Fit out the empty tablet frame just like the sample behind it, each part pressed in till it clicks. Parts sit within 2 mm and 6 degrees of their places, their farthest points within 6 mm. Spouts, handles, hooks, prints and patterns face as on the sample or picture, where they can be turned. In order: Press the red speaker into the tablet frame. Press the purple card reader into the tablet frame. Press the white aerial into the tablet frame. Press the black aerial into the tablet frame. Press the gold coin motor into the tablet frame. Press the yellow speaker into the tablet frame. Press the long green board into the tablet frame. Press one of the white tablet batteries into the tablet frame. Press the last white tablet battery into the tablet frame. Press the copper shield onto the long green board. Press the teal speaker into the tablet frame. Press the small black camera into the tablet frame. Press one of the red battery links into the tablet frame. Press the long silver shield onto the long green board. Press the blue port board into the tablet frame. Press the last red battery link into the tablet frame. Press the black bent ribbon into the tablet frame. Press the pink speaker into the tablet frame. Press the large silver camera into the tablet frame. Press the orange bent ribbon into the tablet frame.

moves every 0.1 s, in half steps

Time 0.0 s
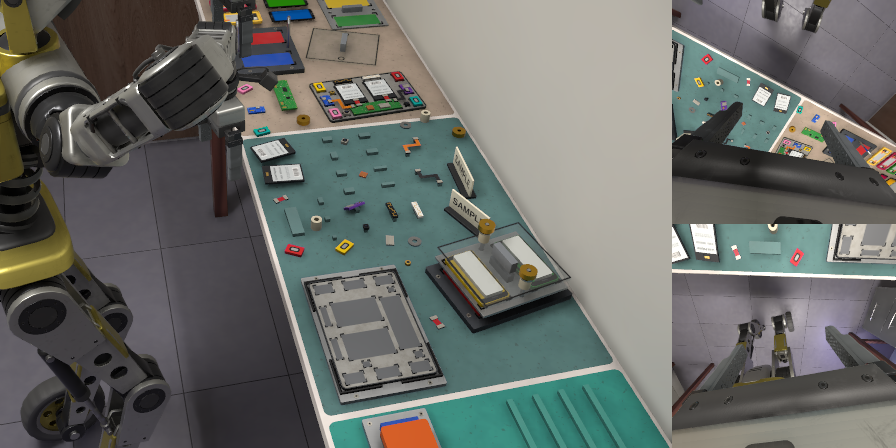C541 R459714534500600500549500413110e458636466 L460693596500600500451500587110e406651643

L500500500500500500460
L493500507500500500460
L480500517500500500460
L461500537500500500460
L438500558500502500477
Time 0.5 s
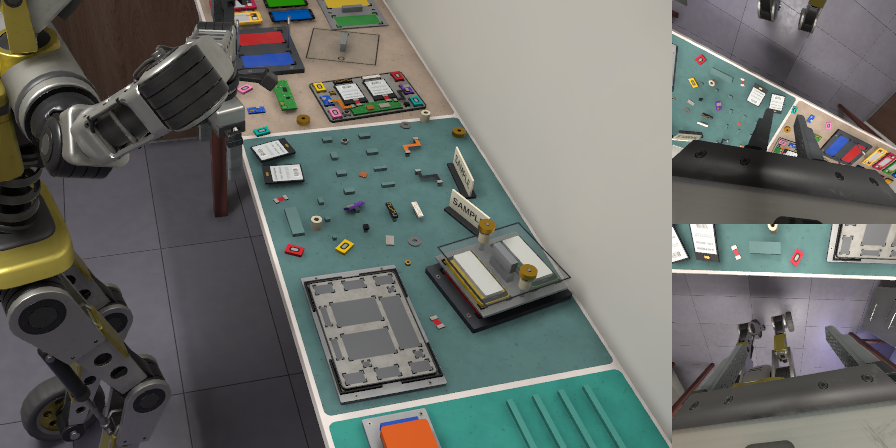C541 R460714534500600500549500413110e458636466 L454693601500600500451500587029e402652647

L424500573
L418500580e408514561
L418506580
L417514578
L422534573
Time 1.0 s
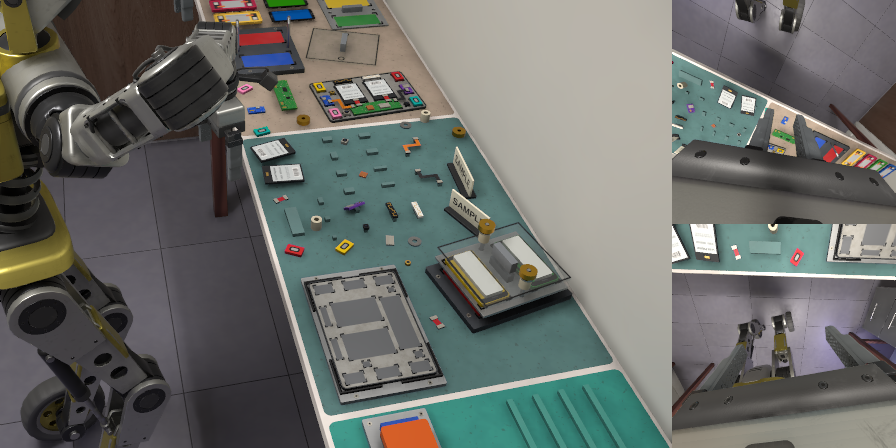C541 R459714534500600500549500413110e458636466 L432695622501600500451501587029e378658663

L431558566500502502500
L444580553
L456594541e430550519
L467604532e445544511
L475608524
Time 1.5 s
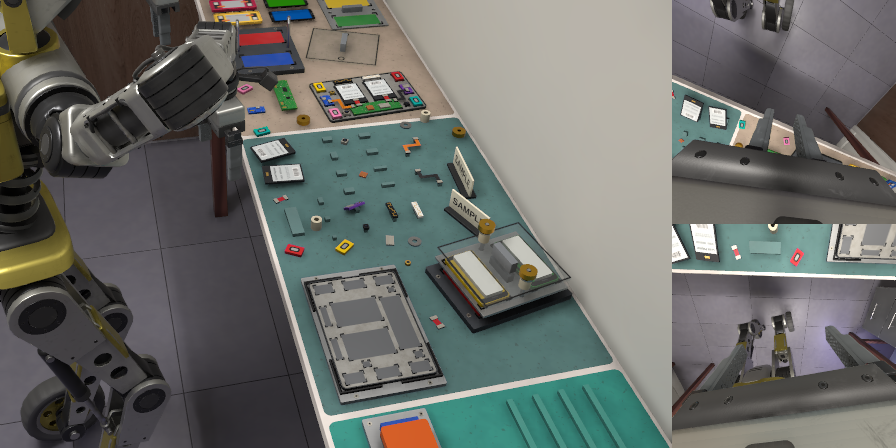C541 R459714534500600500549500413110e458636466 L420719634500600500452500588029e358671669

L482612517
L488614512500502500500
L493606507
L497594505
L498572502
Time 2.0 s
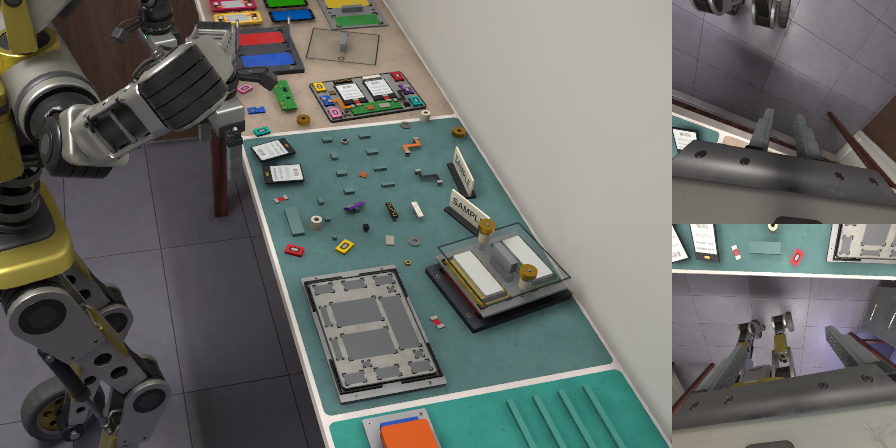C541 R459714534500600500549500413110e458636466 L417747637500600500453500588029e354682670

L498548500e504508499
L500524500
L502508500
hold
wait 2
B499500497
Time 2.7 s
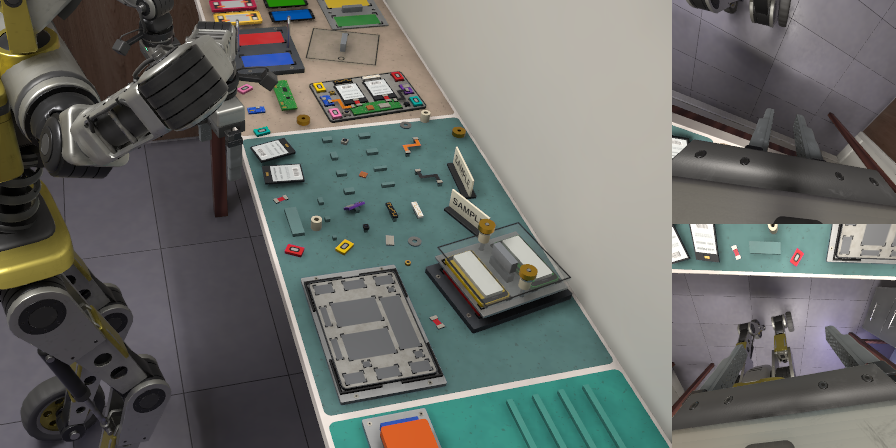C541 R459714534500600500549500413110e458636466 L417751637500600500453500588029e355684671

B498500490
B496500479
B494500468
R500500498 B492500458
B491501450
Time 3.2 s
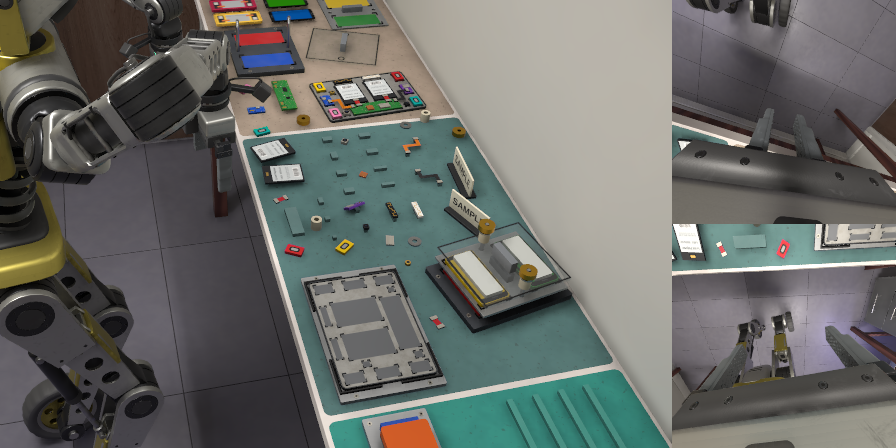C541 R456714526500600500541500409110e449636458 L423751632500600500461500592029e364684671

L502500500500502500500 B489501442
B487501435
R500500498 L500500498 B486501428
B486501424
B485501421
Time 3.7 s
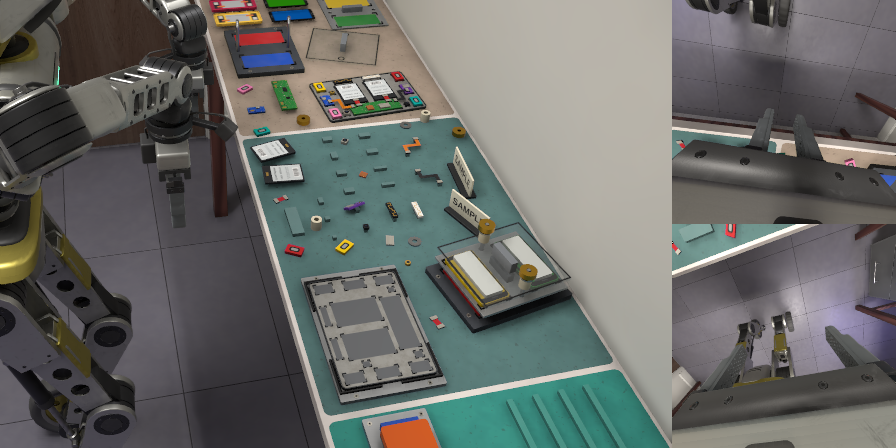C541 R444714503500600500518500402110e420636439 L438751614500600500486500599029e390684667

B485501419
B485501418
B485501420
B485501423
B486501426
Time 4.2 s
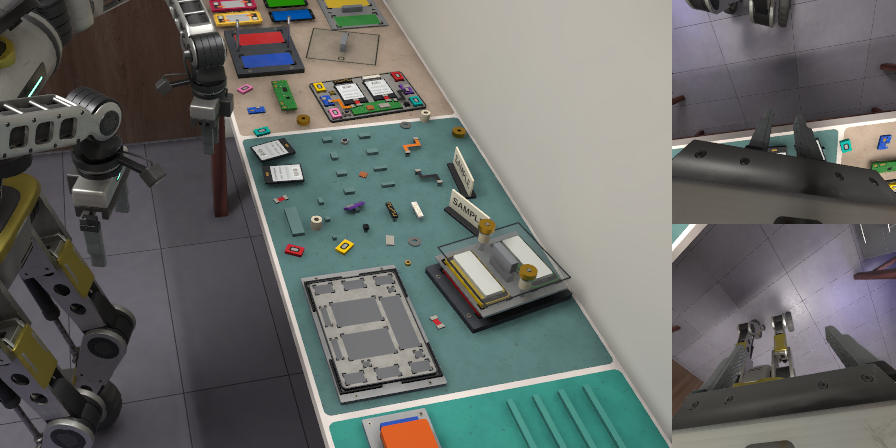C541 R422714482500600500488500401110e380636427 L449751589500600500515500599029e419684654

B487501431
B488501438
B490500445
B491500453
B493500463
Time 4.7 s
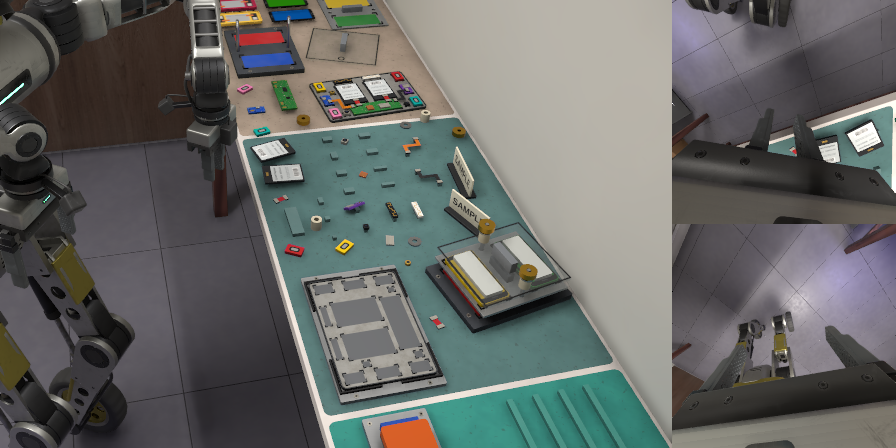C541 R402714470500600500466500406110e349636427 L452751569500600500537500593029e437684639

R500500502 L500500502 B495500474
B497500484
R502500502 L500500502 B500500493
B506500493
B515500487
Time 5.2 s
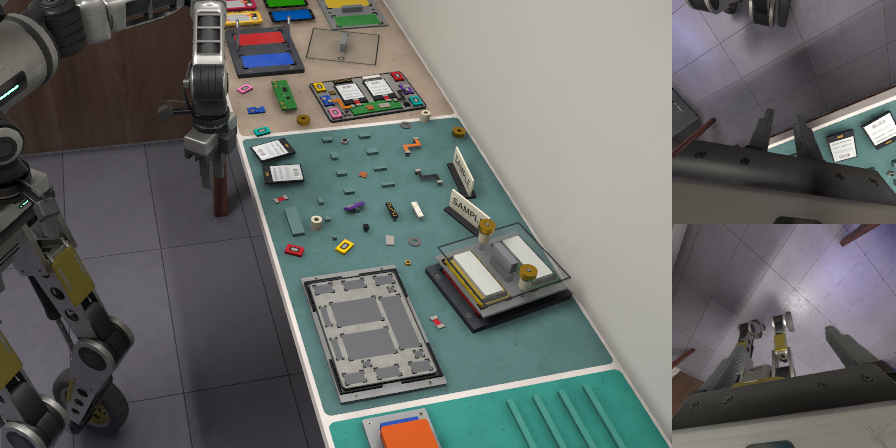C541 R397714468500600500461500408110e342636427 L453751564500600500542500591029e442684634

L502502498500498500500 B525500476
B535499467
L502502498500500500500 B544498458
L502500498 B552498451
L502500498 B558497445
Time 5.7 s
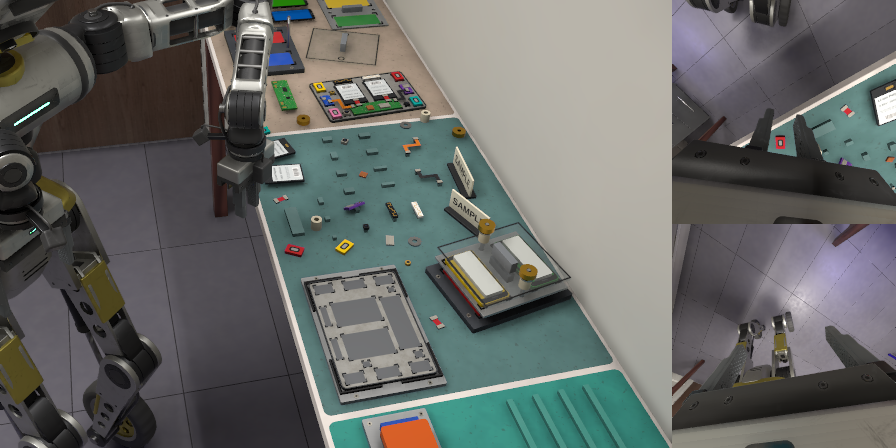C541 R405714454500600500449500414110e345636421 L473751542500600500553500585029e471684613

R500500498 B563497441
B567496438
B569496435
B569496434
B568496435
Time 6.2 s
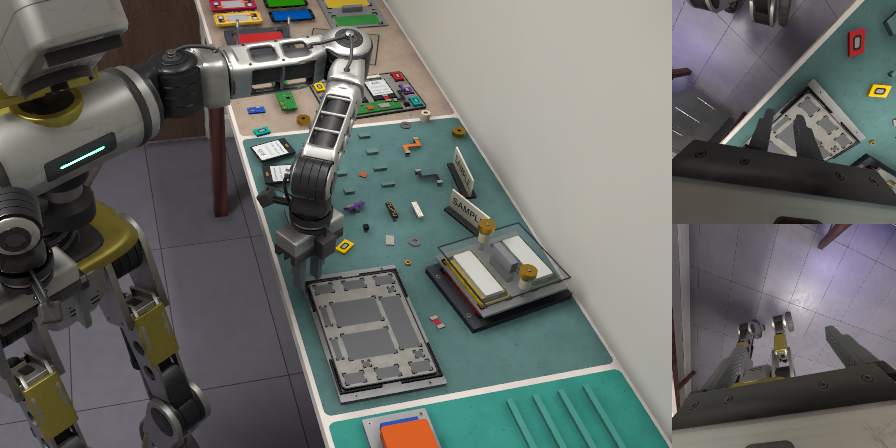C541 R414714426500600500430500428110e348636408 L501751496500600500571500570029e515684565

B566496438
B562496442
B556497447
B549498454
B541498461
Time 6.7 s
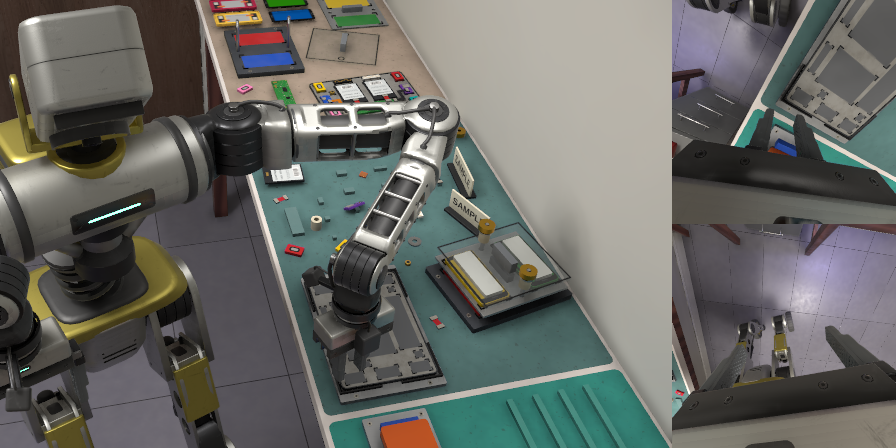C541 R417714400500600500417500444110e349636396 L516752450500600500584500554029e545684515

R500500502 B532499469
B522500478
B512500488
R500498502 L501500504 B503500499
B497500510
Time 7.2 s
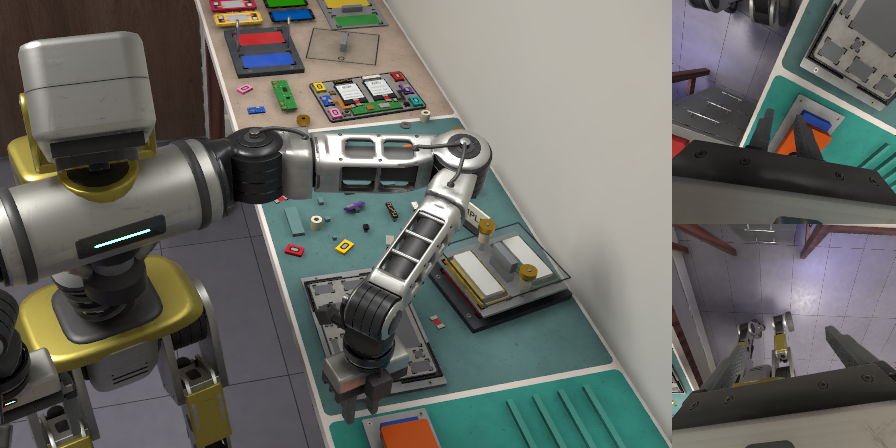C541 R417714391500600500413500450110e348636392 L519752434500600500588500548029e552684497

B493500521
R502500502 L500500502 B489500533
B485499544
L500498502 B482499553
L500498502 B480499562
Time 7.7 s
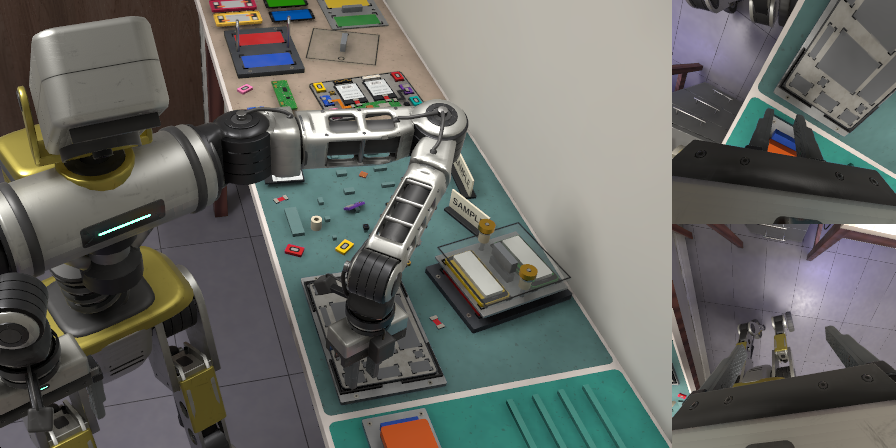C541 R425714397500600500421500439110e357636388 L520751453500600500581500559029e544684520

B477499569
B475498574
R500500500 L498500502 B474498578
R500500500 B474498580
B473498580
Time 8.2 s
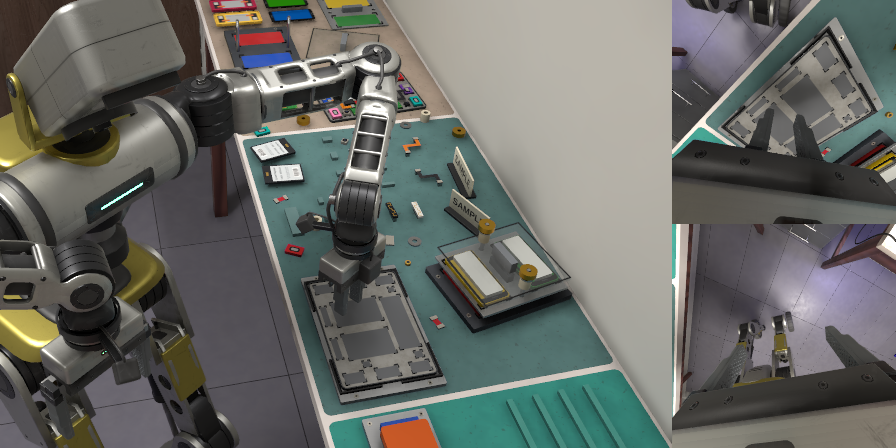C541 R439714410500600500441500420110e376636384 L515751491500600500562500579029e519684562

B474498577
B475498573
B477498568
B480499562
B483499553
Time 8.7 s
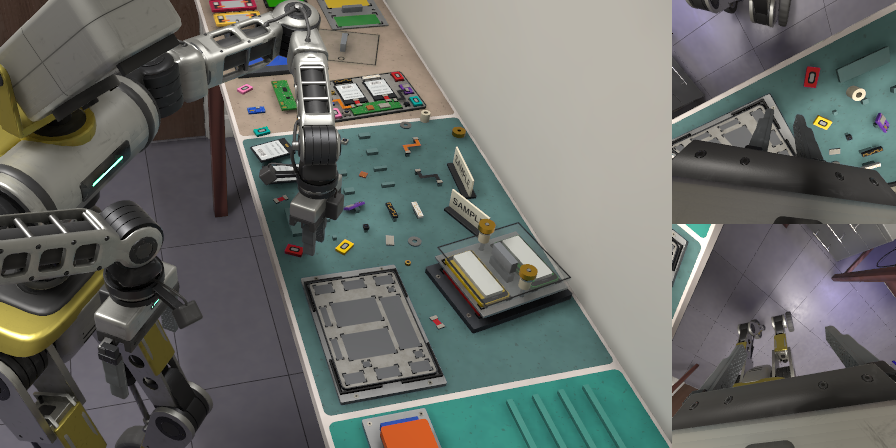C541 R447714427500600500464500407110e394636385 L499751525500600500539500592029e485684595

B486500543
R500500498 L502500498 B489500532
B493500521
L502500498 B497500509
R500502498
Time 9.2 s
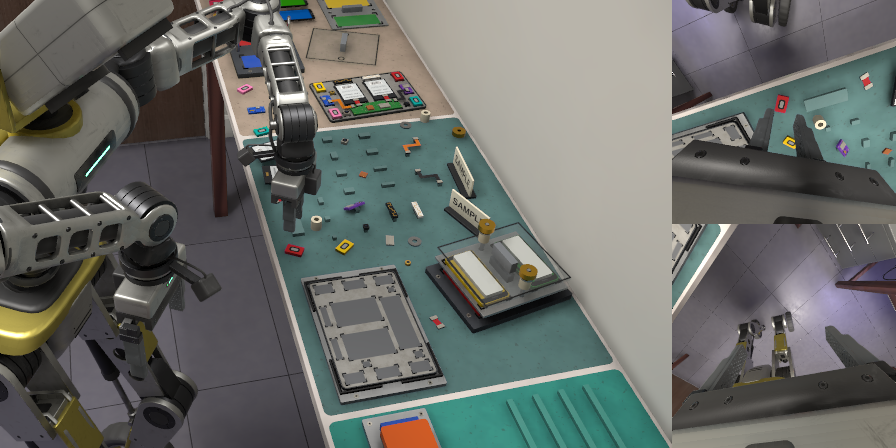C541 R450714434500600500474500403110e401636386 L491751537500600500529500596029e470684605

hold
hold
L500500500
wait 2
L503506495
L507514493
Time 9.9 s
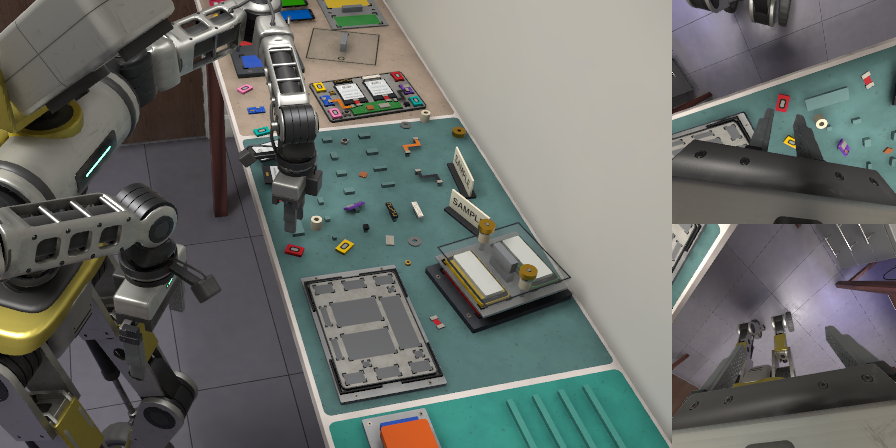C541 R450714434500600500474500404110e401636386 L492752536500600500529500596029e471684604

L507528493
L506538497
L502536500500502500500
L500524500
hold
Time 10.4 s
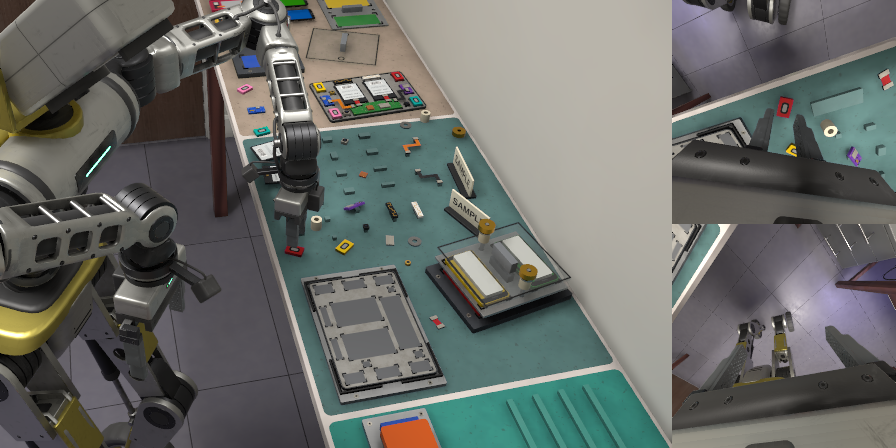C541 R450714434500600500474500404110e401636386 L493760535500600500530500595029e473687602

L500502500
hold
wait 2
L500510500500498500500
L498520502
L498524502
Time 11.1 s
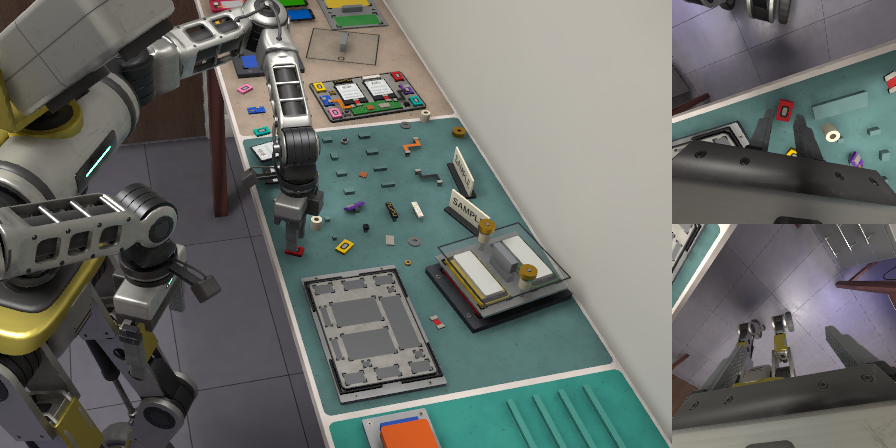C541 R450714434500600500474500404110e401636386 L493763536500600500529500596029e473687602

L498522502
L500520500
L500518500
L500514500
L500510500
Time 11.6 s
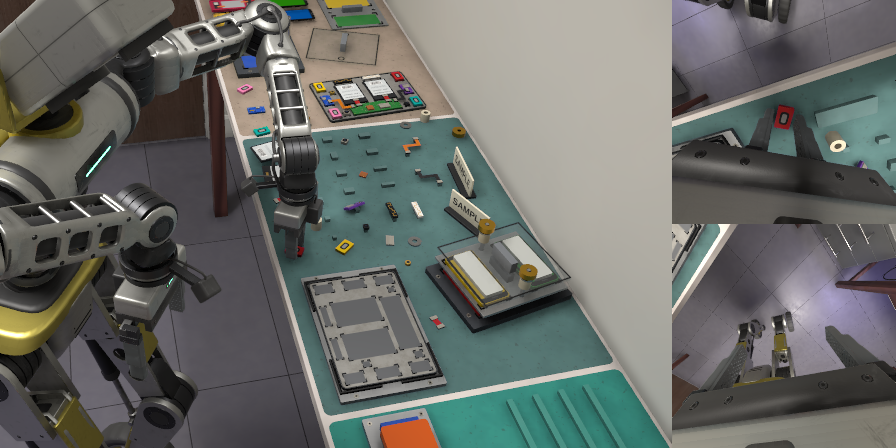C541 R450714434500600500474500404110e401636386 L493767536500600500529500596029e473689602

L500508500
L500508500
L500508500
L500508500
L500510500
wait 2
L500502500
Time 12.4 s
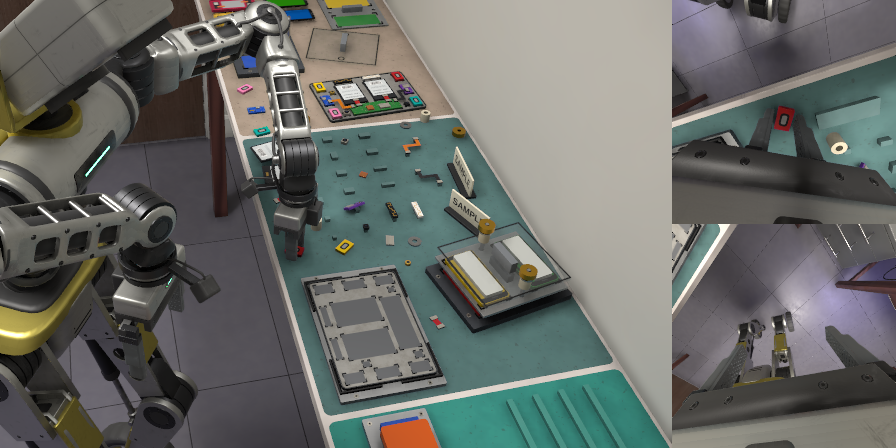C541 R449714434500600500474500403110e401636386 L493768536500600500529500596029e474690601

L500494500
L500492500
hold
hold
L500500500500500500471
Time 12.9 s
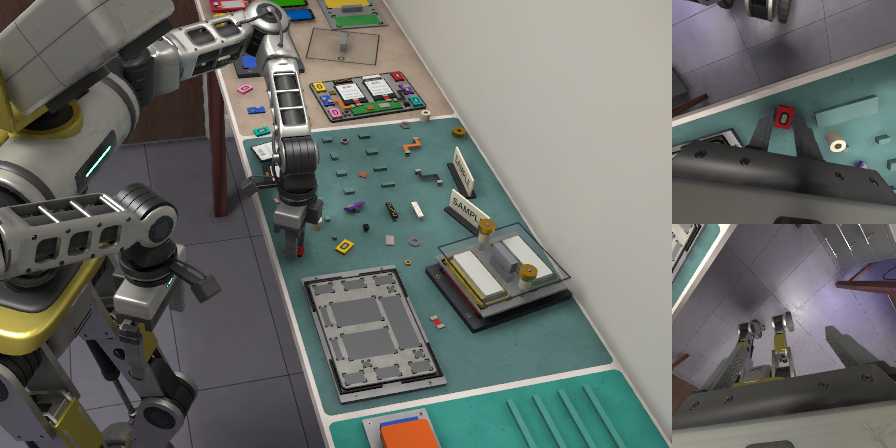C541 R450714434500600500474500403110e401636386 L493767536500600500529500596029e473689602

hold
hold
hold
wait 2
L500486500500498500500
L502472498500494500500
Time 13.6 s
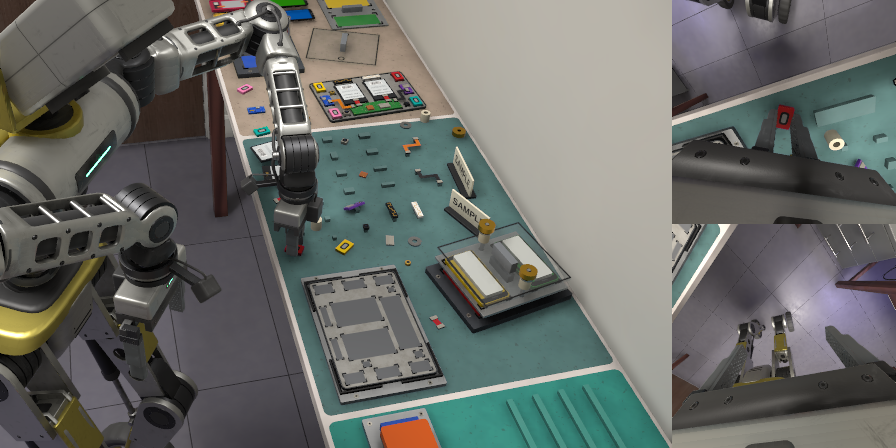C541 R450714434500600500474500404110e401636386 L493765536500600500528500596020e473689602

L508454485500482500500
L515446469500472500500
L524456450500466500500e540480457
L532474434500464500500
L537490425500464500500
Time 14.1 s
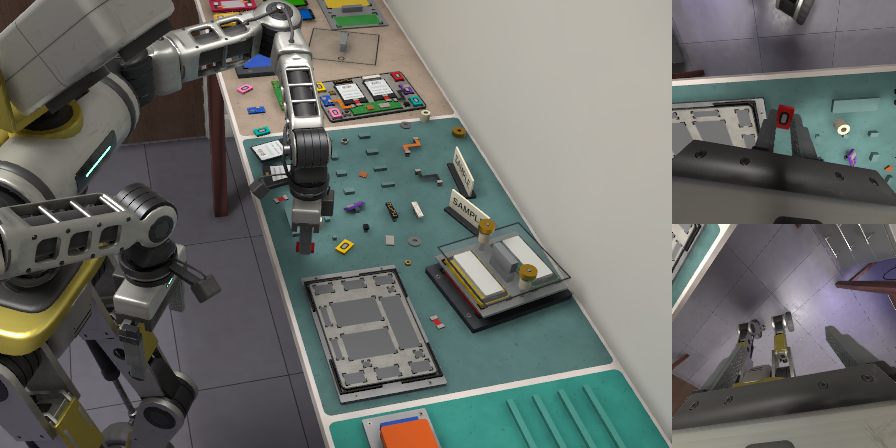C541 R450714434500600500474500404110e401636386 L498755524500600500500500600020e480685594

L539500425500464500500
L534508432500468500500
L528514445500472500500
L517518467500480498500
L508516485498488498500
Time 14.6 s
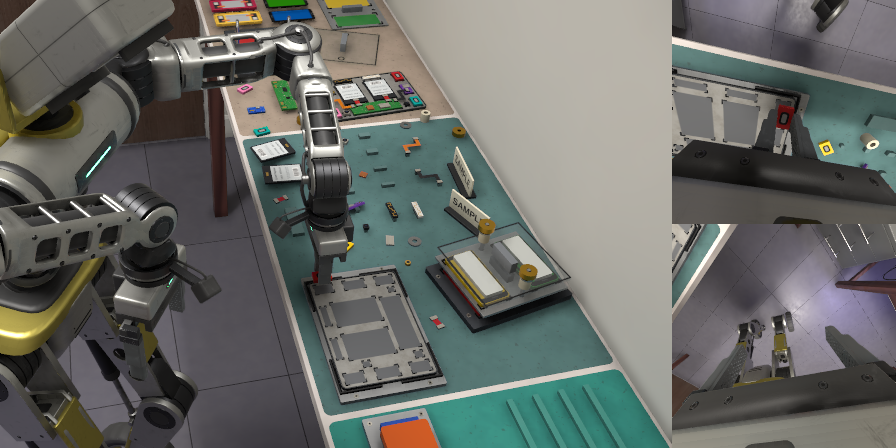C541 R450714434500600500474500403110e401636386 L505758510500600501476499597020e489687578

L502510498
L500504500500498500500
hold
hold
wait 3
L504508499
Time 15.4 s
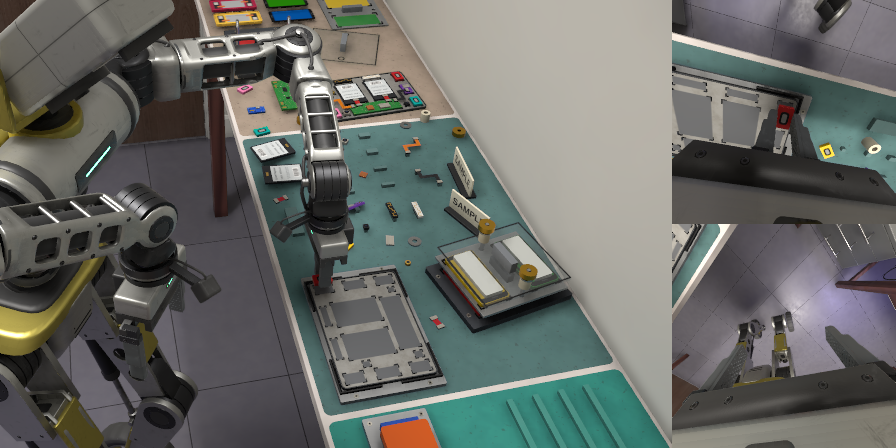C541 R450714434500600500474500404110e401636386 L505759509500600500474500597020e489688578

L506516501500502500500
L504522501
L502520500
L502516500
L500512500
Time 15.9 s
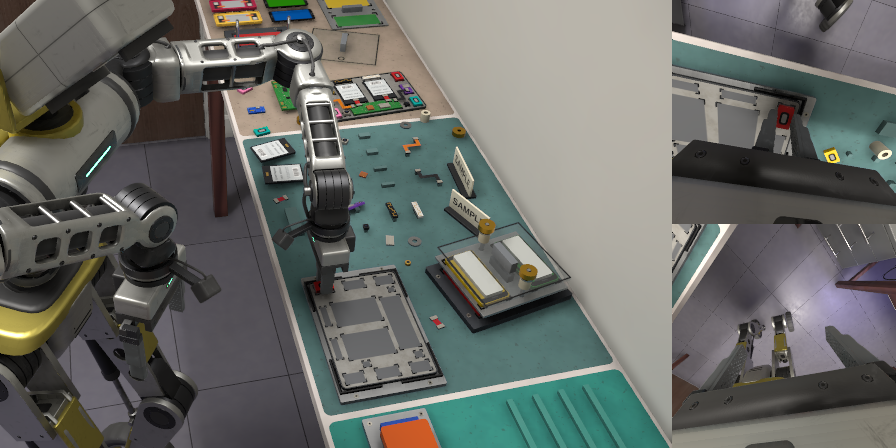C541 R450714434500600500474500404110e401636386 L506764509500600500475500597020e490690577

L500516500
L498524500
L498534500
L498542502
L500544502
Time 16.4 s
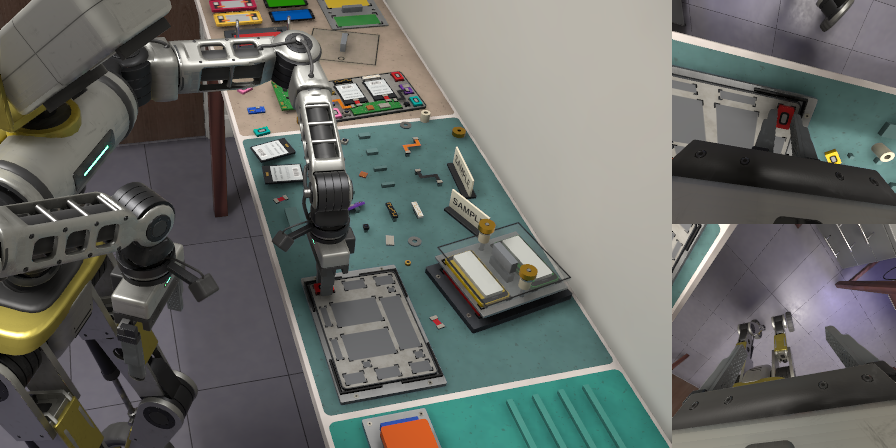C541 R449714434501600500474500403110e401636386 L506764509500600500475500597020e490691577

L500540502
L500524502
L500510502
L500506500
L500504500
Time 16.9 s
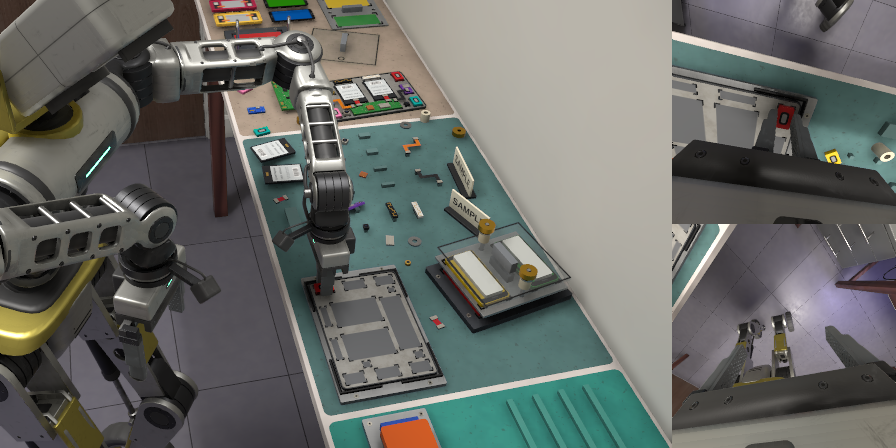C541 R449715434500600500474500404110e401636386 L506764509500600500475500597020e490691577

hold
hold
L500504500500500500510
L500504500500500500507
hold
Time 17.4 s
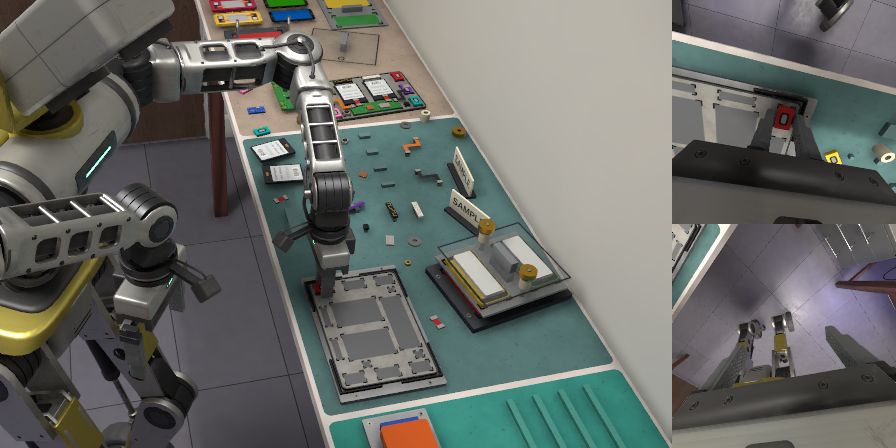C541 R450714434500600500474500404110e401636386 L506765509500600500475500597027e490691577

hold
L500498500
L500486500
L501470506500496500500
L507456529500490500500
L515450556500486500500e478468550
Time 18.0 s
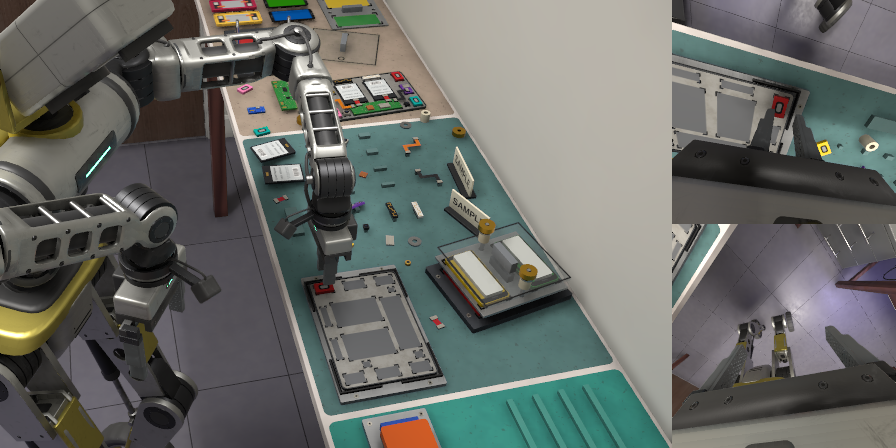C541 R450714434500600500474500404110e401636386 L507758514500600500470500596027e489688580

L523460581500482500500
L526476597500482500500
L525490603500482500500
L526494603500480500500
L526500603500480500500
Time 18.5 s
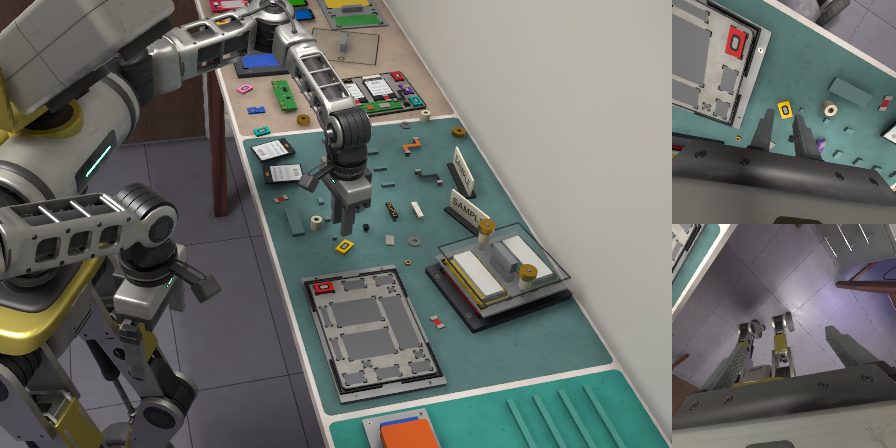C541 R450714434500600500474500403110e401636386 L514753539500600500454500589027e477685598

L527504605500482500500
L527510605500482500500
L526516599502480500500
L522526586502482502500
L519536568500486500500
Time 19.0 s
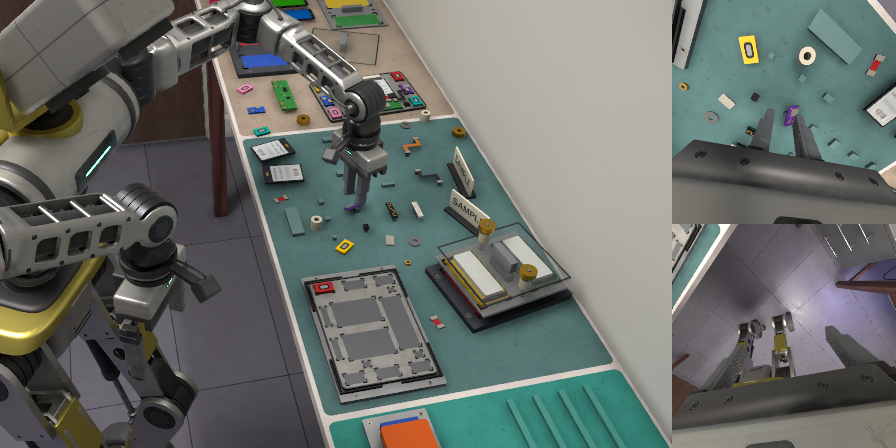C541 R450714434500600500474500404110e401636386 L521757565500600500440500580027e466686608

L511536541500490500500
L503528518502494500500
L500514502
hold
L502500498
hold
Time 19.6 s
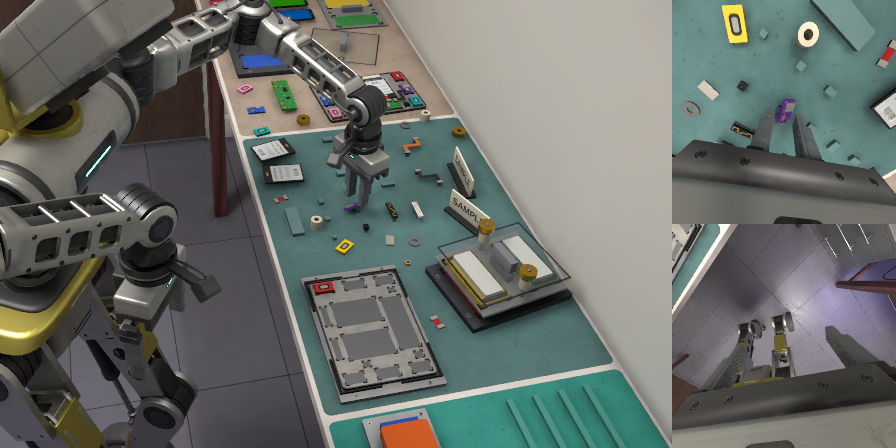C541 R450714434500600500474500404110e401636386 L522762568500600500437500578027e465688609

hold
L500500500
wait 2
L500500500498494498519
L498500500495488497500
L498498502493478497500
L498498502491470495500
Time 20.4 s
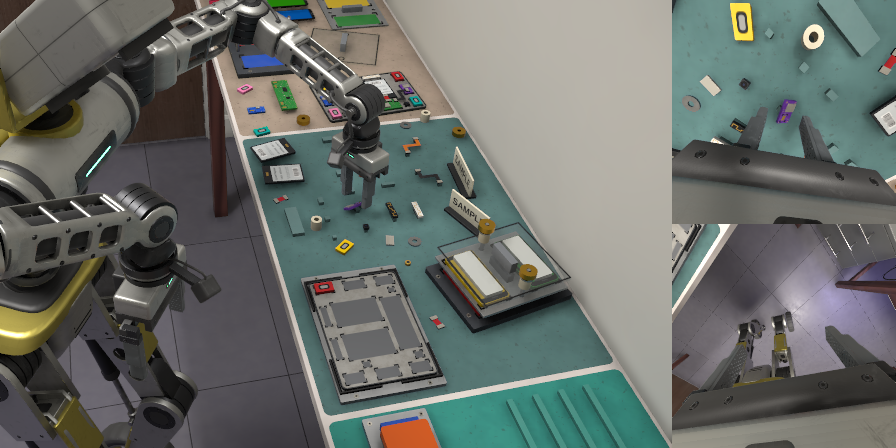C541 R450714434500600500474500403110e401636386 L522762568502600497431503572046e464688610

L498500502489466494500
L496500503487464494500
L497500505485464494500
L496500503485464496500
L496500503485464496500
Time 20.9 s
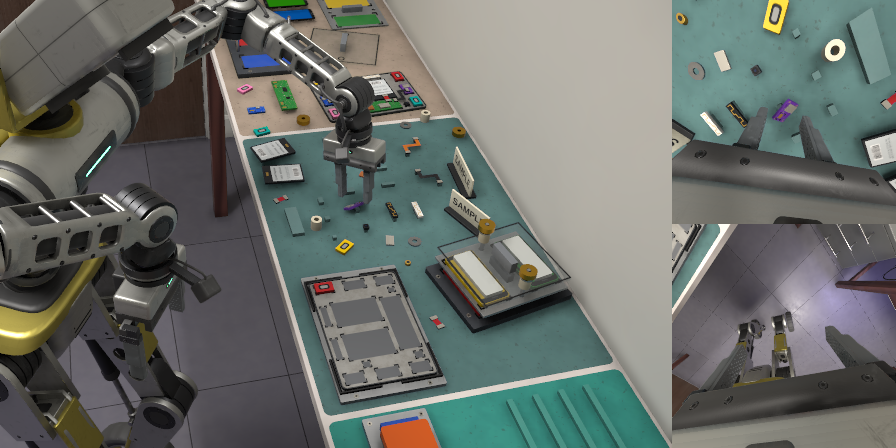C541 R450714434500600500474500403110e401636386 L521762569509599487412514545046e458688614

L496500503486464498500
L498498502484466499500
L498498502484466499500
L496498503484466499500
L496500503484466501500
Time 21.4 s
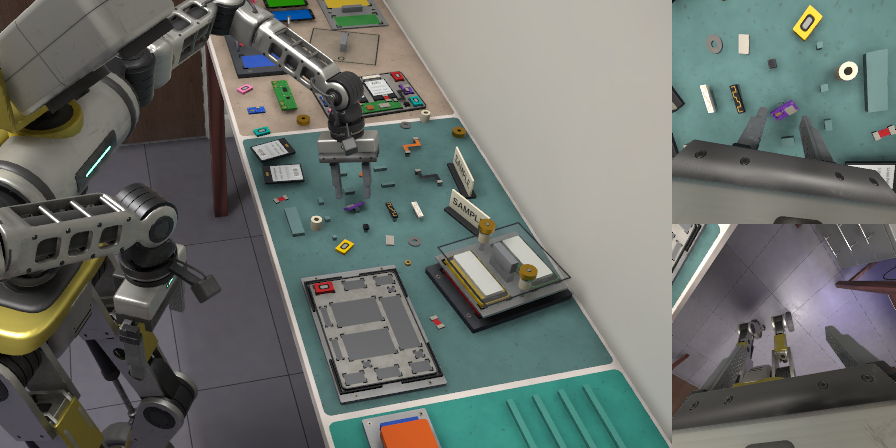C541 R450714434500600500474500404110e401636386 L520761570516596477403519512046e451687617

L498500502482466501500
L498498502482466501500
L497498505480466503500
L496498503480466503500
L497500505480466503500
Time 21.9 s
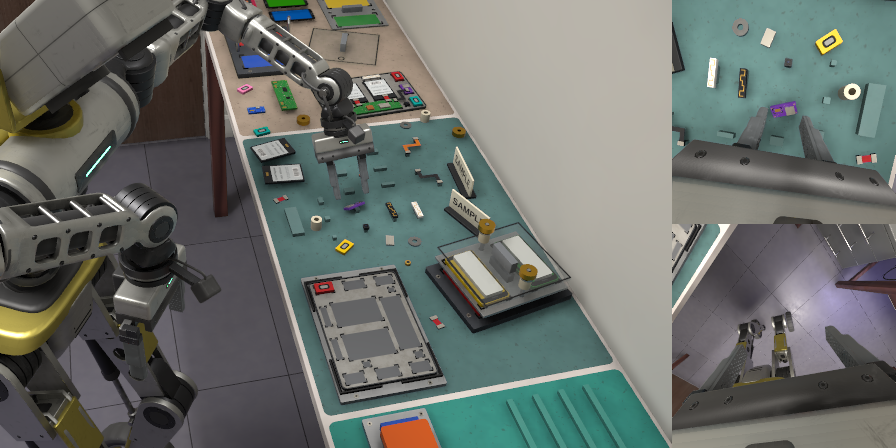C541 R450714434500600500474500404110e401636386 L520761571523592467404516477046e446687619

L496500503481468505500
L498500502479468505500
L498500502479468505500
L500502502481472505500
L500502498483478507500
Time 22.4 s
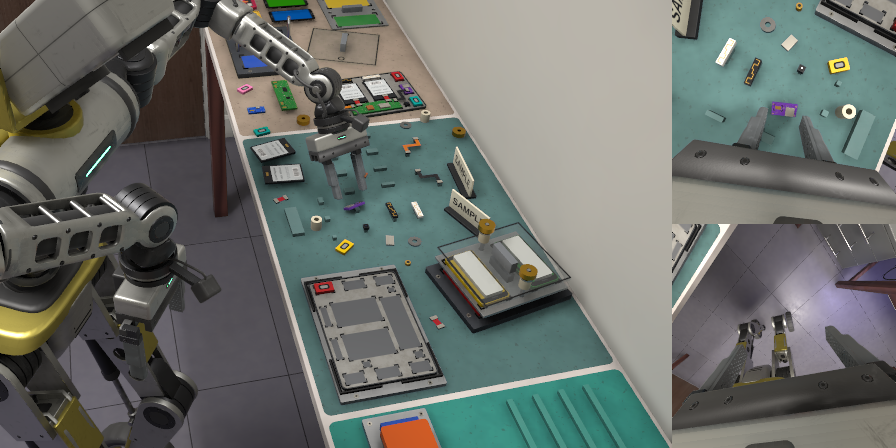C541 R450714434500600500474500403110e401636386 L519761571530586458414505448046e441686621

L500504498488484504500
L500502500492490503500
hold
L502500500500498500500
hold
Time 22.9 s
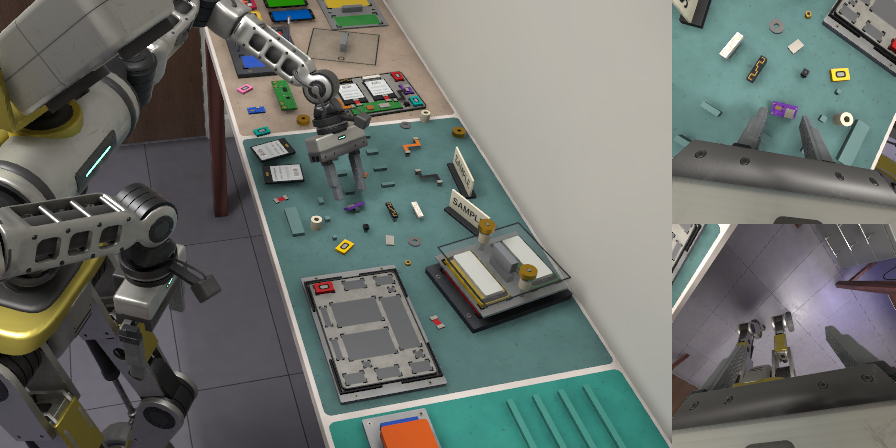C541 R450714434500600500474500404110e401636386 L519761571532584456419499441046e441686621

hold
hold
L501506496495502497500
L505512493493502495500
L507516491493502497500
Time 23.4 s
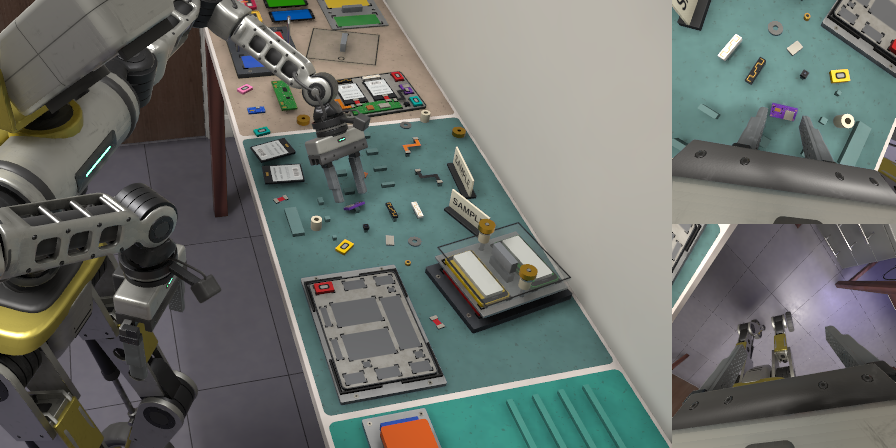C541 R450714434500600500474500403110e401636386 L520763570533582453419499442046e442686621

L506518489496502499500
L505516491
L505510495
L504504497
hold
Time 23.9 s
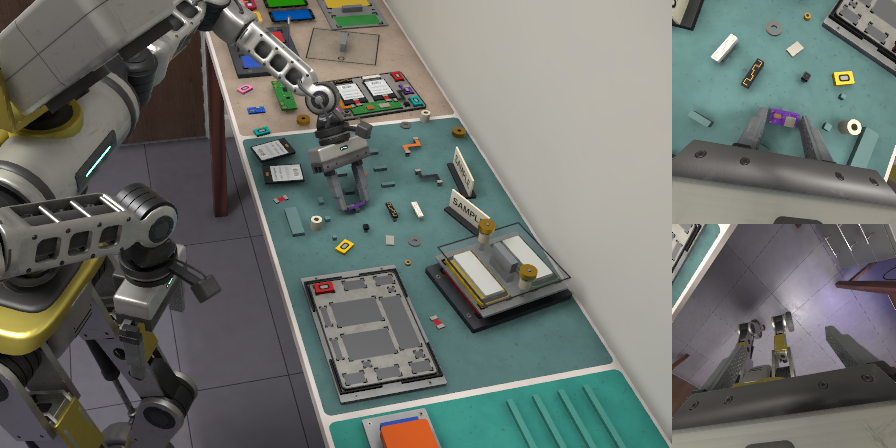C541 R450714434500600500474500404110e401636386 L521766568533581452418499442046e444687620

hold
L500500500500500498460
L500500500500500498460
L498500500500500500460
L500500500500500500490
L500500500500500500490
L500500500500500500490
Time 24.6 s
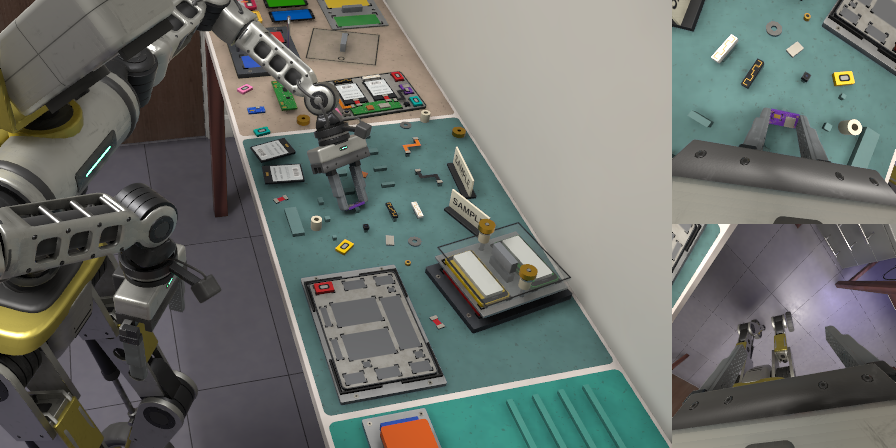C541 R450714434500600500474500404110e401636386 L521766568534581451418499442037e444687620

hold
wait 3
L500486500502500502500
L499468496504502501500
L498450476513506504500
L499442456521510507500
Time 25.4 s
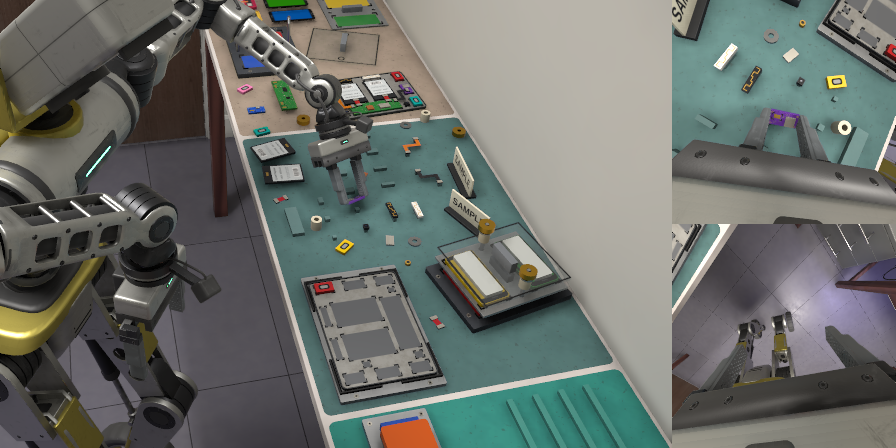C541 R450714434500600500474500403110e401636386 L521760566531583454417500444037e443686620

L501452431526514510500
L500470411526514510500
L498486401526514510500
L498494399526514510500
L498500399526516512500e604502429
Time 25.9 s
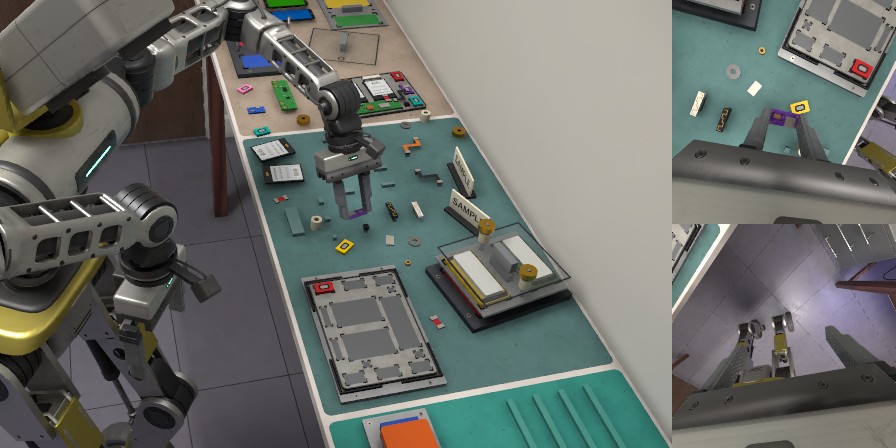C541 R450714434500600500474500404110e401636386 L520752544519594473410505456037e462689611

L500502401526516512500
L500508401525516514500
L497516403523516515500
L497526415520514513500
L497532432518512509500
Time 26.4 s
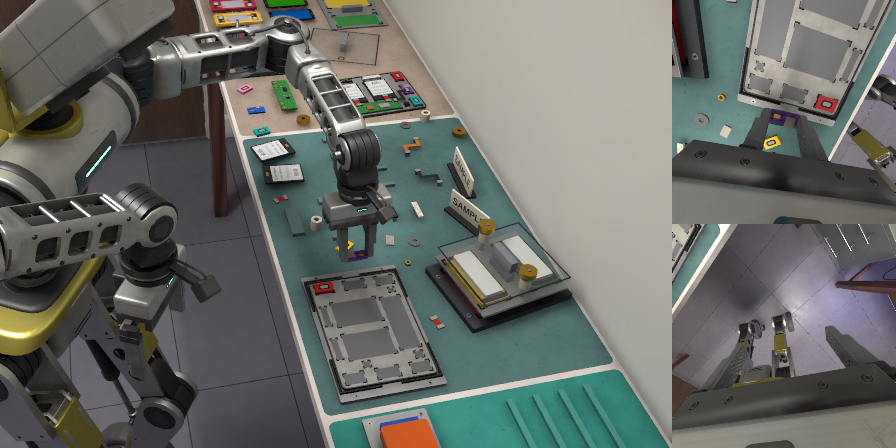C541 R450714434500600500474500403110e401636386 L520756518504600493405502470037e485690586

L498534460513508508500
L499528484507506505500
L500516498
hold
L498500500500500500500
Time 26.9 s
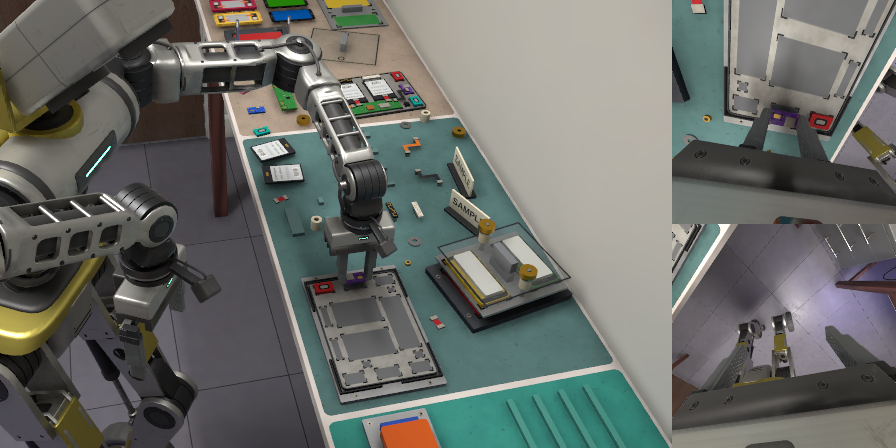C541 R450714434500600500474500403110e401636386 L520761513500600499403500475037e489692577

hold
L500500500
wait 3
L502504500
L504508497
L504512497
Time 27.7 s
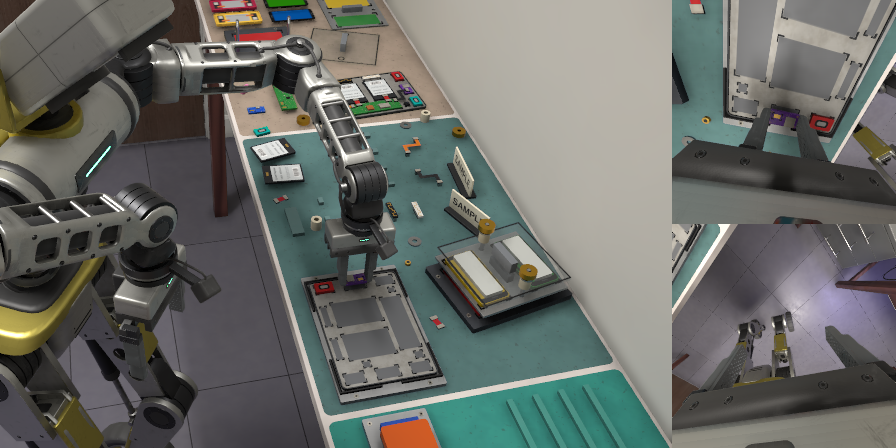C541 R450714434500600500474500404110e401636386 L520762513500600499403500475037e489693577

L502512498
L500510500
L500508500
L500514500
L500522500
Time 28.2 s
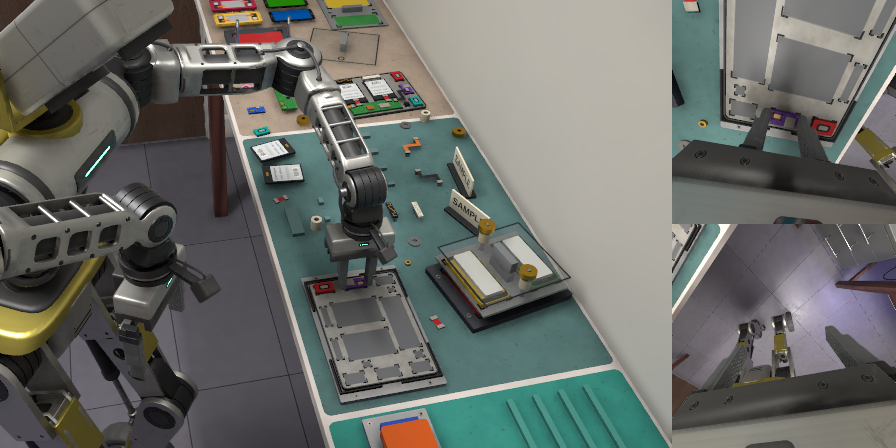C541 R449714434500600500474500403110e401636386 L520764513500600500403500474037e490694576

L500532500
L500542500
L500542500
L500540500
L500524500
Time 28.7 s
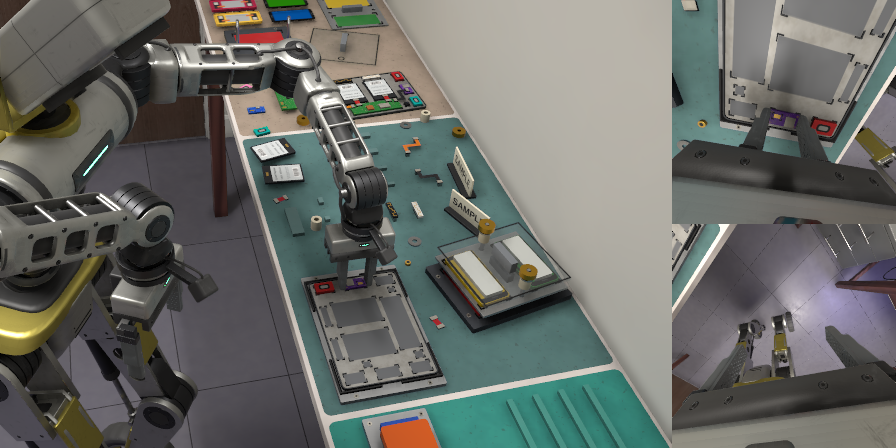C541 R449714434501600500474500403110e401636386 L520765513500600500403500474037e490694576

L500508500
L500504500
hold
hold
hold
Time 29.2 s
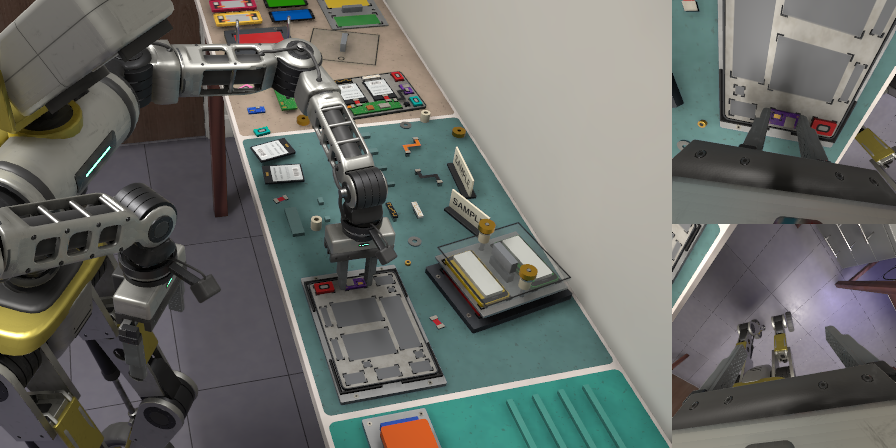C541 R449714434500600500474500404110e401636386 L520765513500600500403500475037e490694576

L500504500500500500510
L500504500500500500506
L500500500
L500484500
L503468504
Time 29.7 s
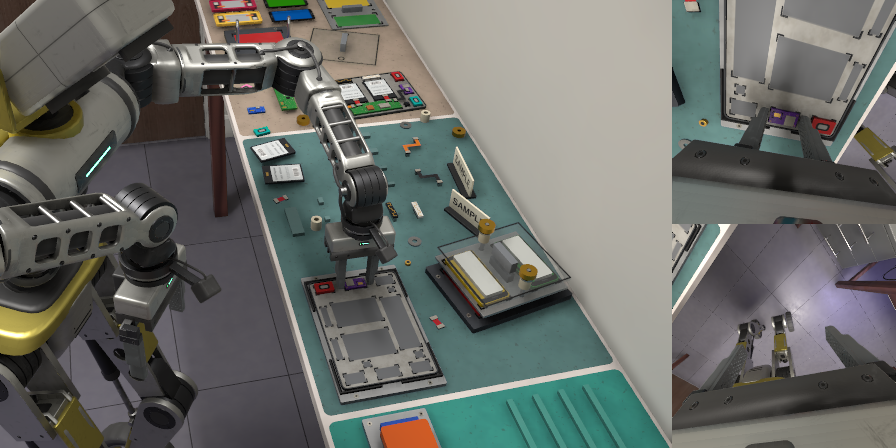C541 R450714434500600500474500404110e401636386 L520763513500600500403500475043e490694576

L516454526e495470519
L532448550500500500475
L544458572
L550476585
L555488592
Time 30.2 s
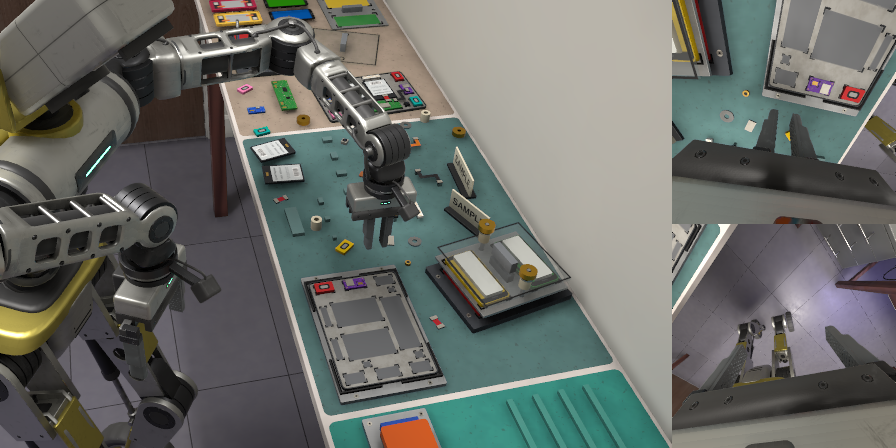C541 R450714434500600500474500404110e401636386 L530753529500600500403500475018e486688584

L555494592
L555498592
L555502592
L555508591
L555512589
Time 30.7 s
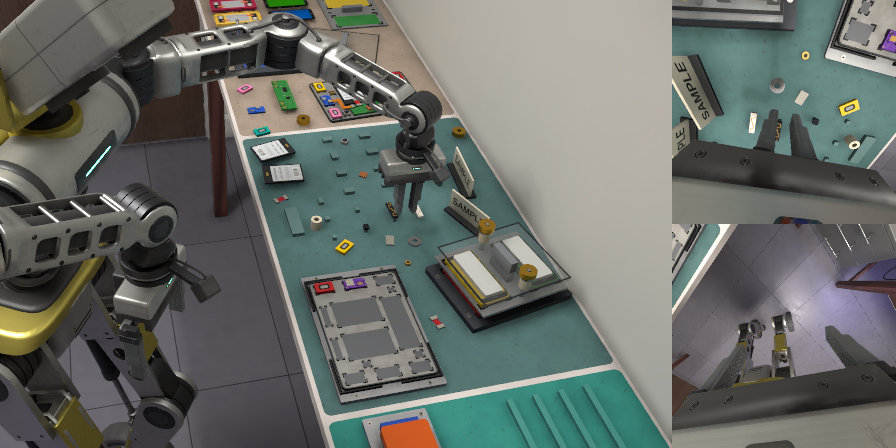C541 R450714434500600500474500404110e401636386 L545753554500600499403499474018e483688590

L549518579
L539524565
L522528539
L511526517
L505516503
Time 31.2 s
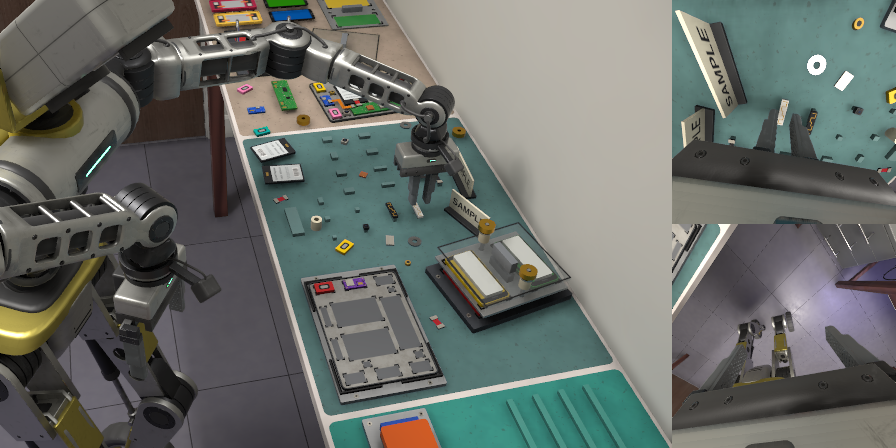C541 R450714434500600500474500404110e401636386 L552760565500600499403500475018e485692587

hold
L500500500
hold
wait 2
L499504504
L499508506
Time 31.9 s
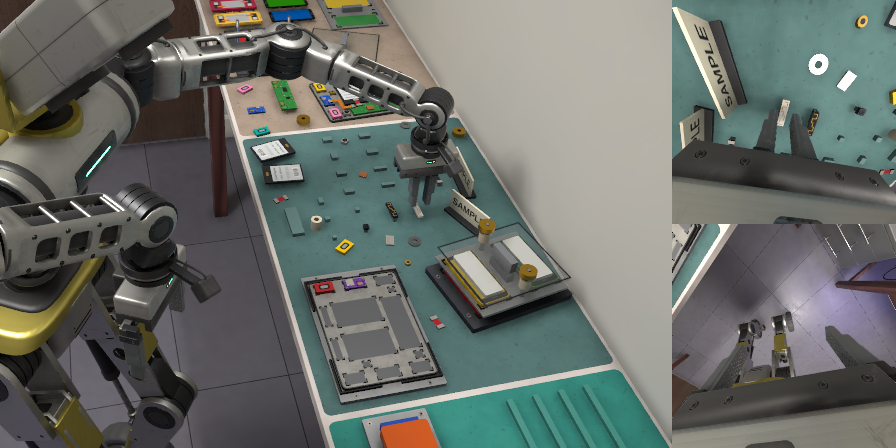C541 R450714434500600500474500404110e401636386 L552760566500600500403500475018e484692587

L499514506
L499514504
L500516502
L500516500
L500514498
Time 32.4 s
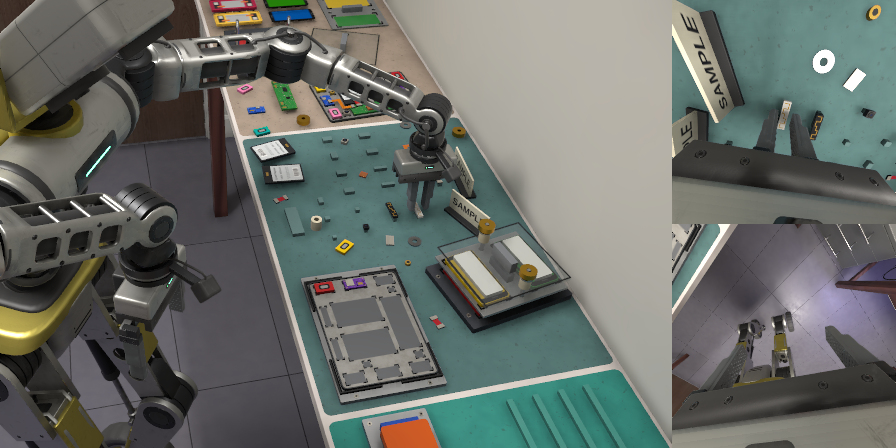C541 R450714434500600500474500404110e401636386 L552764567500600500403500475018e484694587

L500510500
L500506500
hold
hold
L500500500502500500482
hold
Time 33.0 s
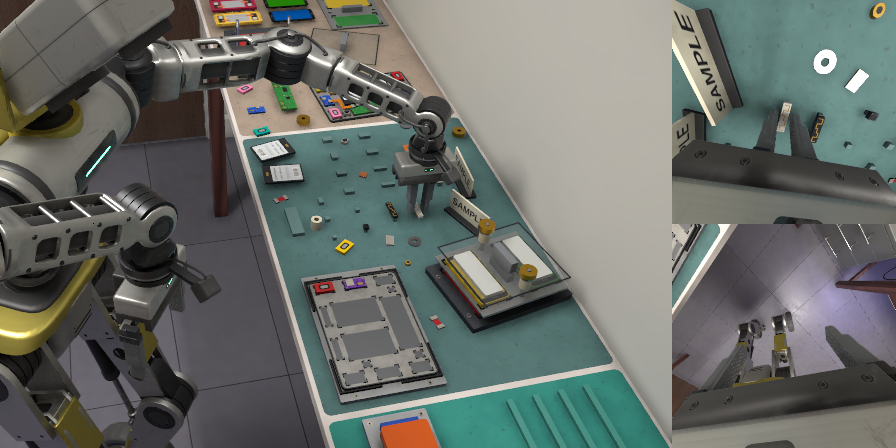C541 R450714434500600500474500404110e401636386 L552765567500600500403500474010e485694586

hold
hold
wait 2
L500484500
L497468494
L484450474
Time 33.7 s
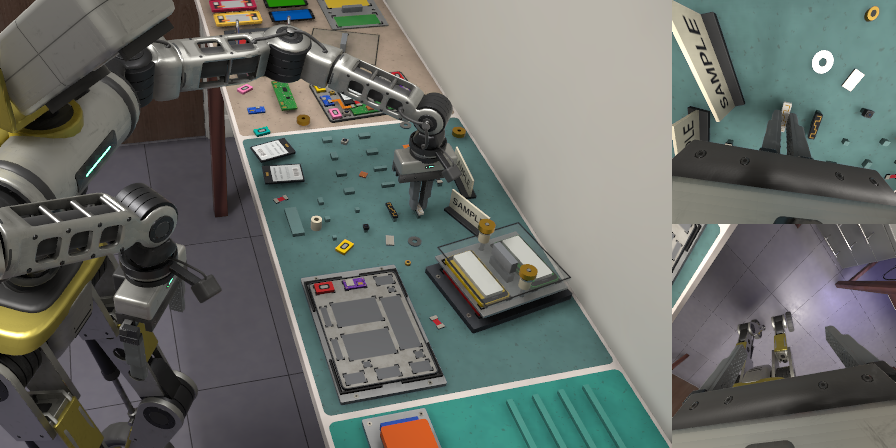C541 R450714434500600500474500404110e401636386 L552762566500600500403500475009e484693587

L470444450
L456454428e492470515
L448472415
L443484406
L442490404
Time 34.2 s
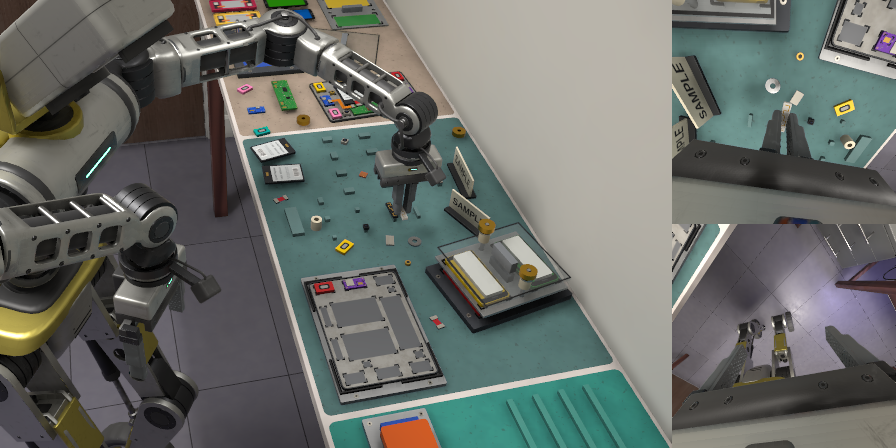C541 R450714434500600500474500403110e400636386 L540752547501600501403501474009e483687590

L442498404
L443500406
L443500406
L443500406
L442504404
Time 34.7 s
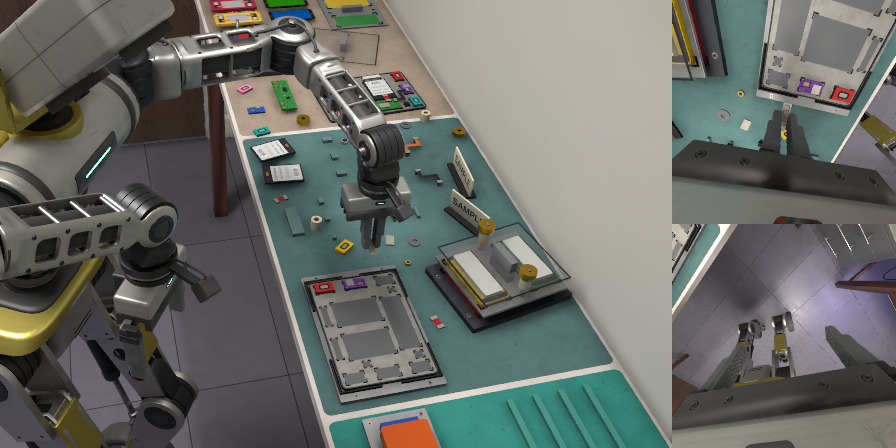C541 R450714434500600500474500404110e400636386 L525751522500600501403501475009e487687583

L444506404
L445510406
L445516409e521504440
L451528421
L462536437
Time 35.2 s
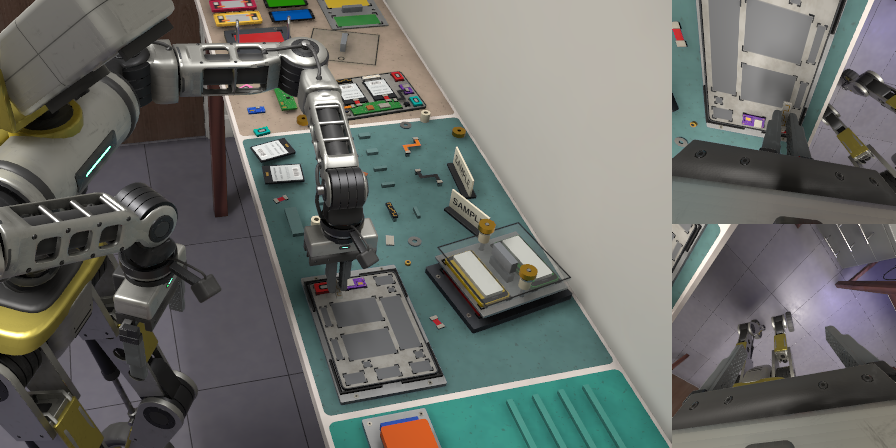C541 R450714434500600500474500404110e401636386 L510755498500600501403501475009e493689567

L478538463
L492528487
L500516498
hold
L500500500
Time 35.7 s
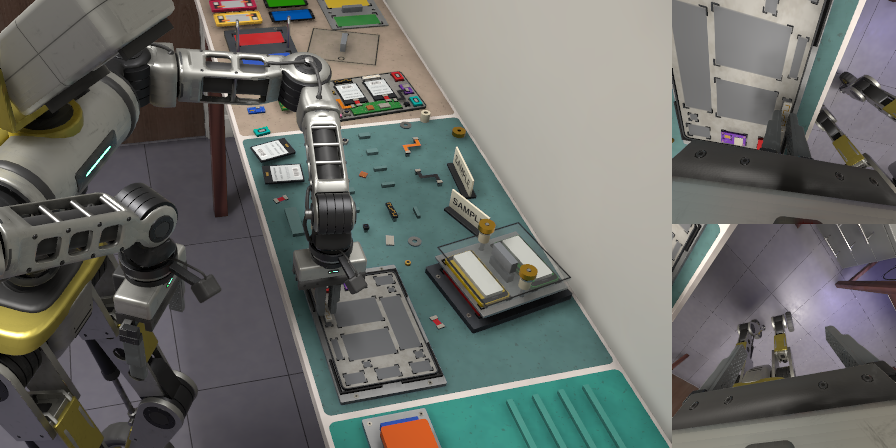C541 R450714434500600500474500403110e401636386 L507762493500600501403500474009e494693562

hold
hold
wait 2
L502504500498502500500
L502508502
L502510502
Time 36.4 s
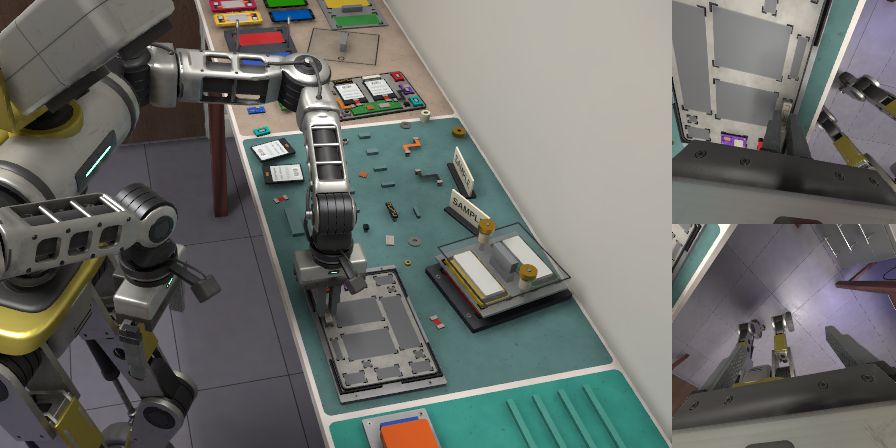C541 R450714434500600500474500404110e401636386 L507762493500600500403500475009e494693563

L500510502
L500510500
L500510500
L500516500
L500524500
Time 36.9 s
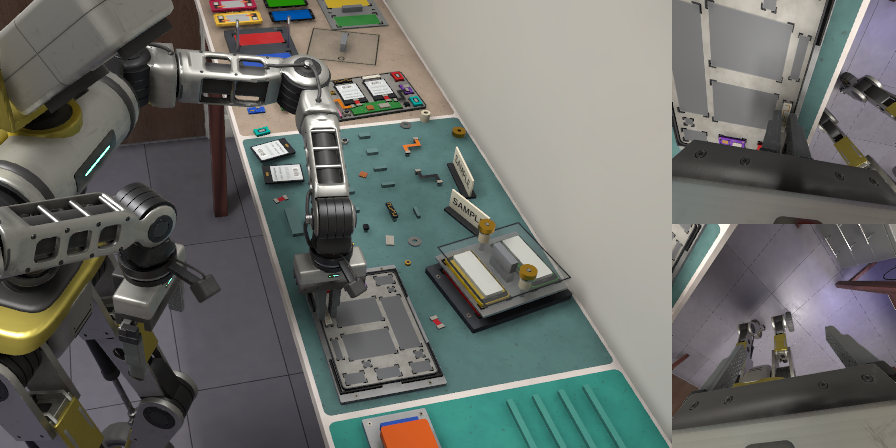C541 R449714434500600500474500403110e401636386 L507764493500600500403500475009e493694563

L500534500
L500542502
L500542502
L500540502
L500524502
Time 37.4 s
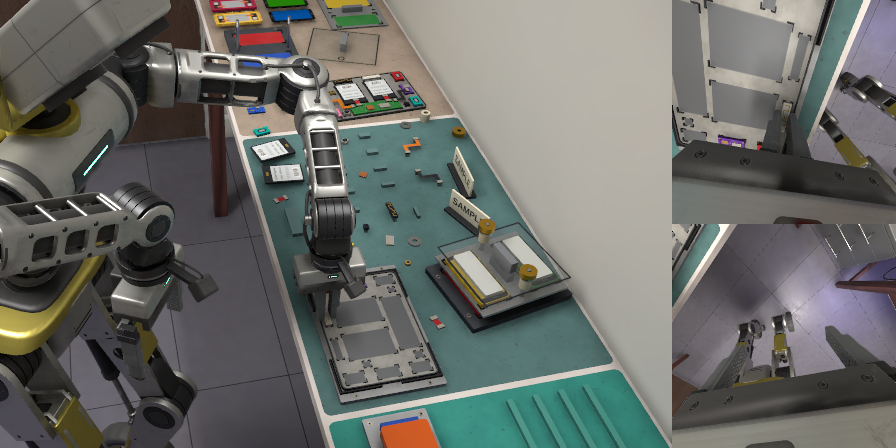C541 R449714434500600500474500403110e401636386 L507764493500600500403500475009e493695562

L500508502
L500504502
hold
hold
hold
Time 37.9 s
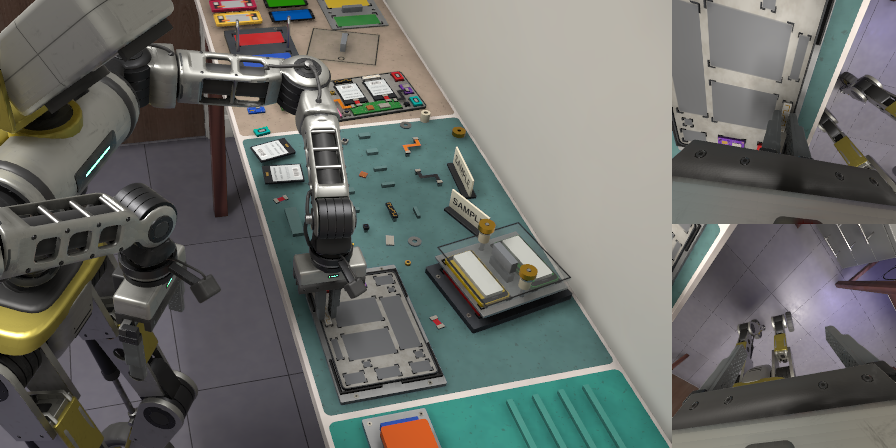C541 R449714434500600500474500404110e401636386 L507764493500600500403500475009e493695563

L500504500500500500510
L500504500500500500506
L500500500
L502488502
L505470505
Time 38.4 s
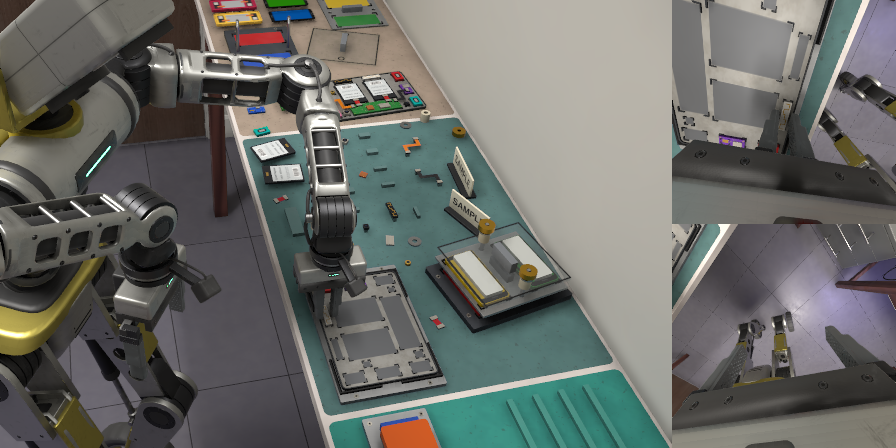C541 R450714434500600500474500404110e401636386 L507763494500600500403500475015e493694563

L515450528500498500500
L526444559500498500503
L538456585500498500500
L542474599
L547486604500498500500
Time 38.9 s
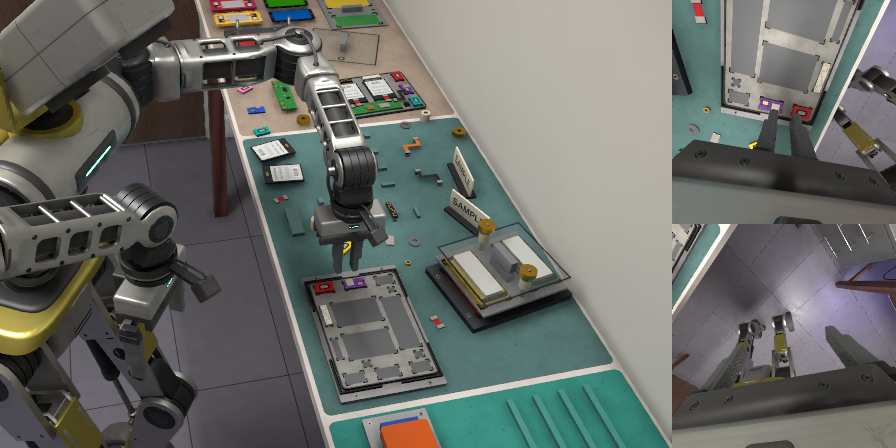C541 R450714434500600500474500403110e401636386 L516752513500600499403500474018e490688577

L547494604500496500500
L547498606e469490558
L547500606502498502500
L547502606502498500500
L547504604500496500500
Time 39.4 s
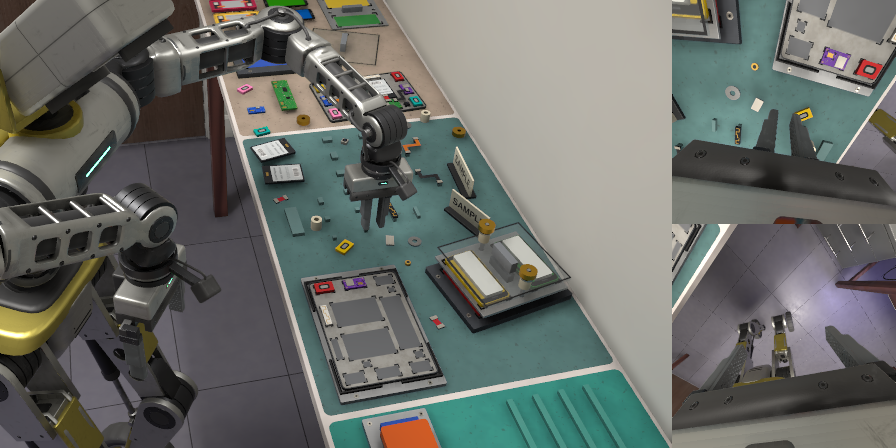C541 R450714434500600500474500403110e401636386 L529752541500600500404500471018e481687592

L547508606
L545512602500498500500
L541522591502498500500
L534530574
L519532546
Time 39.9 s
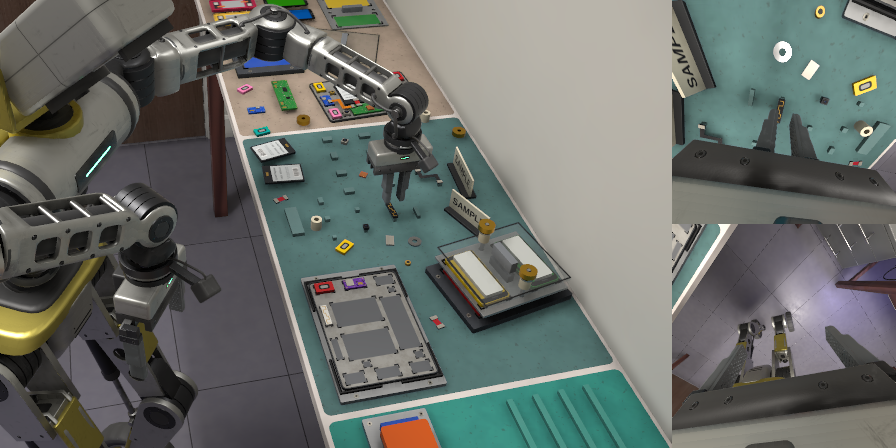C541 R450714434500600500474500404110e401636386 L540757564499600500405499469018e477689598

L507528519500498498500
L503516504
hold
hold
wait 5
L500500498
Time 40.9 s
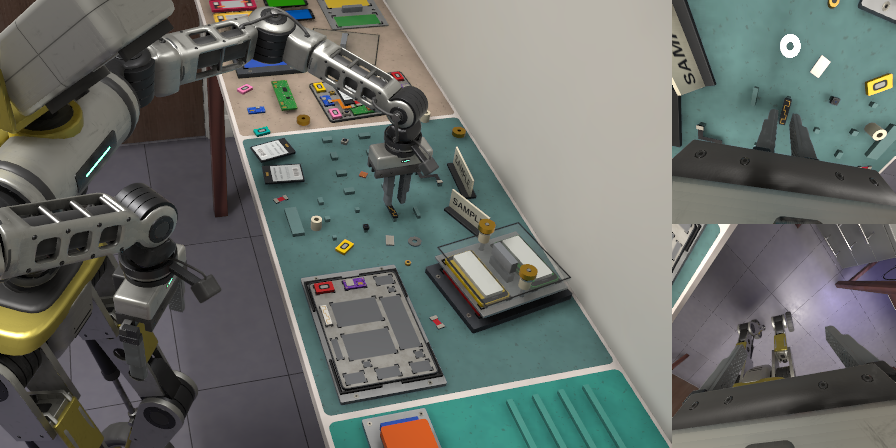C541 R450714434500600500474500404110e401636386 L540760565500600500405500469018e477690598

hold
hold
hold
L500508500
L498516502
L496522503
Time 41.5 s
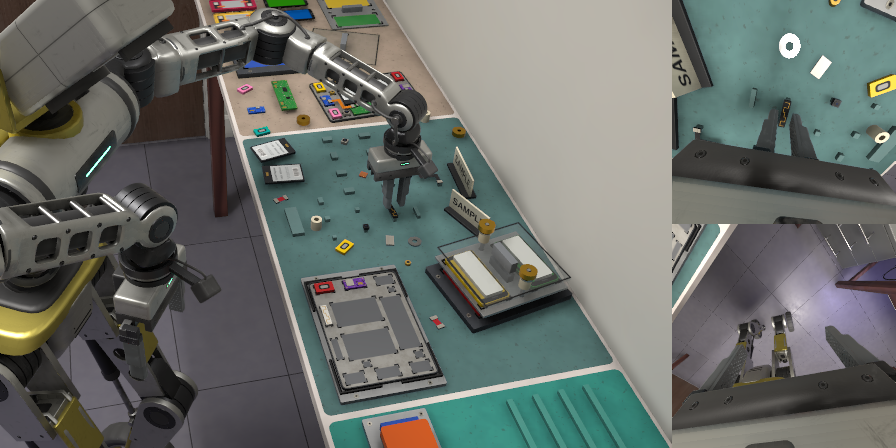C541 R450714434500600500474500403110e401636386 L540762565500600500405500469018e477691597

L496522503
L500518500
L500512500
L500506500
hold
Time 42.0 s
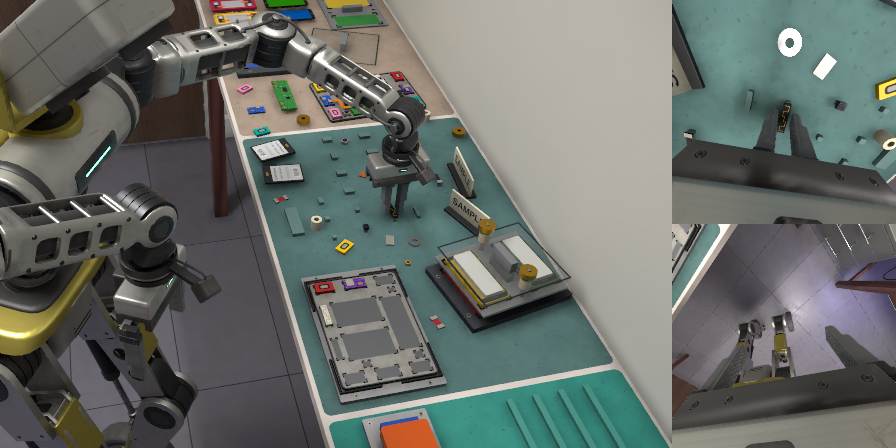C541 R450714434500600500474500404110e401636386 L540765565500600500405500469018e477692597

hold
L500500500500502500482
hold
hold
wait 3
L500484500
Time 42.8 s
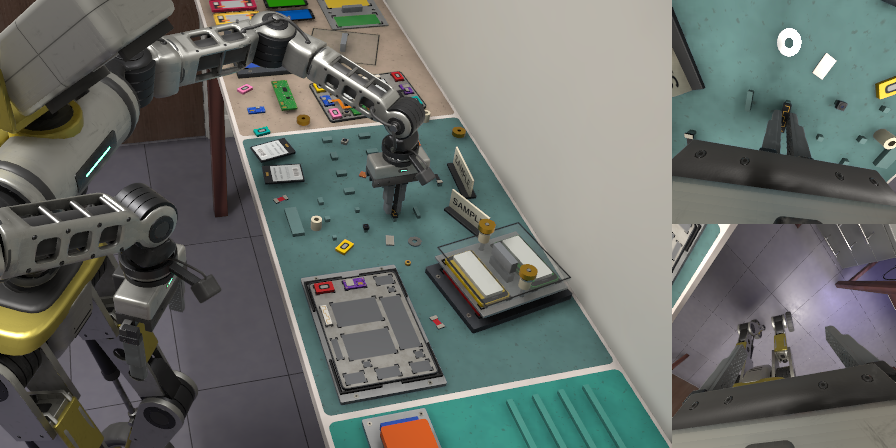C541 R450714434500600500474500404110e401636386 L540765565500600500405500469009e477692597

L499468494
L492452473e500476502
L484446448
L478454423500502502500
L473470405
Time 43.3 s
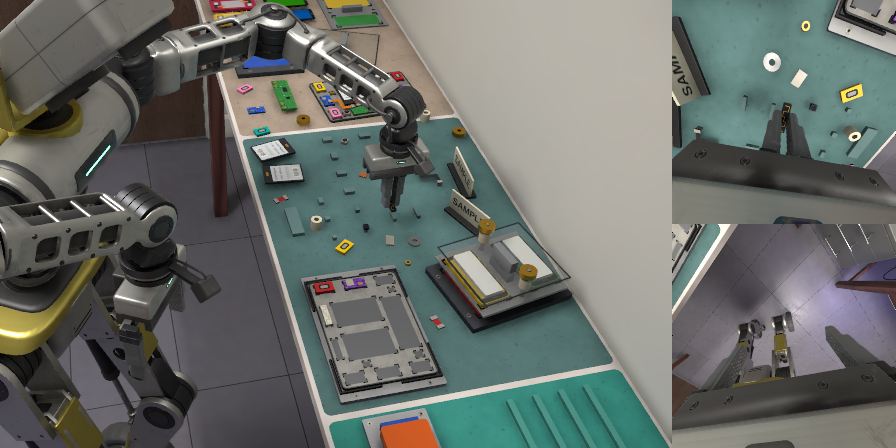C541 R450714434500600500474500404110e401636386 L536754555500600500405500470009e478688596

L470484399500502500500
L470490398500502500500
L470496398
L470498398500502500500
L468500398e532498444
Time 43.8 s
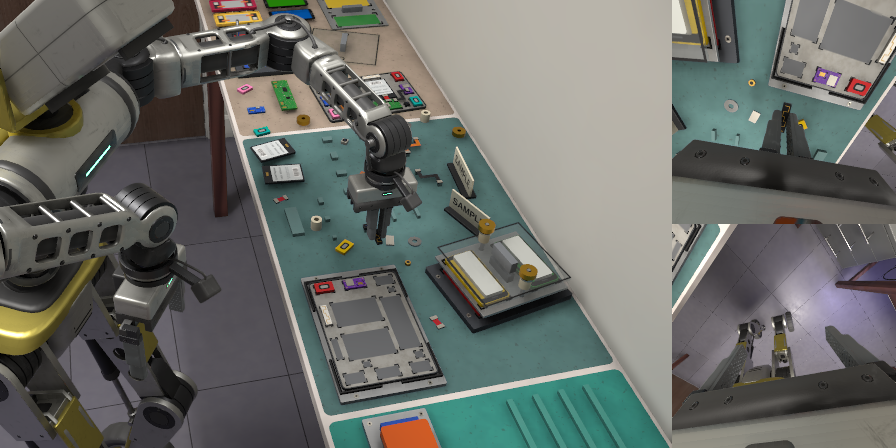C541 R450714434500600500474500404110e401636386 L528752528500600500404500471009e486688586

L468500398500502500500e532496436
L470500398e530500432
L470502398498502500500e527500429
L470504398498502500500e524504423
L470504398
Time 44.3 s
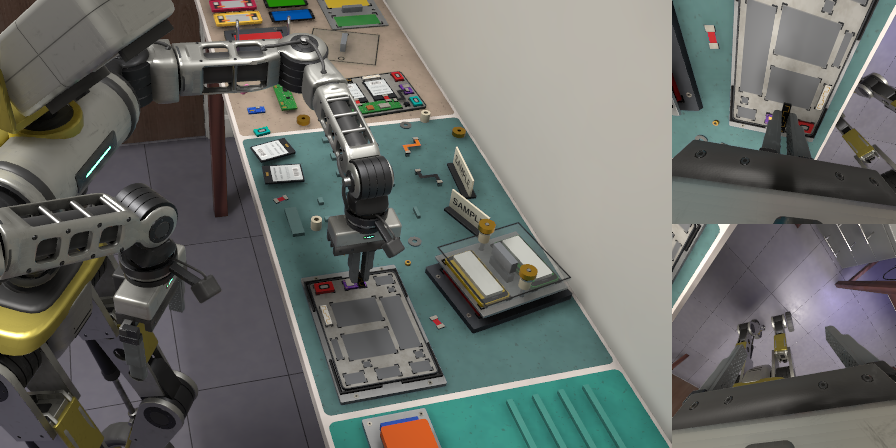C541 R449714434500600500474500403110e401636386 L520752501500600500404500473009e493687567

L470510399500502500500
L471518403
L474528415500502500500
L479536432
L488536461498502500500
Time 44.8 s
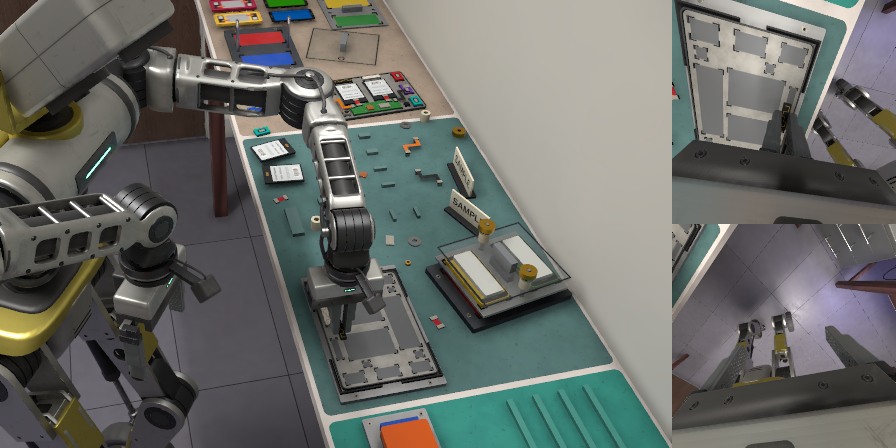C541 R450714434500600500474500404110e400636386 L512758477499600501403500474009e495692546

L496528486
L500516498
hold
L500500500
hold
hold
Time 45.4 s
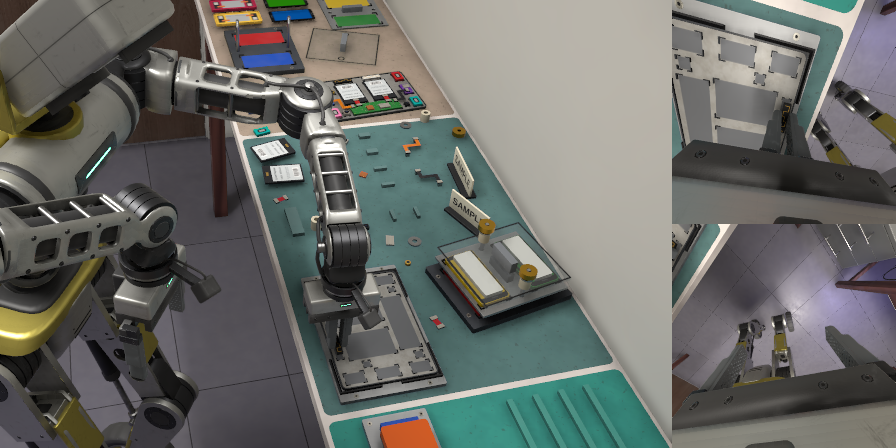C541 R450714434500600500474500403110e400636386 L512762476499600500403499475009e495694544

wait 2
L502504500
L504508499
L502510500
L500510500
L500510500
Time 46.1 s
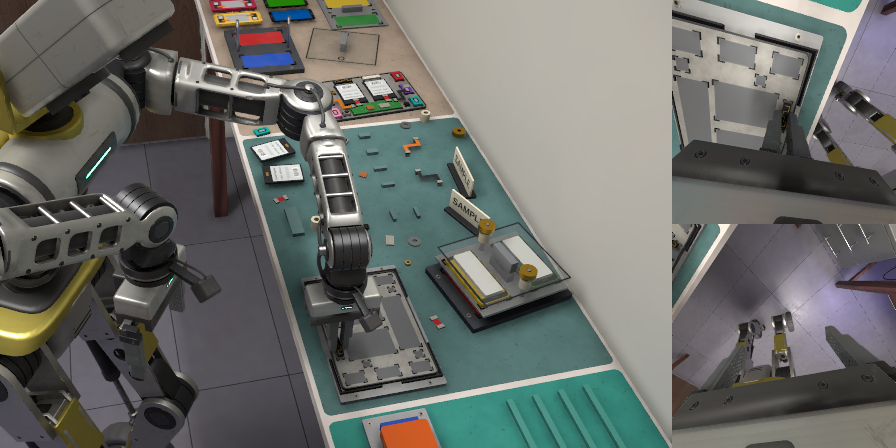C541 R450714434500600500474500404110e400636386 L512763475499600500403499475009e495695544

L500510500
L500514500
L500524500
L500534502
L500542502500500500500
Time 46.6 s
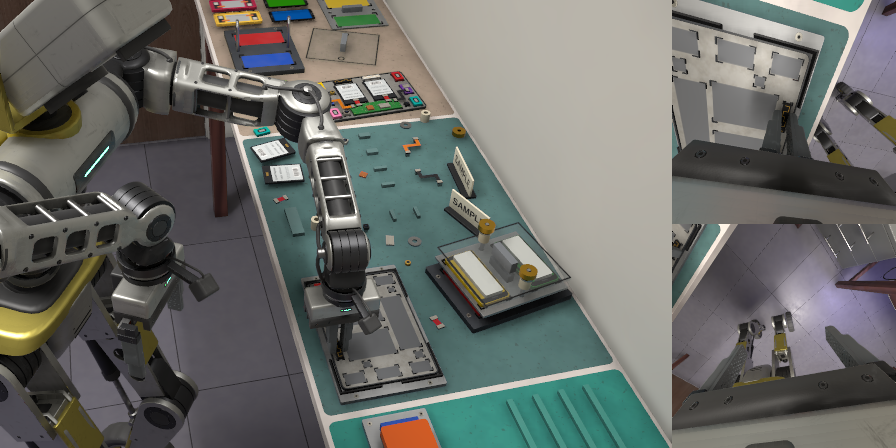C541 R449714434500600500474500403110e400636386 L512764475500600500403500475009e494695544

L500544502
L500540502
L500524502
L500508502
L500504502
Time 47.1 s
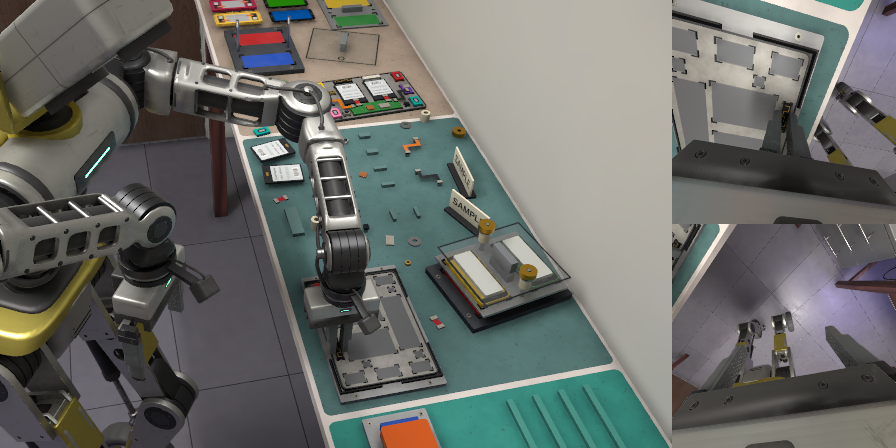C541 R449715434500600500474500403110e400637386 L512765475500600500403500475009e495695544

hold
hold
hold
L500504502502500500510
L500504502502500500506
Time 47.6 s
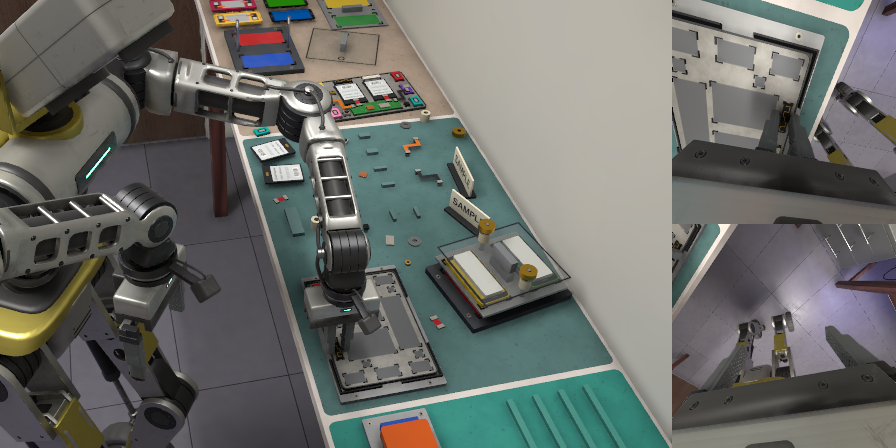C541 R450714434500600500474500404110e400636386 L512765475500600500403500475019e495695544

L500502500
L500488500
L503472506
L517452528500504500500
L533446554500508500503
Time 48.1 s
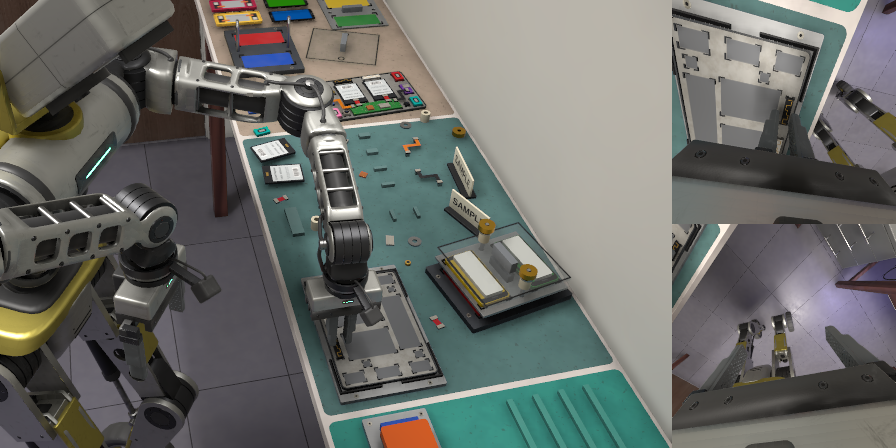C541 R450714434500600500474500404110e400636386 L513759478500600500403500476015e495692546

L546456576500510500500
L555474589500510500500
L556488596500510500500
L558496598500510500500
L558500598500510500500
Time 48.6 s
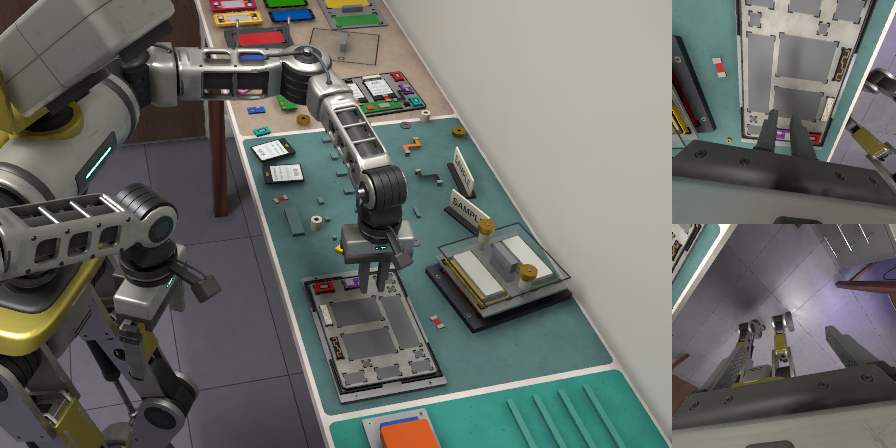C541 R450714434500600500474500403110e400637386 L528752501500600500401500485018e494689564

L558504596500510502500
L558508596500512500500
L555516594500512500500
L549528581502510500500
L539536565502508500500e494508511
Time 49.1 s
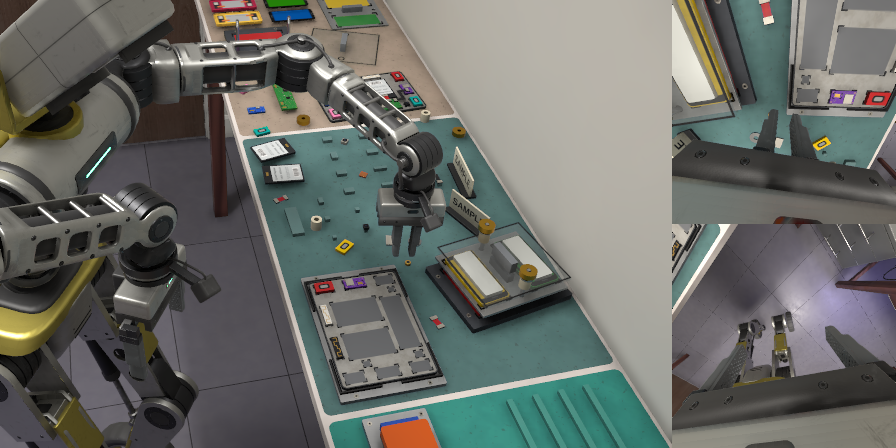C541 R450714434500600500474500404110e400636386 L542756525500600500400500495018e491690574

L522534537
L509528517500502500500
L502518502
hold
hold
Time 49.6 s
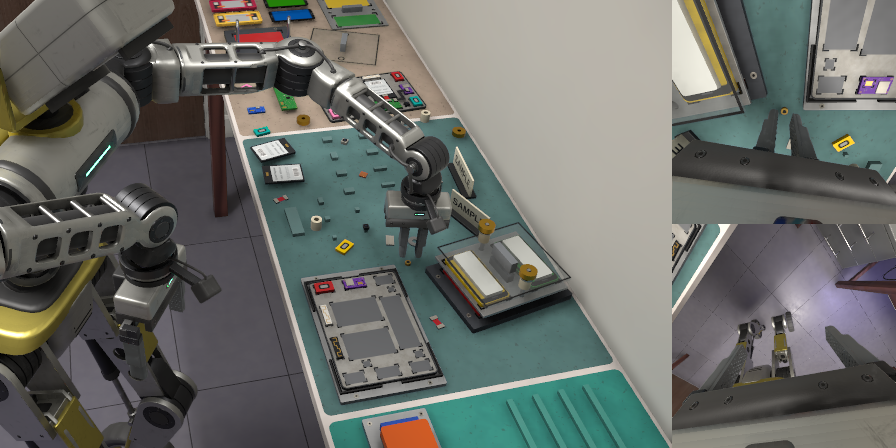C541 R450714434500600500474500404110e401636386 L545762530500600500400500497018e490692574

hold
L500500500
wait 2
L500502500500508500500
L500506500500514500500
L498512500500516498500
L498518500500514498500
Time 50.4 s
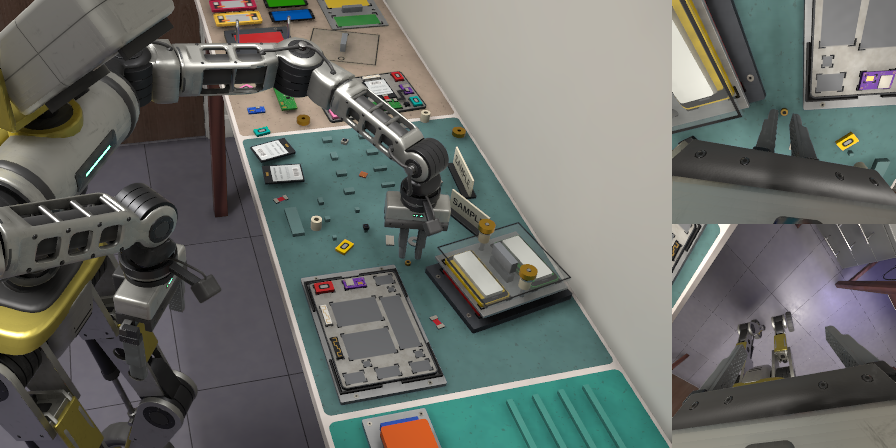C541 R450714434500600500474500404110e401636386 L545763530500600500400500505018e490693575

L500520502500508500500
L500518500
L500514498
L500510500
L500506500
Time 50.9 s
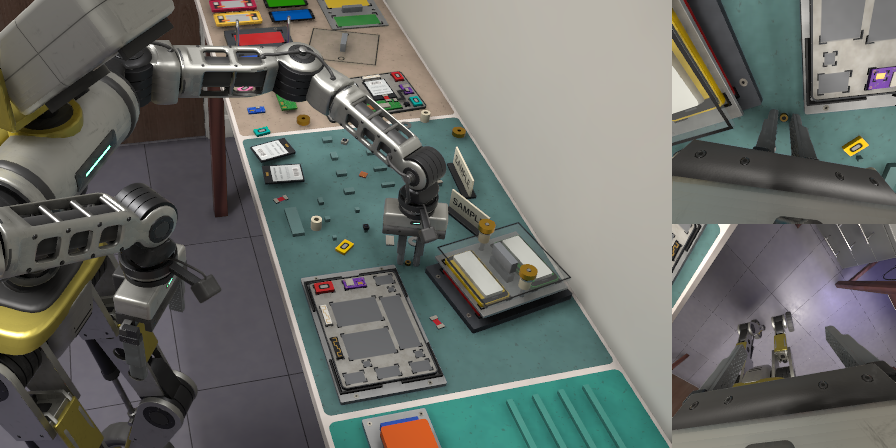C541 R450714434500600500474500404110e401636386 L545767531500600500400500509018e490695574

hold
hold
L500500500500500500482
hold
hold
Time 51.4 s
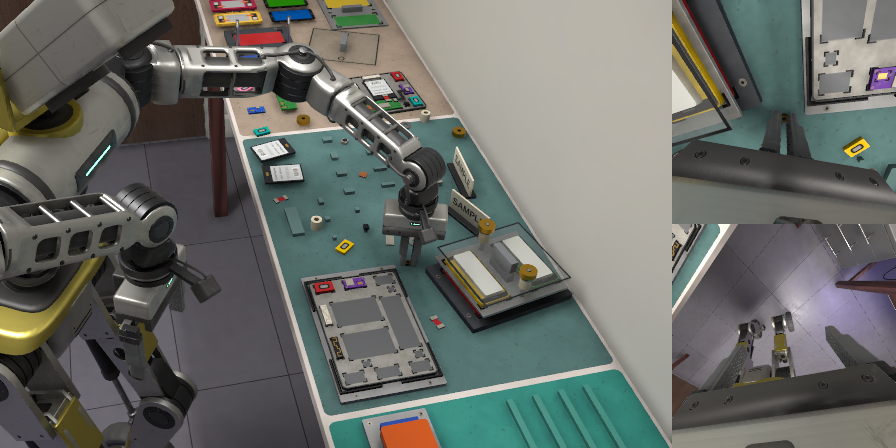C541 R450714434500600500474500404110e401636386 L545767531500600500400500509009e490695574

hold
hold
hold
hold
L500486500
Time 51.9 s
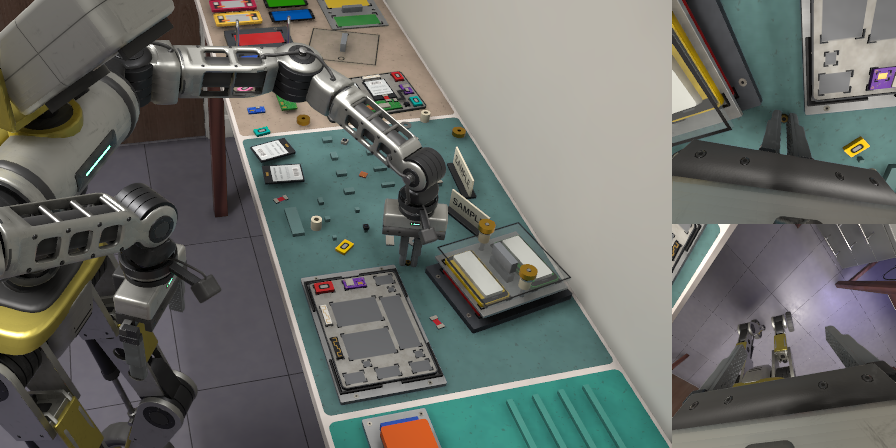C541 R450714434500600500474500404110e401636386 L545767531500600500400500509010e490695574

L499470496
L493450479500494500500
L485440458500490500500
L477446433500488500500
L473464417500488500500
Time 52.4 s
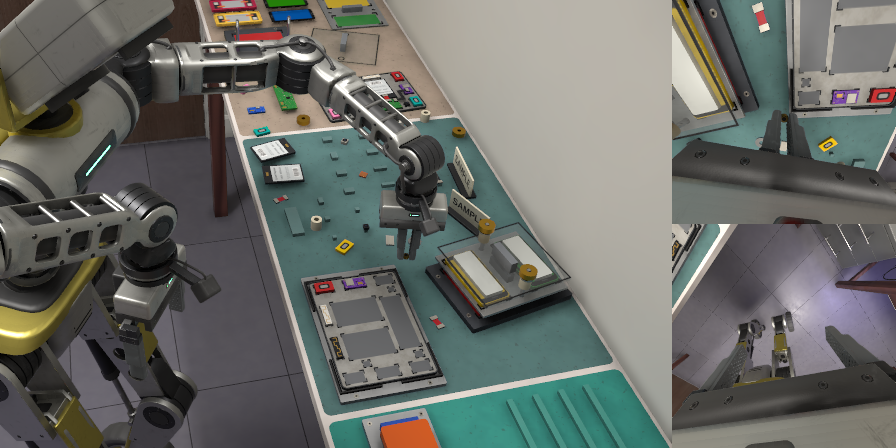C541 R450714434500600500474500404110e401636386 L541755520500600500400500501010e491690572

L469480408500486500500
L469488404500486500500
L467494404500488500500
L469498404500488500500
L469502404498486500500
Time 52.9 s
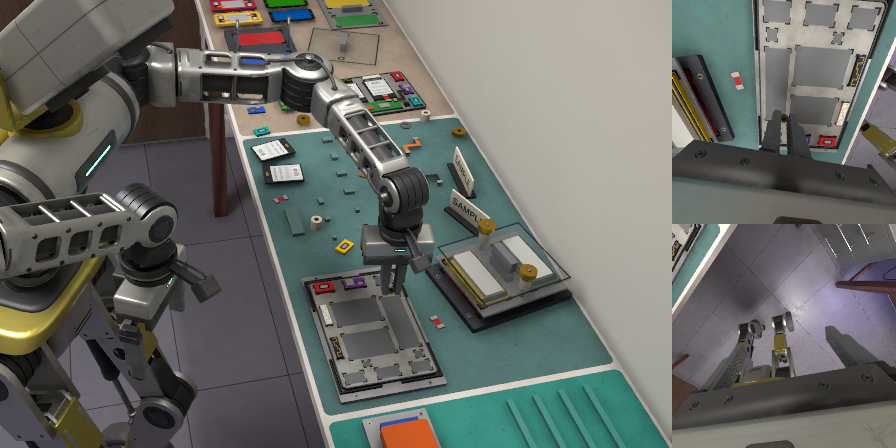C541 R450714434500600500474500404110e401636386 L533752495500600500401501489010e495689557

L469506404498486500500
L467512406500488500500
L469516408500488500500
L473526421500488500500
L480534438500490500500
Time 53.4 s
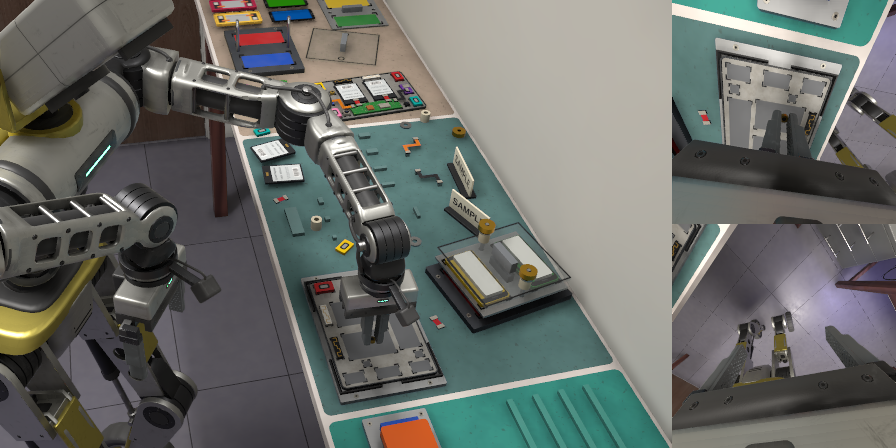C541 R450714434500600500474500404110e401636386 L525757471500600501402500478010e494692537

L488534465500492500500
L496526486
L500516498
hold
hold
hold
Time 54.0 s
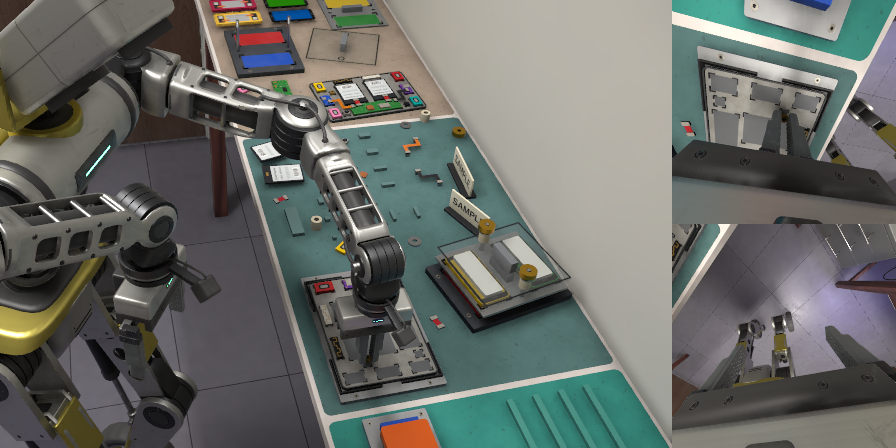C541 R450714434500600500474500404110e401636386 L524762468500600500403500475010e493695532

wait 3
L500504500
L502508500
L500510500
L500510500
L500508500
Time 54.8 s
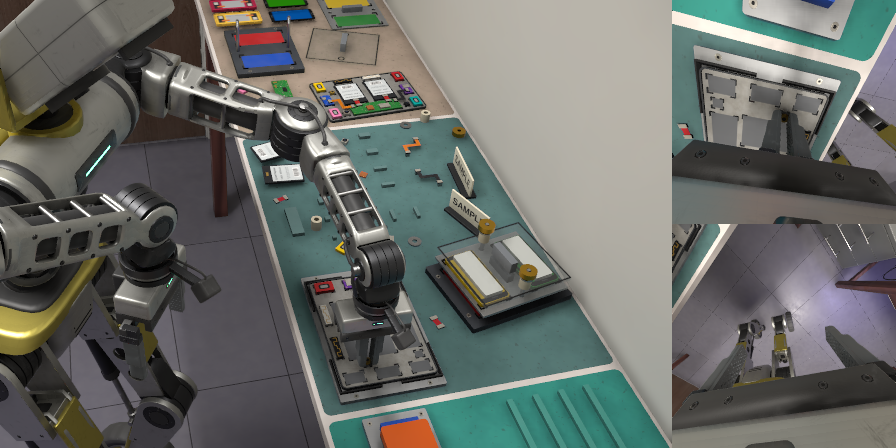C541 R450714434500600500474500404110e401636386 L524764468500600500403500475010e492696532

L500510500
L500516500
L500522500
L500532502
L498540502500500500500
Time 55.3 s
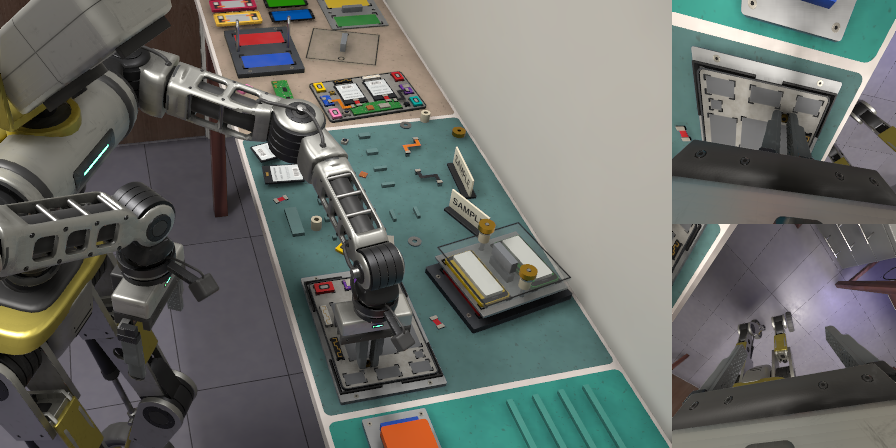C541 R449714434501600500474500403110e401636386 L524765468501600500403501475010e492697531

L498542502
L499540504
L499524504
L499508504
L498504502
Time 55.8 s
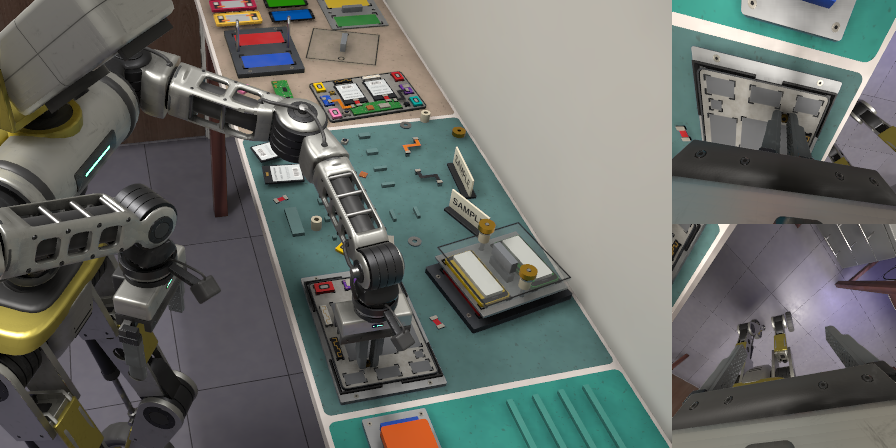C541 R450715434500600500474500404110e401636386 L524765468500600500403500475010e492697532

hold
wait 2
L500504502500500500510
L500504502500500500507
hold
hold
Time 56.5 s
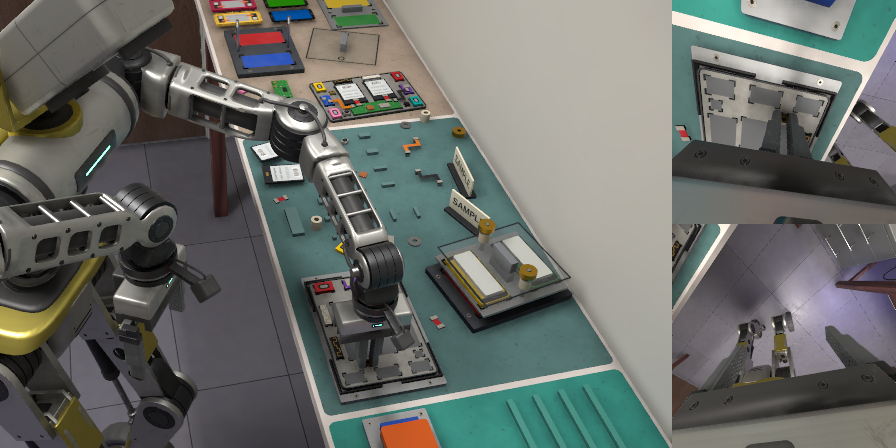C541 R450714434500600500474500404110e401636386 L524765468501600500403501475017e492696532

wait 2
L500502500
L500490500
L499472506500496500500
L496452529500486500500
L495446556500480500523e515462567
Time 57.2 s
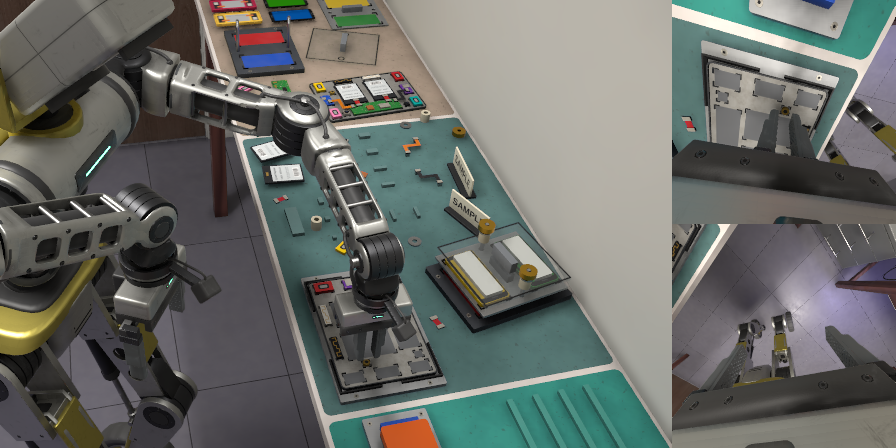C541 R450714434500600500474500404110e401636386 L524759471501600500404501471017e494694536

L490456580500476500500
L489472597500474502500
L486486605500472502500
L487492607500472502500
L487496607500474500500
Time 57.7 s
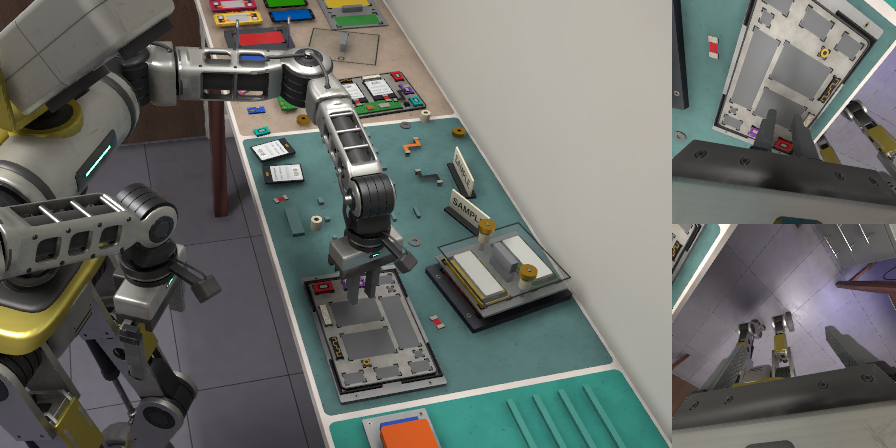C541 R450714434500600500474500403110e401636386 L521752496500600500414500449038e494688562

L486500605500474500500
L486504605500474502500
L488506605500472502500
L488512605500472502500
L488518601502474500500
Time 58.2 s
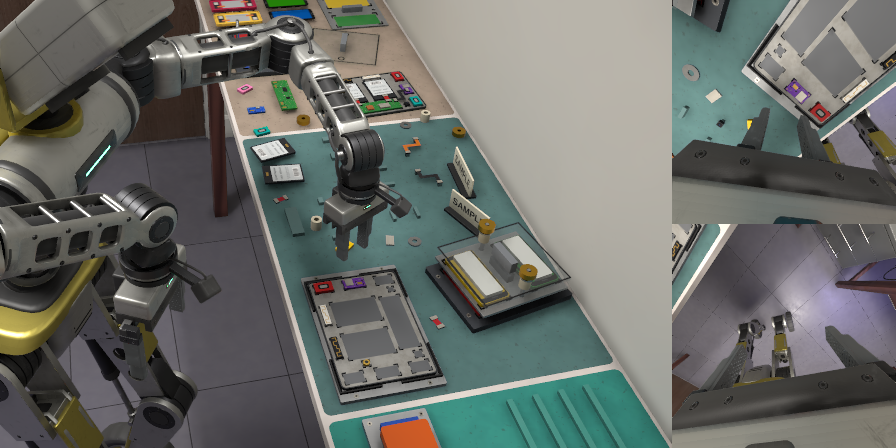C541 R450714434500600500474500404110e401636386 L518753524500600499429500429040e484688588

L488528589502476500500
L491536570500480500500
L496536541500486502500
L499528516500492502500
L500516502
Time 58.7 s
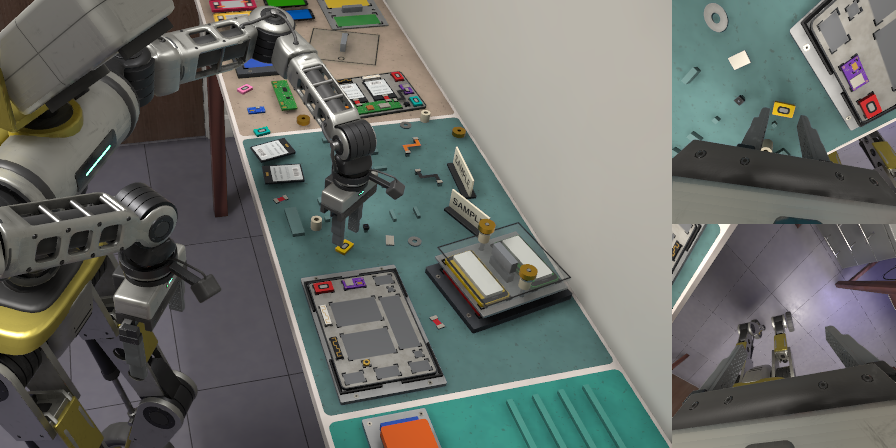C541 R450714434500600500474500404110e401636386 L516761539500600499441499419040e477690598

hold
hold
hold
hold
L500506500
L500514500
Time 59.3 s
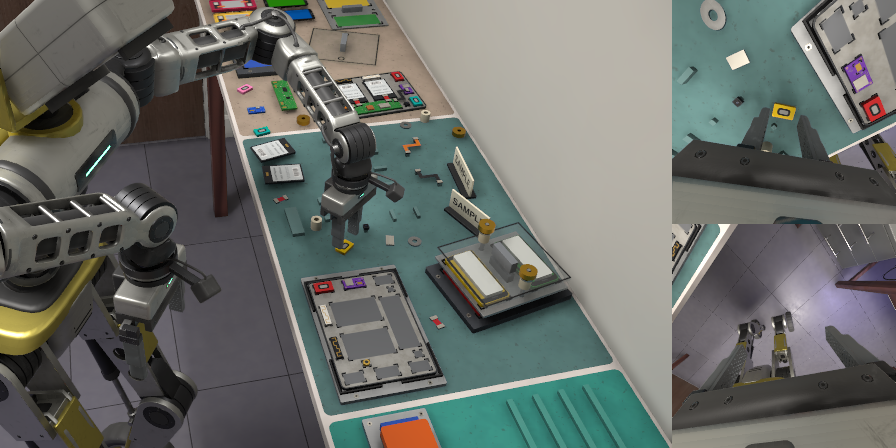C541 R450714434500600500474500404110e401636386 L516763539500600500442500419040e477691598

L500522500e503502495
L500522498e505500495
L500518498502500498500
L500510500
L500504500
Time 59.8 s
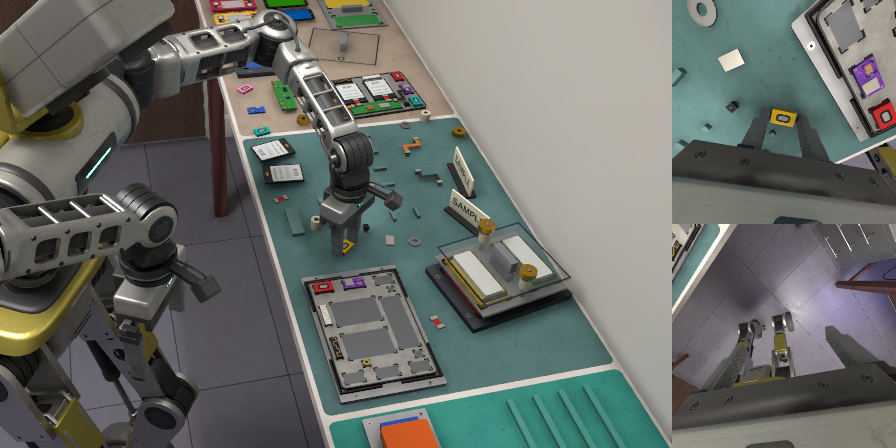C541 R450714434500600500474500403110e400637386 L516767539501600500442501419040e478691597

hold
hold
hold
L500500500500500500460
hold
hold
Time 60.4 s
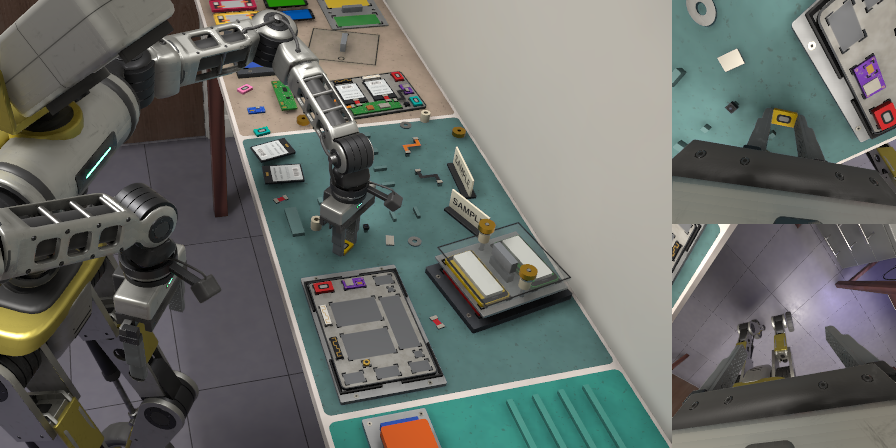C541 R450714434500600500474500404110e400636386 L516767539501600500442501419031e478692597

hold
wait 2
L500486500
L501468496500504500500
L502448477500510500500
L503438455500518502500
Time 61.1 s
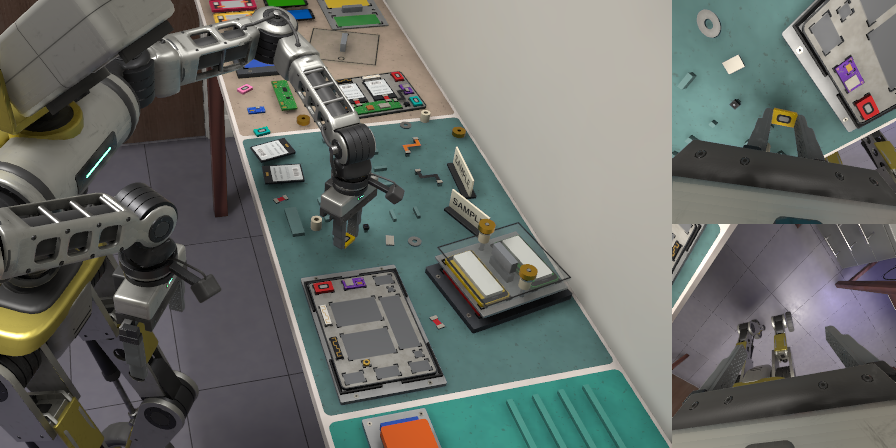C541 R450714434500600500474500404110e400636386 L516759536501600500438501422031e478690597

L503448429500522500500
L504464410500522500500
L504478400500522500500
L506486396500524500500
L506494396500524500500
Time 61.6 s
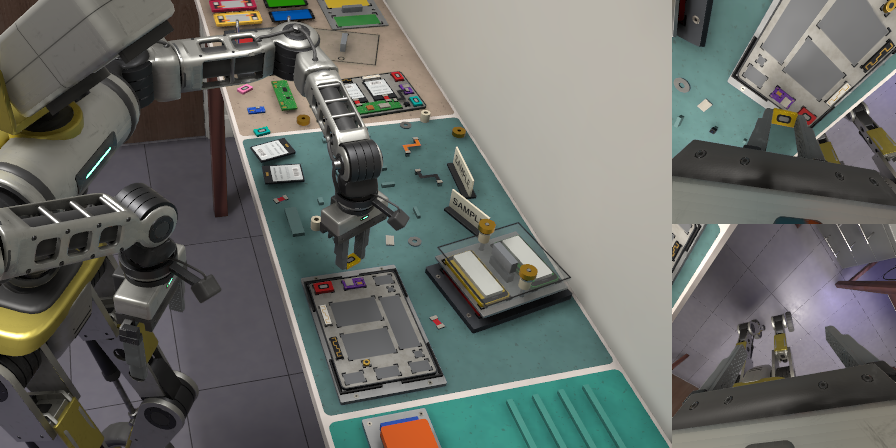C541 R450714434500600500474500404110e400636386 L517752511500600501422501437031e489688580

L506498396498522500500e534498408
L504500396498522500500
L504500398500524498500
L504504398500524498500
L506506396498522500500
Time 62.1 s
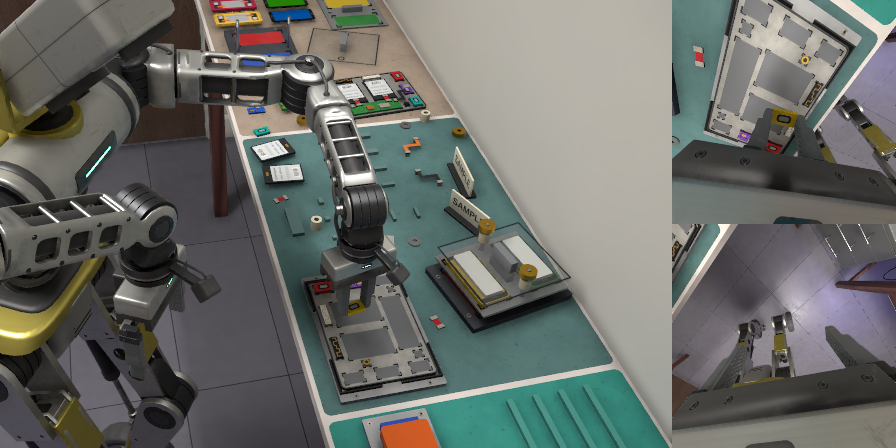C541 R450714434500600500474500404110e401636386 L518752484500600500411500455031e495688554

L506510398498522500500
L505516402500524498500
L505528414500522498500
L503536433500518500500
L504534461500512500500
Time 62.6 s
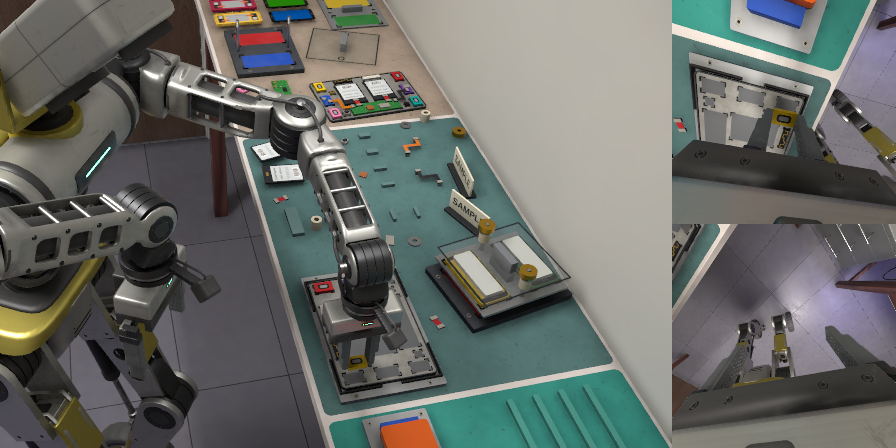C541 R450714434500600500474500404110e401636386 L519758461499600501404500472031e492692529

L502528486500508498500
hold
L500506502
hold
L500500500
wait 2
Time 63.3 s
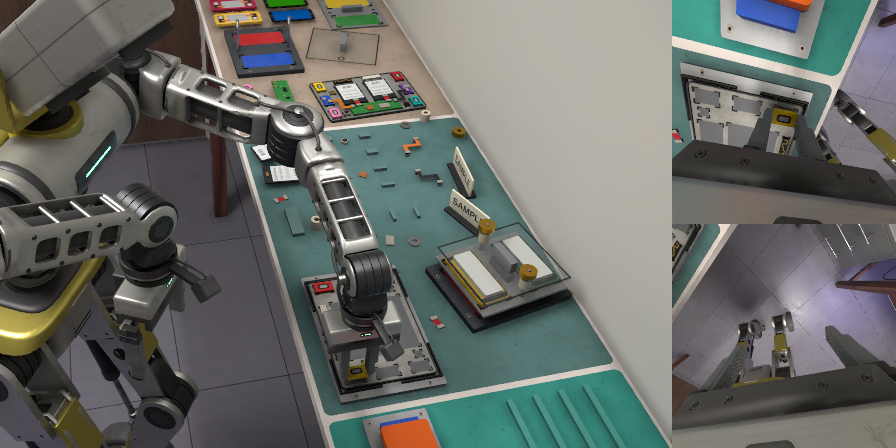C541 R450714434500600500474500404110e401636386 L519761461501600500403501475031e491694526

hold
L498504502
L496508503
L498512502
L500512500
L500510500
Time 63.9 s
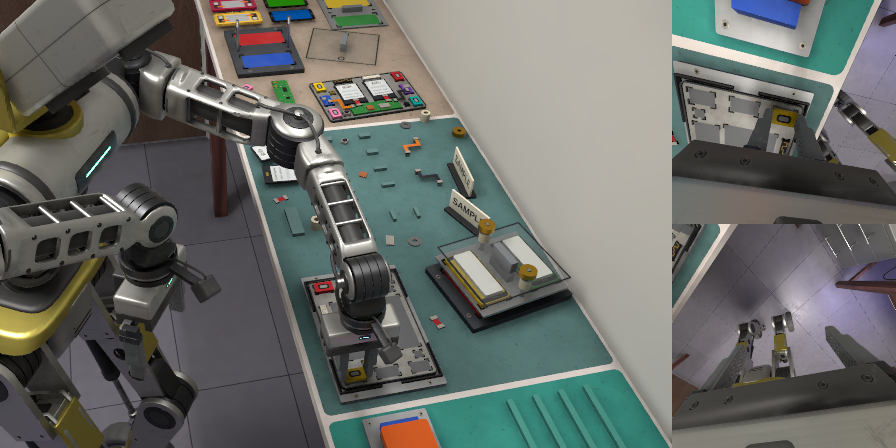C541 R450714434500600500474500404110e401636386 L519763461500600500403501475031e491695526

L500510500
L500514500
L500524500
L498534500500500502500
L498544502
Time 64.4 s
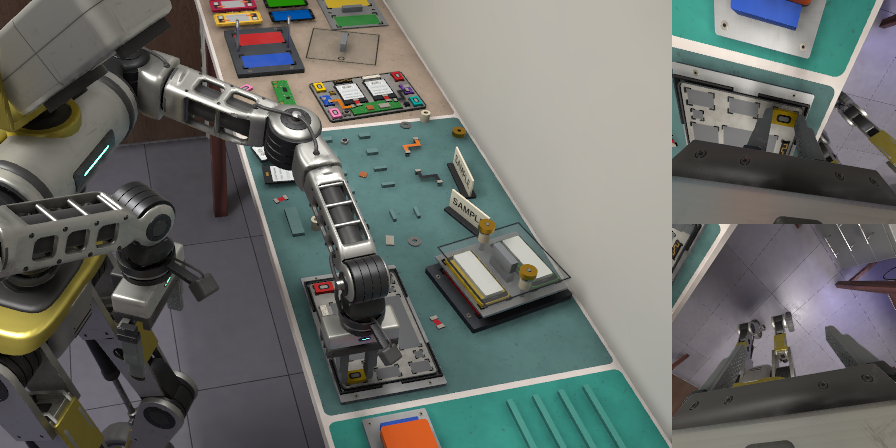C541 R449714434501600500474500403110e401636386 L519764461501600500403501474031e491696526

L498546502
L498540502
L498524502
L498508502
L498506502
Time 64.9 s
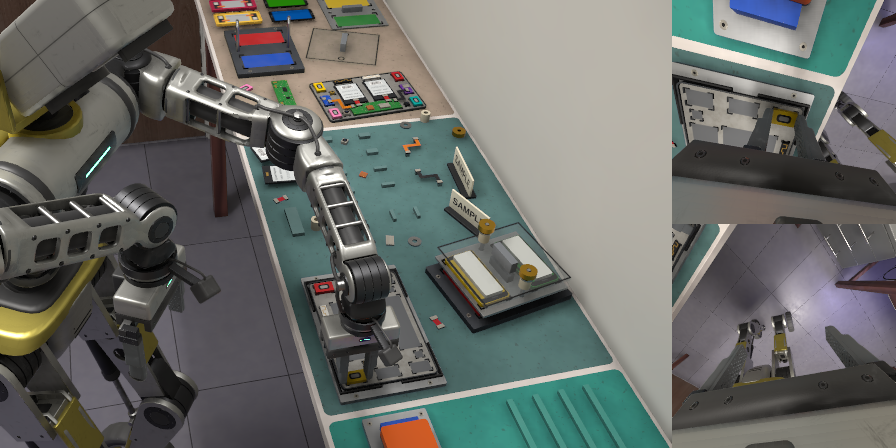C541 R449715434500600500474500404110e401636386 L519764461500600500403500475031e491696526

hold
hold
hold
L498504500500500502510
L498504500500500502507
L500504500
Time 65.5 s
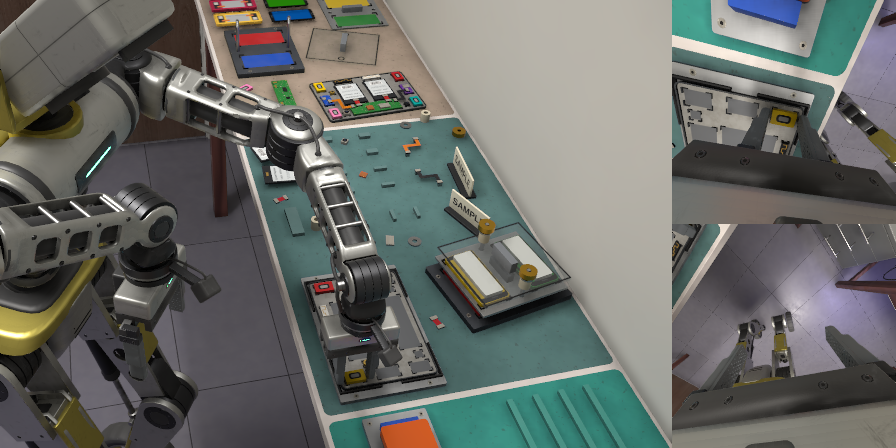C541 R450714434500600500474500404110e401636386 L519765461500600500403500475038e491696526

hold
L500500500
L500486500
L499470506
L495452531
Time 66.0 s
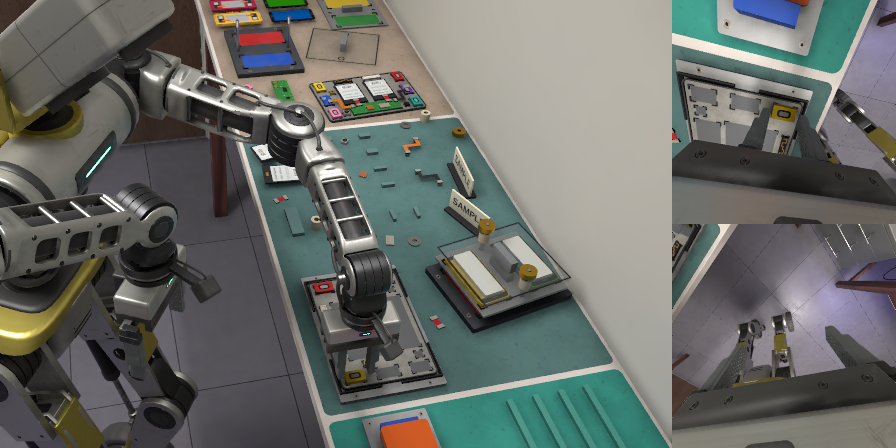C541 R450714434500600500474500404110e401636386 L518760462500600500403500475038e491695527

L489446560500498500505
L486456587
L480472602500500500500
L479486609
L479494609
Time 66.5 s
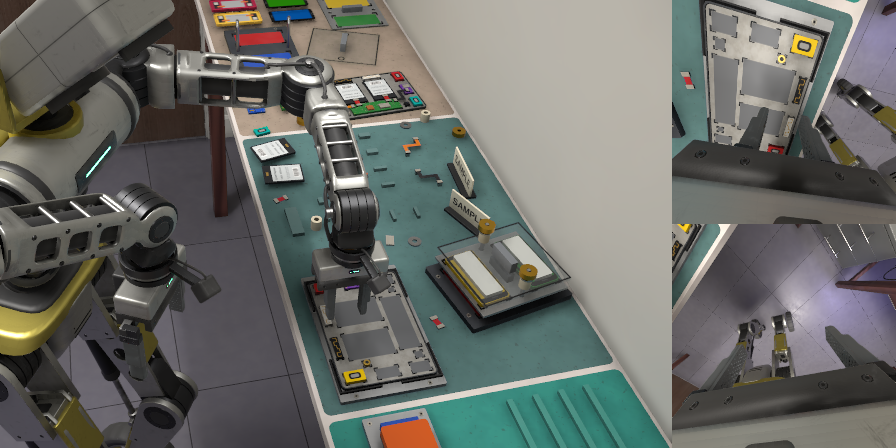C541 R450714434500600500474500403110e401636386 L514752486501600499403500474043e495689553

L479498611
L479500613
L479500613e466488607
L479502611
L477500609
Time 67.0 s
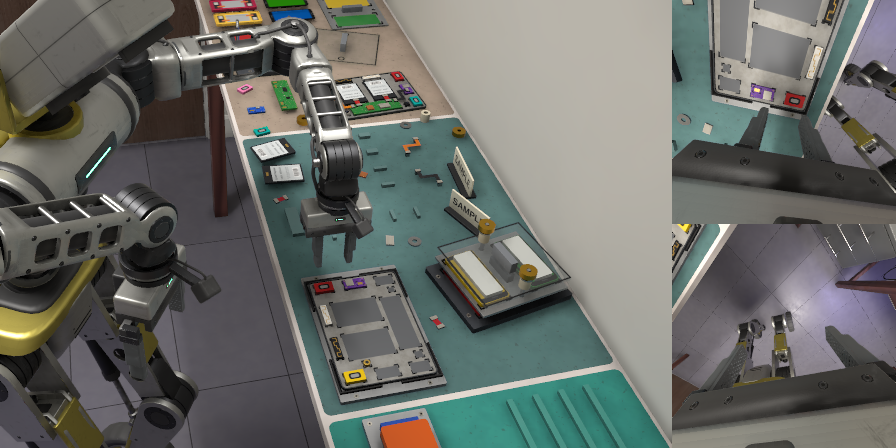C541 R450714434500600500474500403110e400636386 L509752516500600500403500474043e488687582

L479500609
L479500609
L479502611
L479502611
L479500609
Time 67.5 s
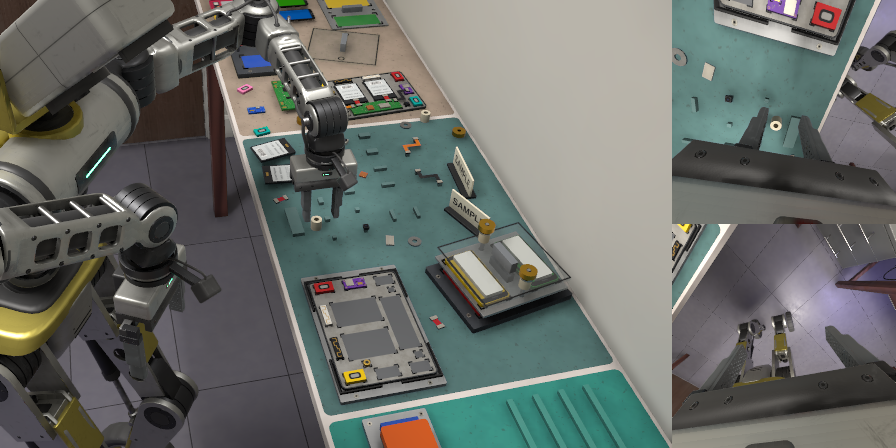C541 R450714434500600500474500404110e400636386 L503752545500600499403500474043e469687605

L479500609
L479500609
L479502611
L479502609
L481500608
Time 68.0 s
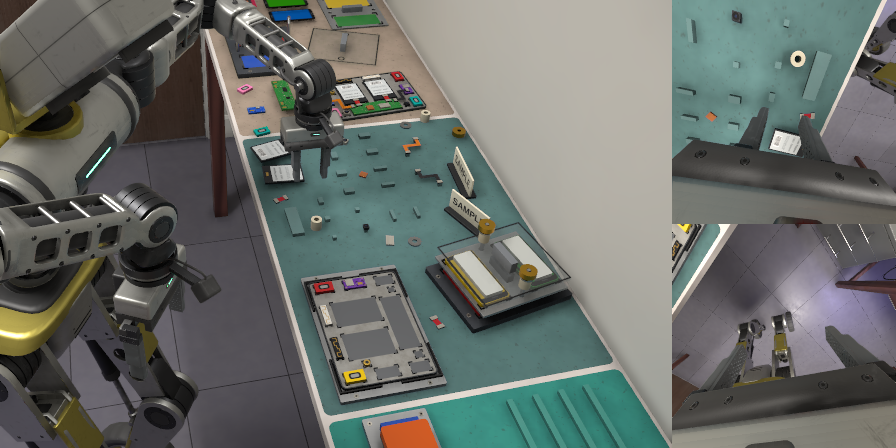C541 R450714434500600500474500404110e400636386 L498752574500600499403500474043e445686619

L481500608
L479500611
Re502500500 L479500611e431500509
L479500609e438502504
L481500608e448502502
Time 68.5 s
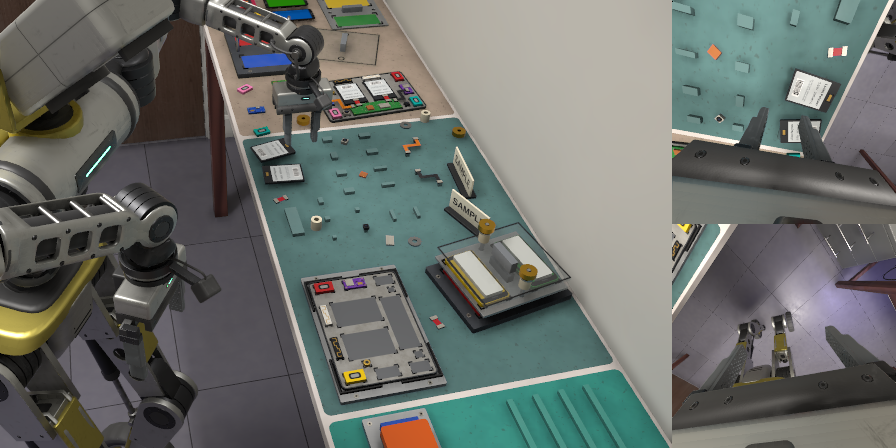C541 R450714434500600500474500404110e401636386 L492752604500600499403500474043e425685623

L479500609e458500501
L479500609e465500499
L479500611e476500500
L479502611e484502499
L479502609e492502499
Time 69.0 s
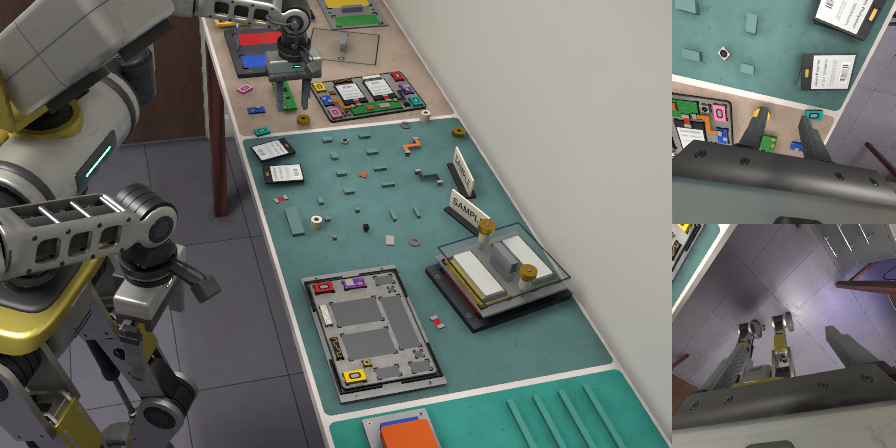C541 R450714434500600500474500403110e401636386 L487752633500600499403500474043e417686623

L481504608502502500500e502502500
L481508608e510500500
L480512606e522502501
L482522594e528504500
L486530575e535506501
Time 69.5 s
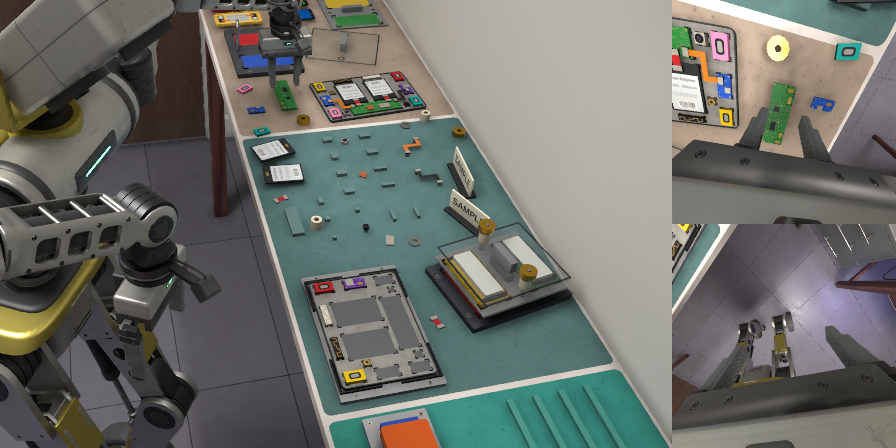C541 R450714434500600500474500403110e401636386 L482756660500600500403500475043e421686623

L493530546
L499526520
L501516504
hold
hold
hold
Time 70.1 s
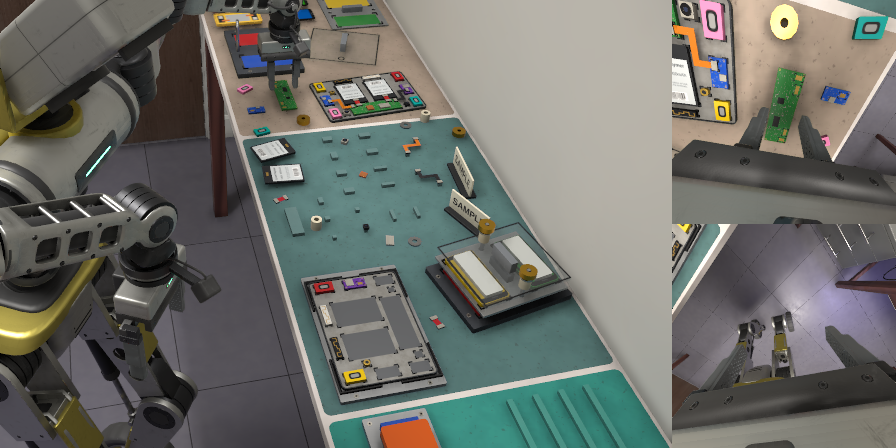C541 R450714434500600500474500404110e401636386 L481760664500600500403500475043e425687623

hold
L500508502
L502514502
L502520502
L502520502
L502518500
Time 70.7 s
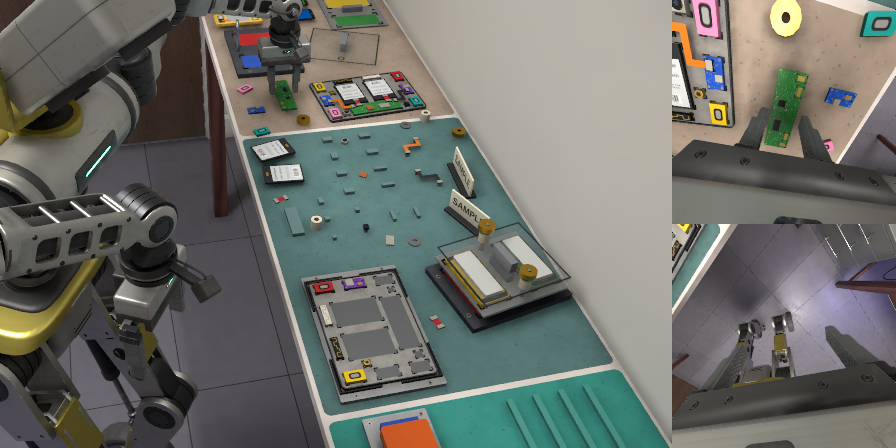C541 R450714434500600500474500403110e401636386 L482764665500600500403500475043e427687623

L502512498
L500506500
hold
hold
L500500500500500500460
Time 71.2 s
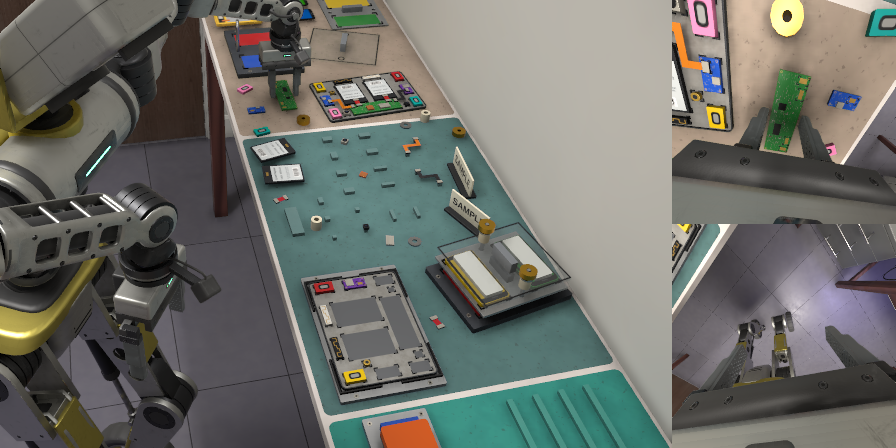C541 R450714434500600500474500404110e401636386 L482765665500600500403500475043e428687623

L500500500500500500460
L498500500500500500464
hold
hold
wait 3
L500484500
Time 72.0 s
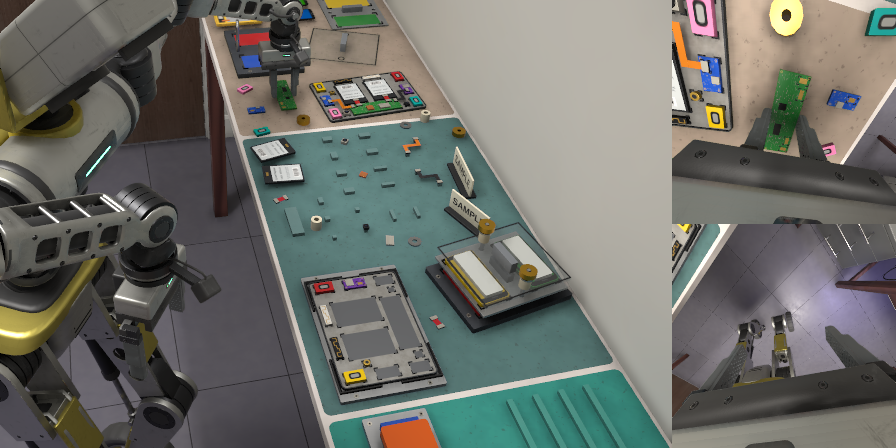C541 R450714434500600500474500404110e401636386 L482765665500600500403500475035e427687623

L503468495
L510450472
L520442444
L528452419e472496500
L533470404e484500501
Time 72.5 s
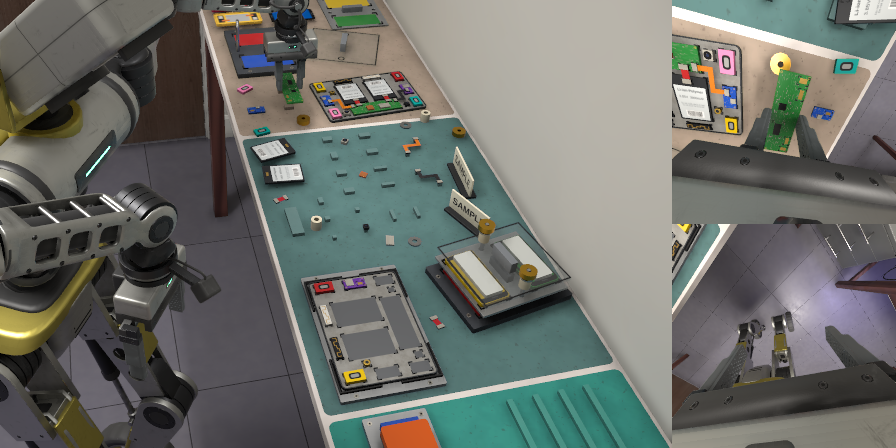C541 R449714434500600500474500404110e401636386 L486753651500600501403501475035e421686623

L536484397498500500500e498502500
L536492395e508500501
L536496393e516500499
L536500393e524500500
L536500395
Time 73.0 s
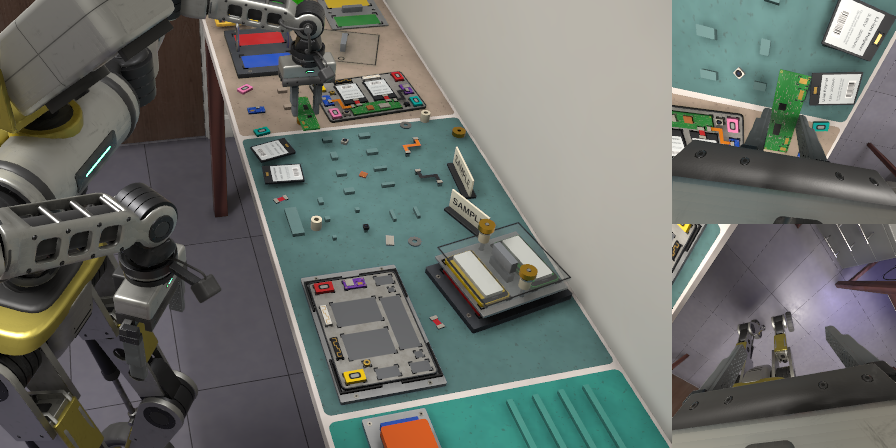C541 R450714434500600500474500404110e401636386 L496752623500600500403500475035e423686623

L536500395
L536500393
L536500393
L536500395
L536500395
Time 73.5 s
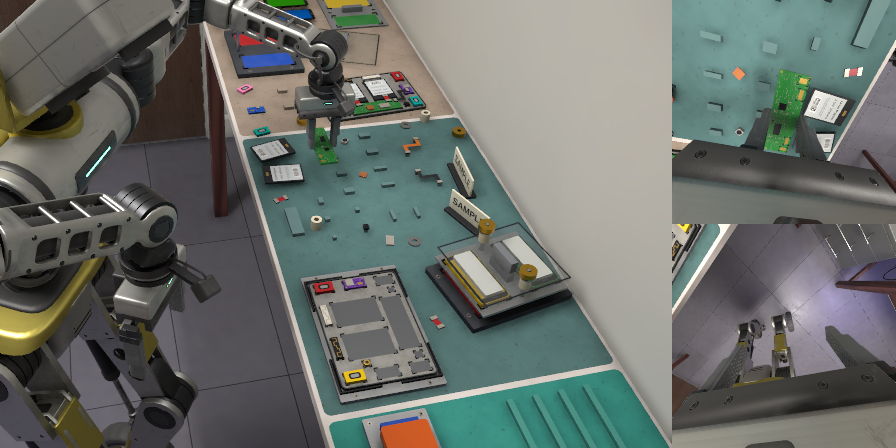C541 R450714434500600500474500404110e401636386 L505752595500600500403500475035e437685622

L536498395
L536498395
L536500395
Re502500500 L536500395e581496461
L536500395e582494453
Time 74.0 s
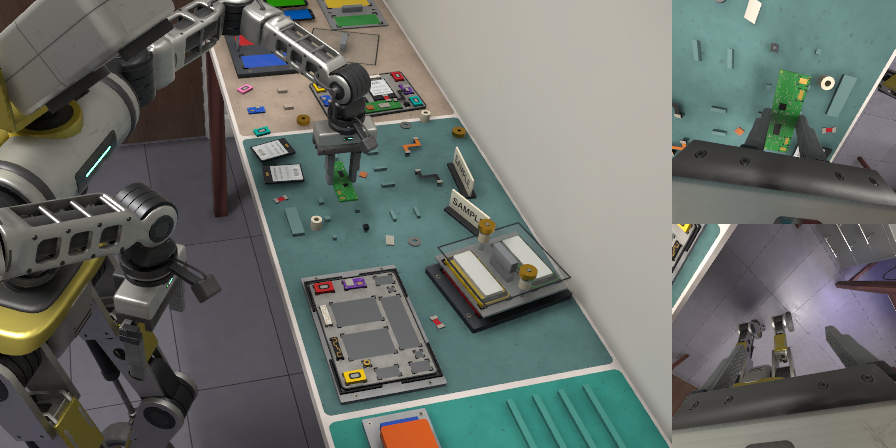C541 R450714434500600500474500404110e401636386 L514751567500600500403500475035e458686614

L536498395e581496447
L536500395e577500439
L536498395e575500434
L536500395e570498428
L536500395e564502421
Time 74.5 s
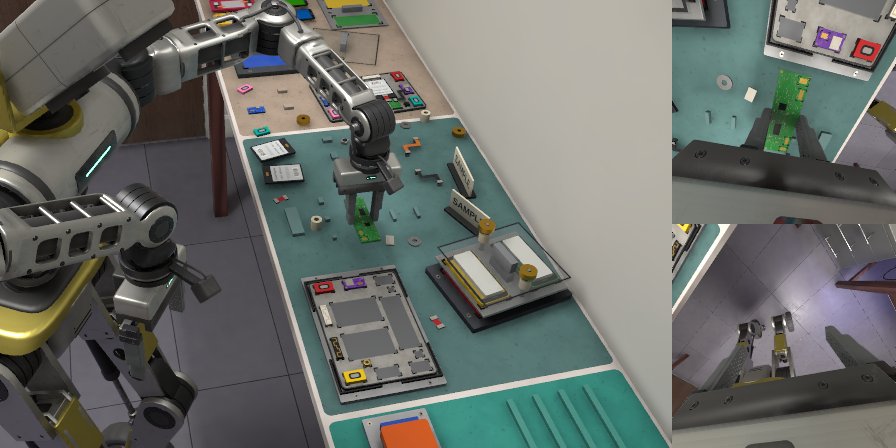C541 R450714434500600500474500403110e401636386 L524751539500600500403500475035e478685597

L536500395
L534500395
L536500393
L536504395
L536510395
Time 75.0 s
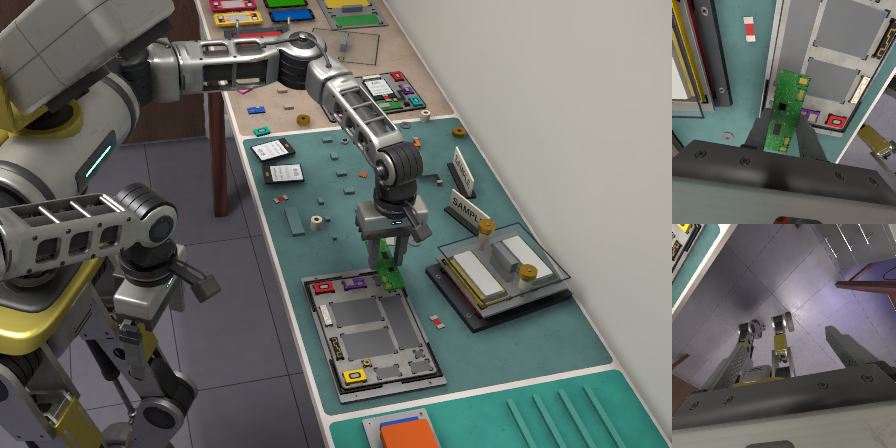C541 R450714434500600500474500404110e401636386 L533752510499600500403500475035e492687572

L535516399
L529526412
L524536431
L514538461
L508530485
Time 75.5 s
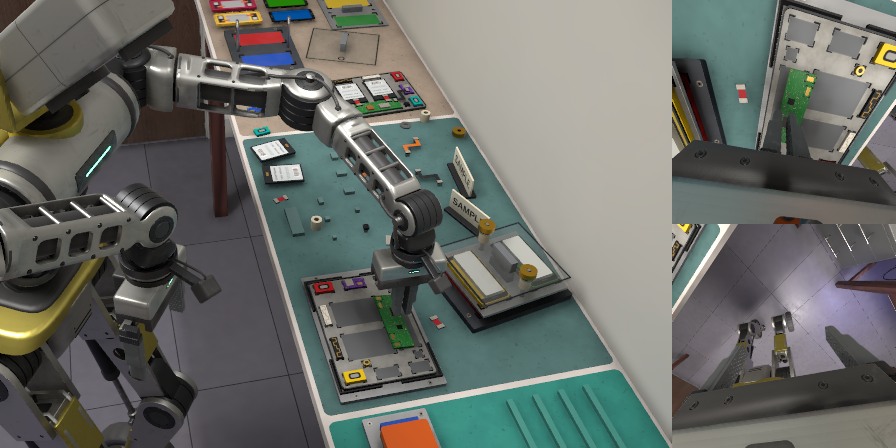C541 R450714434500600500474500403110e401636386 L539760492500600500403500475000e495692548

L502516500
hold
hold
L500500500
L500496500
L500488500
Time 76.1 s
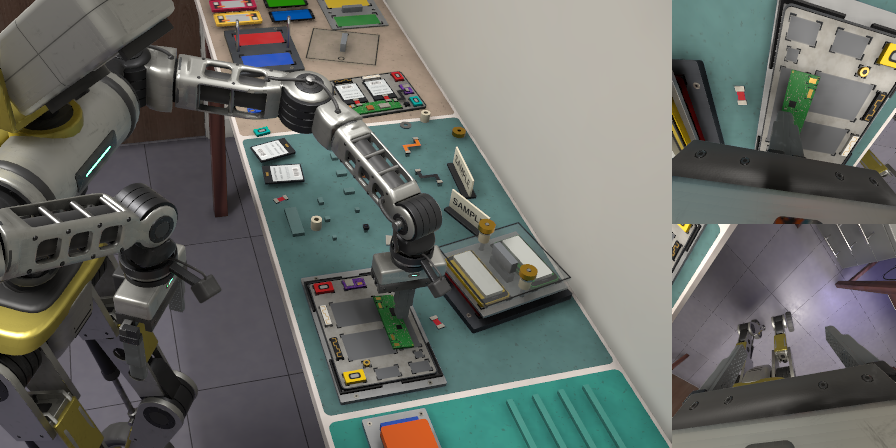C541 R450714434500600500474500404110e401636386 L539761492500600500403500475000e495693548

L496482499498500502500
L489482496497500507500
L485488494496500511540
L487498496495500509540
L493506497497500507534
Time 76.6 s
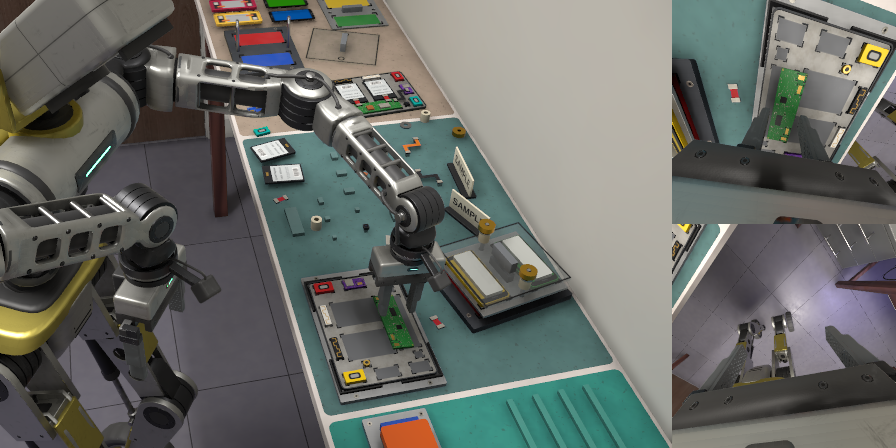C541 R450714434500600500474500404110e401636386 L536758491494600497403493475044e495692549

hold
L500502500
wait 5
L498500500
L498500502
hold
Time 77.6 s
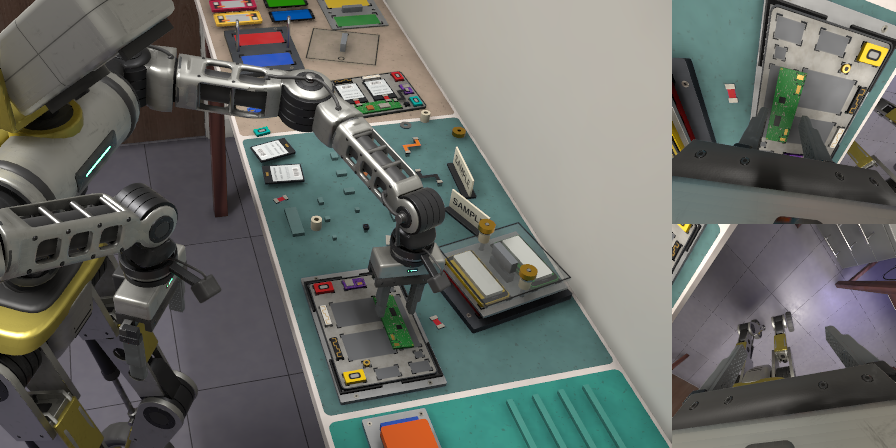C541 R450714434500600500474500404110e401636386 L536759491493600497403492475044e495693549

hold
hold
L500506498
L500516498502500500500
L500522498
L500522498
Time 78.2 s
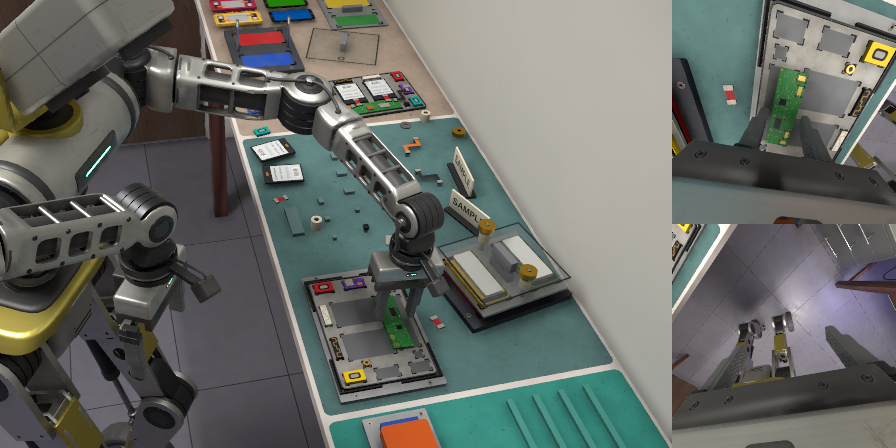C541 R450714434500600500474500404110e401636386 L536761491493600498403493475044e495694548

L498518500
L498514500
hold
hold
hold
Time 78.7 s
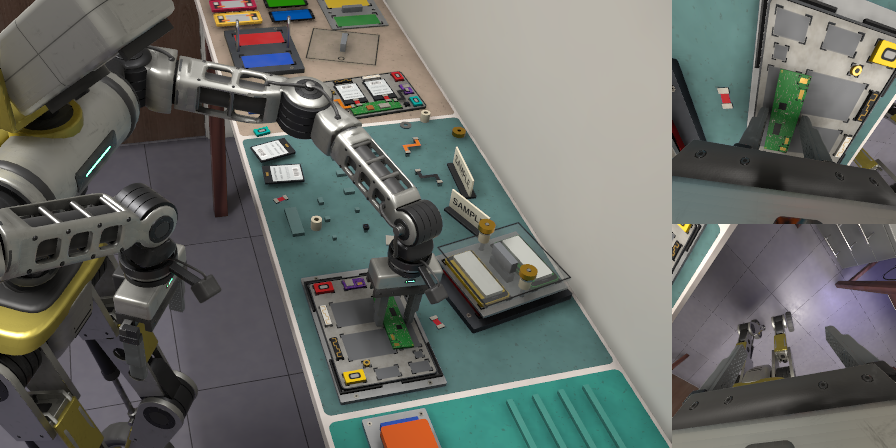C541 R450714434500600500474500404110e401636386 L536764491493600498403493475044e495695547

L500500500500500500460
L500500500500500500460
L500500500500500500460
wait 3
L500490500
L502482500
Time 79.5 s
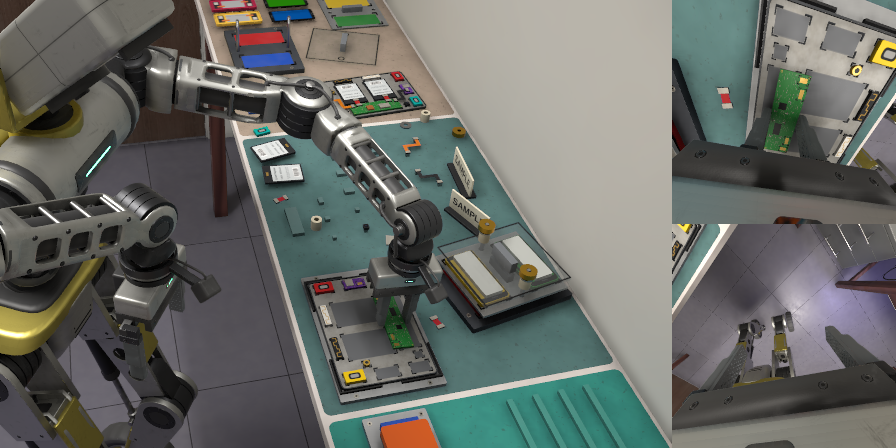C541 R450714434500600500474500404110e401636386 L536764491493600498403493475035e495695547

L511480502501500494500
L519486505504500489500
L517496503504500489500
L508504501503500493500
hold
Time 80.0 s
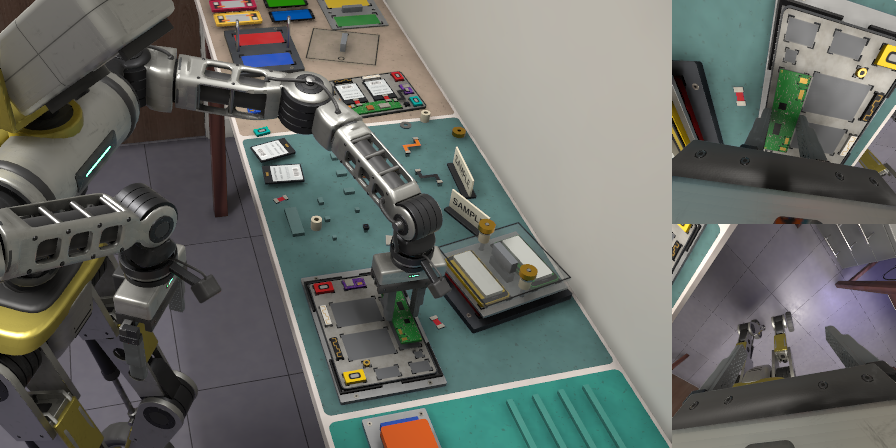C541 R450714434500600500474500404110e401636386 L539761492500600500403500475035e495693548

L502502500
hold
L500500500
hold
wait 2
L498504502
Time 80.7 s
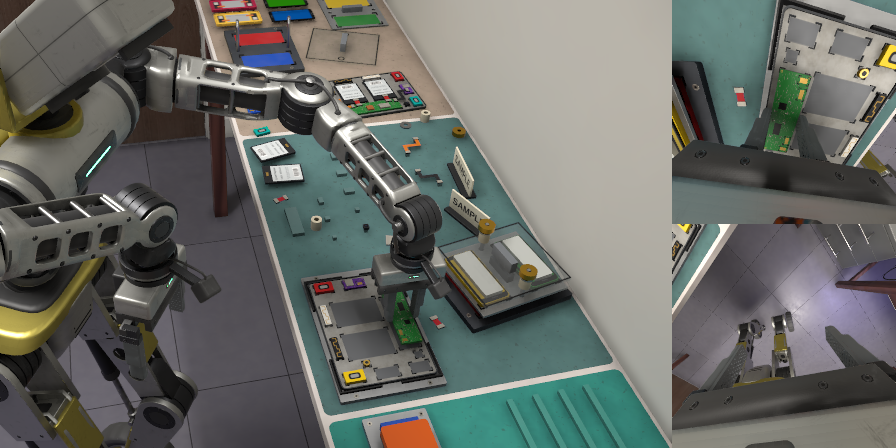C541 R450714434500600500474500404110e401636386 L539761492500600500403500475035e495693547

L498508502500498500500
L498512502
L500512500
L500510500
L500508500
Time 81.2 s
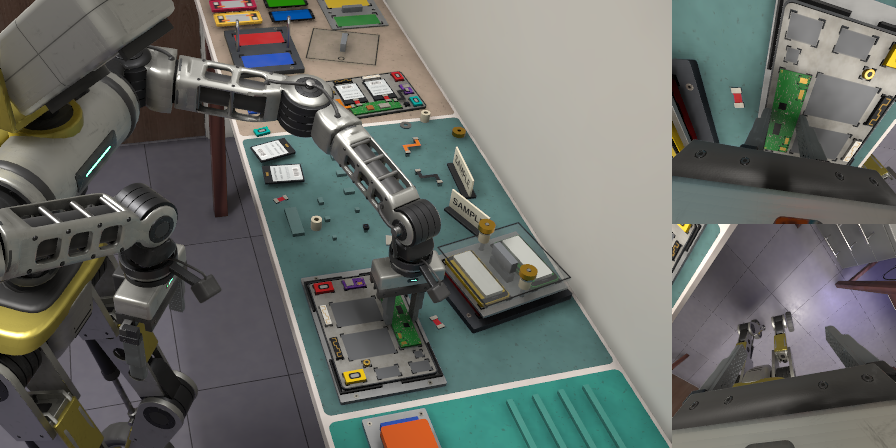C541 R450714434500600500474500404110e401636386 L539764492500600500403500474035e495695547

L500514500
L498526500
L498534500
L498544500
L496544501
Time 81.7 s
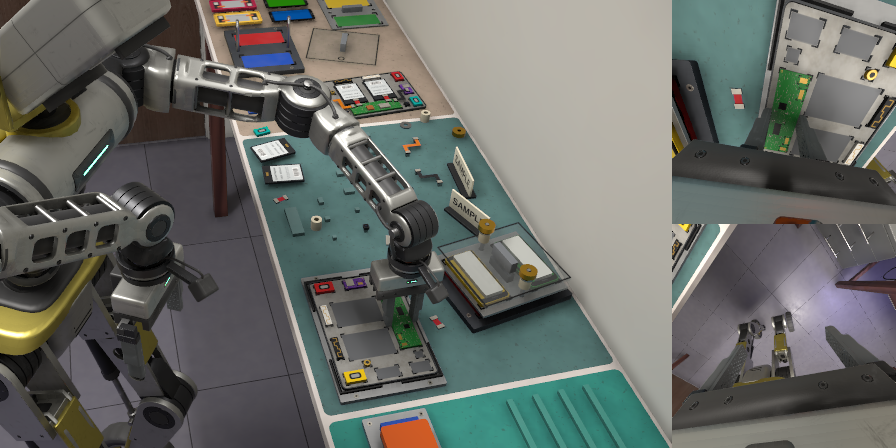C541 R449714434501600500474500403110e401636386 L539765492502600500403502474035e495695547

L496540501
L496524501
L496510501
L498506500
hold
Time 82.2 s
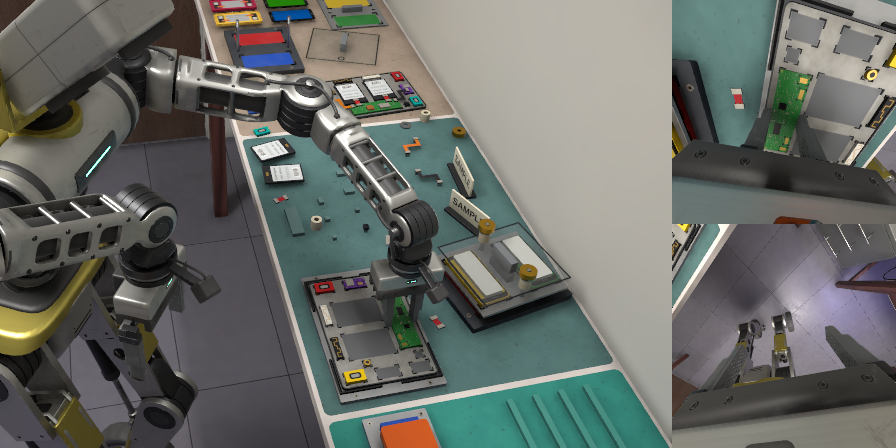C541 R449715434500600500474500404110e401636386 L539764492501600500403501474035e495695548

L498506500
hold
L498506500500500502510
L498506500500500502507
hold
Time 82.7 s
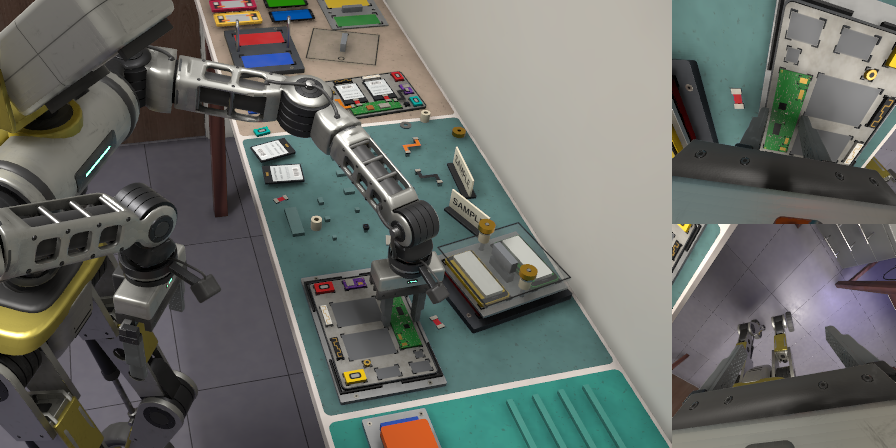C541 R449714434500600500474500404110e401636386 L539765492501600500403501474042e495695548

hold
L498502500
L498490500500498500500
L497472505500494500500
L486450527500482500500
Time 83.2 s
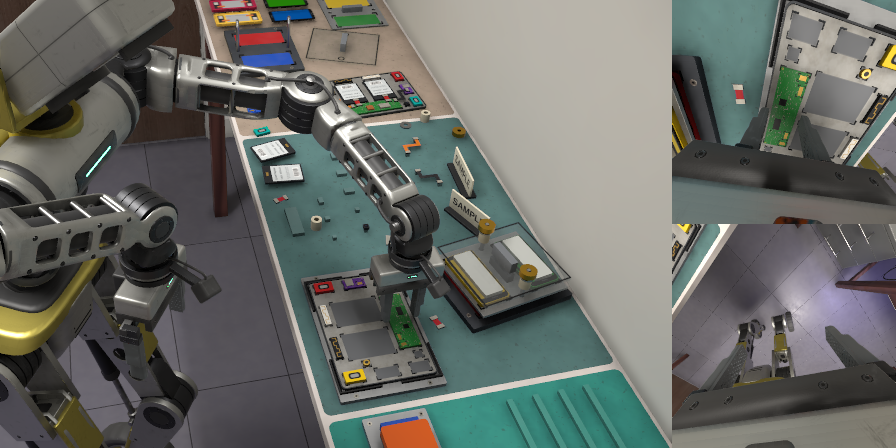C541 R450714434500600500474500404110e401636386 L538761493500600500404500471042e495694549

L470444553500470500521
L458456578500462500500
L450472593500460502500
L445486598500460502500
L445494600500460500500
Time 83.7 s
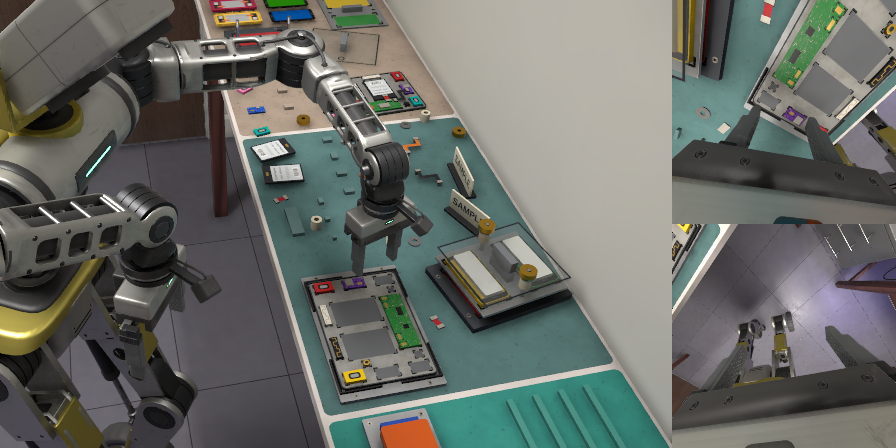C541 R450714434500600500474500404110e401636386 L526752515501600500420500440063e491688574

L445498600500460500500
L445500600500458502500
L445502600500458502500
L445502600500460502500
L445500598500460502500
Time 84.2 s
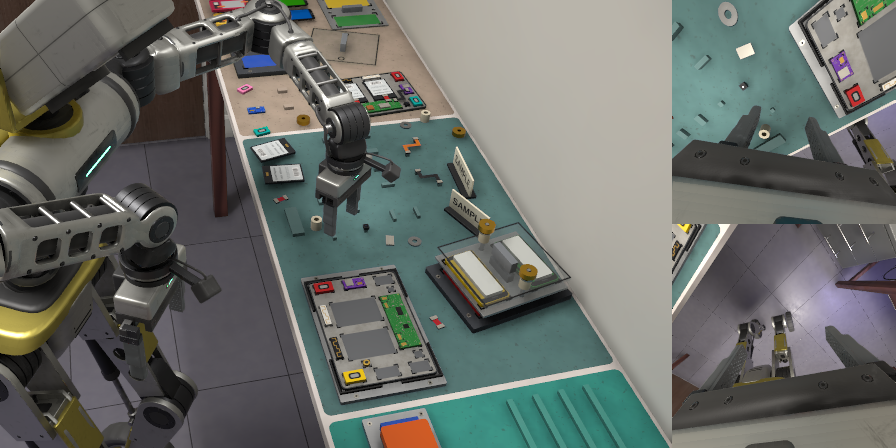C541 R450714434500600500474500404110e401636386 L512752542501600500448500415063e475687600

L445500598500460502500
L445502598500460500500
L445502600500460500500
L445502598500460502500
L445504598500460502500
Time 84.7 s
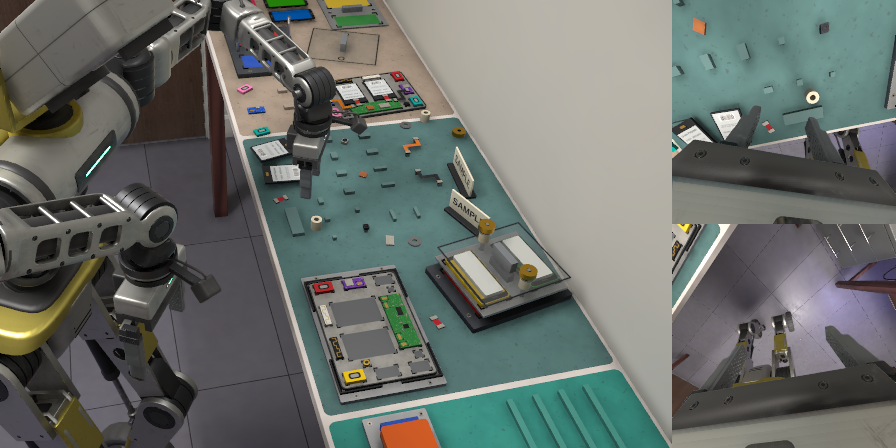C541 R450714434500600500474500404110e401636386 L497752568501600499482499402063e449686618

L445510598500462502500
L446514596500462502500e397496525
Re500504500 L455524584502464500500e411500514
L462530569502468500500e433498509
L478532542500478500500e466496503
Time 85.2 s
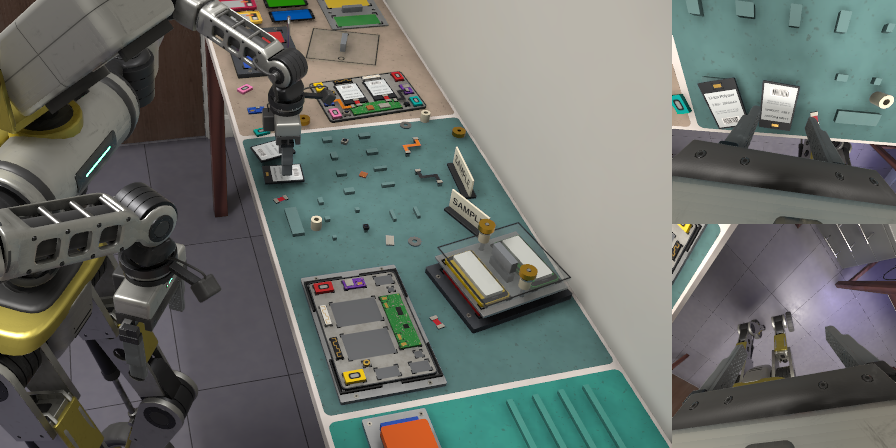C541 R450714434500600500474500403110e401637386 L485758590500600500515500401063e425685623

L491528518500488500500e494500501
L499516504500494500500
hold
hold
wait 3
L500508498
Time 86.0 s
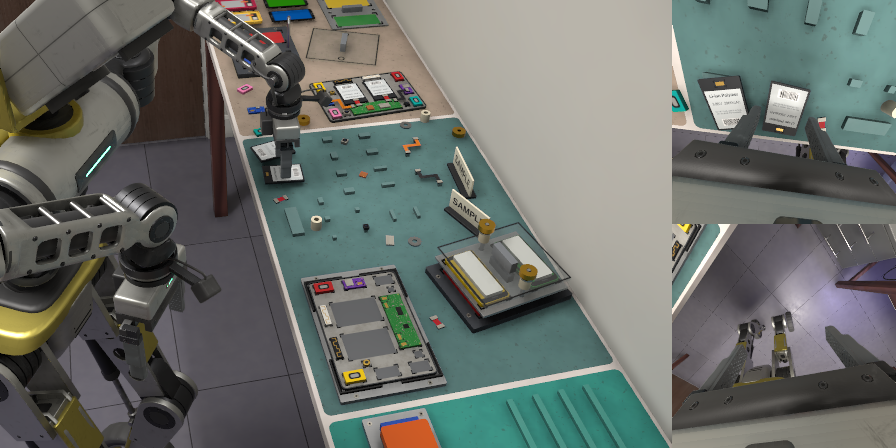C541 R450714434500600500474500404110e401636386 L485760591501600499519499402063e423685623

L502514498502502502500
L502520500
L502520500500500500500
L500516500
L500510500
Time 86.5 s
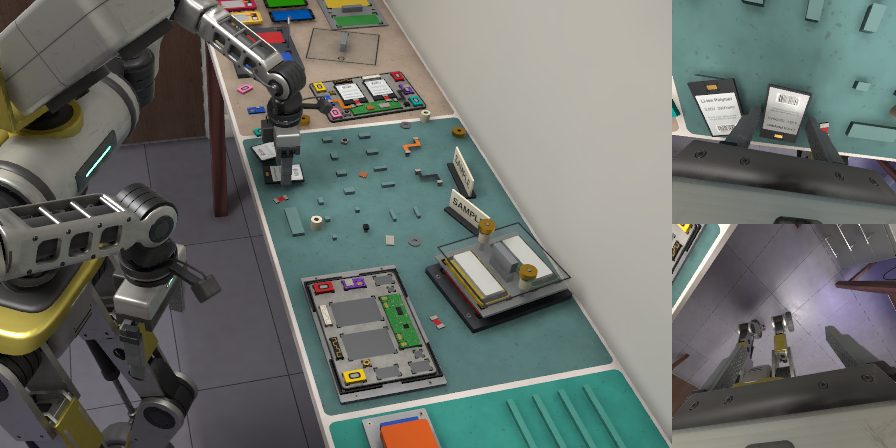C541 R450714434500600500474500403110e401636386 L485765591500600500518500402063e426685623

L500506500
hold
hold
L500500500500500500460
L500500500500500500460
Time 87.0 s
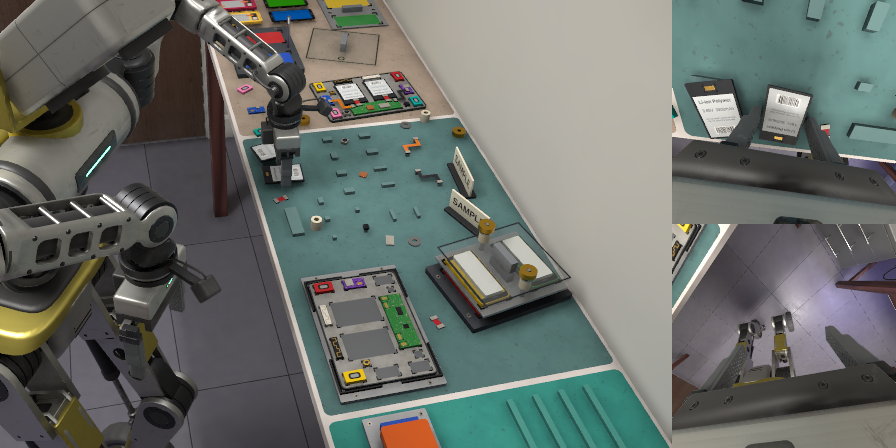C541 R450714434500600500474500403110e401636386 L485766591500600500518500402055e426685623

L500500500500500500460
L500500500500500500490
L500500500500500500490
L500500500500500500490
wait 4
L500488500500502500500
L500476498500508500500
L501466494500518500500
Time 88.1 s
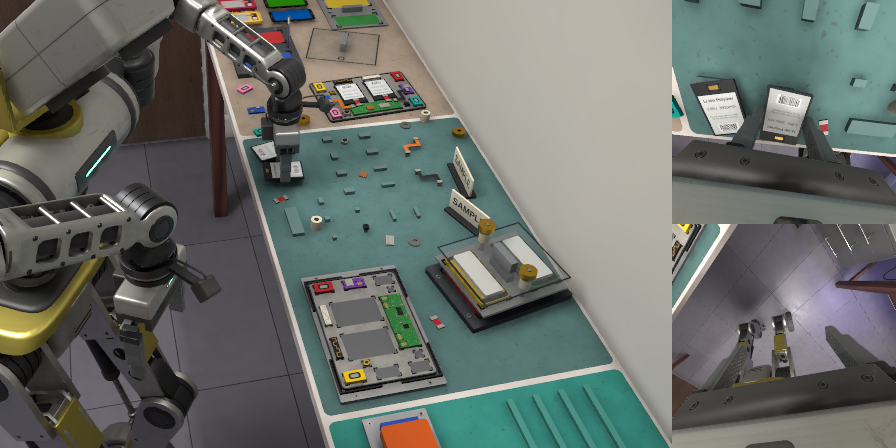C541 R450714434500600500474500404110e401636386 L485762590500600500514500401054e425684623

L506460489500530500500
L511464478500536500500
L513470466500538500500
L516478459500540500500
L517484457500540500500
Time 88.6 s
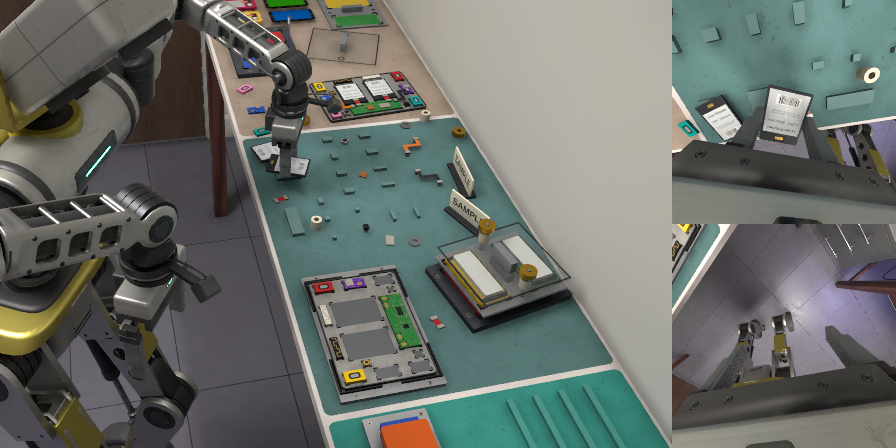C541 R450714434500600500474500404110e401636386 L488754583500600500480500402054e429684623

L517488457500538500490
L515490455500538500490
L517492455500538500490
L517494455500540500500
L517496455500540500500
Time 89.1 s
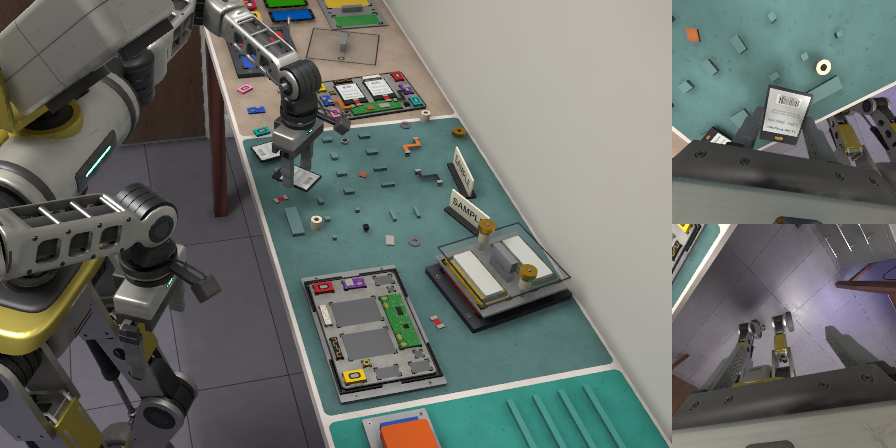C541 R450714434500600500474500404110e401636386 L492752570500600500446500416054e440685621

L517498455500538500500
L519498454500538500500
L519498454498538500500
L517498455498540500500
L517498455500540500500e549498478
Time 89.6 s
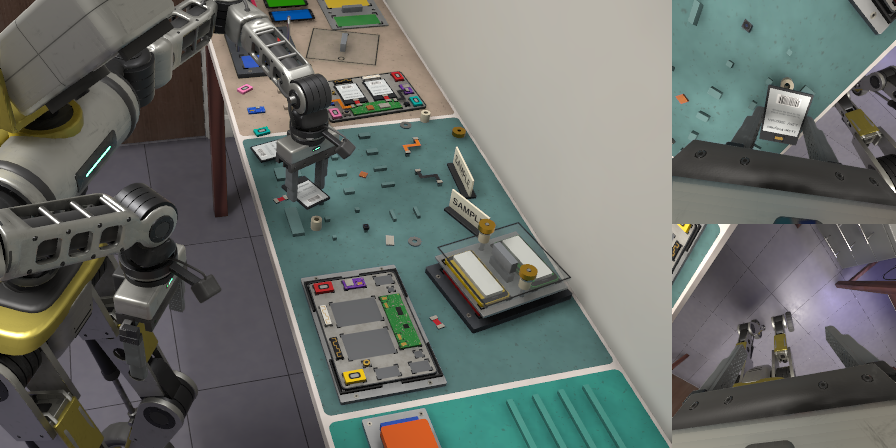C541 R450714434500600500474500403110e401636386 L497752558500600500420500440054e453687616

L517500455500538500500e549498474
L519500454500538500500e548498472
L517500455500538500500
L517498455500538498500
L517500455500540500500
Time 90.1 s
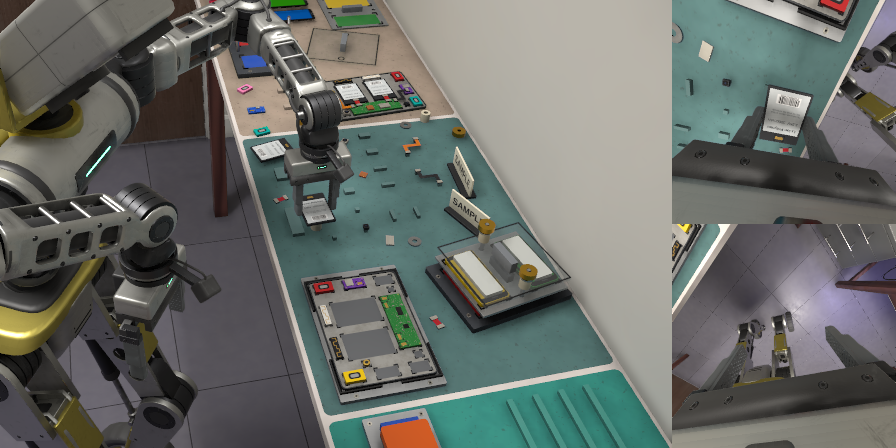C541 R450714434500600500474500403110e401636386 L502752546500600500404500472054e465686609

L517500455500540500500
L517500455500538500500
L517500455498538500500
L519500454498540500500
L519500454500540500500
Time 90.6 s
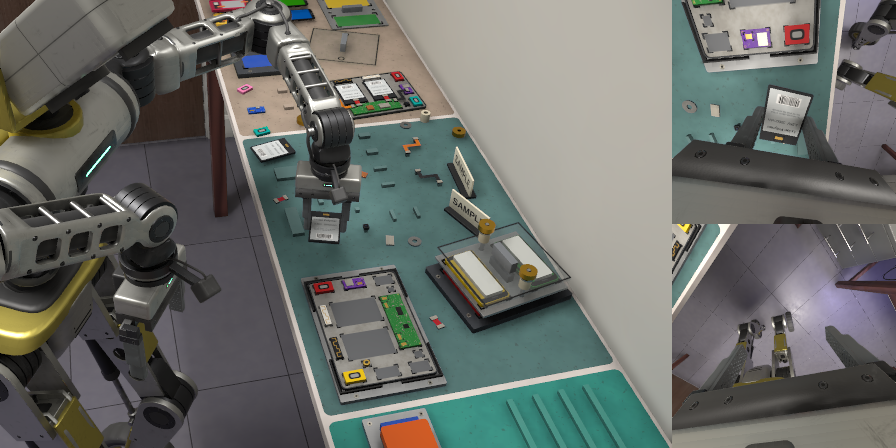C541 R450714434500600500474500404110e401636386 L506752534500600500400500509054e475687600

L517500453500538498500
L517500453500538498500e532494460
L517500455500538500500
L519500454500538500500
L517502455500540500500
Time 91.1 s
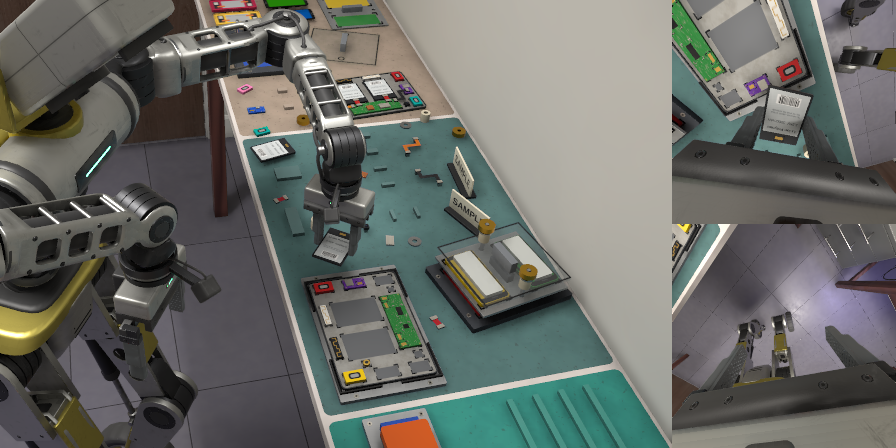C541 R450714434500600500474500403110e401636386 L511752521500600500410500543054e484686589

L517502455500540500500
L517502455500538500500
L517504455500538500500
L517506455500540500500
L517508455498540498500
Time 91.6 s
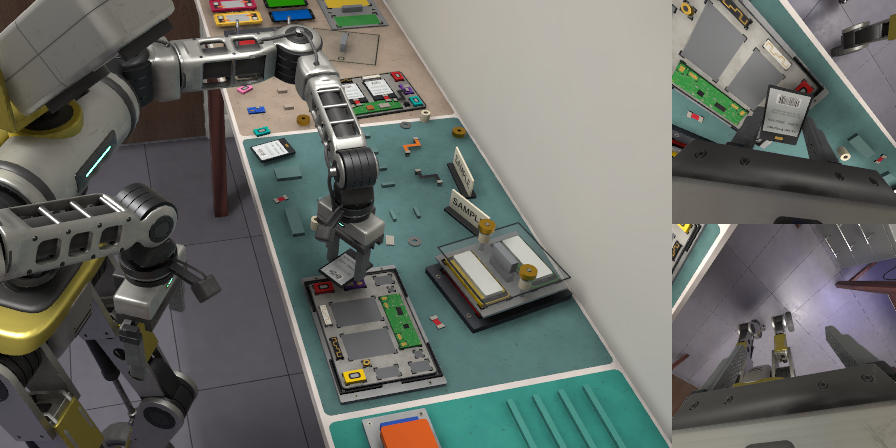C541 R450714434500600500474500404110e401636386 L516753509500600500431499573054e490688577

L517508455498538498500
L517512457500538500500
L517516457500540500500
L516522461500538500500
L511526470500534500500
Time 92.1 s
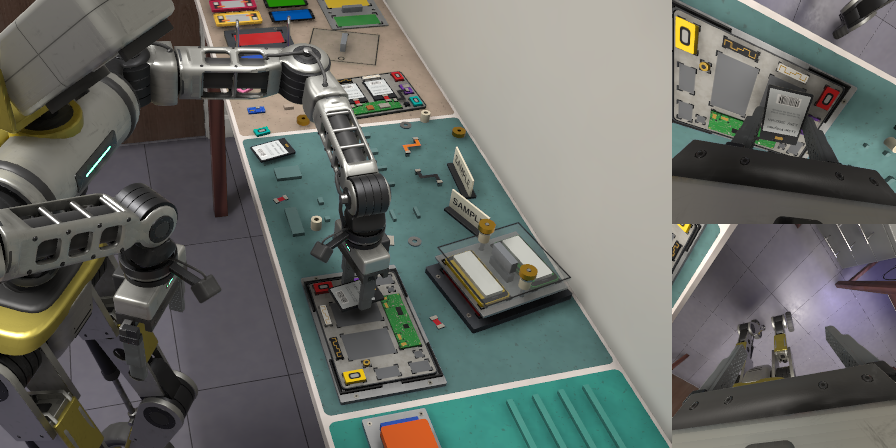C541 R450714434500600500474500404110e401636386 L520758498500600500461500592054e493690565

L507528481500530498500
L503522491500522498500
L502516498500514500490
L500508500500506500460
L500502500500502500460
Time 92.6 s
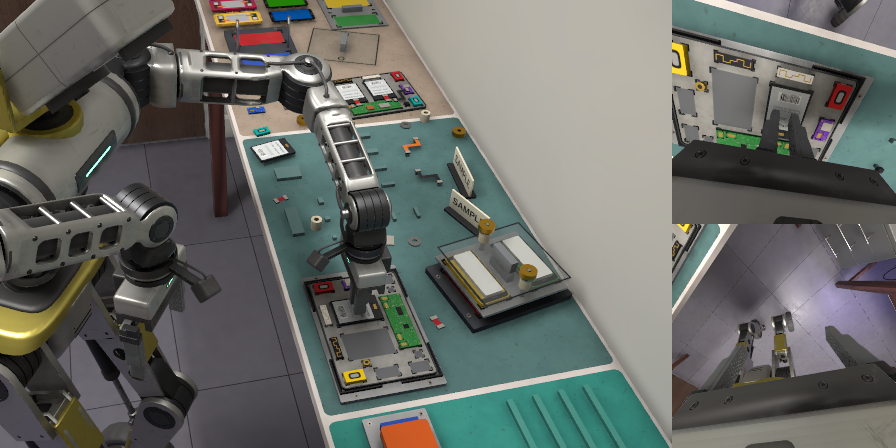C541 R450714434500600500474500403110e401636386 L520762496500600500475500597000e494693562

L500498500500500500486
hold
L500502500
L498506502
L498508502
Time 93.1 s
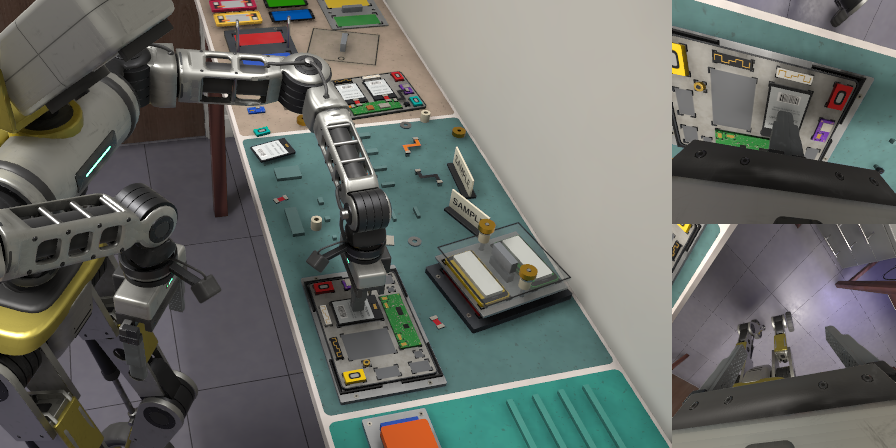C541 R450714434500600500474500404110e401636386 L520763497500600500475500597000e494693562

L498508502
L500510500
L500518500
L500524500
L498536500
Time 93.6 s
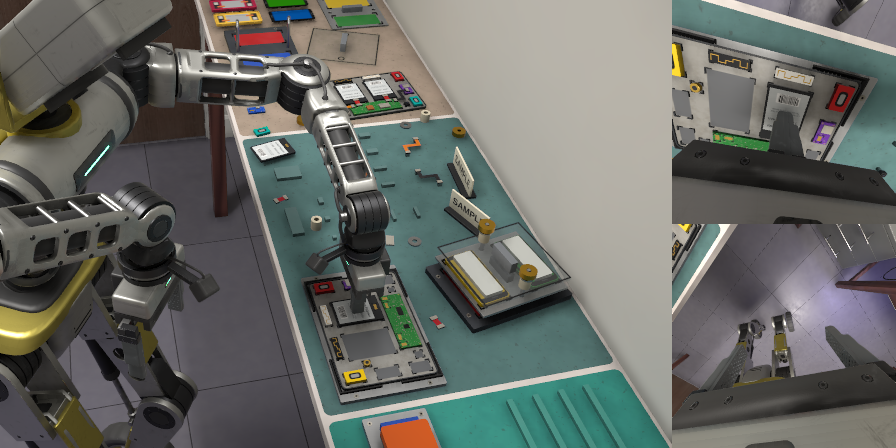C541 R449714434500600500474500403110e401636386 L520764497501600500475500597000e494694562

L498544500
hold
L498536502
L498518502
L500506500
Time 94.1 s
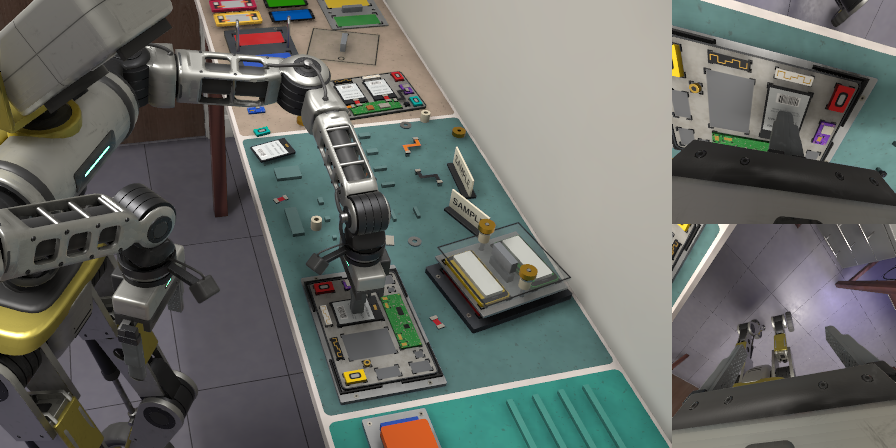C541 R449715434500600500474500404110e401636386 L520764497500600500475500597000e494694562

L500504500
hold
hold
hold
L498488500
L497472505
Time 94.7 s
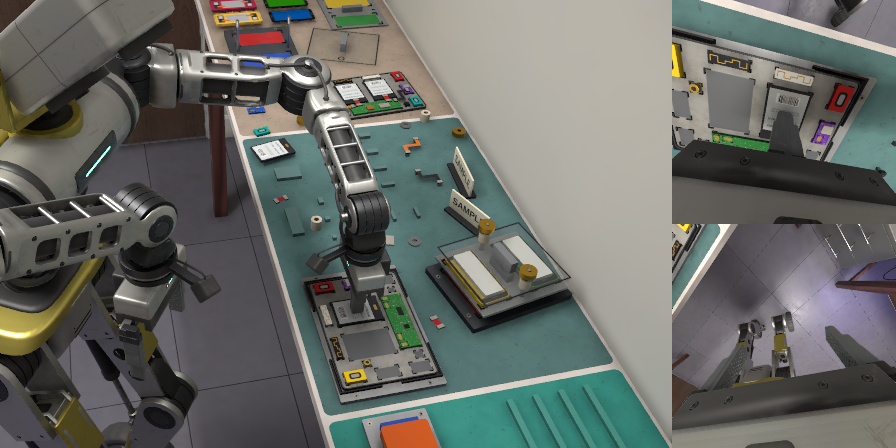C541 R450714434500600500474500404110e401636386 L520763497500600500475500597000e494693562

L490454528500498500500
L481448558500496500540
L473458583500494500540
L465474597500494500540
L462486603500494502523
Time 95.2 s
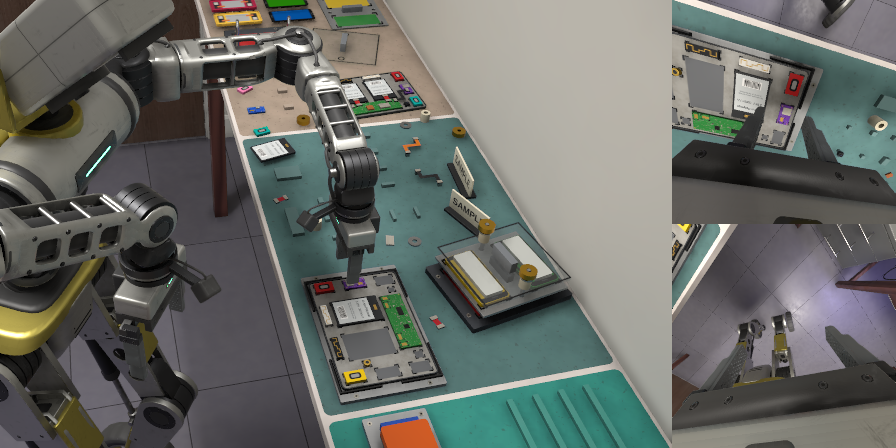C541 R450714434500600500474500403110e401636386 L515753513501600500471500596053e489688580

L464492603500494502500
L464496603500494500500
L464500603500494500500
L462500605500494502500
L462500603502494502500
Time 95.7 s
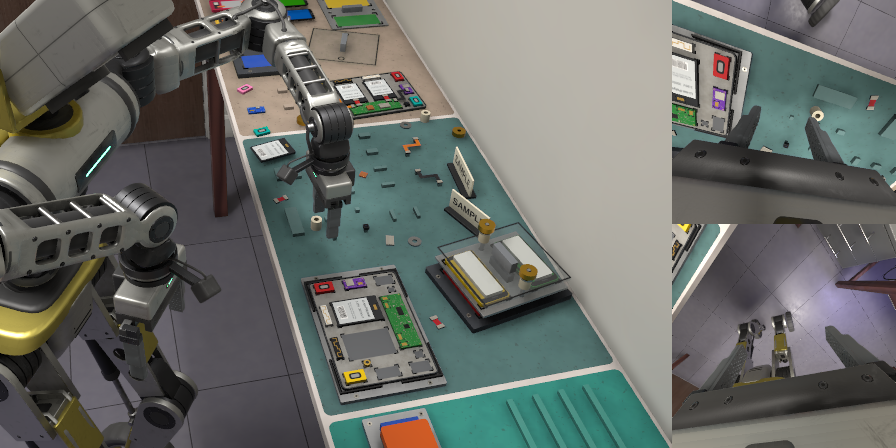C541 R450714434500600500474500404110e401637386 L505751541500600499466501594063e471687604

L464500603502492502500
L464502603500492500500
L464502605500494500500
L462500603500494500500
L464500603502494502500
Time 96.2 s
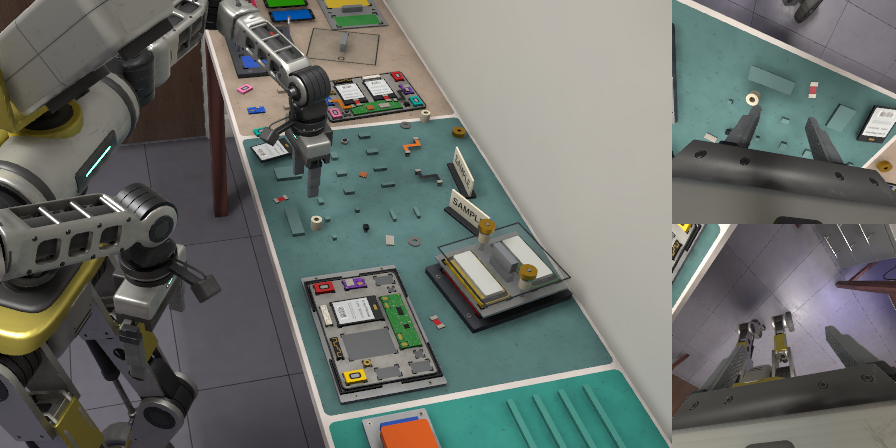C541 R450714434500600500474500404110e401636386 L495751568500600499460501592063e445686619

L464502603502494502500e404496523
Re500504500 L464502603500494500500e403502515
L462504603500494500500e406500509
L464508603500494500500e418496505
L463516601502494502500e429496501
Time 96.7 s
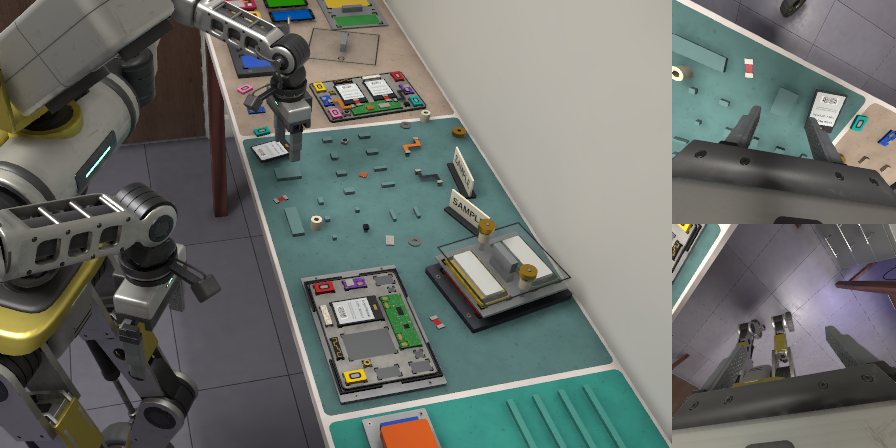C541 R450714434500600500474500403110e401637386 L486752596500600499455501590063e420685623

L469524588502494500500e447500498
L475530571500496500500
L485530543500496500500
L493526517
L499516504
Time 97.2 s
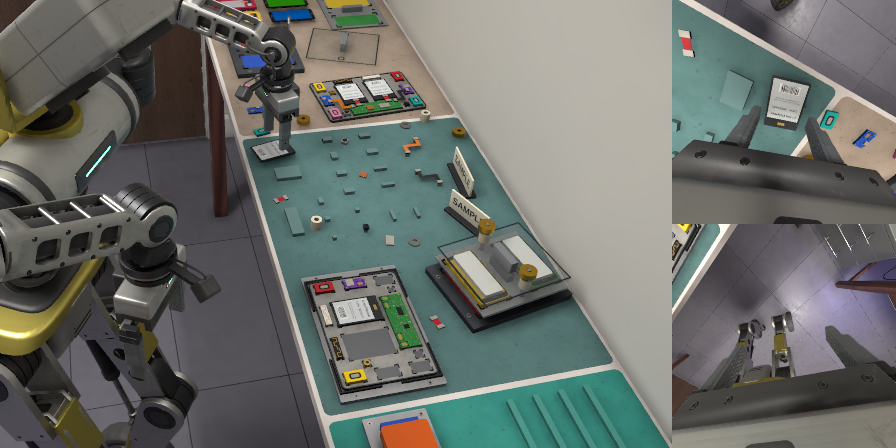C541 R450714434500600500474500404110e401637386 L480759612500600500452500588063e411684623

hold
hold
hold
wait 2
L500508498
L500516498
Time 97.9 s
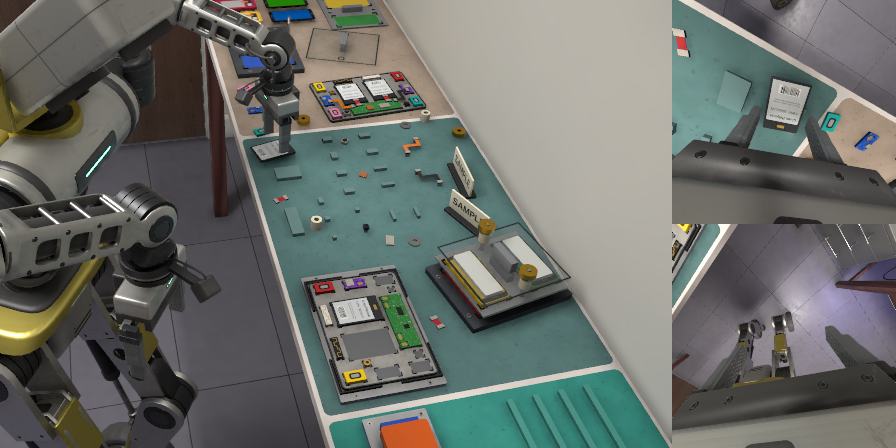C541 R450714434500600500474500404110e401637386 L480761611500600500452500588063e412684623

L500522500
L500522500
L500518500
L500512500
L500506500
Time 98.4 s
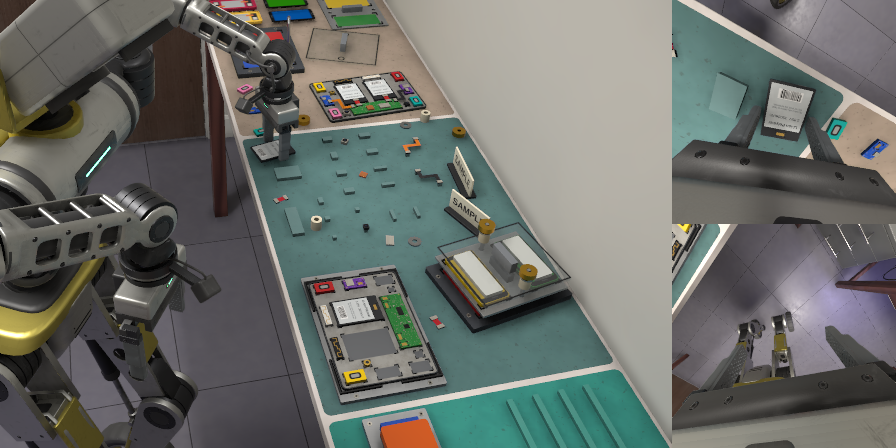C541 R450714434500600500474500403110e401637386 L480766611500600500452500588063e414684623

hold
hold
L500500500500500500486
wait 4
L500500500500500500494
hold
hold
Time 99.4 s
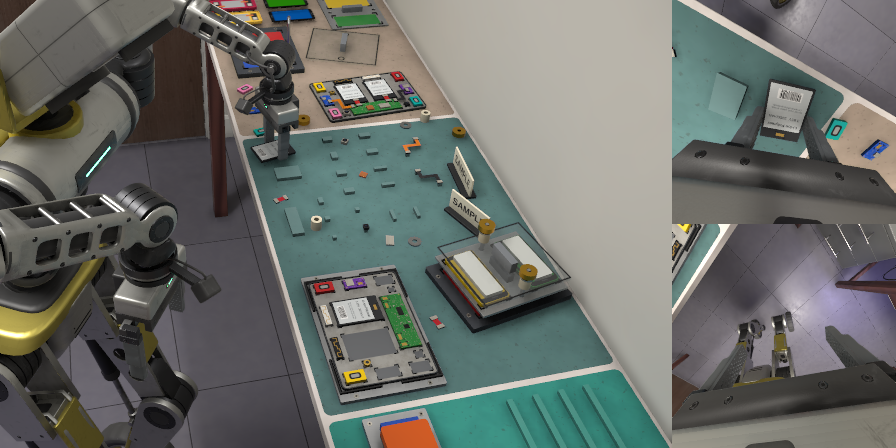C541 R450714434500600500474500404110e401637386 L480766611500600500452500588055e414684623

L500486500
L501468496
L510450474500502500500e498506500
L518442449500504500500
L529452425500506500500
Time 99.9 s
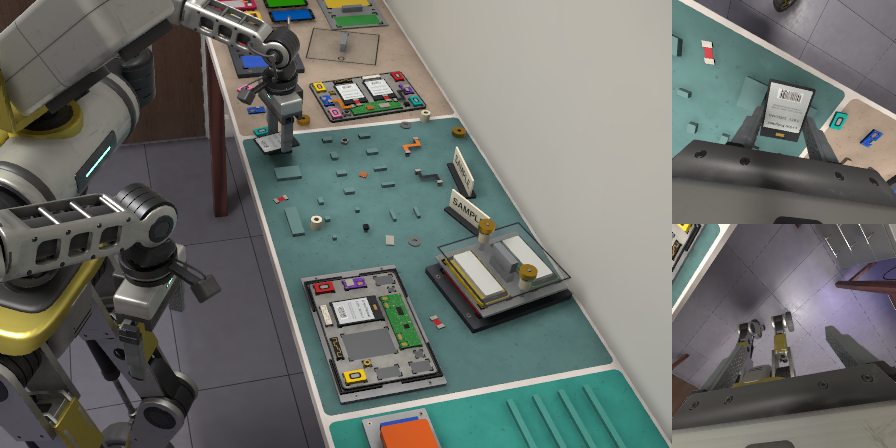C541 R450714434500600500474500404110e401637386 L483755604500600500454500589055e414685623

L534470410500506502500
L537484401500506500500
L537490399500504500500
L537496399498504500500
L536500397498506500500
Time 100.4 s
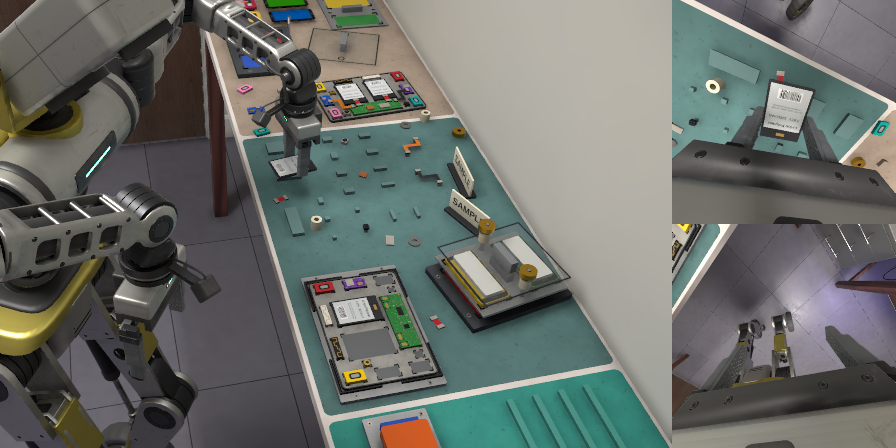C541 R450714434500600500474500404110e401637386 L492752578500600500458500591055e434685622

L536500397
L537498399500504500500
L537500401500506500500e601500458
L537500399500506500500e599496450
L539500399500506498500
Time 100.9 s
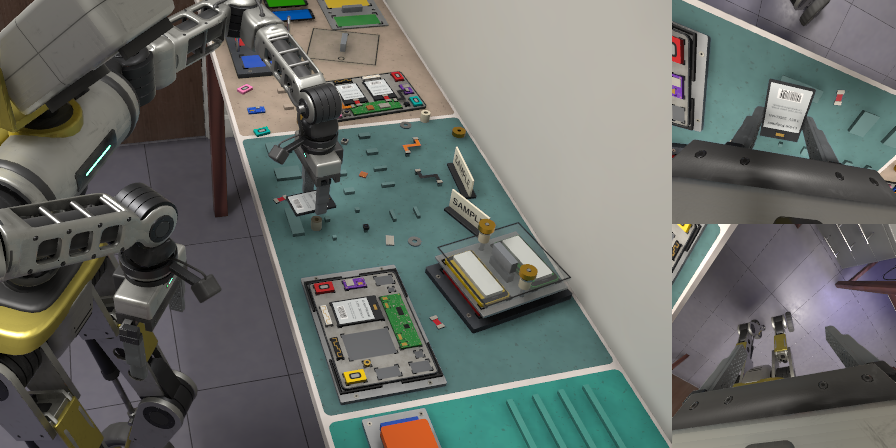C541 R450715434500600500474500404110e401636386 L502752550499600501462499593055e461686612

L537500399
L537500399498504500500
L537500399498506500500
L537500399500506498500
L537500399500506498500
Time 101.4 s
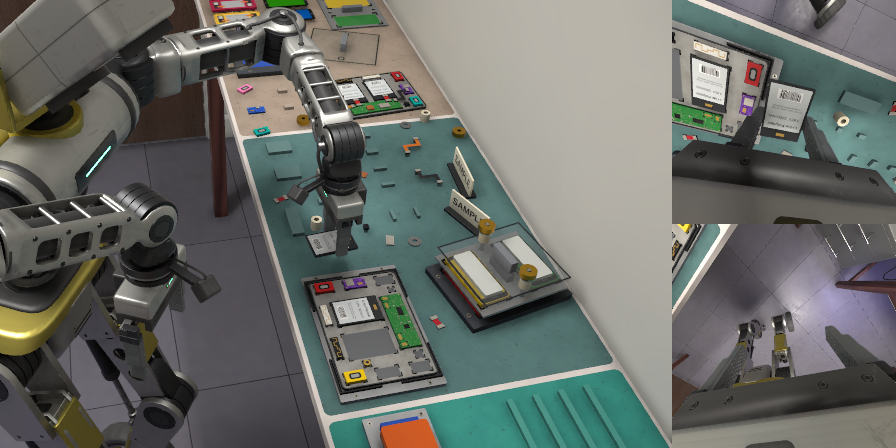C541 R450714434500600500474500404110e401637386 L511752523500600501467499594055e482687591

L537500399500506500500e554498406
L537500399498506500500
L537500399
L535506399500504498500
L537510399500506498500
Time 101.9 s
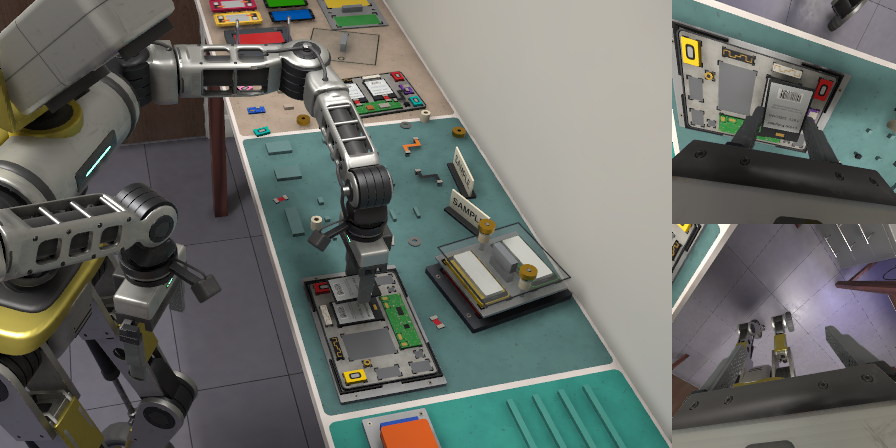C541 R450714434500600500474500404110e401636386 L521753496500600501471499596055e494688565

L535518403500506498500
L530530418498504500500
L524538437498504500500
L516536463
L506530487500502498500
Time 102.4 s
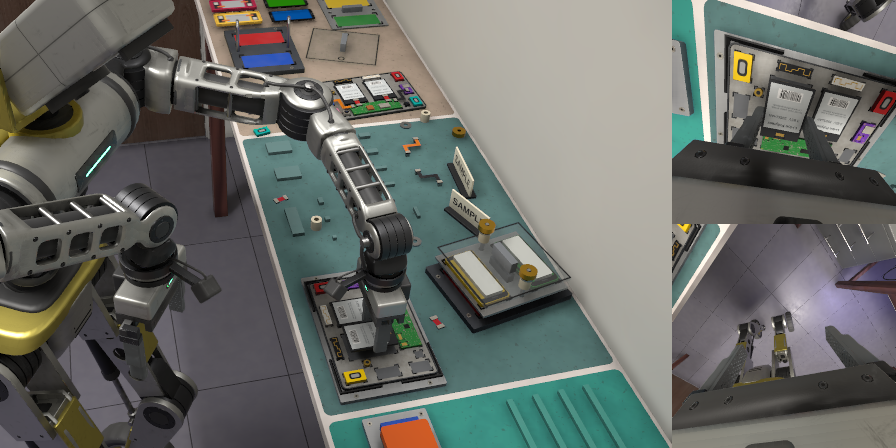C541 R450714434500600500474500403110e401636386 L527761479499600500474500597055e495693543

L502516500
hold
hold
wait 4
L500504500
L500508500
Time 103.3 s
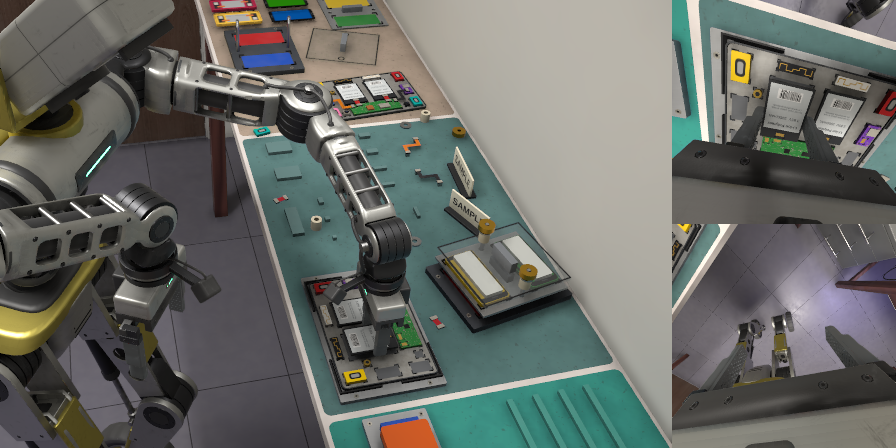C541 R450714434500600500474500404110e401637386 L527762479500600500475500597055e494694542

L500510500
L500508500
L500508500
L500508500
L500516500
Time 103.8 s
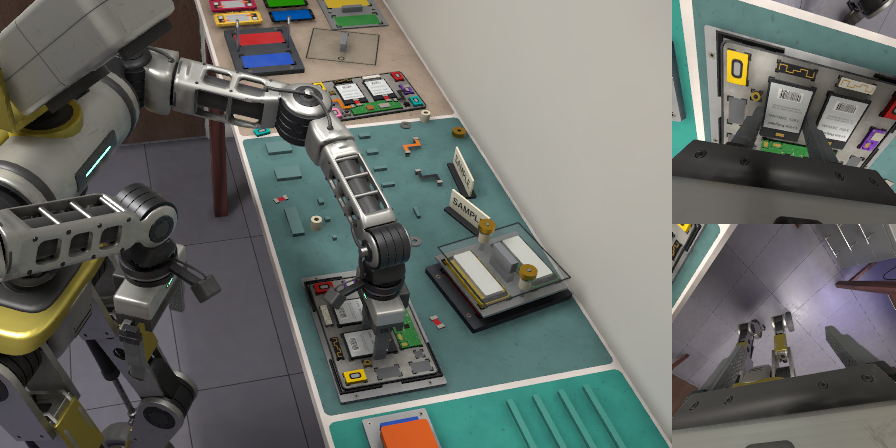C541 R450714434500600500474500404110e401637386 L527765479500600500475500597055e494695542

L500524500
L500534500
L498542502
L500544502
L500540502
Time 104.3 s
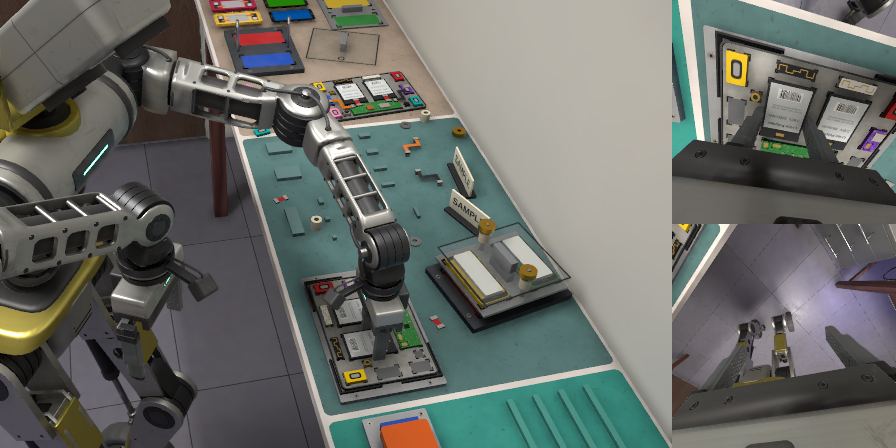C541 R449714434501600500474500403110e401636386 L527765479500600500475500597055e494696541

L500524502
L500508502
L500506500
L500504500
hold
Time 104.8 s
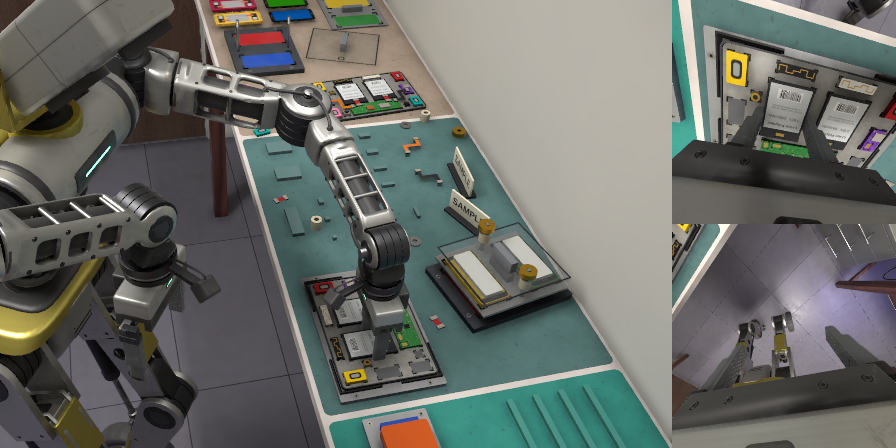C541 R449714434500600500474500403110e401637386 L527765479500600500475500597055e494696542

hold
L500504500500500500510
L500504500500500500506
hold
hold
hold
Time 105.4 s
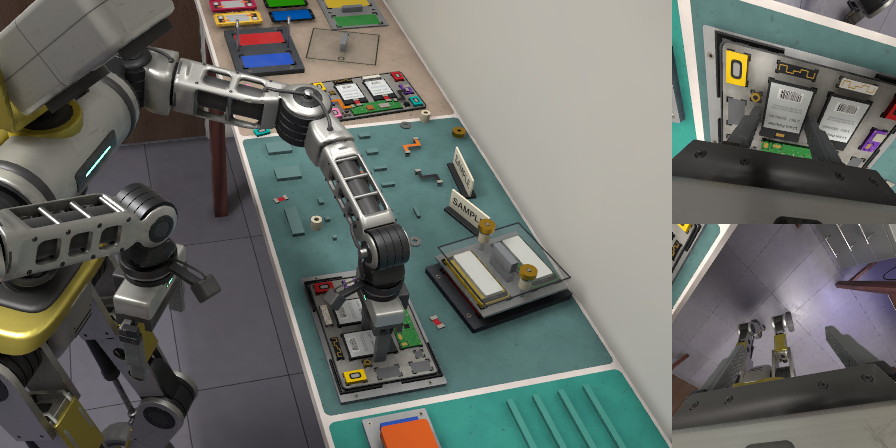C541 R450714434500600500474500404110e401637386 L527765479500600500475500597061e494696542

L500490500500498500500
L500476502500494500500
L500460514500482500500
L500452528500468500462
L499458545500462500500
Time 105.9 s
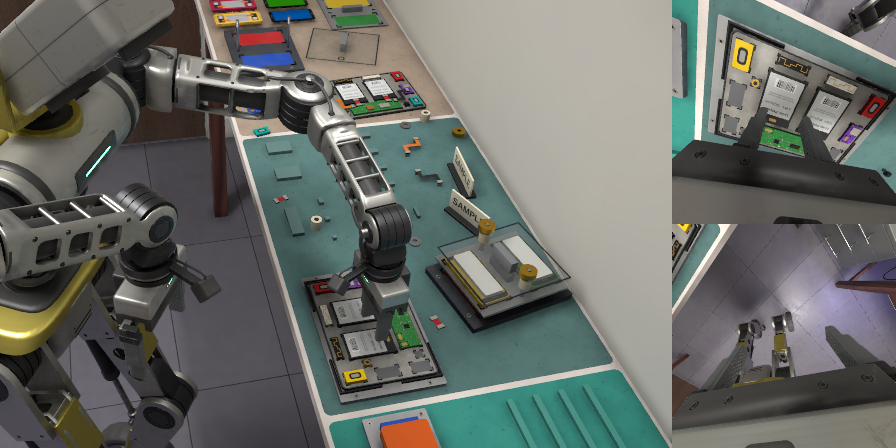C541 R450714434500600500474500403110e401637385 L527757483500600500459500591030e495692546

L499468557500460500500
L500480565500460500500
L500486567500460500500
L499492569500460502500
L499494569500460502500
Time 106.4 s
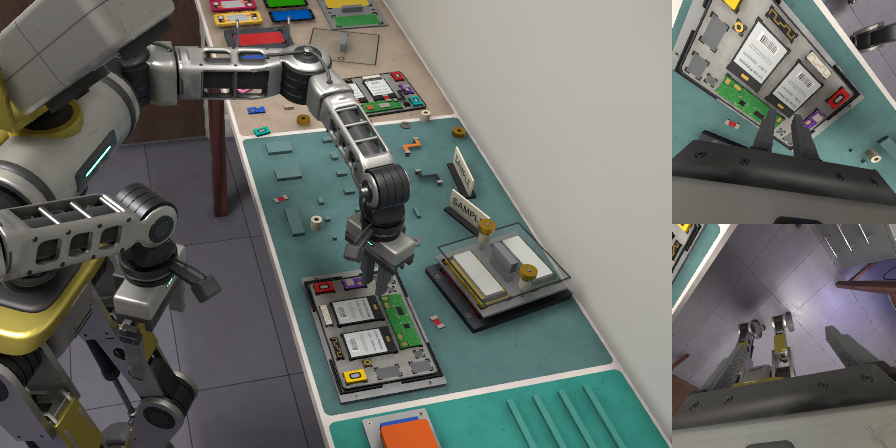C541 R450714434500600500474500404110e401637385 L527752501500600500429500570023e494689563

L499496569500460500500
L499496569500460500500
L499498569500460500500e481488558
L499500569500462500500e480490552
L499500569502462500500
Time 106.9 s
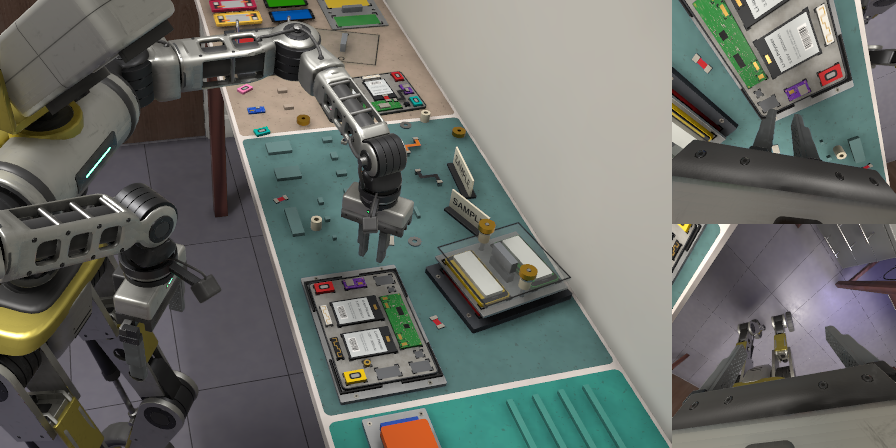C541 R450714434500600500474500404110e401637386 L527751519500600500408500540023e489687579

L501500569500460500500
L499502569500460502500
L499500569500460502500
L499500569500460500500
L501500569500460500500
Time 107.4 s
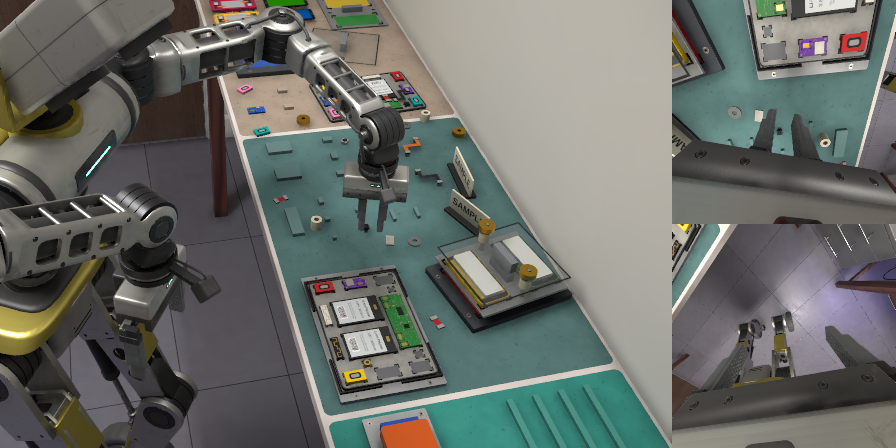C541 R450714434500600500474500404110e401636385 L527751538500600500400500503023e482687592

L499500569500460500500
L499500569500460500500
L499500569502460500500
L501500569502462500500
L499500569500462500500
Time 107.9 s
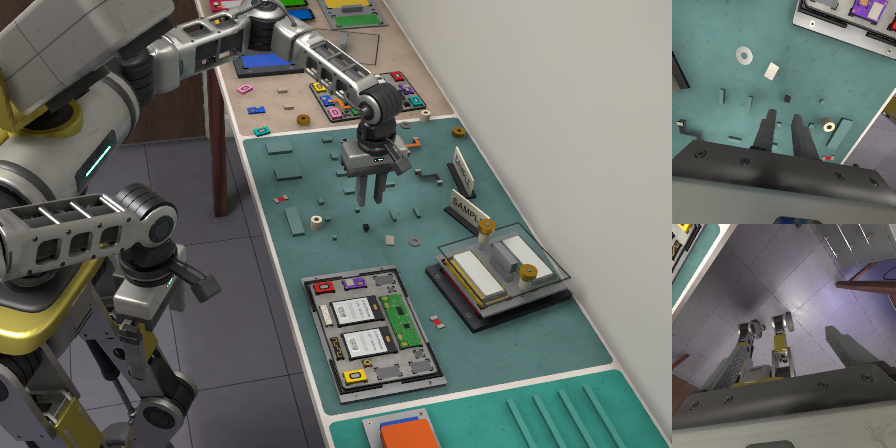C541 R450714434500600500474500404110e401636386 L527751556500600500405500467023e473687602

L499500569500460500500
L499502569500460500500
L499502569500460500500
L499504569500460500500
L501504569500460500500
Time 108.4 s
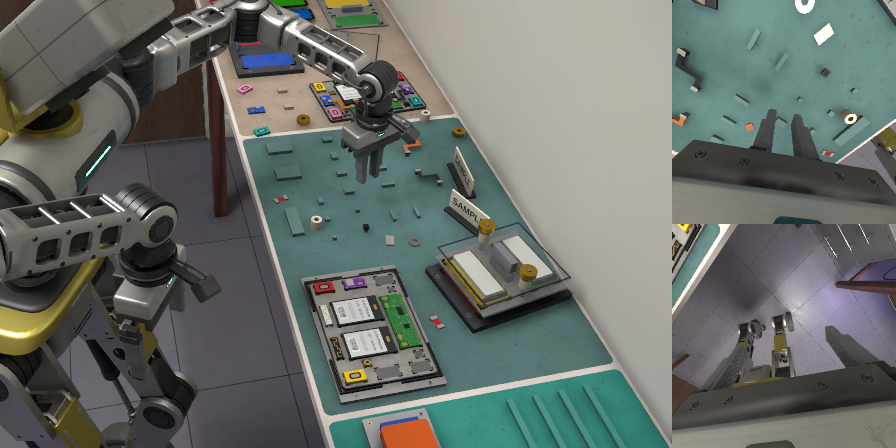C541 R450714434500600500474500404110e401636386 L526752575500600500424500435023e465687609

L501508569500460500500
L501510569500460500500
L498516567500460500500
L498522563502462500500
L498530551502466500500
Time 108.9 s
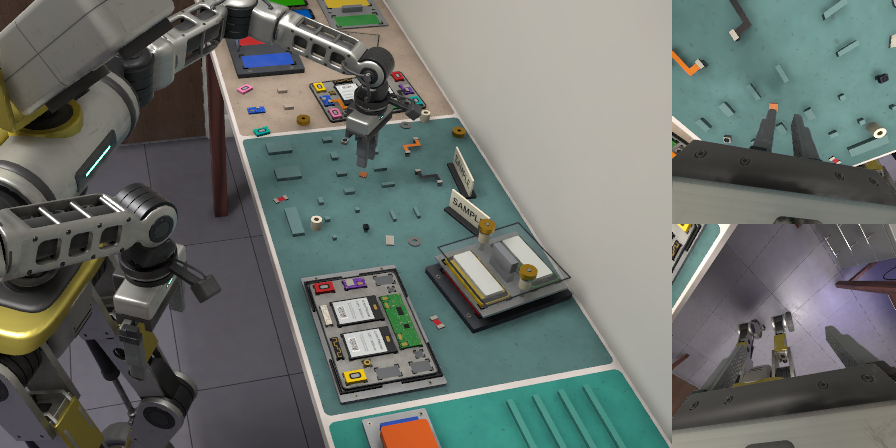C541 R450714434500600500474500403110e401636386 L526756592500600500452500412023e459687613

L500534536500470500500
L501530520500478500500
L499522506500486500500
L500510498
hold
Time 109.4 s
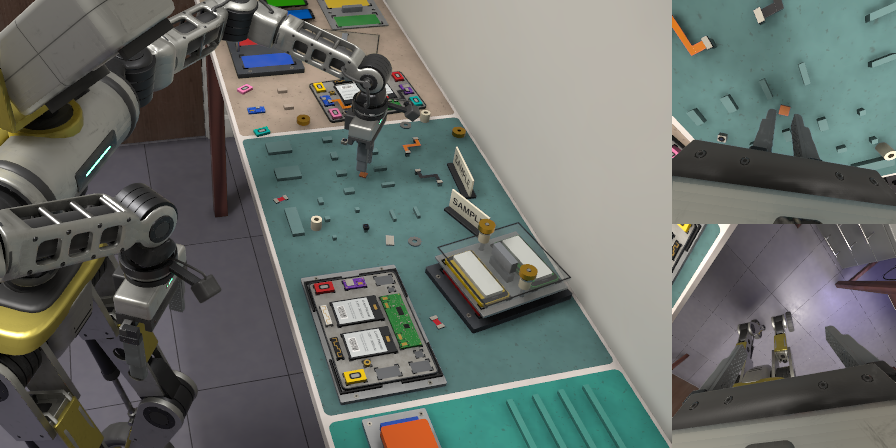C541 R450714434500600500474500404110e401636386 L526762596500600500466500406023e459689613

hold
L500500500
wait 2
L500508500
L502516500500502500500
L502522500
L500522500
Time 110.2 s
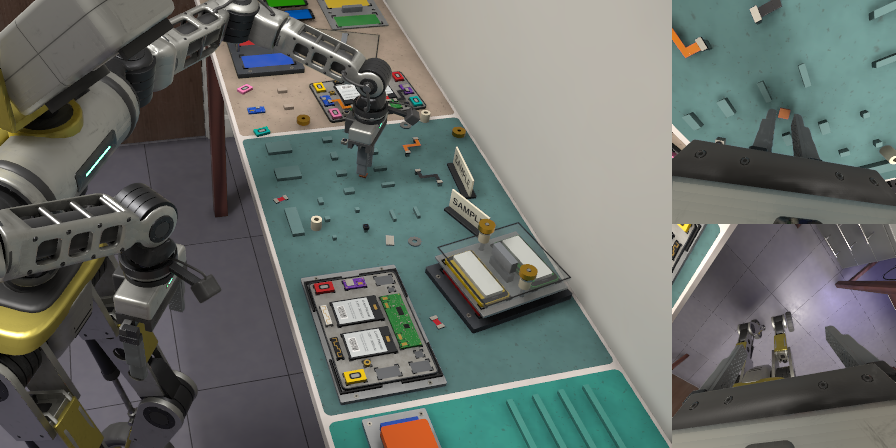C541 R450714434500600500474500403110e401636386 L527765596500600500465500406023e459689613

L500518500
L500514500
hold
L500502500
hold
hold
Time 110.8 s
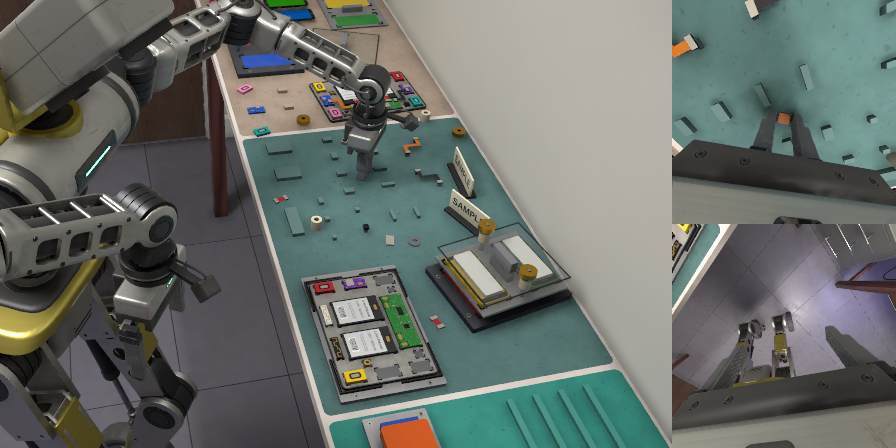C541 R450714434500600500474500404110e401636386 L527768596500600500465500406023e460690612

L500500500500500500487
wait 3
L500500500500500500495
hold
hold
L500484500500502500500
L501466496500504500500
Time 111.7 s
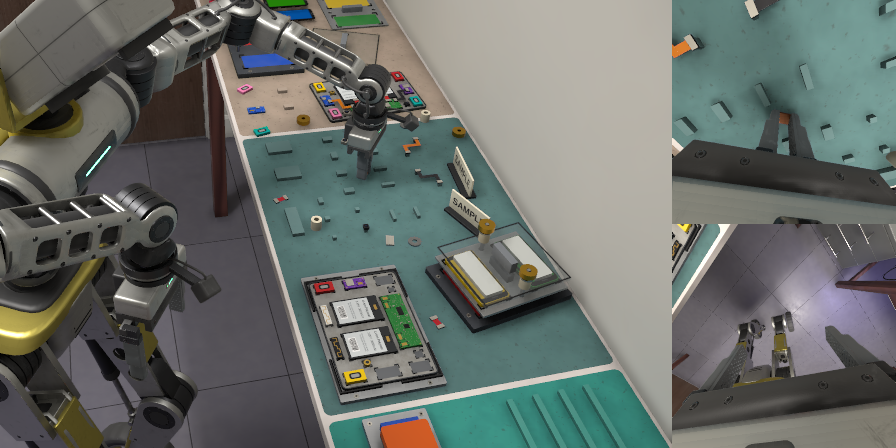C541 R450714434500600500474500404110e401636386 L527767596500600500464500407014e460690612

L504446475500512500500e502484502
L508436448500520502500e511482494
L512444421500524502500e528488483
L513464403500524500500e537494476
L516480394500526500500e546494468
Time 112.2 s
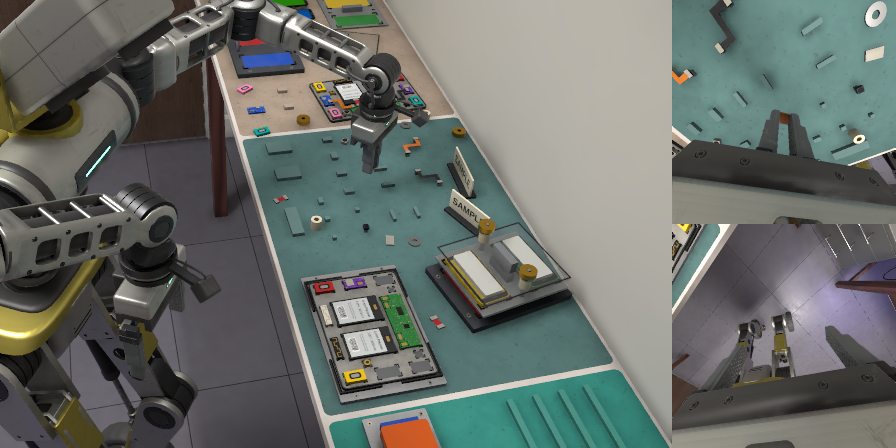C541 R450714434500600500474500404110e401636386 L529753580500600500449500414014e464687610

L517488390500526500500e552496459
L517494390500526500500e553502453
L515498390500526500500e553506449
L515502390498524500500e554504443
L517500390498524500500
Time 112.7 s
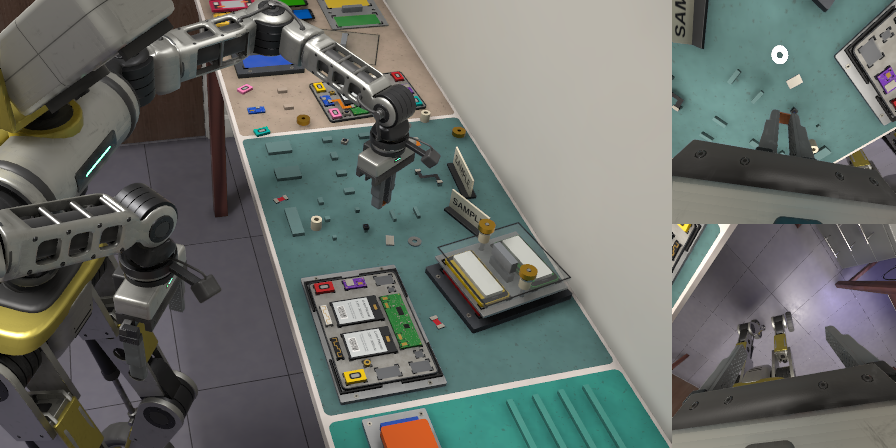C541 R449714434500600500474500404110e401637386 L533752551500600500430500429014e478687597

L517500390500526500500
L515500390500526500500
L515500390500526500500
L517500390500524498500
L517504390500526498500
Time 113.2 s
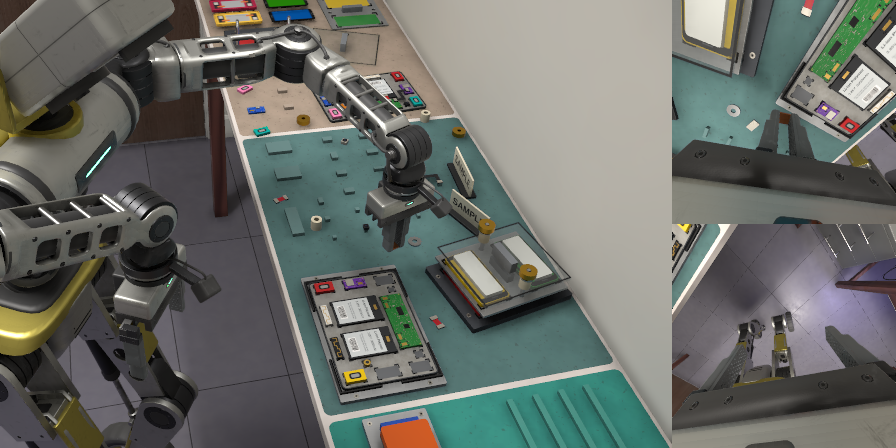C541 R450714434500600500474500404110e401637386 L537752522500600501415500447014e490688576

L517506392500526500500
L515510392498526500500
L516516394498524498500
L514528409500522498500
L511538427500520498500
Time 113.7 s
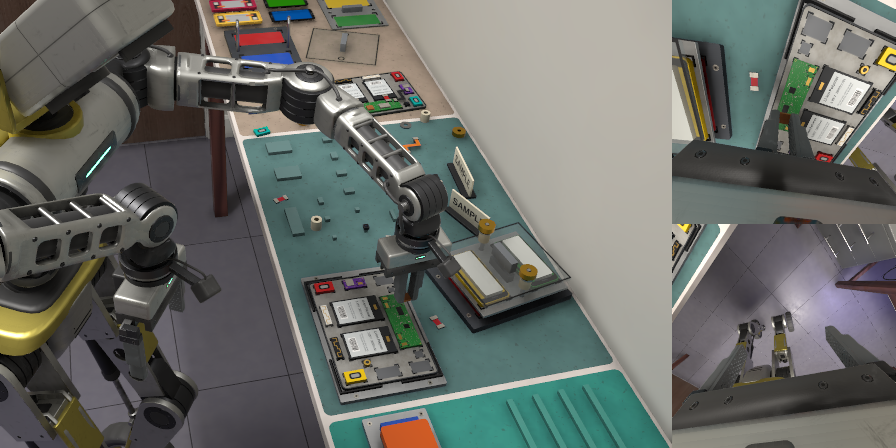C541 R450714434500600500474500404110e401637386 L541756494500600500405500468014e495691549

L506538459500514500500
L502530486500508500500
L502514498
hold
L500500500
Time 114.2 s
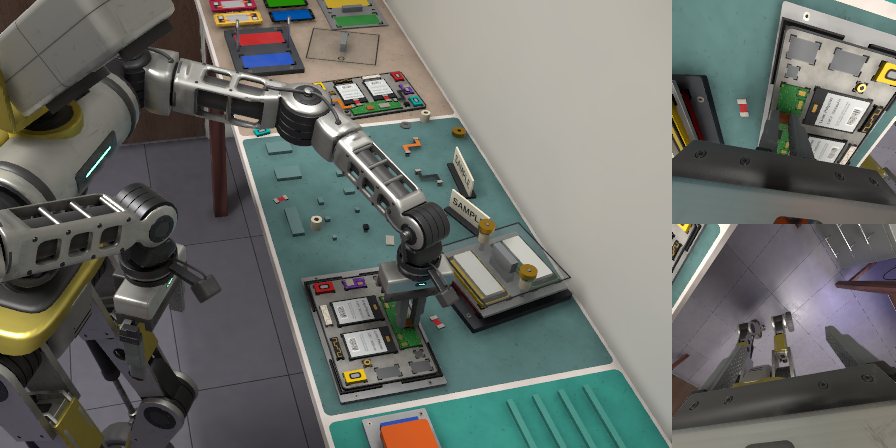C541 R450714434500600500474500403110e401637386 L541762488500600500403500474014e494695541

hold
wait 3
L500502502
L502504502
hold
L500504498
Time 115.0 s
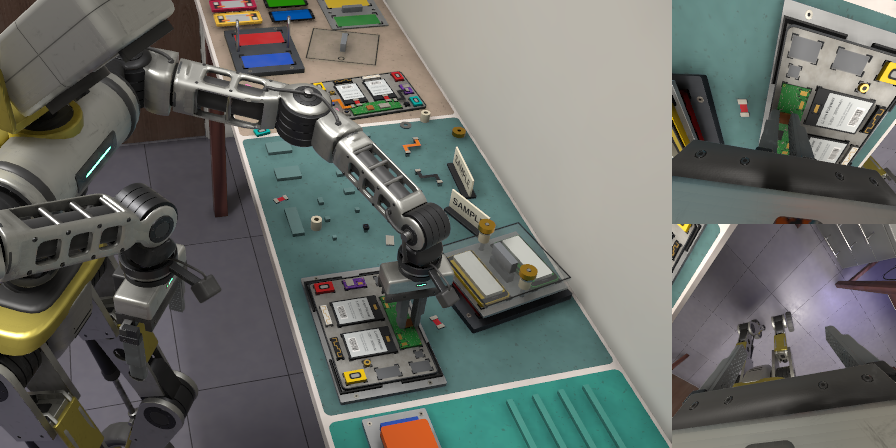C541 R450714434500600500474500404110e401637386 L542762489500600500403500474014e494695541

L500506498
L500510500
L500516500
L500524500
L500534502
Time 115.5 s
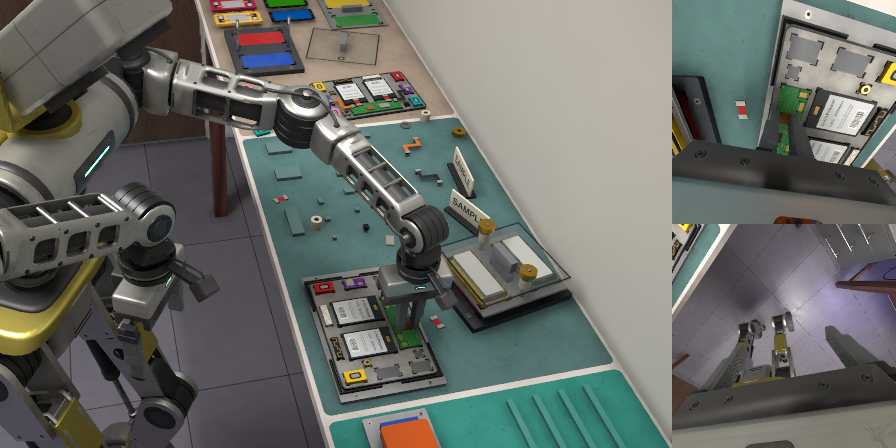C541 R449714434500600500474500403110e401637386 L542764488500600500403500474014e494696541

L500542502500500500500
L500544502
L500540502
L500524502
L500508502
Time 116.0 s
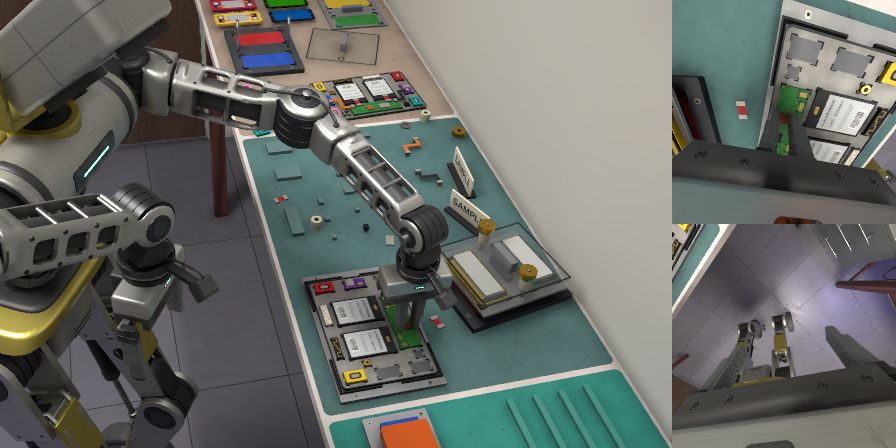C541 R449715434500600500474500404110e401637386 L542764488500600500403500474014e494696541

L500506502
hold
hold
hold
L500504502500500500510
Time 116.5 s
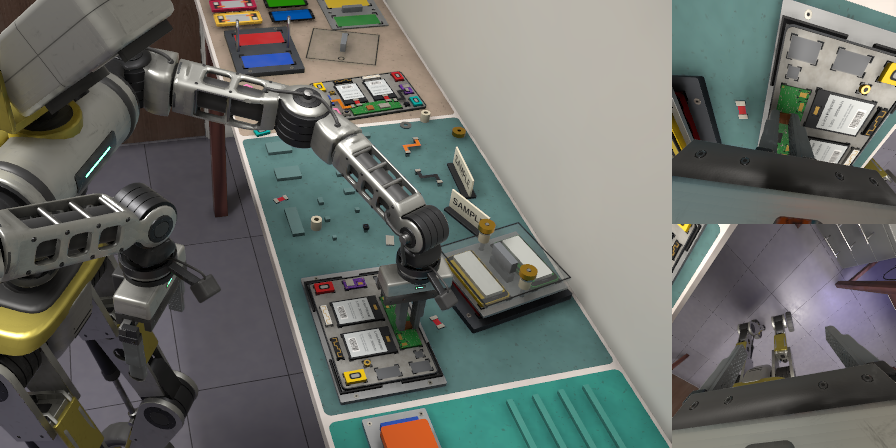C541 R449714434500600500474500404110e401637386 L542764488500600500403500474017e494696541

L500504502500500500505
L500500500
L500486500
L499470504
L486454528500498500500
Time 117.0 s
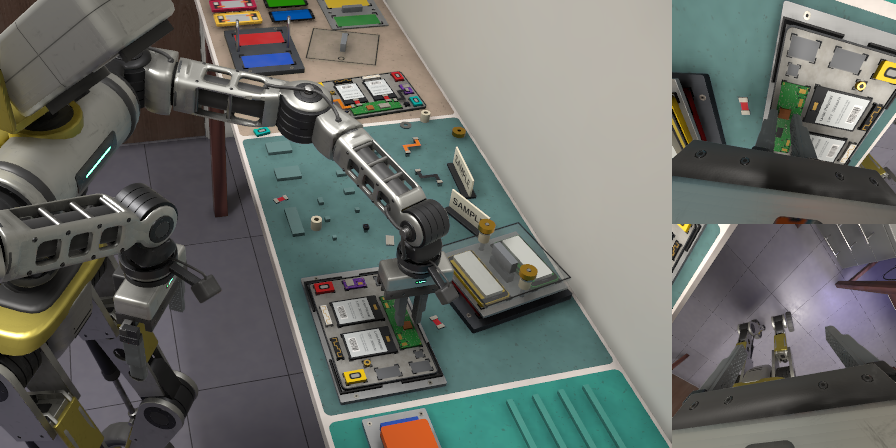C541 R450714434500600500474500404110e401637386 L541760489500600500403500474019e495694542

L472448555500496500521
L460458579500496500500
L454474592500496500500e484474618
L451488599500494502500
L449494601500494502500
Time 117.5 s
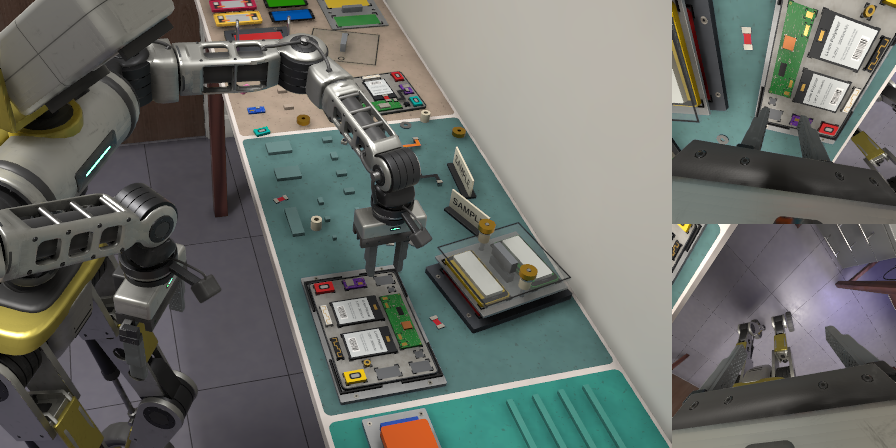C541 R450714434500600500474500404110e401637385 L530752512500600500405500470040e492688569

L449498601500496502500
L449500601500496502500
L449502601500496502500
L449502601500496500500
L449500599500496500500
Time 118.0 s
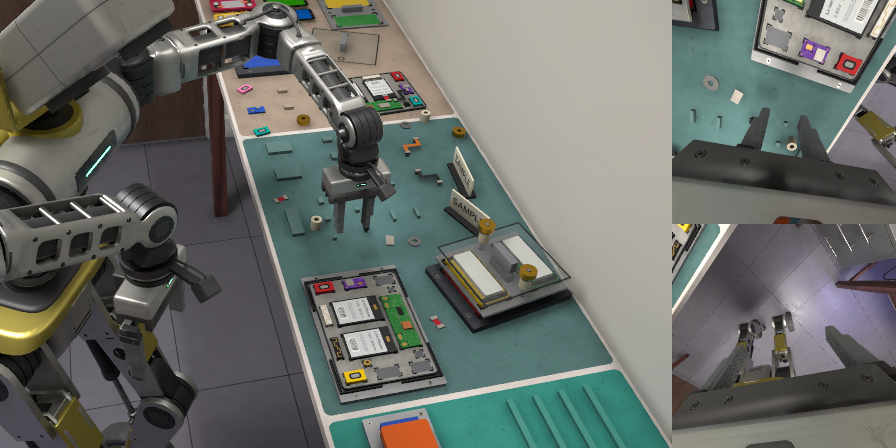C541 R450714434500600500474500404110e401637385 L517752539501600500406501467040e479687596

L449500599500494502500
L451500599
L451500599500496502500
L451500599502496500500
L449502599502494500500
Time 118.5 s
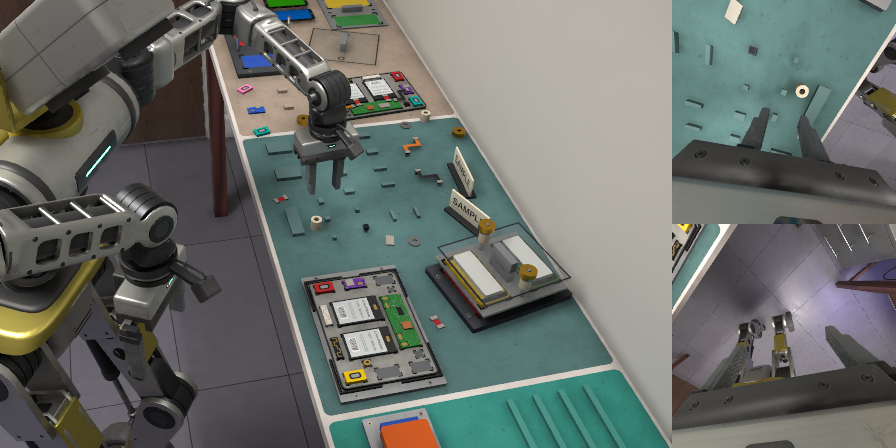C541 R450714434500600500474500404110e401637385 L504751565501600500407501463040e456686615

L449502599
L451500599500496502500
L451500599500496502500e401498524
L449500597500494500500e404500517
L449500597e405500511
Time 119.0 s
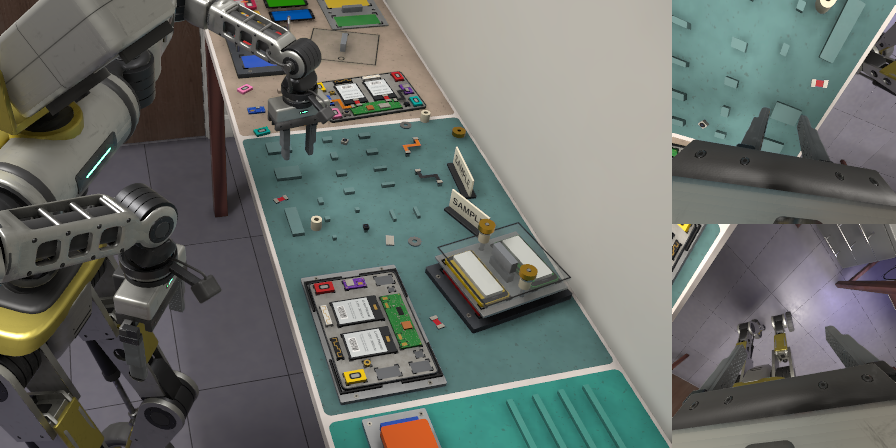C541 R450714434500600500474500403110e401637386 L490752592500600500409500458040e429685623

L451500599500496500500e413498504
L451504601500496502500e421498498
L451506599500494502500e430498495
L451510597502494500500e438498492
L452518595502496500500e448500492
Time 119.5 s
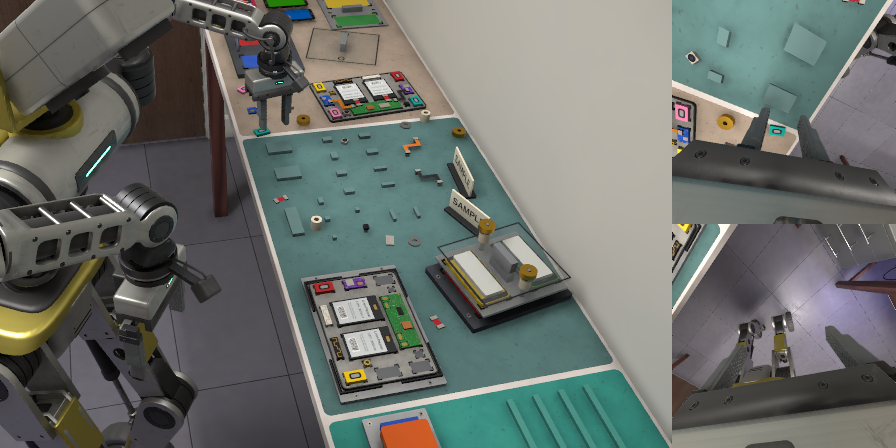C541 R450714434500600500474500404110e401637386 L477753618500600500411500455040e408685622

L459530584500496500500
L468538566500496500500
L480536538
L492528515
L500514502
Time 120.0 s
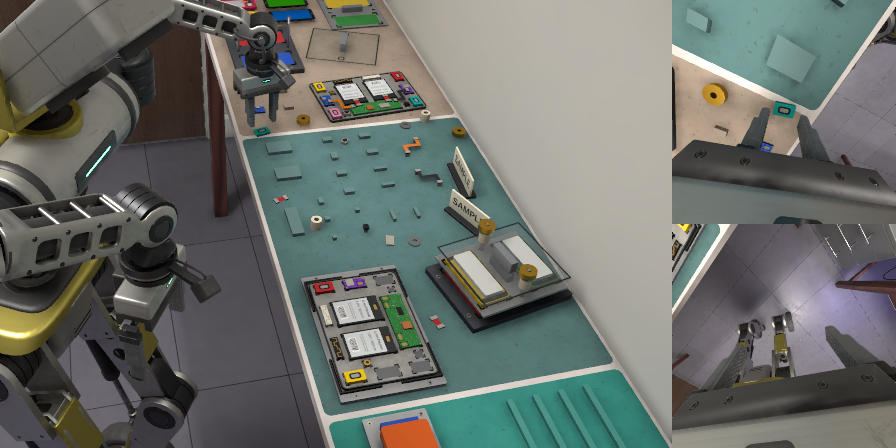C541 R450714434500600500474500404110e401637386 L471762630500600500412500453040e403685621

hold
L500500500
L500500500
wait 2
L500508498
L502516498
L500520500
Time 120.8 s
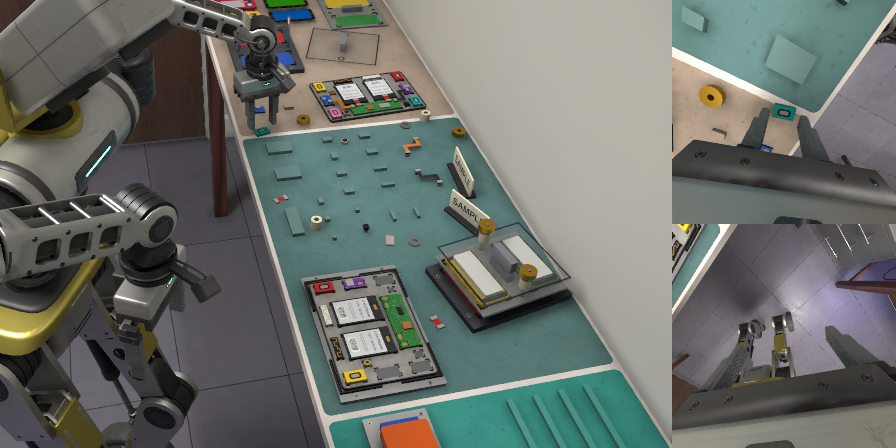C541 R450714434500600500474500404110e401637386 L471763630500600500412500453040e404685621

L500520500
L500518500
L500514500e502506500
Le502510500
hold
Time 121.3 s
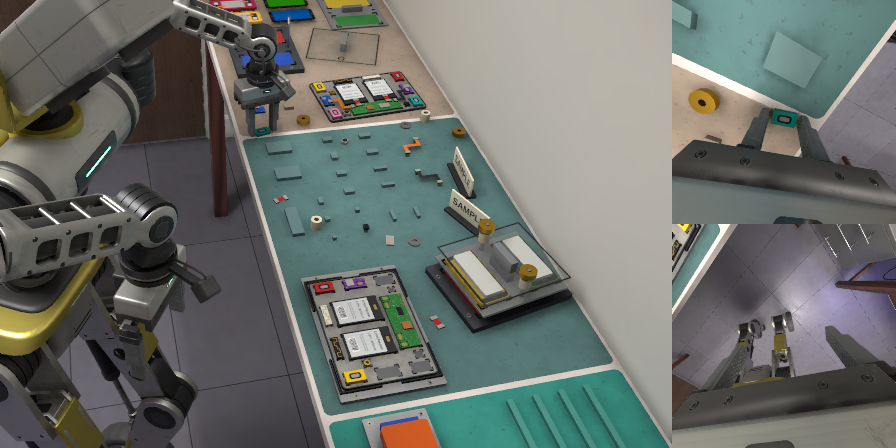C541 R450714434500600500474500403110e401637386 L472767630500600500412500453040e405686622

hold
hold
L500500500500500500486
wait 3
L500500500500500500494
hold
hold
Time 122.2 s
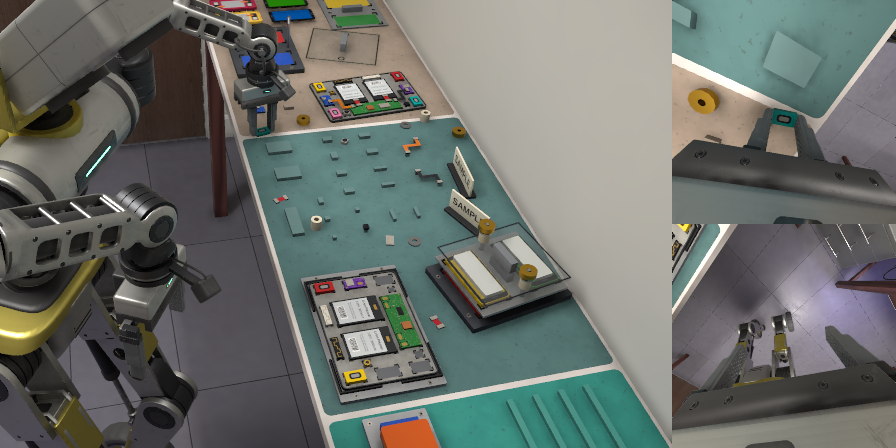C541 R450714434500600500474500404110e401637386 L471767630500600500412500453031e405686622

L500484500
L503468495
L513448478500502500500
L523438456500504500500
L536448432500506500500e523500504
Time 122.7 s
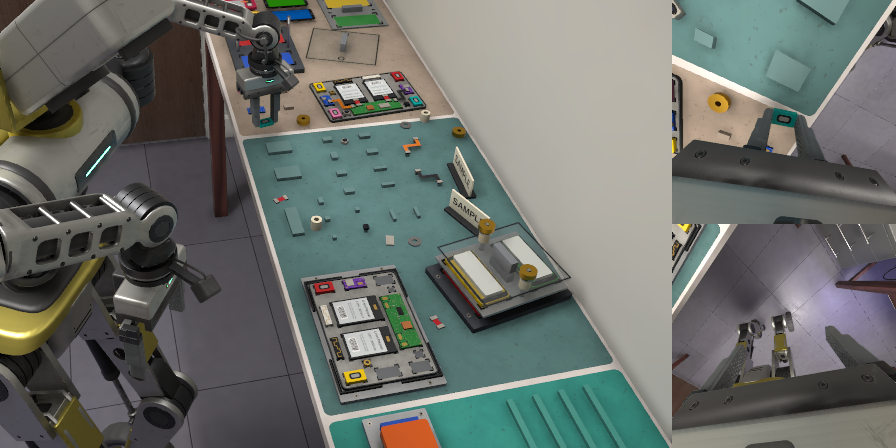C541 R450714434500600500474500404110e401637386 L474757625500600500411500454031e404684622

L547464416e542506510
L552480409500504500500
L552488407500506500500
L552496405500506500500
L554498404500506500500
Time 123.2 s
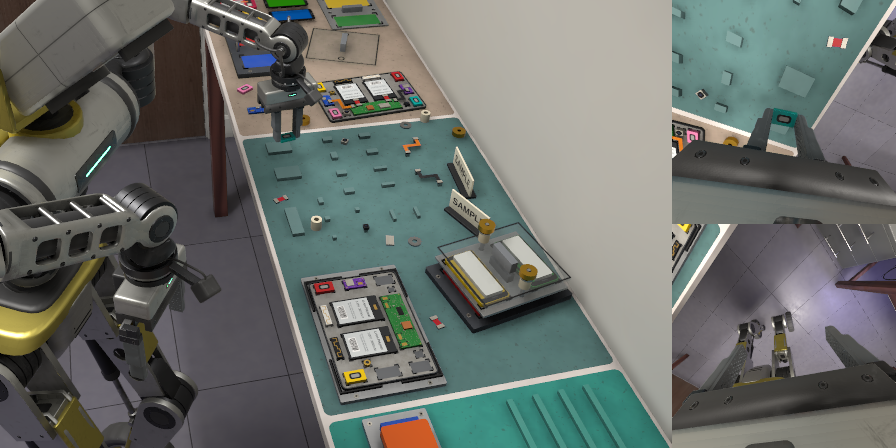C541 R450714434500600500474500403110e401637386 L487752601500600501409500459031e420685623

L554500406498506500500
L554500406498506500500
L552500407500504500500
L552500405500504500500
L554500404500506498500
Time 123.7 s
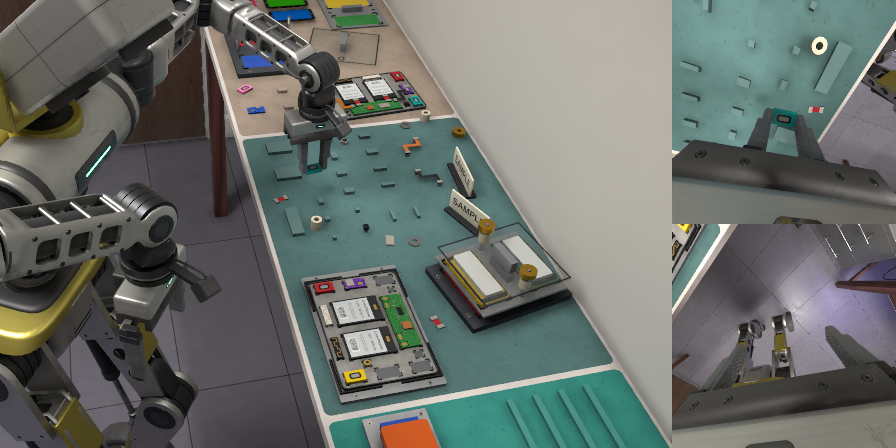C541 R450714434500600500474500404110e401637386 L501752576499600500407500463031e445686619

L554500406500506498500
L552500407500506500500e593498451
L552500407498504500500e590496443
L554500404498504498500e585494438
L554500404500506498500e578502431
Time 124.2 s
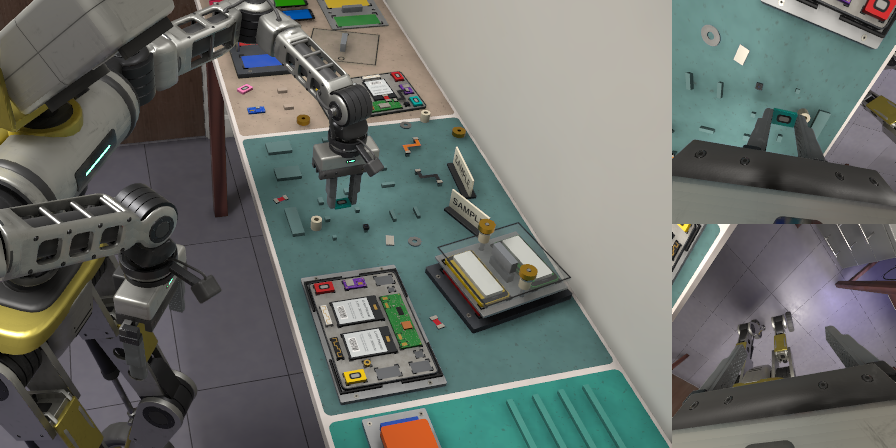C541 R450715434500600500474500404110e401636386 L515752550500600500406500467031e470686605

L554500406500506500500e575504423
L552506407500506500500
L552510407500506498500
L550516409500506498500
L542528420
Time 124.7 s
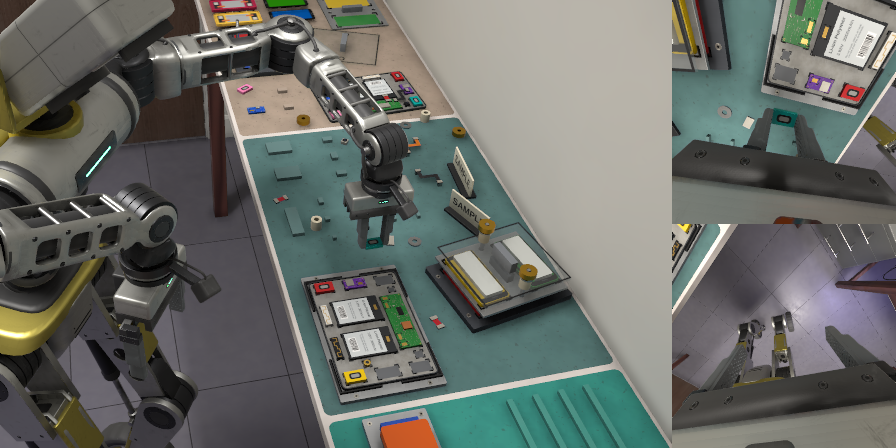C541 R450714434500600500474500404110e401637386 L529754525500600501404500473031e487688583

L533536438500504500500
L521536466
L508528487
L502516498
hold
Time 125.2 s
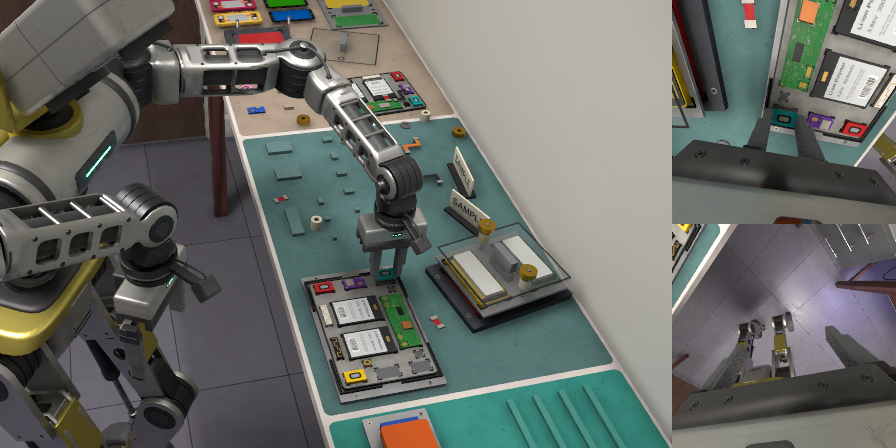C541 R450714434500600500474500403110e401637386 L533761516500600501403500474031e491692572

hold
hold
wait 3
L500504500
L498508500
L498510500498502500500
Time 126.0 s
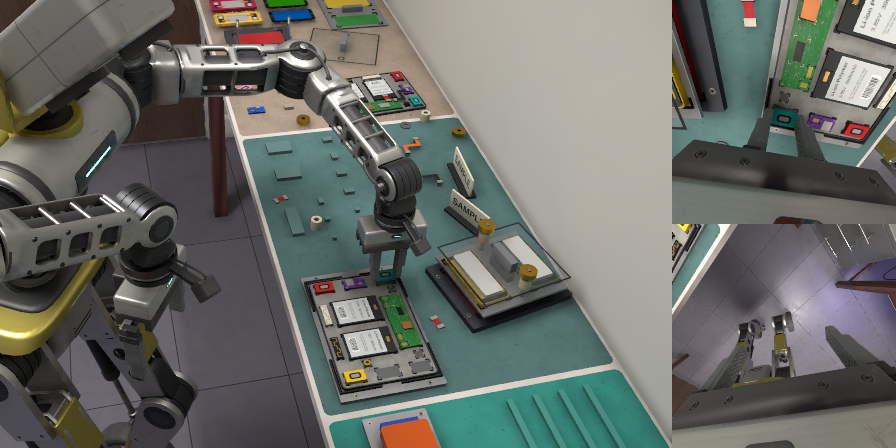C541 R450714434500600500474500404110e401637386 L533763516500600500403500474031e491692572

L500508500
L500508500
L500510500
L498516500
L498524500
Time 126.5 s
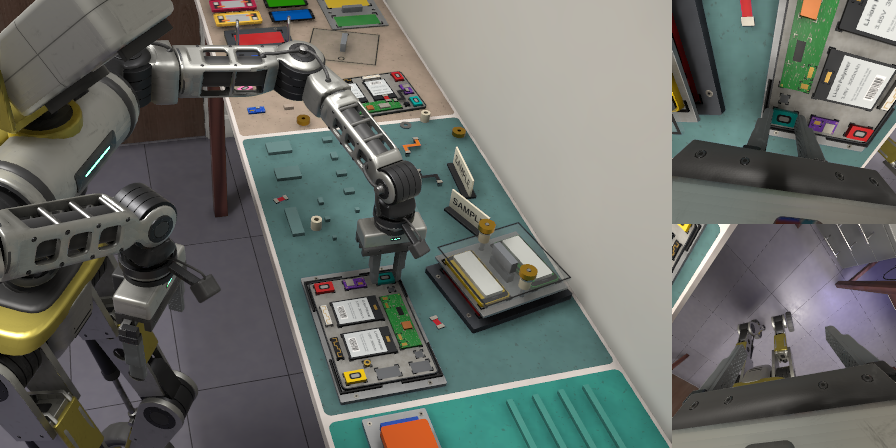C541 R449714434500600500474500403110e401637386 L533764516500600500403500475031e491693573

L498534500
L498542502
L500542502500500502500
L500540502
L500524502
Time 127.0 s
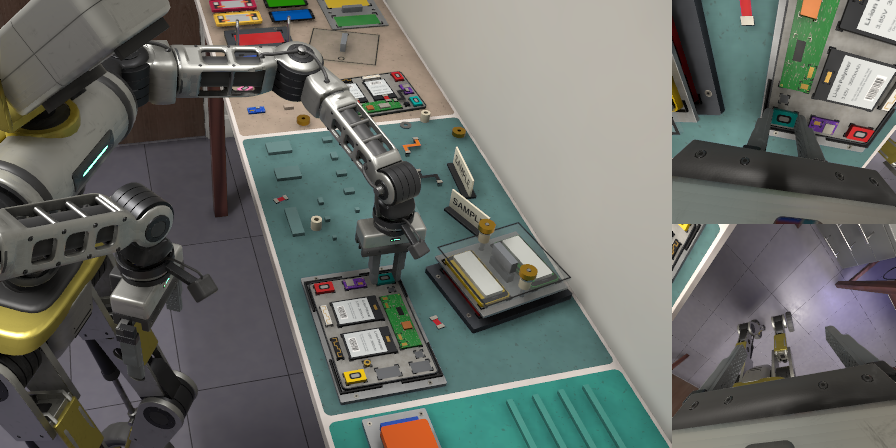C541 R449714434501600500474500403110e401637386 L533764516500600500403500475031e491694572

L500508502500500500500
L500504502
hold
L500504500
hold
L500504500500500500510
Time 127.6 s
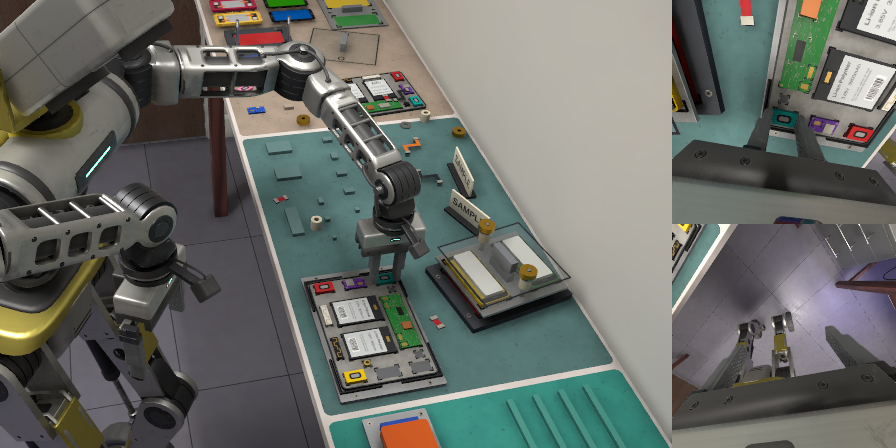C541 R450714434500600500474500404110e401637386 L533764516500600500403500475031e491693573

L500504500500500500506
hold
hold
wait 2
L500500500
L500488500
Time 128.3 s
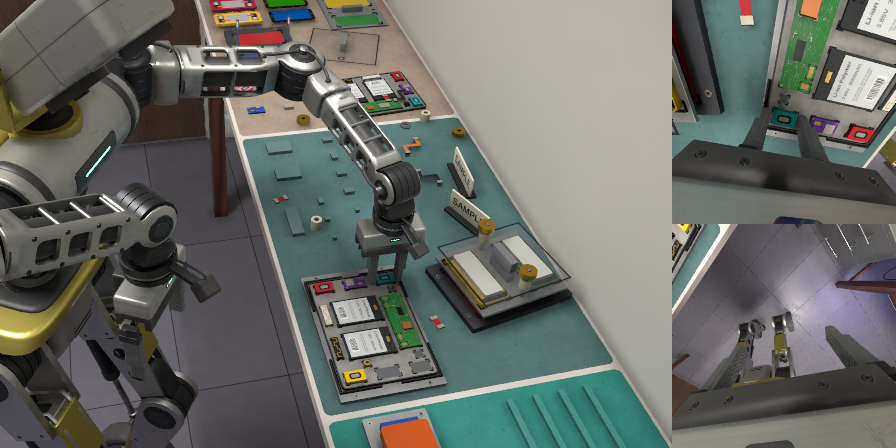C541 R450714434500600500474500404110e401637386 L533765516500600500403500475037e491693573

L499474504
L494458525
L490452552500500500480
L486462577
L482482590
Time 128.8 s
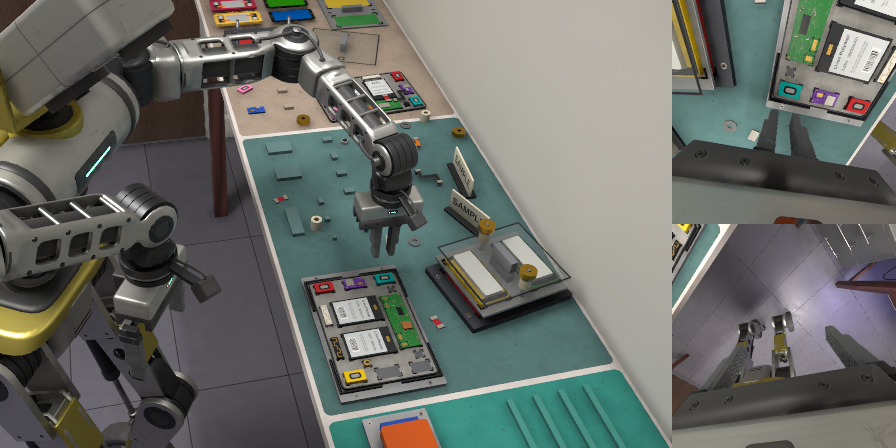C541 R450714434500600500474500403110e401637386 L531755526501600500403500475017e487689583

L481496596e455488574
L481502596
L481512586
L485520571
L491522544
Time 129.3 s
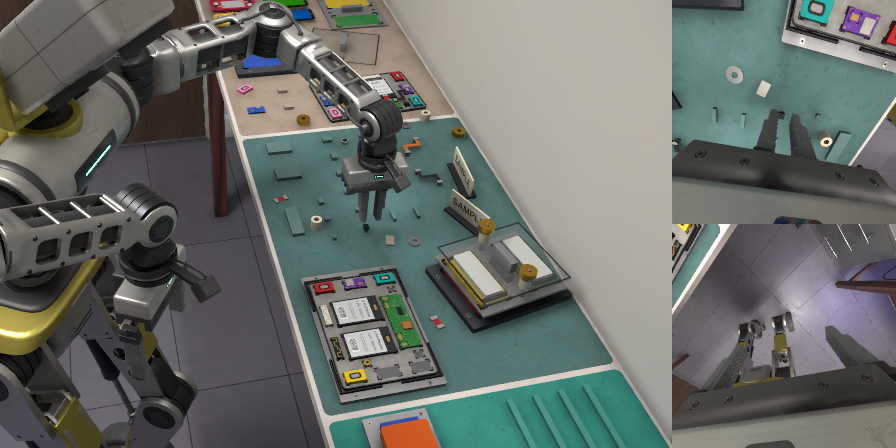C541 R450714434500600500474500404110e401636385 L527757550500600499403500475017e476688599

L497522519
L499514504
hold
hold
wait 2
L500508498
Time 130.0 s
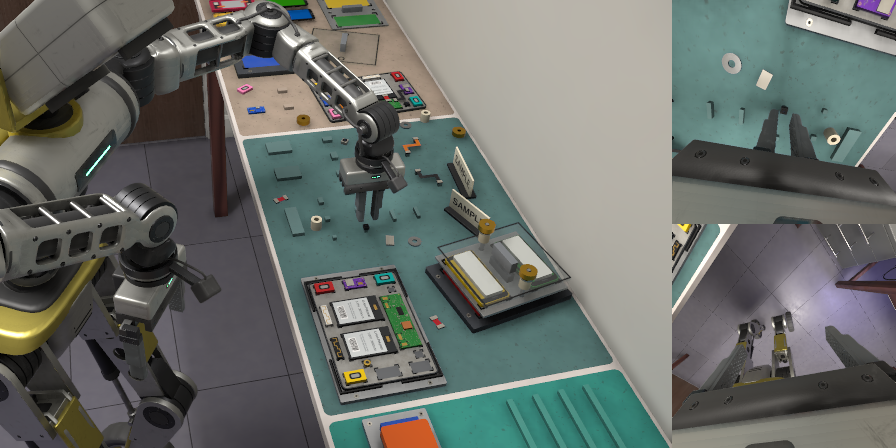C541 R450714434500600500474500404110e401636386 L526760552500600500403500475017e475689600

L500516498
L500522500
L502522500
L500518500500502500500
L500512500
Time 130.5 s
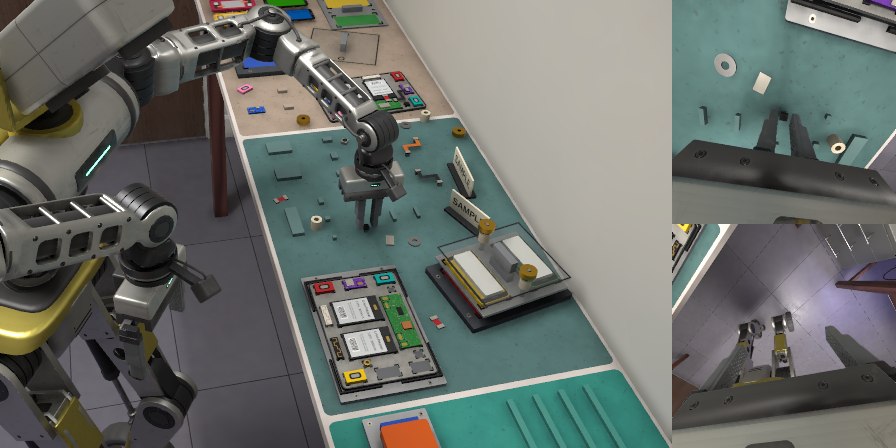C541 R450714434500600500474500403110e401636386 L526764552500600500403500475017e475690600

L500506500500500500500
hold
hold
L500500500500500500489
hold
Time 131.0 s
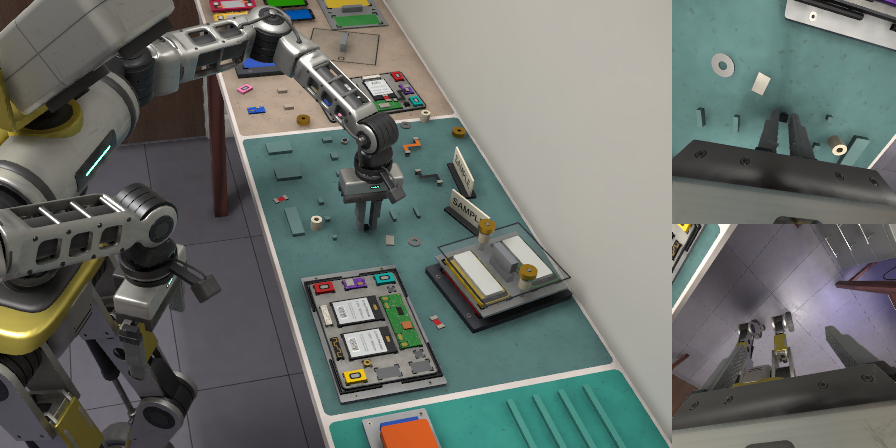C541 R450714434500600500474500403110e401636386 L526765552500600500403500475009e475691599

hold
hold
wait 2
L500486500
L501472496
L506456477
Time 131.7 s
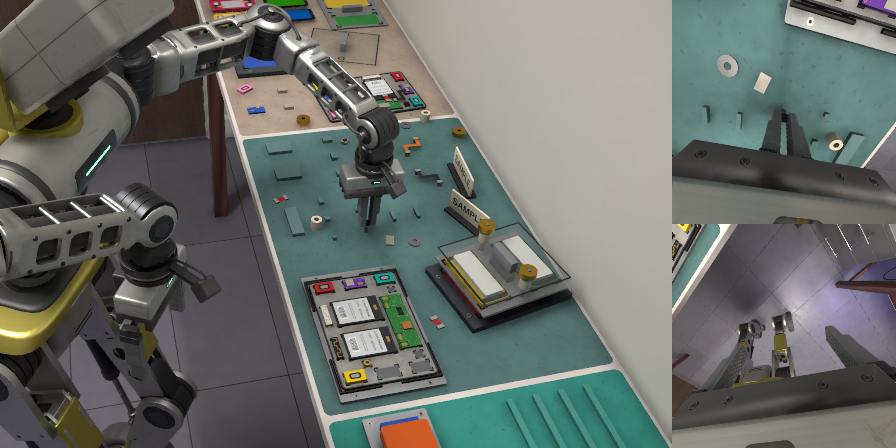C541 R450714434500600500474500403110e401636386 L526761551500600500403500475009e475690600

L511452454
L517462430
L521478418e545490442
L524490411
L522496409
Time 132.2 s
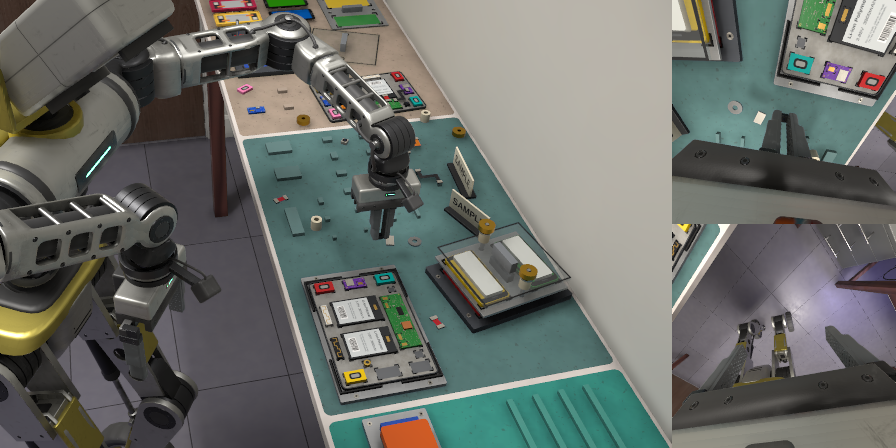C541 R450714434500600500474500403110e401637386 L532754531500600500403500475009e484687588

L522504409
L522512411500498500500
L520520422
L515528439
L509530466
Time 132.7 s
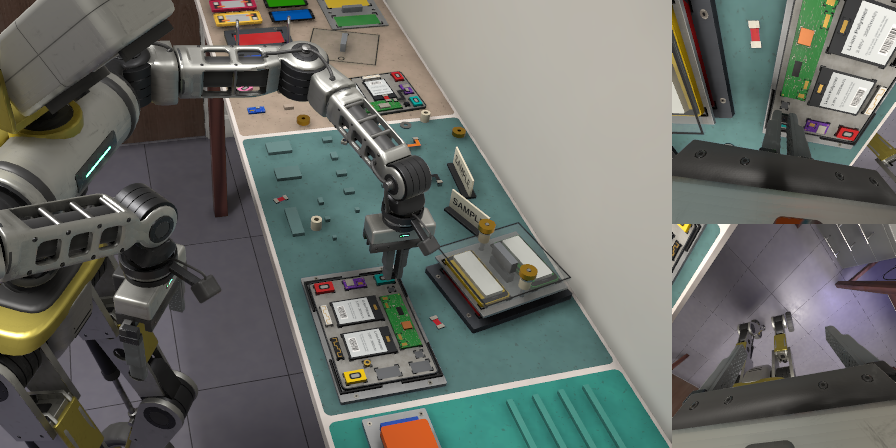C541 R450714434500600500474500404110e401637386 L536759511499600500403499474009e493691568

L504524487
L502514498
hold
hold
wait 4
L498504500
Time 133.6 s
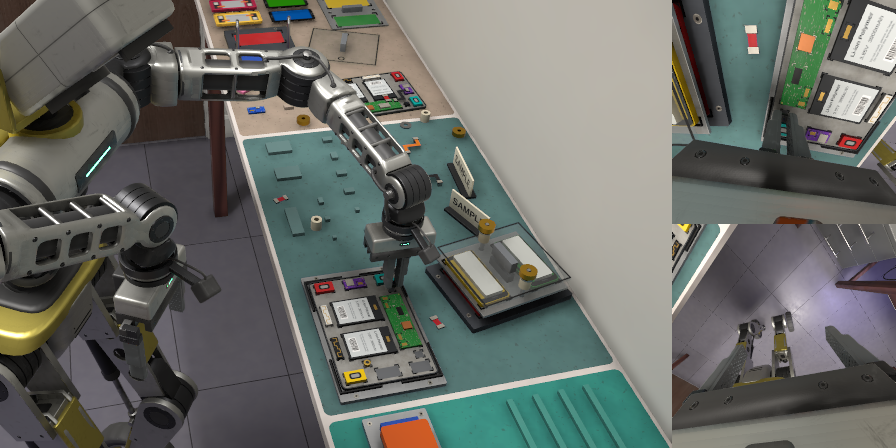C541 R450714434500600500474500404110e401637386 L536761511500600500403500474009e493692566

L498508500
L500510502
L500510500
L500510500
L500510500
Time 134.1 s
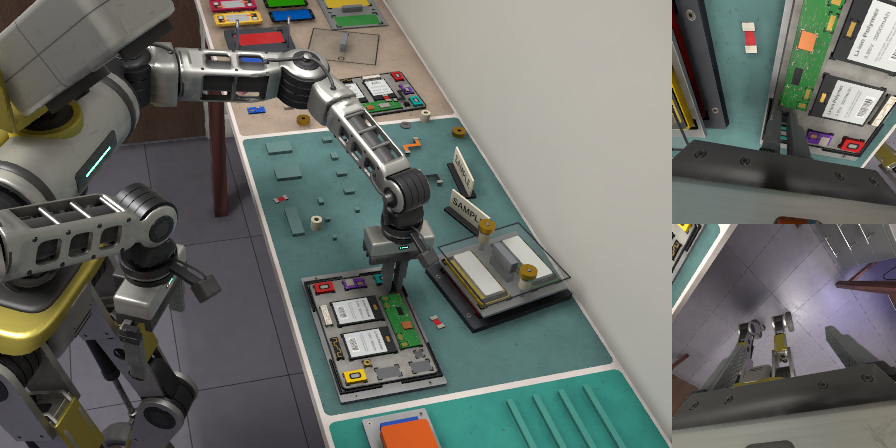C541 R450714434500600500474500404110e401637386 L536764511500600500403500474009e493693566

L500516500
L500522500
L500532500
L500540500
L500542500
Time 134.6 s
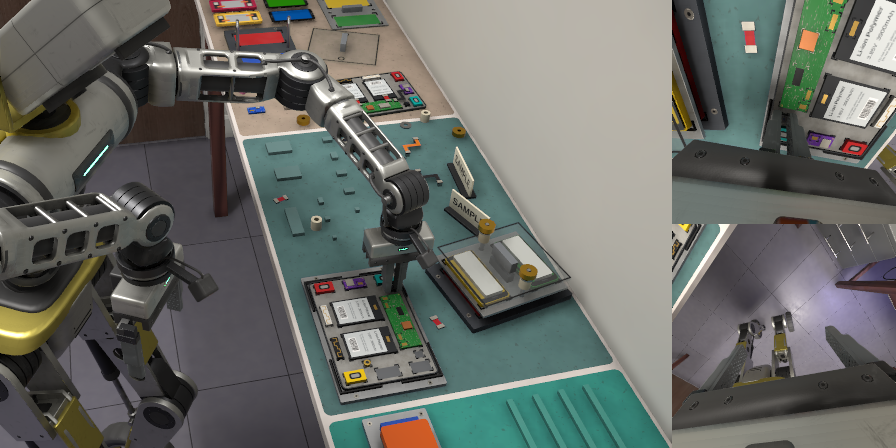C541 R449714434501600500474500403110e401637386 L536764511501600500403500474009e493694566

L500540500
L500524500
L500508500
L500504500
hold
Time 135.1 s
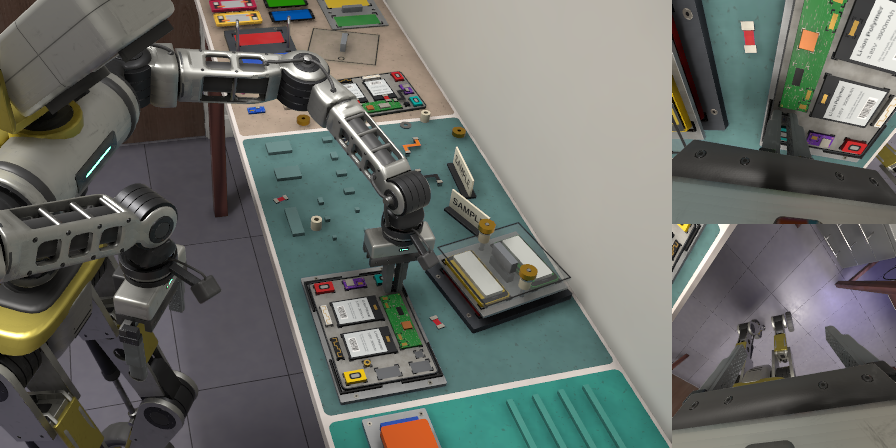C541 R450715434500600500474500404110e401637386 L536764511499600500403499474009e493694566

hold
hold
L500504500500500500506
hold
hold
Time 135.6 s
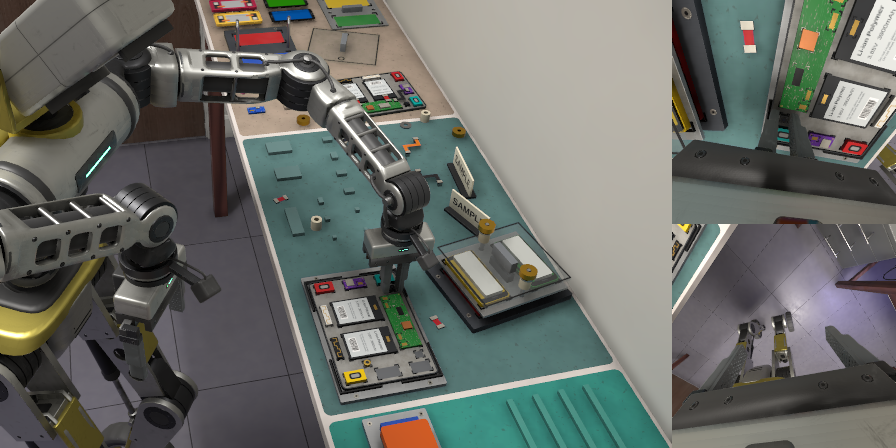C541 R450714434500600500474500404110e401637386 L536765511500600500403500474015e493694566

hold
L500500500
L500488500500502500500
L498472502500506500500
L486454516500516500500
L469448535500528500505
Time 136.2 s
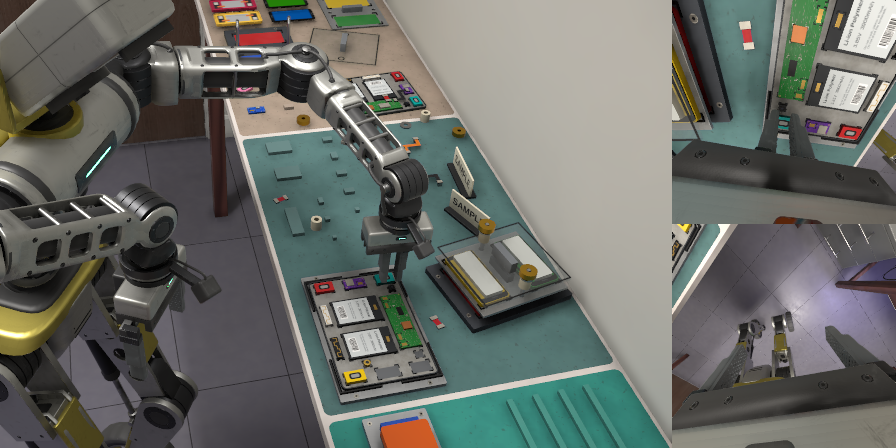C541 R450714434500600500474500404110e401637386 L534758513500600500402500483015e492691568

L456456554500536500500
L446472565500538500500
L440484570500536500500
L439490573500536500500e454488580
L439494573500538502500e449486577
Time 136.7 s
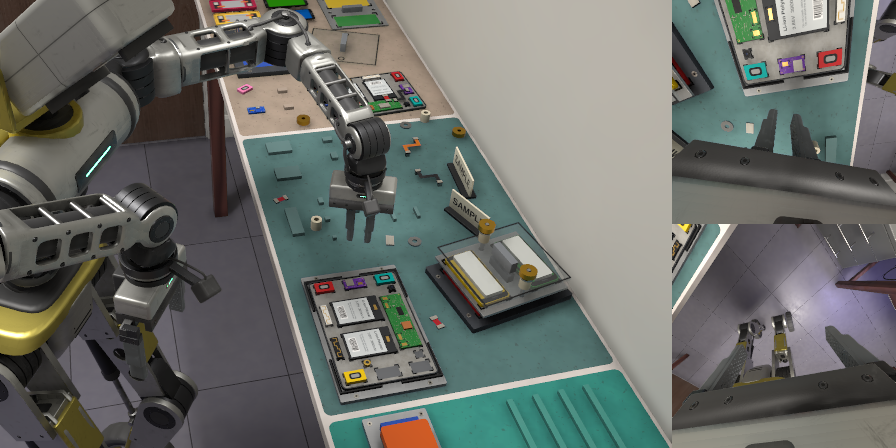C541 R450714434500600500474500404110e401637386 L520751531501600500401501517020e483687590

L441498572500538502500
L440500570500536502500
L439502573500536502500
L439502573500538502500
L439504573500538500500
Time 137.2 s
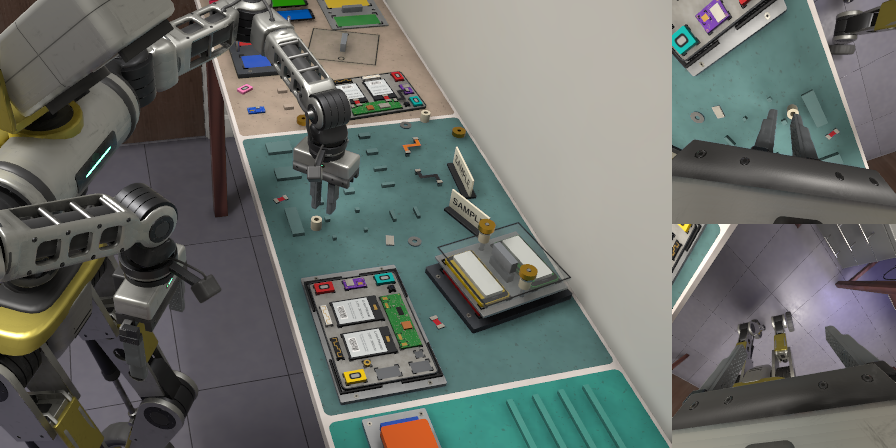C541 R450714434500600500474500403110e401637385 L503751550500600500413500550020e466686608

L440506570500536500500
L440508570500536502500
L440514570502538502500
L442522568502538500500
L452532556500534500500
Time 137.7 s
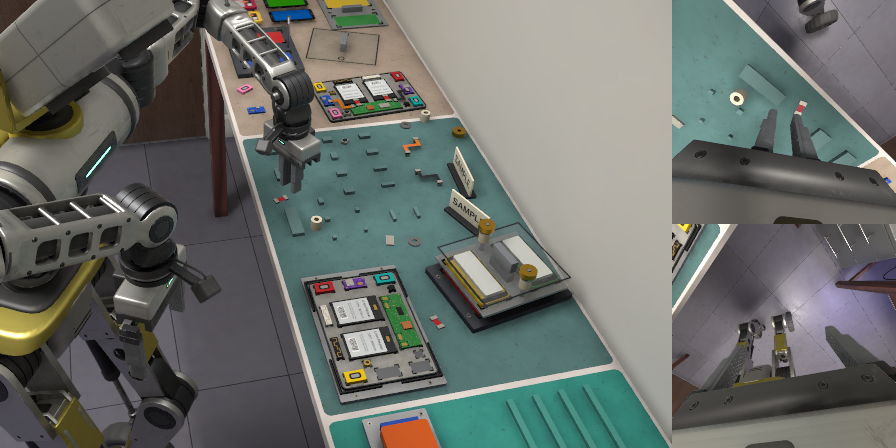C541 R450714434500600500474500404110e401637385 L488755569501600500435501576020e442686620

L464538544500528502500
L480536525500520502500
L493528509500512500500
hold
L500504500
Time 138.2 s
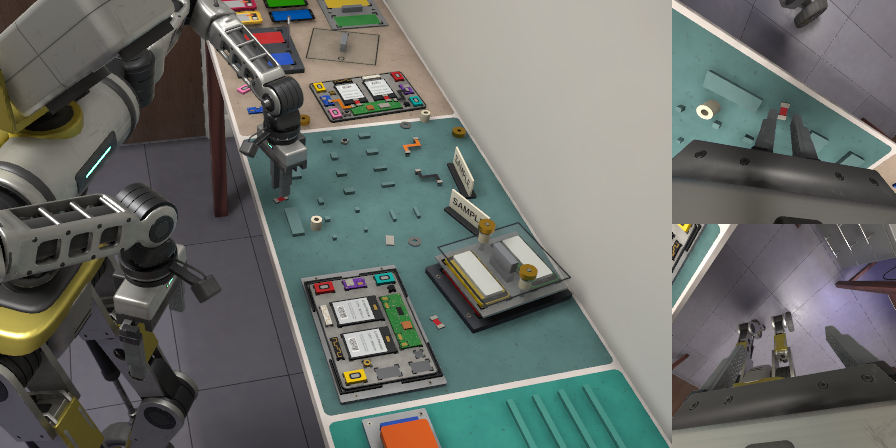C541 R450714434500600500474500404110e401637386 L484762573500600500445500584020e436686622

L500500500500500500500
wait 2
L502508500
L502516500
L502520500
L500522500
L498518500
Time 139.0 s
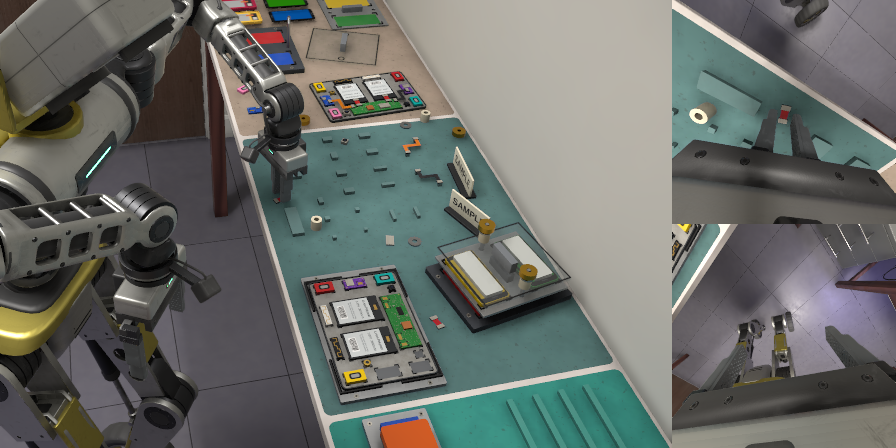C541 R450714434500600500474500403110e401637386 L485766573500600500445500584020e437686622

L500512500
hold
L500502498
hold
L500500500500500500488
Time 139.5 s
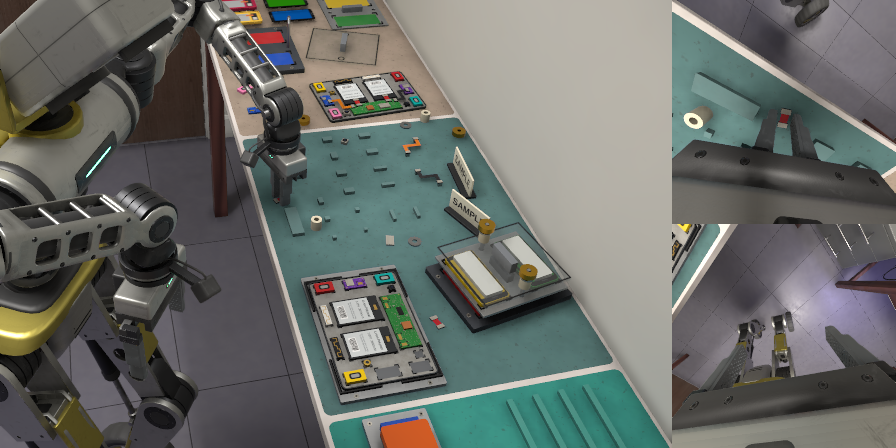C541 R450714434500600500474500404110e401637386 L484768573500600500445500584020e438686621

hold
hold
hold
hold
L500500500500500500496
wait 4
L500484500500502500500
L501466496
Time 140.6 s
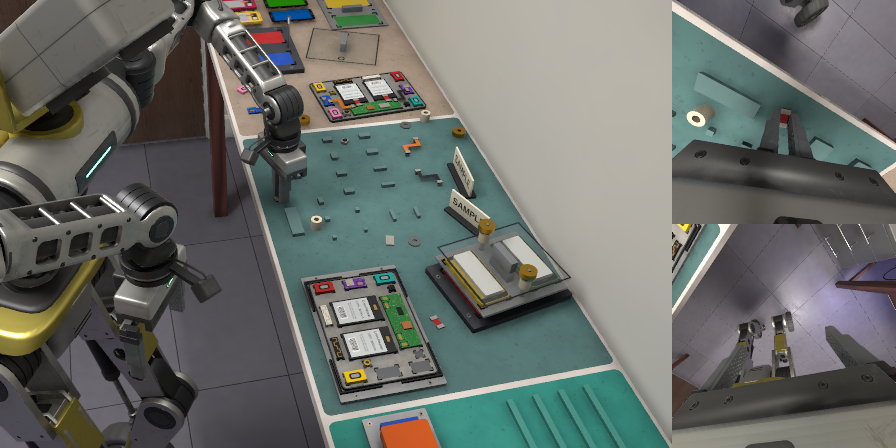C541 R450714434500600500474500403110e401637386 L485766573500600500446500584013e438686622

L515446477500504500500
L529434455500508500500
L544444432500510502500
L553462415500512500500
L560480407500512500500e614496450
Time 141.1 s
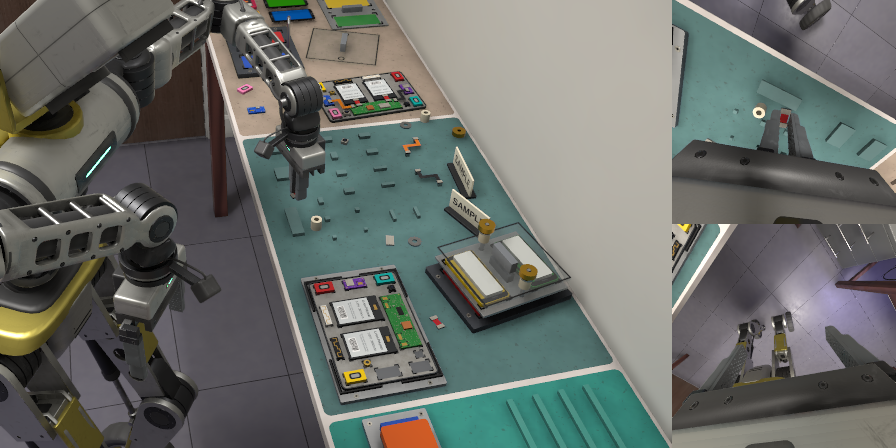C541 R450714434500600500474500404110e401637386 L495753557500600500453500588013e451687617

L562488405500510500500e612492438
L564494403500510500500
L562500403500510500500
L562500403500510498500
L562502403500512498500
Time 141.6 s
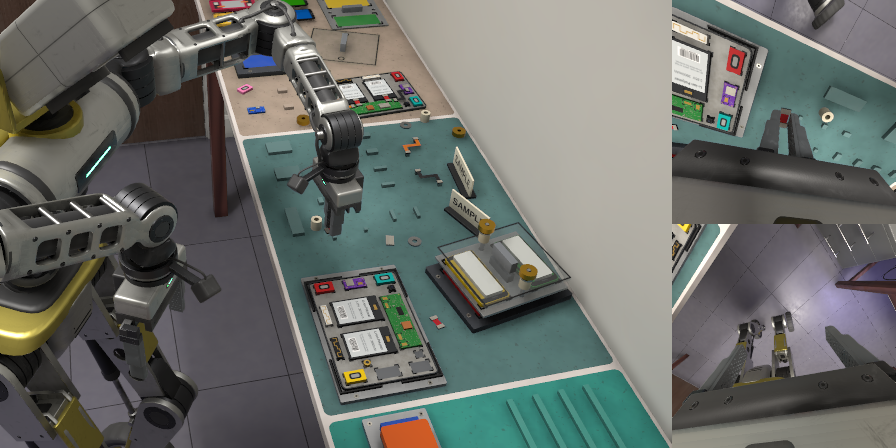C541 R450714434500600500474500403110e401637386 L511752531500600501461499592013e478686597

L562502403498512498500
L562504405498510498500
L562510407500510498500
L558518408500510500500
L552530419500510500500
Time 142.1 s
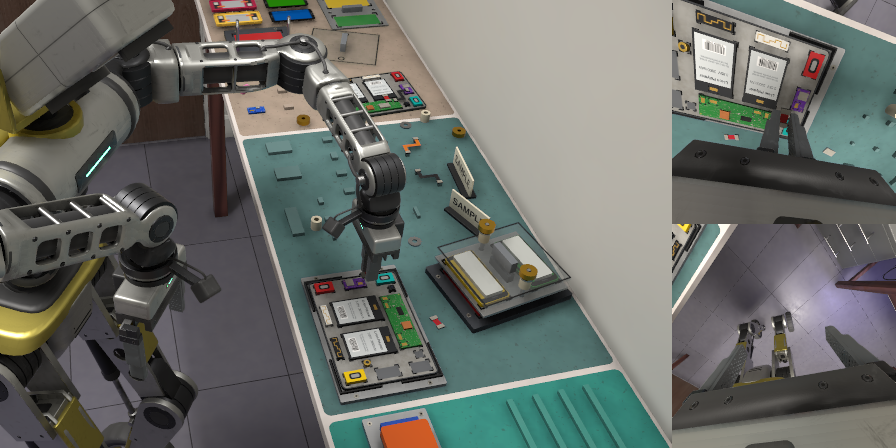C541 R450714434500600500474500404110e401637386 L527754506499600500470499596013e492688571

L541538439500510498500
L525538466
L510530488498504498500
L504518499
hold
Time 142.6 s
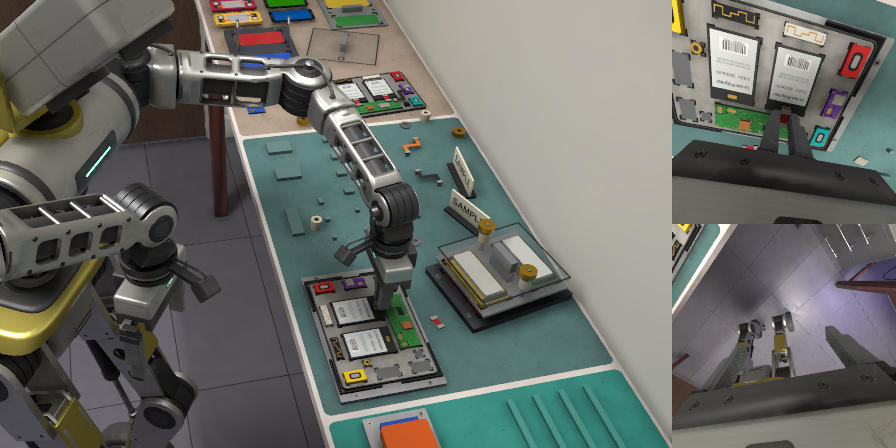C541 R450714434500600500474500403110e401637386 L531762499500600500475500597013e494693560

hold
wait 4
L498502500
L498506500502500500500
hold
L500506500
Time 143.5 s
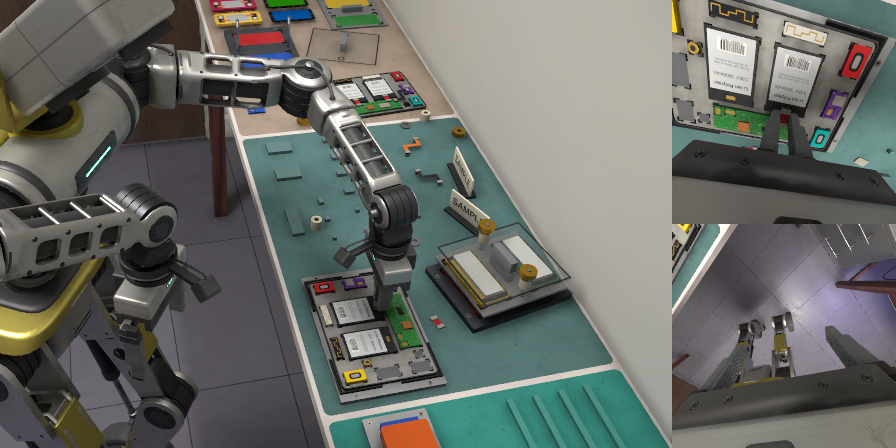C541 R450714434500600500474500404110e401637386 L531763499500600501475500597013e494693560

hold
L500504500
hold
L498502500
hold
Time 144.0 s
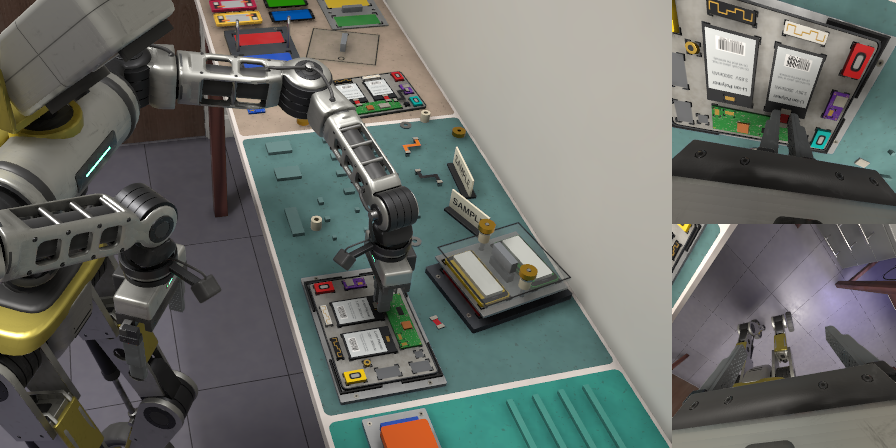C541 R450714434500600500474500404110e401637386 L531763499500600501475499597013e494694559

hold
L500500500500500500510
L500500500500500500505
L500498500
L500492500e500488502
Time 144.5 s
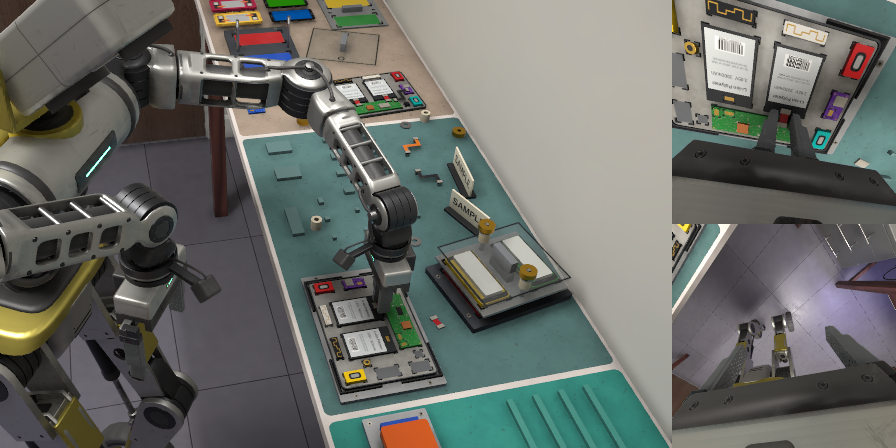C541 R450714434500600500474500404110e401637386 L531763500500600501475499597018e494694560

L500486500
L502492500
L502502500
hold
hold
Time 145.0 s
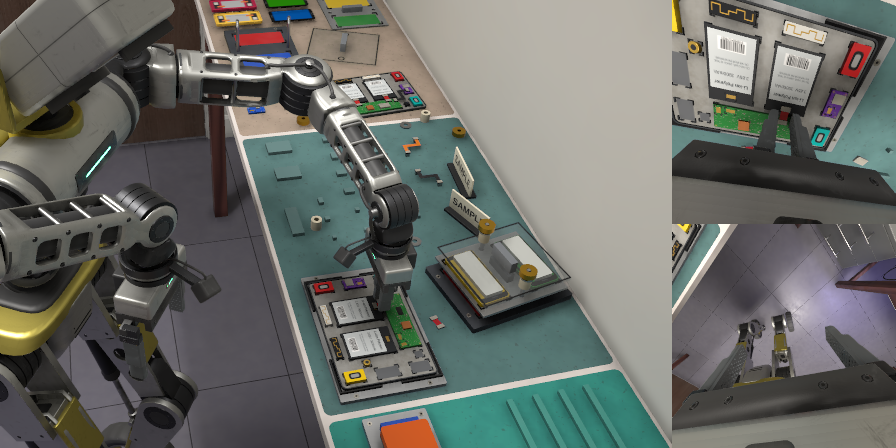C541 R450714434500600500474500403110e401637386 L531762500500600501475499597018e494692560

L500500500500500500482
hold
hold
hold
hold
L500504500
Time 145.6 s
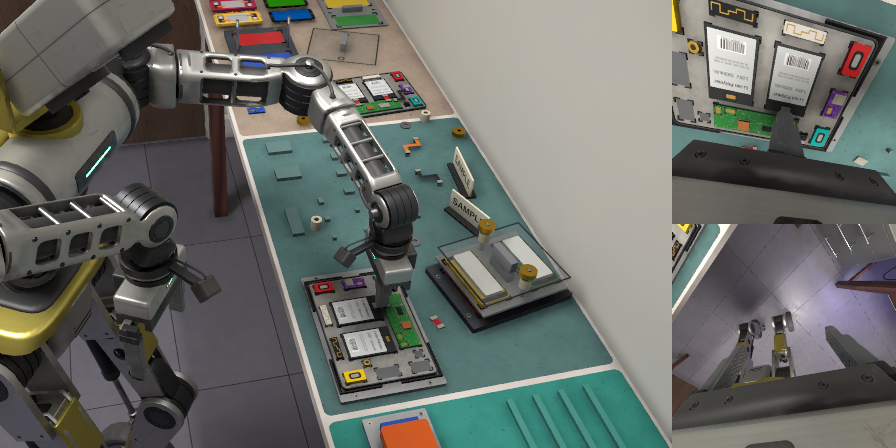C541 R450714434500600500474500404110e401637386 L531762500500600501475499597000e494692559

L500508500
L500516500
L500522500
L498534500
L498544500
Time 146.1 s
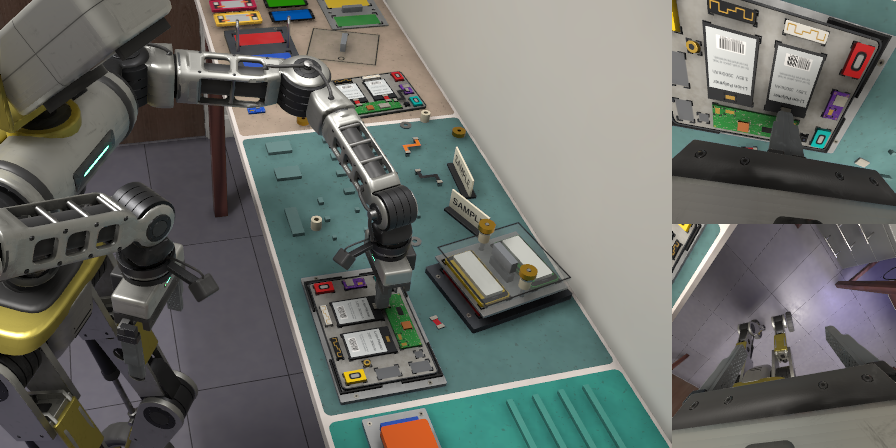C541 R449714434501600500474500403110e401637386 L531763499501600500475500597000e494693559

L498546502
L498542502
L498524500
L498508500
L498504500
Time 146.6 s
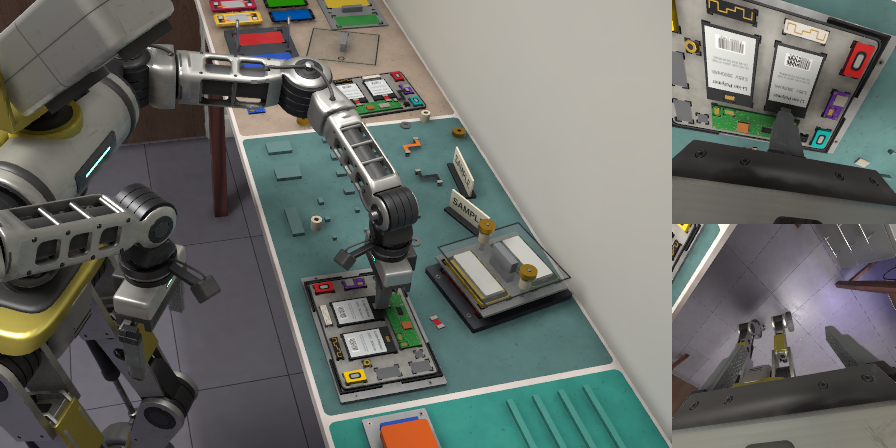C541 R450715434500600500474500404110e401637386 L531763499500600501475499597000e494693559

hold
hold
hold
L500492500500498500500
L500480502500494500500
L502466512498482500500
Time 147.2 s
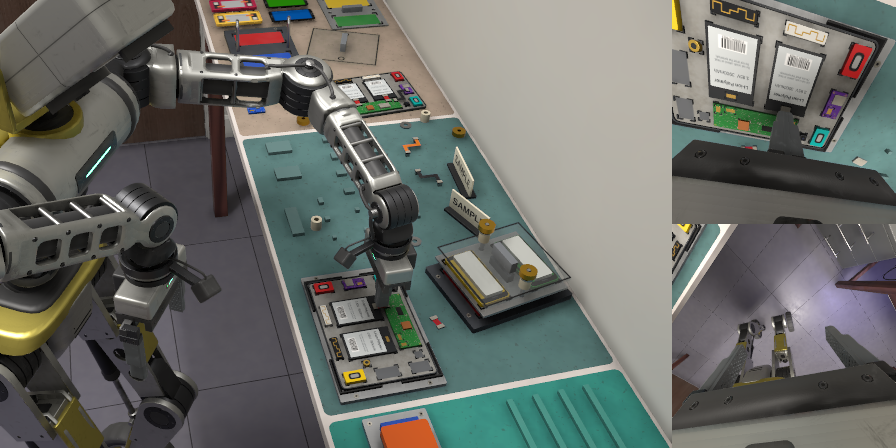C541 R450714434500600500474500404110e401637386 L531761500500600501473499596000e494692560

L502464524500470500500
L506470538500464500500
L508480547500462500523
L507488556500462500500
L507492556500462500500
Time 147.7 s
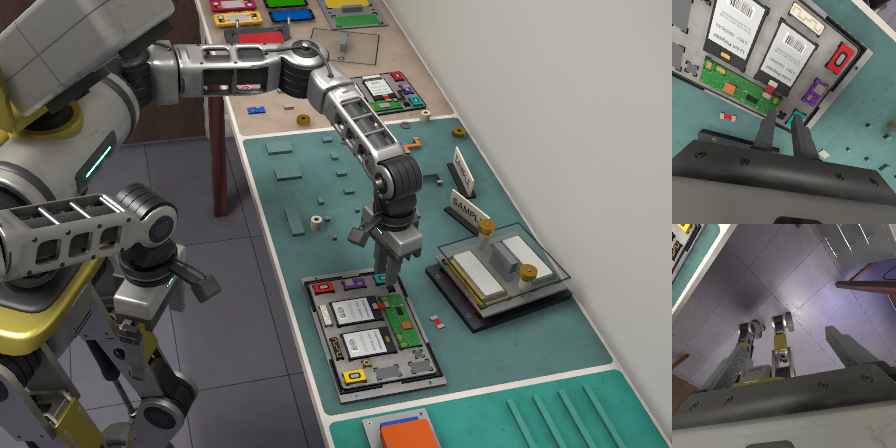C541 R450714434500600500474500404110e401637386 L532755510500600500444500583023e493689569

L509494555500462500500
L509496555500462500500
L507498556500462500500
L507500556500462500500
L507502556500462500500
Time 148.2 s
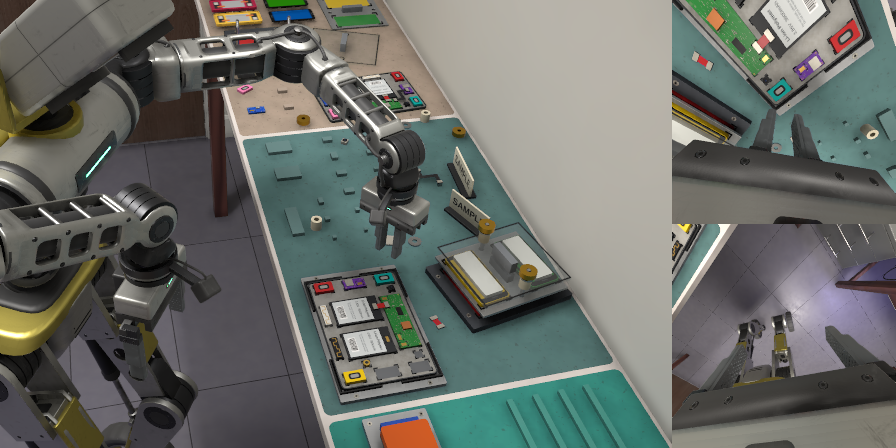C541 R450714434500600500474500404110e401637386 L534753525500600500419500558023e489688579

L509504555500462500500
L509506555500462500500
L507508556500462500500
L506514554500462500500
L506520550500462500500
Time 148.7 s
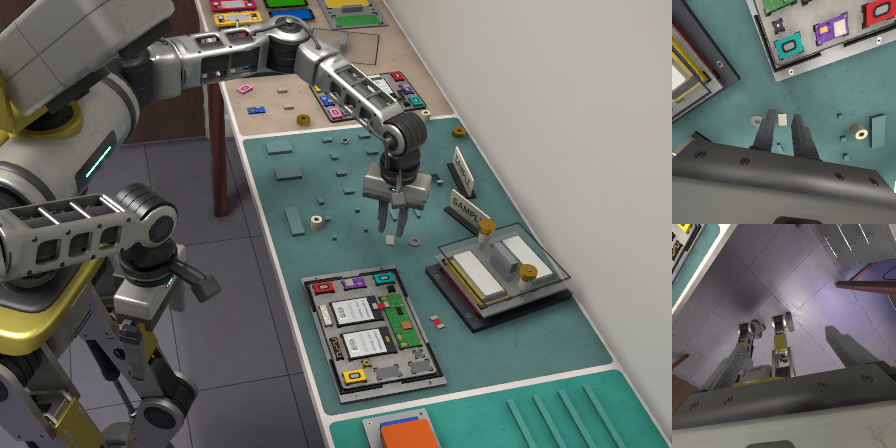C541 R450714434500600500474500404110e401637386 L537755539500600500404500526023e484689588

L506526540502466500500
L504530528502470500500e495504507
L502526514500480500500
L501518504500488500500
L500508500500494500500
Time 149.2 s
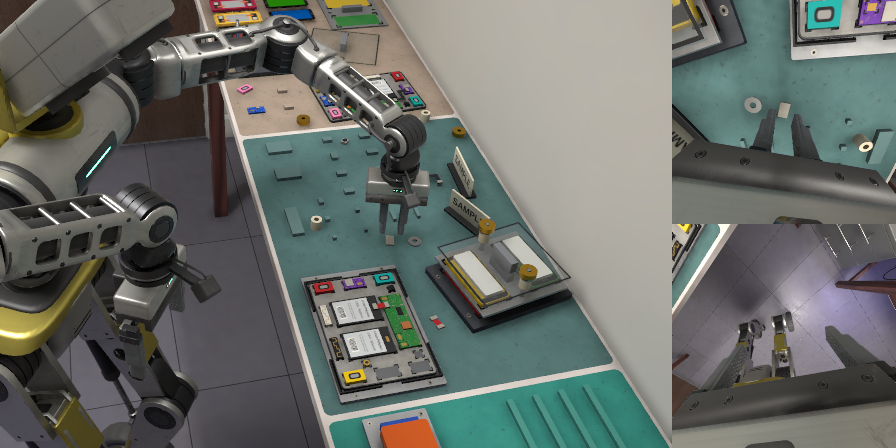C541 R450714434500600500474500403110e401637386 L538762546500600500400500503023e483690590

hold
L500500500
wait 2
L500508498
L500516498
L500522500
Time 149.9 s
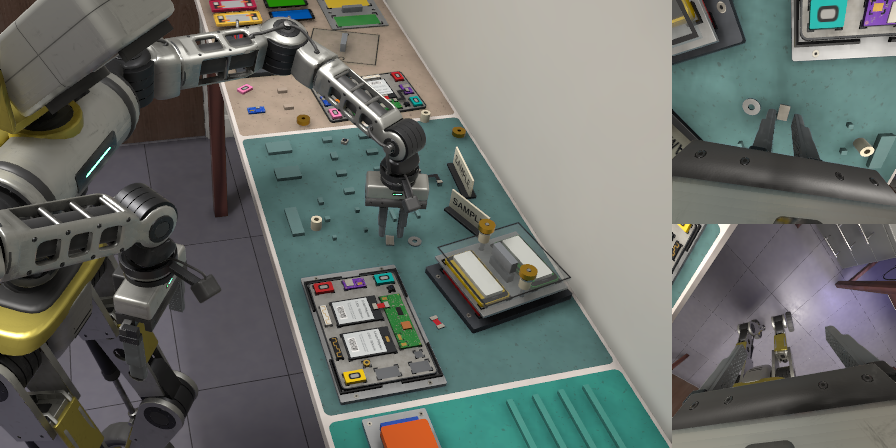C541 R450714434500600500474500404110e401637386 L538764545500600500400500502023e483691589

L500522502
L500518502
L500512500
L500506500
hold
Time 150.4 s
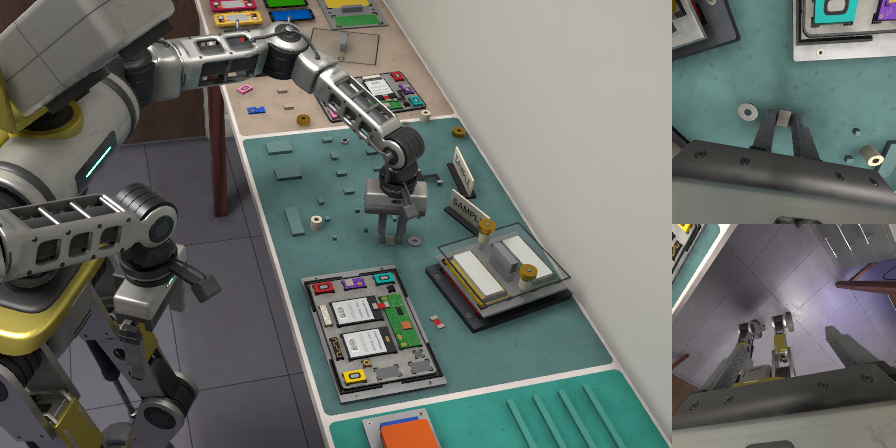C541 R450714434500600500474500403110e401637386 L538768546500600500400500502023e483693589

L500500500
L500500500500500502486
hold
hold
hold
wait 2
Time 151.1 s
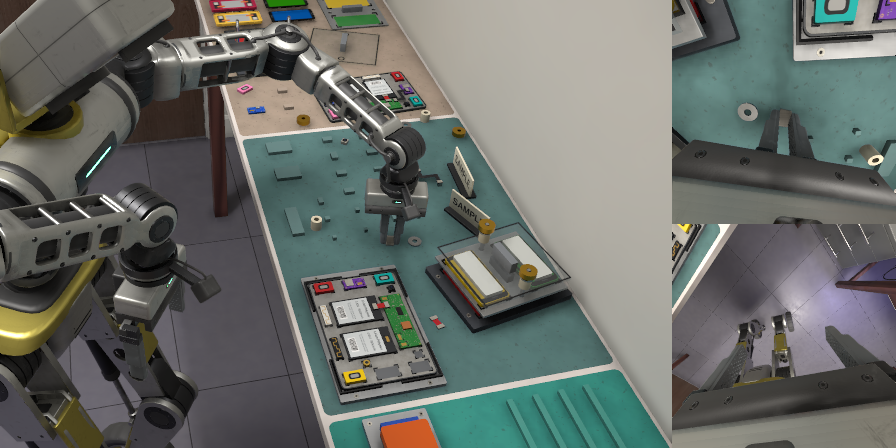C541 R450714434500600500474500404110e401637386 L538768546499600500400499502014e484693588

L500484500
L501468496500498498500
L502448475500494498500
L500438451500488500500
L502446421500486502500
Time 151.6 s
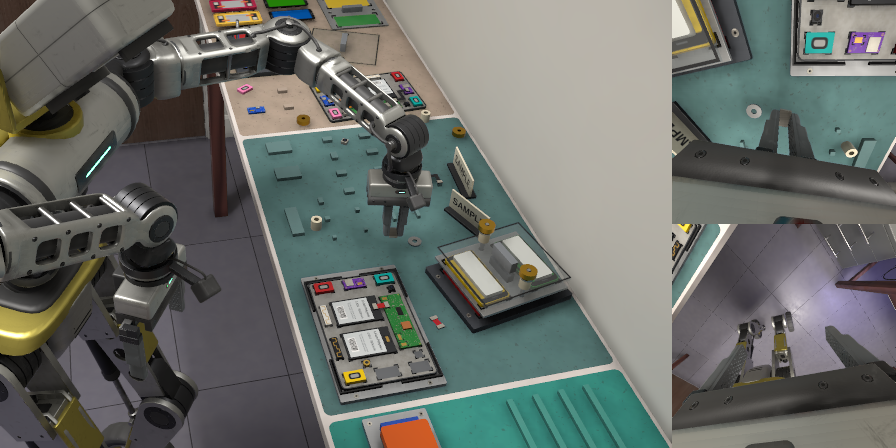C541 R450714434500600500474500404110e401637386 L538756538500600500400500496014e485689587

L503468402500486502500
L505488392500486500500
L505496392500484498500
L503504392500484500500e527500415
L503512394500486500500
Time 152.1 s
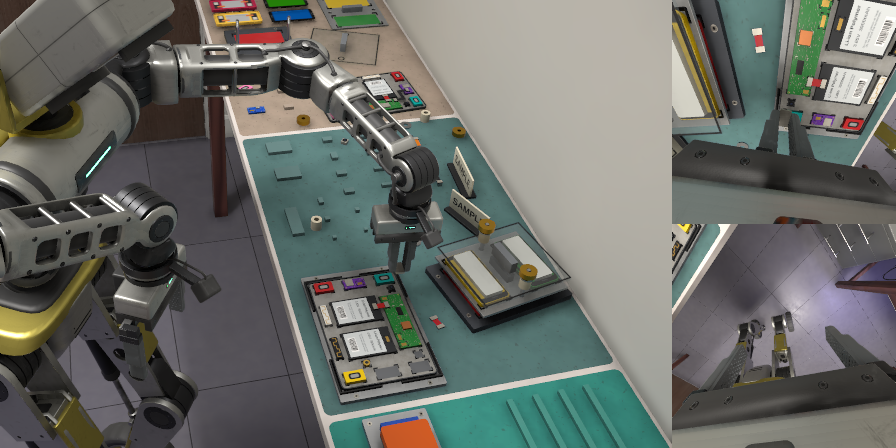C541 R450714434500600500474500403110e401637386 L539754510499600501402499483014e493689567

L503524406500488498500
L503534427500488498500
L502534459498492500500
L501526484498496500500
L500516498
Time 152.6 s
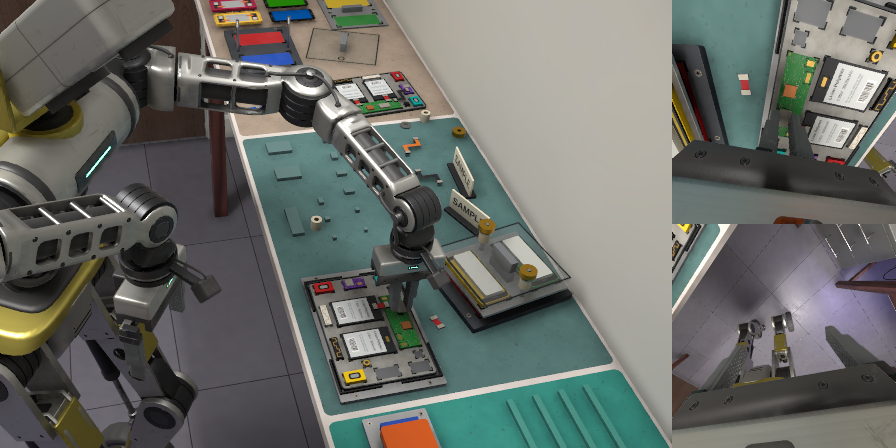C541 R450714434500600500474500403110e401637386 L539762497499600500403499475014e495693552

hold
hold
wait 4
L502500500500498500500
L502502500
L500504500
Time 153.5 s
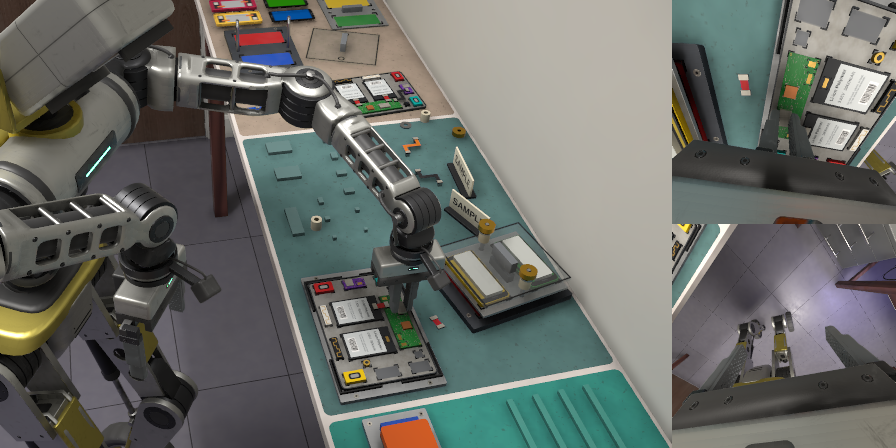C541 R450714434500600500474500404110e401637386 L539762497500600500403500474014e495693552

L500506500
L500506500
L500508500
L500516500
L500524500
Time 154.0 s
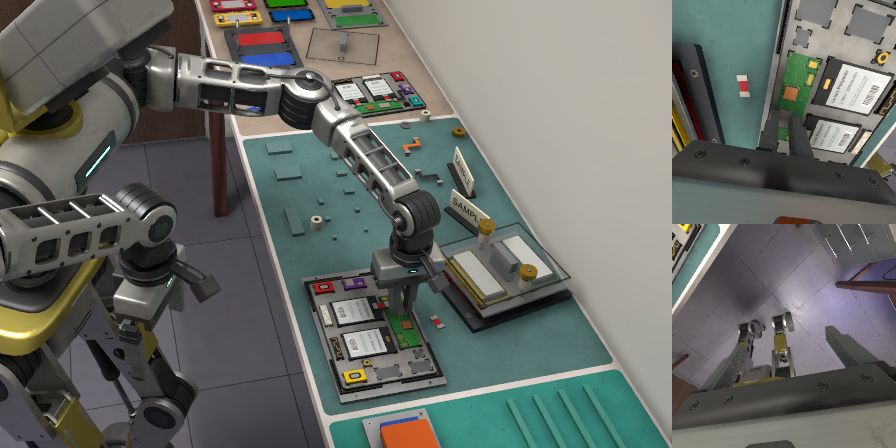C541 R449714434500600500474500403110e401637386 L539764497500600500403500474014e495694552

L500534500
L500542500
L500542500
L500540500
L500524500
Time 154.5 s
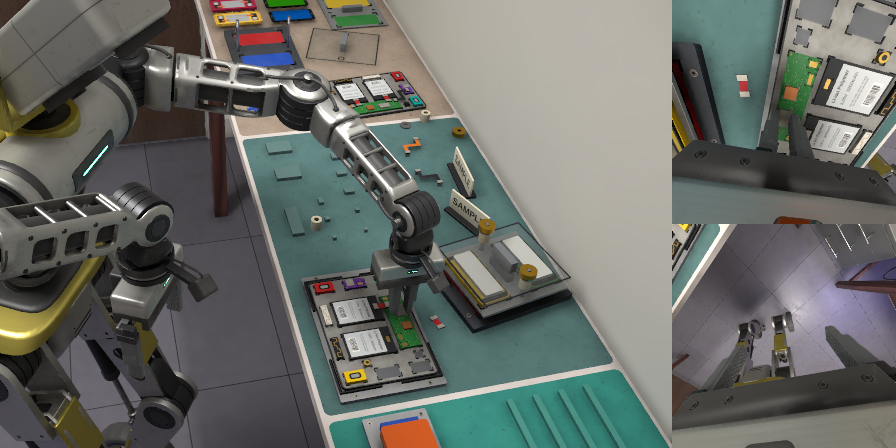C541 R449714434501600500474500403110e401637386 L539764497500600500403500474014e495694551

L500508500
L500504500500500500500
hold
hold
hold
L500504498500500500510
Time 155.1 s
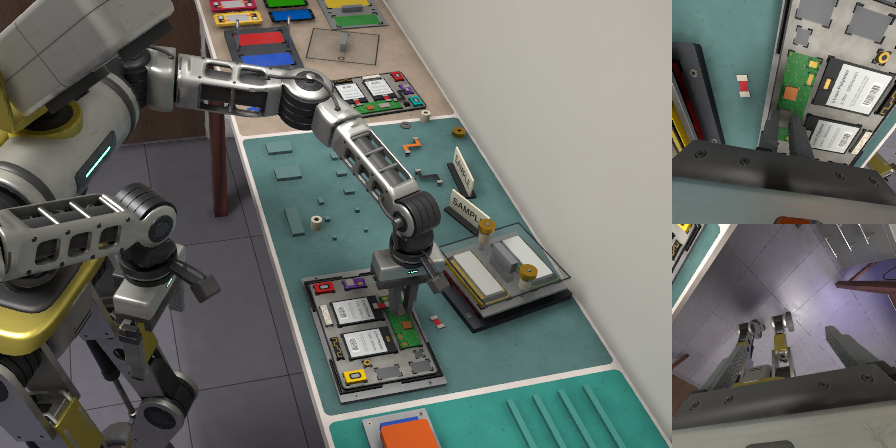C541 R449714434500600500474500404110e401637386 L539764497500600500403500474014e495694552

L500504498500500500507
hold
hold
L500502500
L500488500
L497472505500496500500
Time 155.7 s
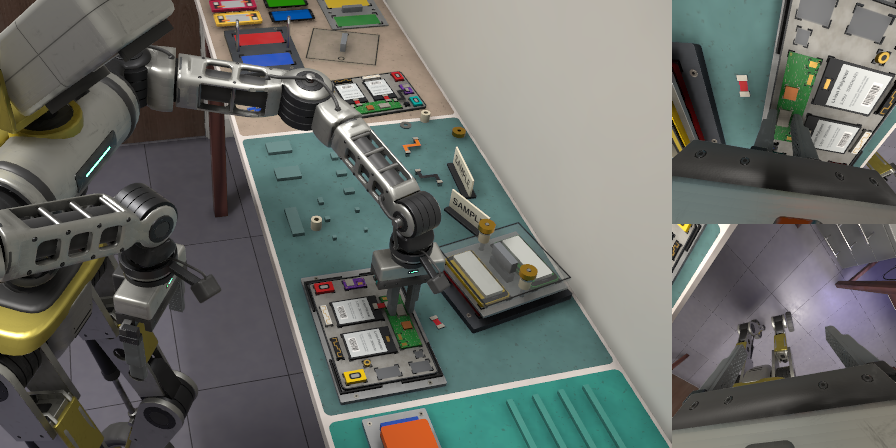C541 R450714434500600500474500404110e401637386 L539763497500600500403500474021e495694552

L486454528500486500500
L474446555500478500507
L462458581500474500500
L454474592500472500500
L453488599500472500500
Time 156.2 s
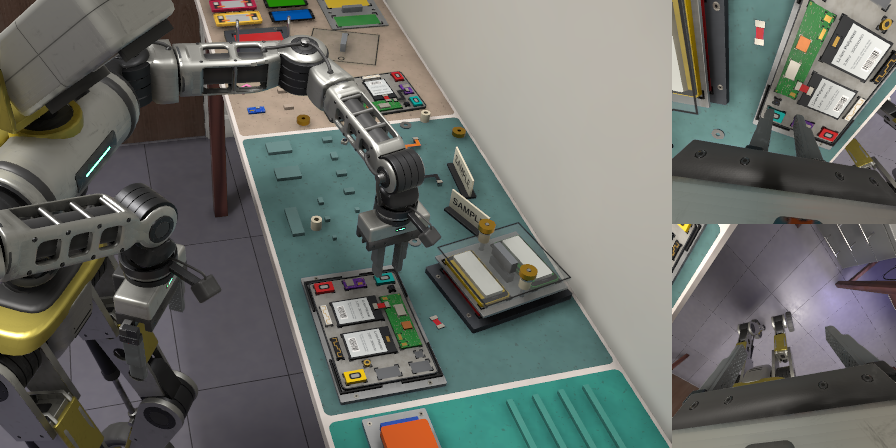C541 R450714434500600500474500403110e401637385 L532752513500600500410500456028e492688572

L453492601500472500500
L451498601500472502500
L451500601500472502500
L451500601500472502500e437492585
L451500601500472500500e428494580
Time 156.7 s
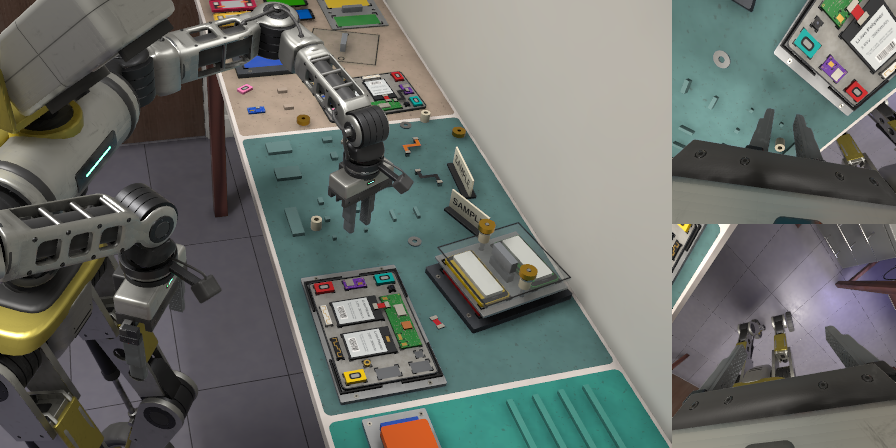C541 R450714434500600500474500404110e401637385 L519751540500600500424500435028e477686598

L451500599500472500500e423496575
L451500599500472502500
L453500599500472502500
L453500601500472502500
L451500601502472500500
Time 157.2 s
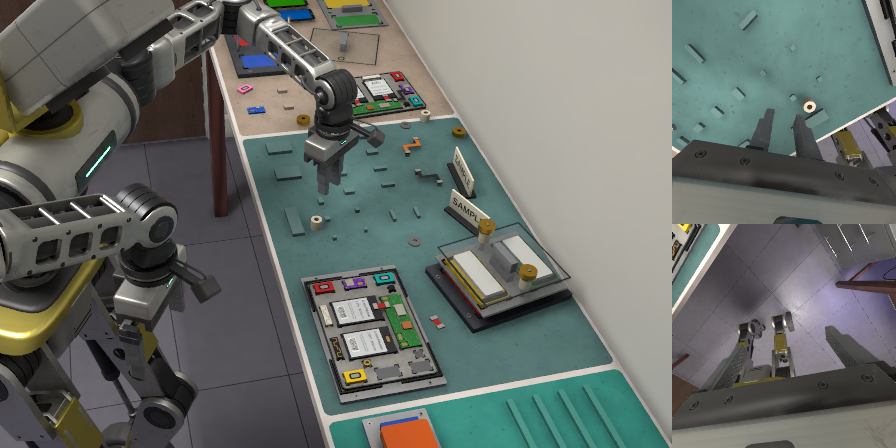C541 R450714434500600500474500404110e401637386 L506751566500600500444500417028e454686615

L451500601502472500500
L453500599500472500500
L453500599500472500500
L453500601500472502500
L451500601500474502500e414502508
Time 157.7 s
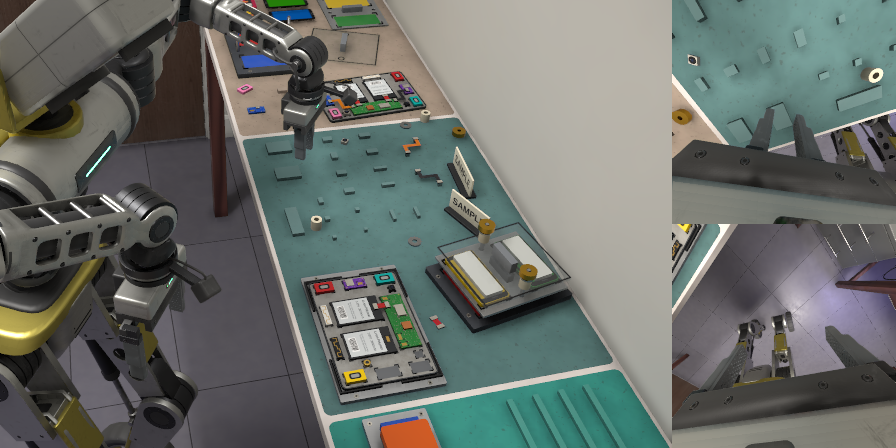C541 R450714434500600500474500404110e401637386 L494751593500600500467500406028e429685623

L451500601500472500500e417506503
Re500496502 L453500599502472500500e425504498
L453500599502472500500e432500495
L453502599500472500500e442500493
L451504601500472500500e450502492
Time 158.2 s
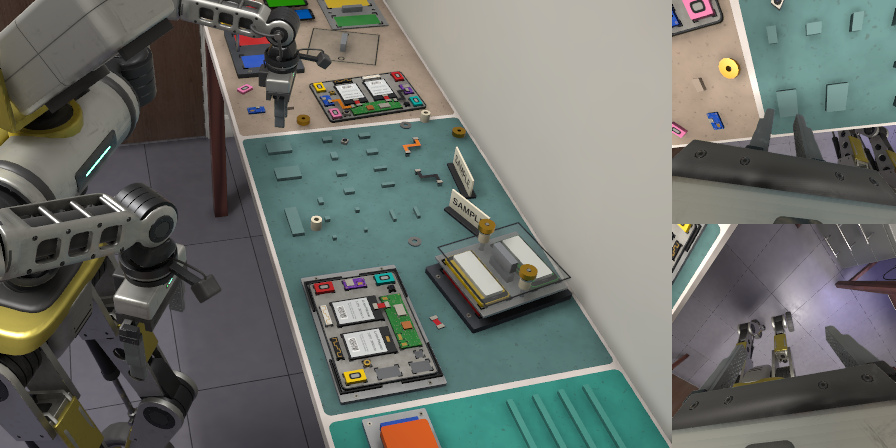C541 R450714434500600500474500404110e401636386 L481751620500600500493500400028e409686623

L451506601500472502500e460502492
L453510599500472502500
L455518596502474500500
L461528583502476500500
L468538564502478500500
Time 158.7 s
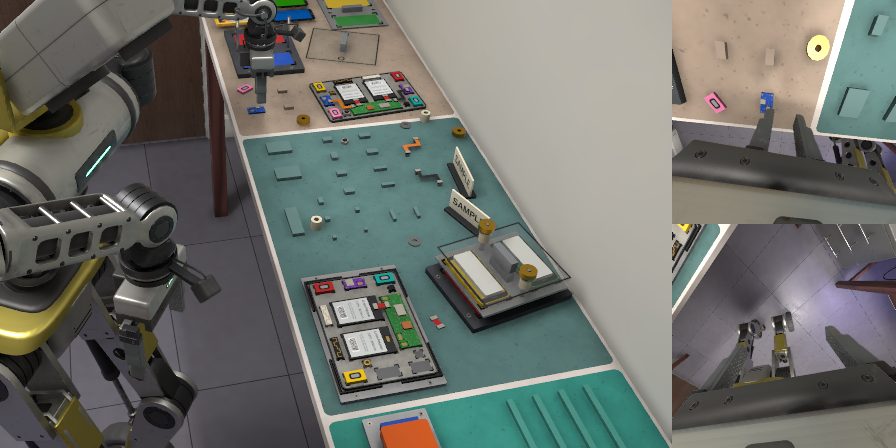C541 R450714434500600500474500403110e401636386 L469755645500600500517500401028e402686621

L482536537500484500500e502512500
L492528515500490500500e504510501
L501516504e502506500
hold
hold
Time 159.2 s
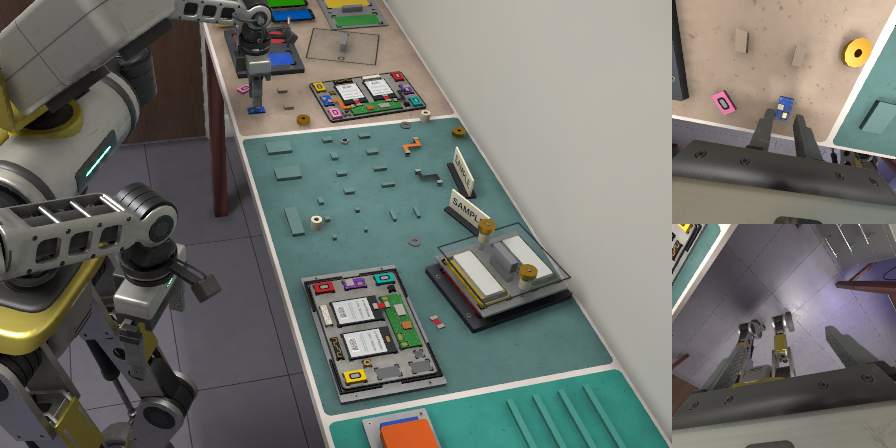C541 R450714434500600500474500404110e401636386 L467761650500600500526500403028e403688621

hold
hold
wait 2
L502508500
L504518499
L504524499
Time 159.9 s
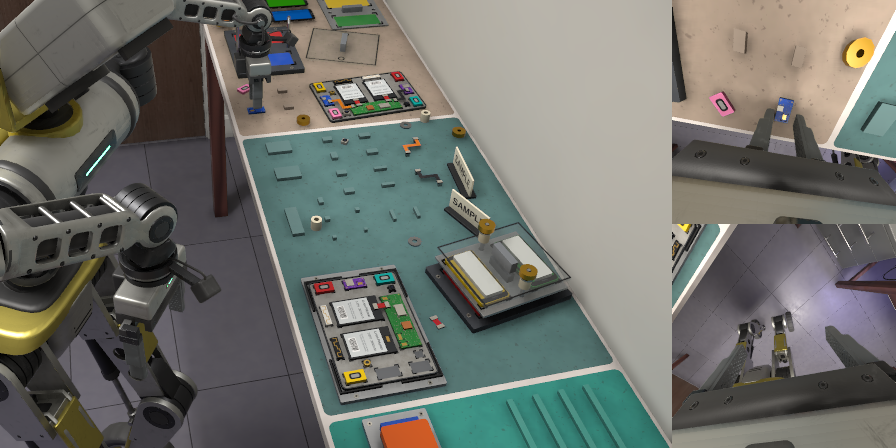C541 R450714434500600500474500404110e401636386 L467763650500600500525500403028e404688621

L500524500
L500520500
L500514500
L500512500
L500510500
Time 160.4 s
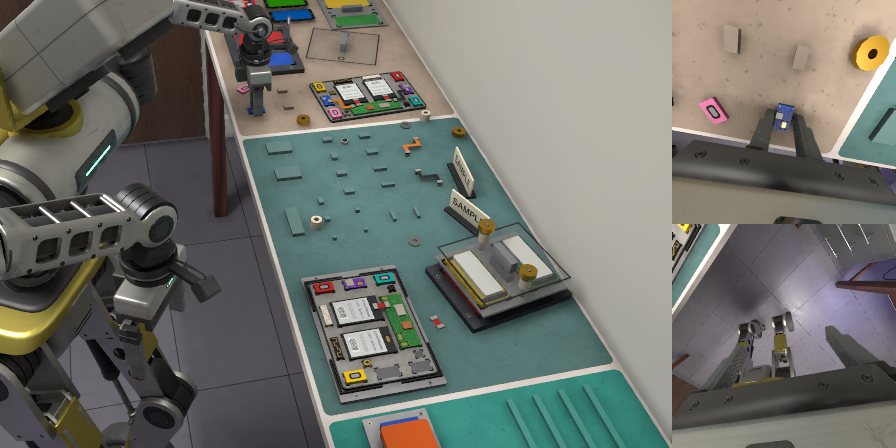C541 R450714434500600500474500403110e401636386 L467768650500600500525500403028e405689622

hold
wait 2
L500500500
L500496500
L500494500
hold
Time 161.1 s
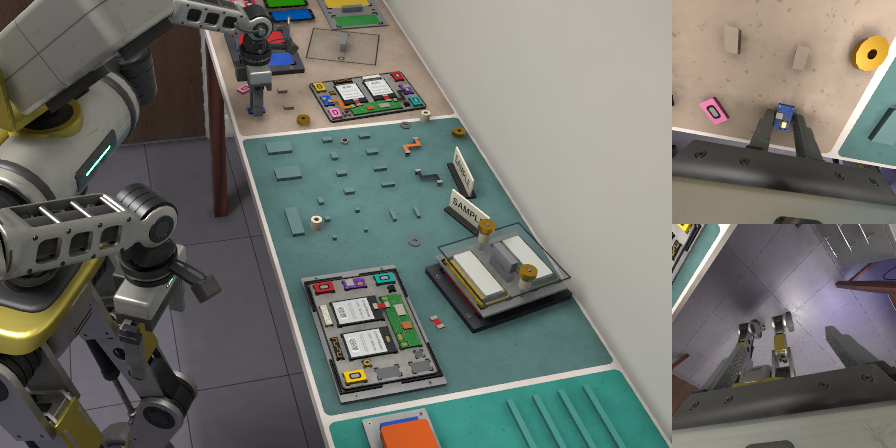C541 R450714434500600500474500404110e401636386 L467767650500600500525500403028e405689622

hold
L500500500500500500486
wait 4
L500500500500500500494
hold
hold
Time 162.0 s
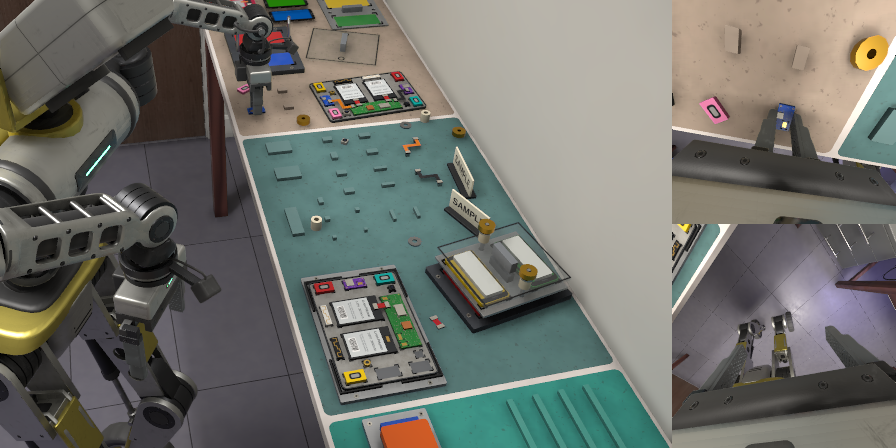C541 R450714434500600500474500404110e401636386 L467767650500600500525500403020e405688622

L500486500500502500500
L502470498500506500500
L506452485500518500500e488494498
L511444468500530502500e485496496
L518450447500536502500
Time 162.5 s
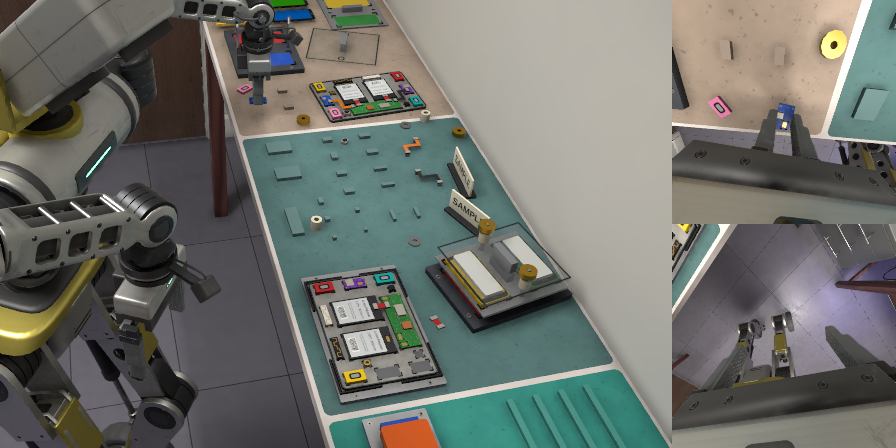C541 R450714434500600500474500403110e401637386 L469757646500600501510501400020e403687621

L525464429500538500500
L528478421500538500500
L530484418498538500500
L532490418498538500500e521500505
L532496418498538500500e525502506
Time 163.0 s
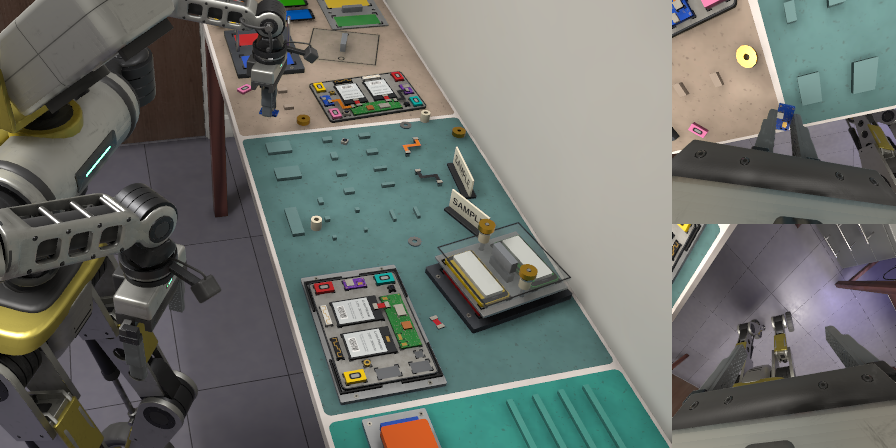C541 R450714434500600500474500403110e401636386 L476752624500600500475500403020e405685622

L530498418500538500500e529504505
L529500416500538500500e535502507
L531500416498538500500e541504506
L531500416498538500500
L530500418500538500500
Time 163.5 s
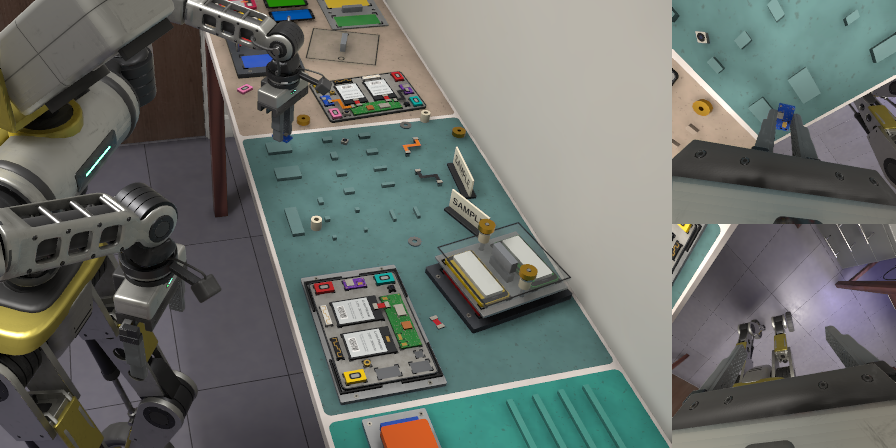C541 R450714434500600500474500404110e401636386 L484752602500600500442500418020e415686623

L530500418500538500500
L529500416498538500500
L529500416498538500500
L529500416500538500500
L530500418500538500500
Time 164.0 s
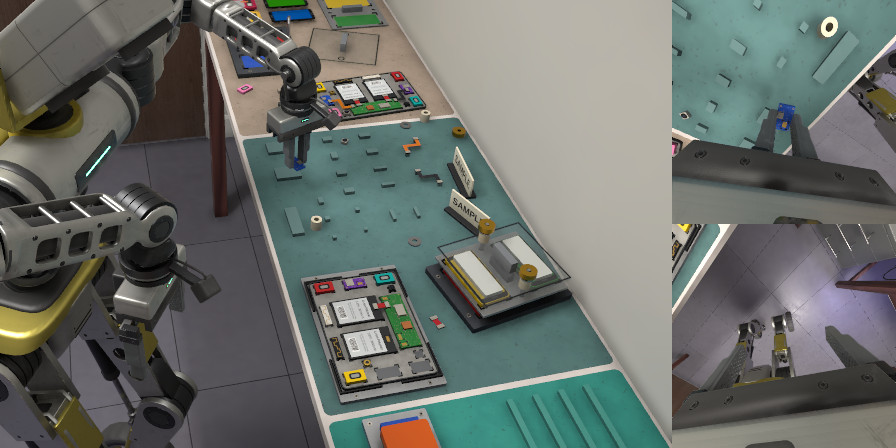C541 R450714434500600500474500404110e401636386 L492752580499600501418500443020e433685622

L530500418500538500500
L532500418498538498500
L531500416498538498500
L529500416500538500500
L529500416500538500500
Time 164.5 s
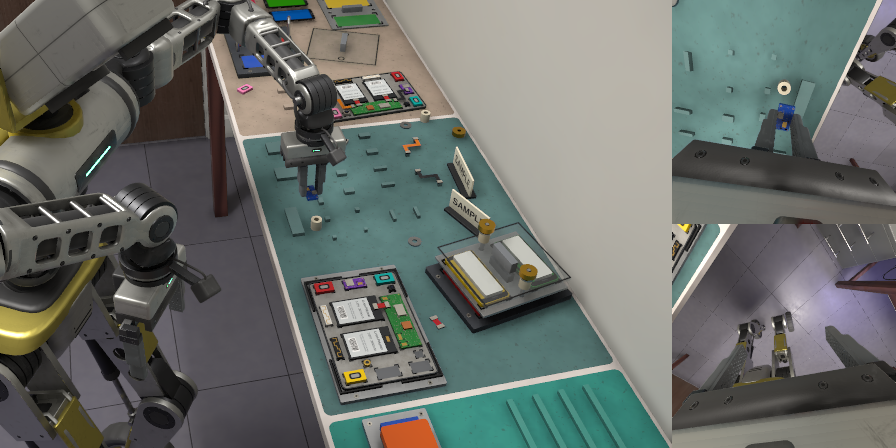C541 R450714434500600500474500404110e401636386 L500752558500600501403500476020e455686615

L532500418500538500500e580496455
L530500418500538500500
L530500418500538500500
L530502418498538500500
L532500418498538500500
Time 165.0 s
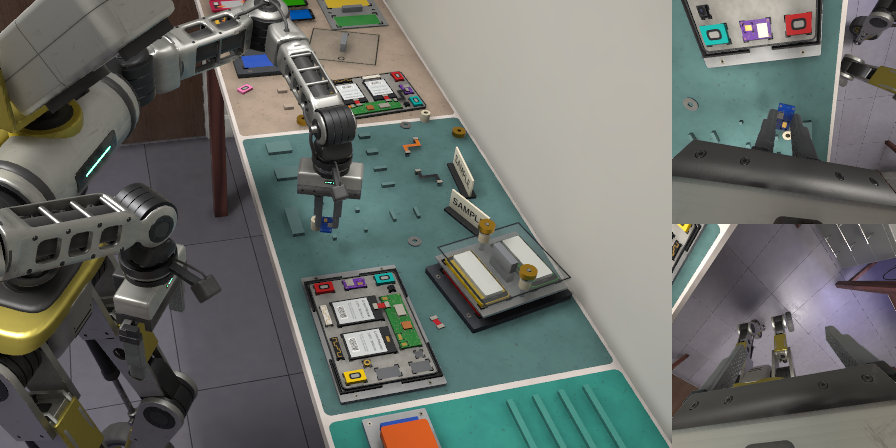C541 R450714434500600500474500403110e401636386 L508752536499600500401499511020e474686601

L529500416500538498500
L529500416500538498500
L530500418498538500500
L530500418498538500500
L529500416500538500500e538498421
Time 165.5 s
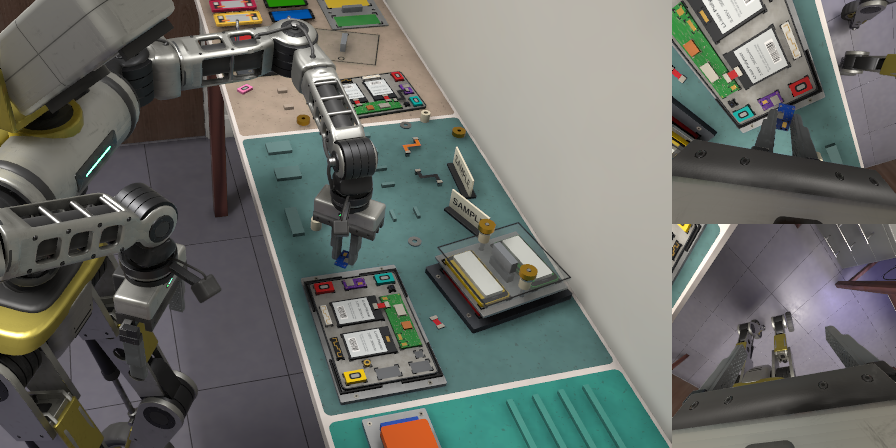C541 R450714434500600500474500403110e401636386 L515752513499600500411499545020e488687582

L529500416500538498500e534498418
L532500418500538498500e528496419
L530502418500538500500e521502418
L530500418500538500500
L529500416498538500500
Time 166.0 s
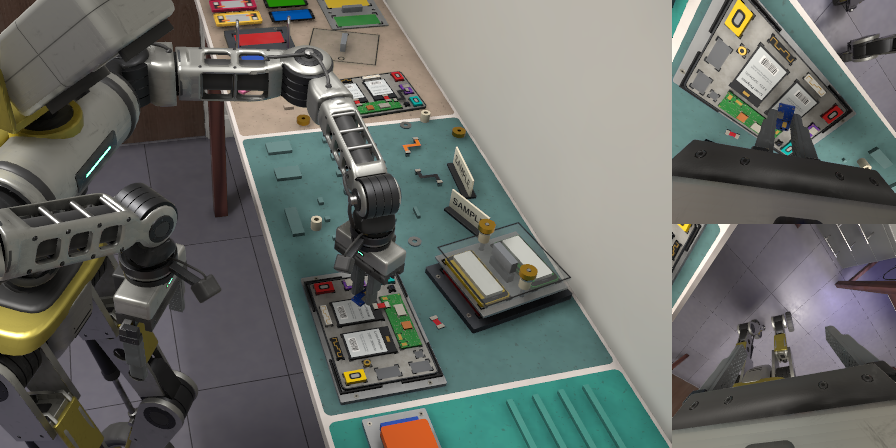C541 R450714434500600500474500403110e401636386 L523752491499600501432499573020e495687559

L530504418498538500500
L530508418500538498500
L530512418500538498500
L528518421500538498500
L526528433500536498500
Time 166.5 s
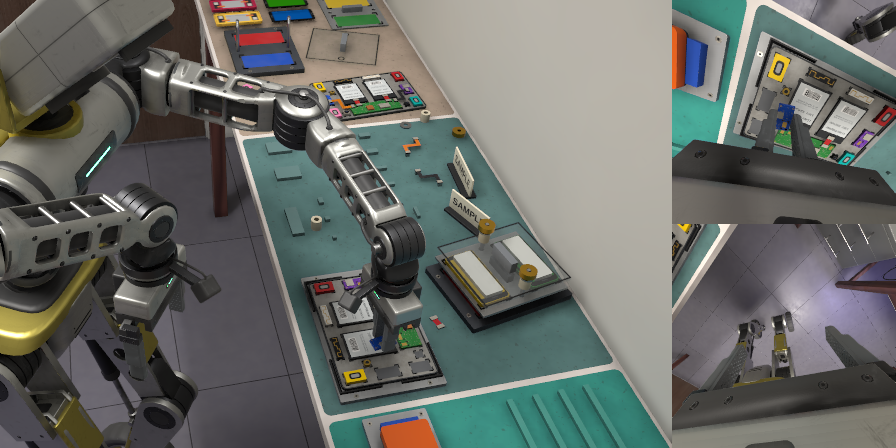C541 R450714434500600500474500404110e401636386 L530756469499600501461499592020e493690532

L520536448500530498500
L512532472500520498500
L505524491500512498500
L504514501498506500500
hold
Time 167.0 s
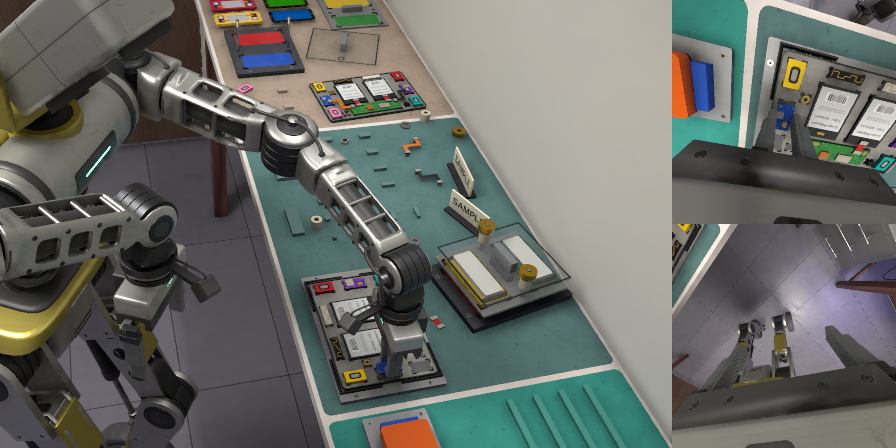C541 R450714434500600500474500403110e401636386 L533762464500600500475500597020e489695521

L500500500500500500500
hold
hold
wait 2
L500502500
L500506500
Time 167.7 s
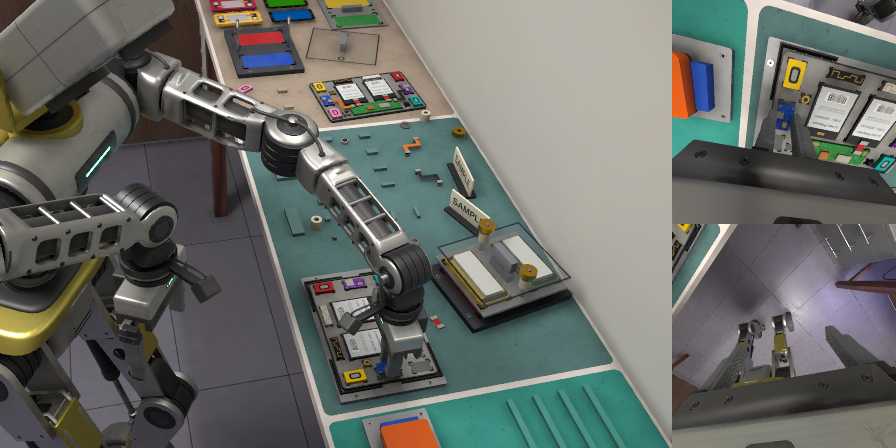C541 R450714434500600500474500404110e401636386 L533762464500600500475500597020e489695521

L500508498
L500508498
L500508500
L500510500
L500516500
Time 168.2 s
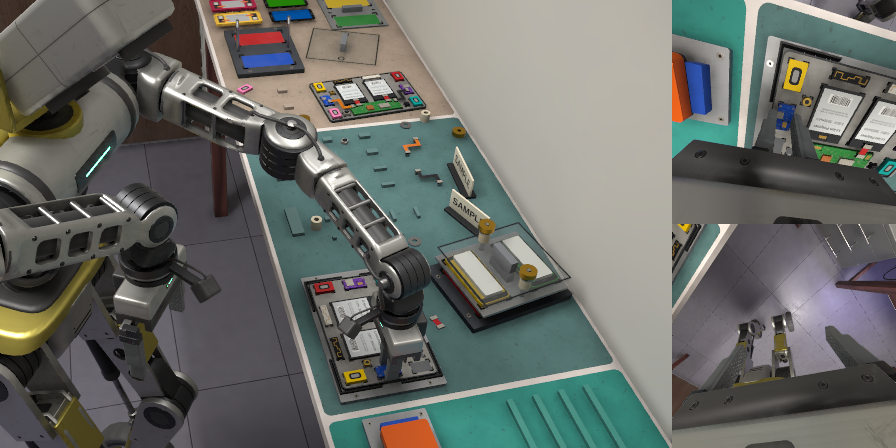C541 R450714434500600500474500404110e401636386 L533764464500600500475500597020e488696520

L500522500
L500534500
L500542500
L498544502
L498542502
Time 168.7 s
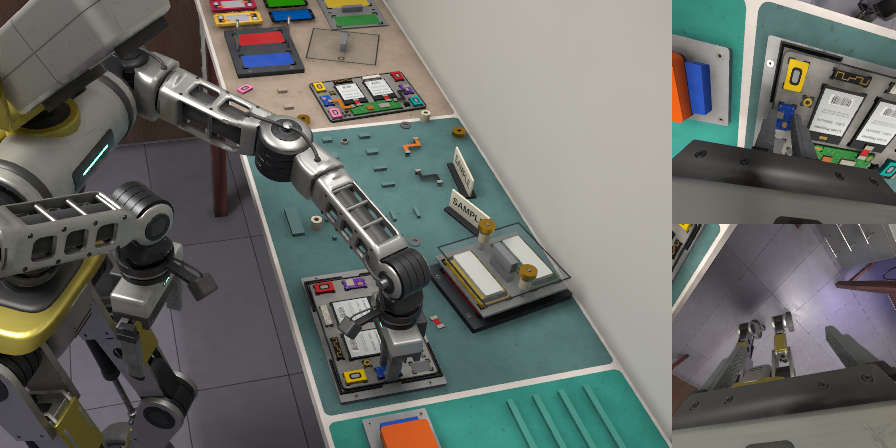C541 R449714434501600500474500403110e401636386 L533764464500600499475501597020e488697519

L498526500
L500510500
L500504500
hold
hold
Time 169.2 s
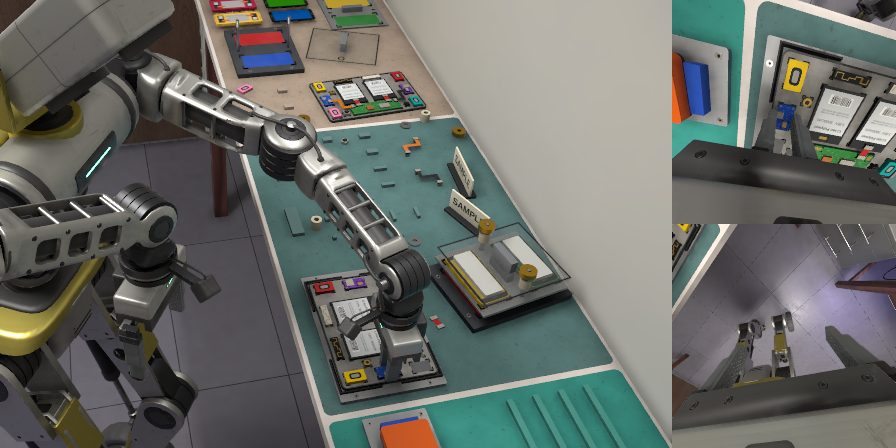C541 R449714434500600500474500403110e401637386 L533764464500600500475500597020e488697520

hold
L500504500500500500510
L500504500500500500506
hold
hold
L500500500
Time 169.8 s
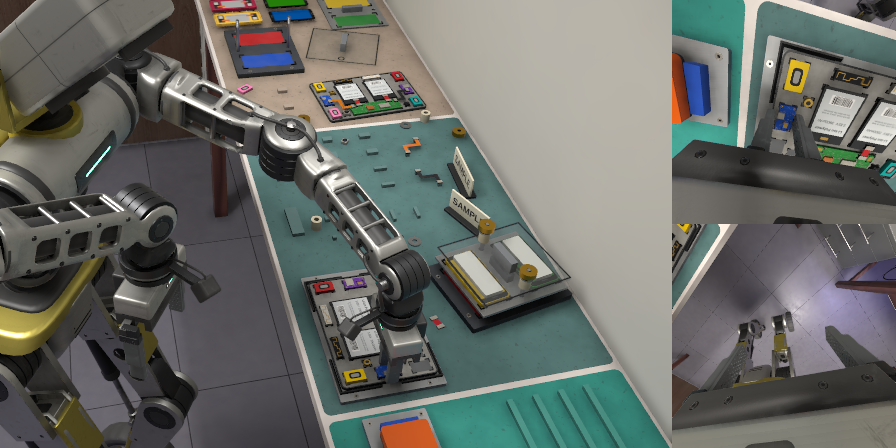C541 R450714434500600500474500404110e401636386 L533765464500600500475500597026e488697520

L500488500500498500500
L501472504500496500500
L498452523500492500500
L495442543500488500510
L493456570500486500500
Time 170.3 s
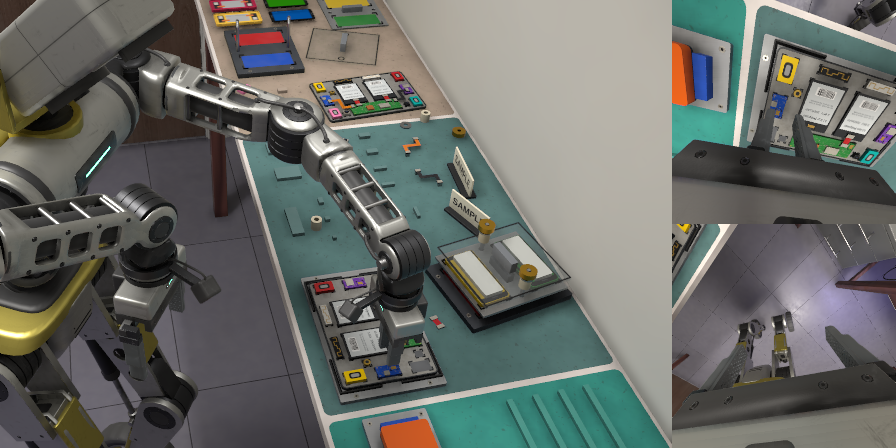C541 R450714434500600500474500404110e401636386 L532756469500600500469500595032e492691528

L491478586500486500500
L490494591500486502500
L490500579500488502500
L494500554500492502500
L497500533500494500500
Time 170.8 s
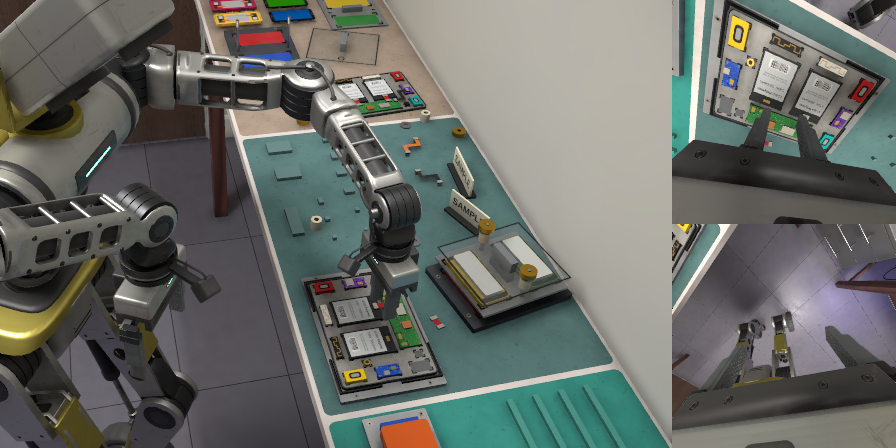C541 R450714434500600500474500404110e401636386 L530753489500600500459500591036e495689552

L498500514
hold
L500500500
hold
B501500500
B510500503
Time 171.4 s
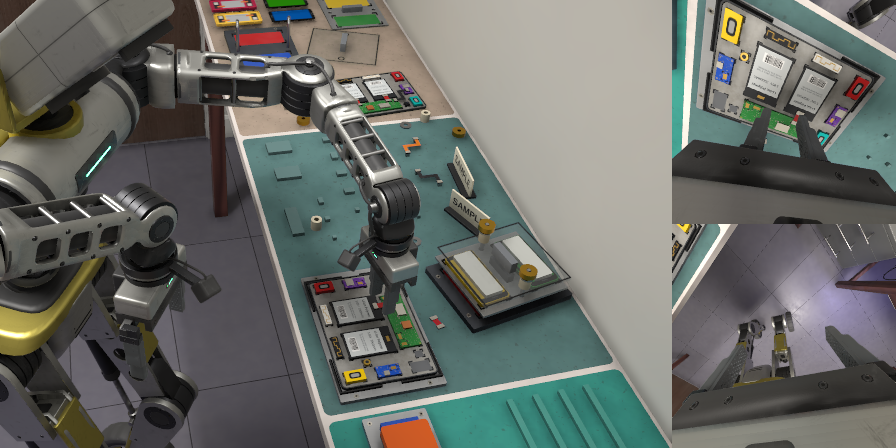C541 R450714434500600500474500403110e401636386 L530753491500600500458500591036e495688554

B525500509
L504504499 B540501515
B549501518
B549501518
B541500515
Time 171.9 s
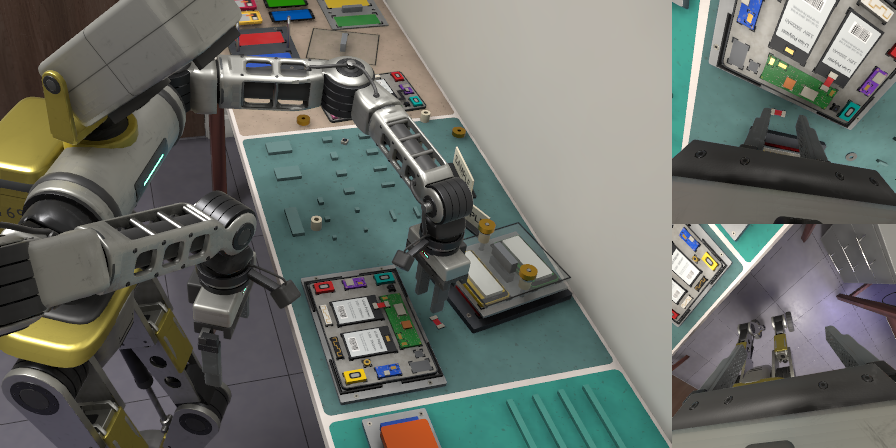C541 R475715432500600500479500402110e426636382 L552753494500600500453500588036e512689554

B527500510
hold
hold
hold
hold
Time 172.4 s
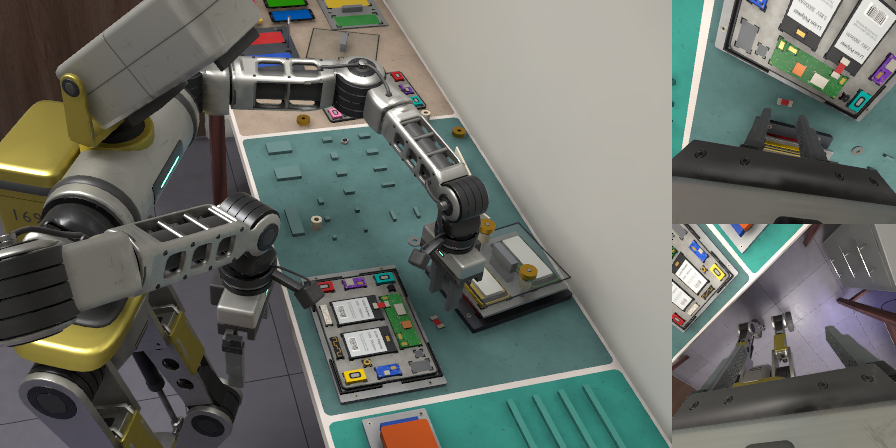C541 R480714432500600500480500402110e435636380 L556753494500600500452500588036e517689554

hold
hold
hold
L498508502
L498520502
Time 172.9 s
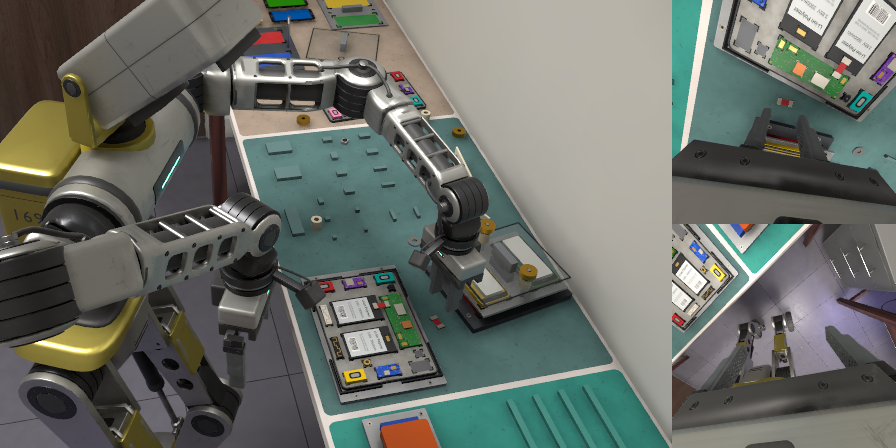C541 R480714432500600500480500402110e434636380 L556754494500600500452500588036e517689554

L498534502
L498542502
L498536500
L500524500
hold
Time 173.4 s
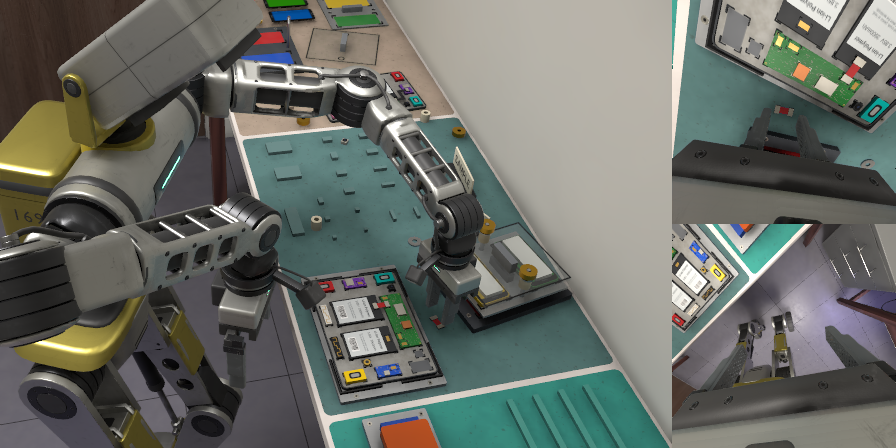C541 R480714432500600500480500402110e434636380 L556762495500600500452500588036e517693554

L500504500
hold
L500500500
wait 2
L500506500
L500514500500502500500
L500522500
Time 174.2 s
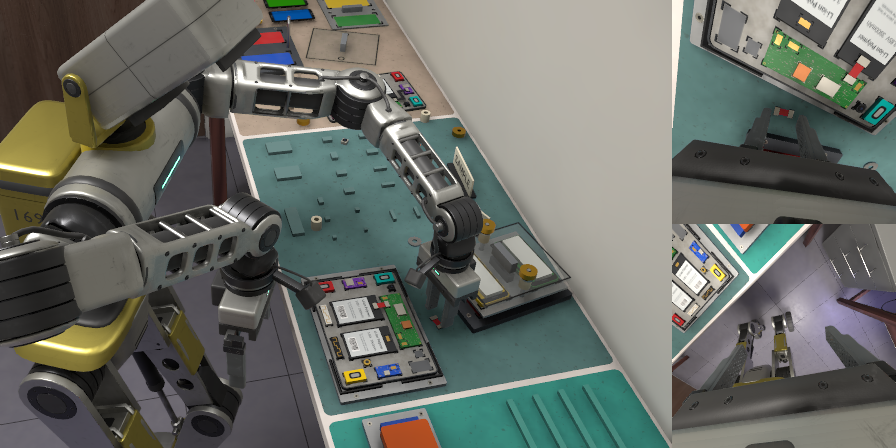C541 R480714432500600500480500402110e434636380 L556764495500600500452500588036e517694554

L500522500
L500518500
L500512500
hold
hold
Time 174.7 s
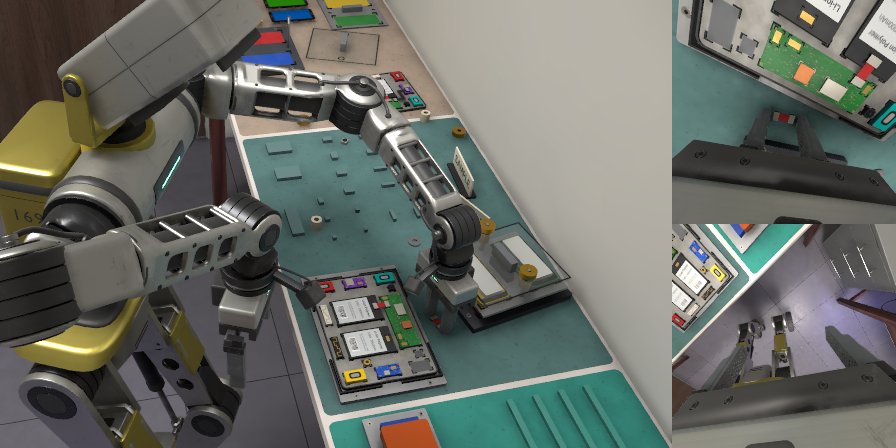C541 R480714432500600500480500402110e434636380 L556768495500600500452500588036e517696553

L500500498500500500486
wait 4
L500500500500500500494
hold
hold
L500490500500498500500
L500478500500492500500
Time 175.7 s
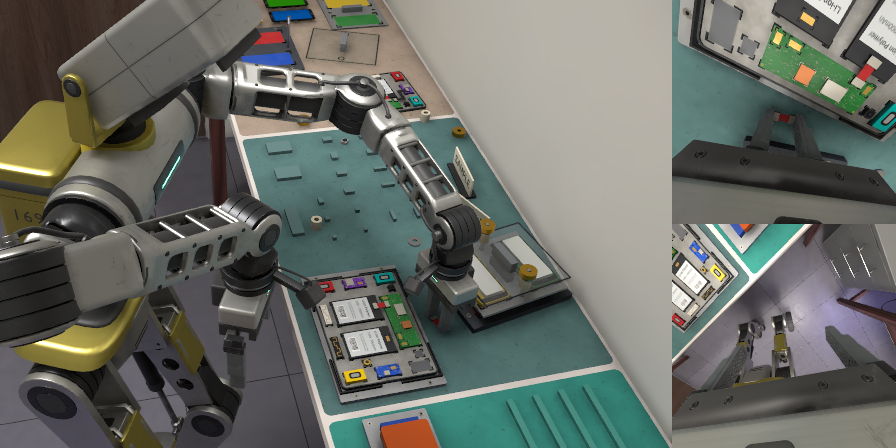C541 R480714432500600500480500402110e434636380 L556767495500600500452500588028e517696553

L500470500500482500500
L498468498500470500500
L493468495500464500500
L487470494500462500500
L482474491500460500500
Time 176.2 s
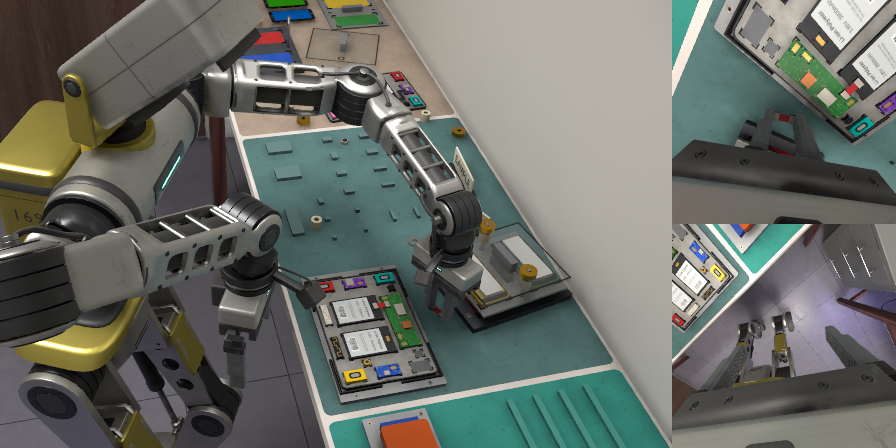C541 R480714432500600500480500402110e434636380 L554759494500600500431500572028e517692554

L477480485500460500500
L475486482500460500500
L473490482500460500500
L473494482500460502500
L473496480500460502500
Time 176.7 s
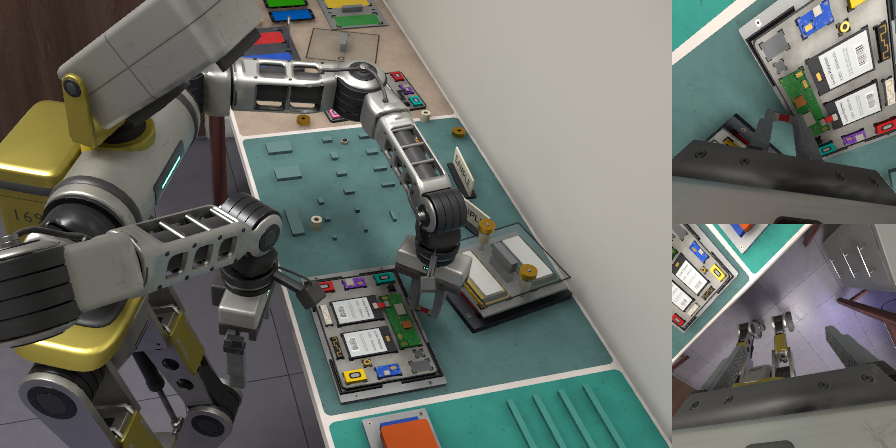C541 R480714432500600500480500402110e434636380 L548755489500600500409500542028e517690554

L471500480500462500500
L471502480500462500500
L471504482500460500500
L471506482500460500500
L473512482500460500500
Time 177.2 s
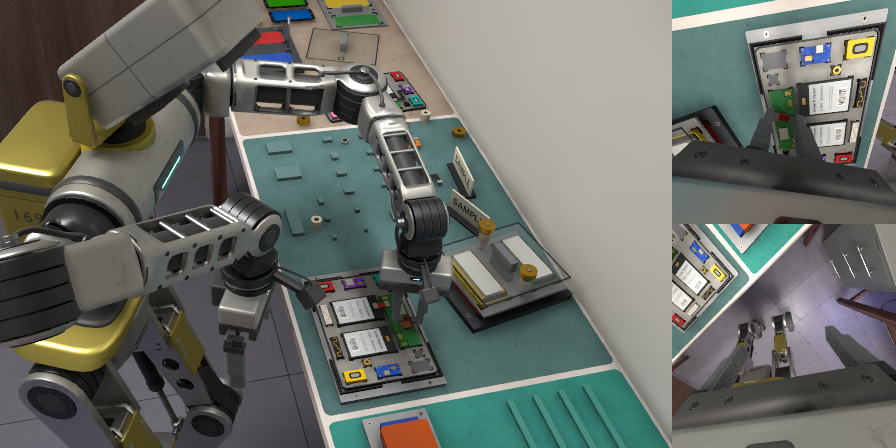C541 R480714432500600500480500402110e434636380 L540756484500600500400500507028e517691552

L475518484500460500500
L482522489500464500500
L491522493498470500500
L495516497498478500500
L498510500500486500500
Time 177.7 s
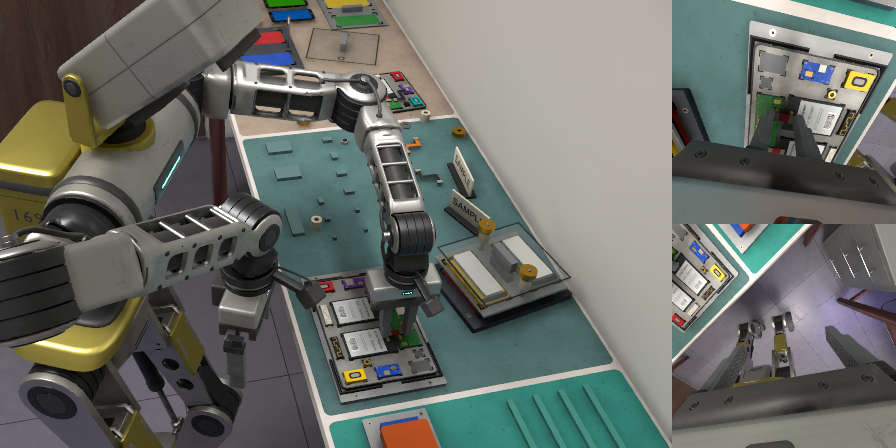C541 R480714432500600500480500402110e434636380 L536761482500600500403500477028e517694551

L500506500
hold
hold
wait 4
L500502502
L500504502
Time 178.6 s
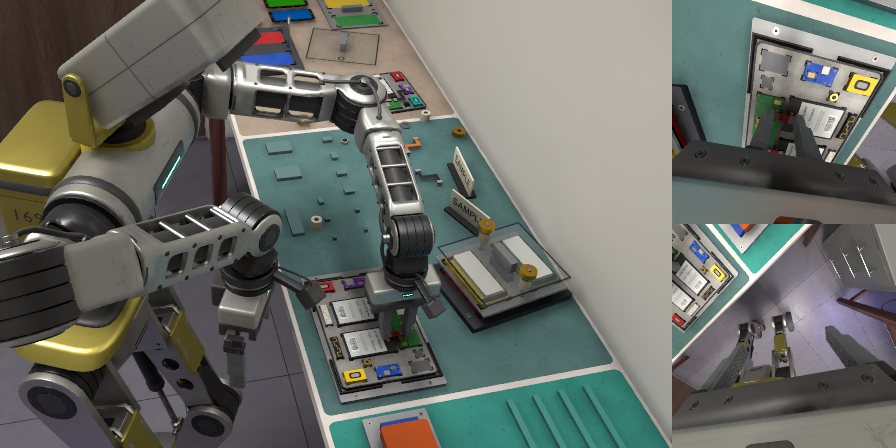C541 R480714432500600500480500402110e434636380 L536762482500600500403500475028e517694550

L500506502
L500506500
L500506500
hold
L500502500
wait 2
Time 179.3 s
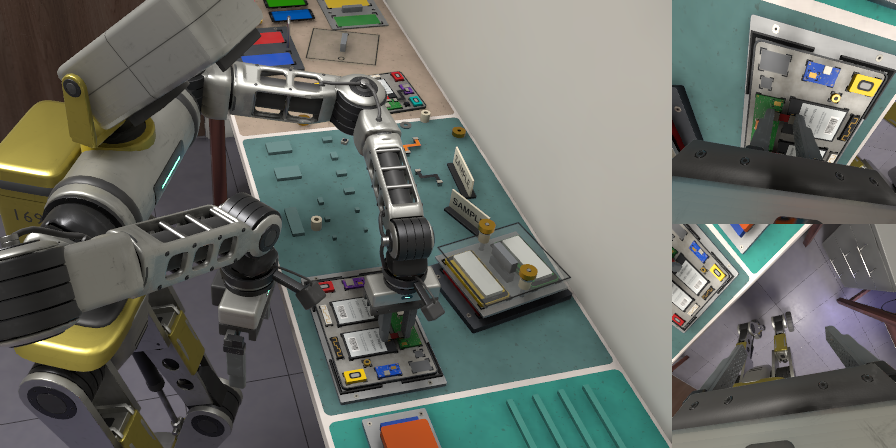C541 R480714432500600500480500402110e434636380 L536763482500600500403500475028e517695551

hold
L500500500500500500510
L500500500500500500505
hold
hold
L500496500
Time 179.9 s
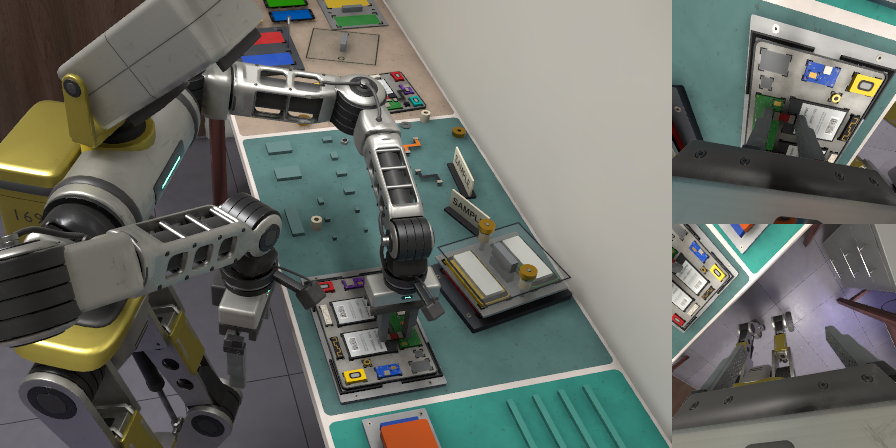C541 R480714432500600500480500402110e434636380 L536763482500600500403500475033e517695551

L500490500
L500488500
L500496500
L500504500
L500504500500500500467
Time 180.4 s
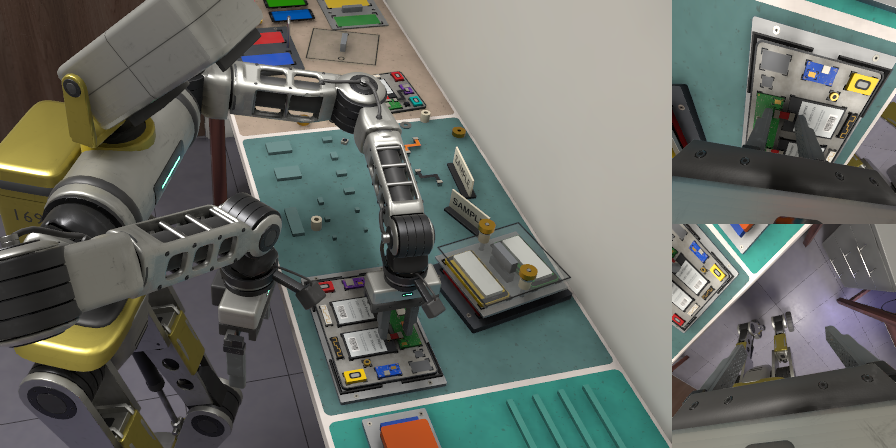C541 R480714432500600500480500402110e434636380 L536762482500600500403500475033e517694551

hold
hold
hold
hold
L500504500
L500508500
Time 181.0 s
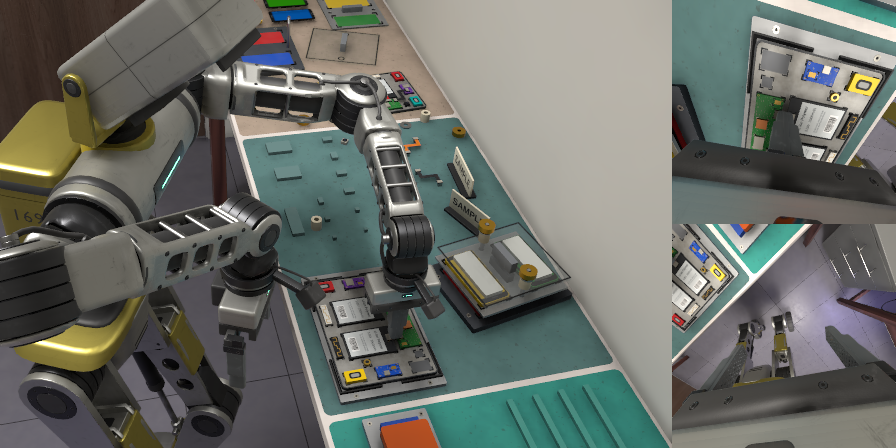C541 R480714432500600500480500402110e434636380 L536762482500600500403500475000e517694551

L500516500
L500522500
L498532500
L498542502
L498544502
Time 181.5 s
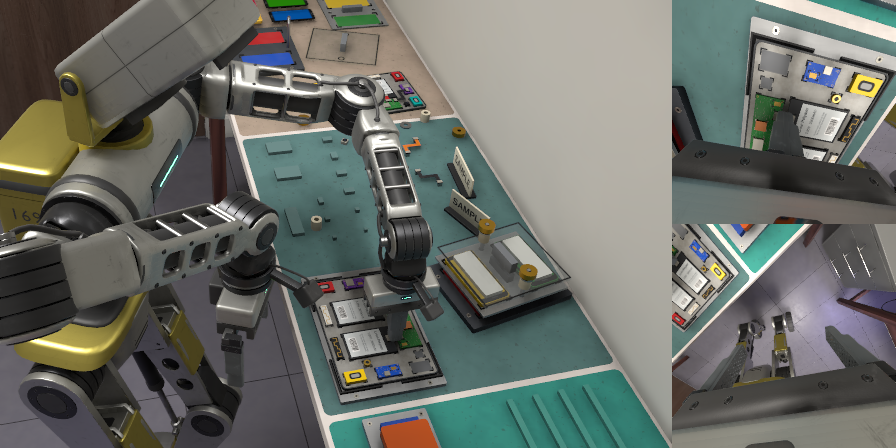C541 R479714432501600500480500402110e435636380 L536763482501600499403501475000e517695550

L498540502
L498522502
L498506502e502494498
L498502502
hold
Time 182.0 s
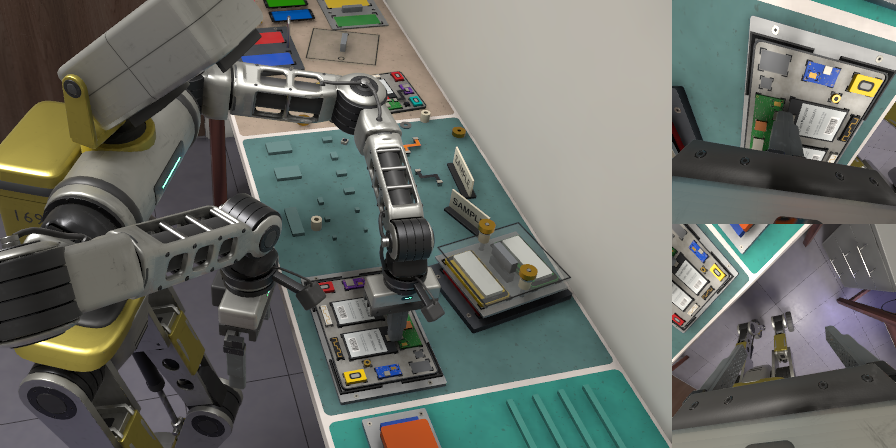C541 R480715432500600500480500402110e434637380 L536763482500600500403500475000e517694550

hold
hold
L500488502500498500500
L501472506500494500500
L507456529500482500500
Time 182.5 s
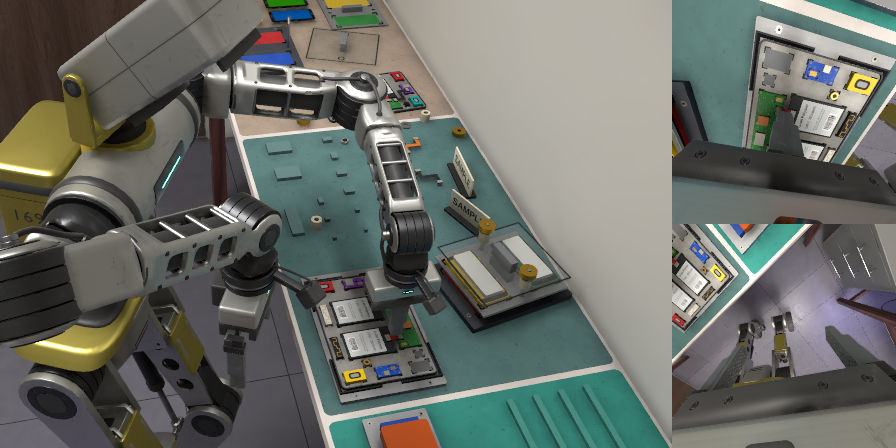C541 R480714432500600500480500402110e434636380 L536759483500600500404500472000e517693551

L511452557500470500515
L517460582500464500500
L521474594500462500500
L522488602500462502500
L522494602500462502500
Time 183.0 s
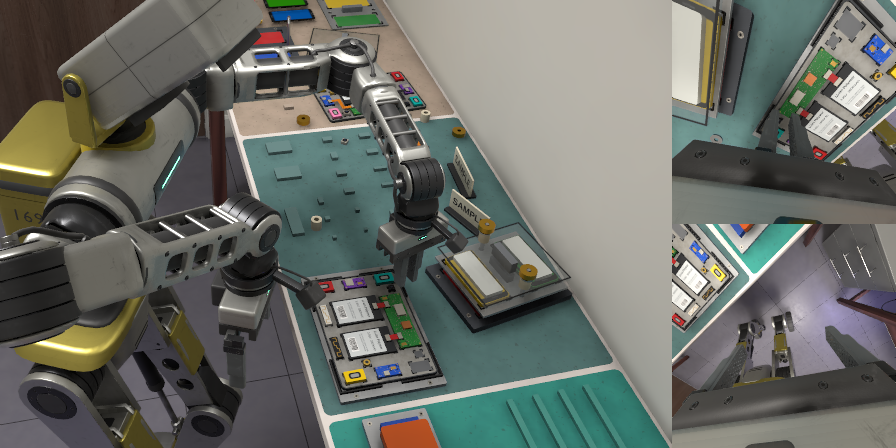C541 R480714432500600500480500402110e434636380 L541752506500600499419500441015e513688570

L522498602502462500500
L520500602502462500500
L523500604500462500500
L522500602500462500500
L522500602500462500500
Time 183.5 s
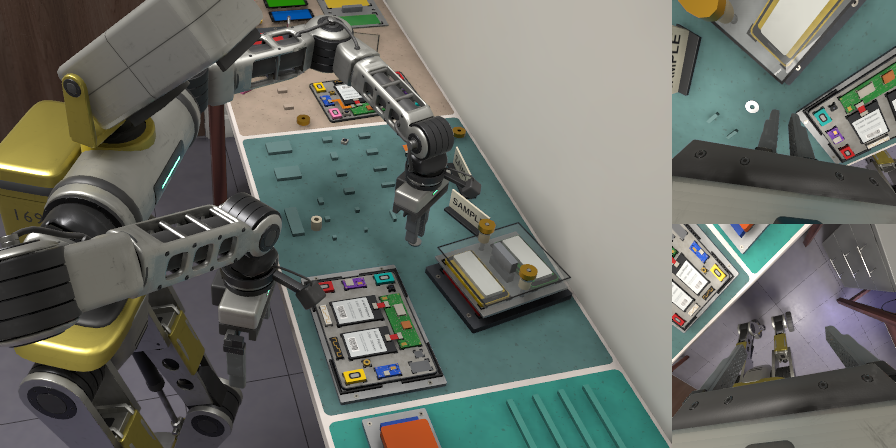C541 R480714432500600500480500402110e434636380 L547751533500600500444500417015e503688588

L520500602500462500500e463492546
L522500602500462500500
L522500602502462500500
L522502602502462500500
L520502602500462500500
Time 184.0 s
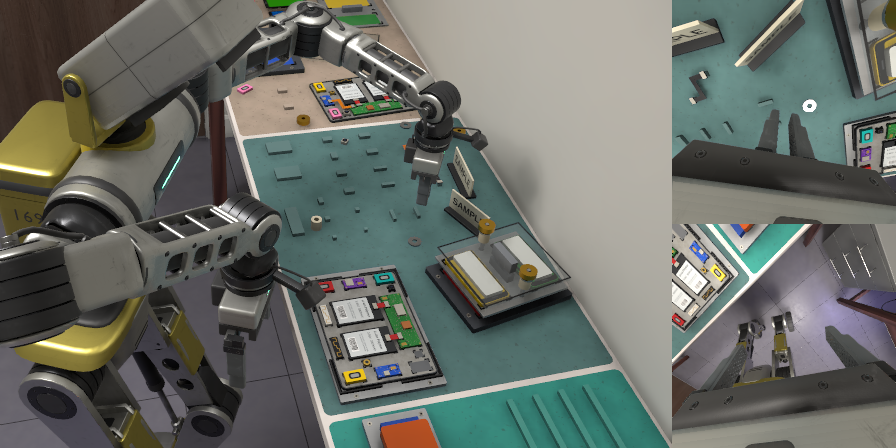C541 R480714432500600500480500402110e434636380 L553752561500600500477500403015e494687599

L520502602500462500500
L522504602500462500500
L522510602500462500500
L522516598502462500500
L519526584502466500500
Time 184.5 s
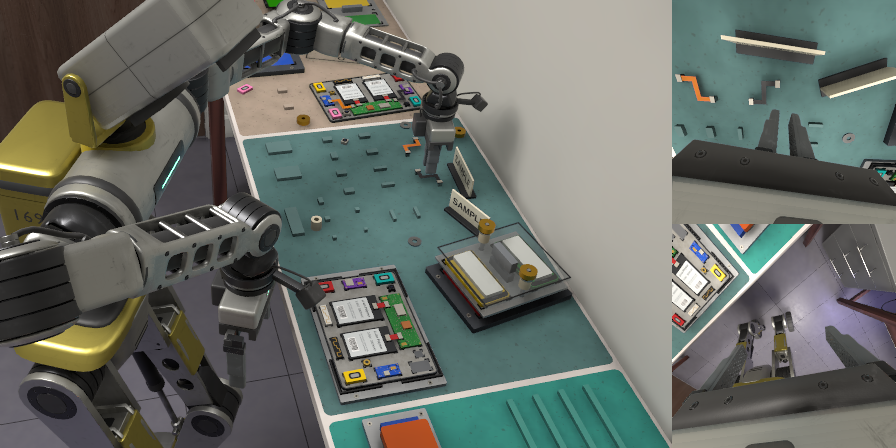C541 R480714432500600500480500402110e434636380 L559754587500600500512500401015e489688603

L515534567500470500500
L509532541500480500500
L505526517502488500500
L500514502502494500500
hold
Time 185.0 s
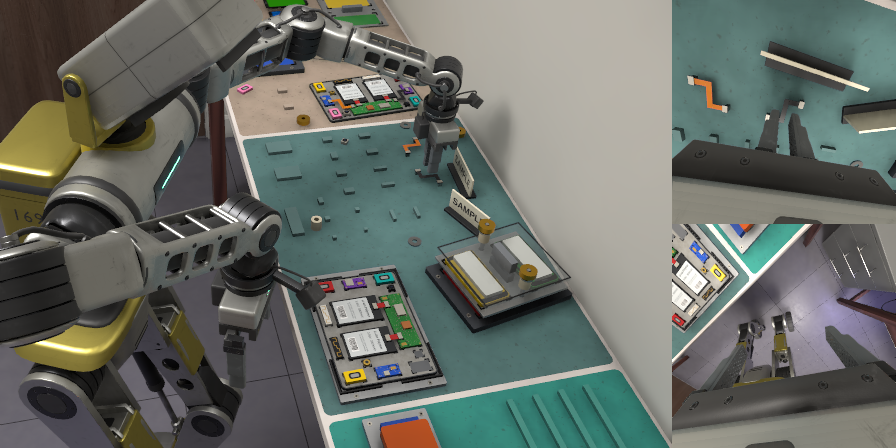C541 R480714432500600500480500402110e434636380 L560760595500600500526500403015e490691602

hold
hold
hold
L500508500
L500516500
L500522500500502500500
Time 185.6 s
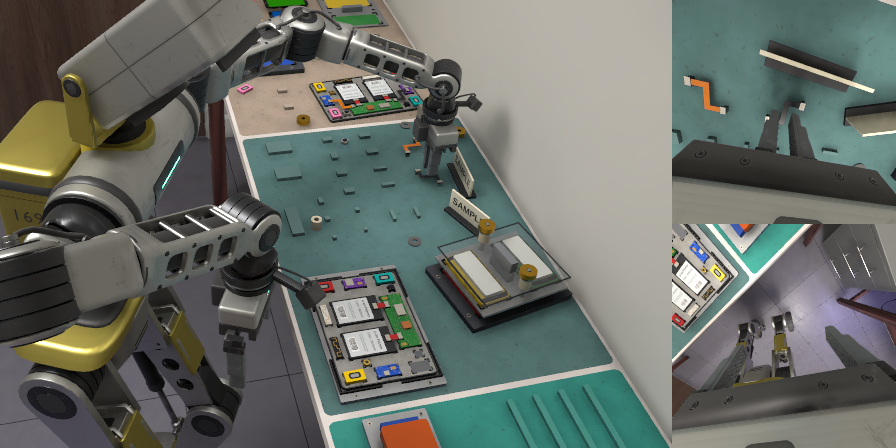C541 R480714432500600500480500402110e434636380 L560763595500600500526500403015e490691602

L500522500e507498495
L500520500e507500495
L502512498
L500508500
hold
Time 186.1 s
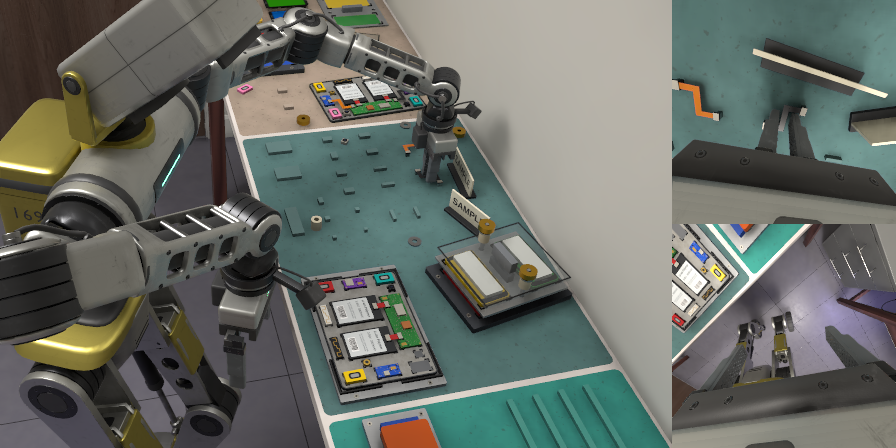C541 R480714432500600500480500402110e435636380 L560766595500600500525500403015e491692601

hold
L500500500500500500493
hold
hold
L500500500500500500497
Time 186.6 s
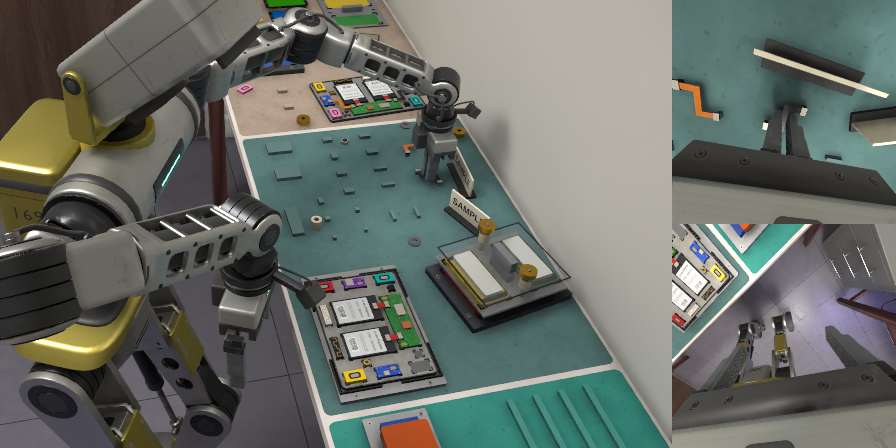C541 R480714432500600500480500402110e435636380 L560766595500600500525500403007e491692601

hold
hold
L500484500500500500508
L499468496
L492450477
L482442450
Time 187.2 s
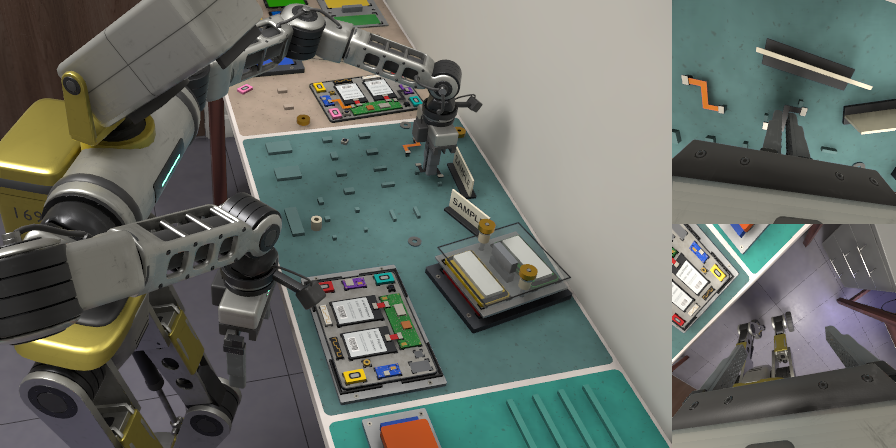C541 R480714432500600500480500402110e435636380 L560760593500600500525500403008e490690602

L472450427
L466466412
L463482405
L464490400
L464496398
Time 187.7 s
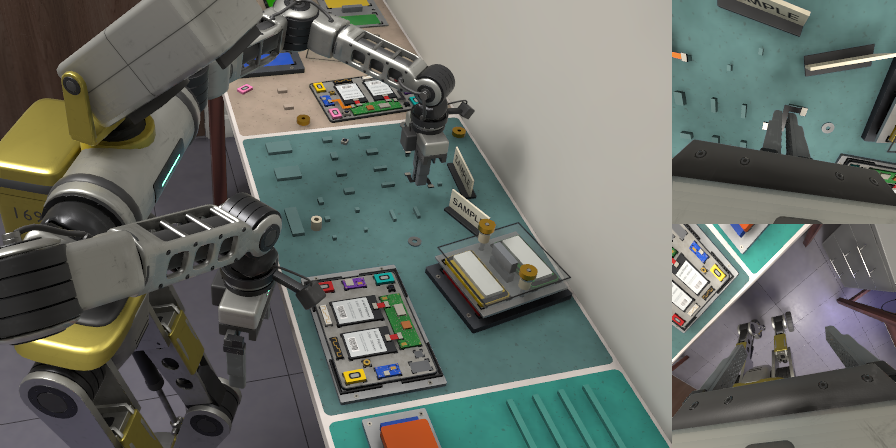C541 R480714432500600500480500402110e435636380 L551752570500600501525500403008e488687604

L464498400e520494487
L462500401
L464498400
L464500400
L462502401
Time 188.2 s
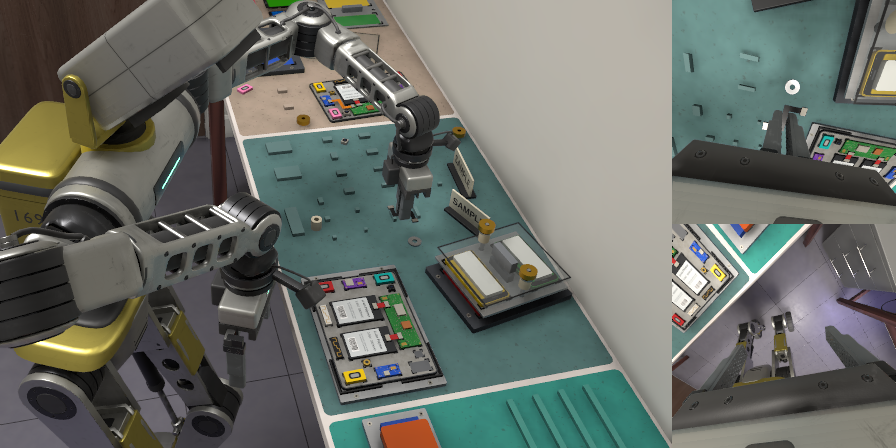C541 R480714432500600500480500402110e434637380 L541752543500600500525500403008e495687598

L462504401
L464506400
L464512402
L465520406e541510441
L469532420e534512446
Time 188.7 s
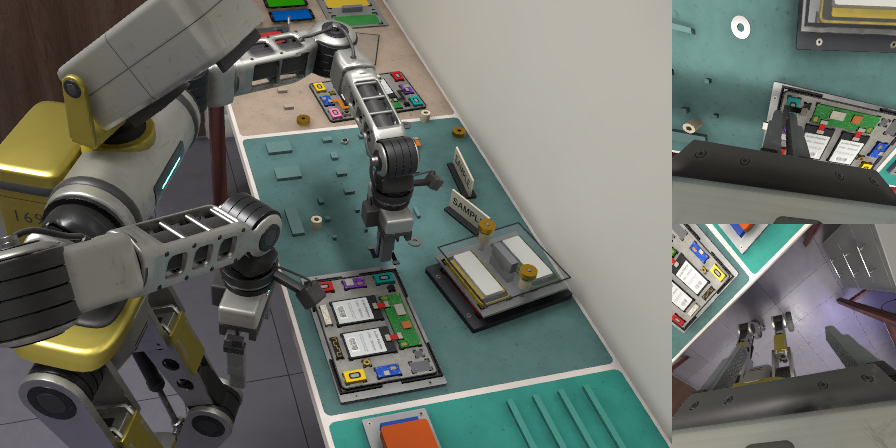C541 R480714432500600500480500402110e434636380 L531754517500600500525500403008e506689584

L478540437e527518451
L488538463e514516473
L494530487
L500514498
hold
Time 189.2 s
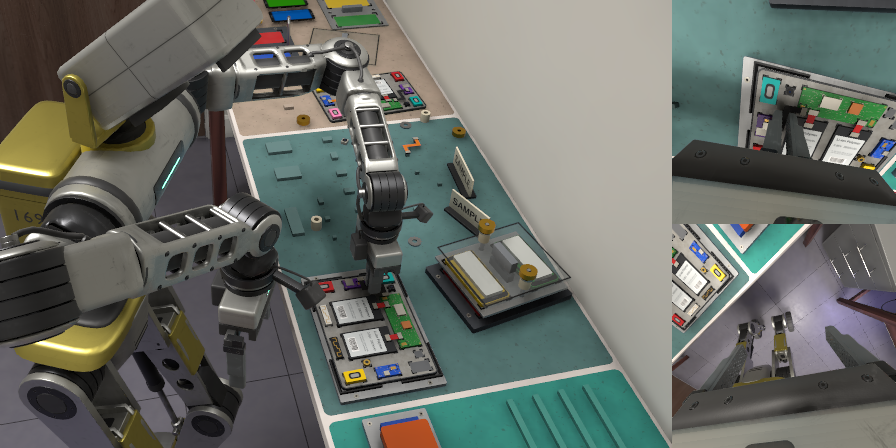C541 R480714432500600500480500402110e434637380 L528762508500600500525500403008e510693577

hold
hold
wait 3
L498502500
L498506500
hold
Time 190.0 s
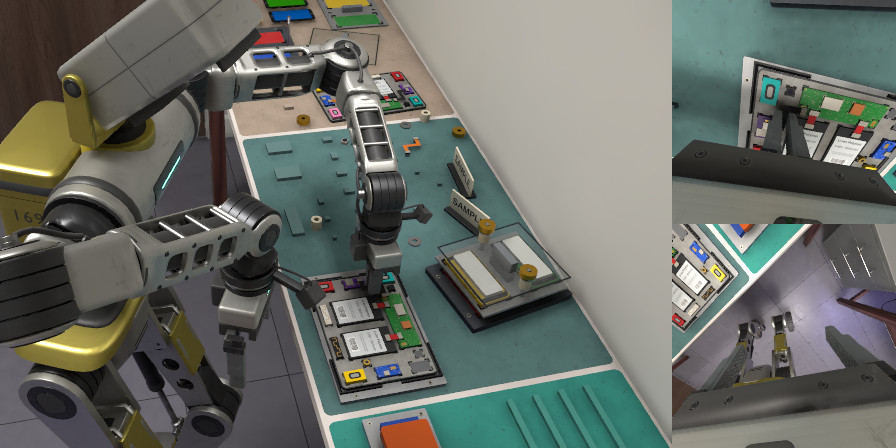C541 R480714432500600500480500402110e434637380 L527763509500600500525500403008e510693577

L500506500
L500506500
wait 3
L500500500500500500510
L500500500500500500505
hold
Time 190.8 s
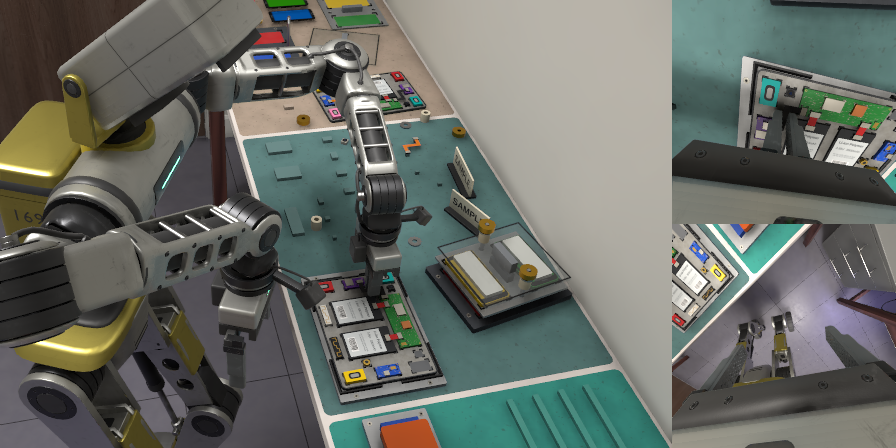C541 R480714432500600500480500402110e434637380 L527764509500600500525500403008e510693577

hold
hold
hold
L500496500
L500488500
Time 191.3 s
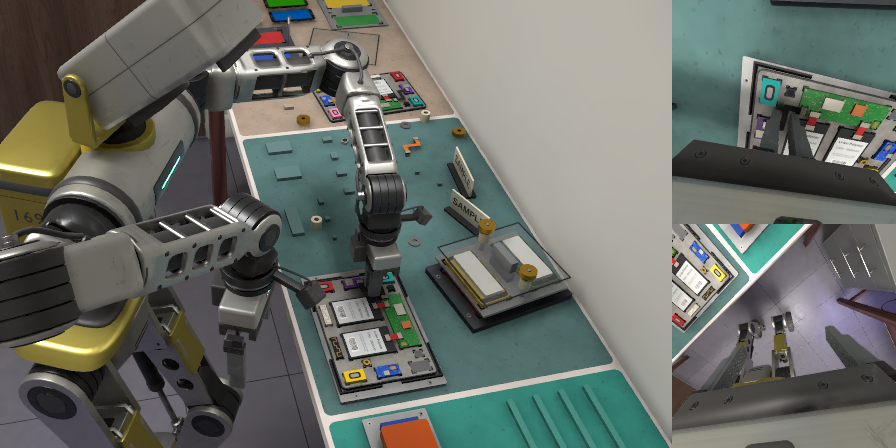C541 R480714432500600500480500402110e434637380 L527763509500600500525500403013e510693577

L500486500
L500496500500498500500
L500504500
hold
hold
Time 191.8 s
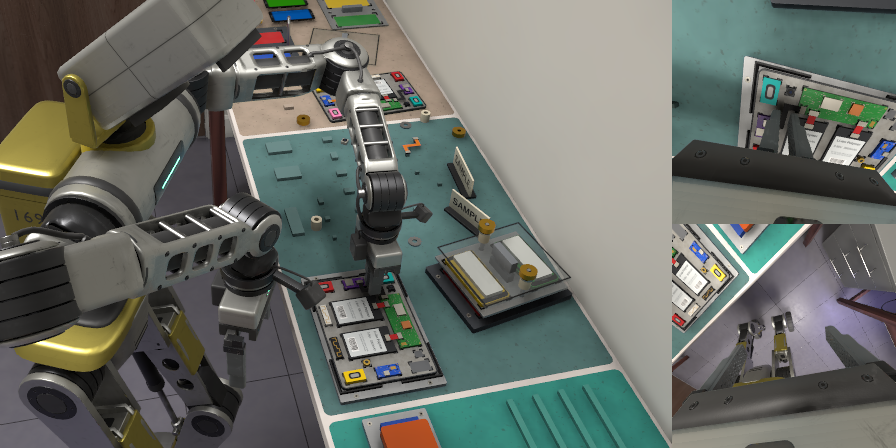C541 R480714432500600500480500402110e434637380 L527762509500600500526500403013e510693577

L500500500500500500487
hold
hold
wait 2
L500504500
L500508500
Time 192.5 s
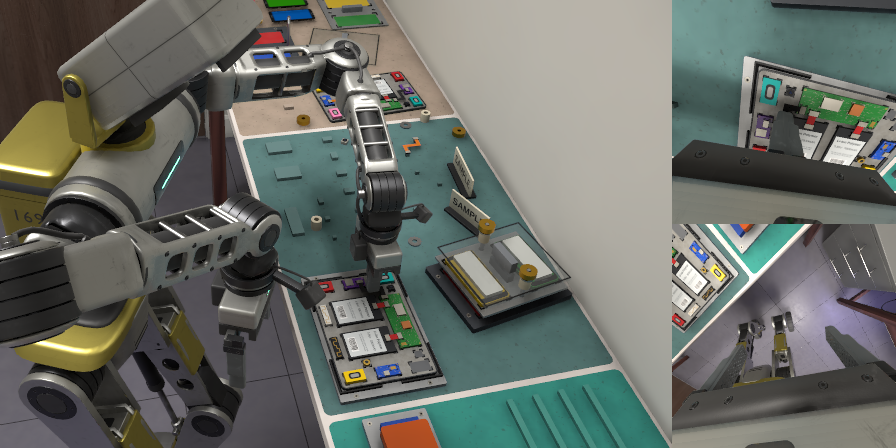C541 R480714432500600500480500402110e434637380 L527763509500600500526500403000e510693577

L500516500
L500522500
L500534502
L498542502
L498544502
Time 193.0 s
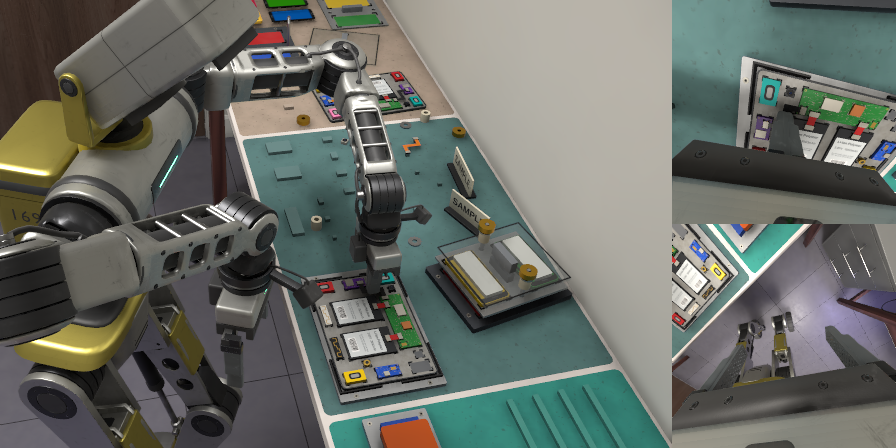C541 R479714432501600500480500402110e435636380 L528763508501600500526499403000e510694577

L498542502
L498526502500500502500
L498510502
L498506502
hold
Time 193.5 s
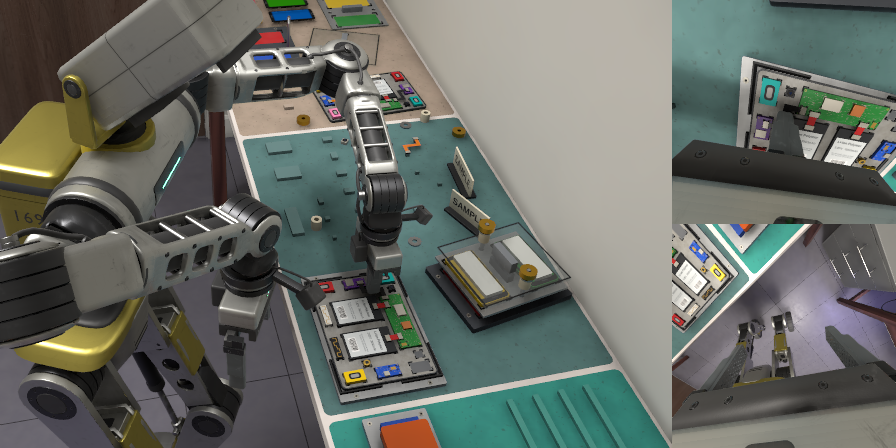C541 R480715432500600500480500402110e434637380 L528763508500600500526500403000e510694577

hold
hold
L500490502500502500500
L497472507500504500500
L487454532500508500500
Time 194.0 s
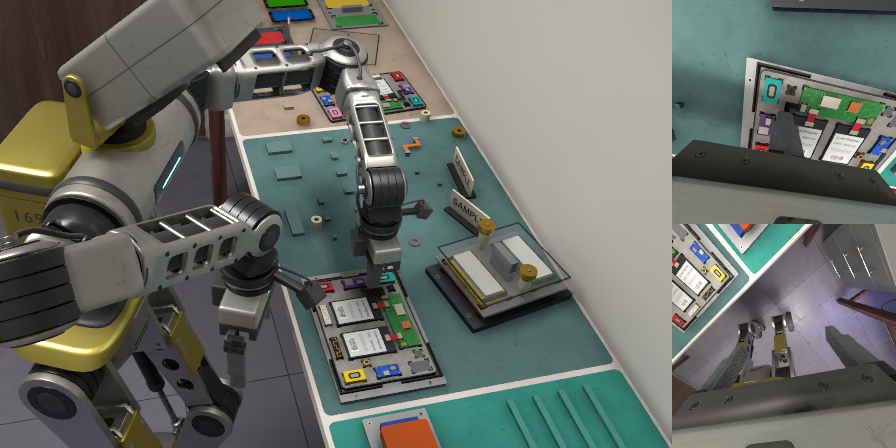C541 R480714432500600500480500402110e434637380 L527760510500600500524500403000e509693578

L473448561500512500540
L463460587500516500500
L457476600500518500500
L456488604500518500500
L454494605500518502500
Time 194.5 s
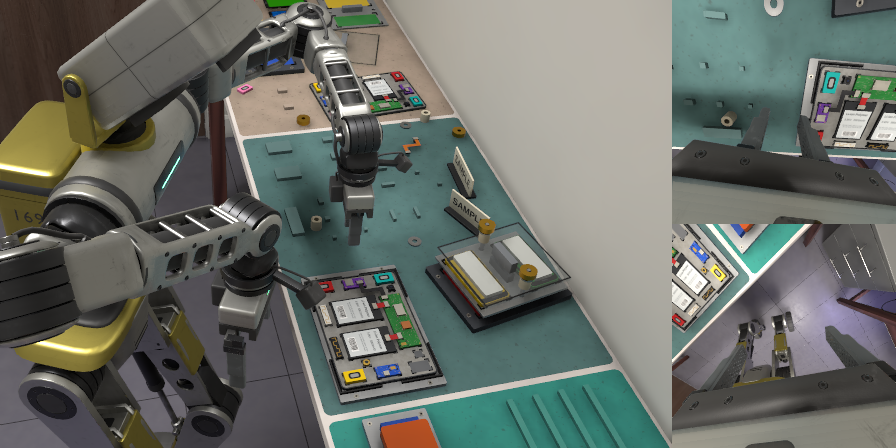C541 R480714432500600500480500402110e434637380 L517752534501600499509499400040e494688599

L454500607502518502500
L454502607502516500500
L454502607500516500500
L454500607500518502500
L454500607500518502500
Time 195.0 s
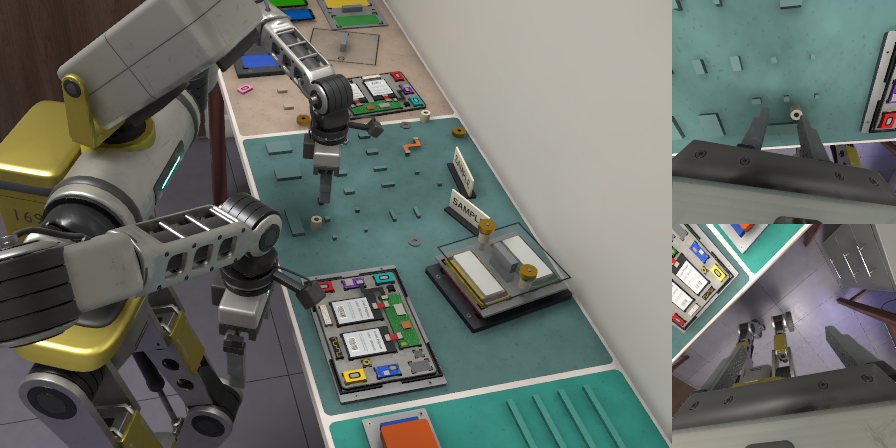C541 R480714432500600500480500402110e434637380 L505752563500600499493499400040e462686617

L456500606502518500500e369494519
L454500605502518500500e373498506
L454500605500518500500e382496494
L454500607500518500500e394492484
L454502607502518500500e406494481
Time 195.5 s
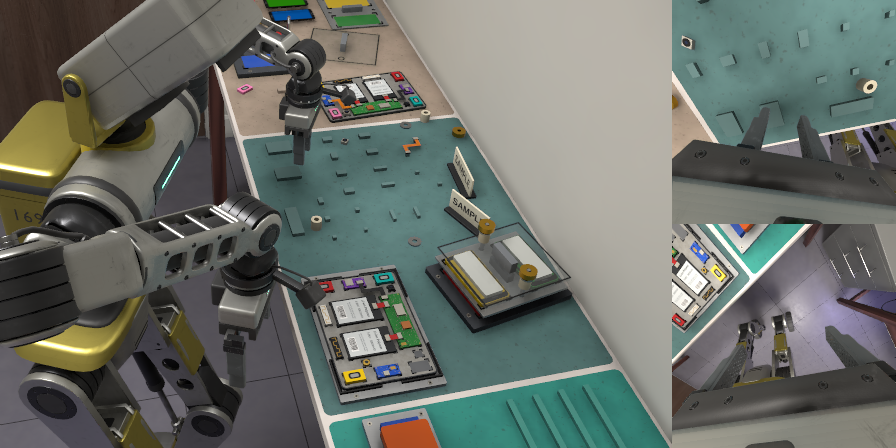C541 R480714432500600500480500402110e434636380 L493752591500600499477499403040e429684618

L454502607502518500500
L456502606500518500500
L456500606500518502500e444494479
L454500607502518502500e456498481
L454500607502518500500e465500483
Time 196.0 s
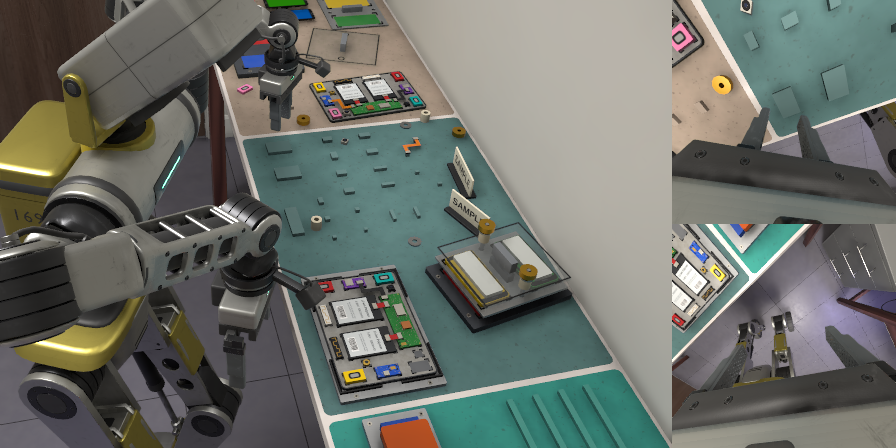C541 R480714432500600500480500402110e434636380 L481752619500600500462500408040e411683612

L454500607500518500500e476498488
L454502605500518500500e489502494
L456502604502518500500e498504498
L456502606502518500500e502506502
L456504606500518500500e513510508
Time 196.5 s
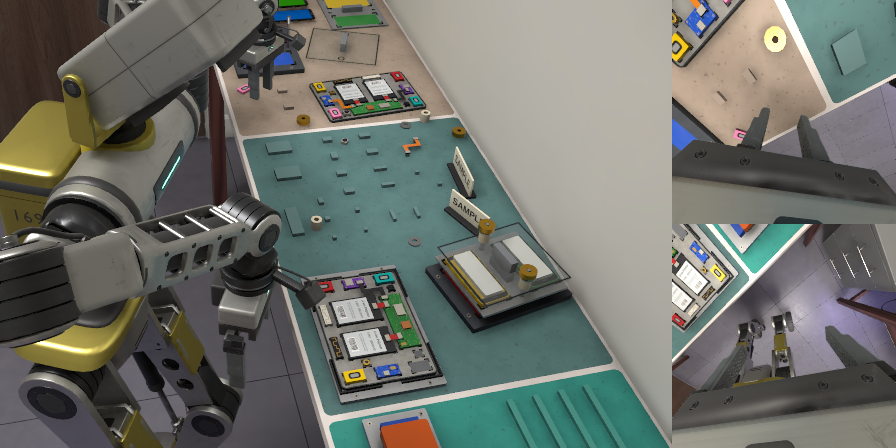C541 R480714432500600500480500402110e434637380 L469752648501600499448500415040e408684610

L456510604500518502500
L455518600502518502500
L463528589502518500500
L471538571502516500500
L484538541502510500500
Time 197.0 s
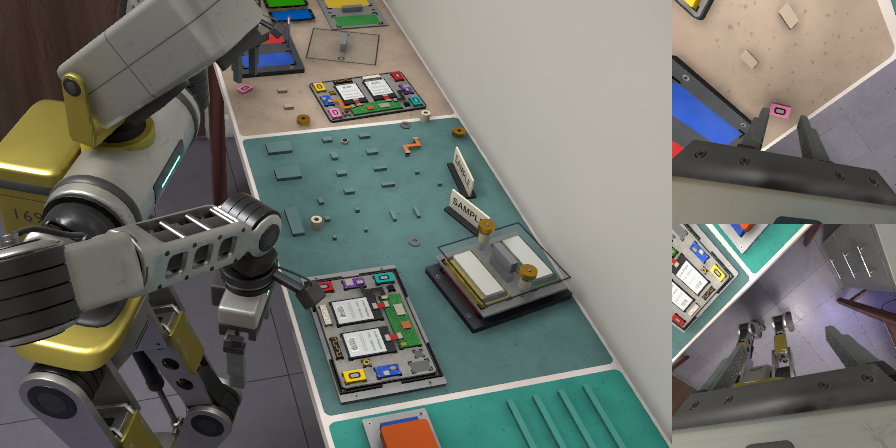C541 R480714432500600500480500402110e435636380 L459759671500600499436500423040e416687614

L495530517502506500500
L501516504
hold
hold
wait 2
L500508500
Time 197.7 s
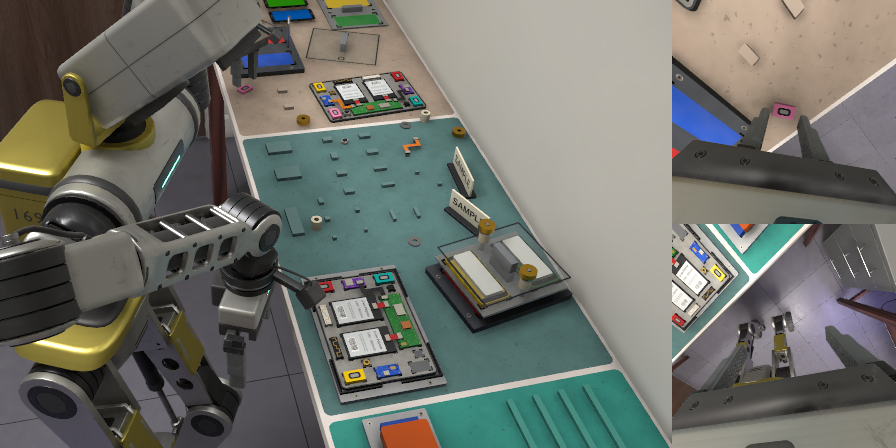C541 R480714432500600500480500402110e435636380 L459762672500600500434500425040e418689615

L502516500500500502500e502512498
L502520500
L502520500
L500516500
L500510498
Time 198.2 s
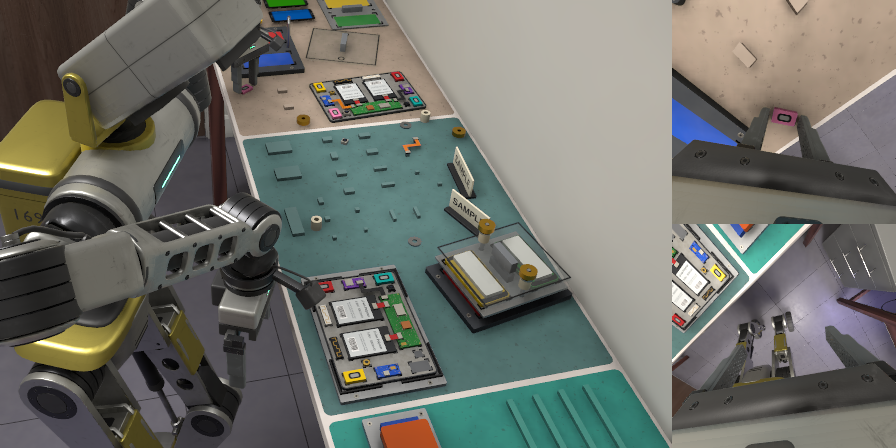C541 R480714432500600500480500402110e435636380 L459767671500600500434500425040e419691615

L500506498
L500502500
hold
L500500500500500500486
hold
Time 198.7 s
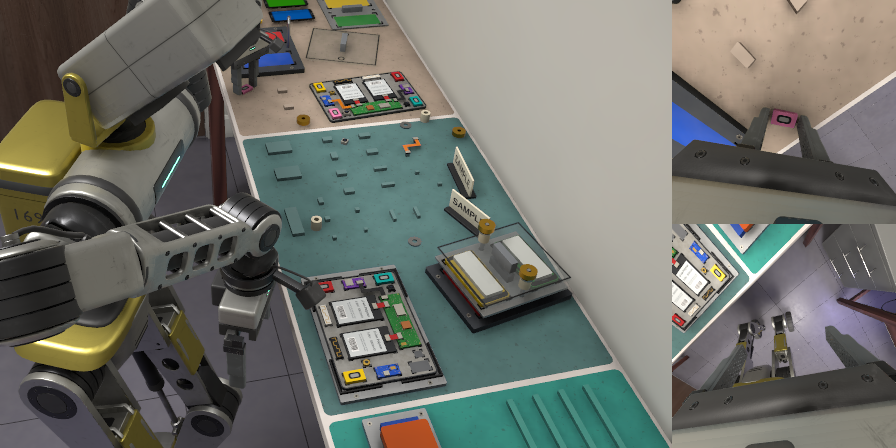C541 R480714432500600500480500402110e435636380 L459767671500600500434500425037e419692615

hold
hold
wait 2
L500484500
L501466496500502500500
L512446474500504500500
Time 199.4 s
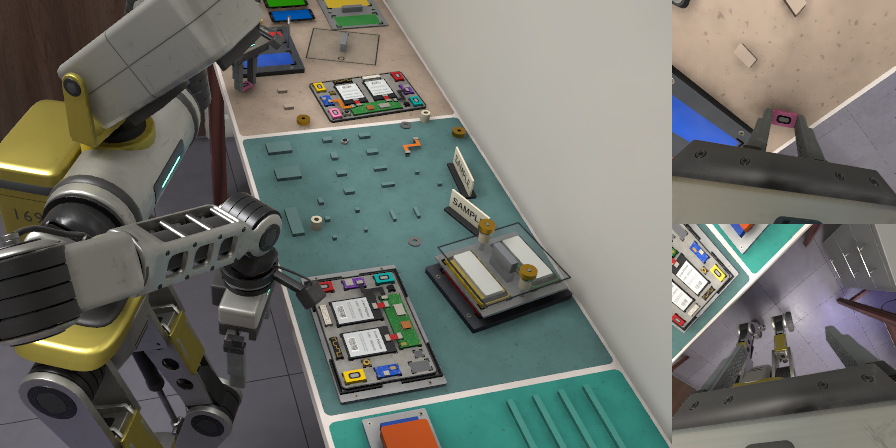C541 R480714432500600500480500402110e435636380 L459764671500600500434500425032e418690615

L522436450500506500500
L532446424498508500500e459474484
L540466407498508500500e465488483
L545482400500508500500
L546490395498508500500
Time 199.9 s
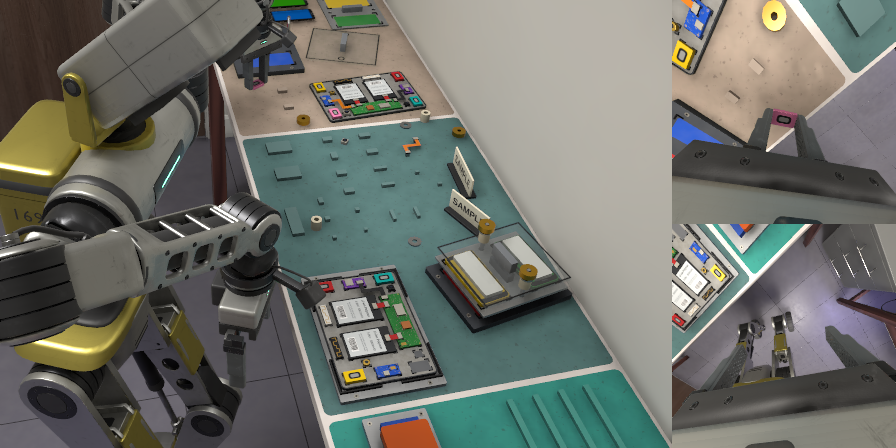C541 R480714432500600500480500402110e435636380 L468752651499600501429500429032e409684611

L546496395498508498500
L546498395498508498500e498496498
L546500395498510500500e509500505
L546500393498510500500e518504509
L546500395500508500500e528502514
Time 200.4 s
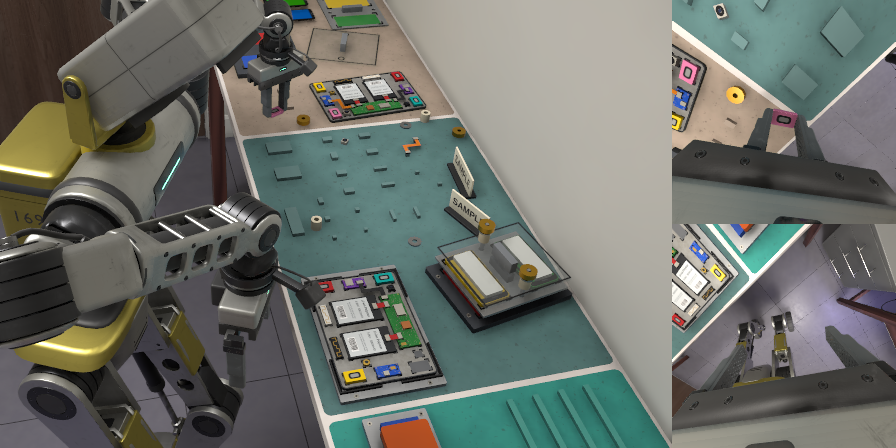C541 R480714432500600500480500402110e434637380 L480751623500600500423500436032e410682611

L546502395500508500500e539502518
L546502395498508500500e546506521
L544500396498508500500
L544500396500508500500
L546500395500508498500
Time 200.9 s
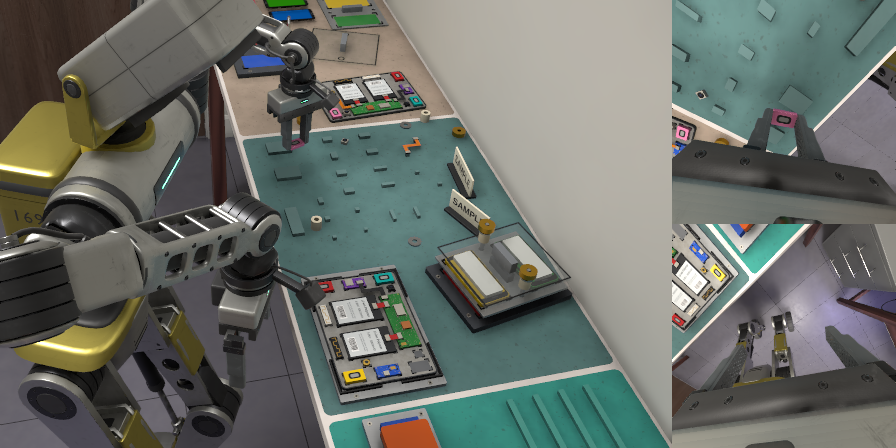C541 R480714432500600500480500402110e434637380 L492752595499600501419500441032e425683617

L546500395498508498500
L546500395498508500500
L546500395500508500500
L546500395500508500500
L544500396498510500500
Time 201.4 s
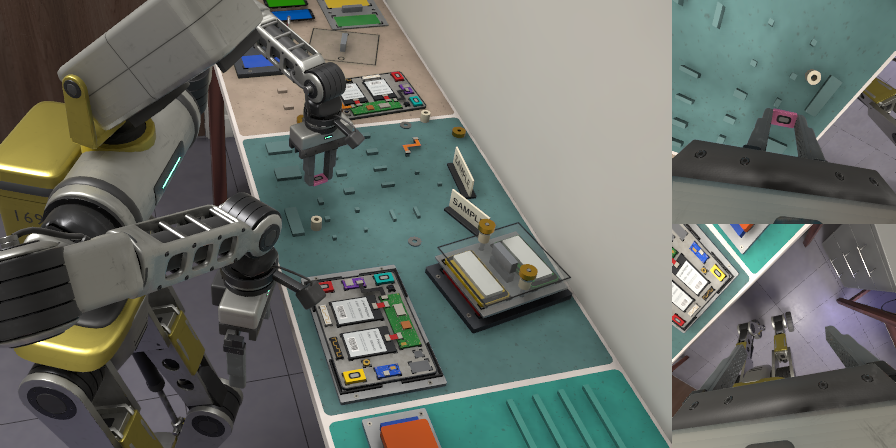C541 R480714432500600500480500402110e434637380 L504752567500600501415500448032e455685618

L546500395498510500500
Re502500500 L546500395500508500500e626504454
L546500395500508498500
L546498395500508498500
L544500396498508500500
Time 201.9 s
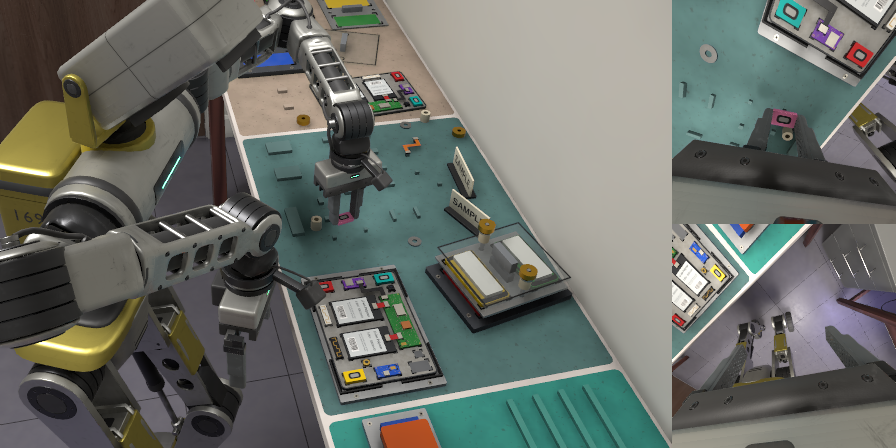C541 R480714432500600500480500402110e434637380 L516752539500600501411500455032e488687604

L544500396498508500500
L546500395500510498500
L546500395500510498500e574498405
L544500396500508500500
L544500396498508500500
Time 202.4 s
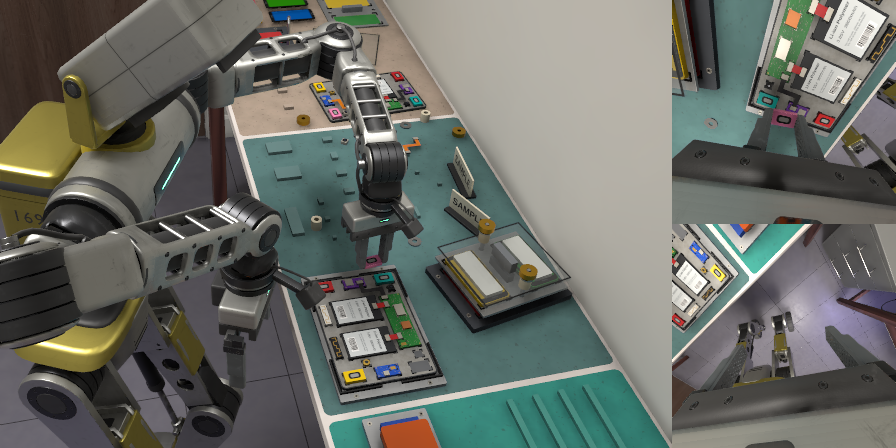C541 R480714432500600500480500402110e434637380 L528752511499600501408500462032e509688580

L546500393498508498500
L546502395500508498500
L546504395500510498500
L545510398498510498500
L543516400498508498500
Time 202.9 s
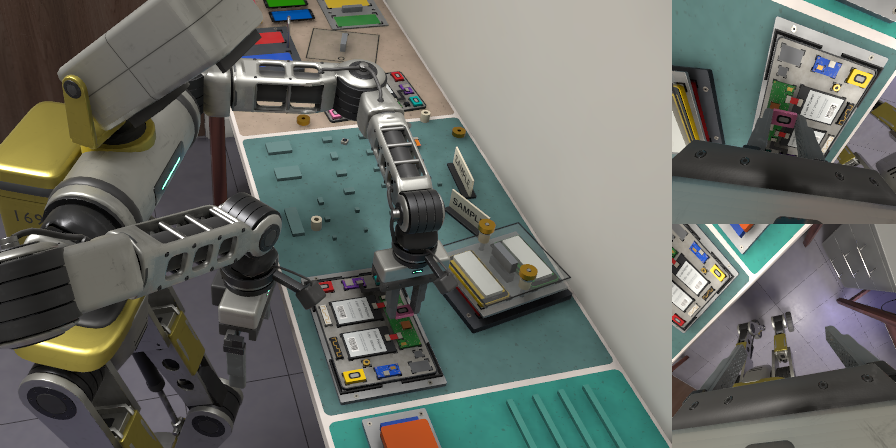C541 R480714432500600500480500402110e434637380 L539753483499600500405499469032e517690551

L539526413500508498500
L532536432500508498500
L520538460
L510530486
L504516499500502500500
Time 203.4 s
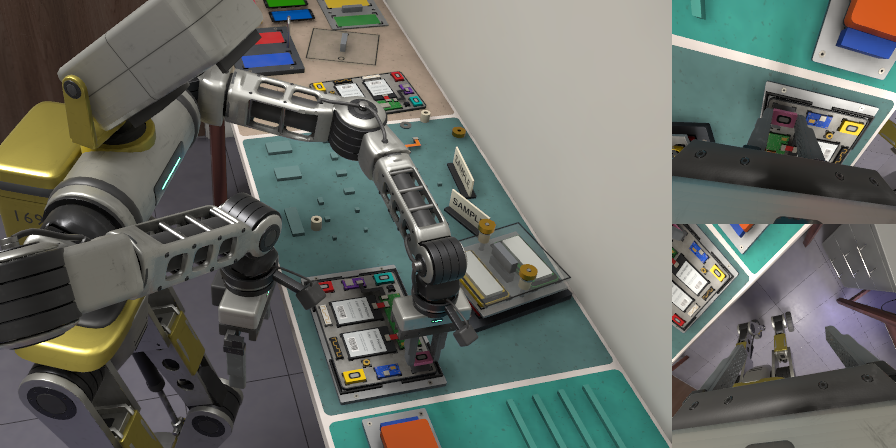C541 R480714432500600500480500402110e434637380 L546761468500600500403500474032e516695533

hold
hold
L500500500
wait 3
L500504500
L500508502
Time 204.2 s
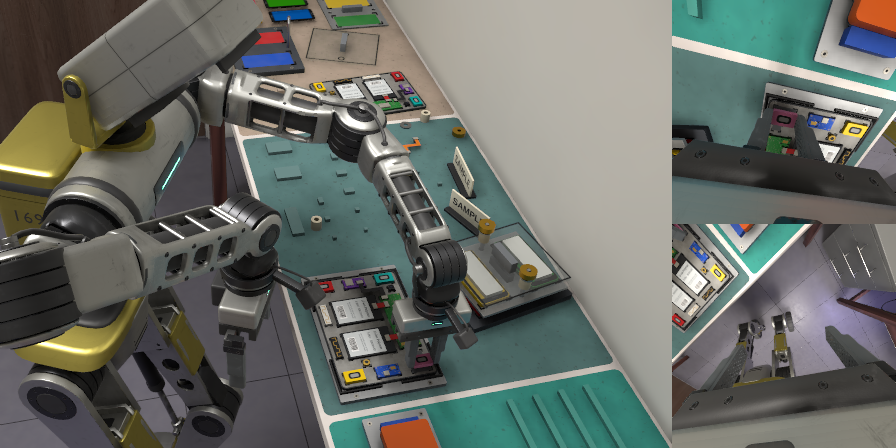C541 R480714432500600500480500402110e434637380 L546762468500600500403500475032e516695532

L500512502
L500512500
L500510500
L500510500
L500516500
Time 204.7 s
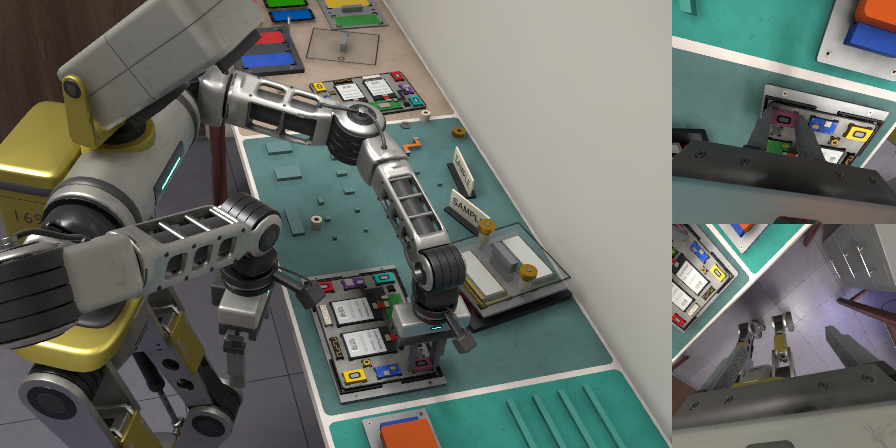C541 R480714432500600500480500402110e434637380 L546764468500600500403500475032e516697532

L500524500
L500534502500500500500
L498544502
L498546502
L498542502
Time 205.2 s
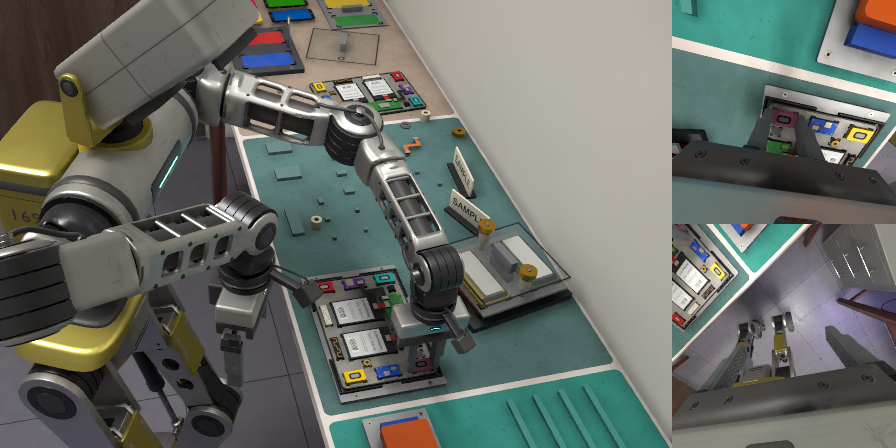C541 R479714432501600500480500402110e434637380 L546764468501600500403501475032e516697532

L500526502
L500510502
L500506502
hold
hold
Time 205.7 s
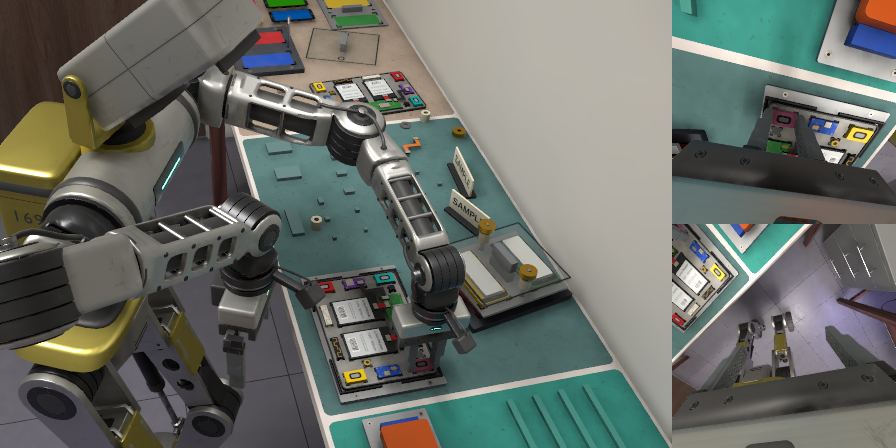C541 R480714432500600500480500402110e434637380 L546764468500600500403500475032e516697532

hold
L498506502500500500510
L498506502500500500506
L500500500
L500488500500498502500
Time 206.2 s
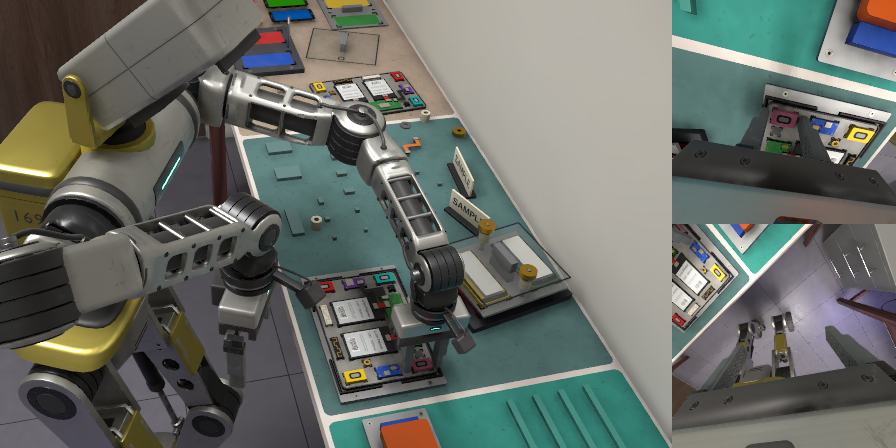C541 R480714432500600500480500402110e434637380 L546764468500600500403501474042e516697532

L499472504
L495452529500492500500
L489444560500486500483
L484454588500484500500
L479472600500484502500
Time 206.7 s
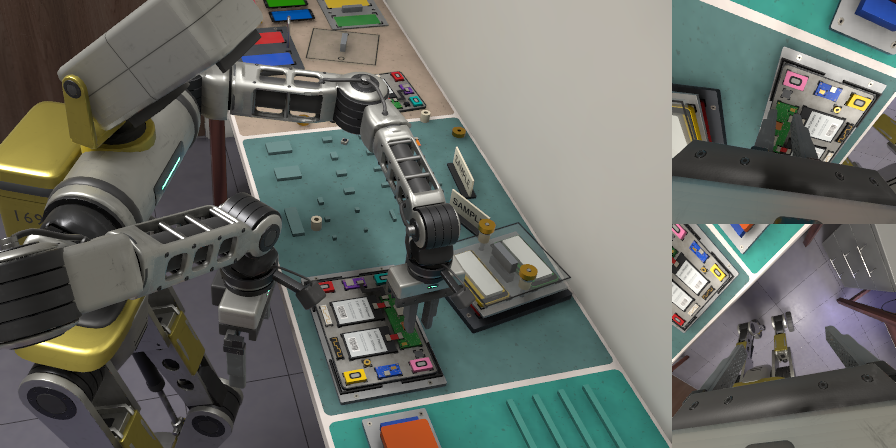C541 R480714432500600500480500402110e434637380 L543753482501600500406501465021e518691546

L478486607500482502500
L479494611500482500500
L479498611500482500500
L477500611500482502500
L477500611500484502500e456490594
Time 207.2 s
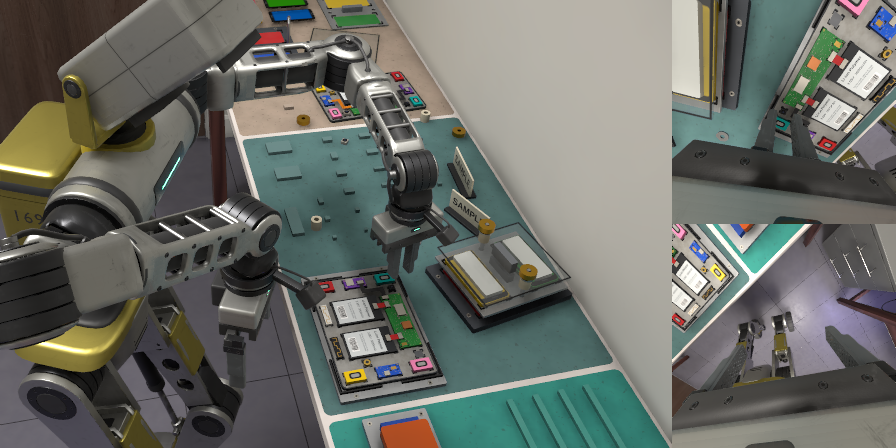C541 R480714432500600500480500402110e434637380 L538752511500600499413500450021e511689575

L479502611500484502500
L479500609500482500500
L479502609502482500500
L479500609502482502500
L479502611500484502500
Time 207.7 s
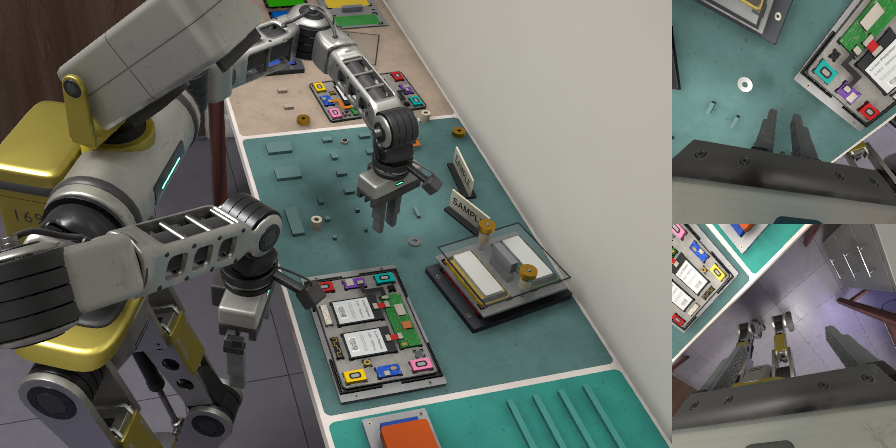C541 R480714432500600500480500402110e434637380 L532752540500600500423500437021e495688598

L479500611500484500500
L479500609500482500500
L479500609500482502500
L479500609502484502500
L479500611502484500500
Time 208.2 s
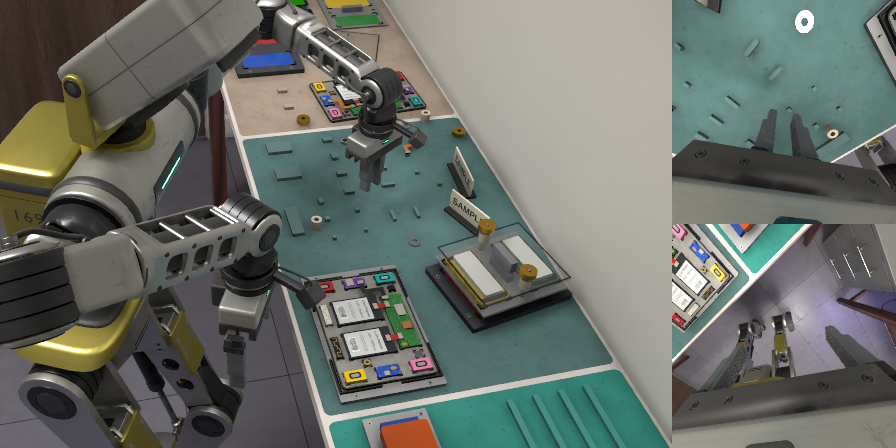C541 R480714432500600500480500402110e434637380 L527752570500600500433500426021e473687613

L479502609500482500500
L479502609500482500500
L479500609500482500500
L479502609500482500500
L479506609502484500500
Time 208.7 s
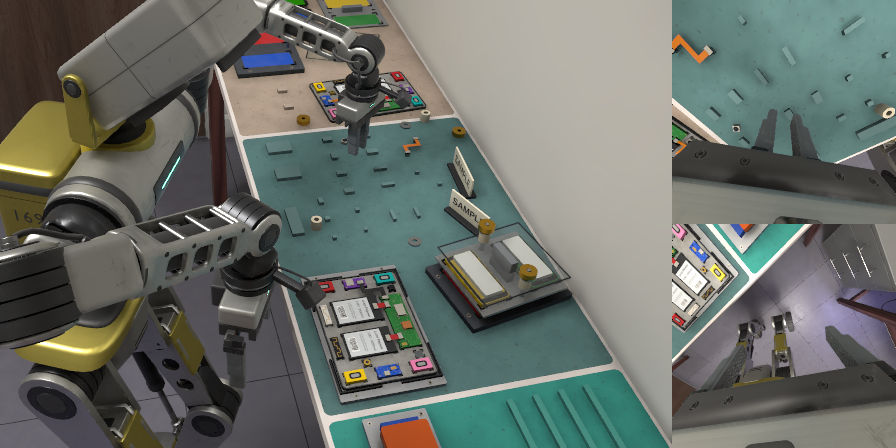C541 R480714432500600500480500402110e434637380 L521752599500600499447499415021e454685618

Re502500500 L479510609502484500500e460502504
L480516606500482500500e470506503
L482528592500484500500
L485538571502488502500
L492536542502490500500
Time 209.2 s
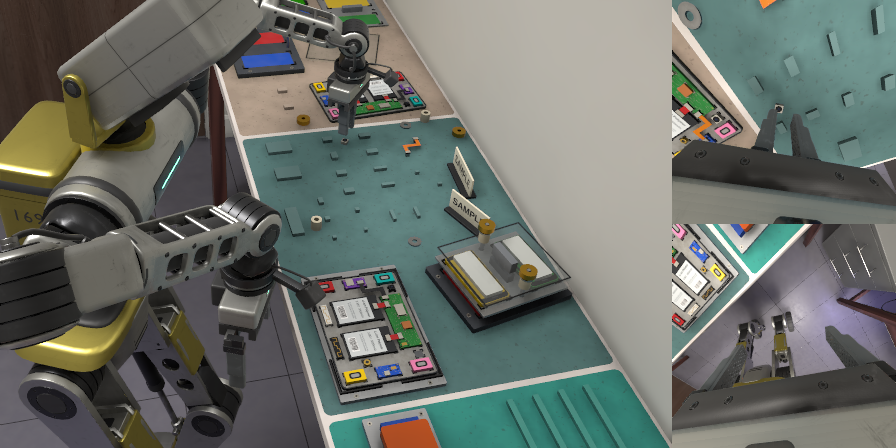C541 R480714432500600500480500402110e435637380 L517759623500600500458500409021e447685619

L497530517500494500500
L501516504
hold
hold
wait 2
L500508498
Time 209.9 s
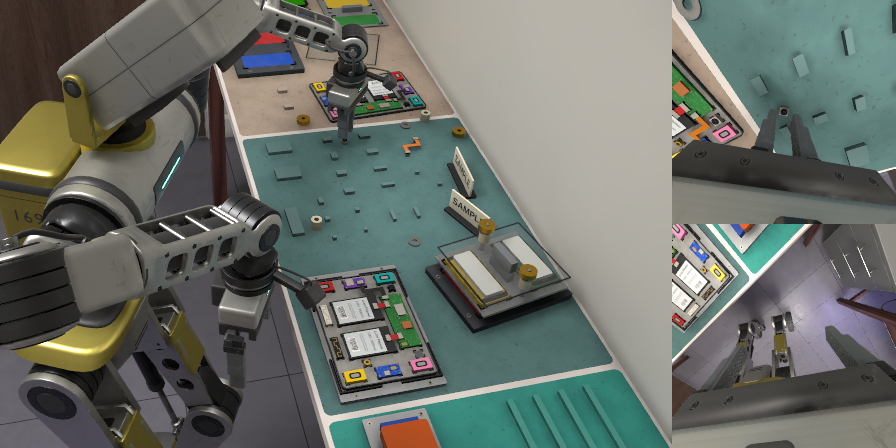C541 R480714432500600500480500402110e434637380 L517762624500600500460500408021e448685619

L500514498
L500520500
L502520500
L502516500
L500512500
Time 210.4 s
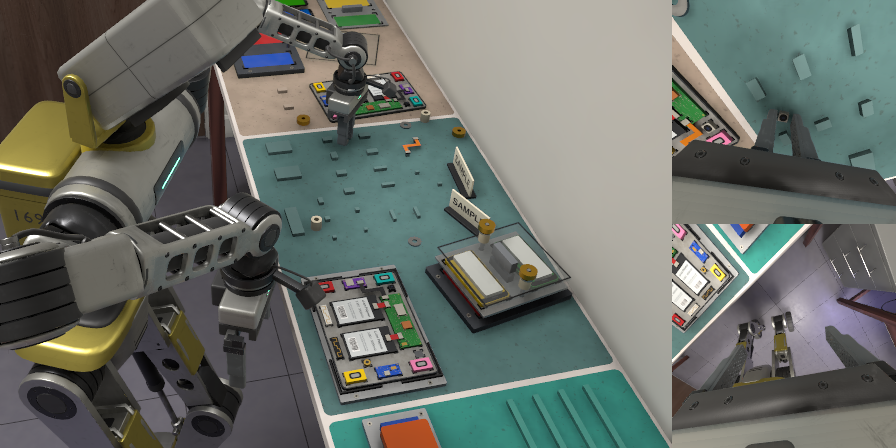C541 R480714432500600500480500402110e435637380 L517766623500600500460500408021e450685619

hold
hold
L500500500502498500488
hold
L500500500500500500500
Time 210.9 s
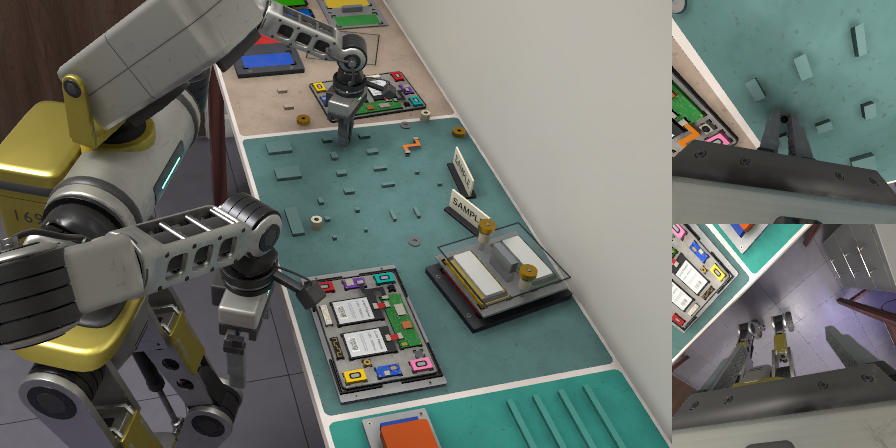C541 R480714432500600500480500402110e435637380 L517767623500600500461500408012e450685619

hold
L500500500500500500496
hold
hold
L500484500500502500500
L501468496500504500500
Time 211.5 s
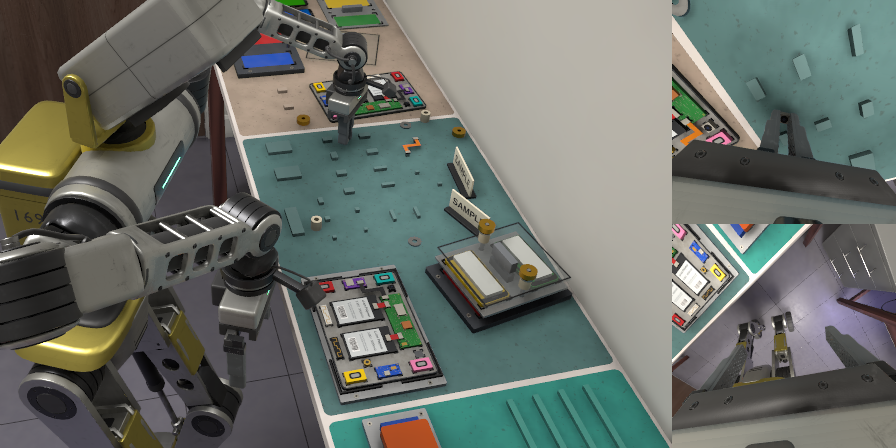C541 R480714432500600500480500402110e435637380 L517765623500600500460500408012e450685619

L504448477500508500500
L511438452500512500500
L516446425500516500500
L519464406500518500500
L520482396500518500500
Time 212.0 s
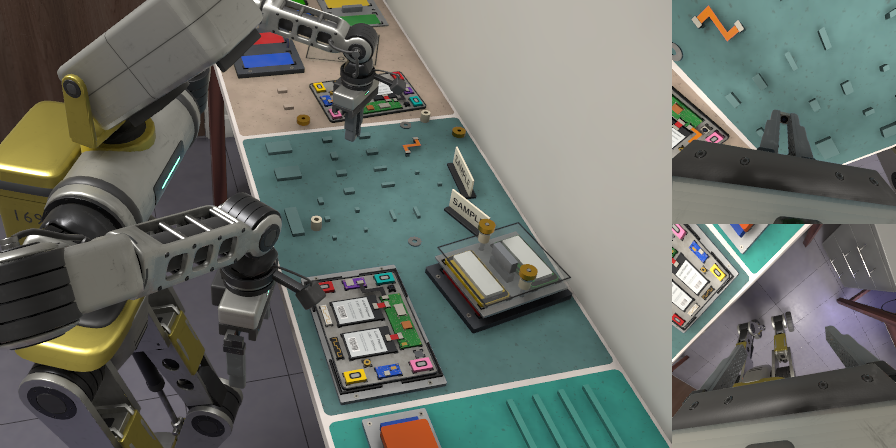C541 R480714432500600500480500402110e435637380 L521752606501600501448501414012e450684619

L522490393498516500500
L522494393498516500500
L522498395500518500500
L522500395500518500500
L522500393498518500500
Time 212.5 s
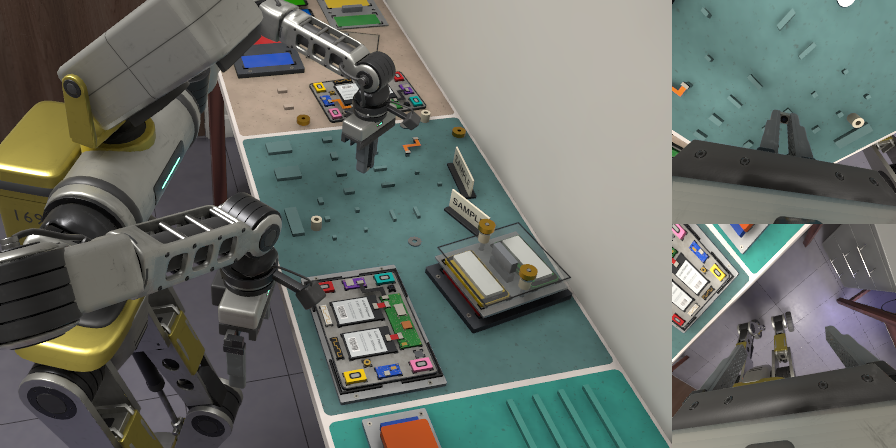C541 R480714432500600500480500402110e435637380 L526751577500600500435501424012e464686616

L522500393498518500500e577502474
L522500395500518500500e582500467
L522500395500516500500e581502461
L520502394500516500500e582504453
L520500394500518500500e581500447
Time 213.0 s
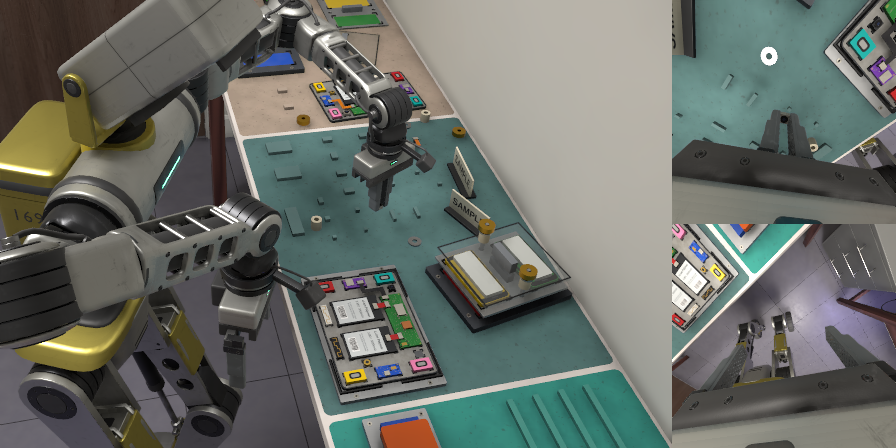C541 R480714432500600500480500402110e435637380 L531752549500600501424500435012e485687606

L522500395500518500500
L524498395498516500500
L522500393498518500500
L520500394500518500500
L520500394500518498500
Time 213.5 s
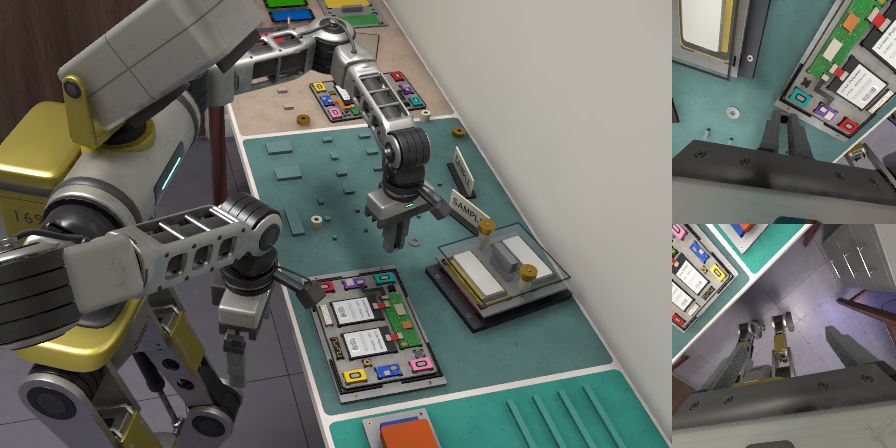C541 R480714432500600500480500402110e434637380 L537752521500600501414500448012e504688587

L522500395498516498500
L522500395498516500500
L522502395500518500500
L522506393500518498500
L522510395500518498500
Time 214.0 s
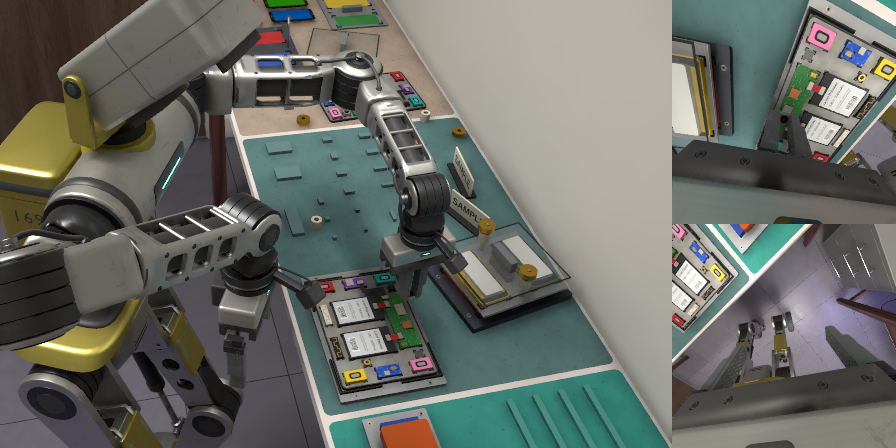C541 R480714432500600500480500402110e434637380 L542752492500600500407500463012e516690562

L521516400500518500500
L518526412500516500500
L513536431498512498500
L508536460498508498500
L506528485500506498500
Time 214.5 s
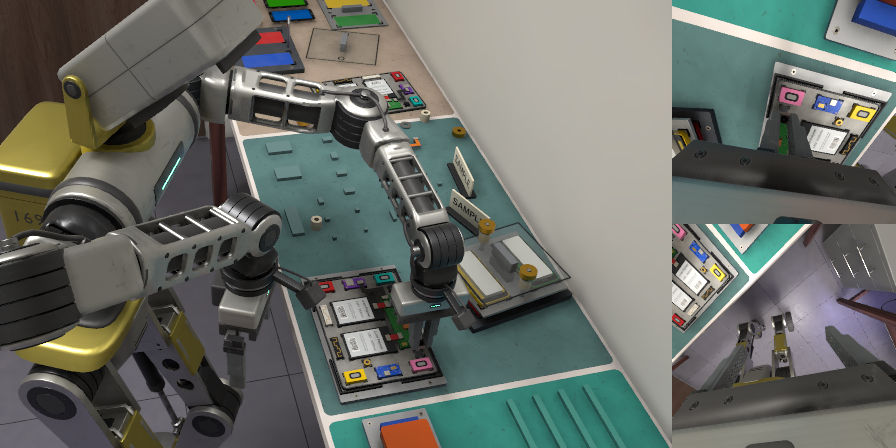C541 R480714432500600500480500402110e434637380 L546760474500600500404500474012e517694540

L504516497
hold
hold
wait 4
L500502502
L498508502
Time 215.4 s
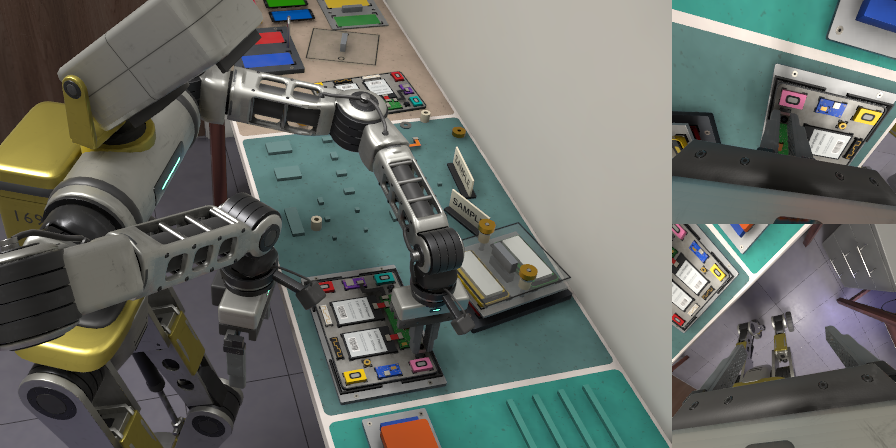C541 R480714432500600500480500402110e434637380 L546762474501600500403501474012e517695539

L498510502498500502500
L500510500
L502508500500500500500
L500510500
L498516500
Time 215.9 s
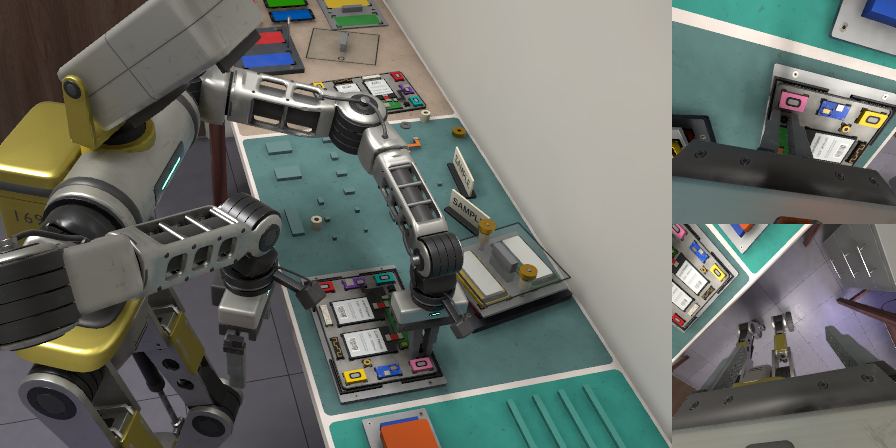C541 R480714432500600500480500402110e434637380 L546764474500600500403500474012e517697539

L498522500
L498532502
L500540502
L500542502
L500540502
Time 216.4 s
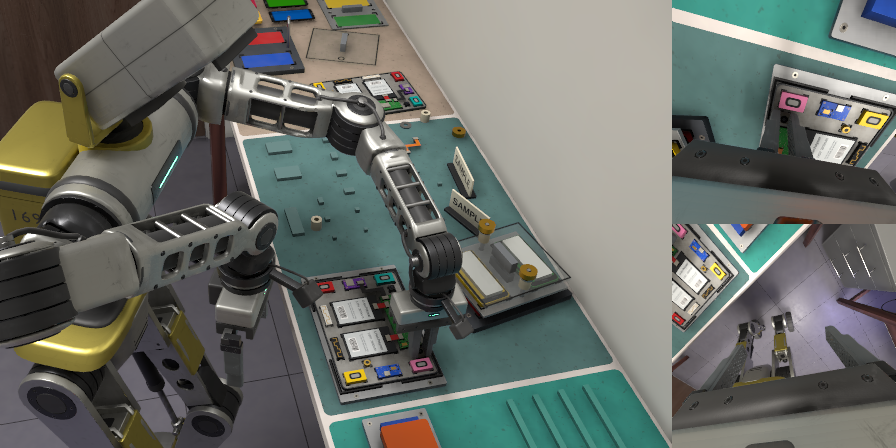C541 R479714432501600500480500402110e435637380 L546764474500600500403500474012e517697539

L498524502
L498508502
L500504502
hold
hold
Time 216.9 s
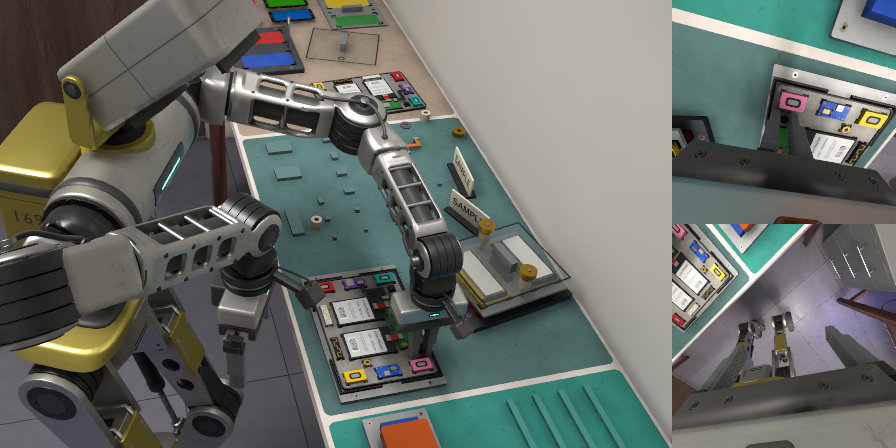C541 R480714432500600500480500402110e434637380 L546764474500600500403500475012e517697539

hold
L500504502500500500510
L500504502500500500505
hold
hold
L500498500
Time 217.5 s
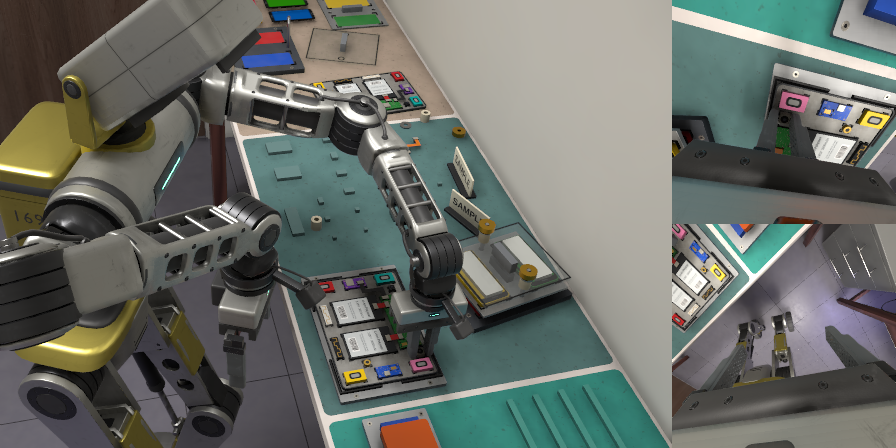C541 R480714432500600500480500402110e434637380 L546765475500600500403500475017e517697540

L500486500500498500500
L501468504500494500500
L500448526500486500500
L503436554500476500497
L505452582500470500500e499464581
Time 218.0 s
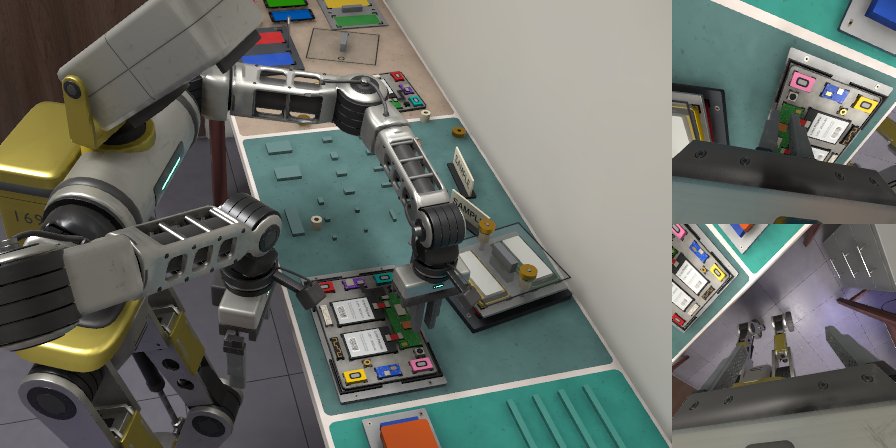C541 R480714432500600500480500402110e434637380 L546753482500600499407500462014e518692546

L504476603500468502500e492478590
L504492613500468502500
L504498613500468500500
L506502612502466500500
L506502612502466502500
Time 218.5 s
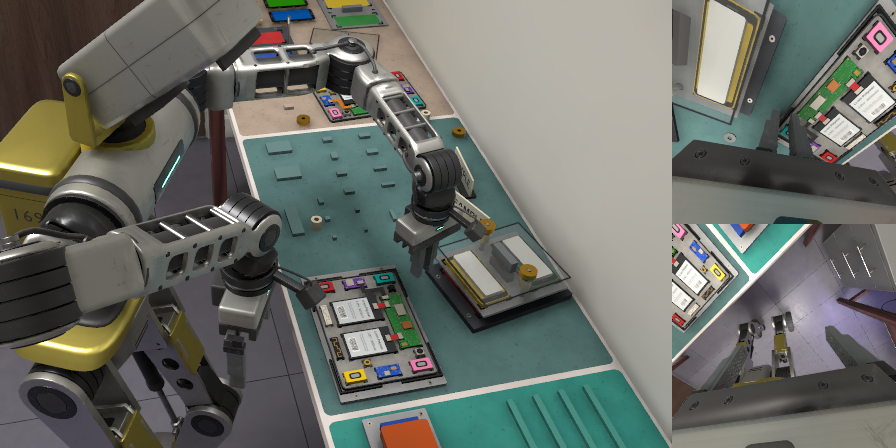C541 R480714432500600500480500402110e435637380 L548751512500600500423500436014e513689572

L506502612500468502500
L504500613500468500500
L504500613500468500500
L506500612500468500500
L506500612500468500500
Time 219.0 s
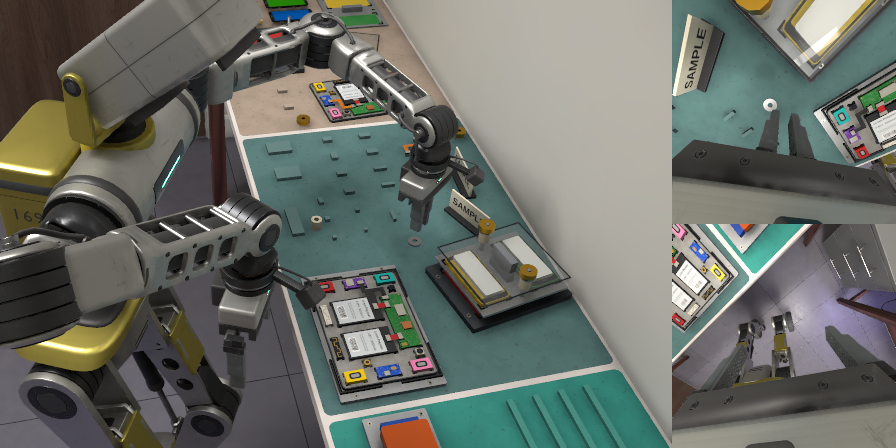C541 R480714432500600500480500402110e435637380 L549752542500600499445499416014e500688592

L506500614502468500500
L506500614502468502500
L506500612500468502500
L504500613500468500500
L504500613500468500500
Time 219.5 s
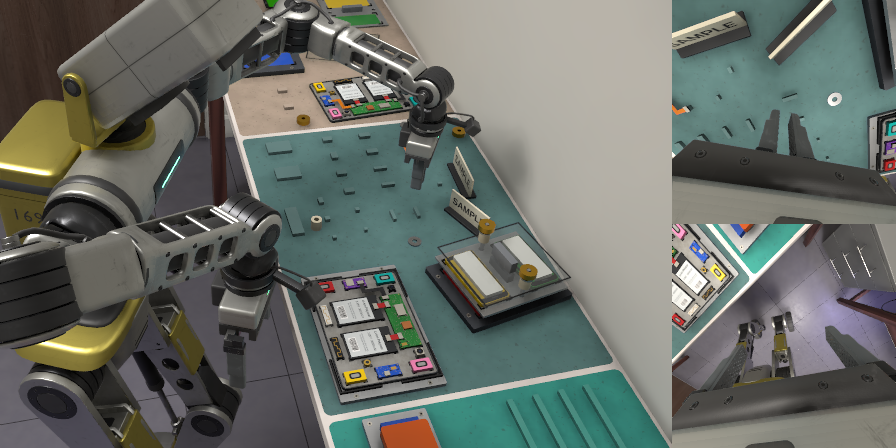C541 R480714432500600500480500402110e435637380 L551751573500600500473500404014e488688604

L506500612500468500500e469492523
L506500612502468500500e473490519
L506500612502468500500
L504502613500468500500
L504504613500468500500
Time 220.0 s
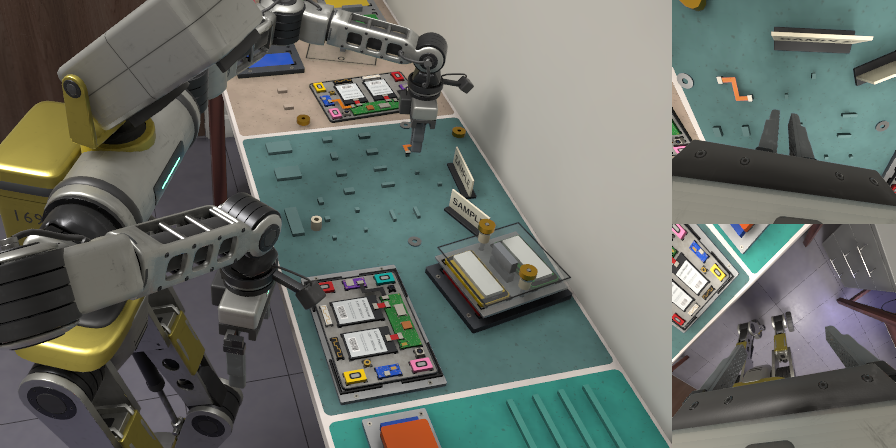C541 R480714432500600500480500402110e434637380 L552752603500600499502499400014e481687609

L505510609502468500500
L505526592502470500500
L505540570502476500500
L502540540502484500500
L501530516502490500500
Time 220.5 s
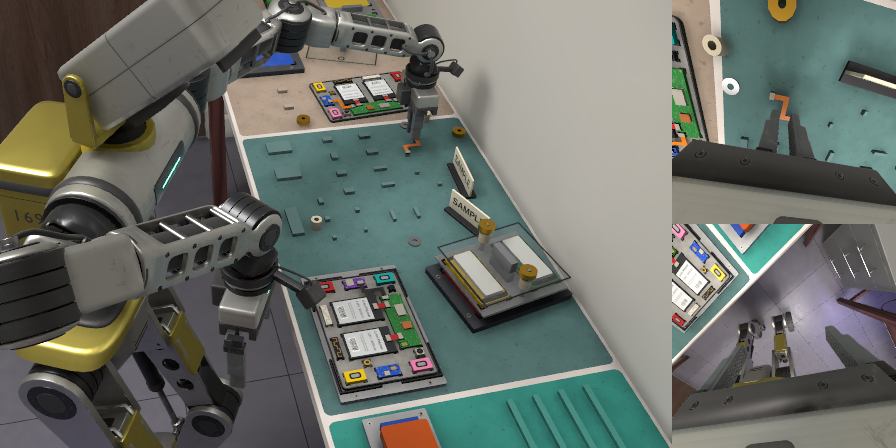C541 R480714432500600500480500402110e434637380 L553759621500600500524500403014e484690607

L500516502500494500500
hold
hold
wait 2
L500508498
L502516498
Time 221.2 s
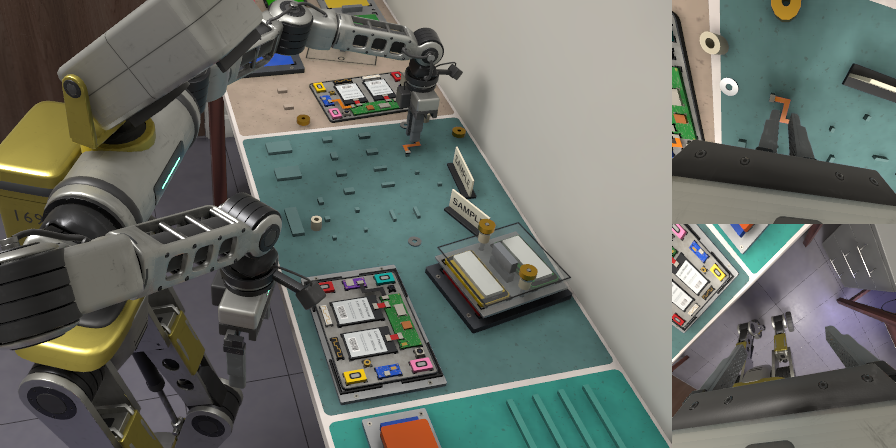C541 R480714432500600500480500402110e434637380 L553761621500600500526500403014e485691606

L502522498500502500500
L502522500
L502518500
L500512498
hold
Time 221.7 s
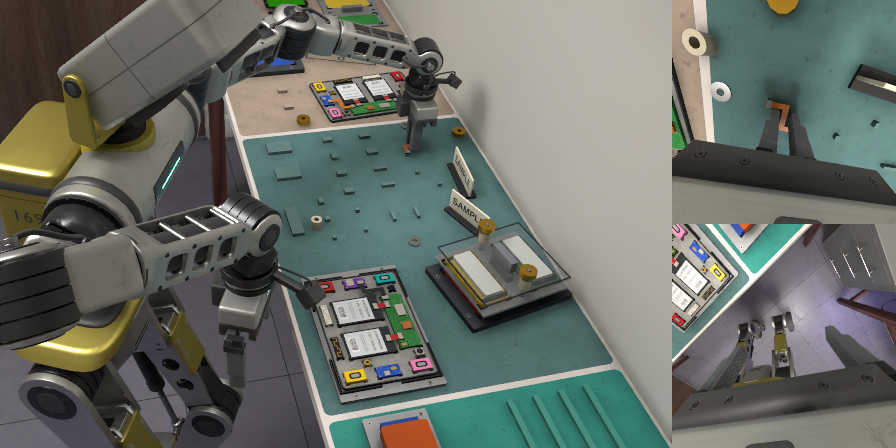C541 R480714432500600500480500402110e434637380 L554766621500600500525500403014e486692605

L500502500
hold
L500500500500500500493
hold
hold
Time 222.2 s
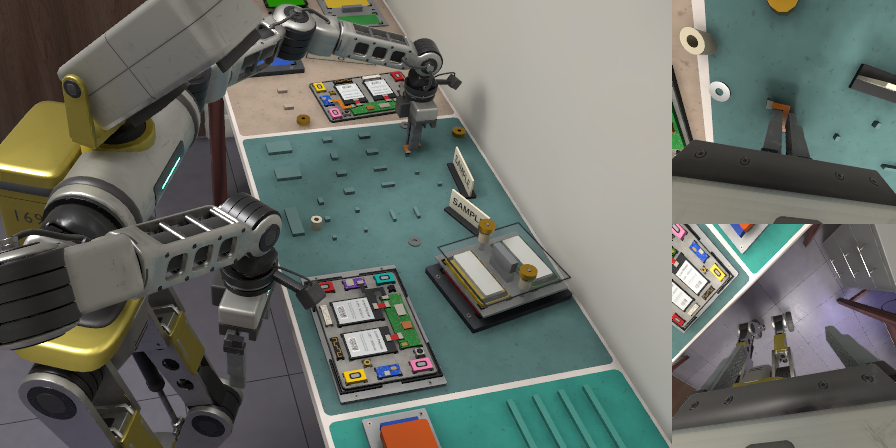C541 R480714432500600500480500402110e434637380 L553766621500600500525500403007e486692605

hold
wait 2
L500484500
L500466498
L499440484
L496422464
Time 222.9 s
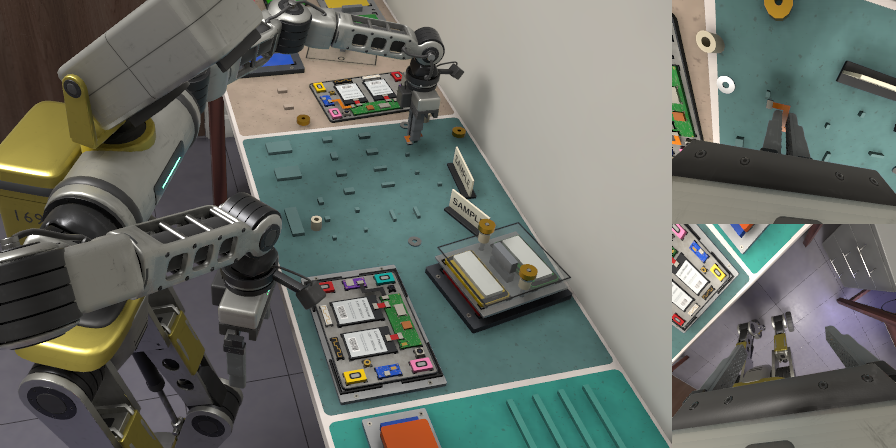C541 R480714432500600500480500402110e434637380 L553757619500600500525500403008e484690607

L492426436
L490442412
L490462398500500500500
L489478392
L488490388e510494496
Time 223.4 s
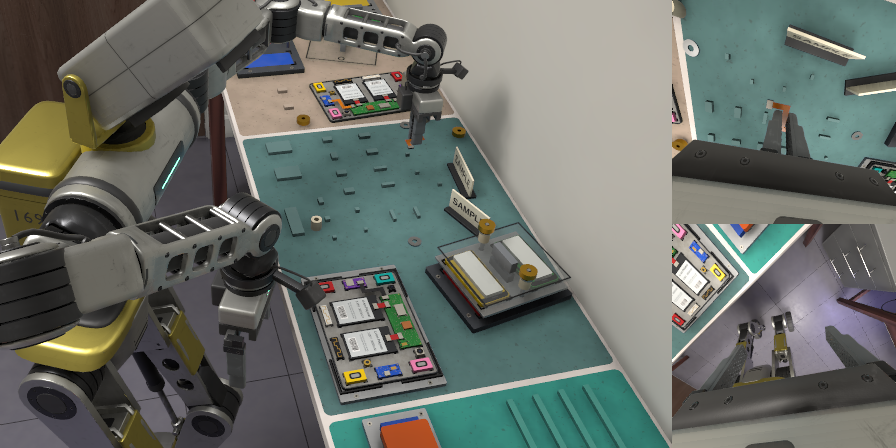C541 R480714432500600500480500402110e435637380 L550745594500600500525500403008e480686610

L488496386e521492491
L490498386
L488500388
L488500388
L488502388
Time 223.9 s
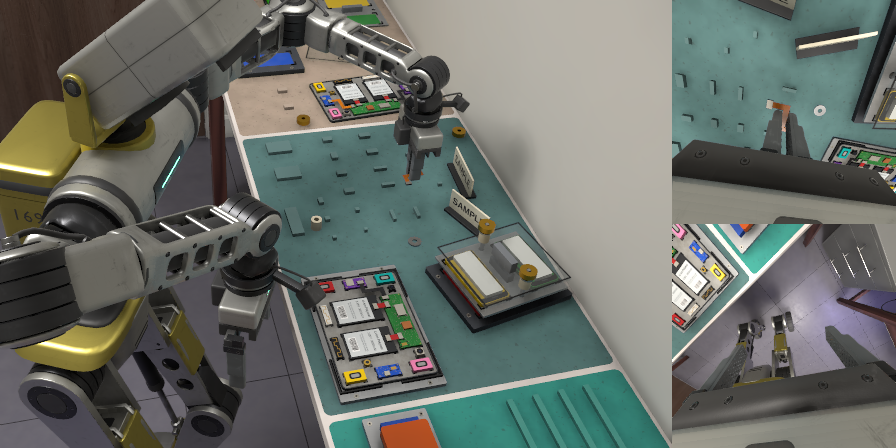C541 R480714432500600500480500402110e435637380 L547745564500600500525500403008e486686605

L488502388
L488500388e550496460
L488500388
L488500388
L488500388
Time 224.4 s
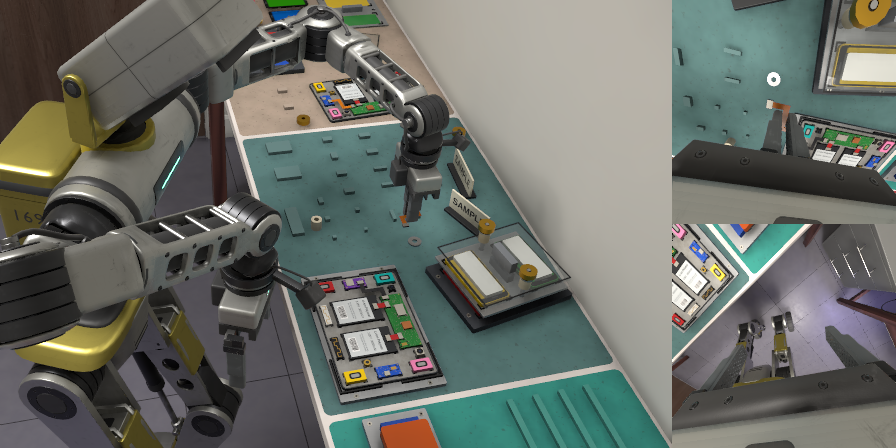C541 R480714432500600500480500402110e435637380 L544745534500600500525500403008e499686594

L488500388
L488500388
L488500388
L488502388e543496414
L489504390
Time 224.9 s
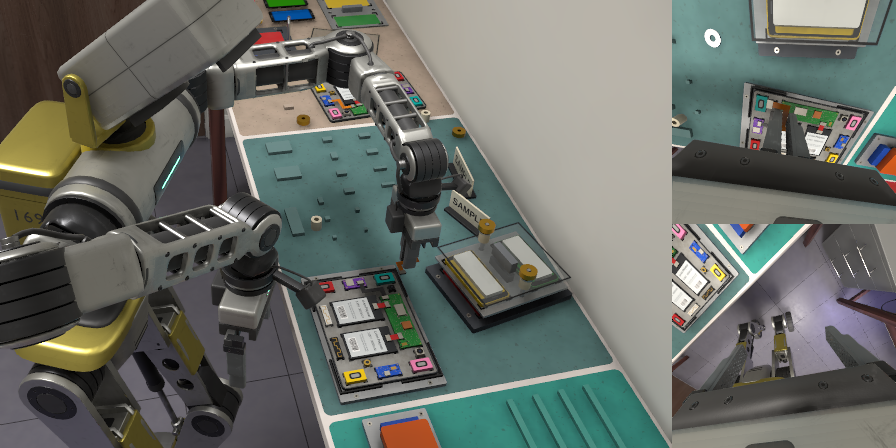C541 R480714432500600500480500402110e435637380 L540745504500600500525500403008e512686573

L489506390
L489514390
L489528392
L491542402
L492556424
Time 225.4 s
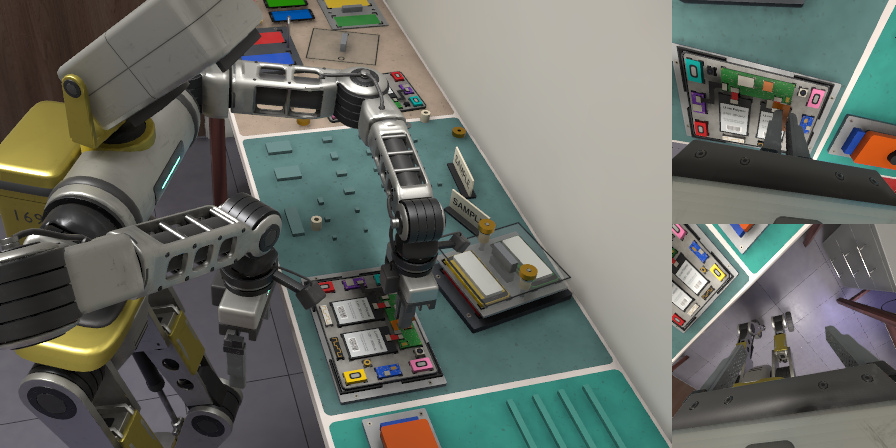C541 R480714432500600500480500402110e435637380 L537752477500600500525500403008e518690548

L496564450
L498552476
L499534492
L500518500
hold
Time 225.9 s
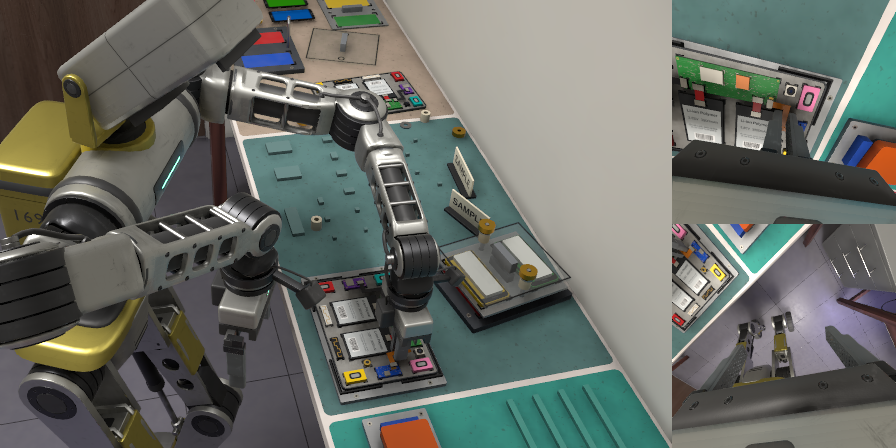C541 R480714432500600500480500402110e435637380 L537763472500600500525500403008e517696540

hold
hold
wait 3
L500500500500498500500
L502502500
L502504500500498500500
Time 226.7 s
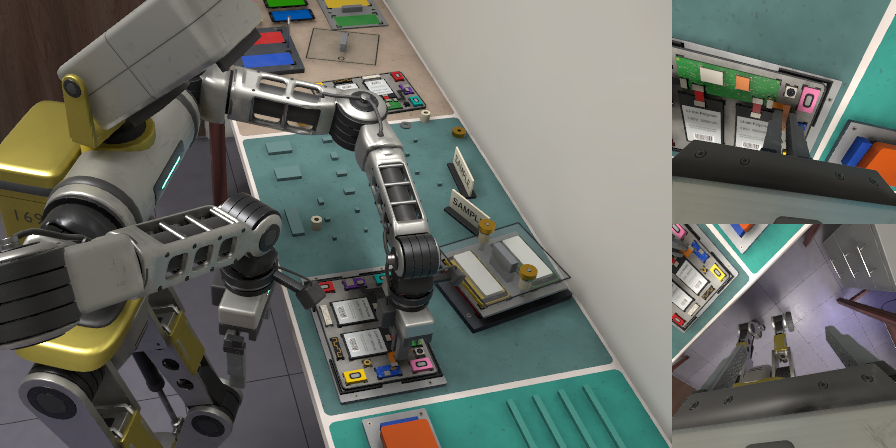C541 R480714432500600500480500402110e435637380 L537763472500600500526500403008e517696540

L500504500
L500504500
L500504500
hold
hold
hold
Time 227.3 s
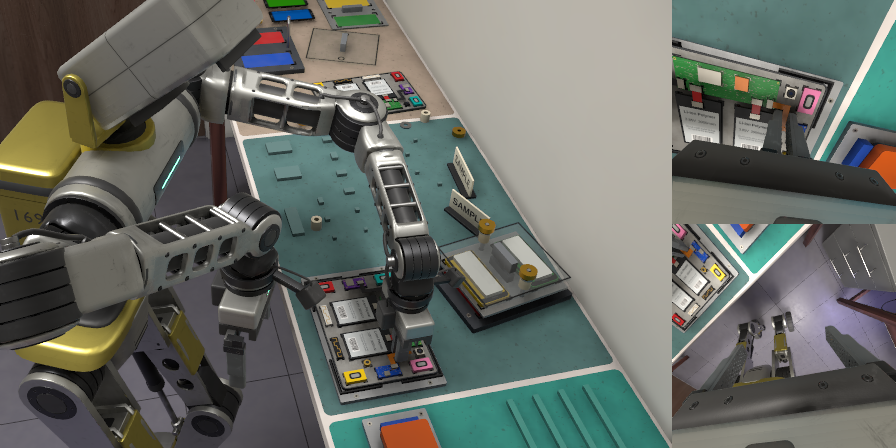C541 R480714432500600500480500402110e435637380 L537764472500600500526500404008e517696540

L500500500500500500505
hold
hold
hold
L500496500
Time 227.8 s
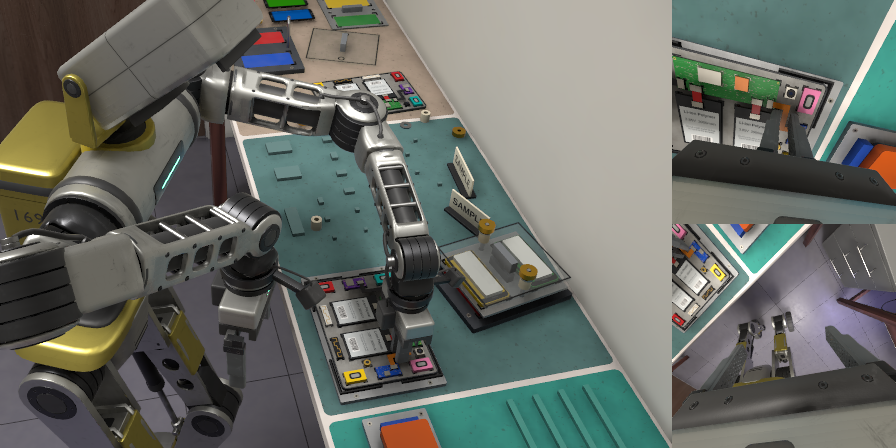C541 R480714432500600500480500402110e435637380 L537764472500600500526500404013e517696540

L500488500
L500488500
L500496500500502500500
L500502500
hold
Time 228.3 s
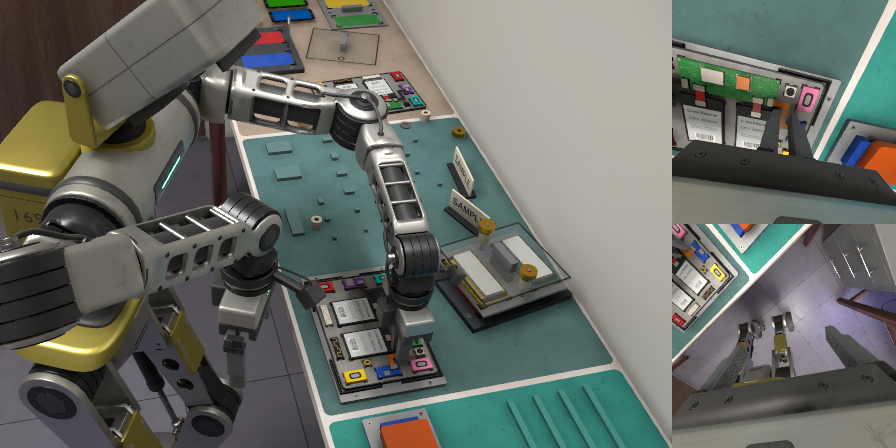C541 R480714432500600500480500402110e435637380 L537762472500600500525500403013e517696540

L500502500
L500500500500500500487
hold
L500500500
hold
L500502500
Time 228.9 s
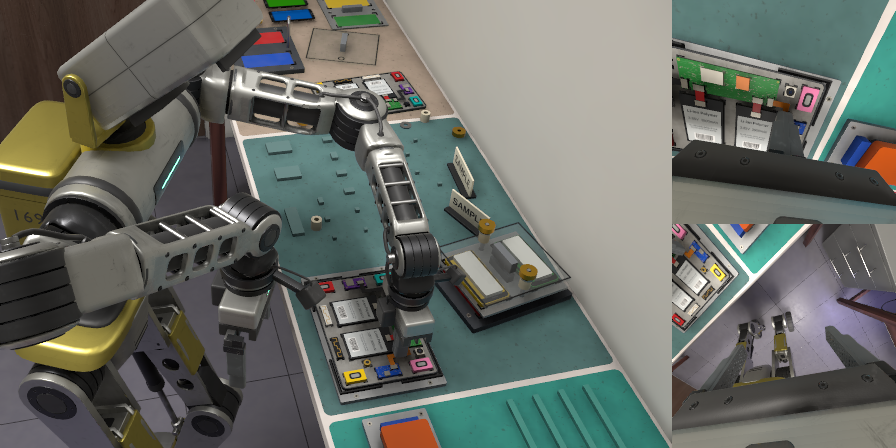C541 R480714432500600500480500402110e435637380 L537762472500600500525500403000e517696540

L500506500
L500512500
L500520500
L500526500
L500536502
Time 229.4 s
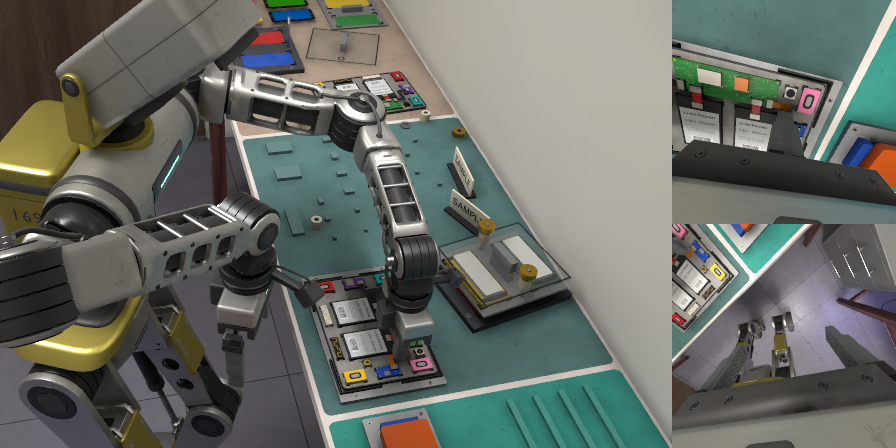C541 R479714432500600500480500402110e435637380 L537763472500600500525499403000e517696540

L500542502
hold
L500532502
L500514500
L500504500
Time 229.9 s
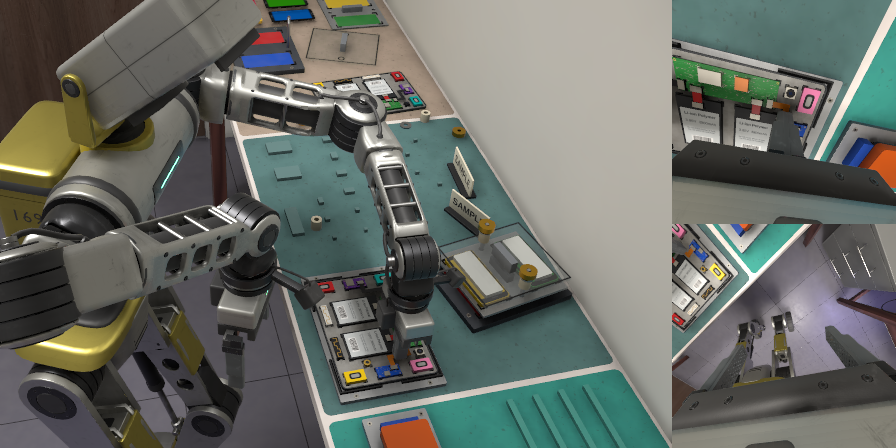C541 R480715432500600500480500402110e435637380 L537763472500600500525500403000e517696540

hold
L500504500
hold
hold
L500490500
L500474502
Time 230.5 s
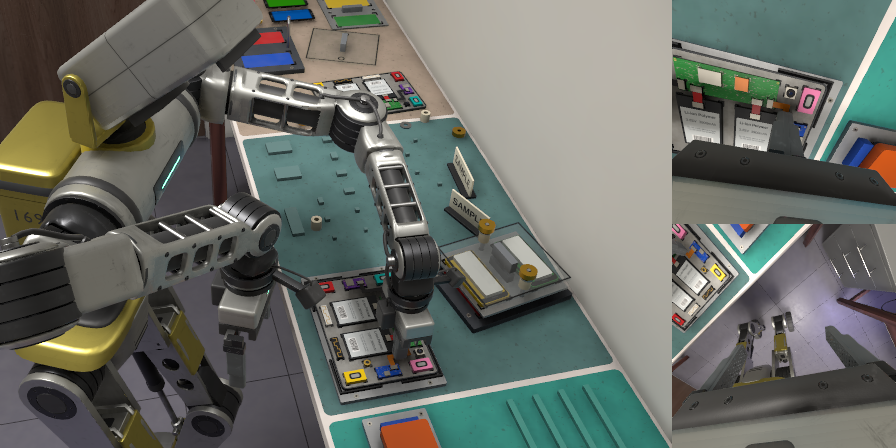C541 R480714432500600500480500402110e434637380 L537763472500600500525500403000e517696540

L499446506
L494426513500500500540
L489420530500500500540
L482430551500500500540
L477450571500500500540
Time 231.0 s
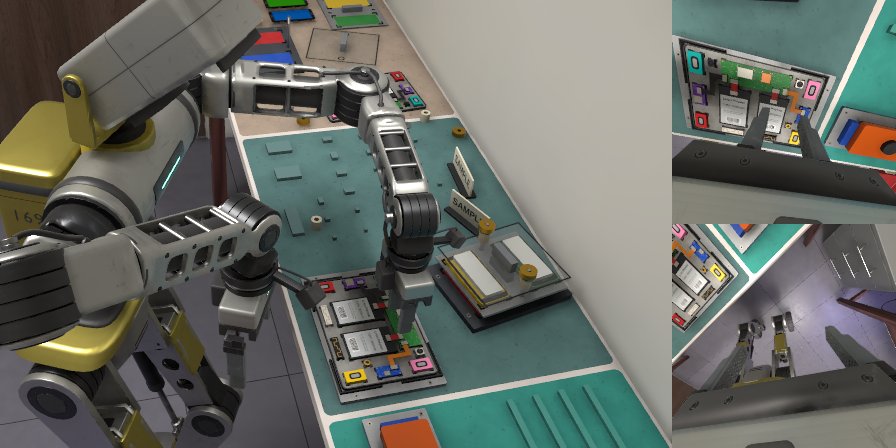C541 R480714432500600500480500402110e435637380 L535745479501600500525500403040e518687549

L472472581500500502540
L471488588
L471496588
L472500581e474494579
L476500569e474490563
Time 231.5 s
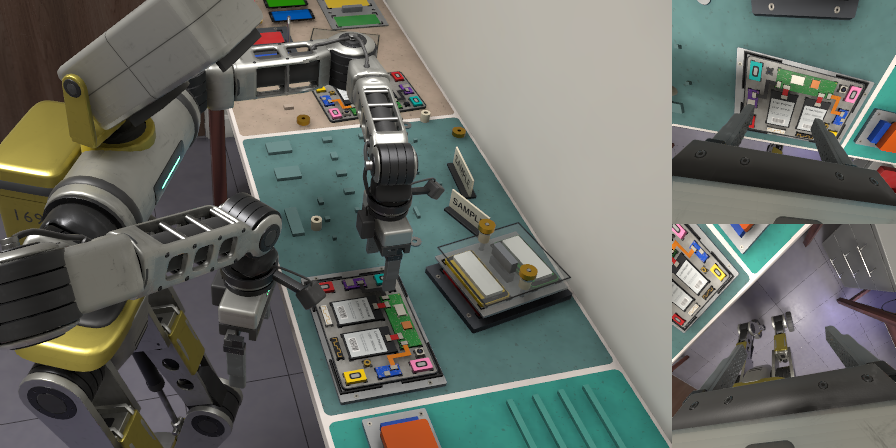C541 R480714432500600500480500402110e435637380 L528741501500600500525500403080e513685572

L483500547e479496548
L489502530
L496502515
hold
hold
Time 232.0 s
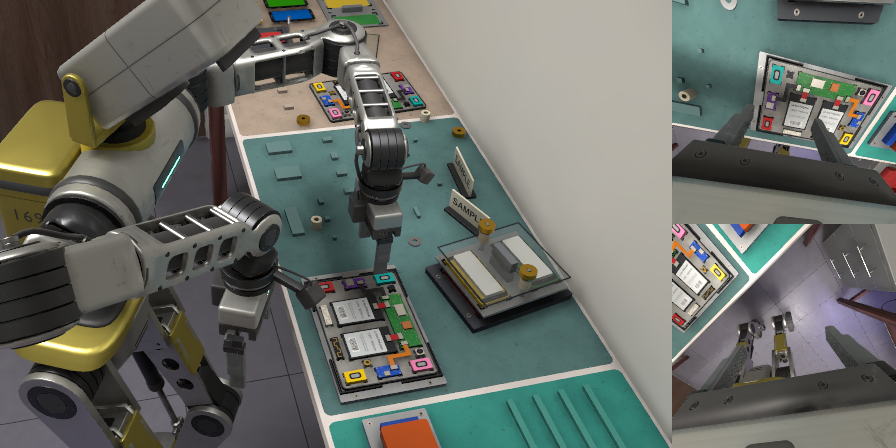C541 R480714432500600500480500402110e435637380 L525741508500600500525500403080e509685579

hold
hold
hold
hold
hold
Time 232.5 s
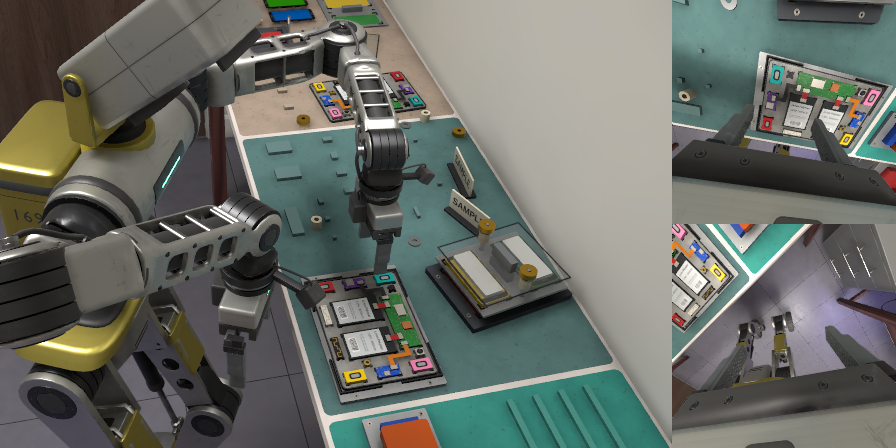C541 R480714432500600500480500402110e435637380 L525742508500600500525500403080e510685579

hold
hold
hold
hold
hold
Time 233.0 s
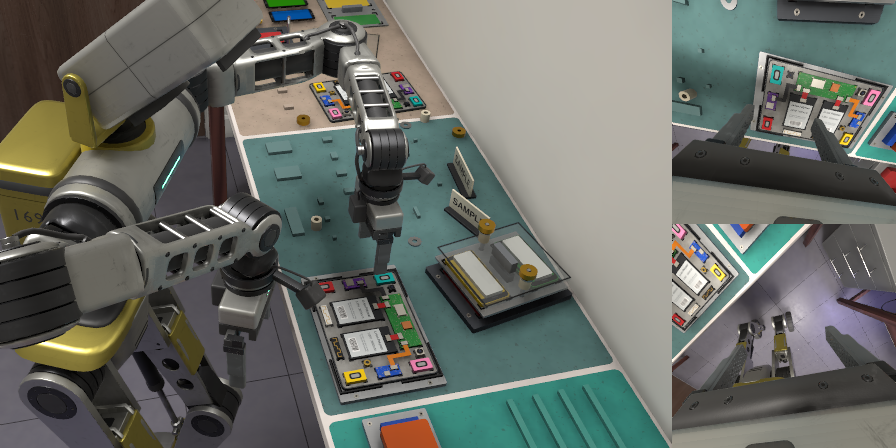C541 R480714432500600500480500402110e435637380 L525742508500600500525500403080e510685579

done
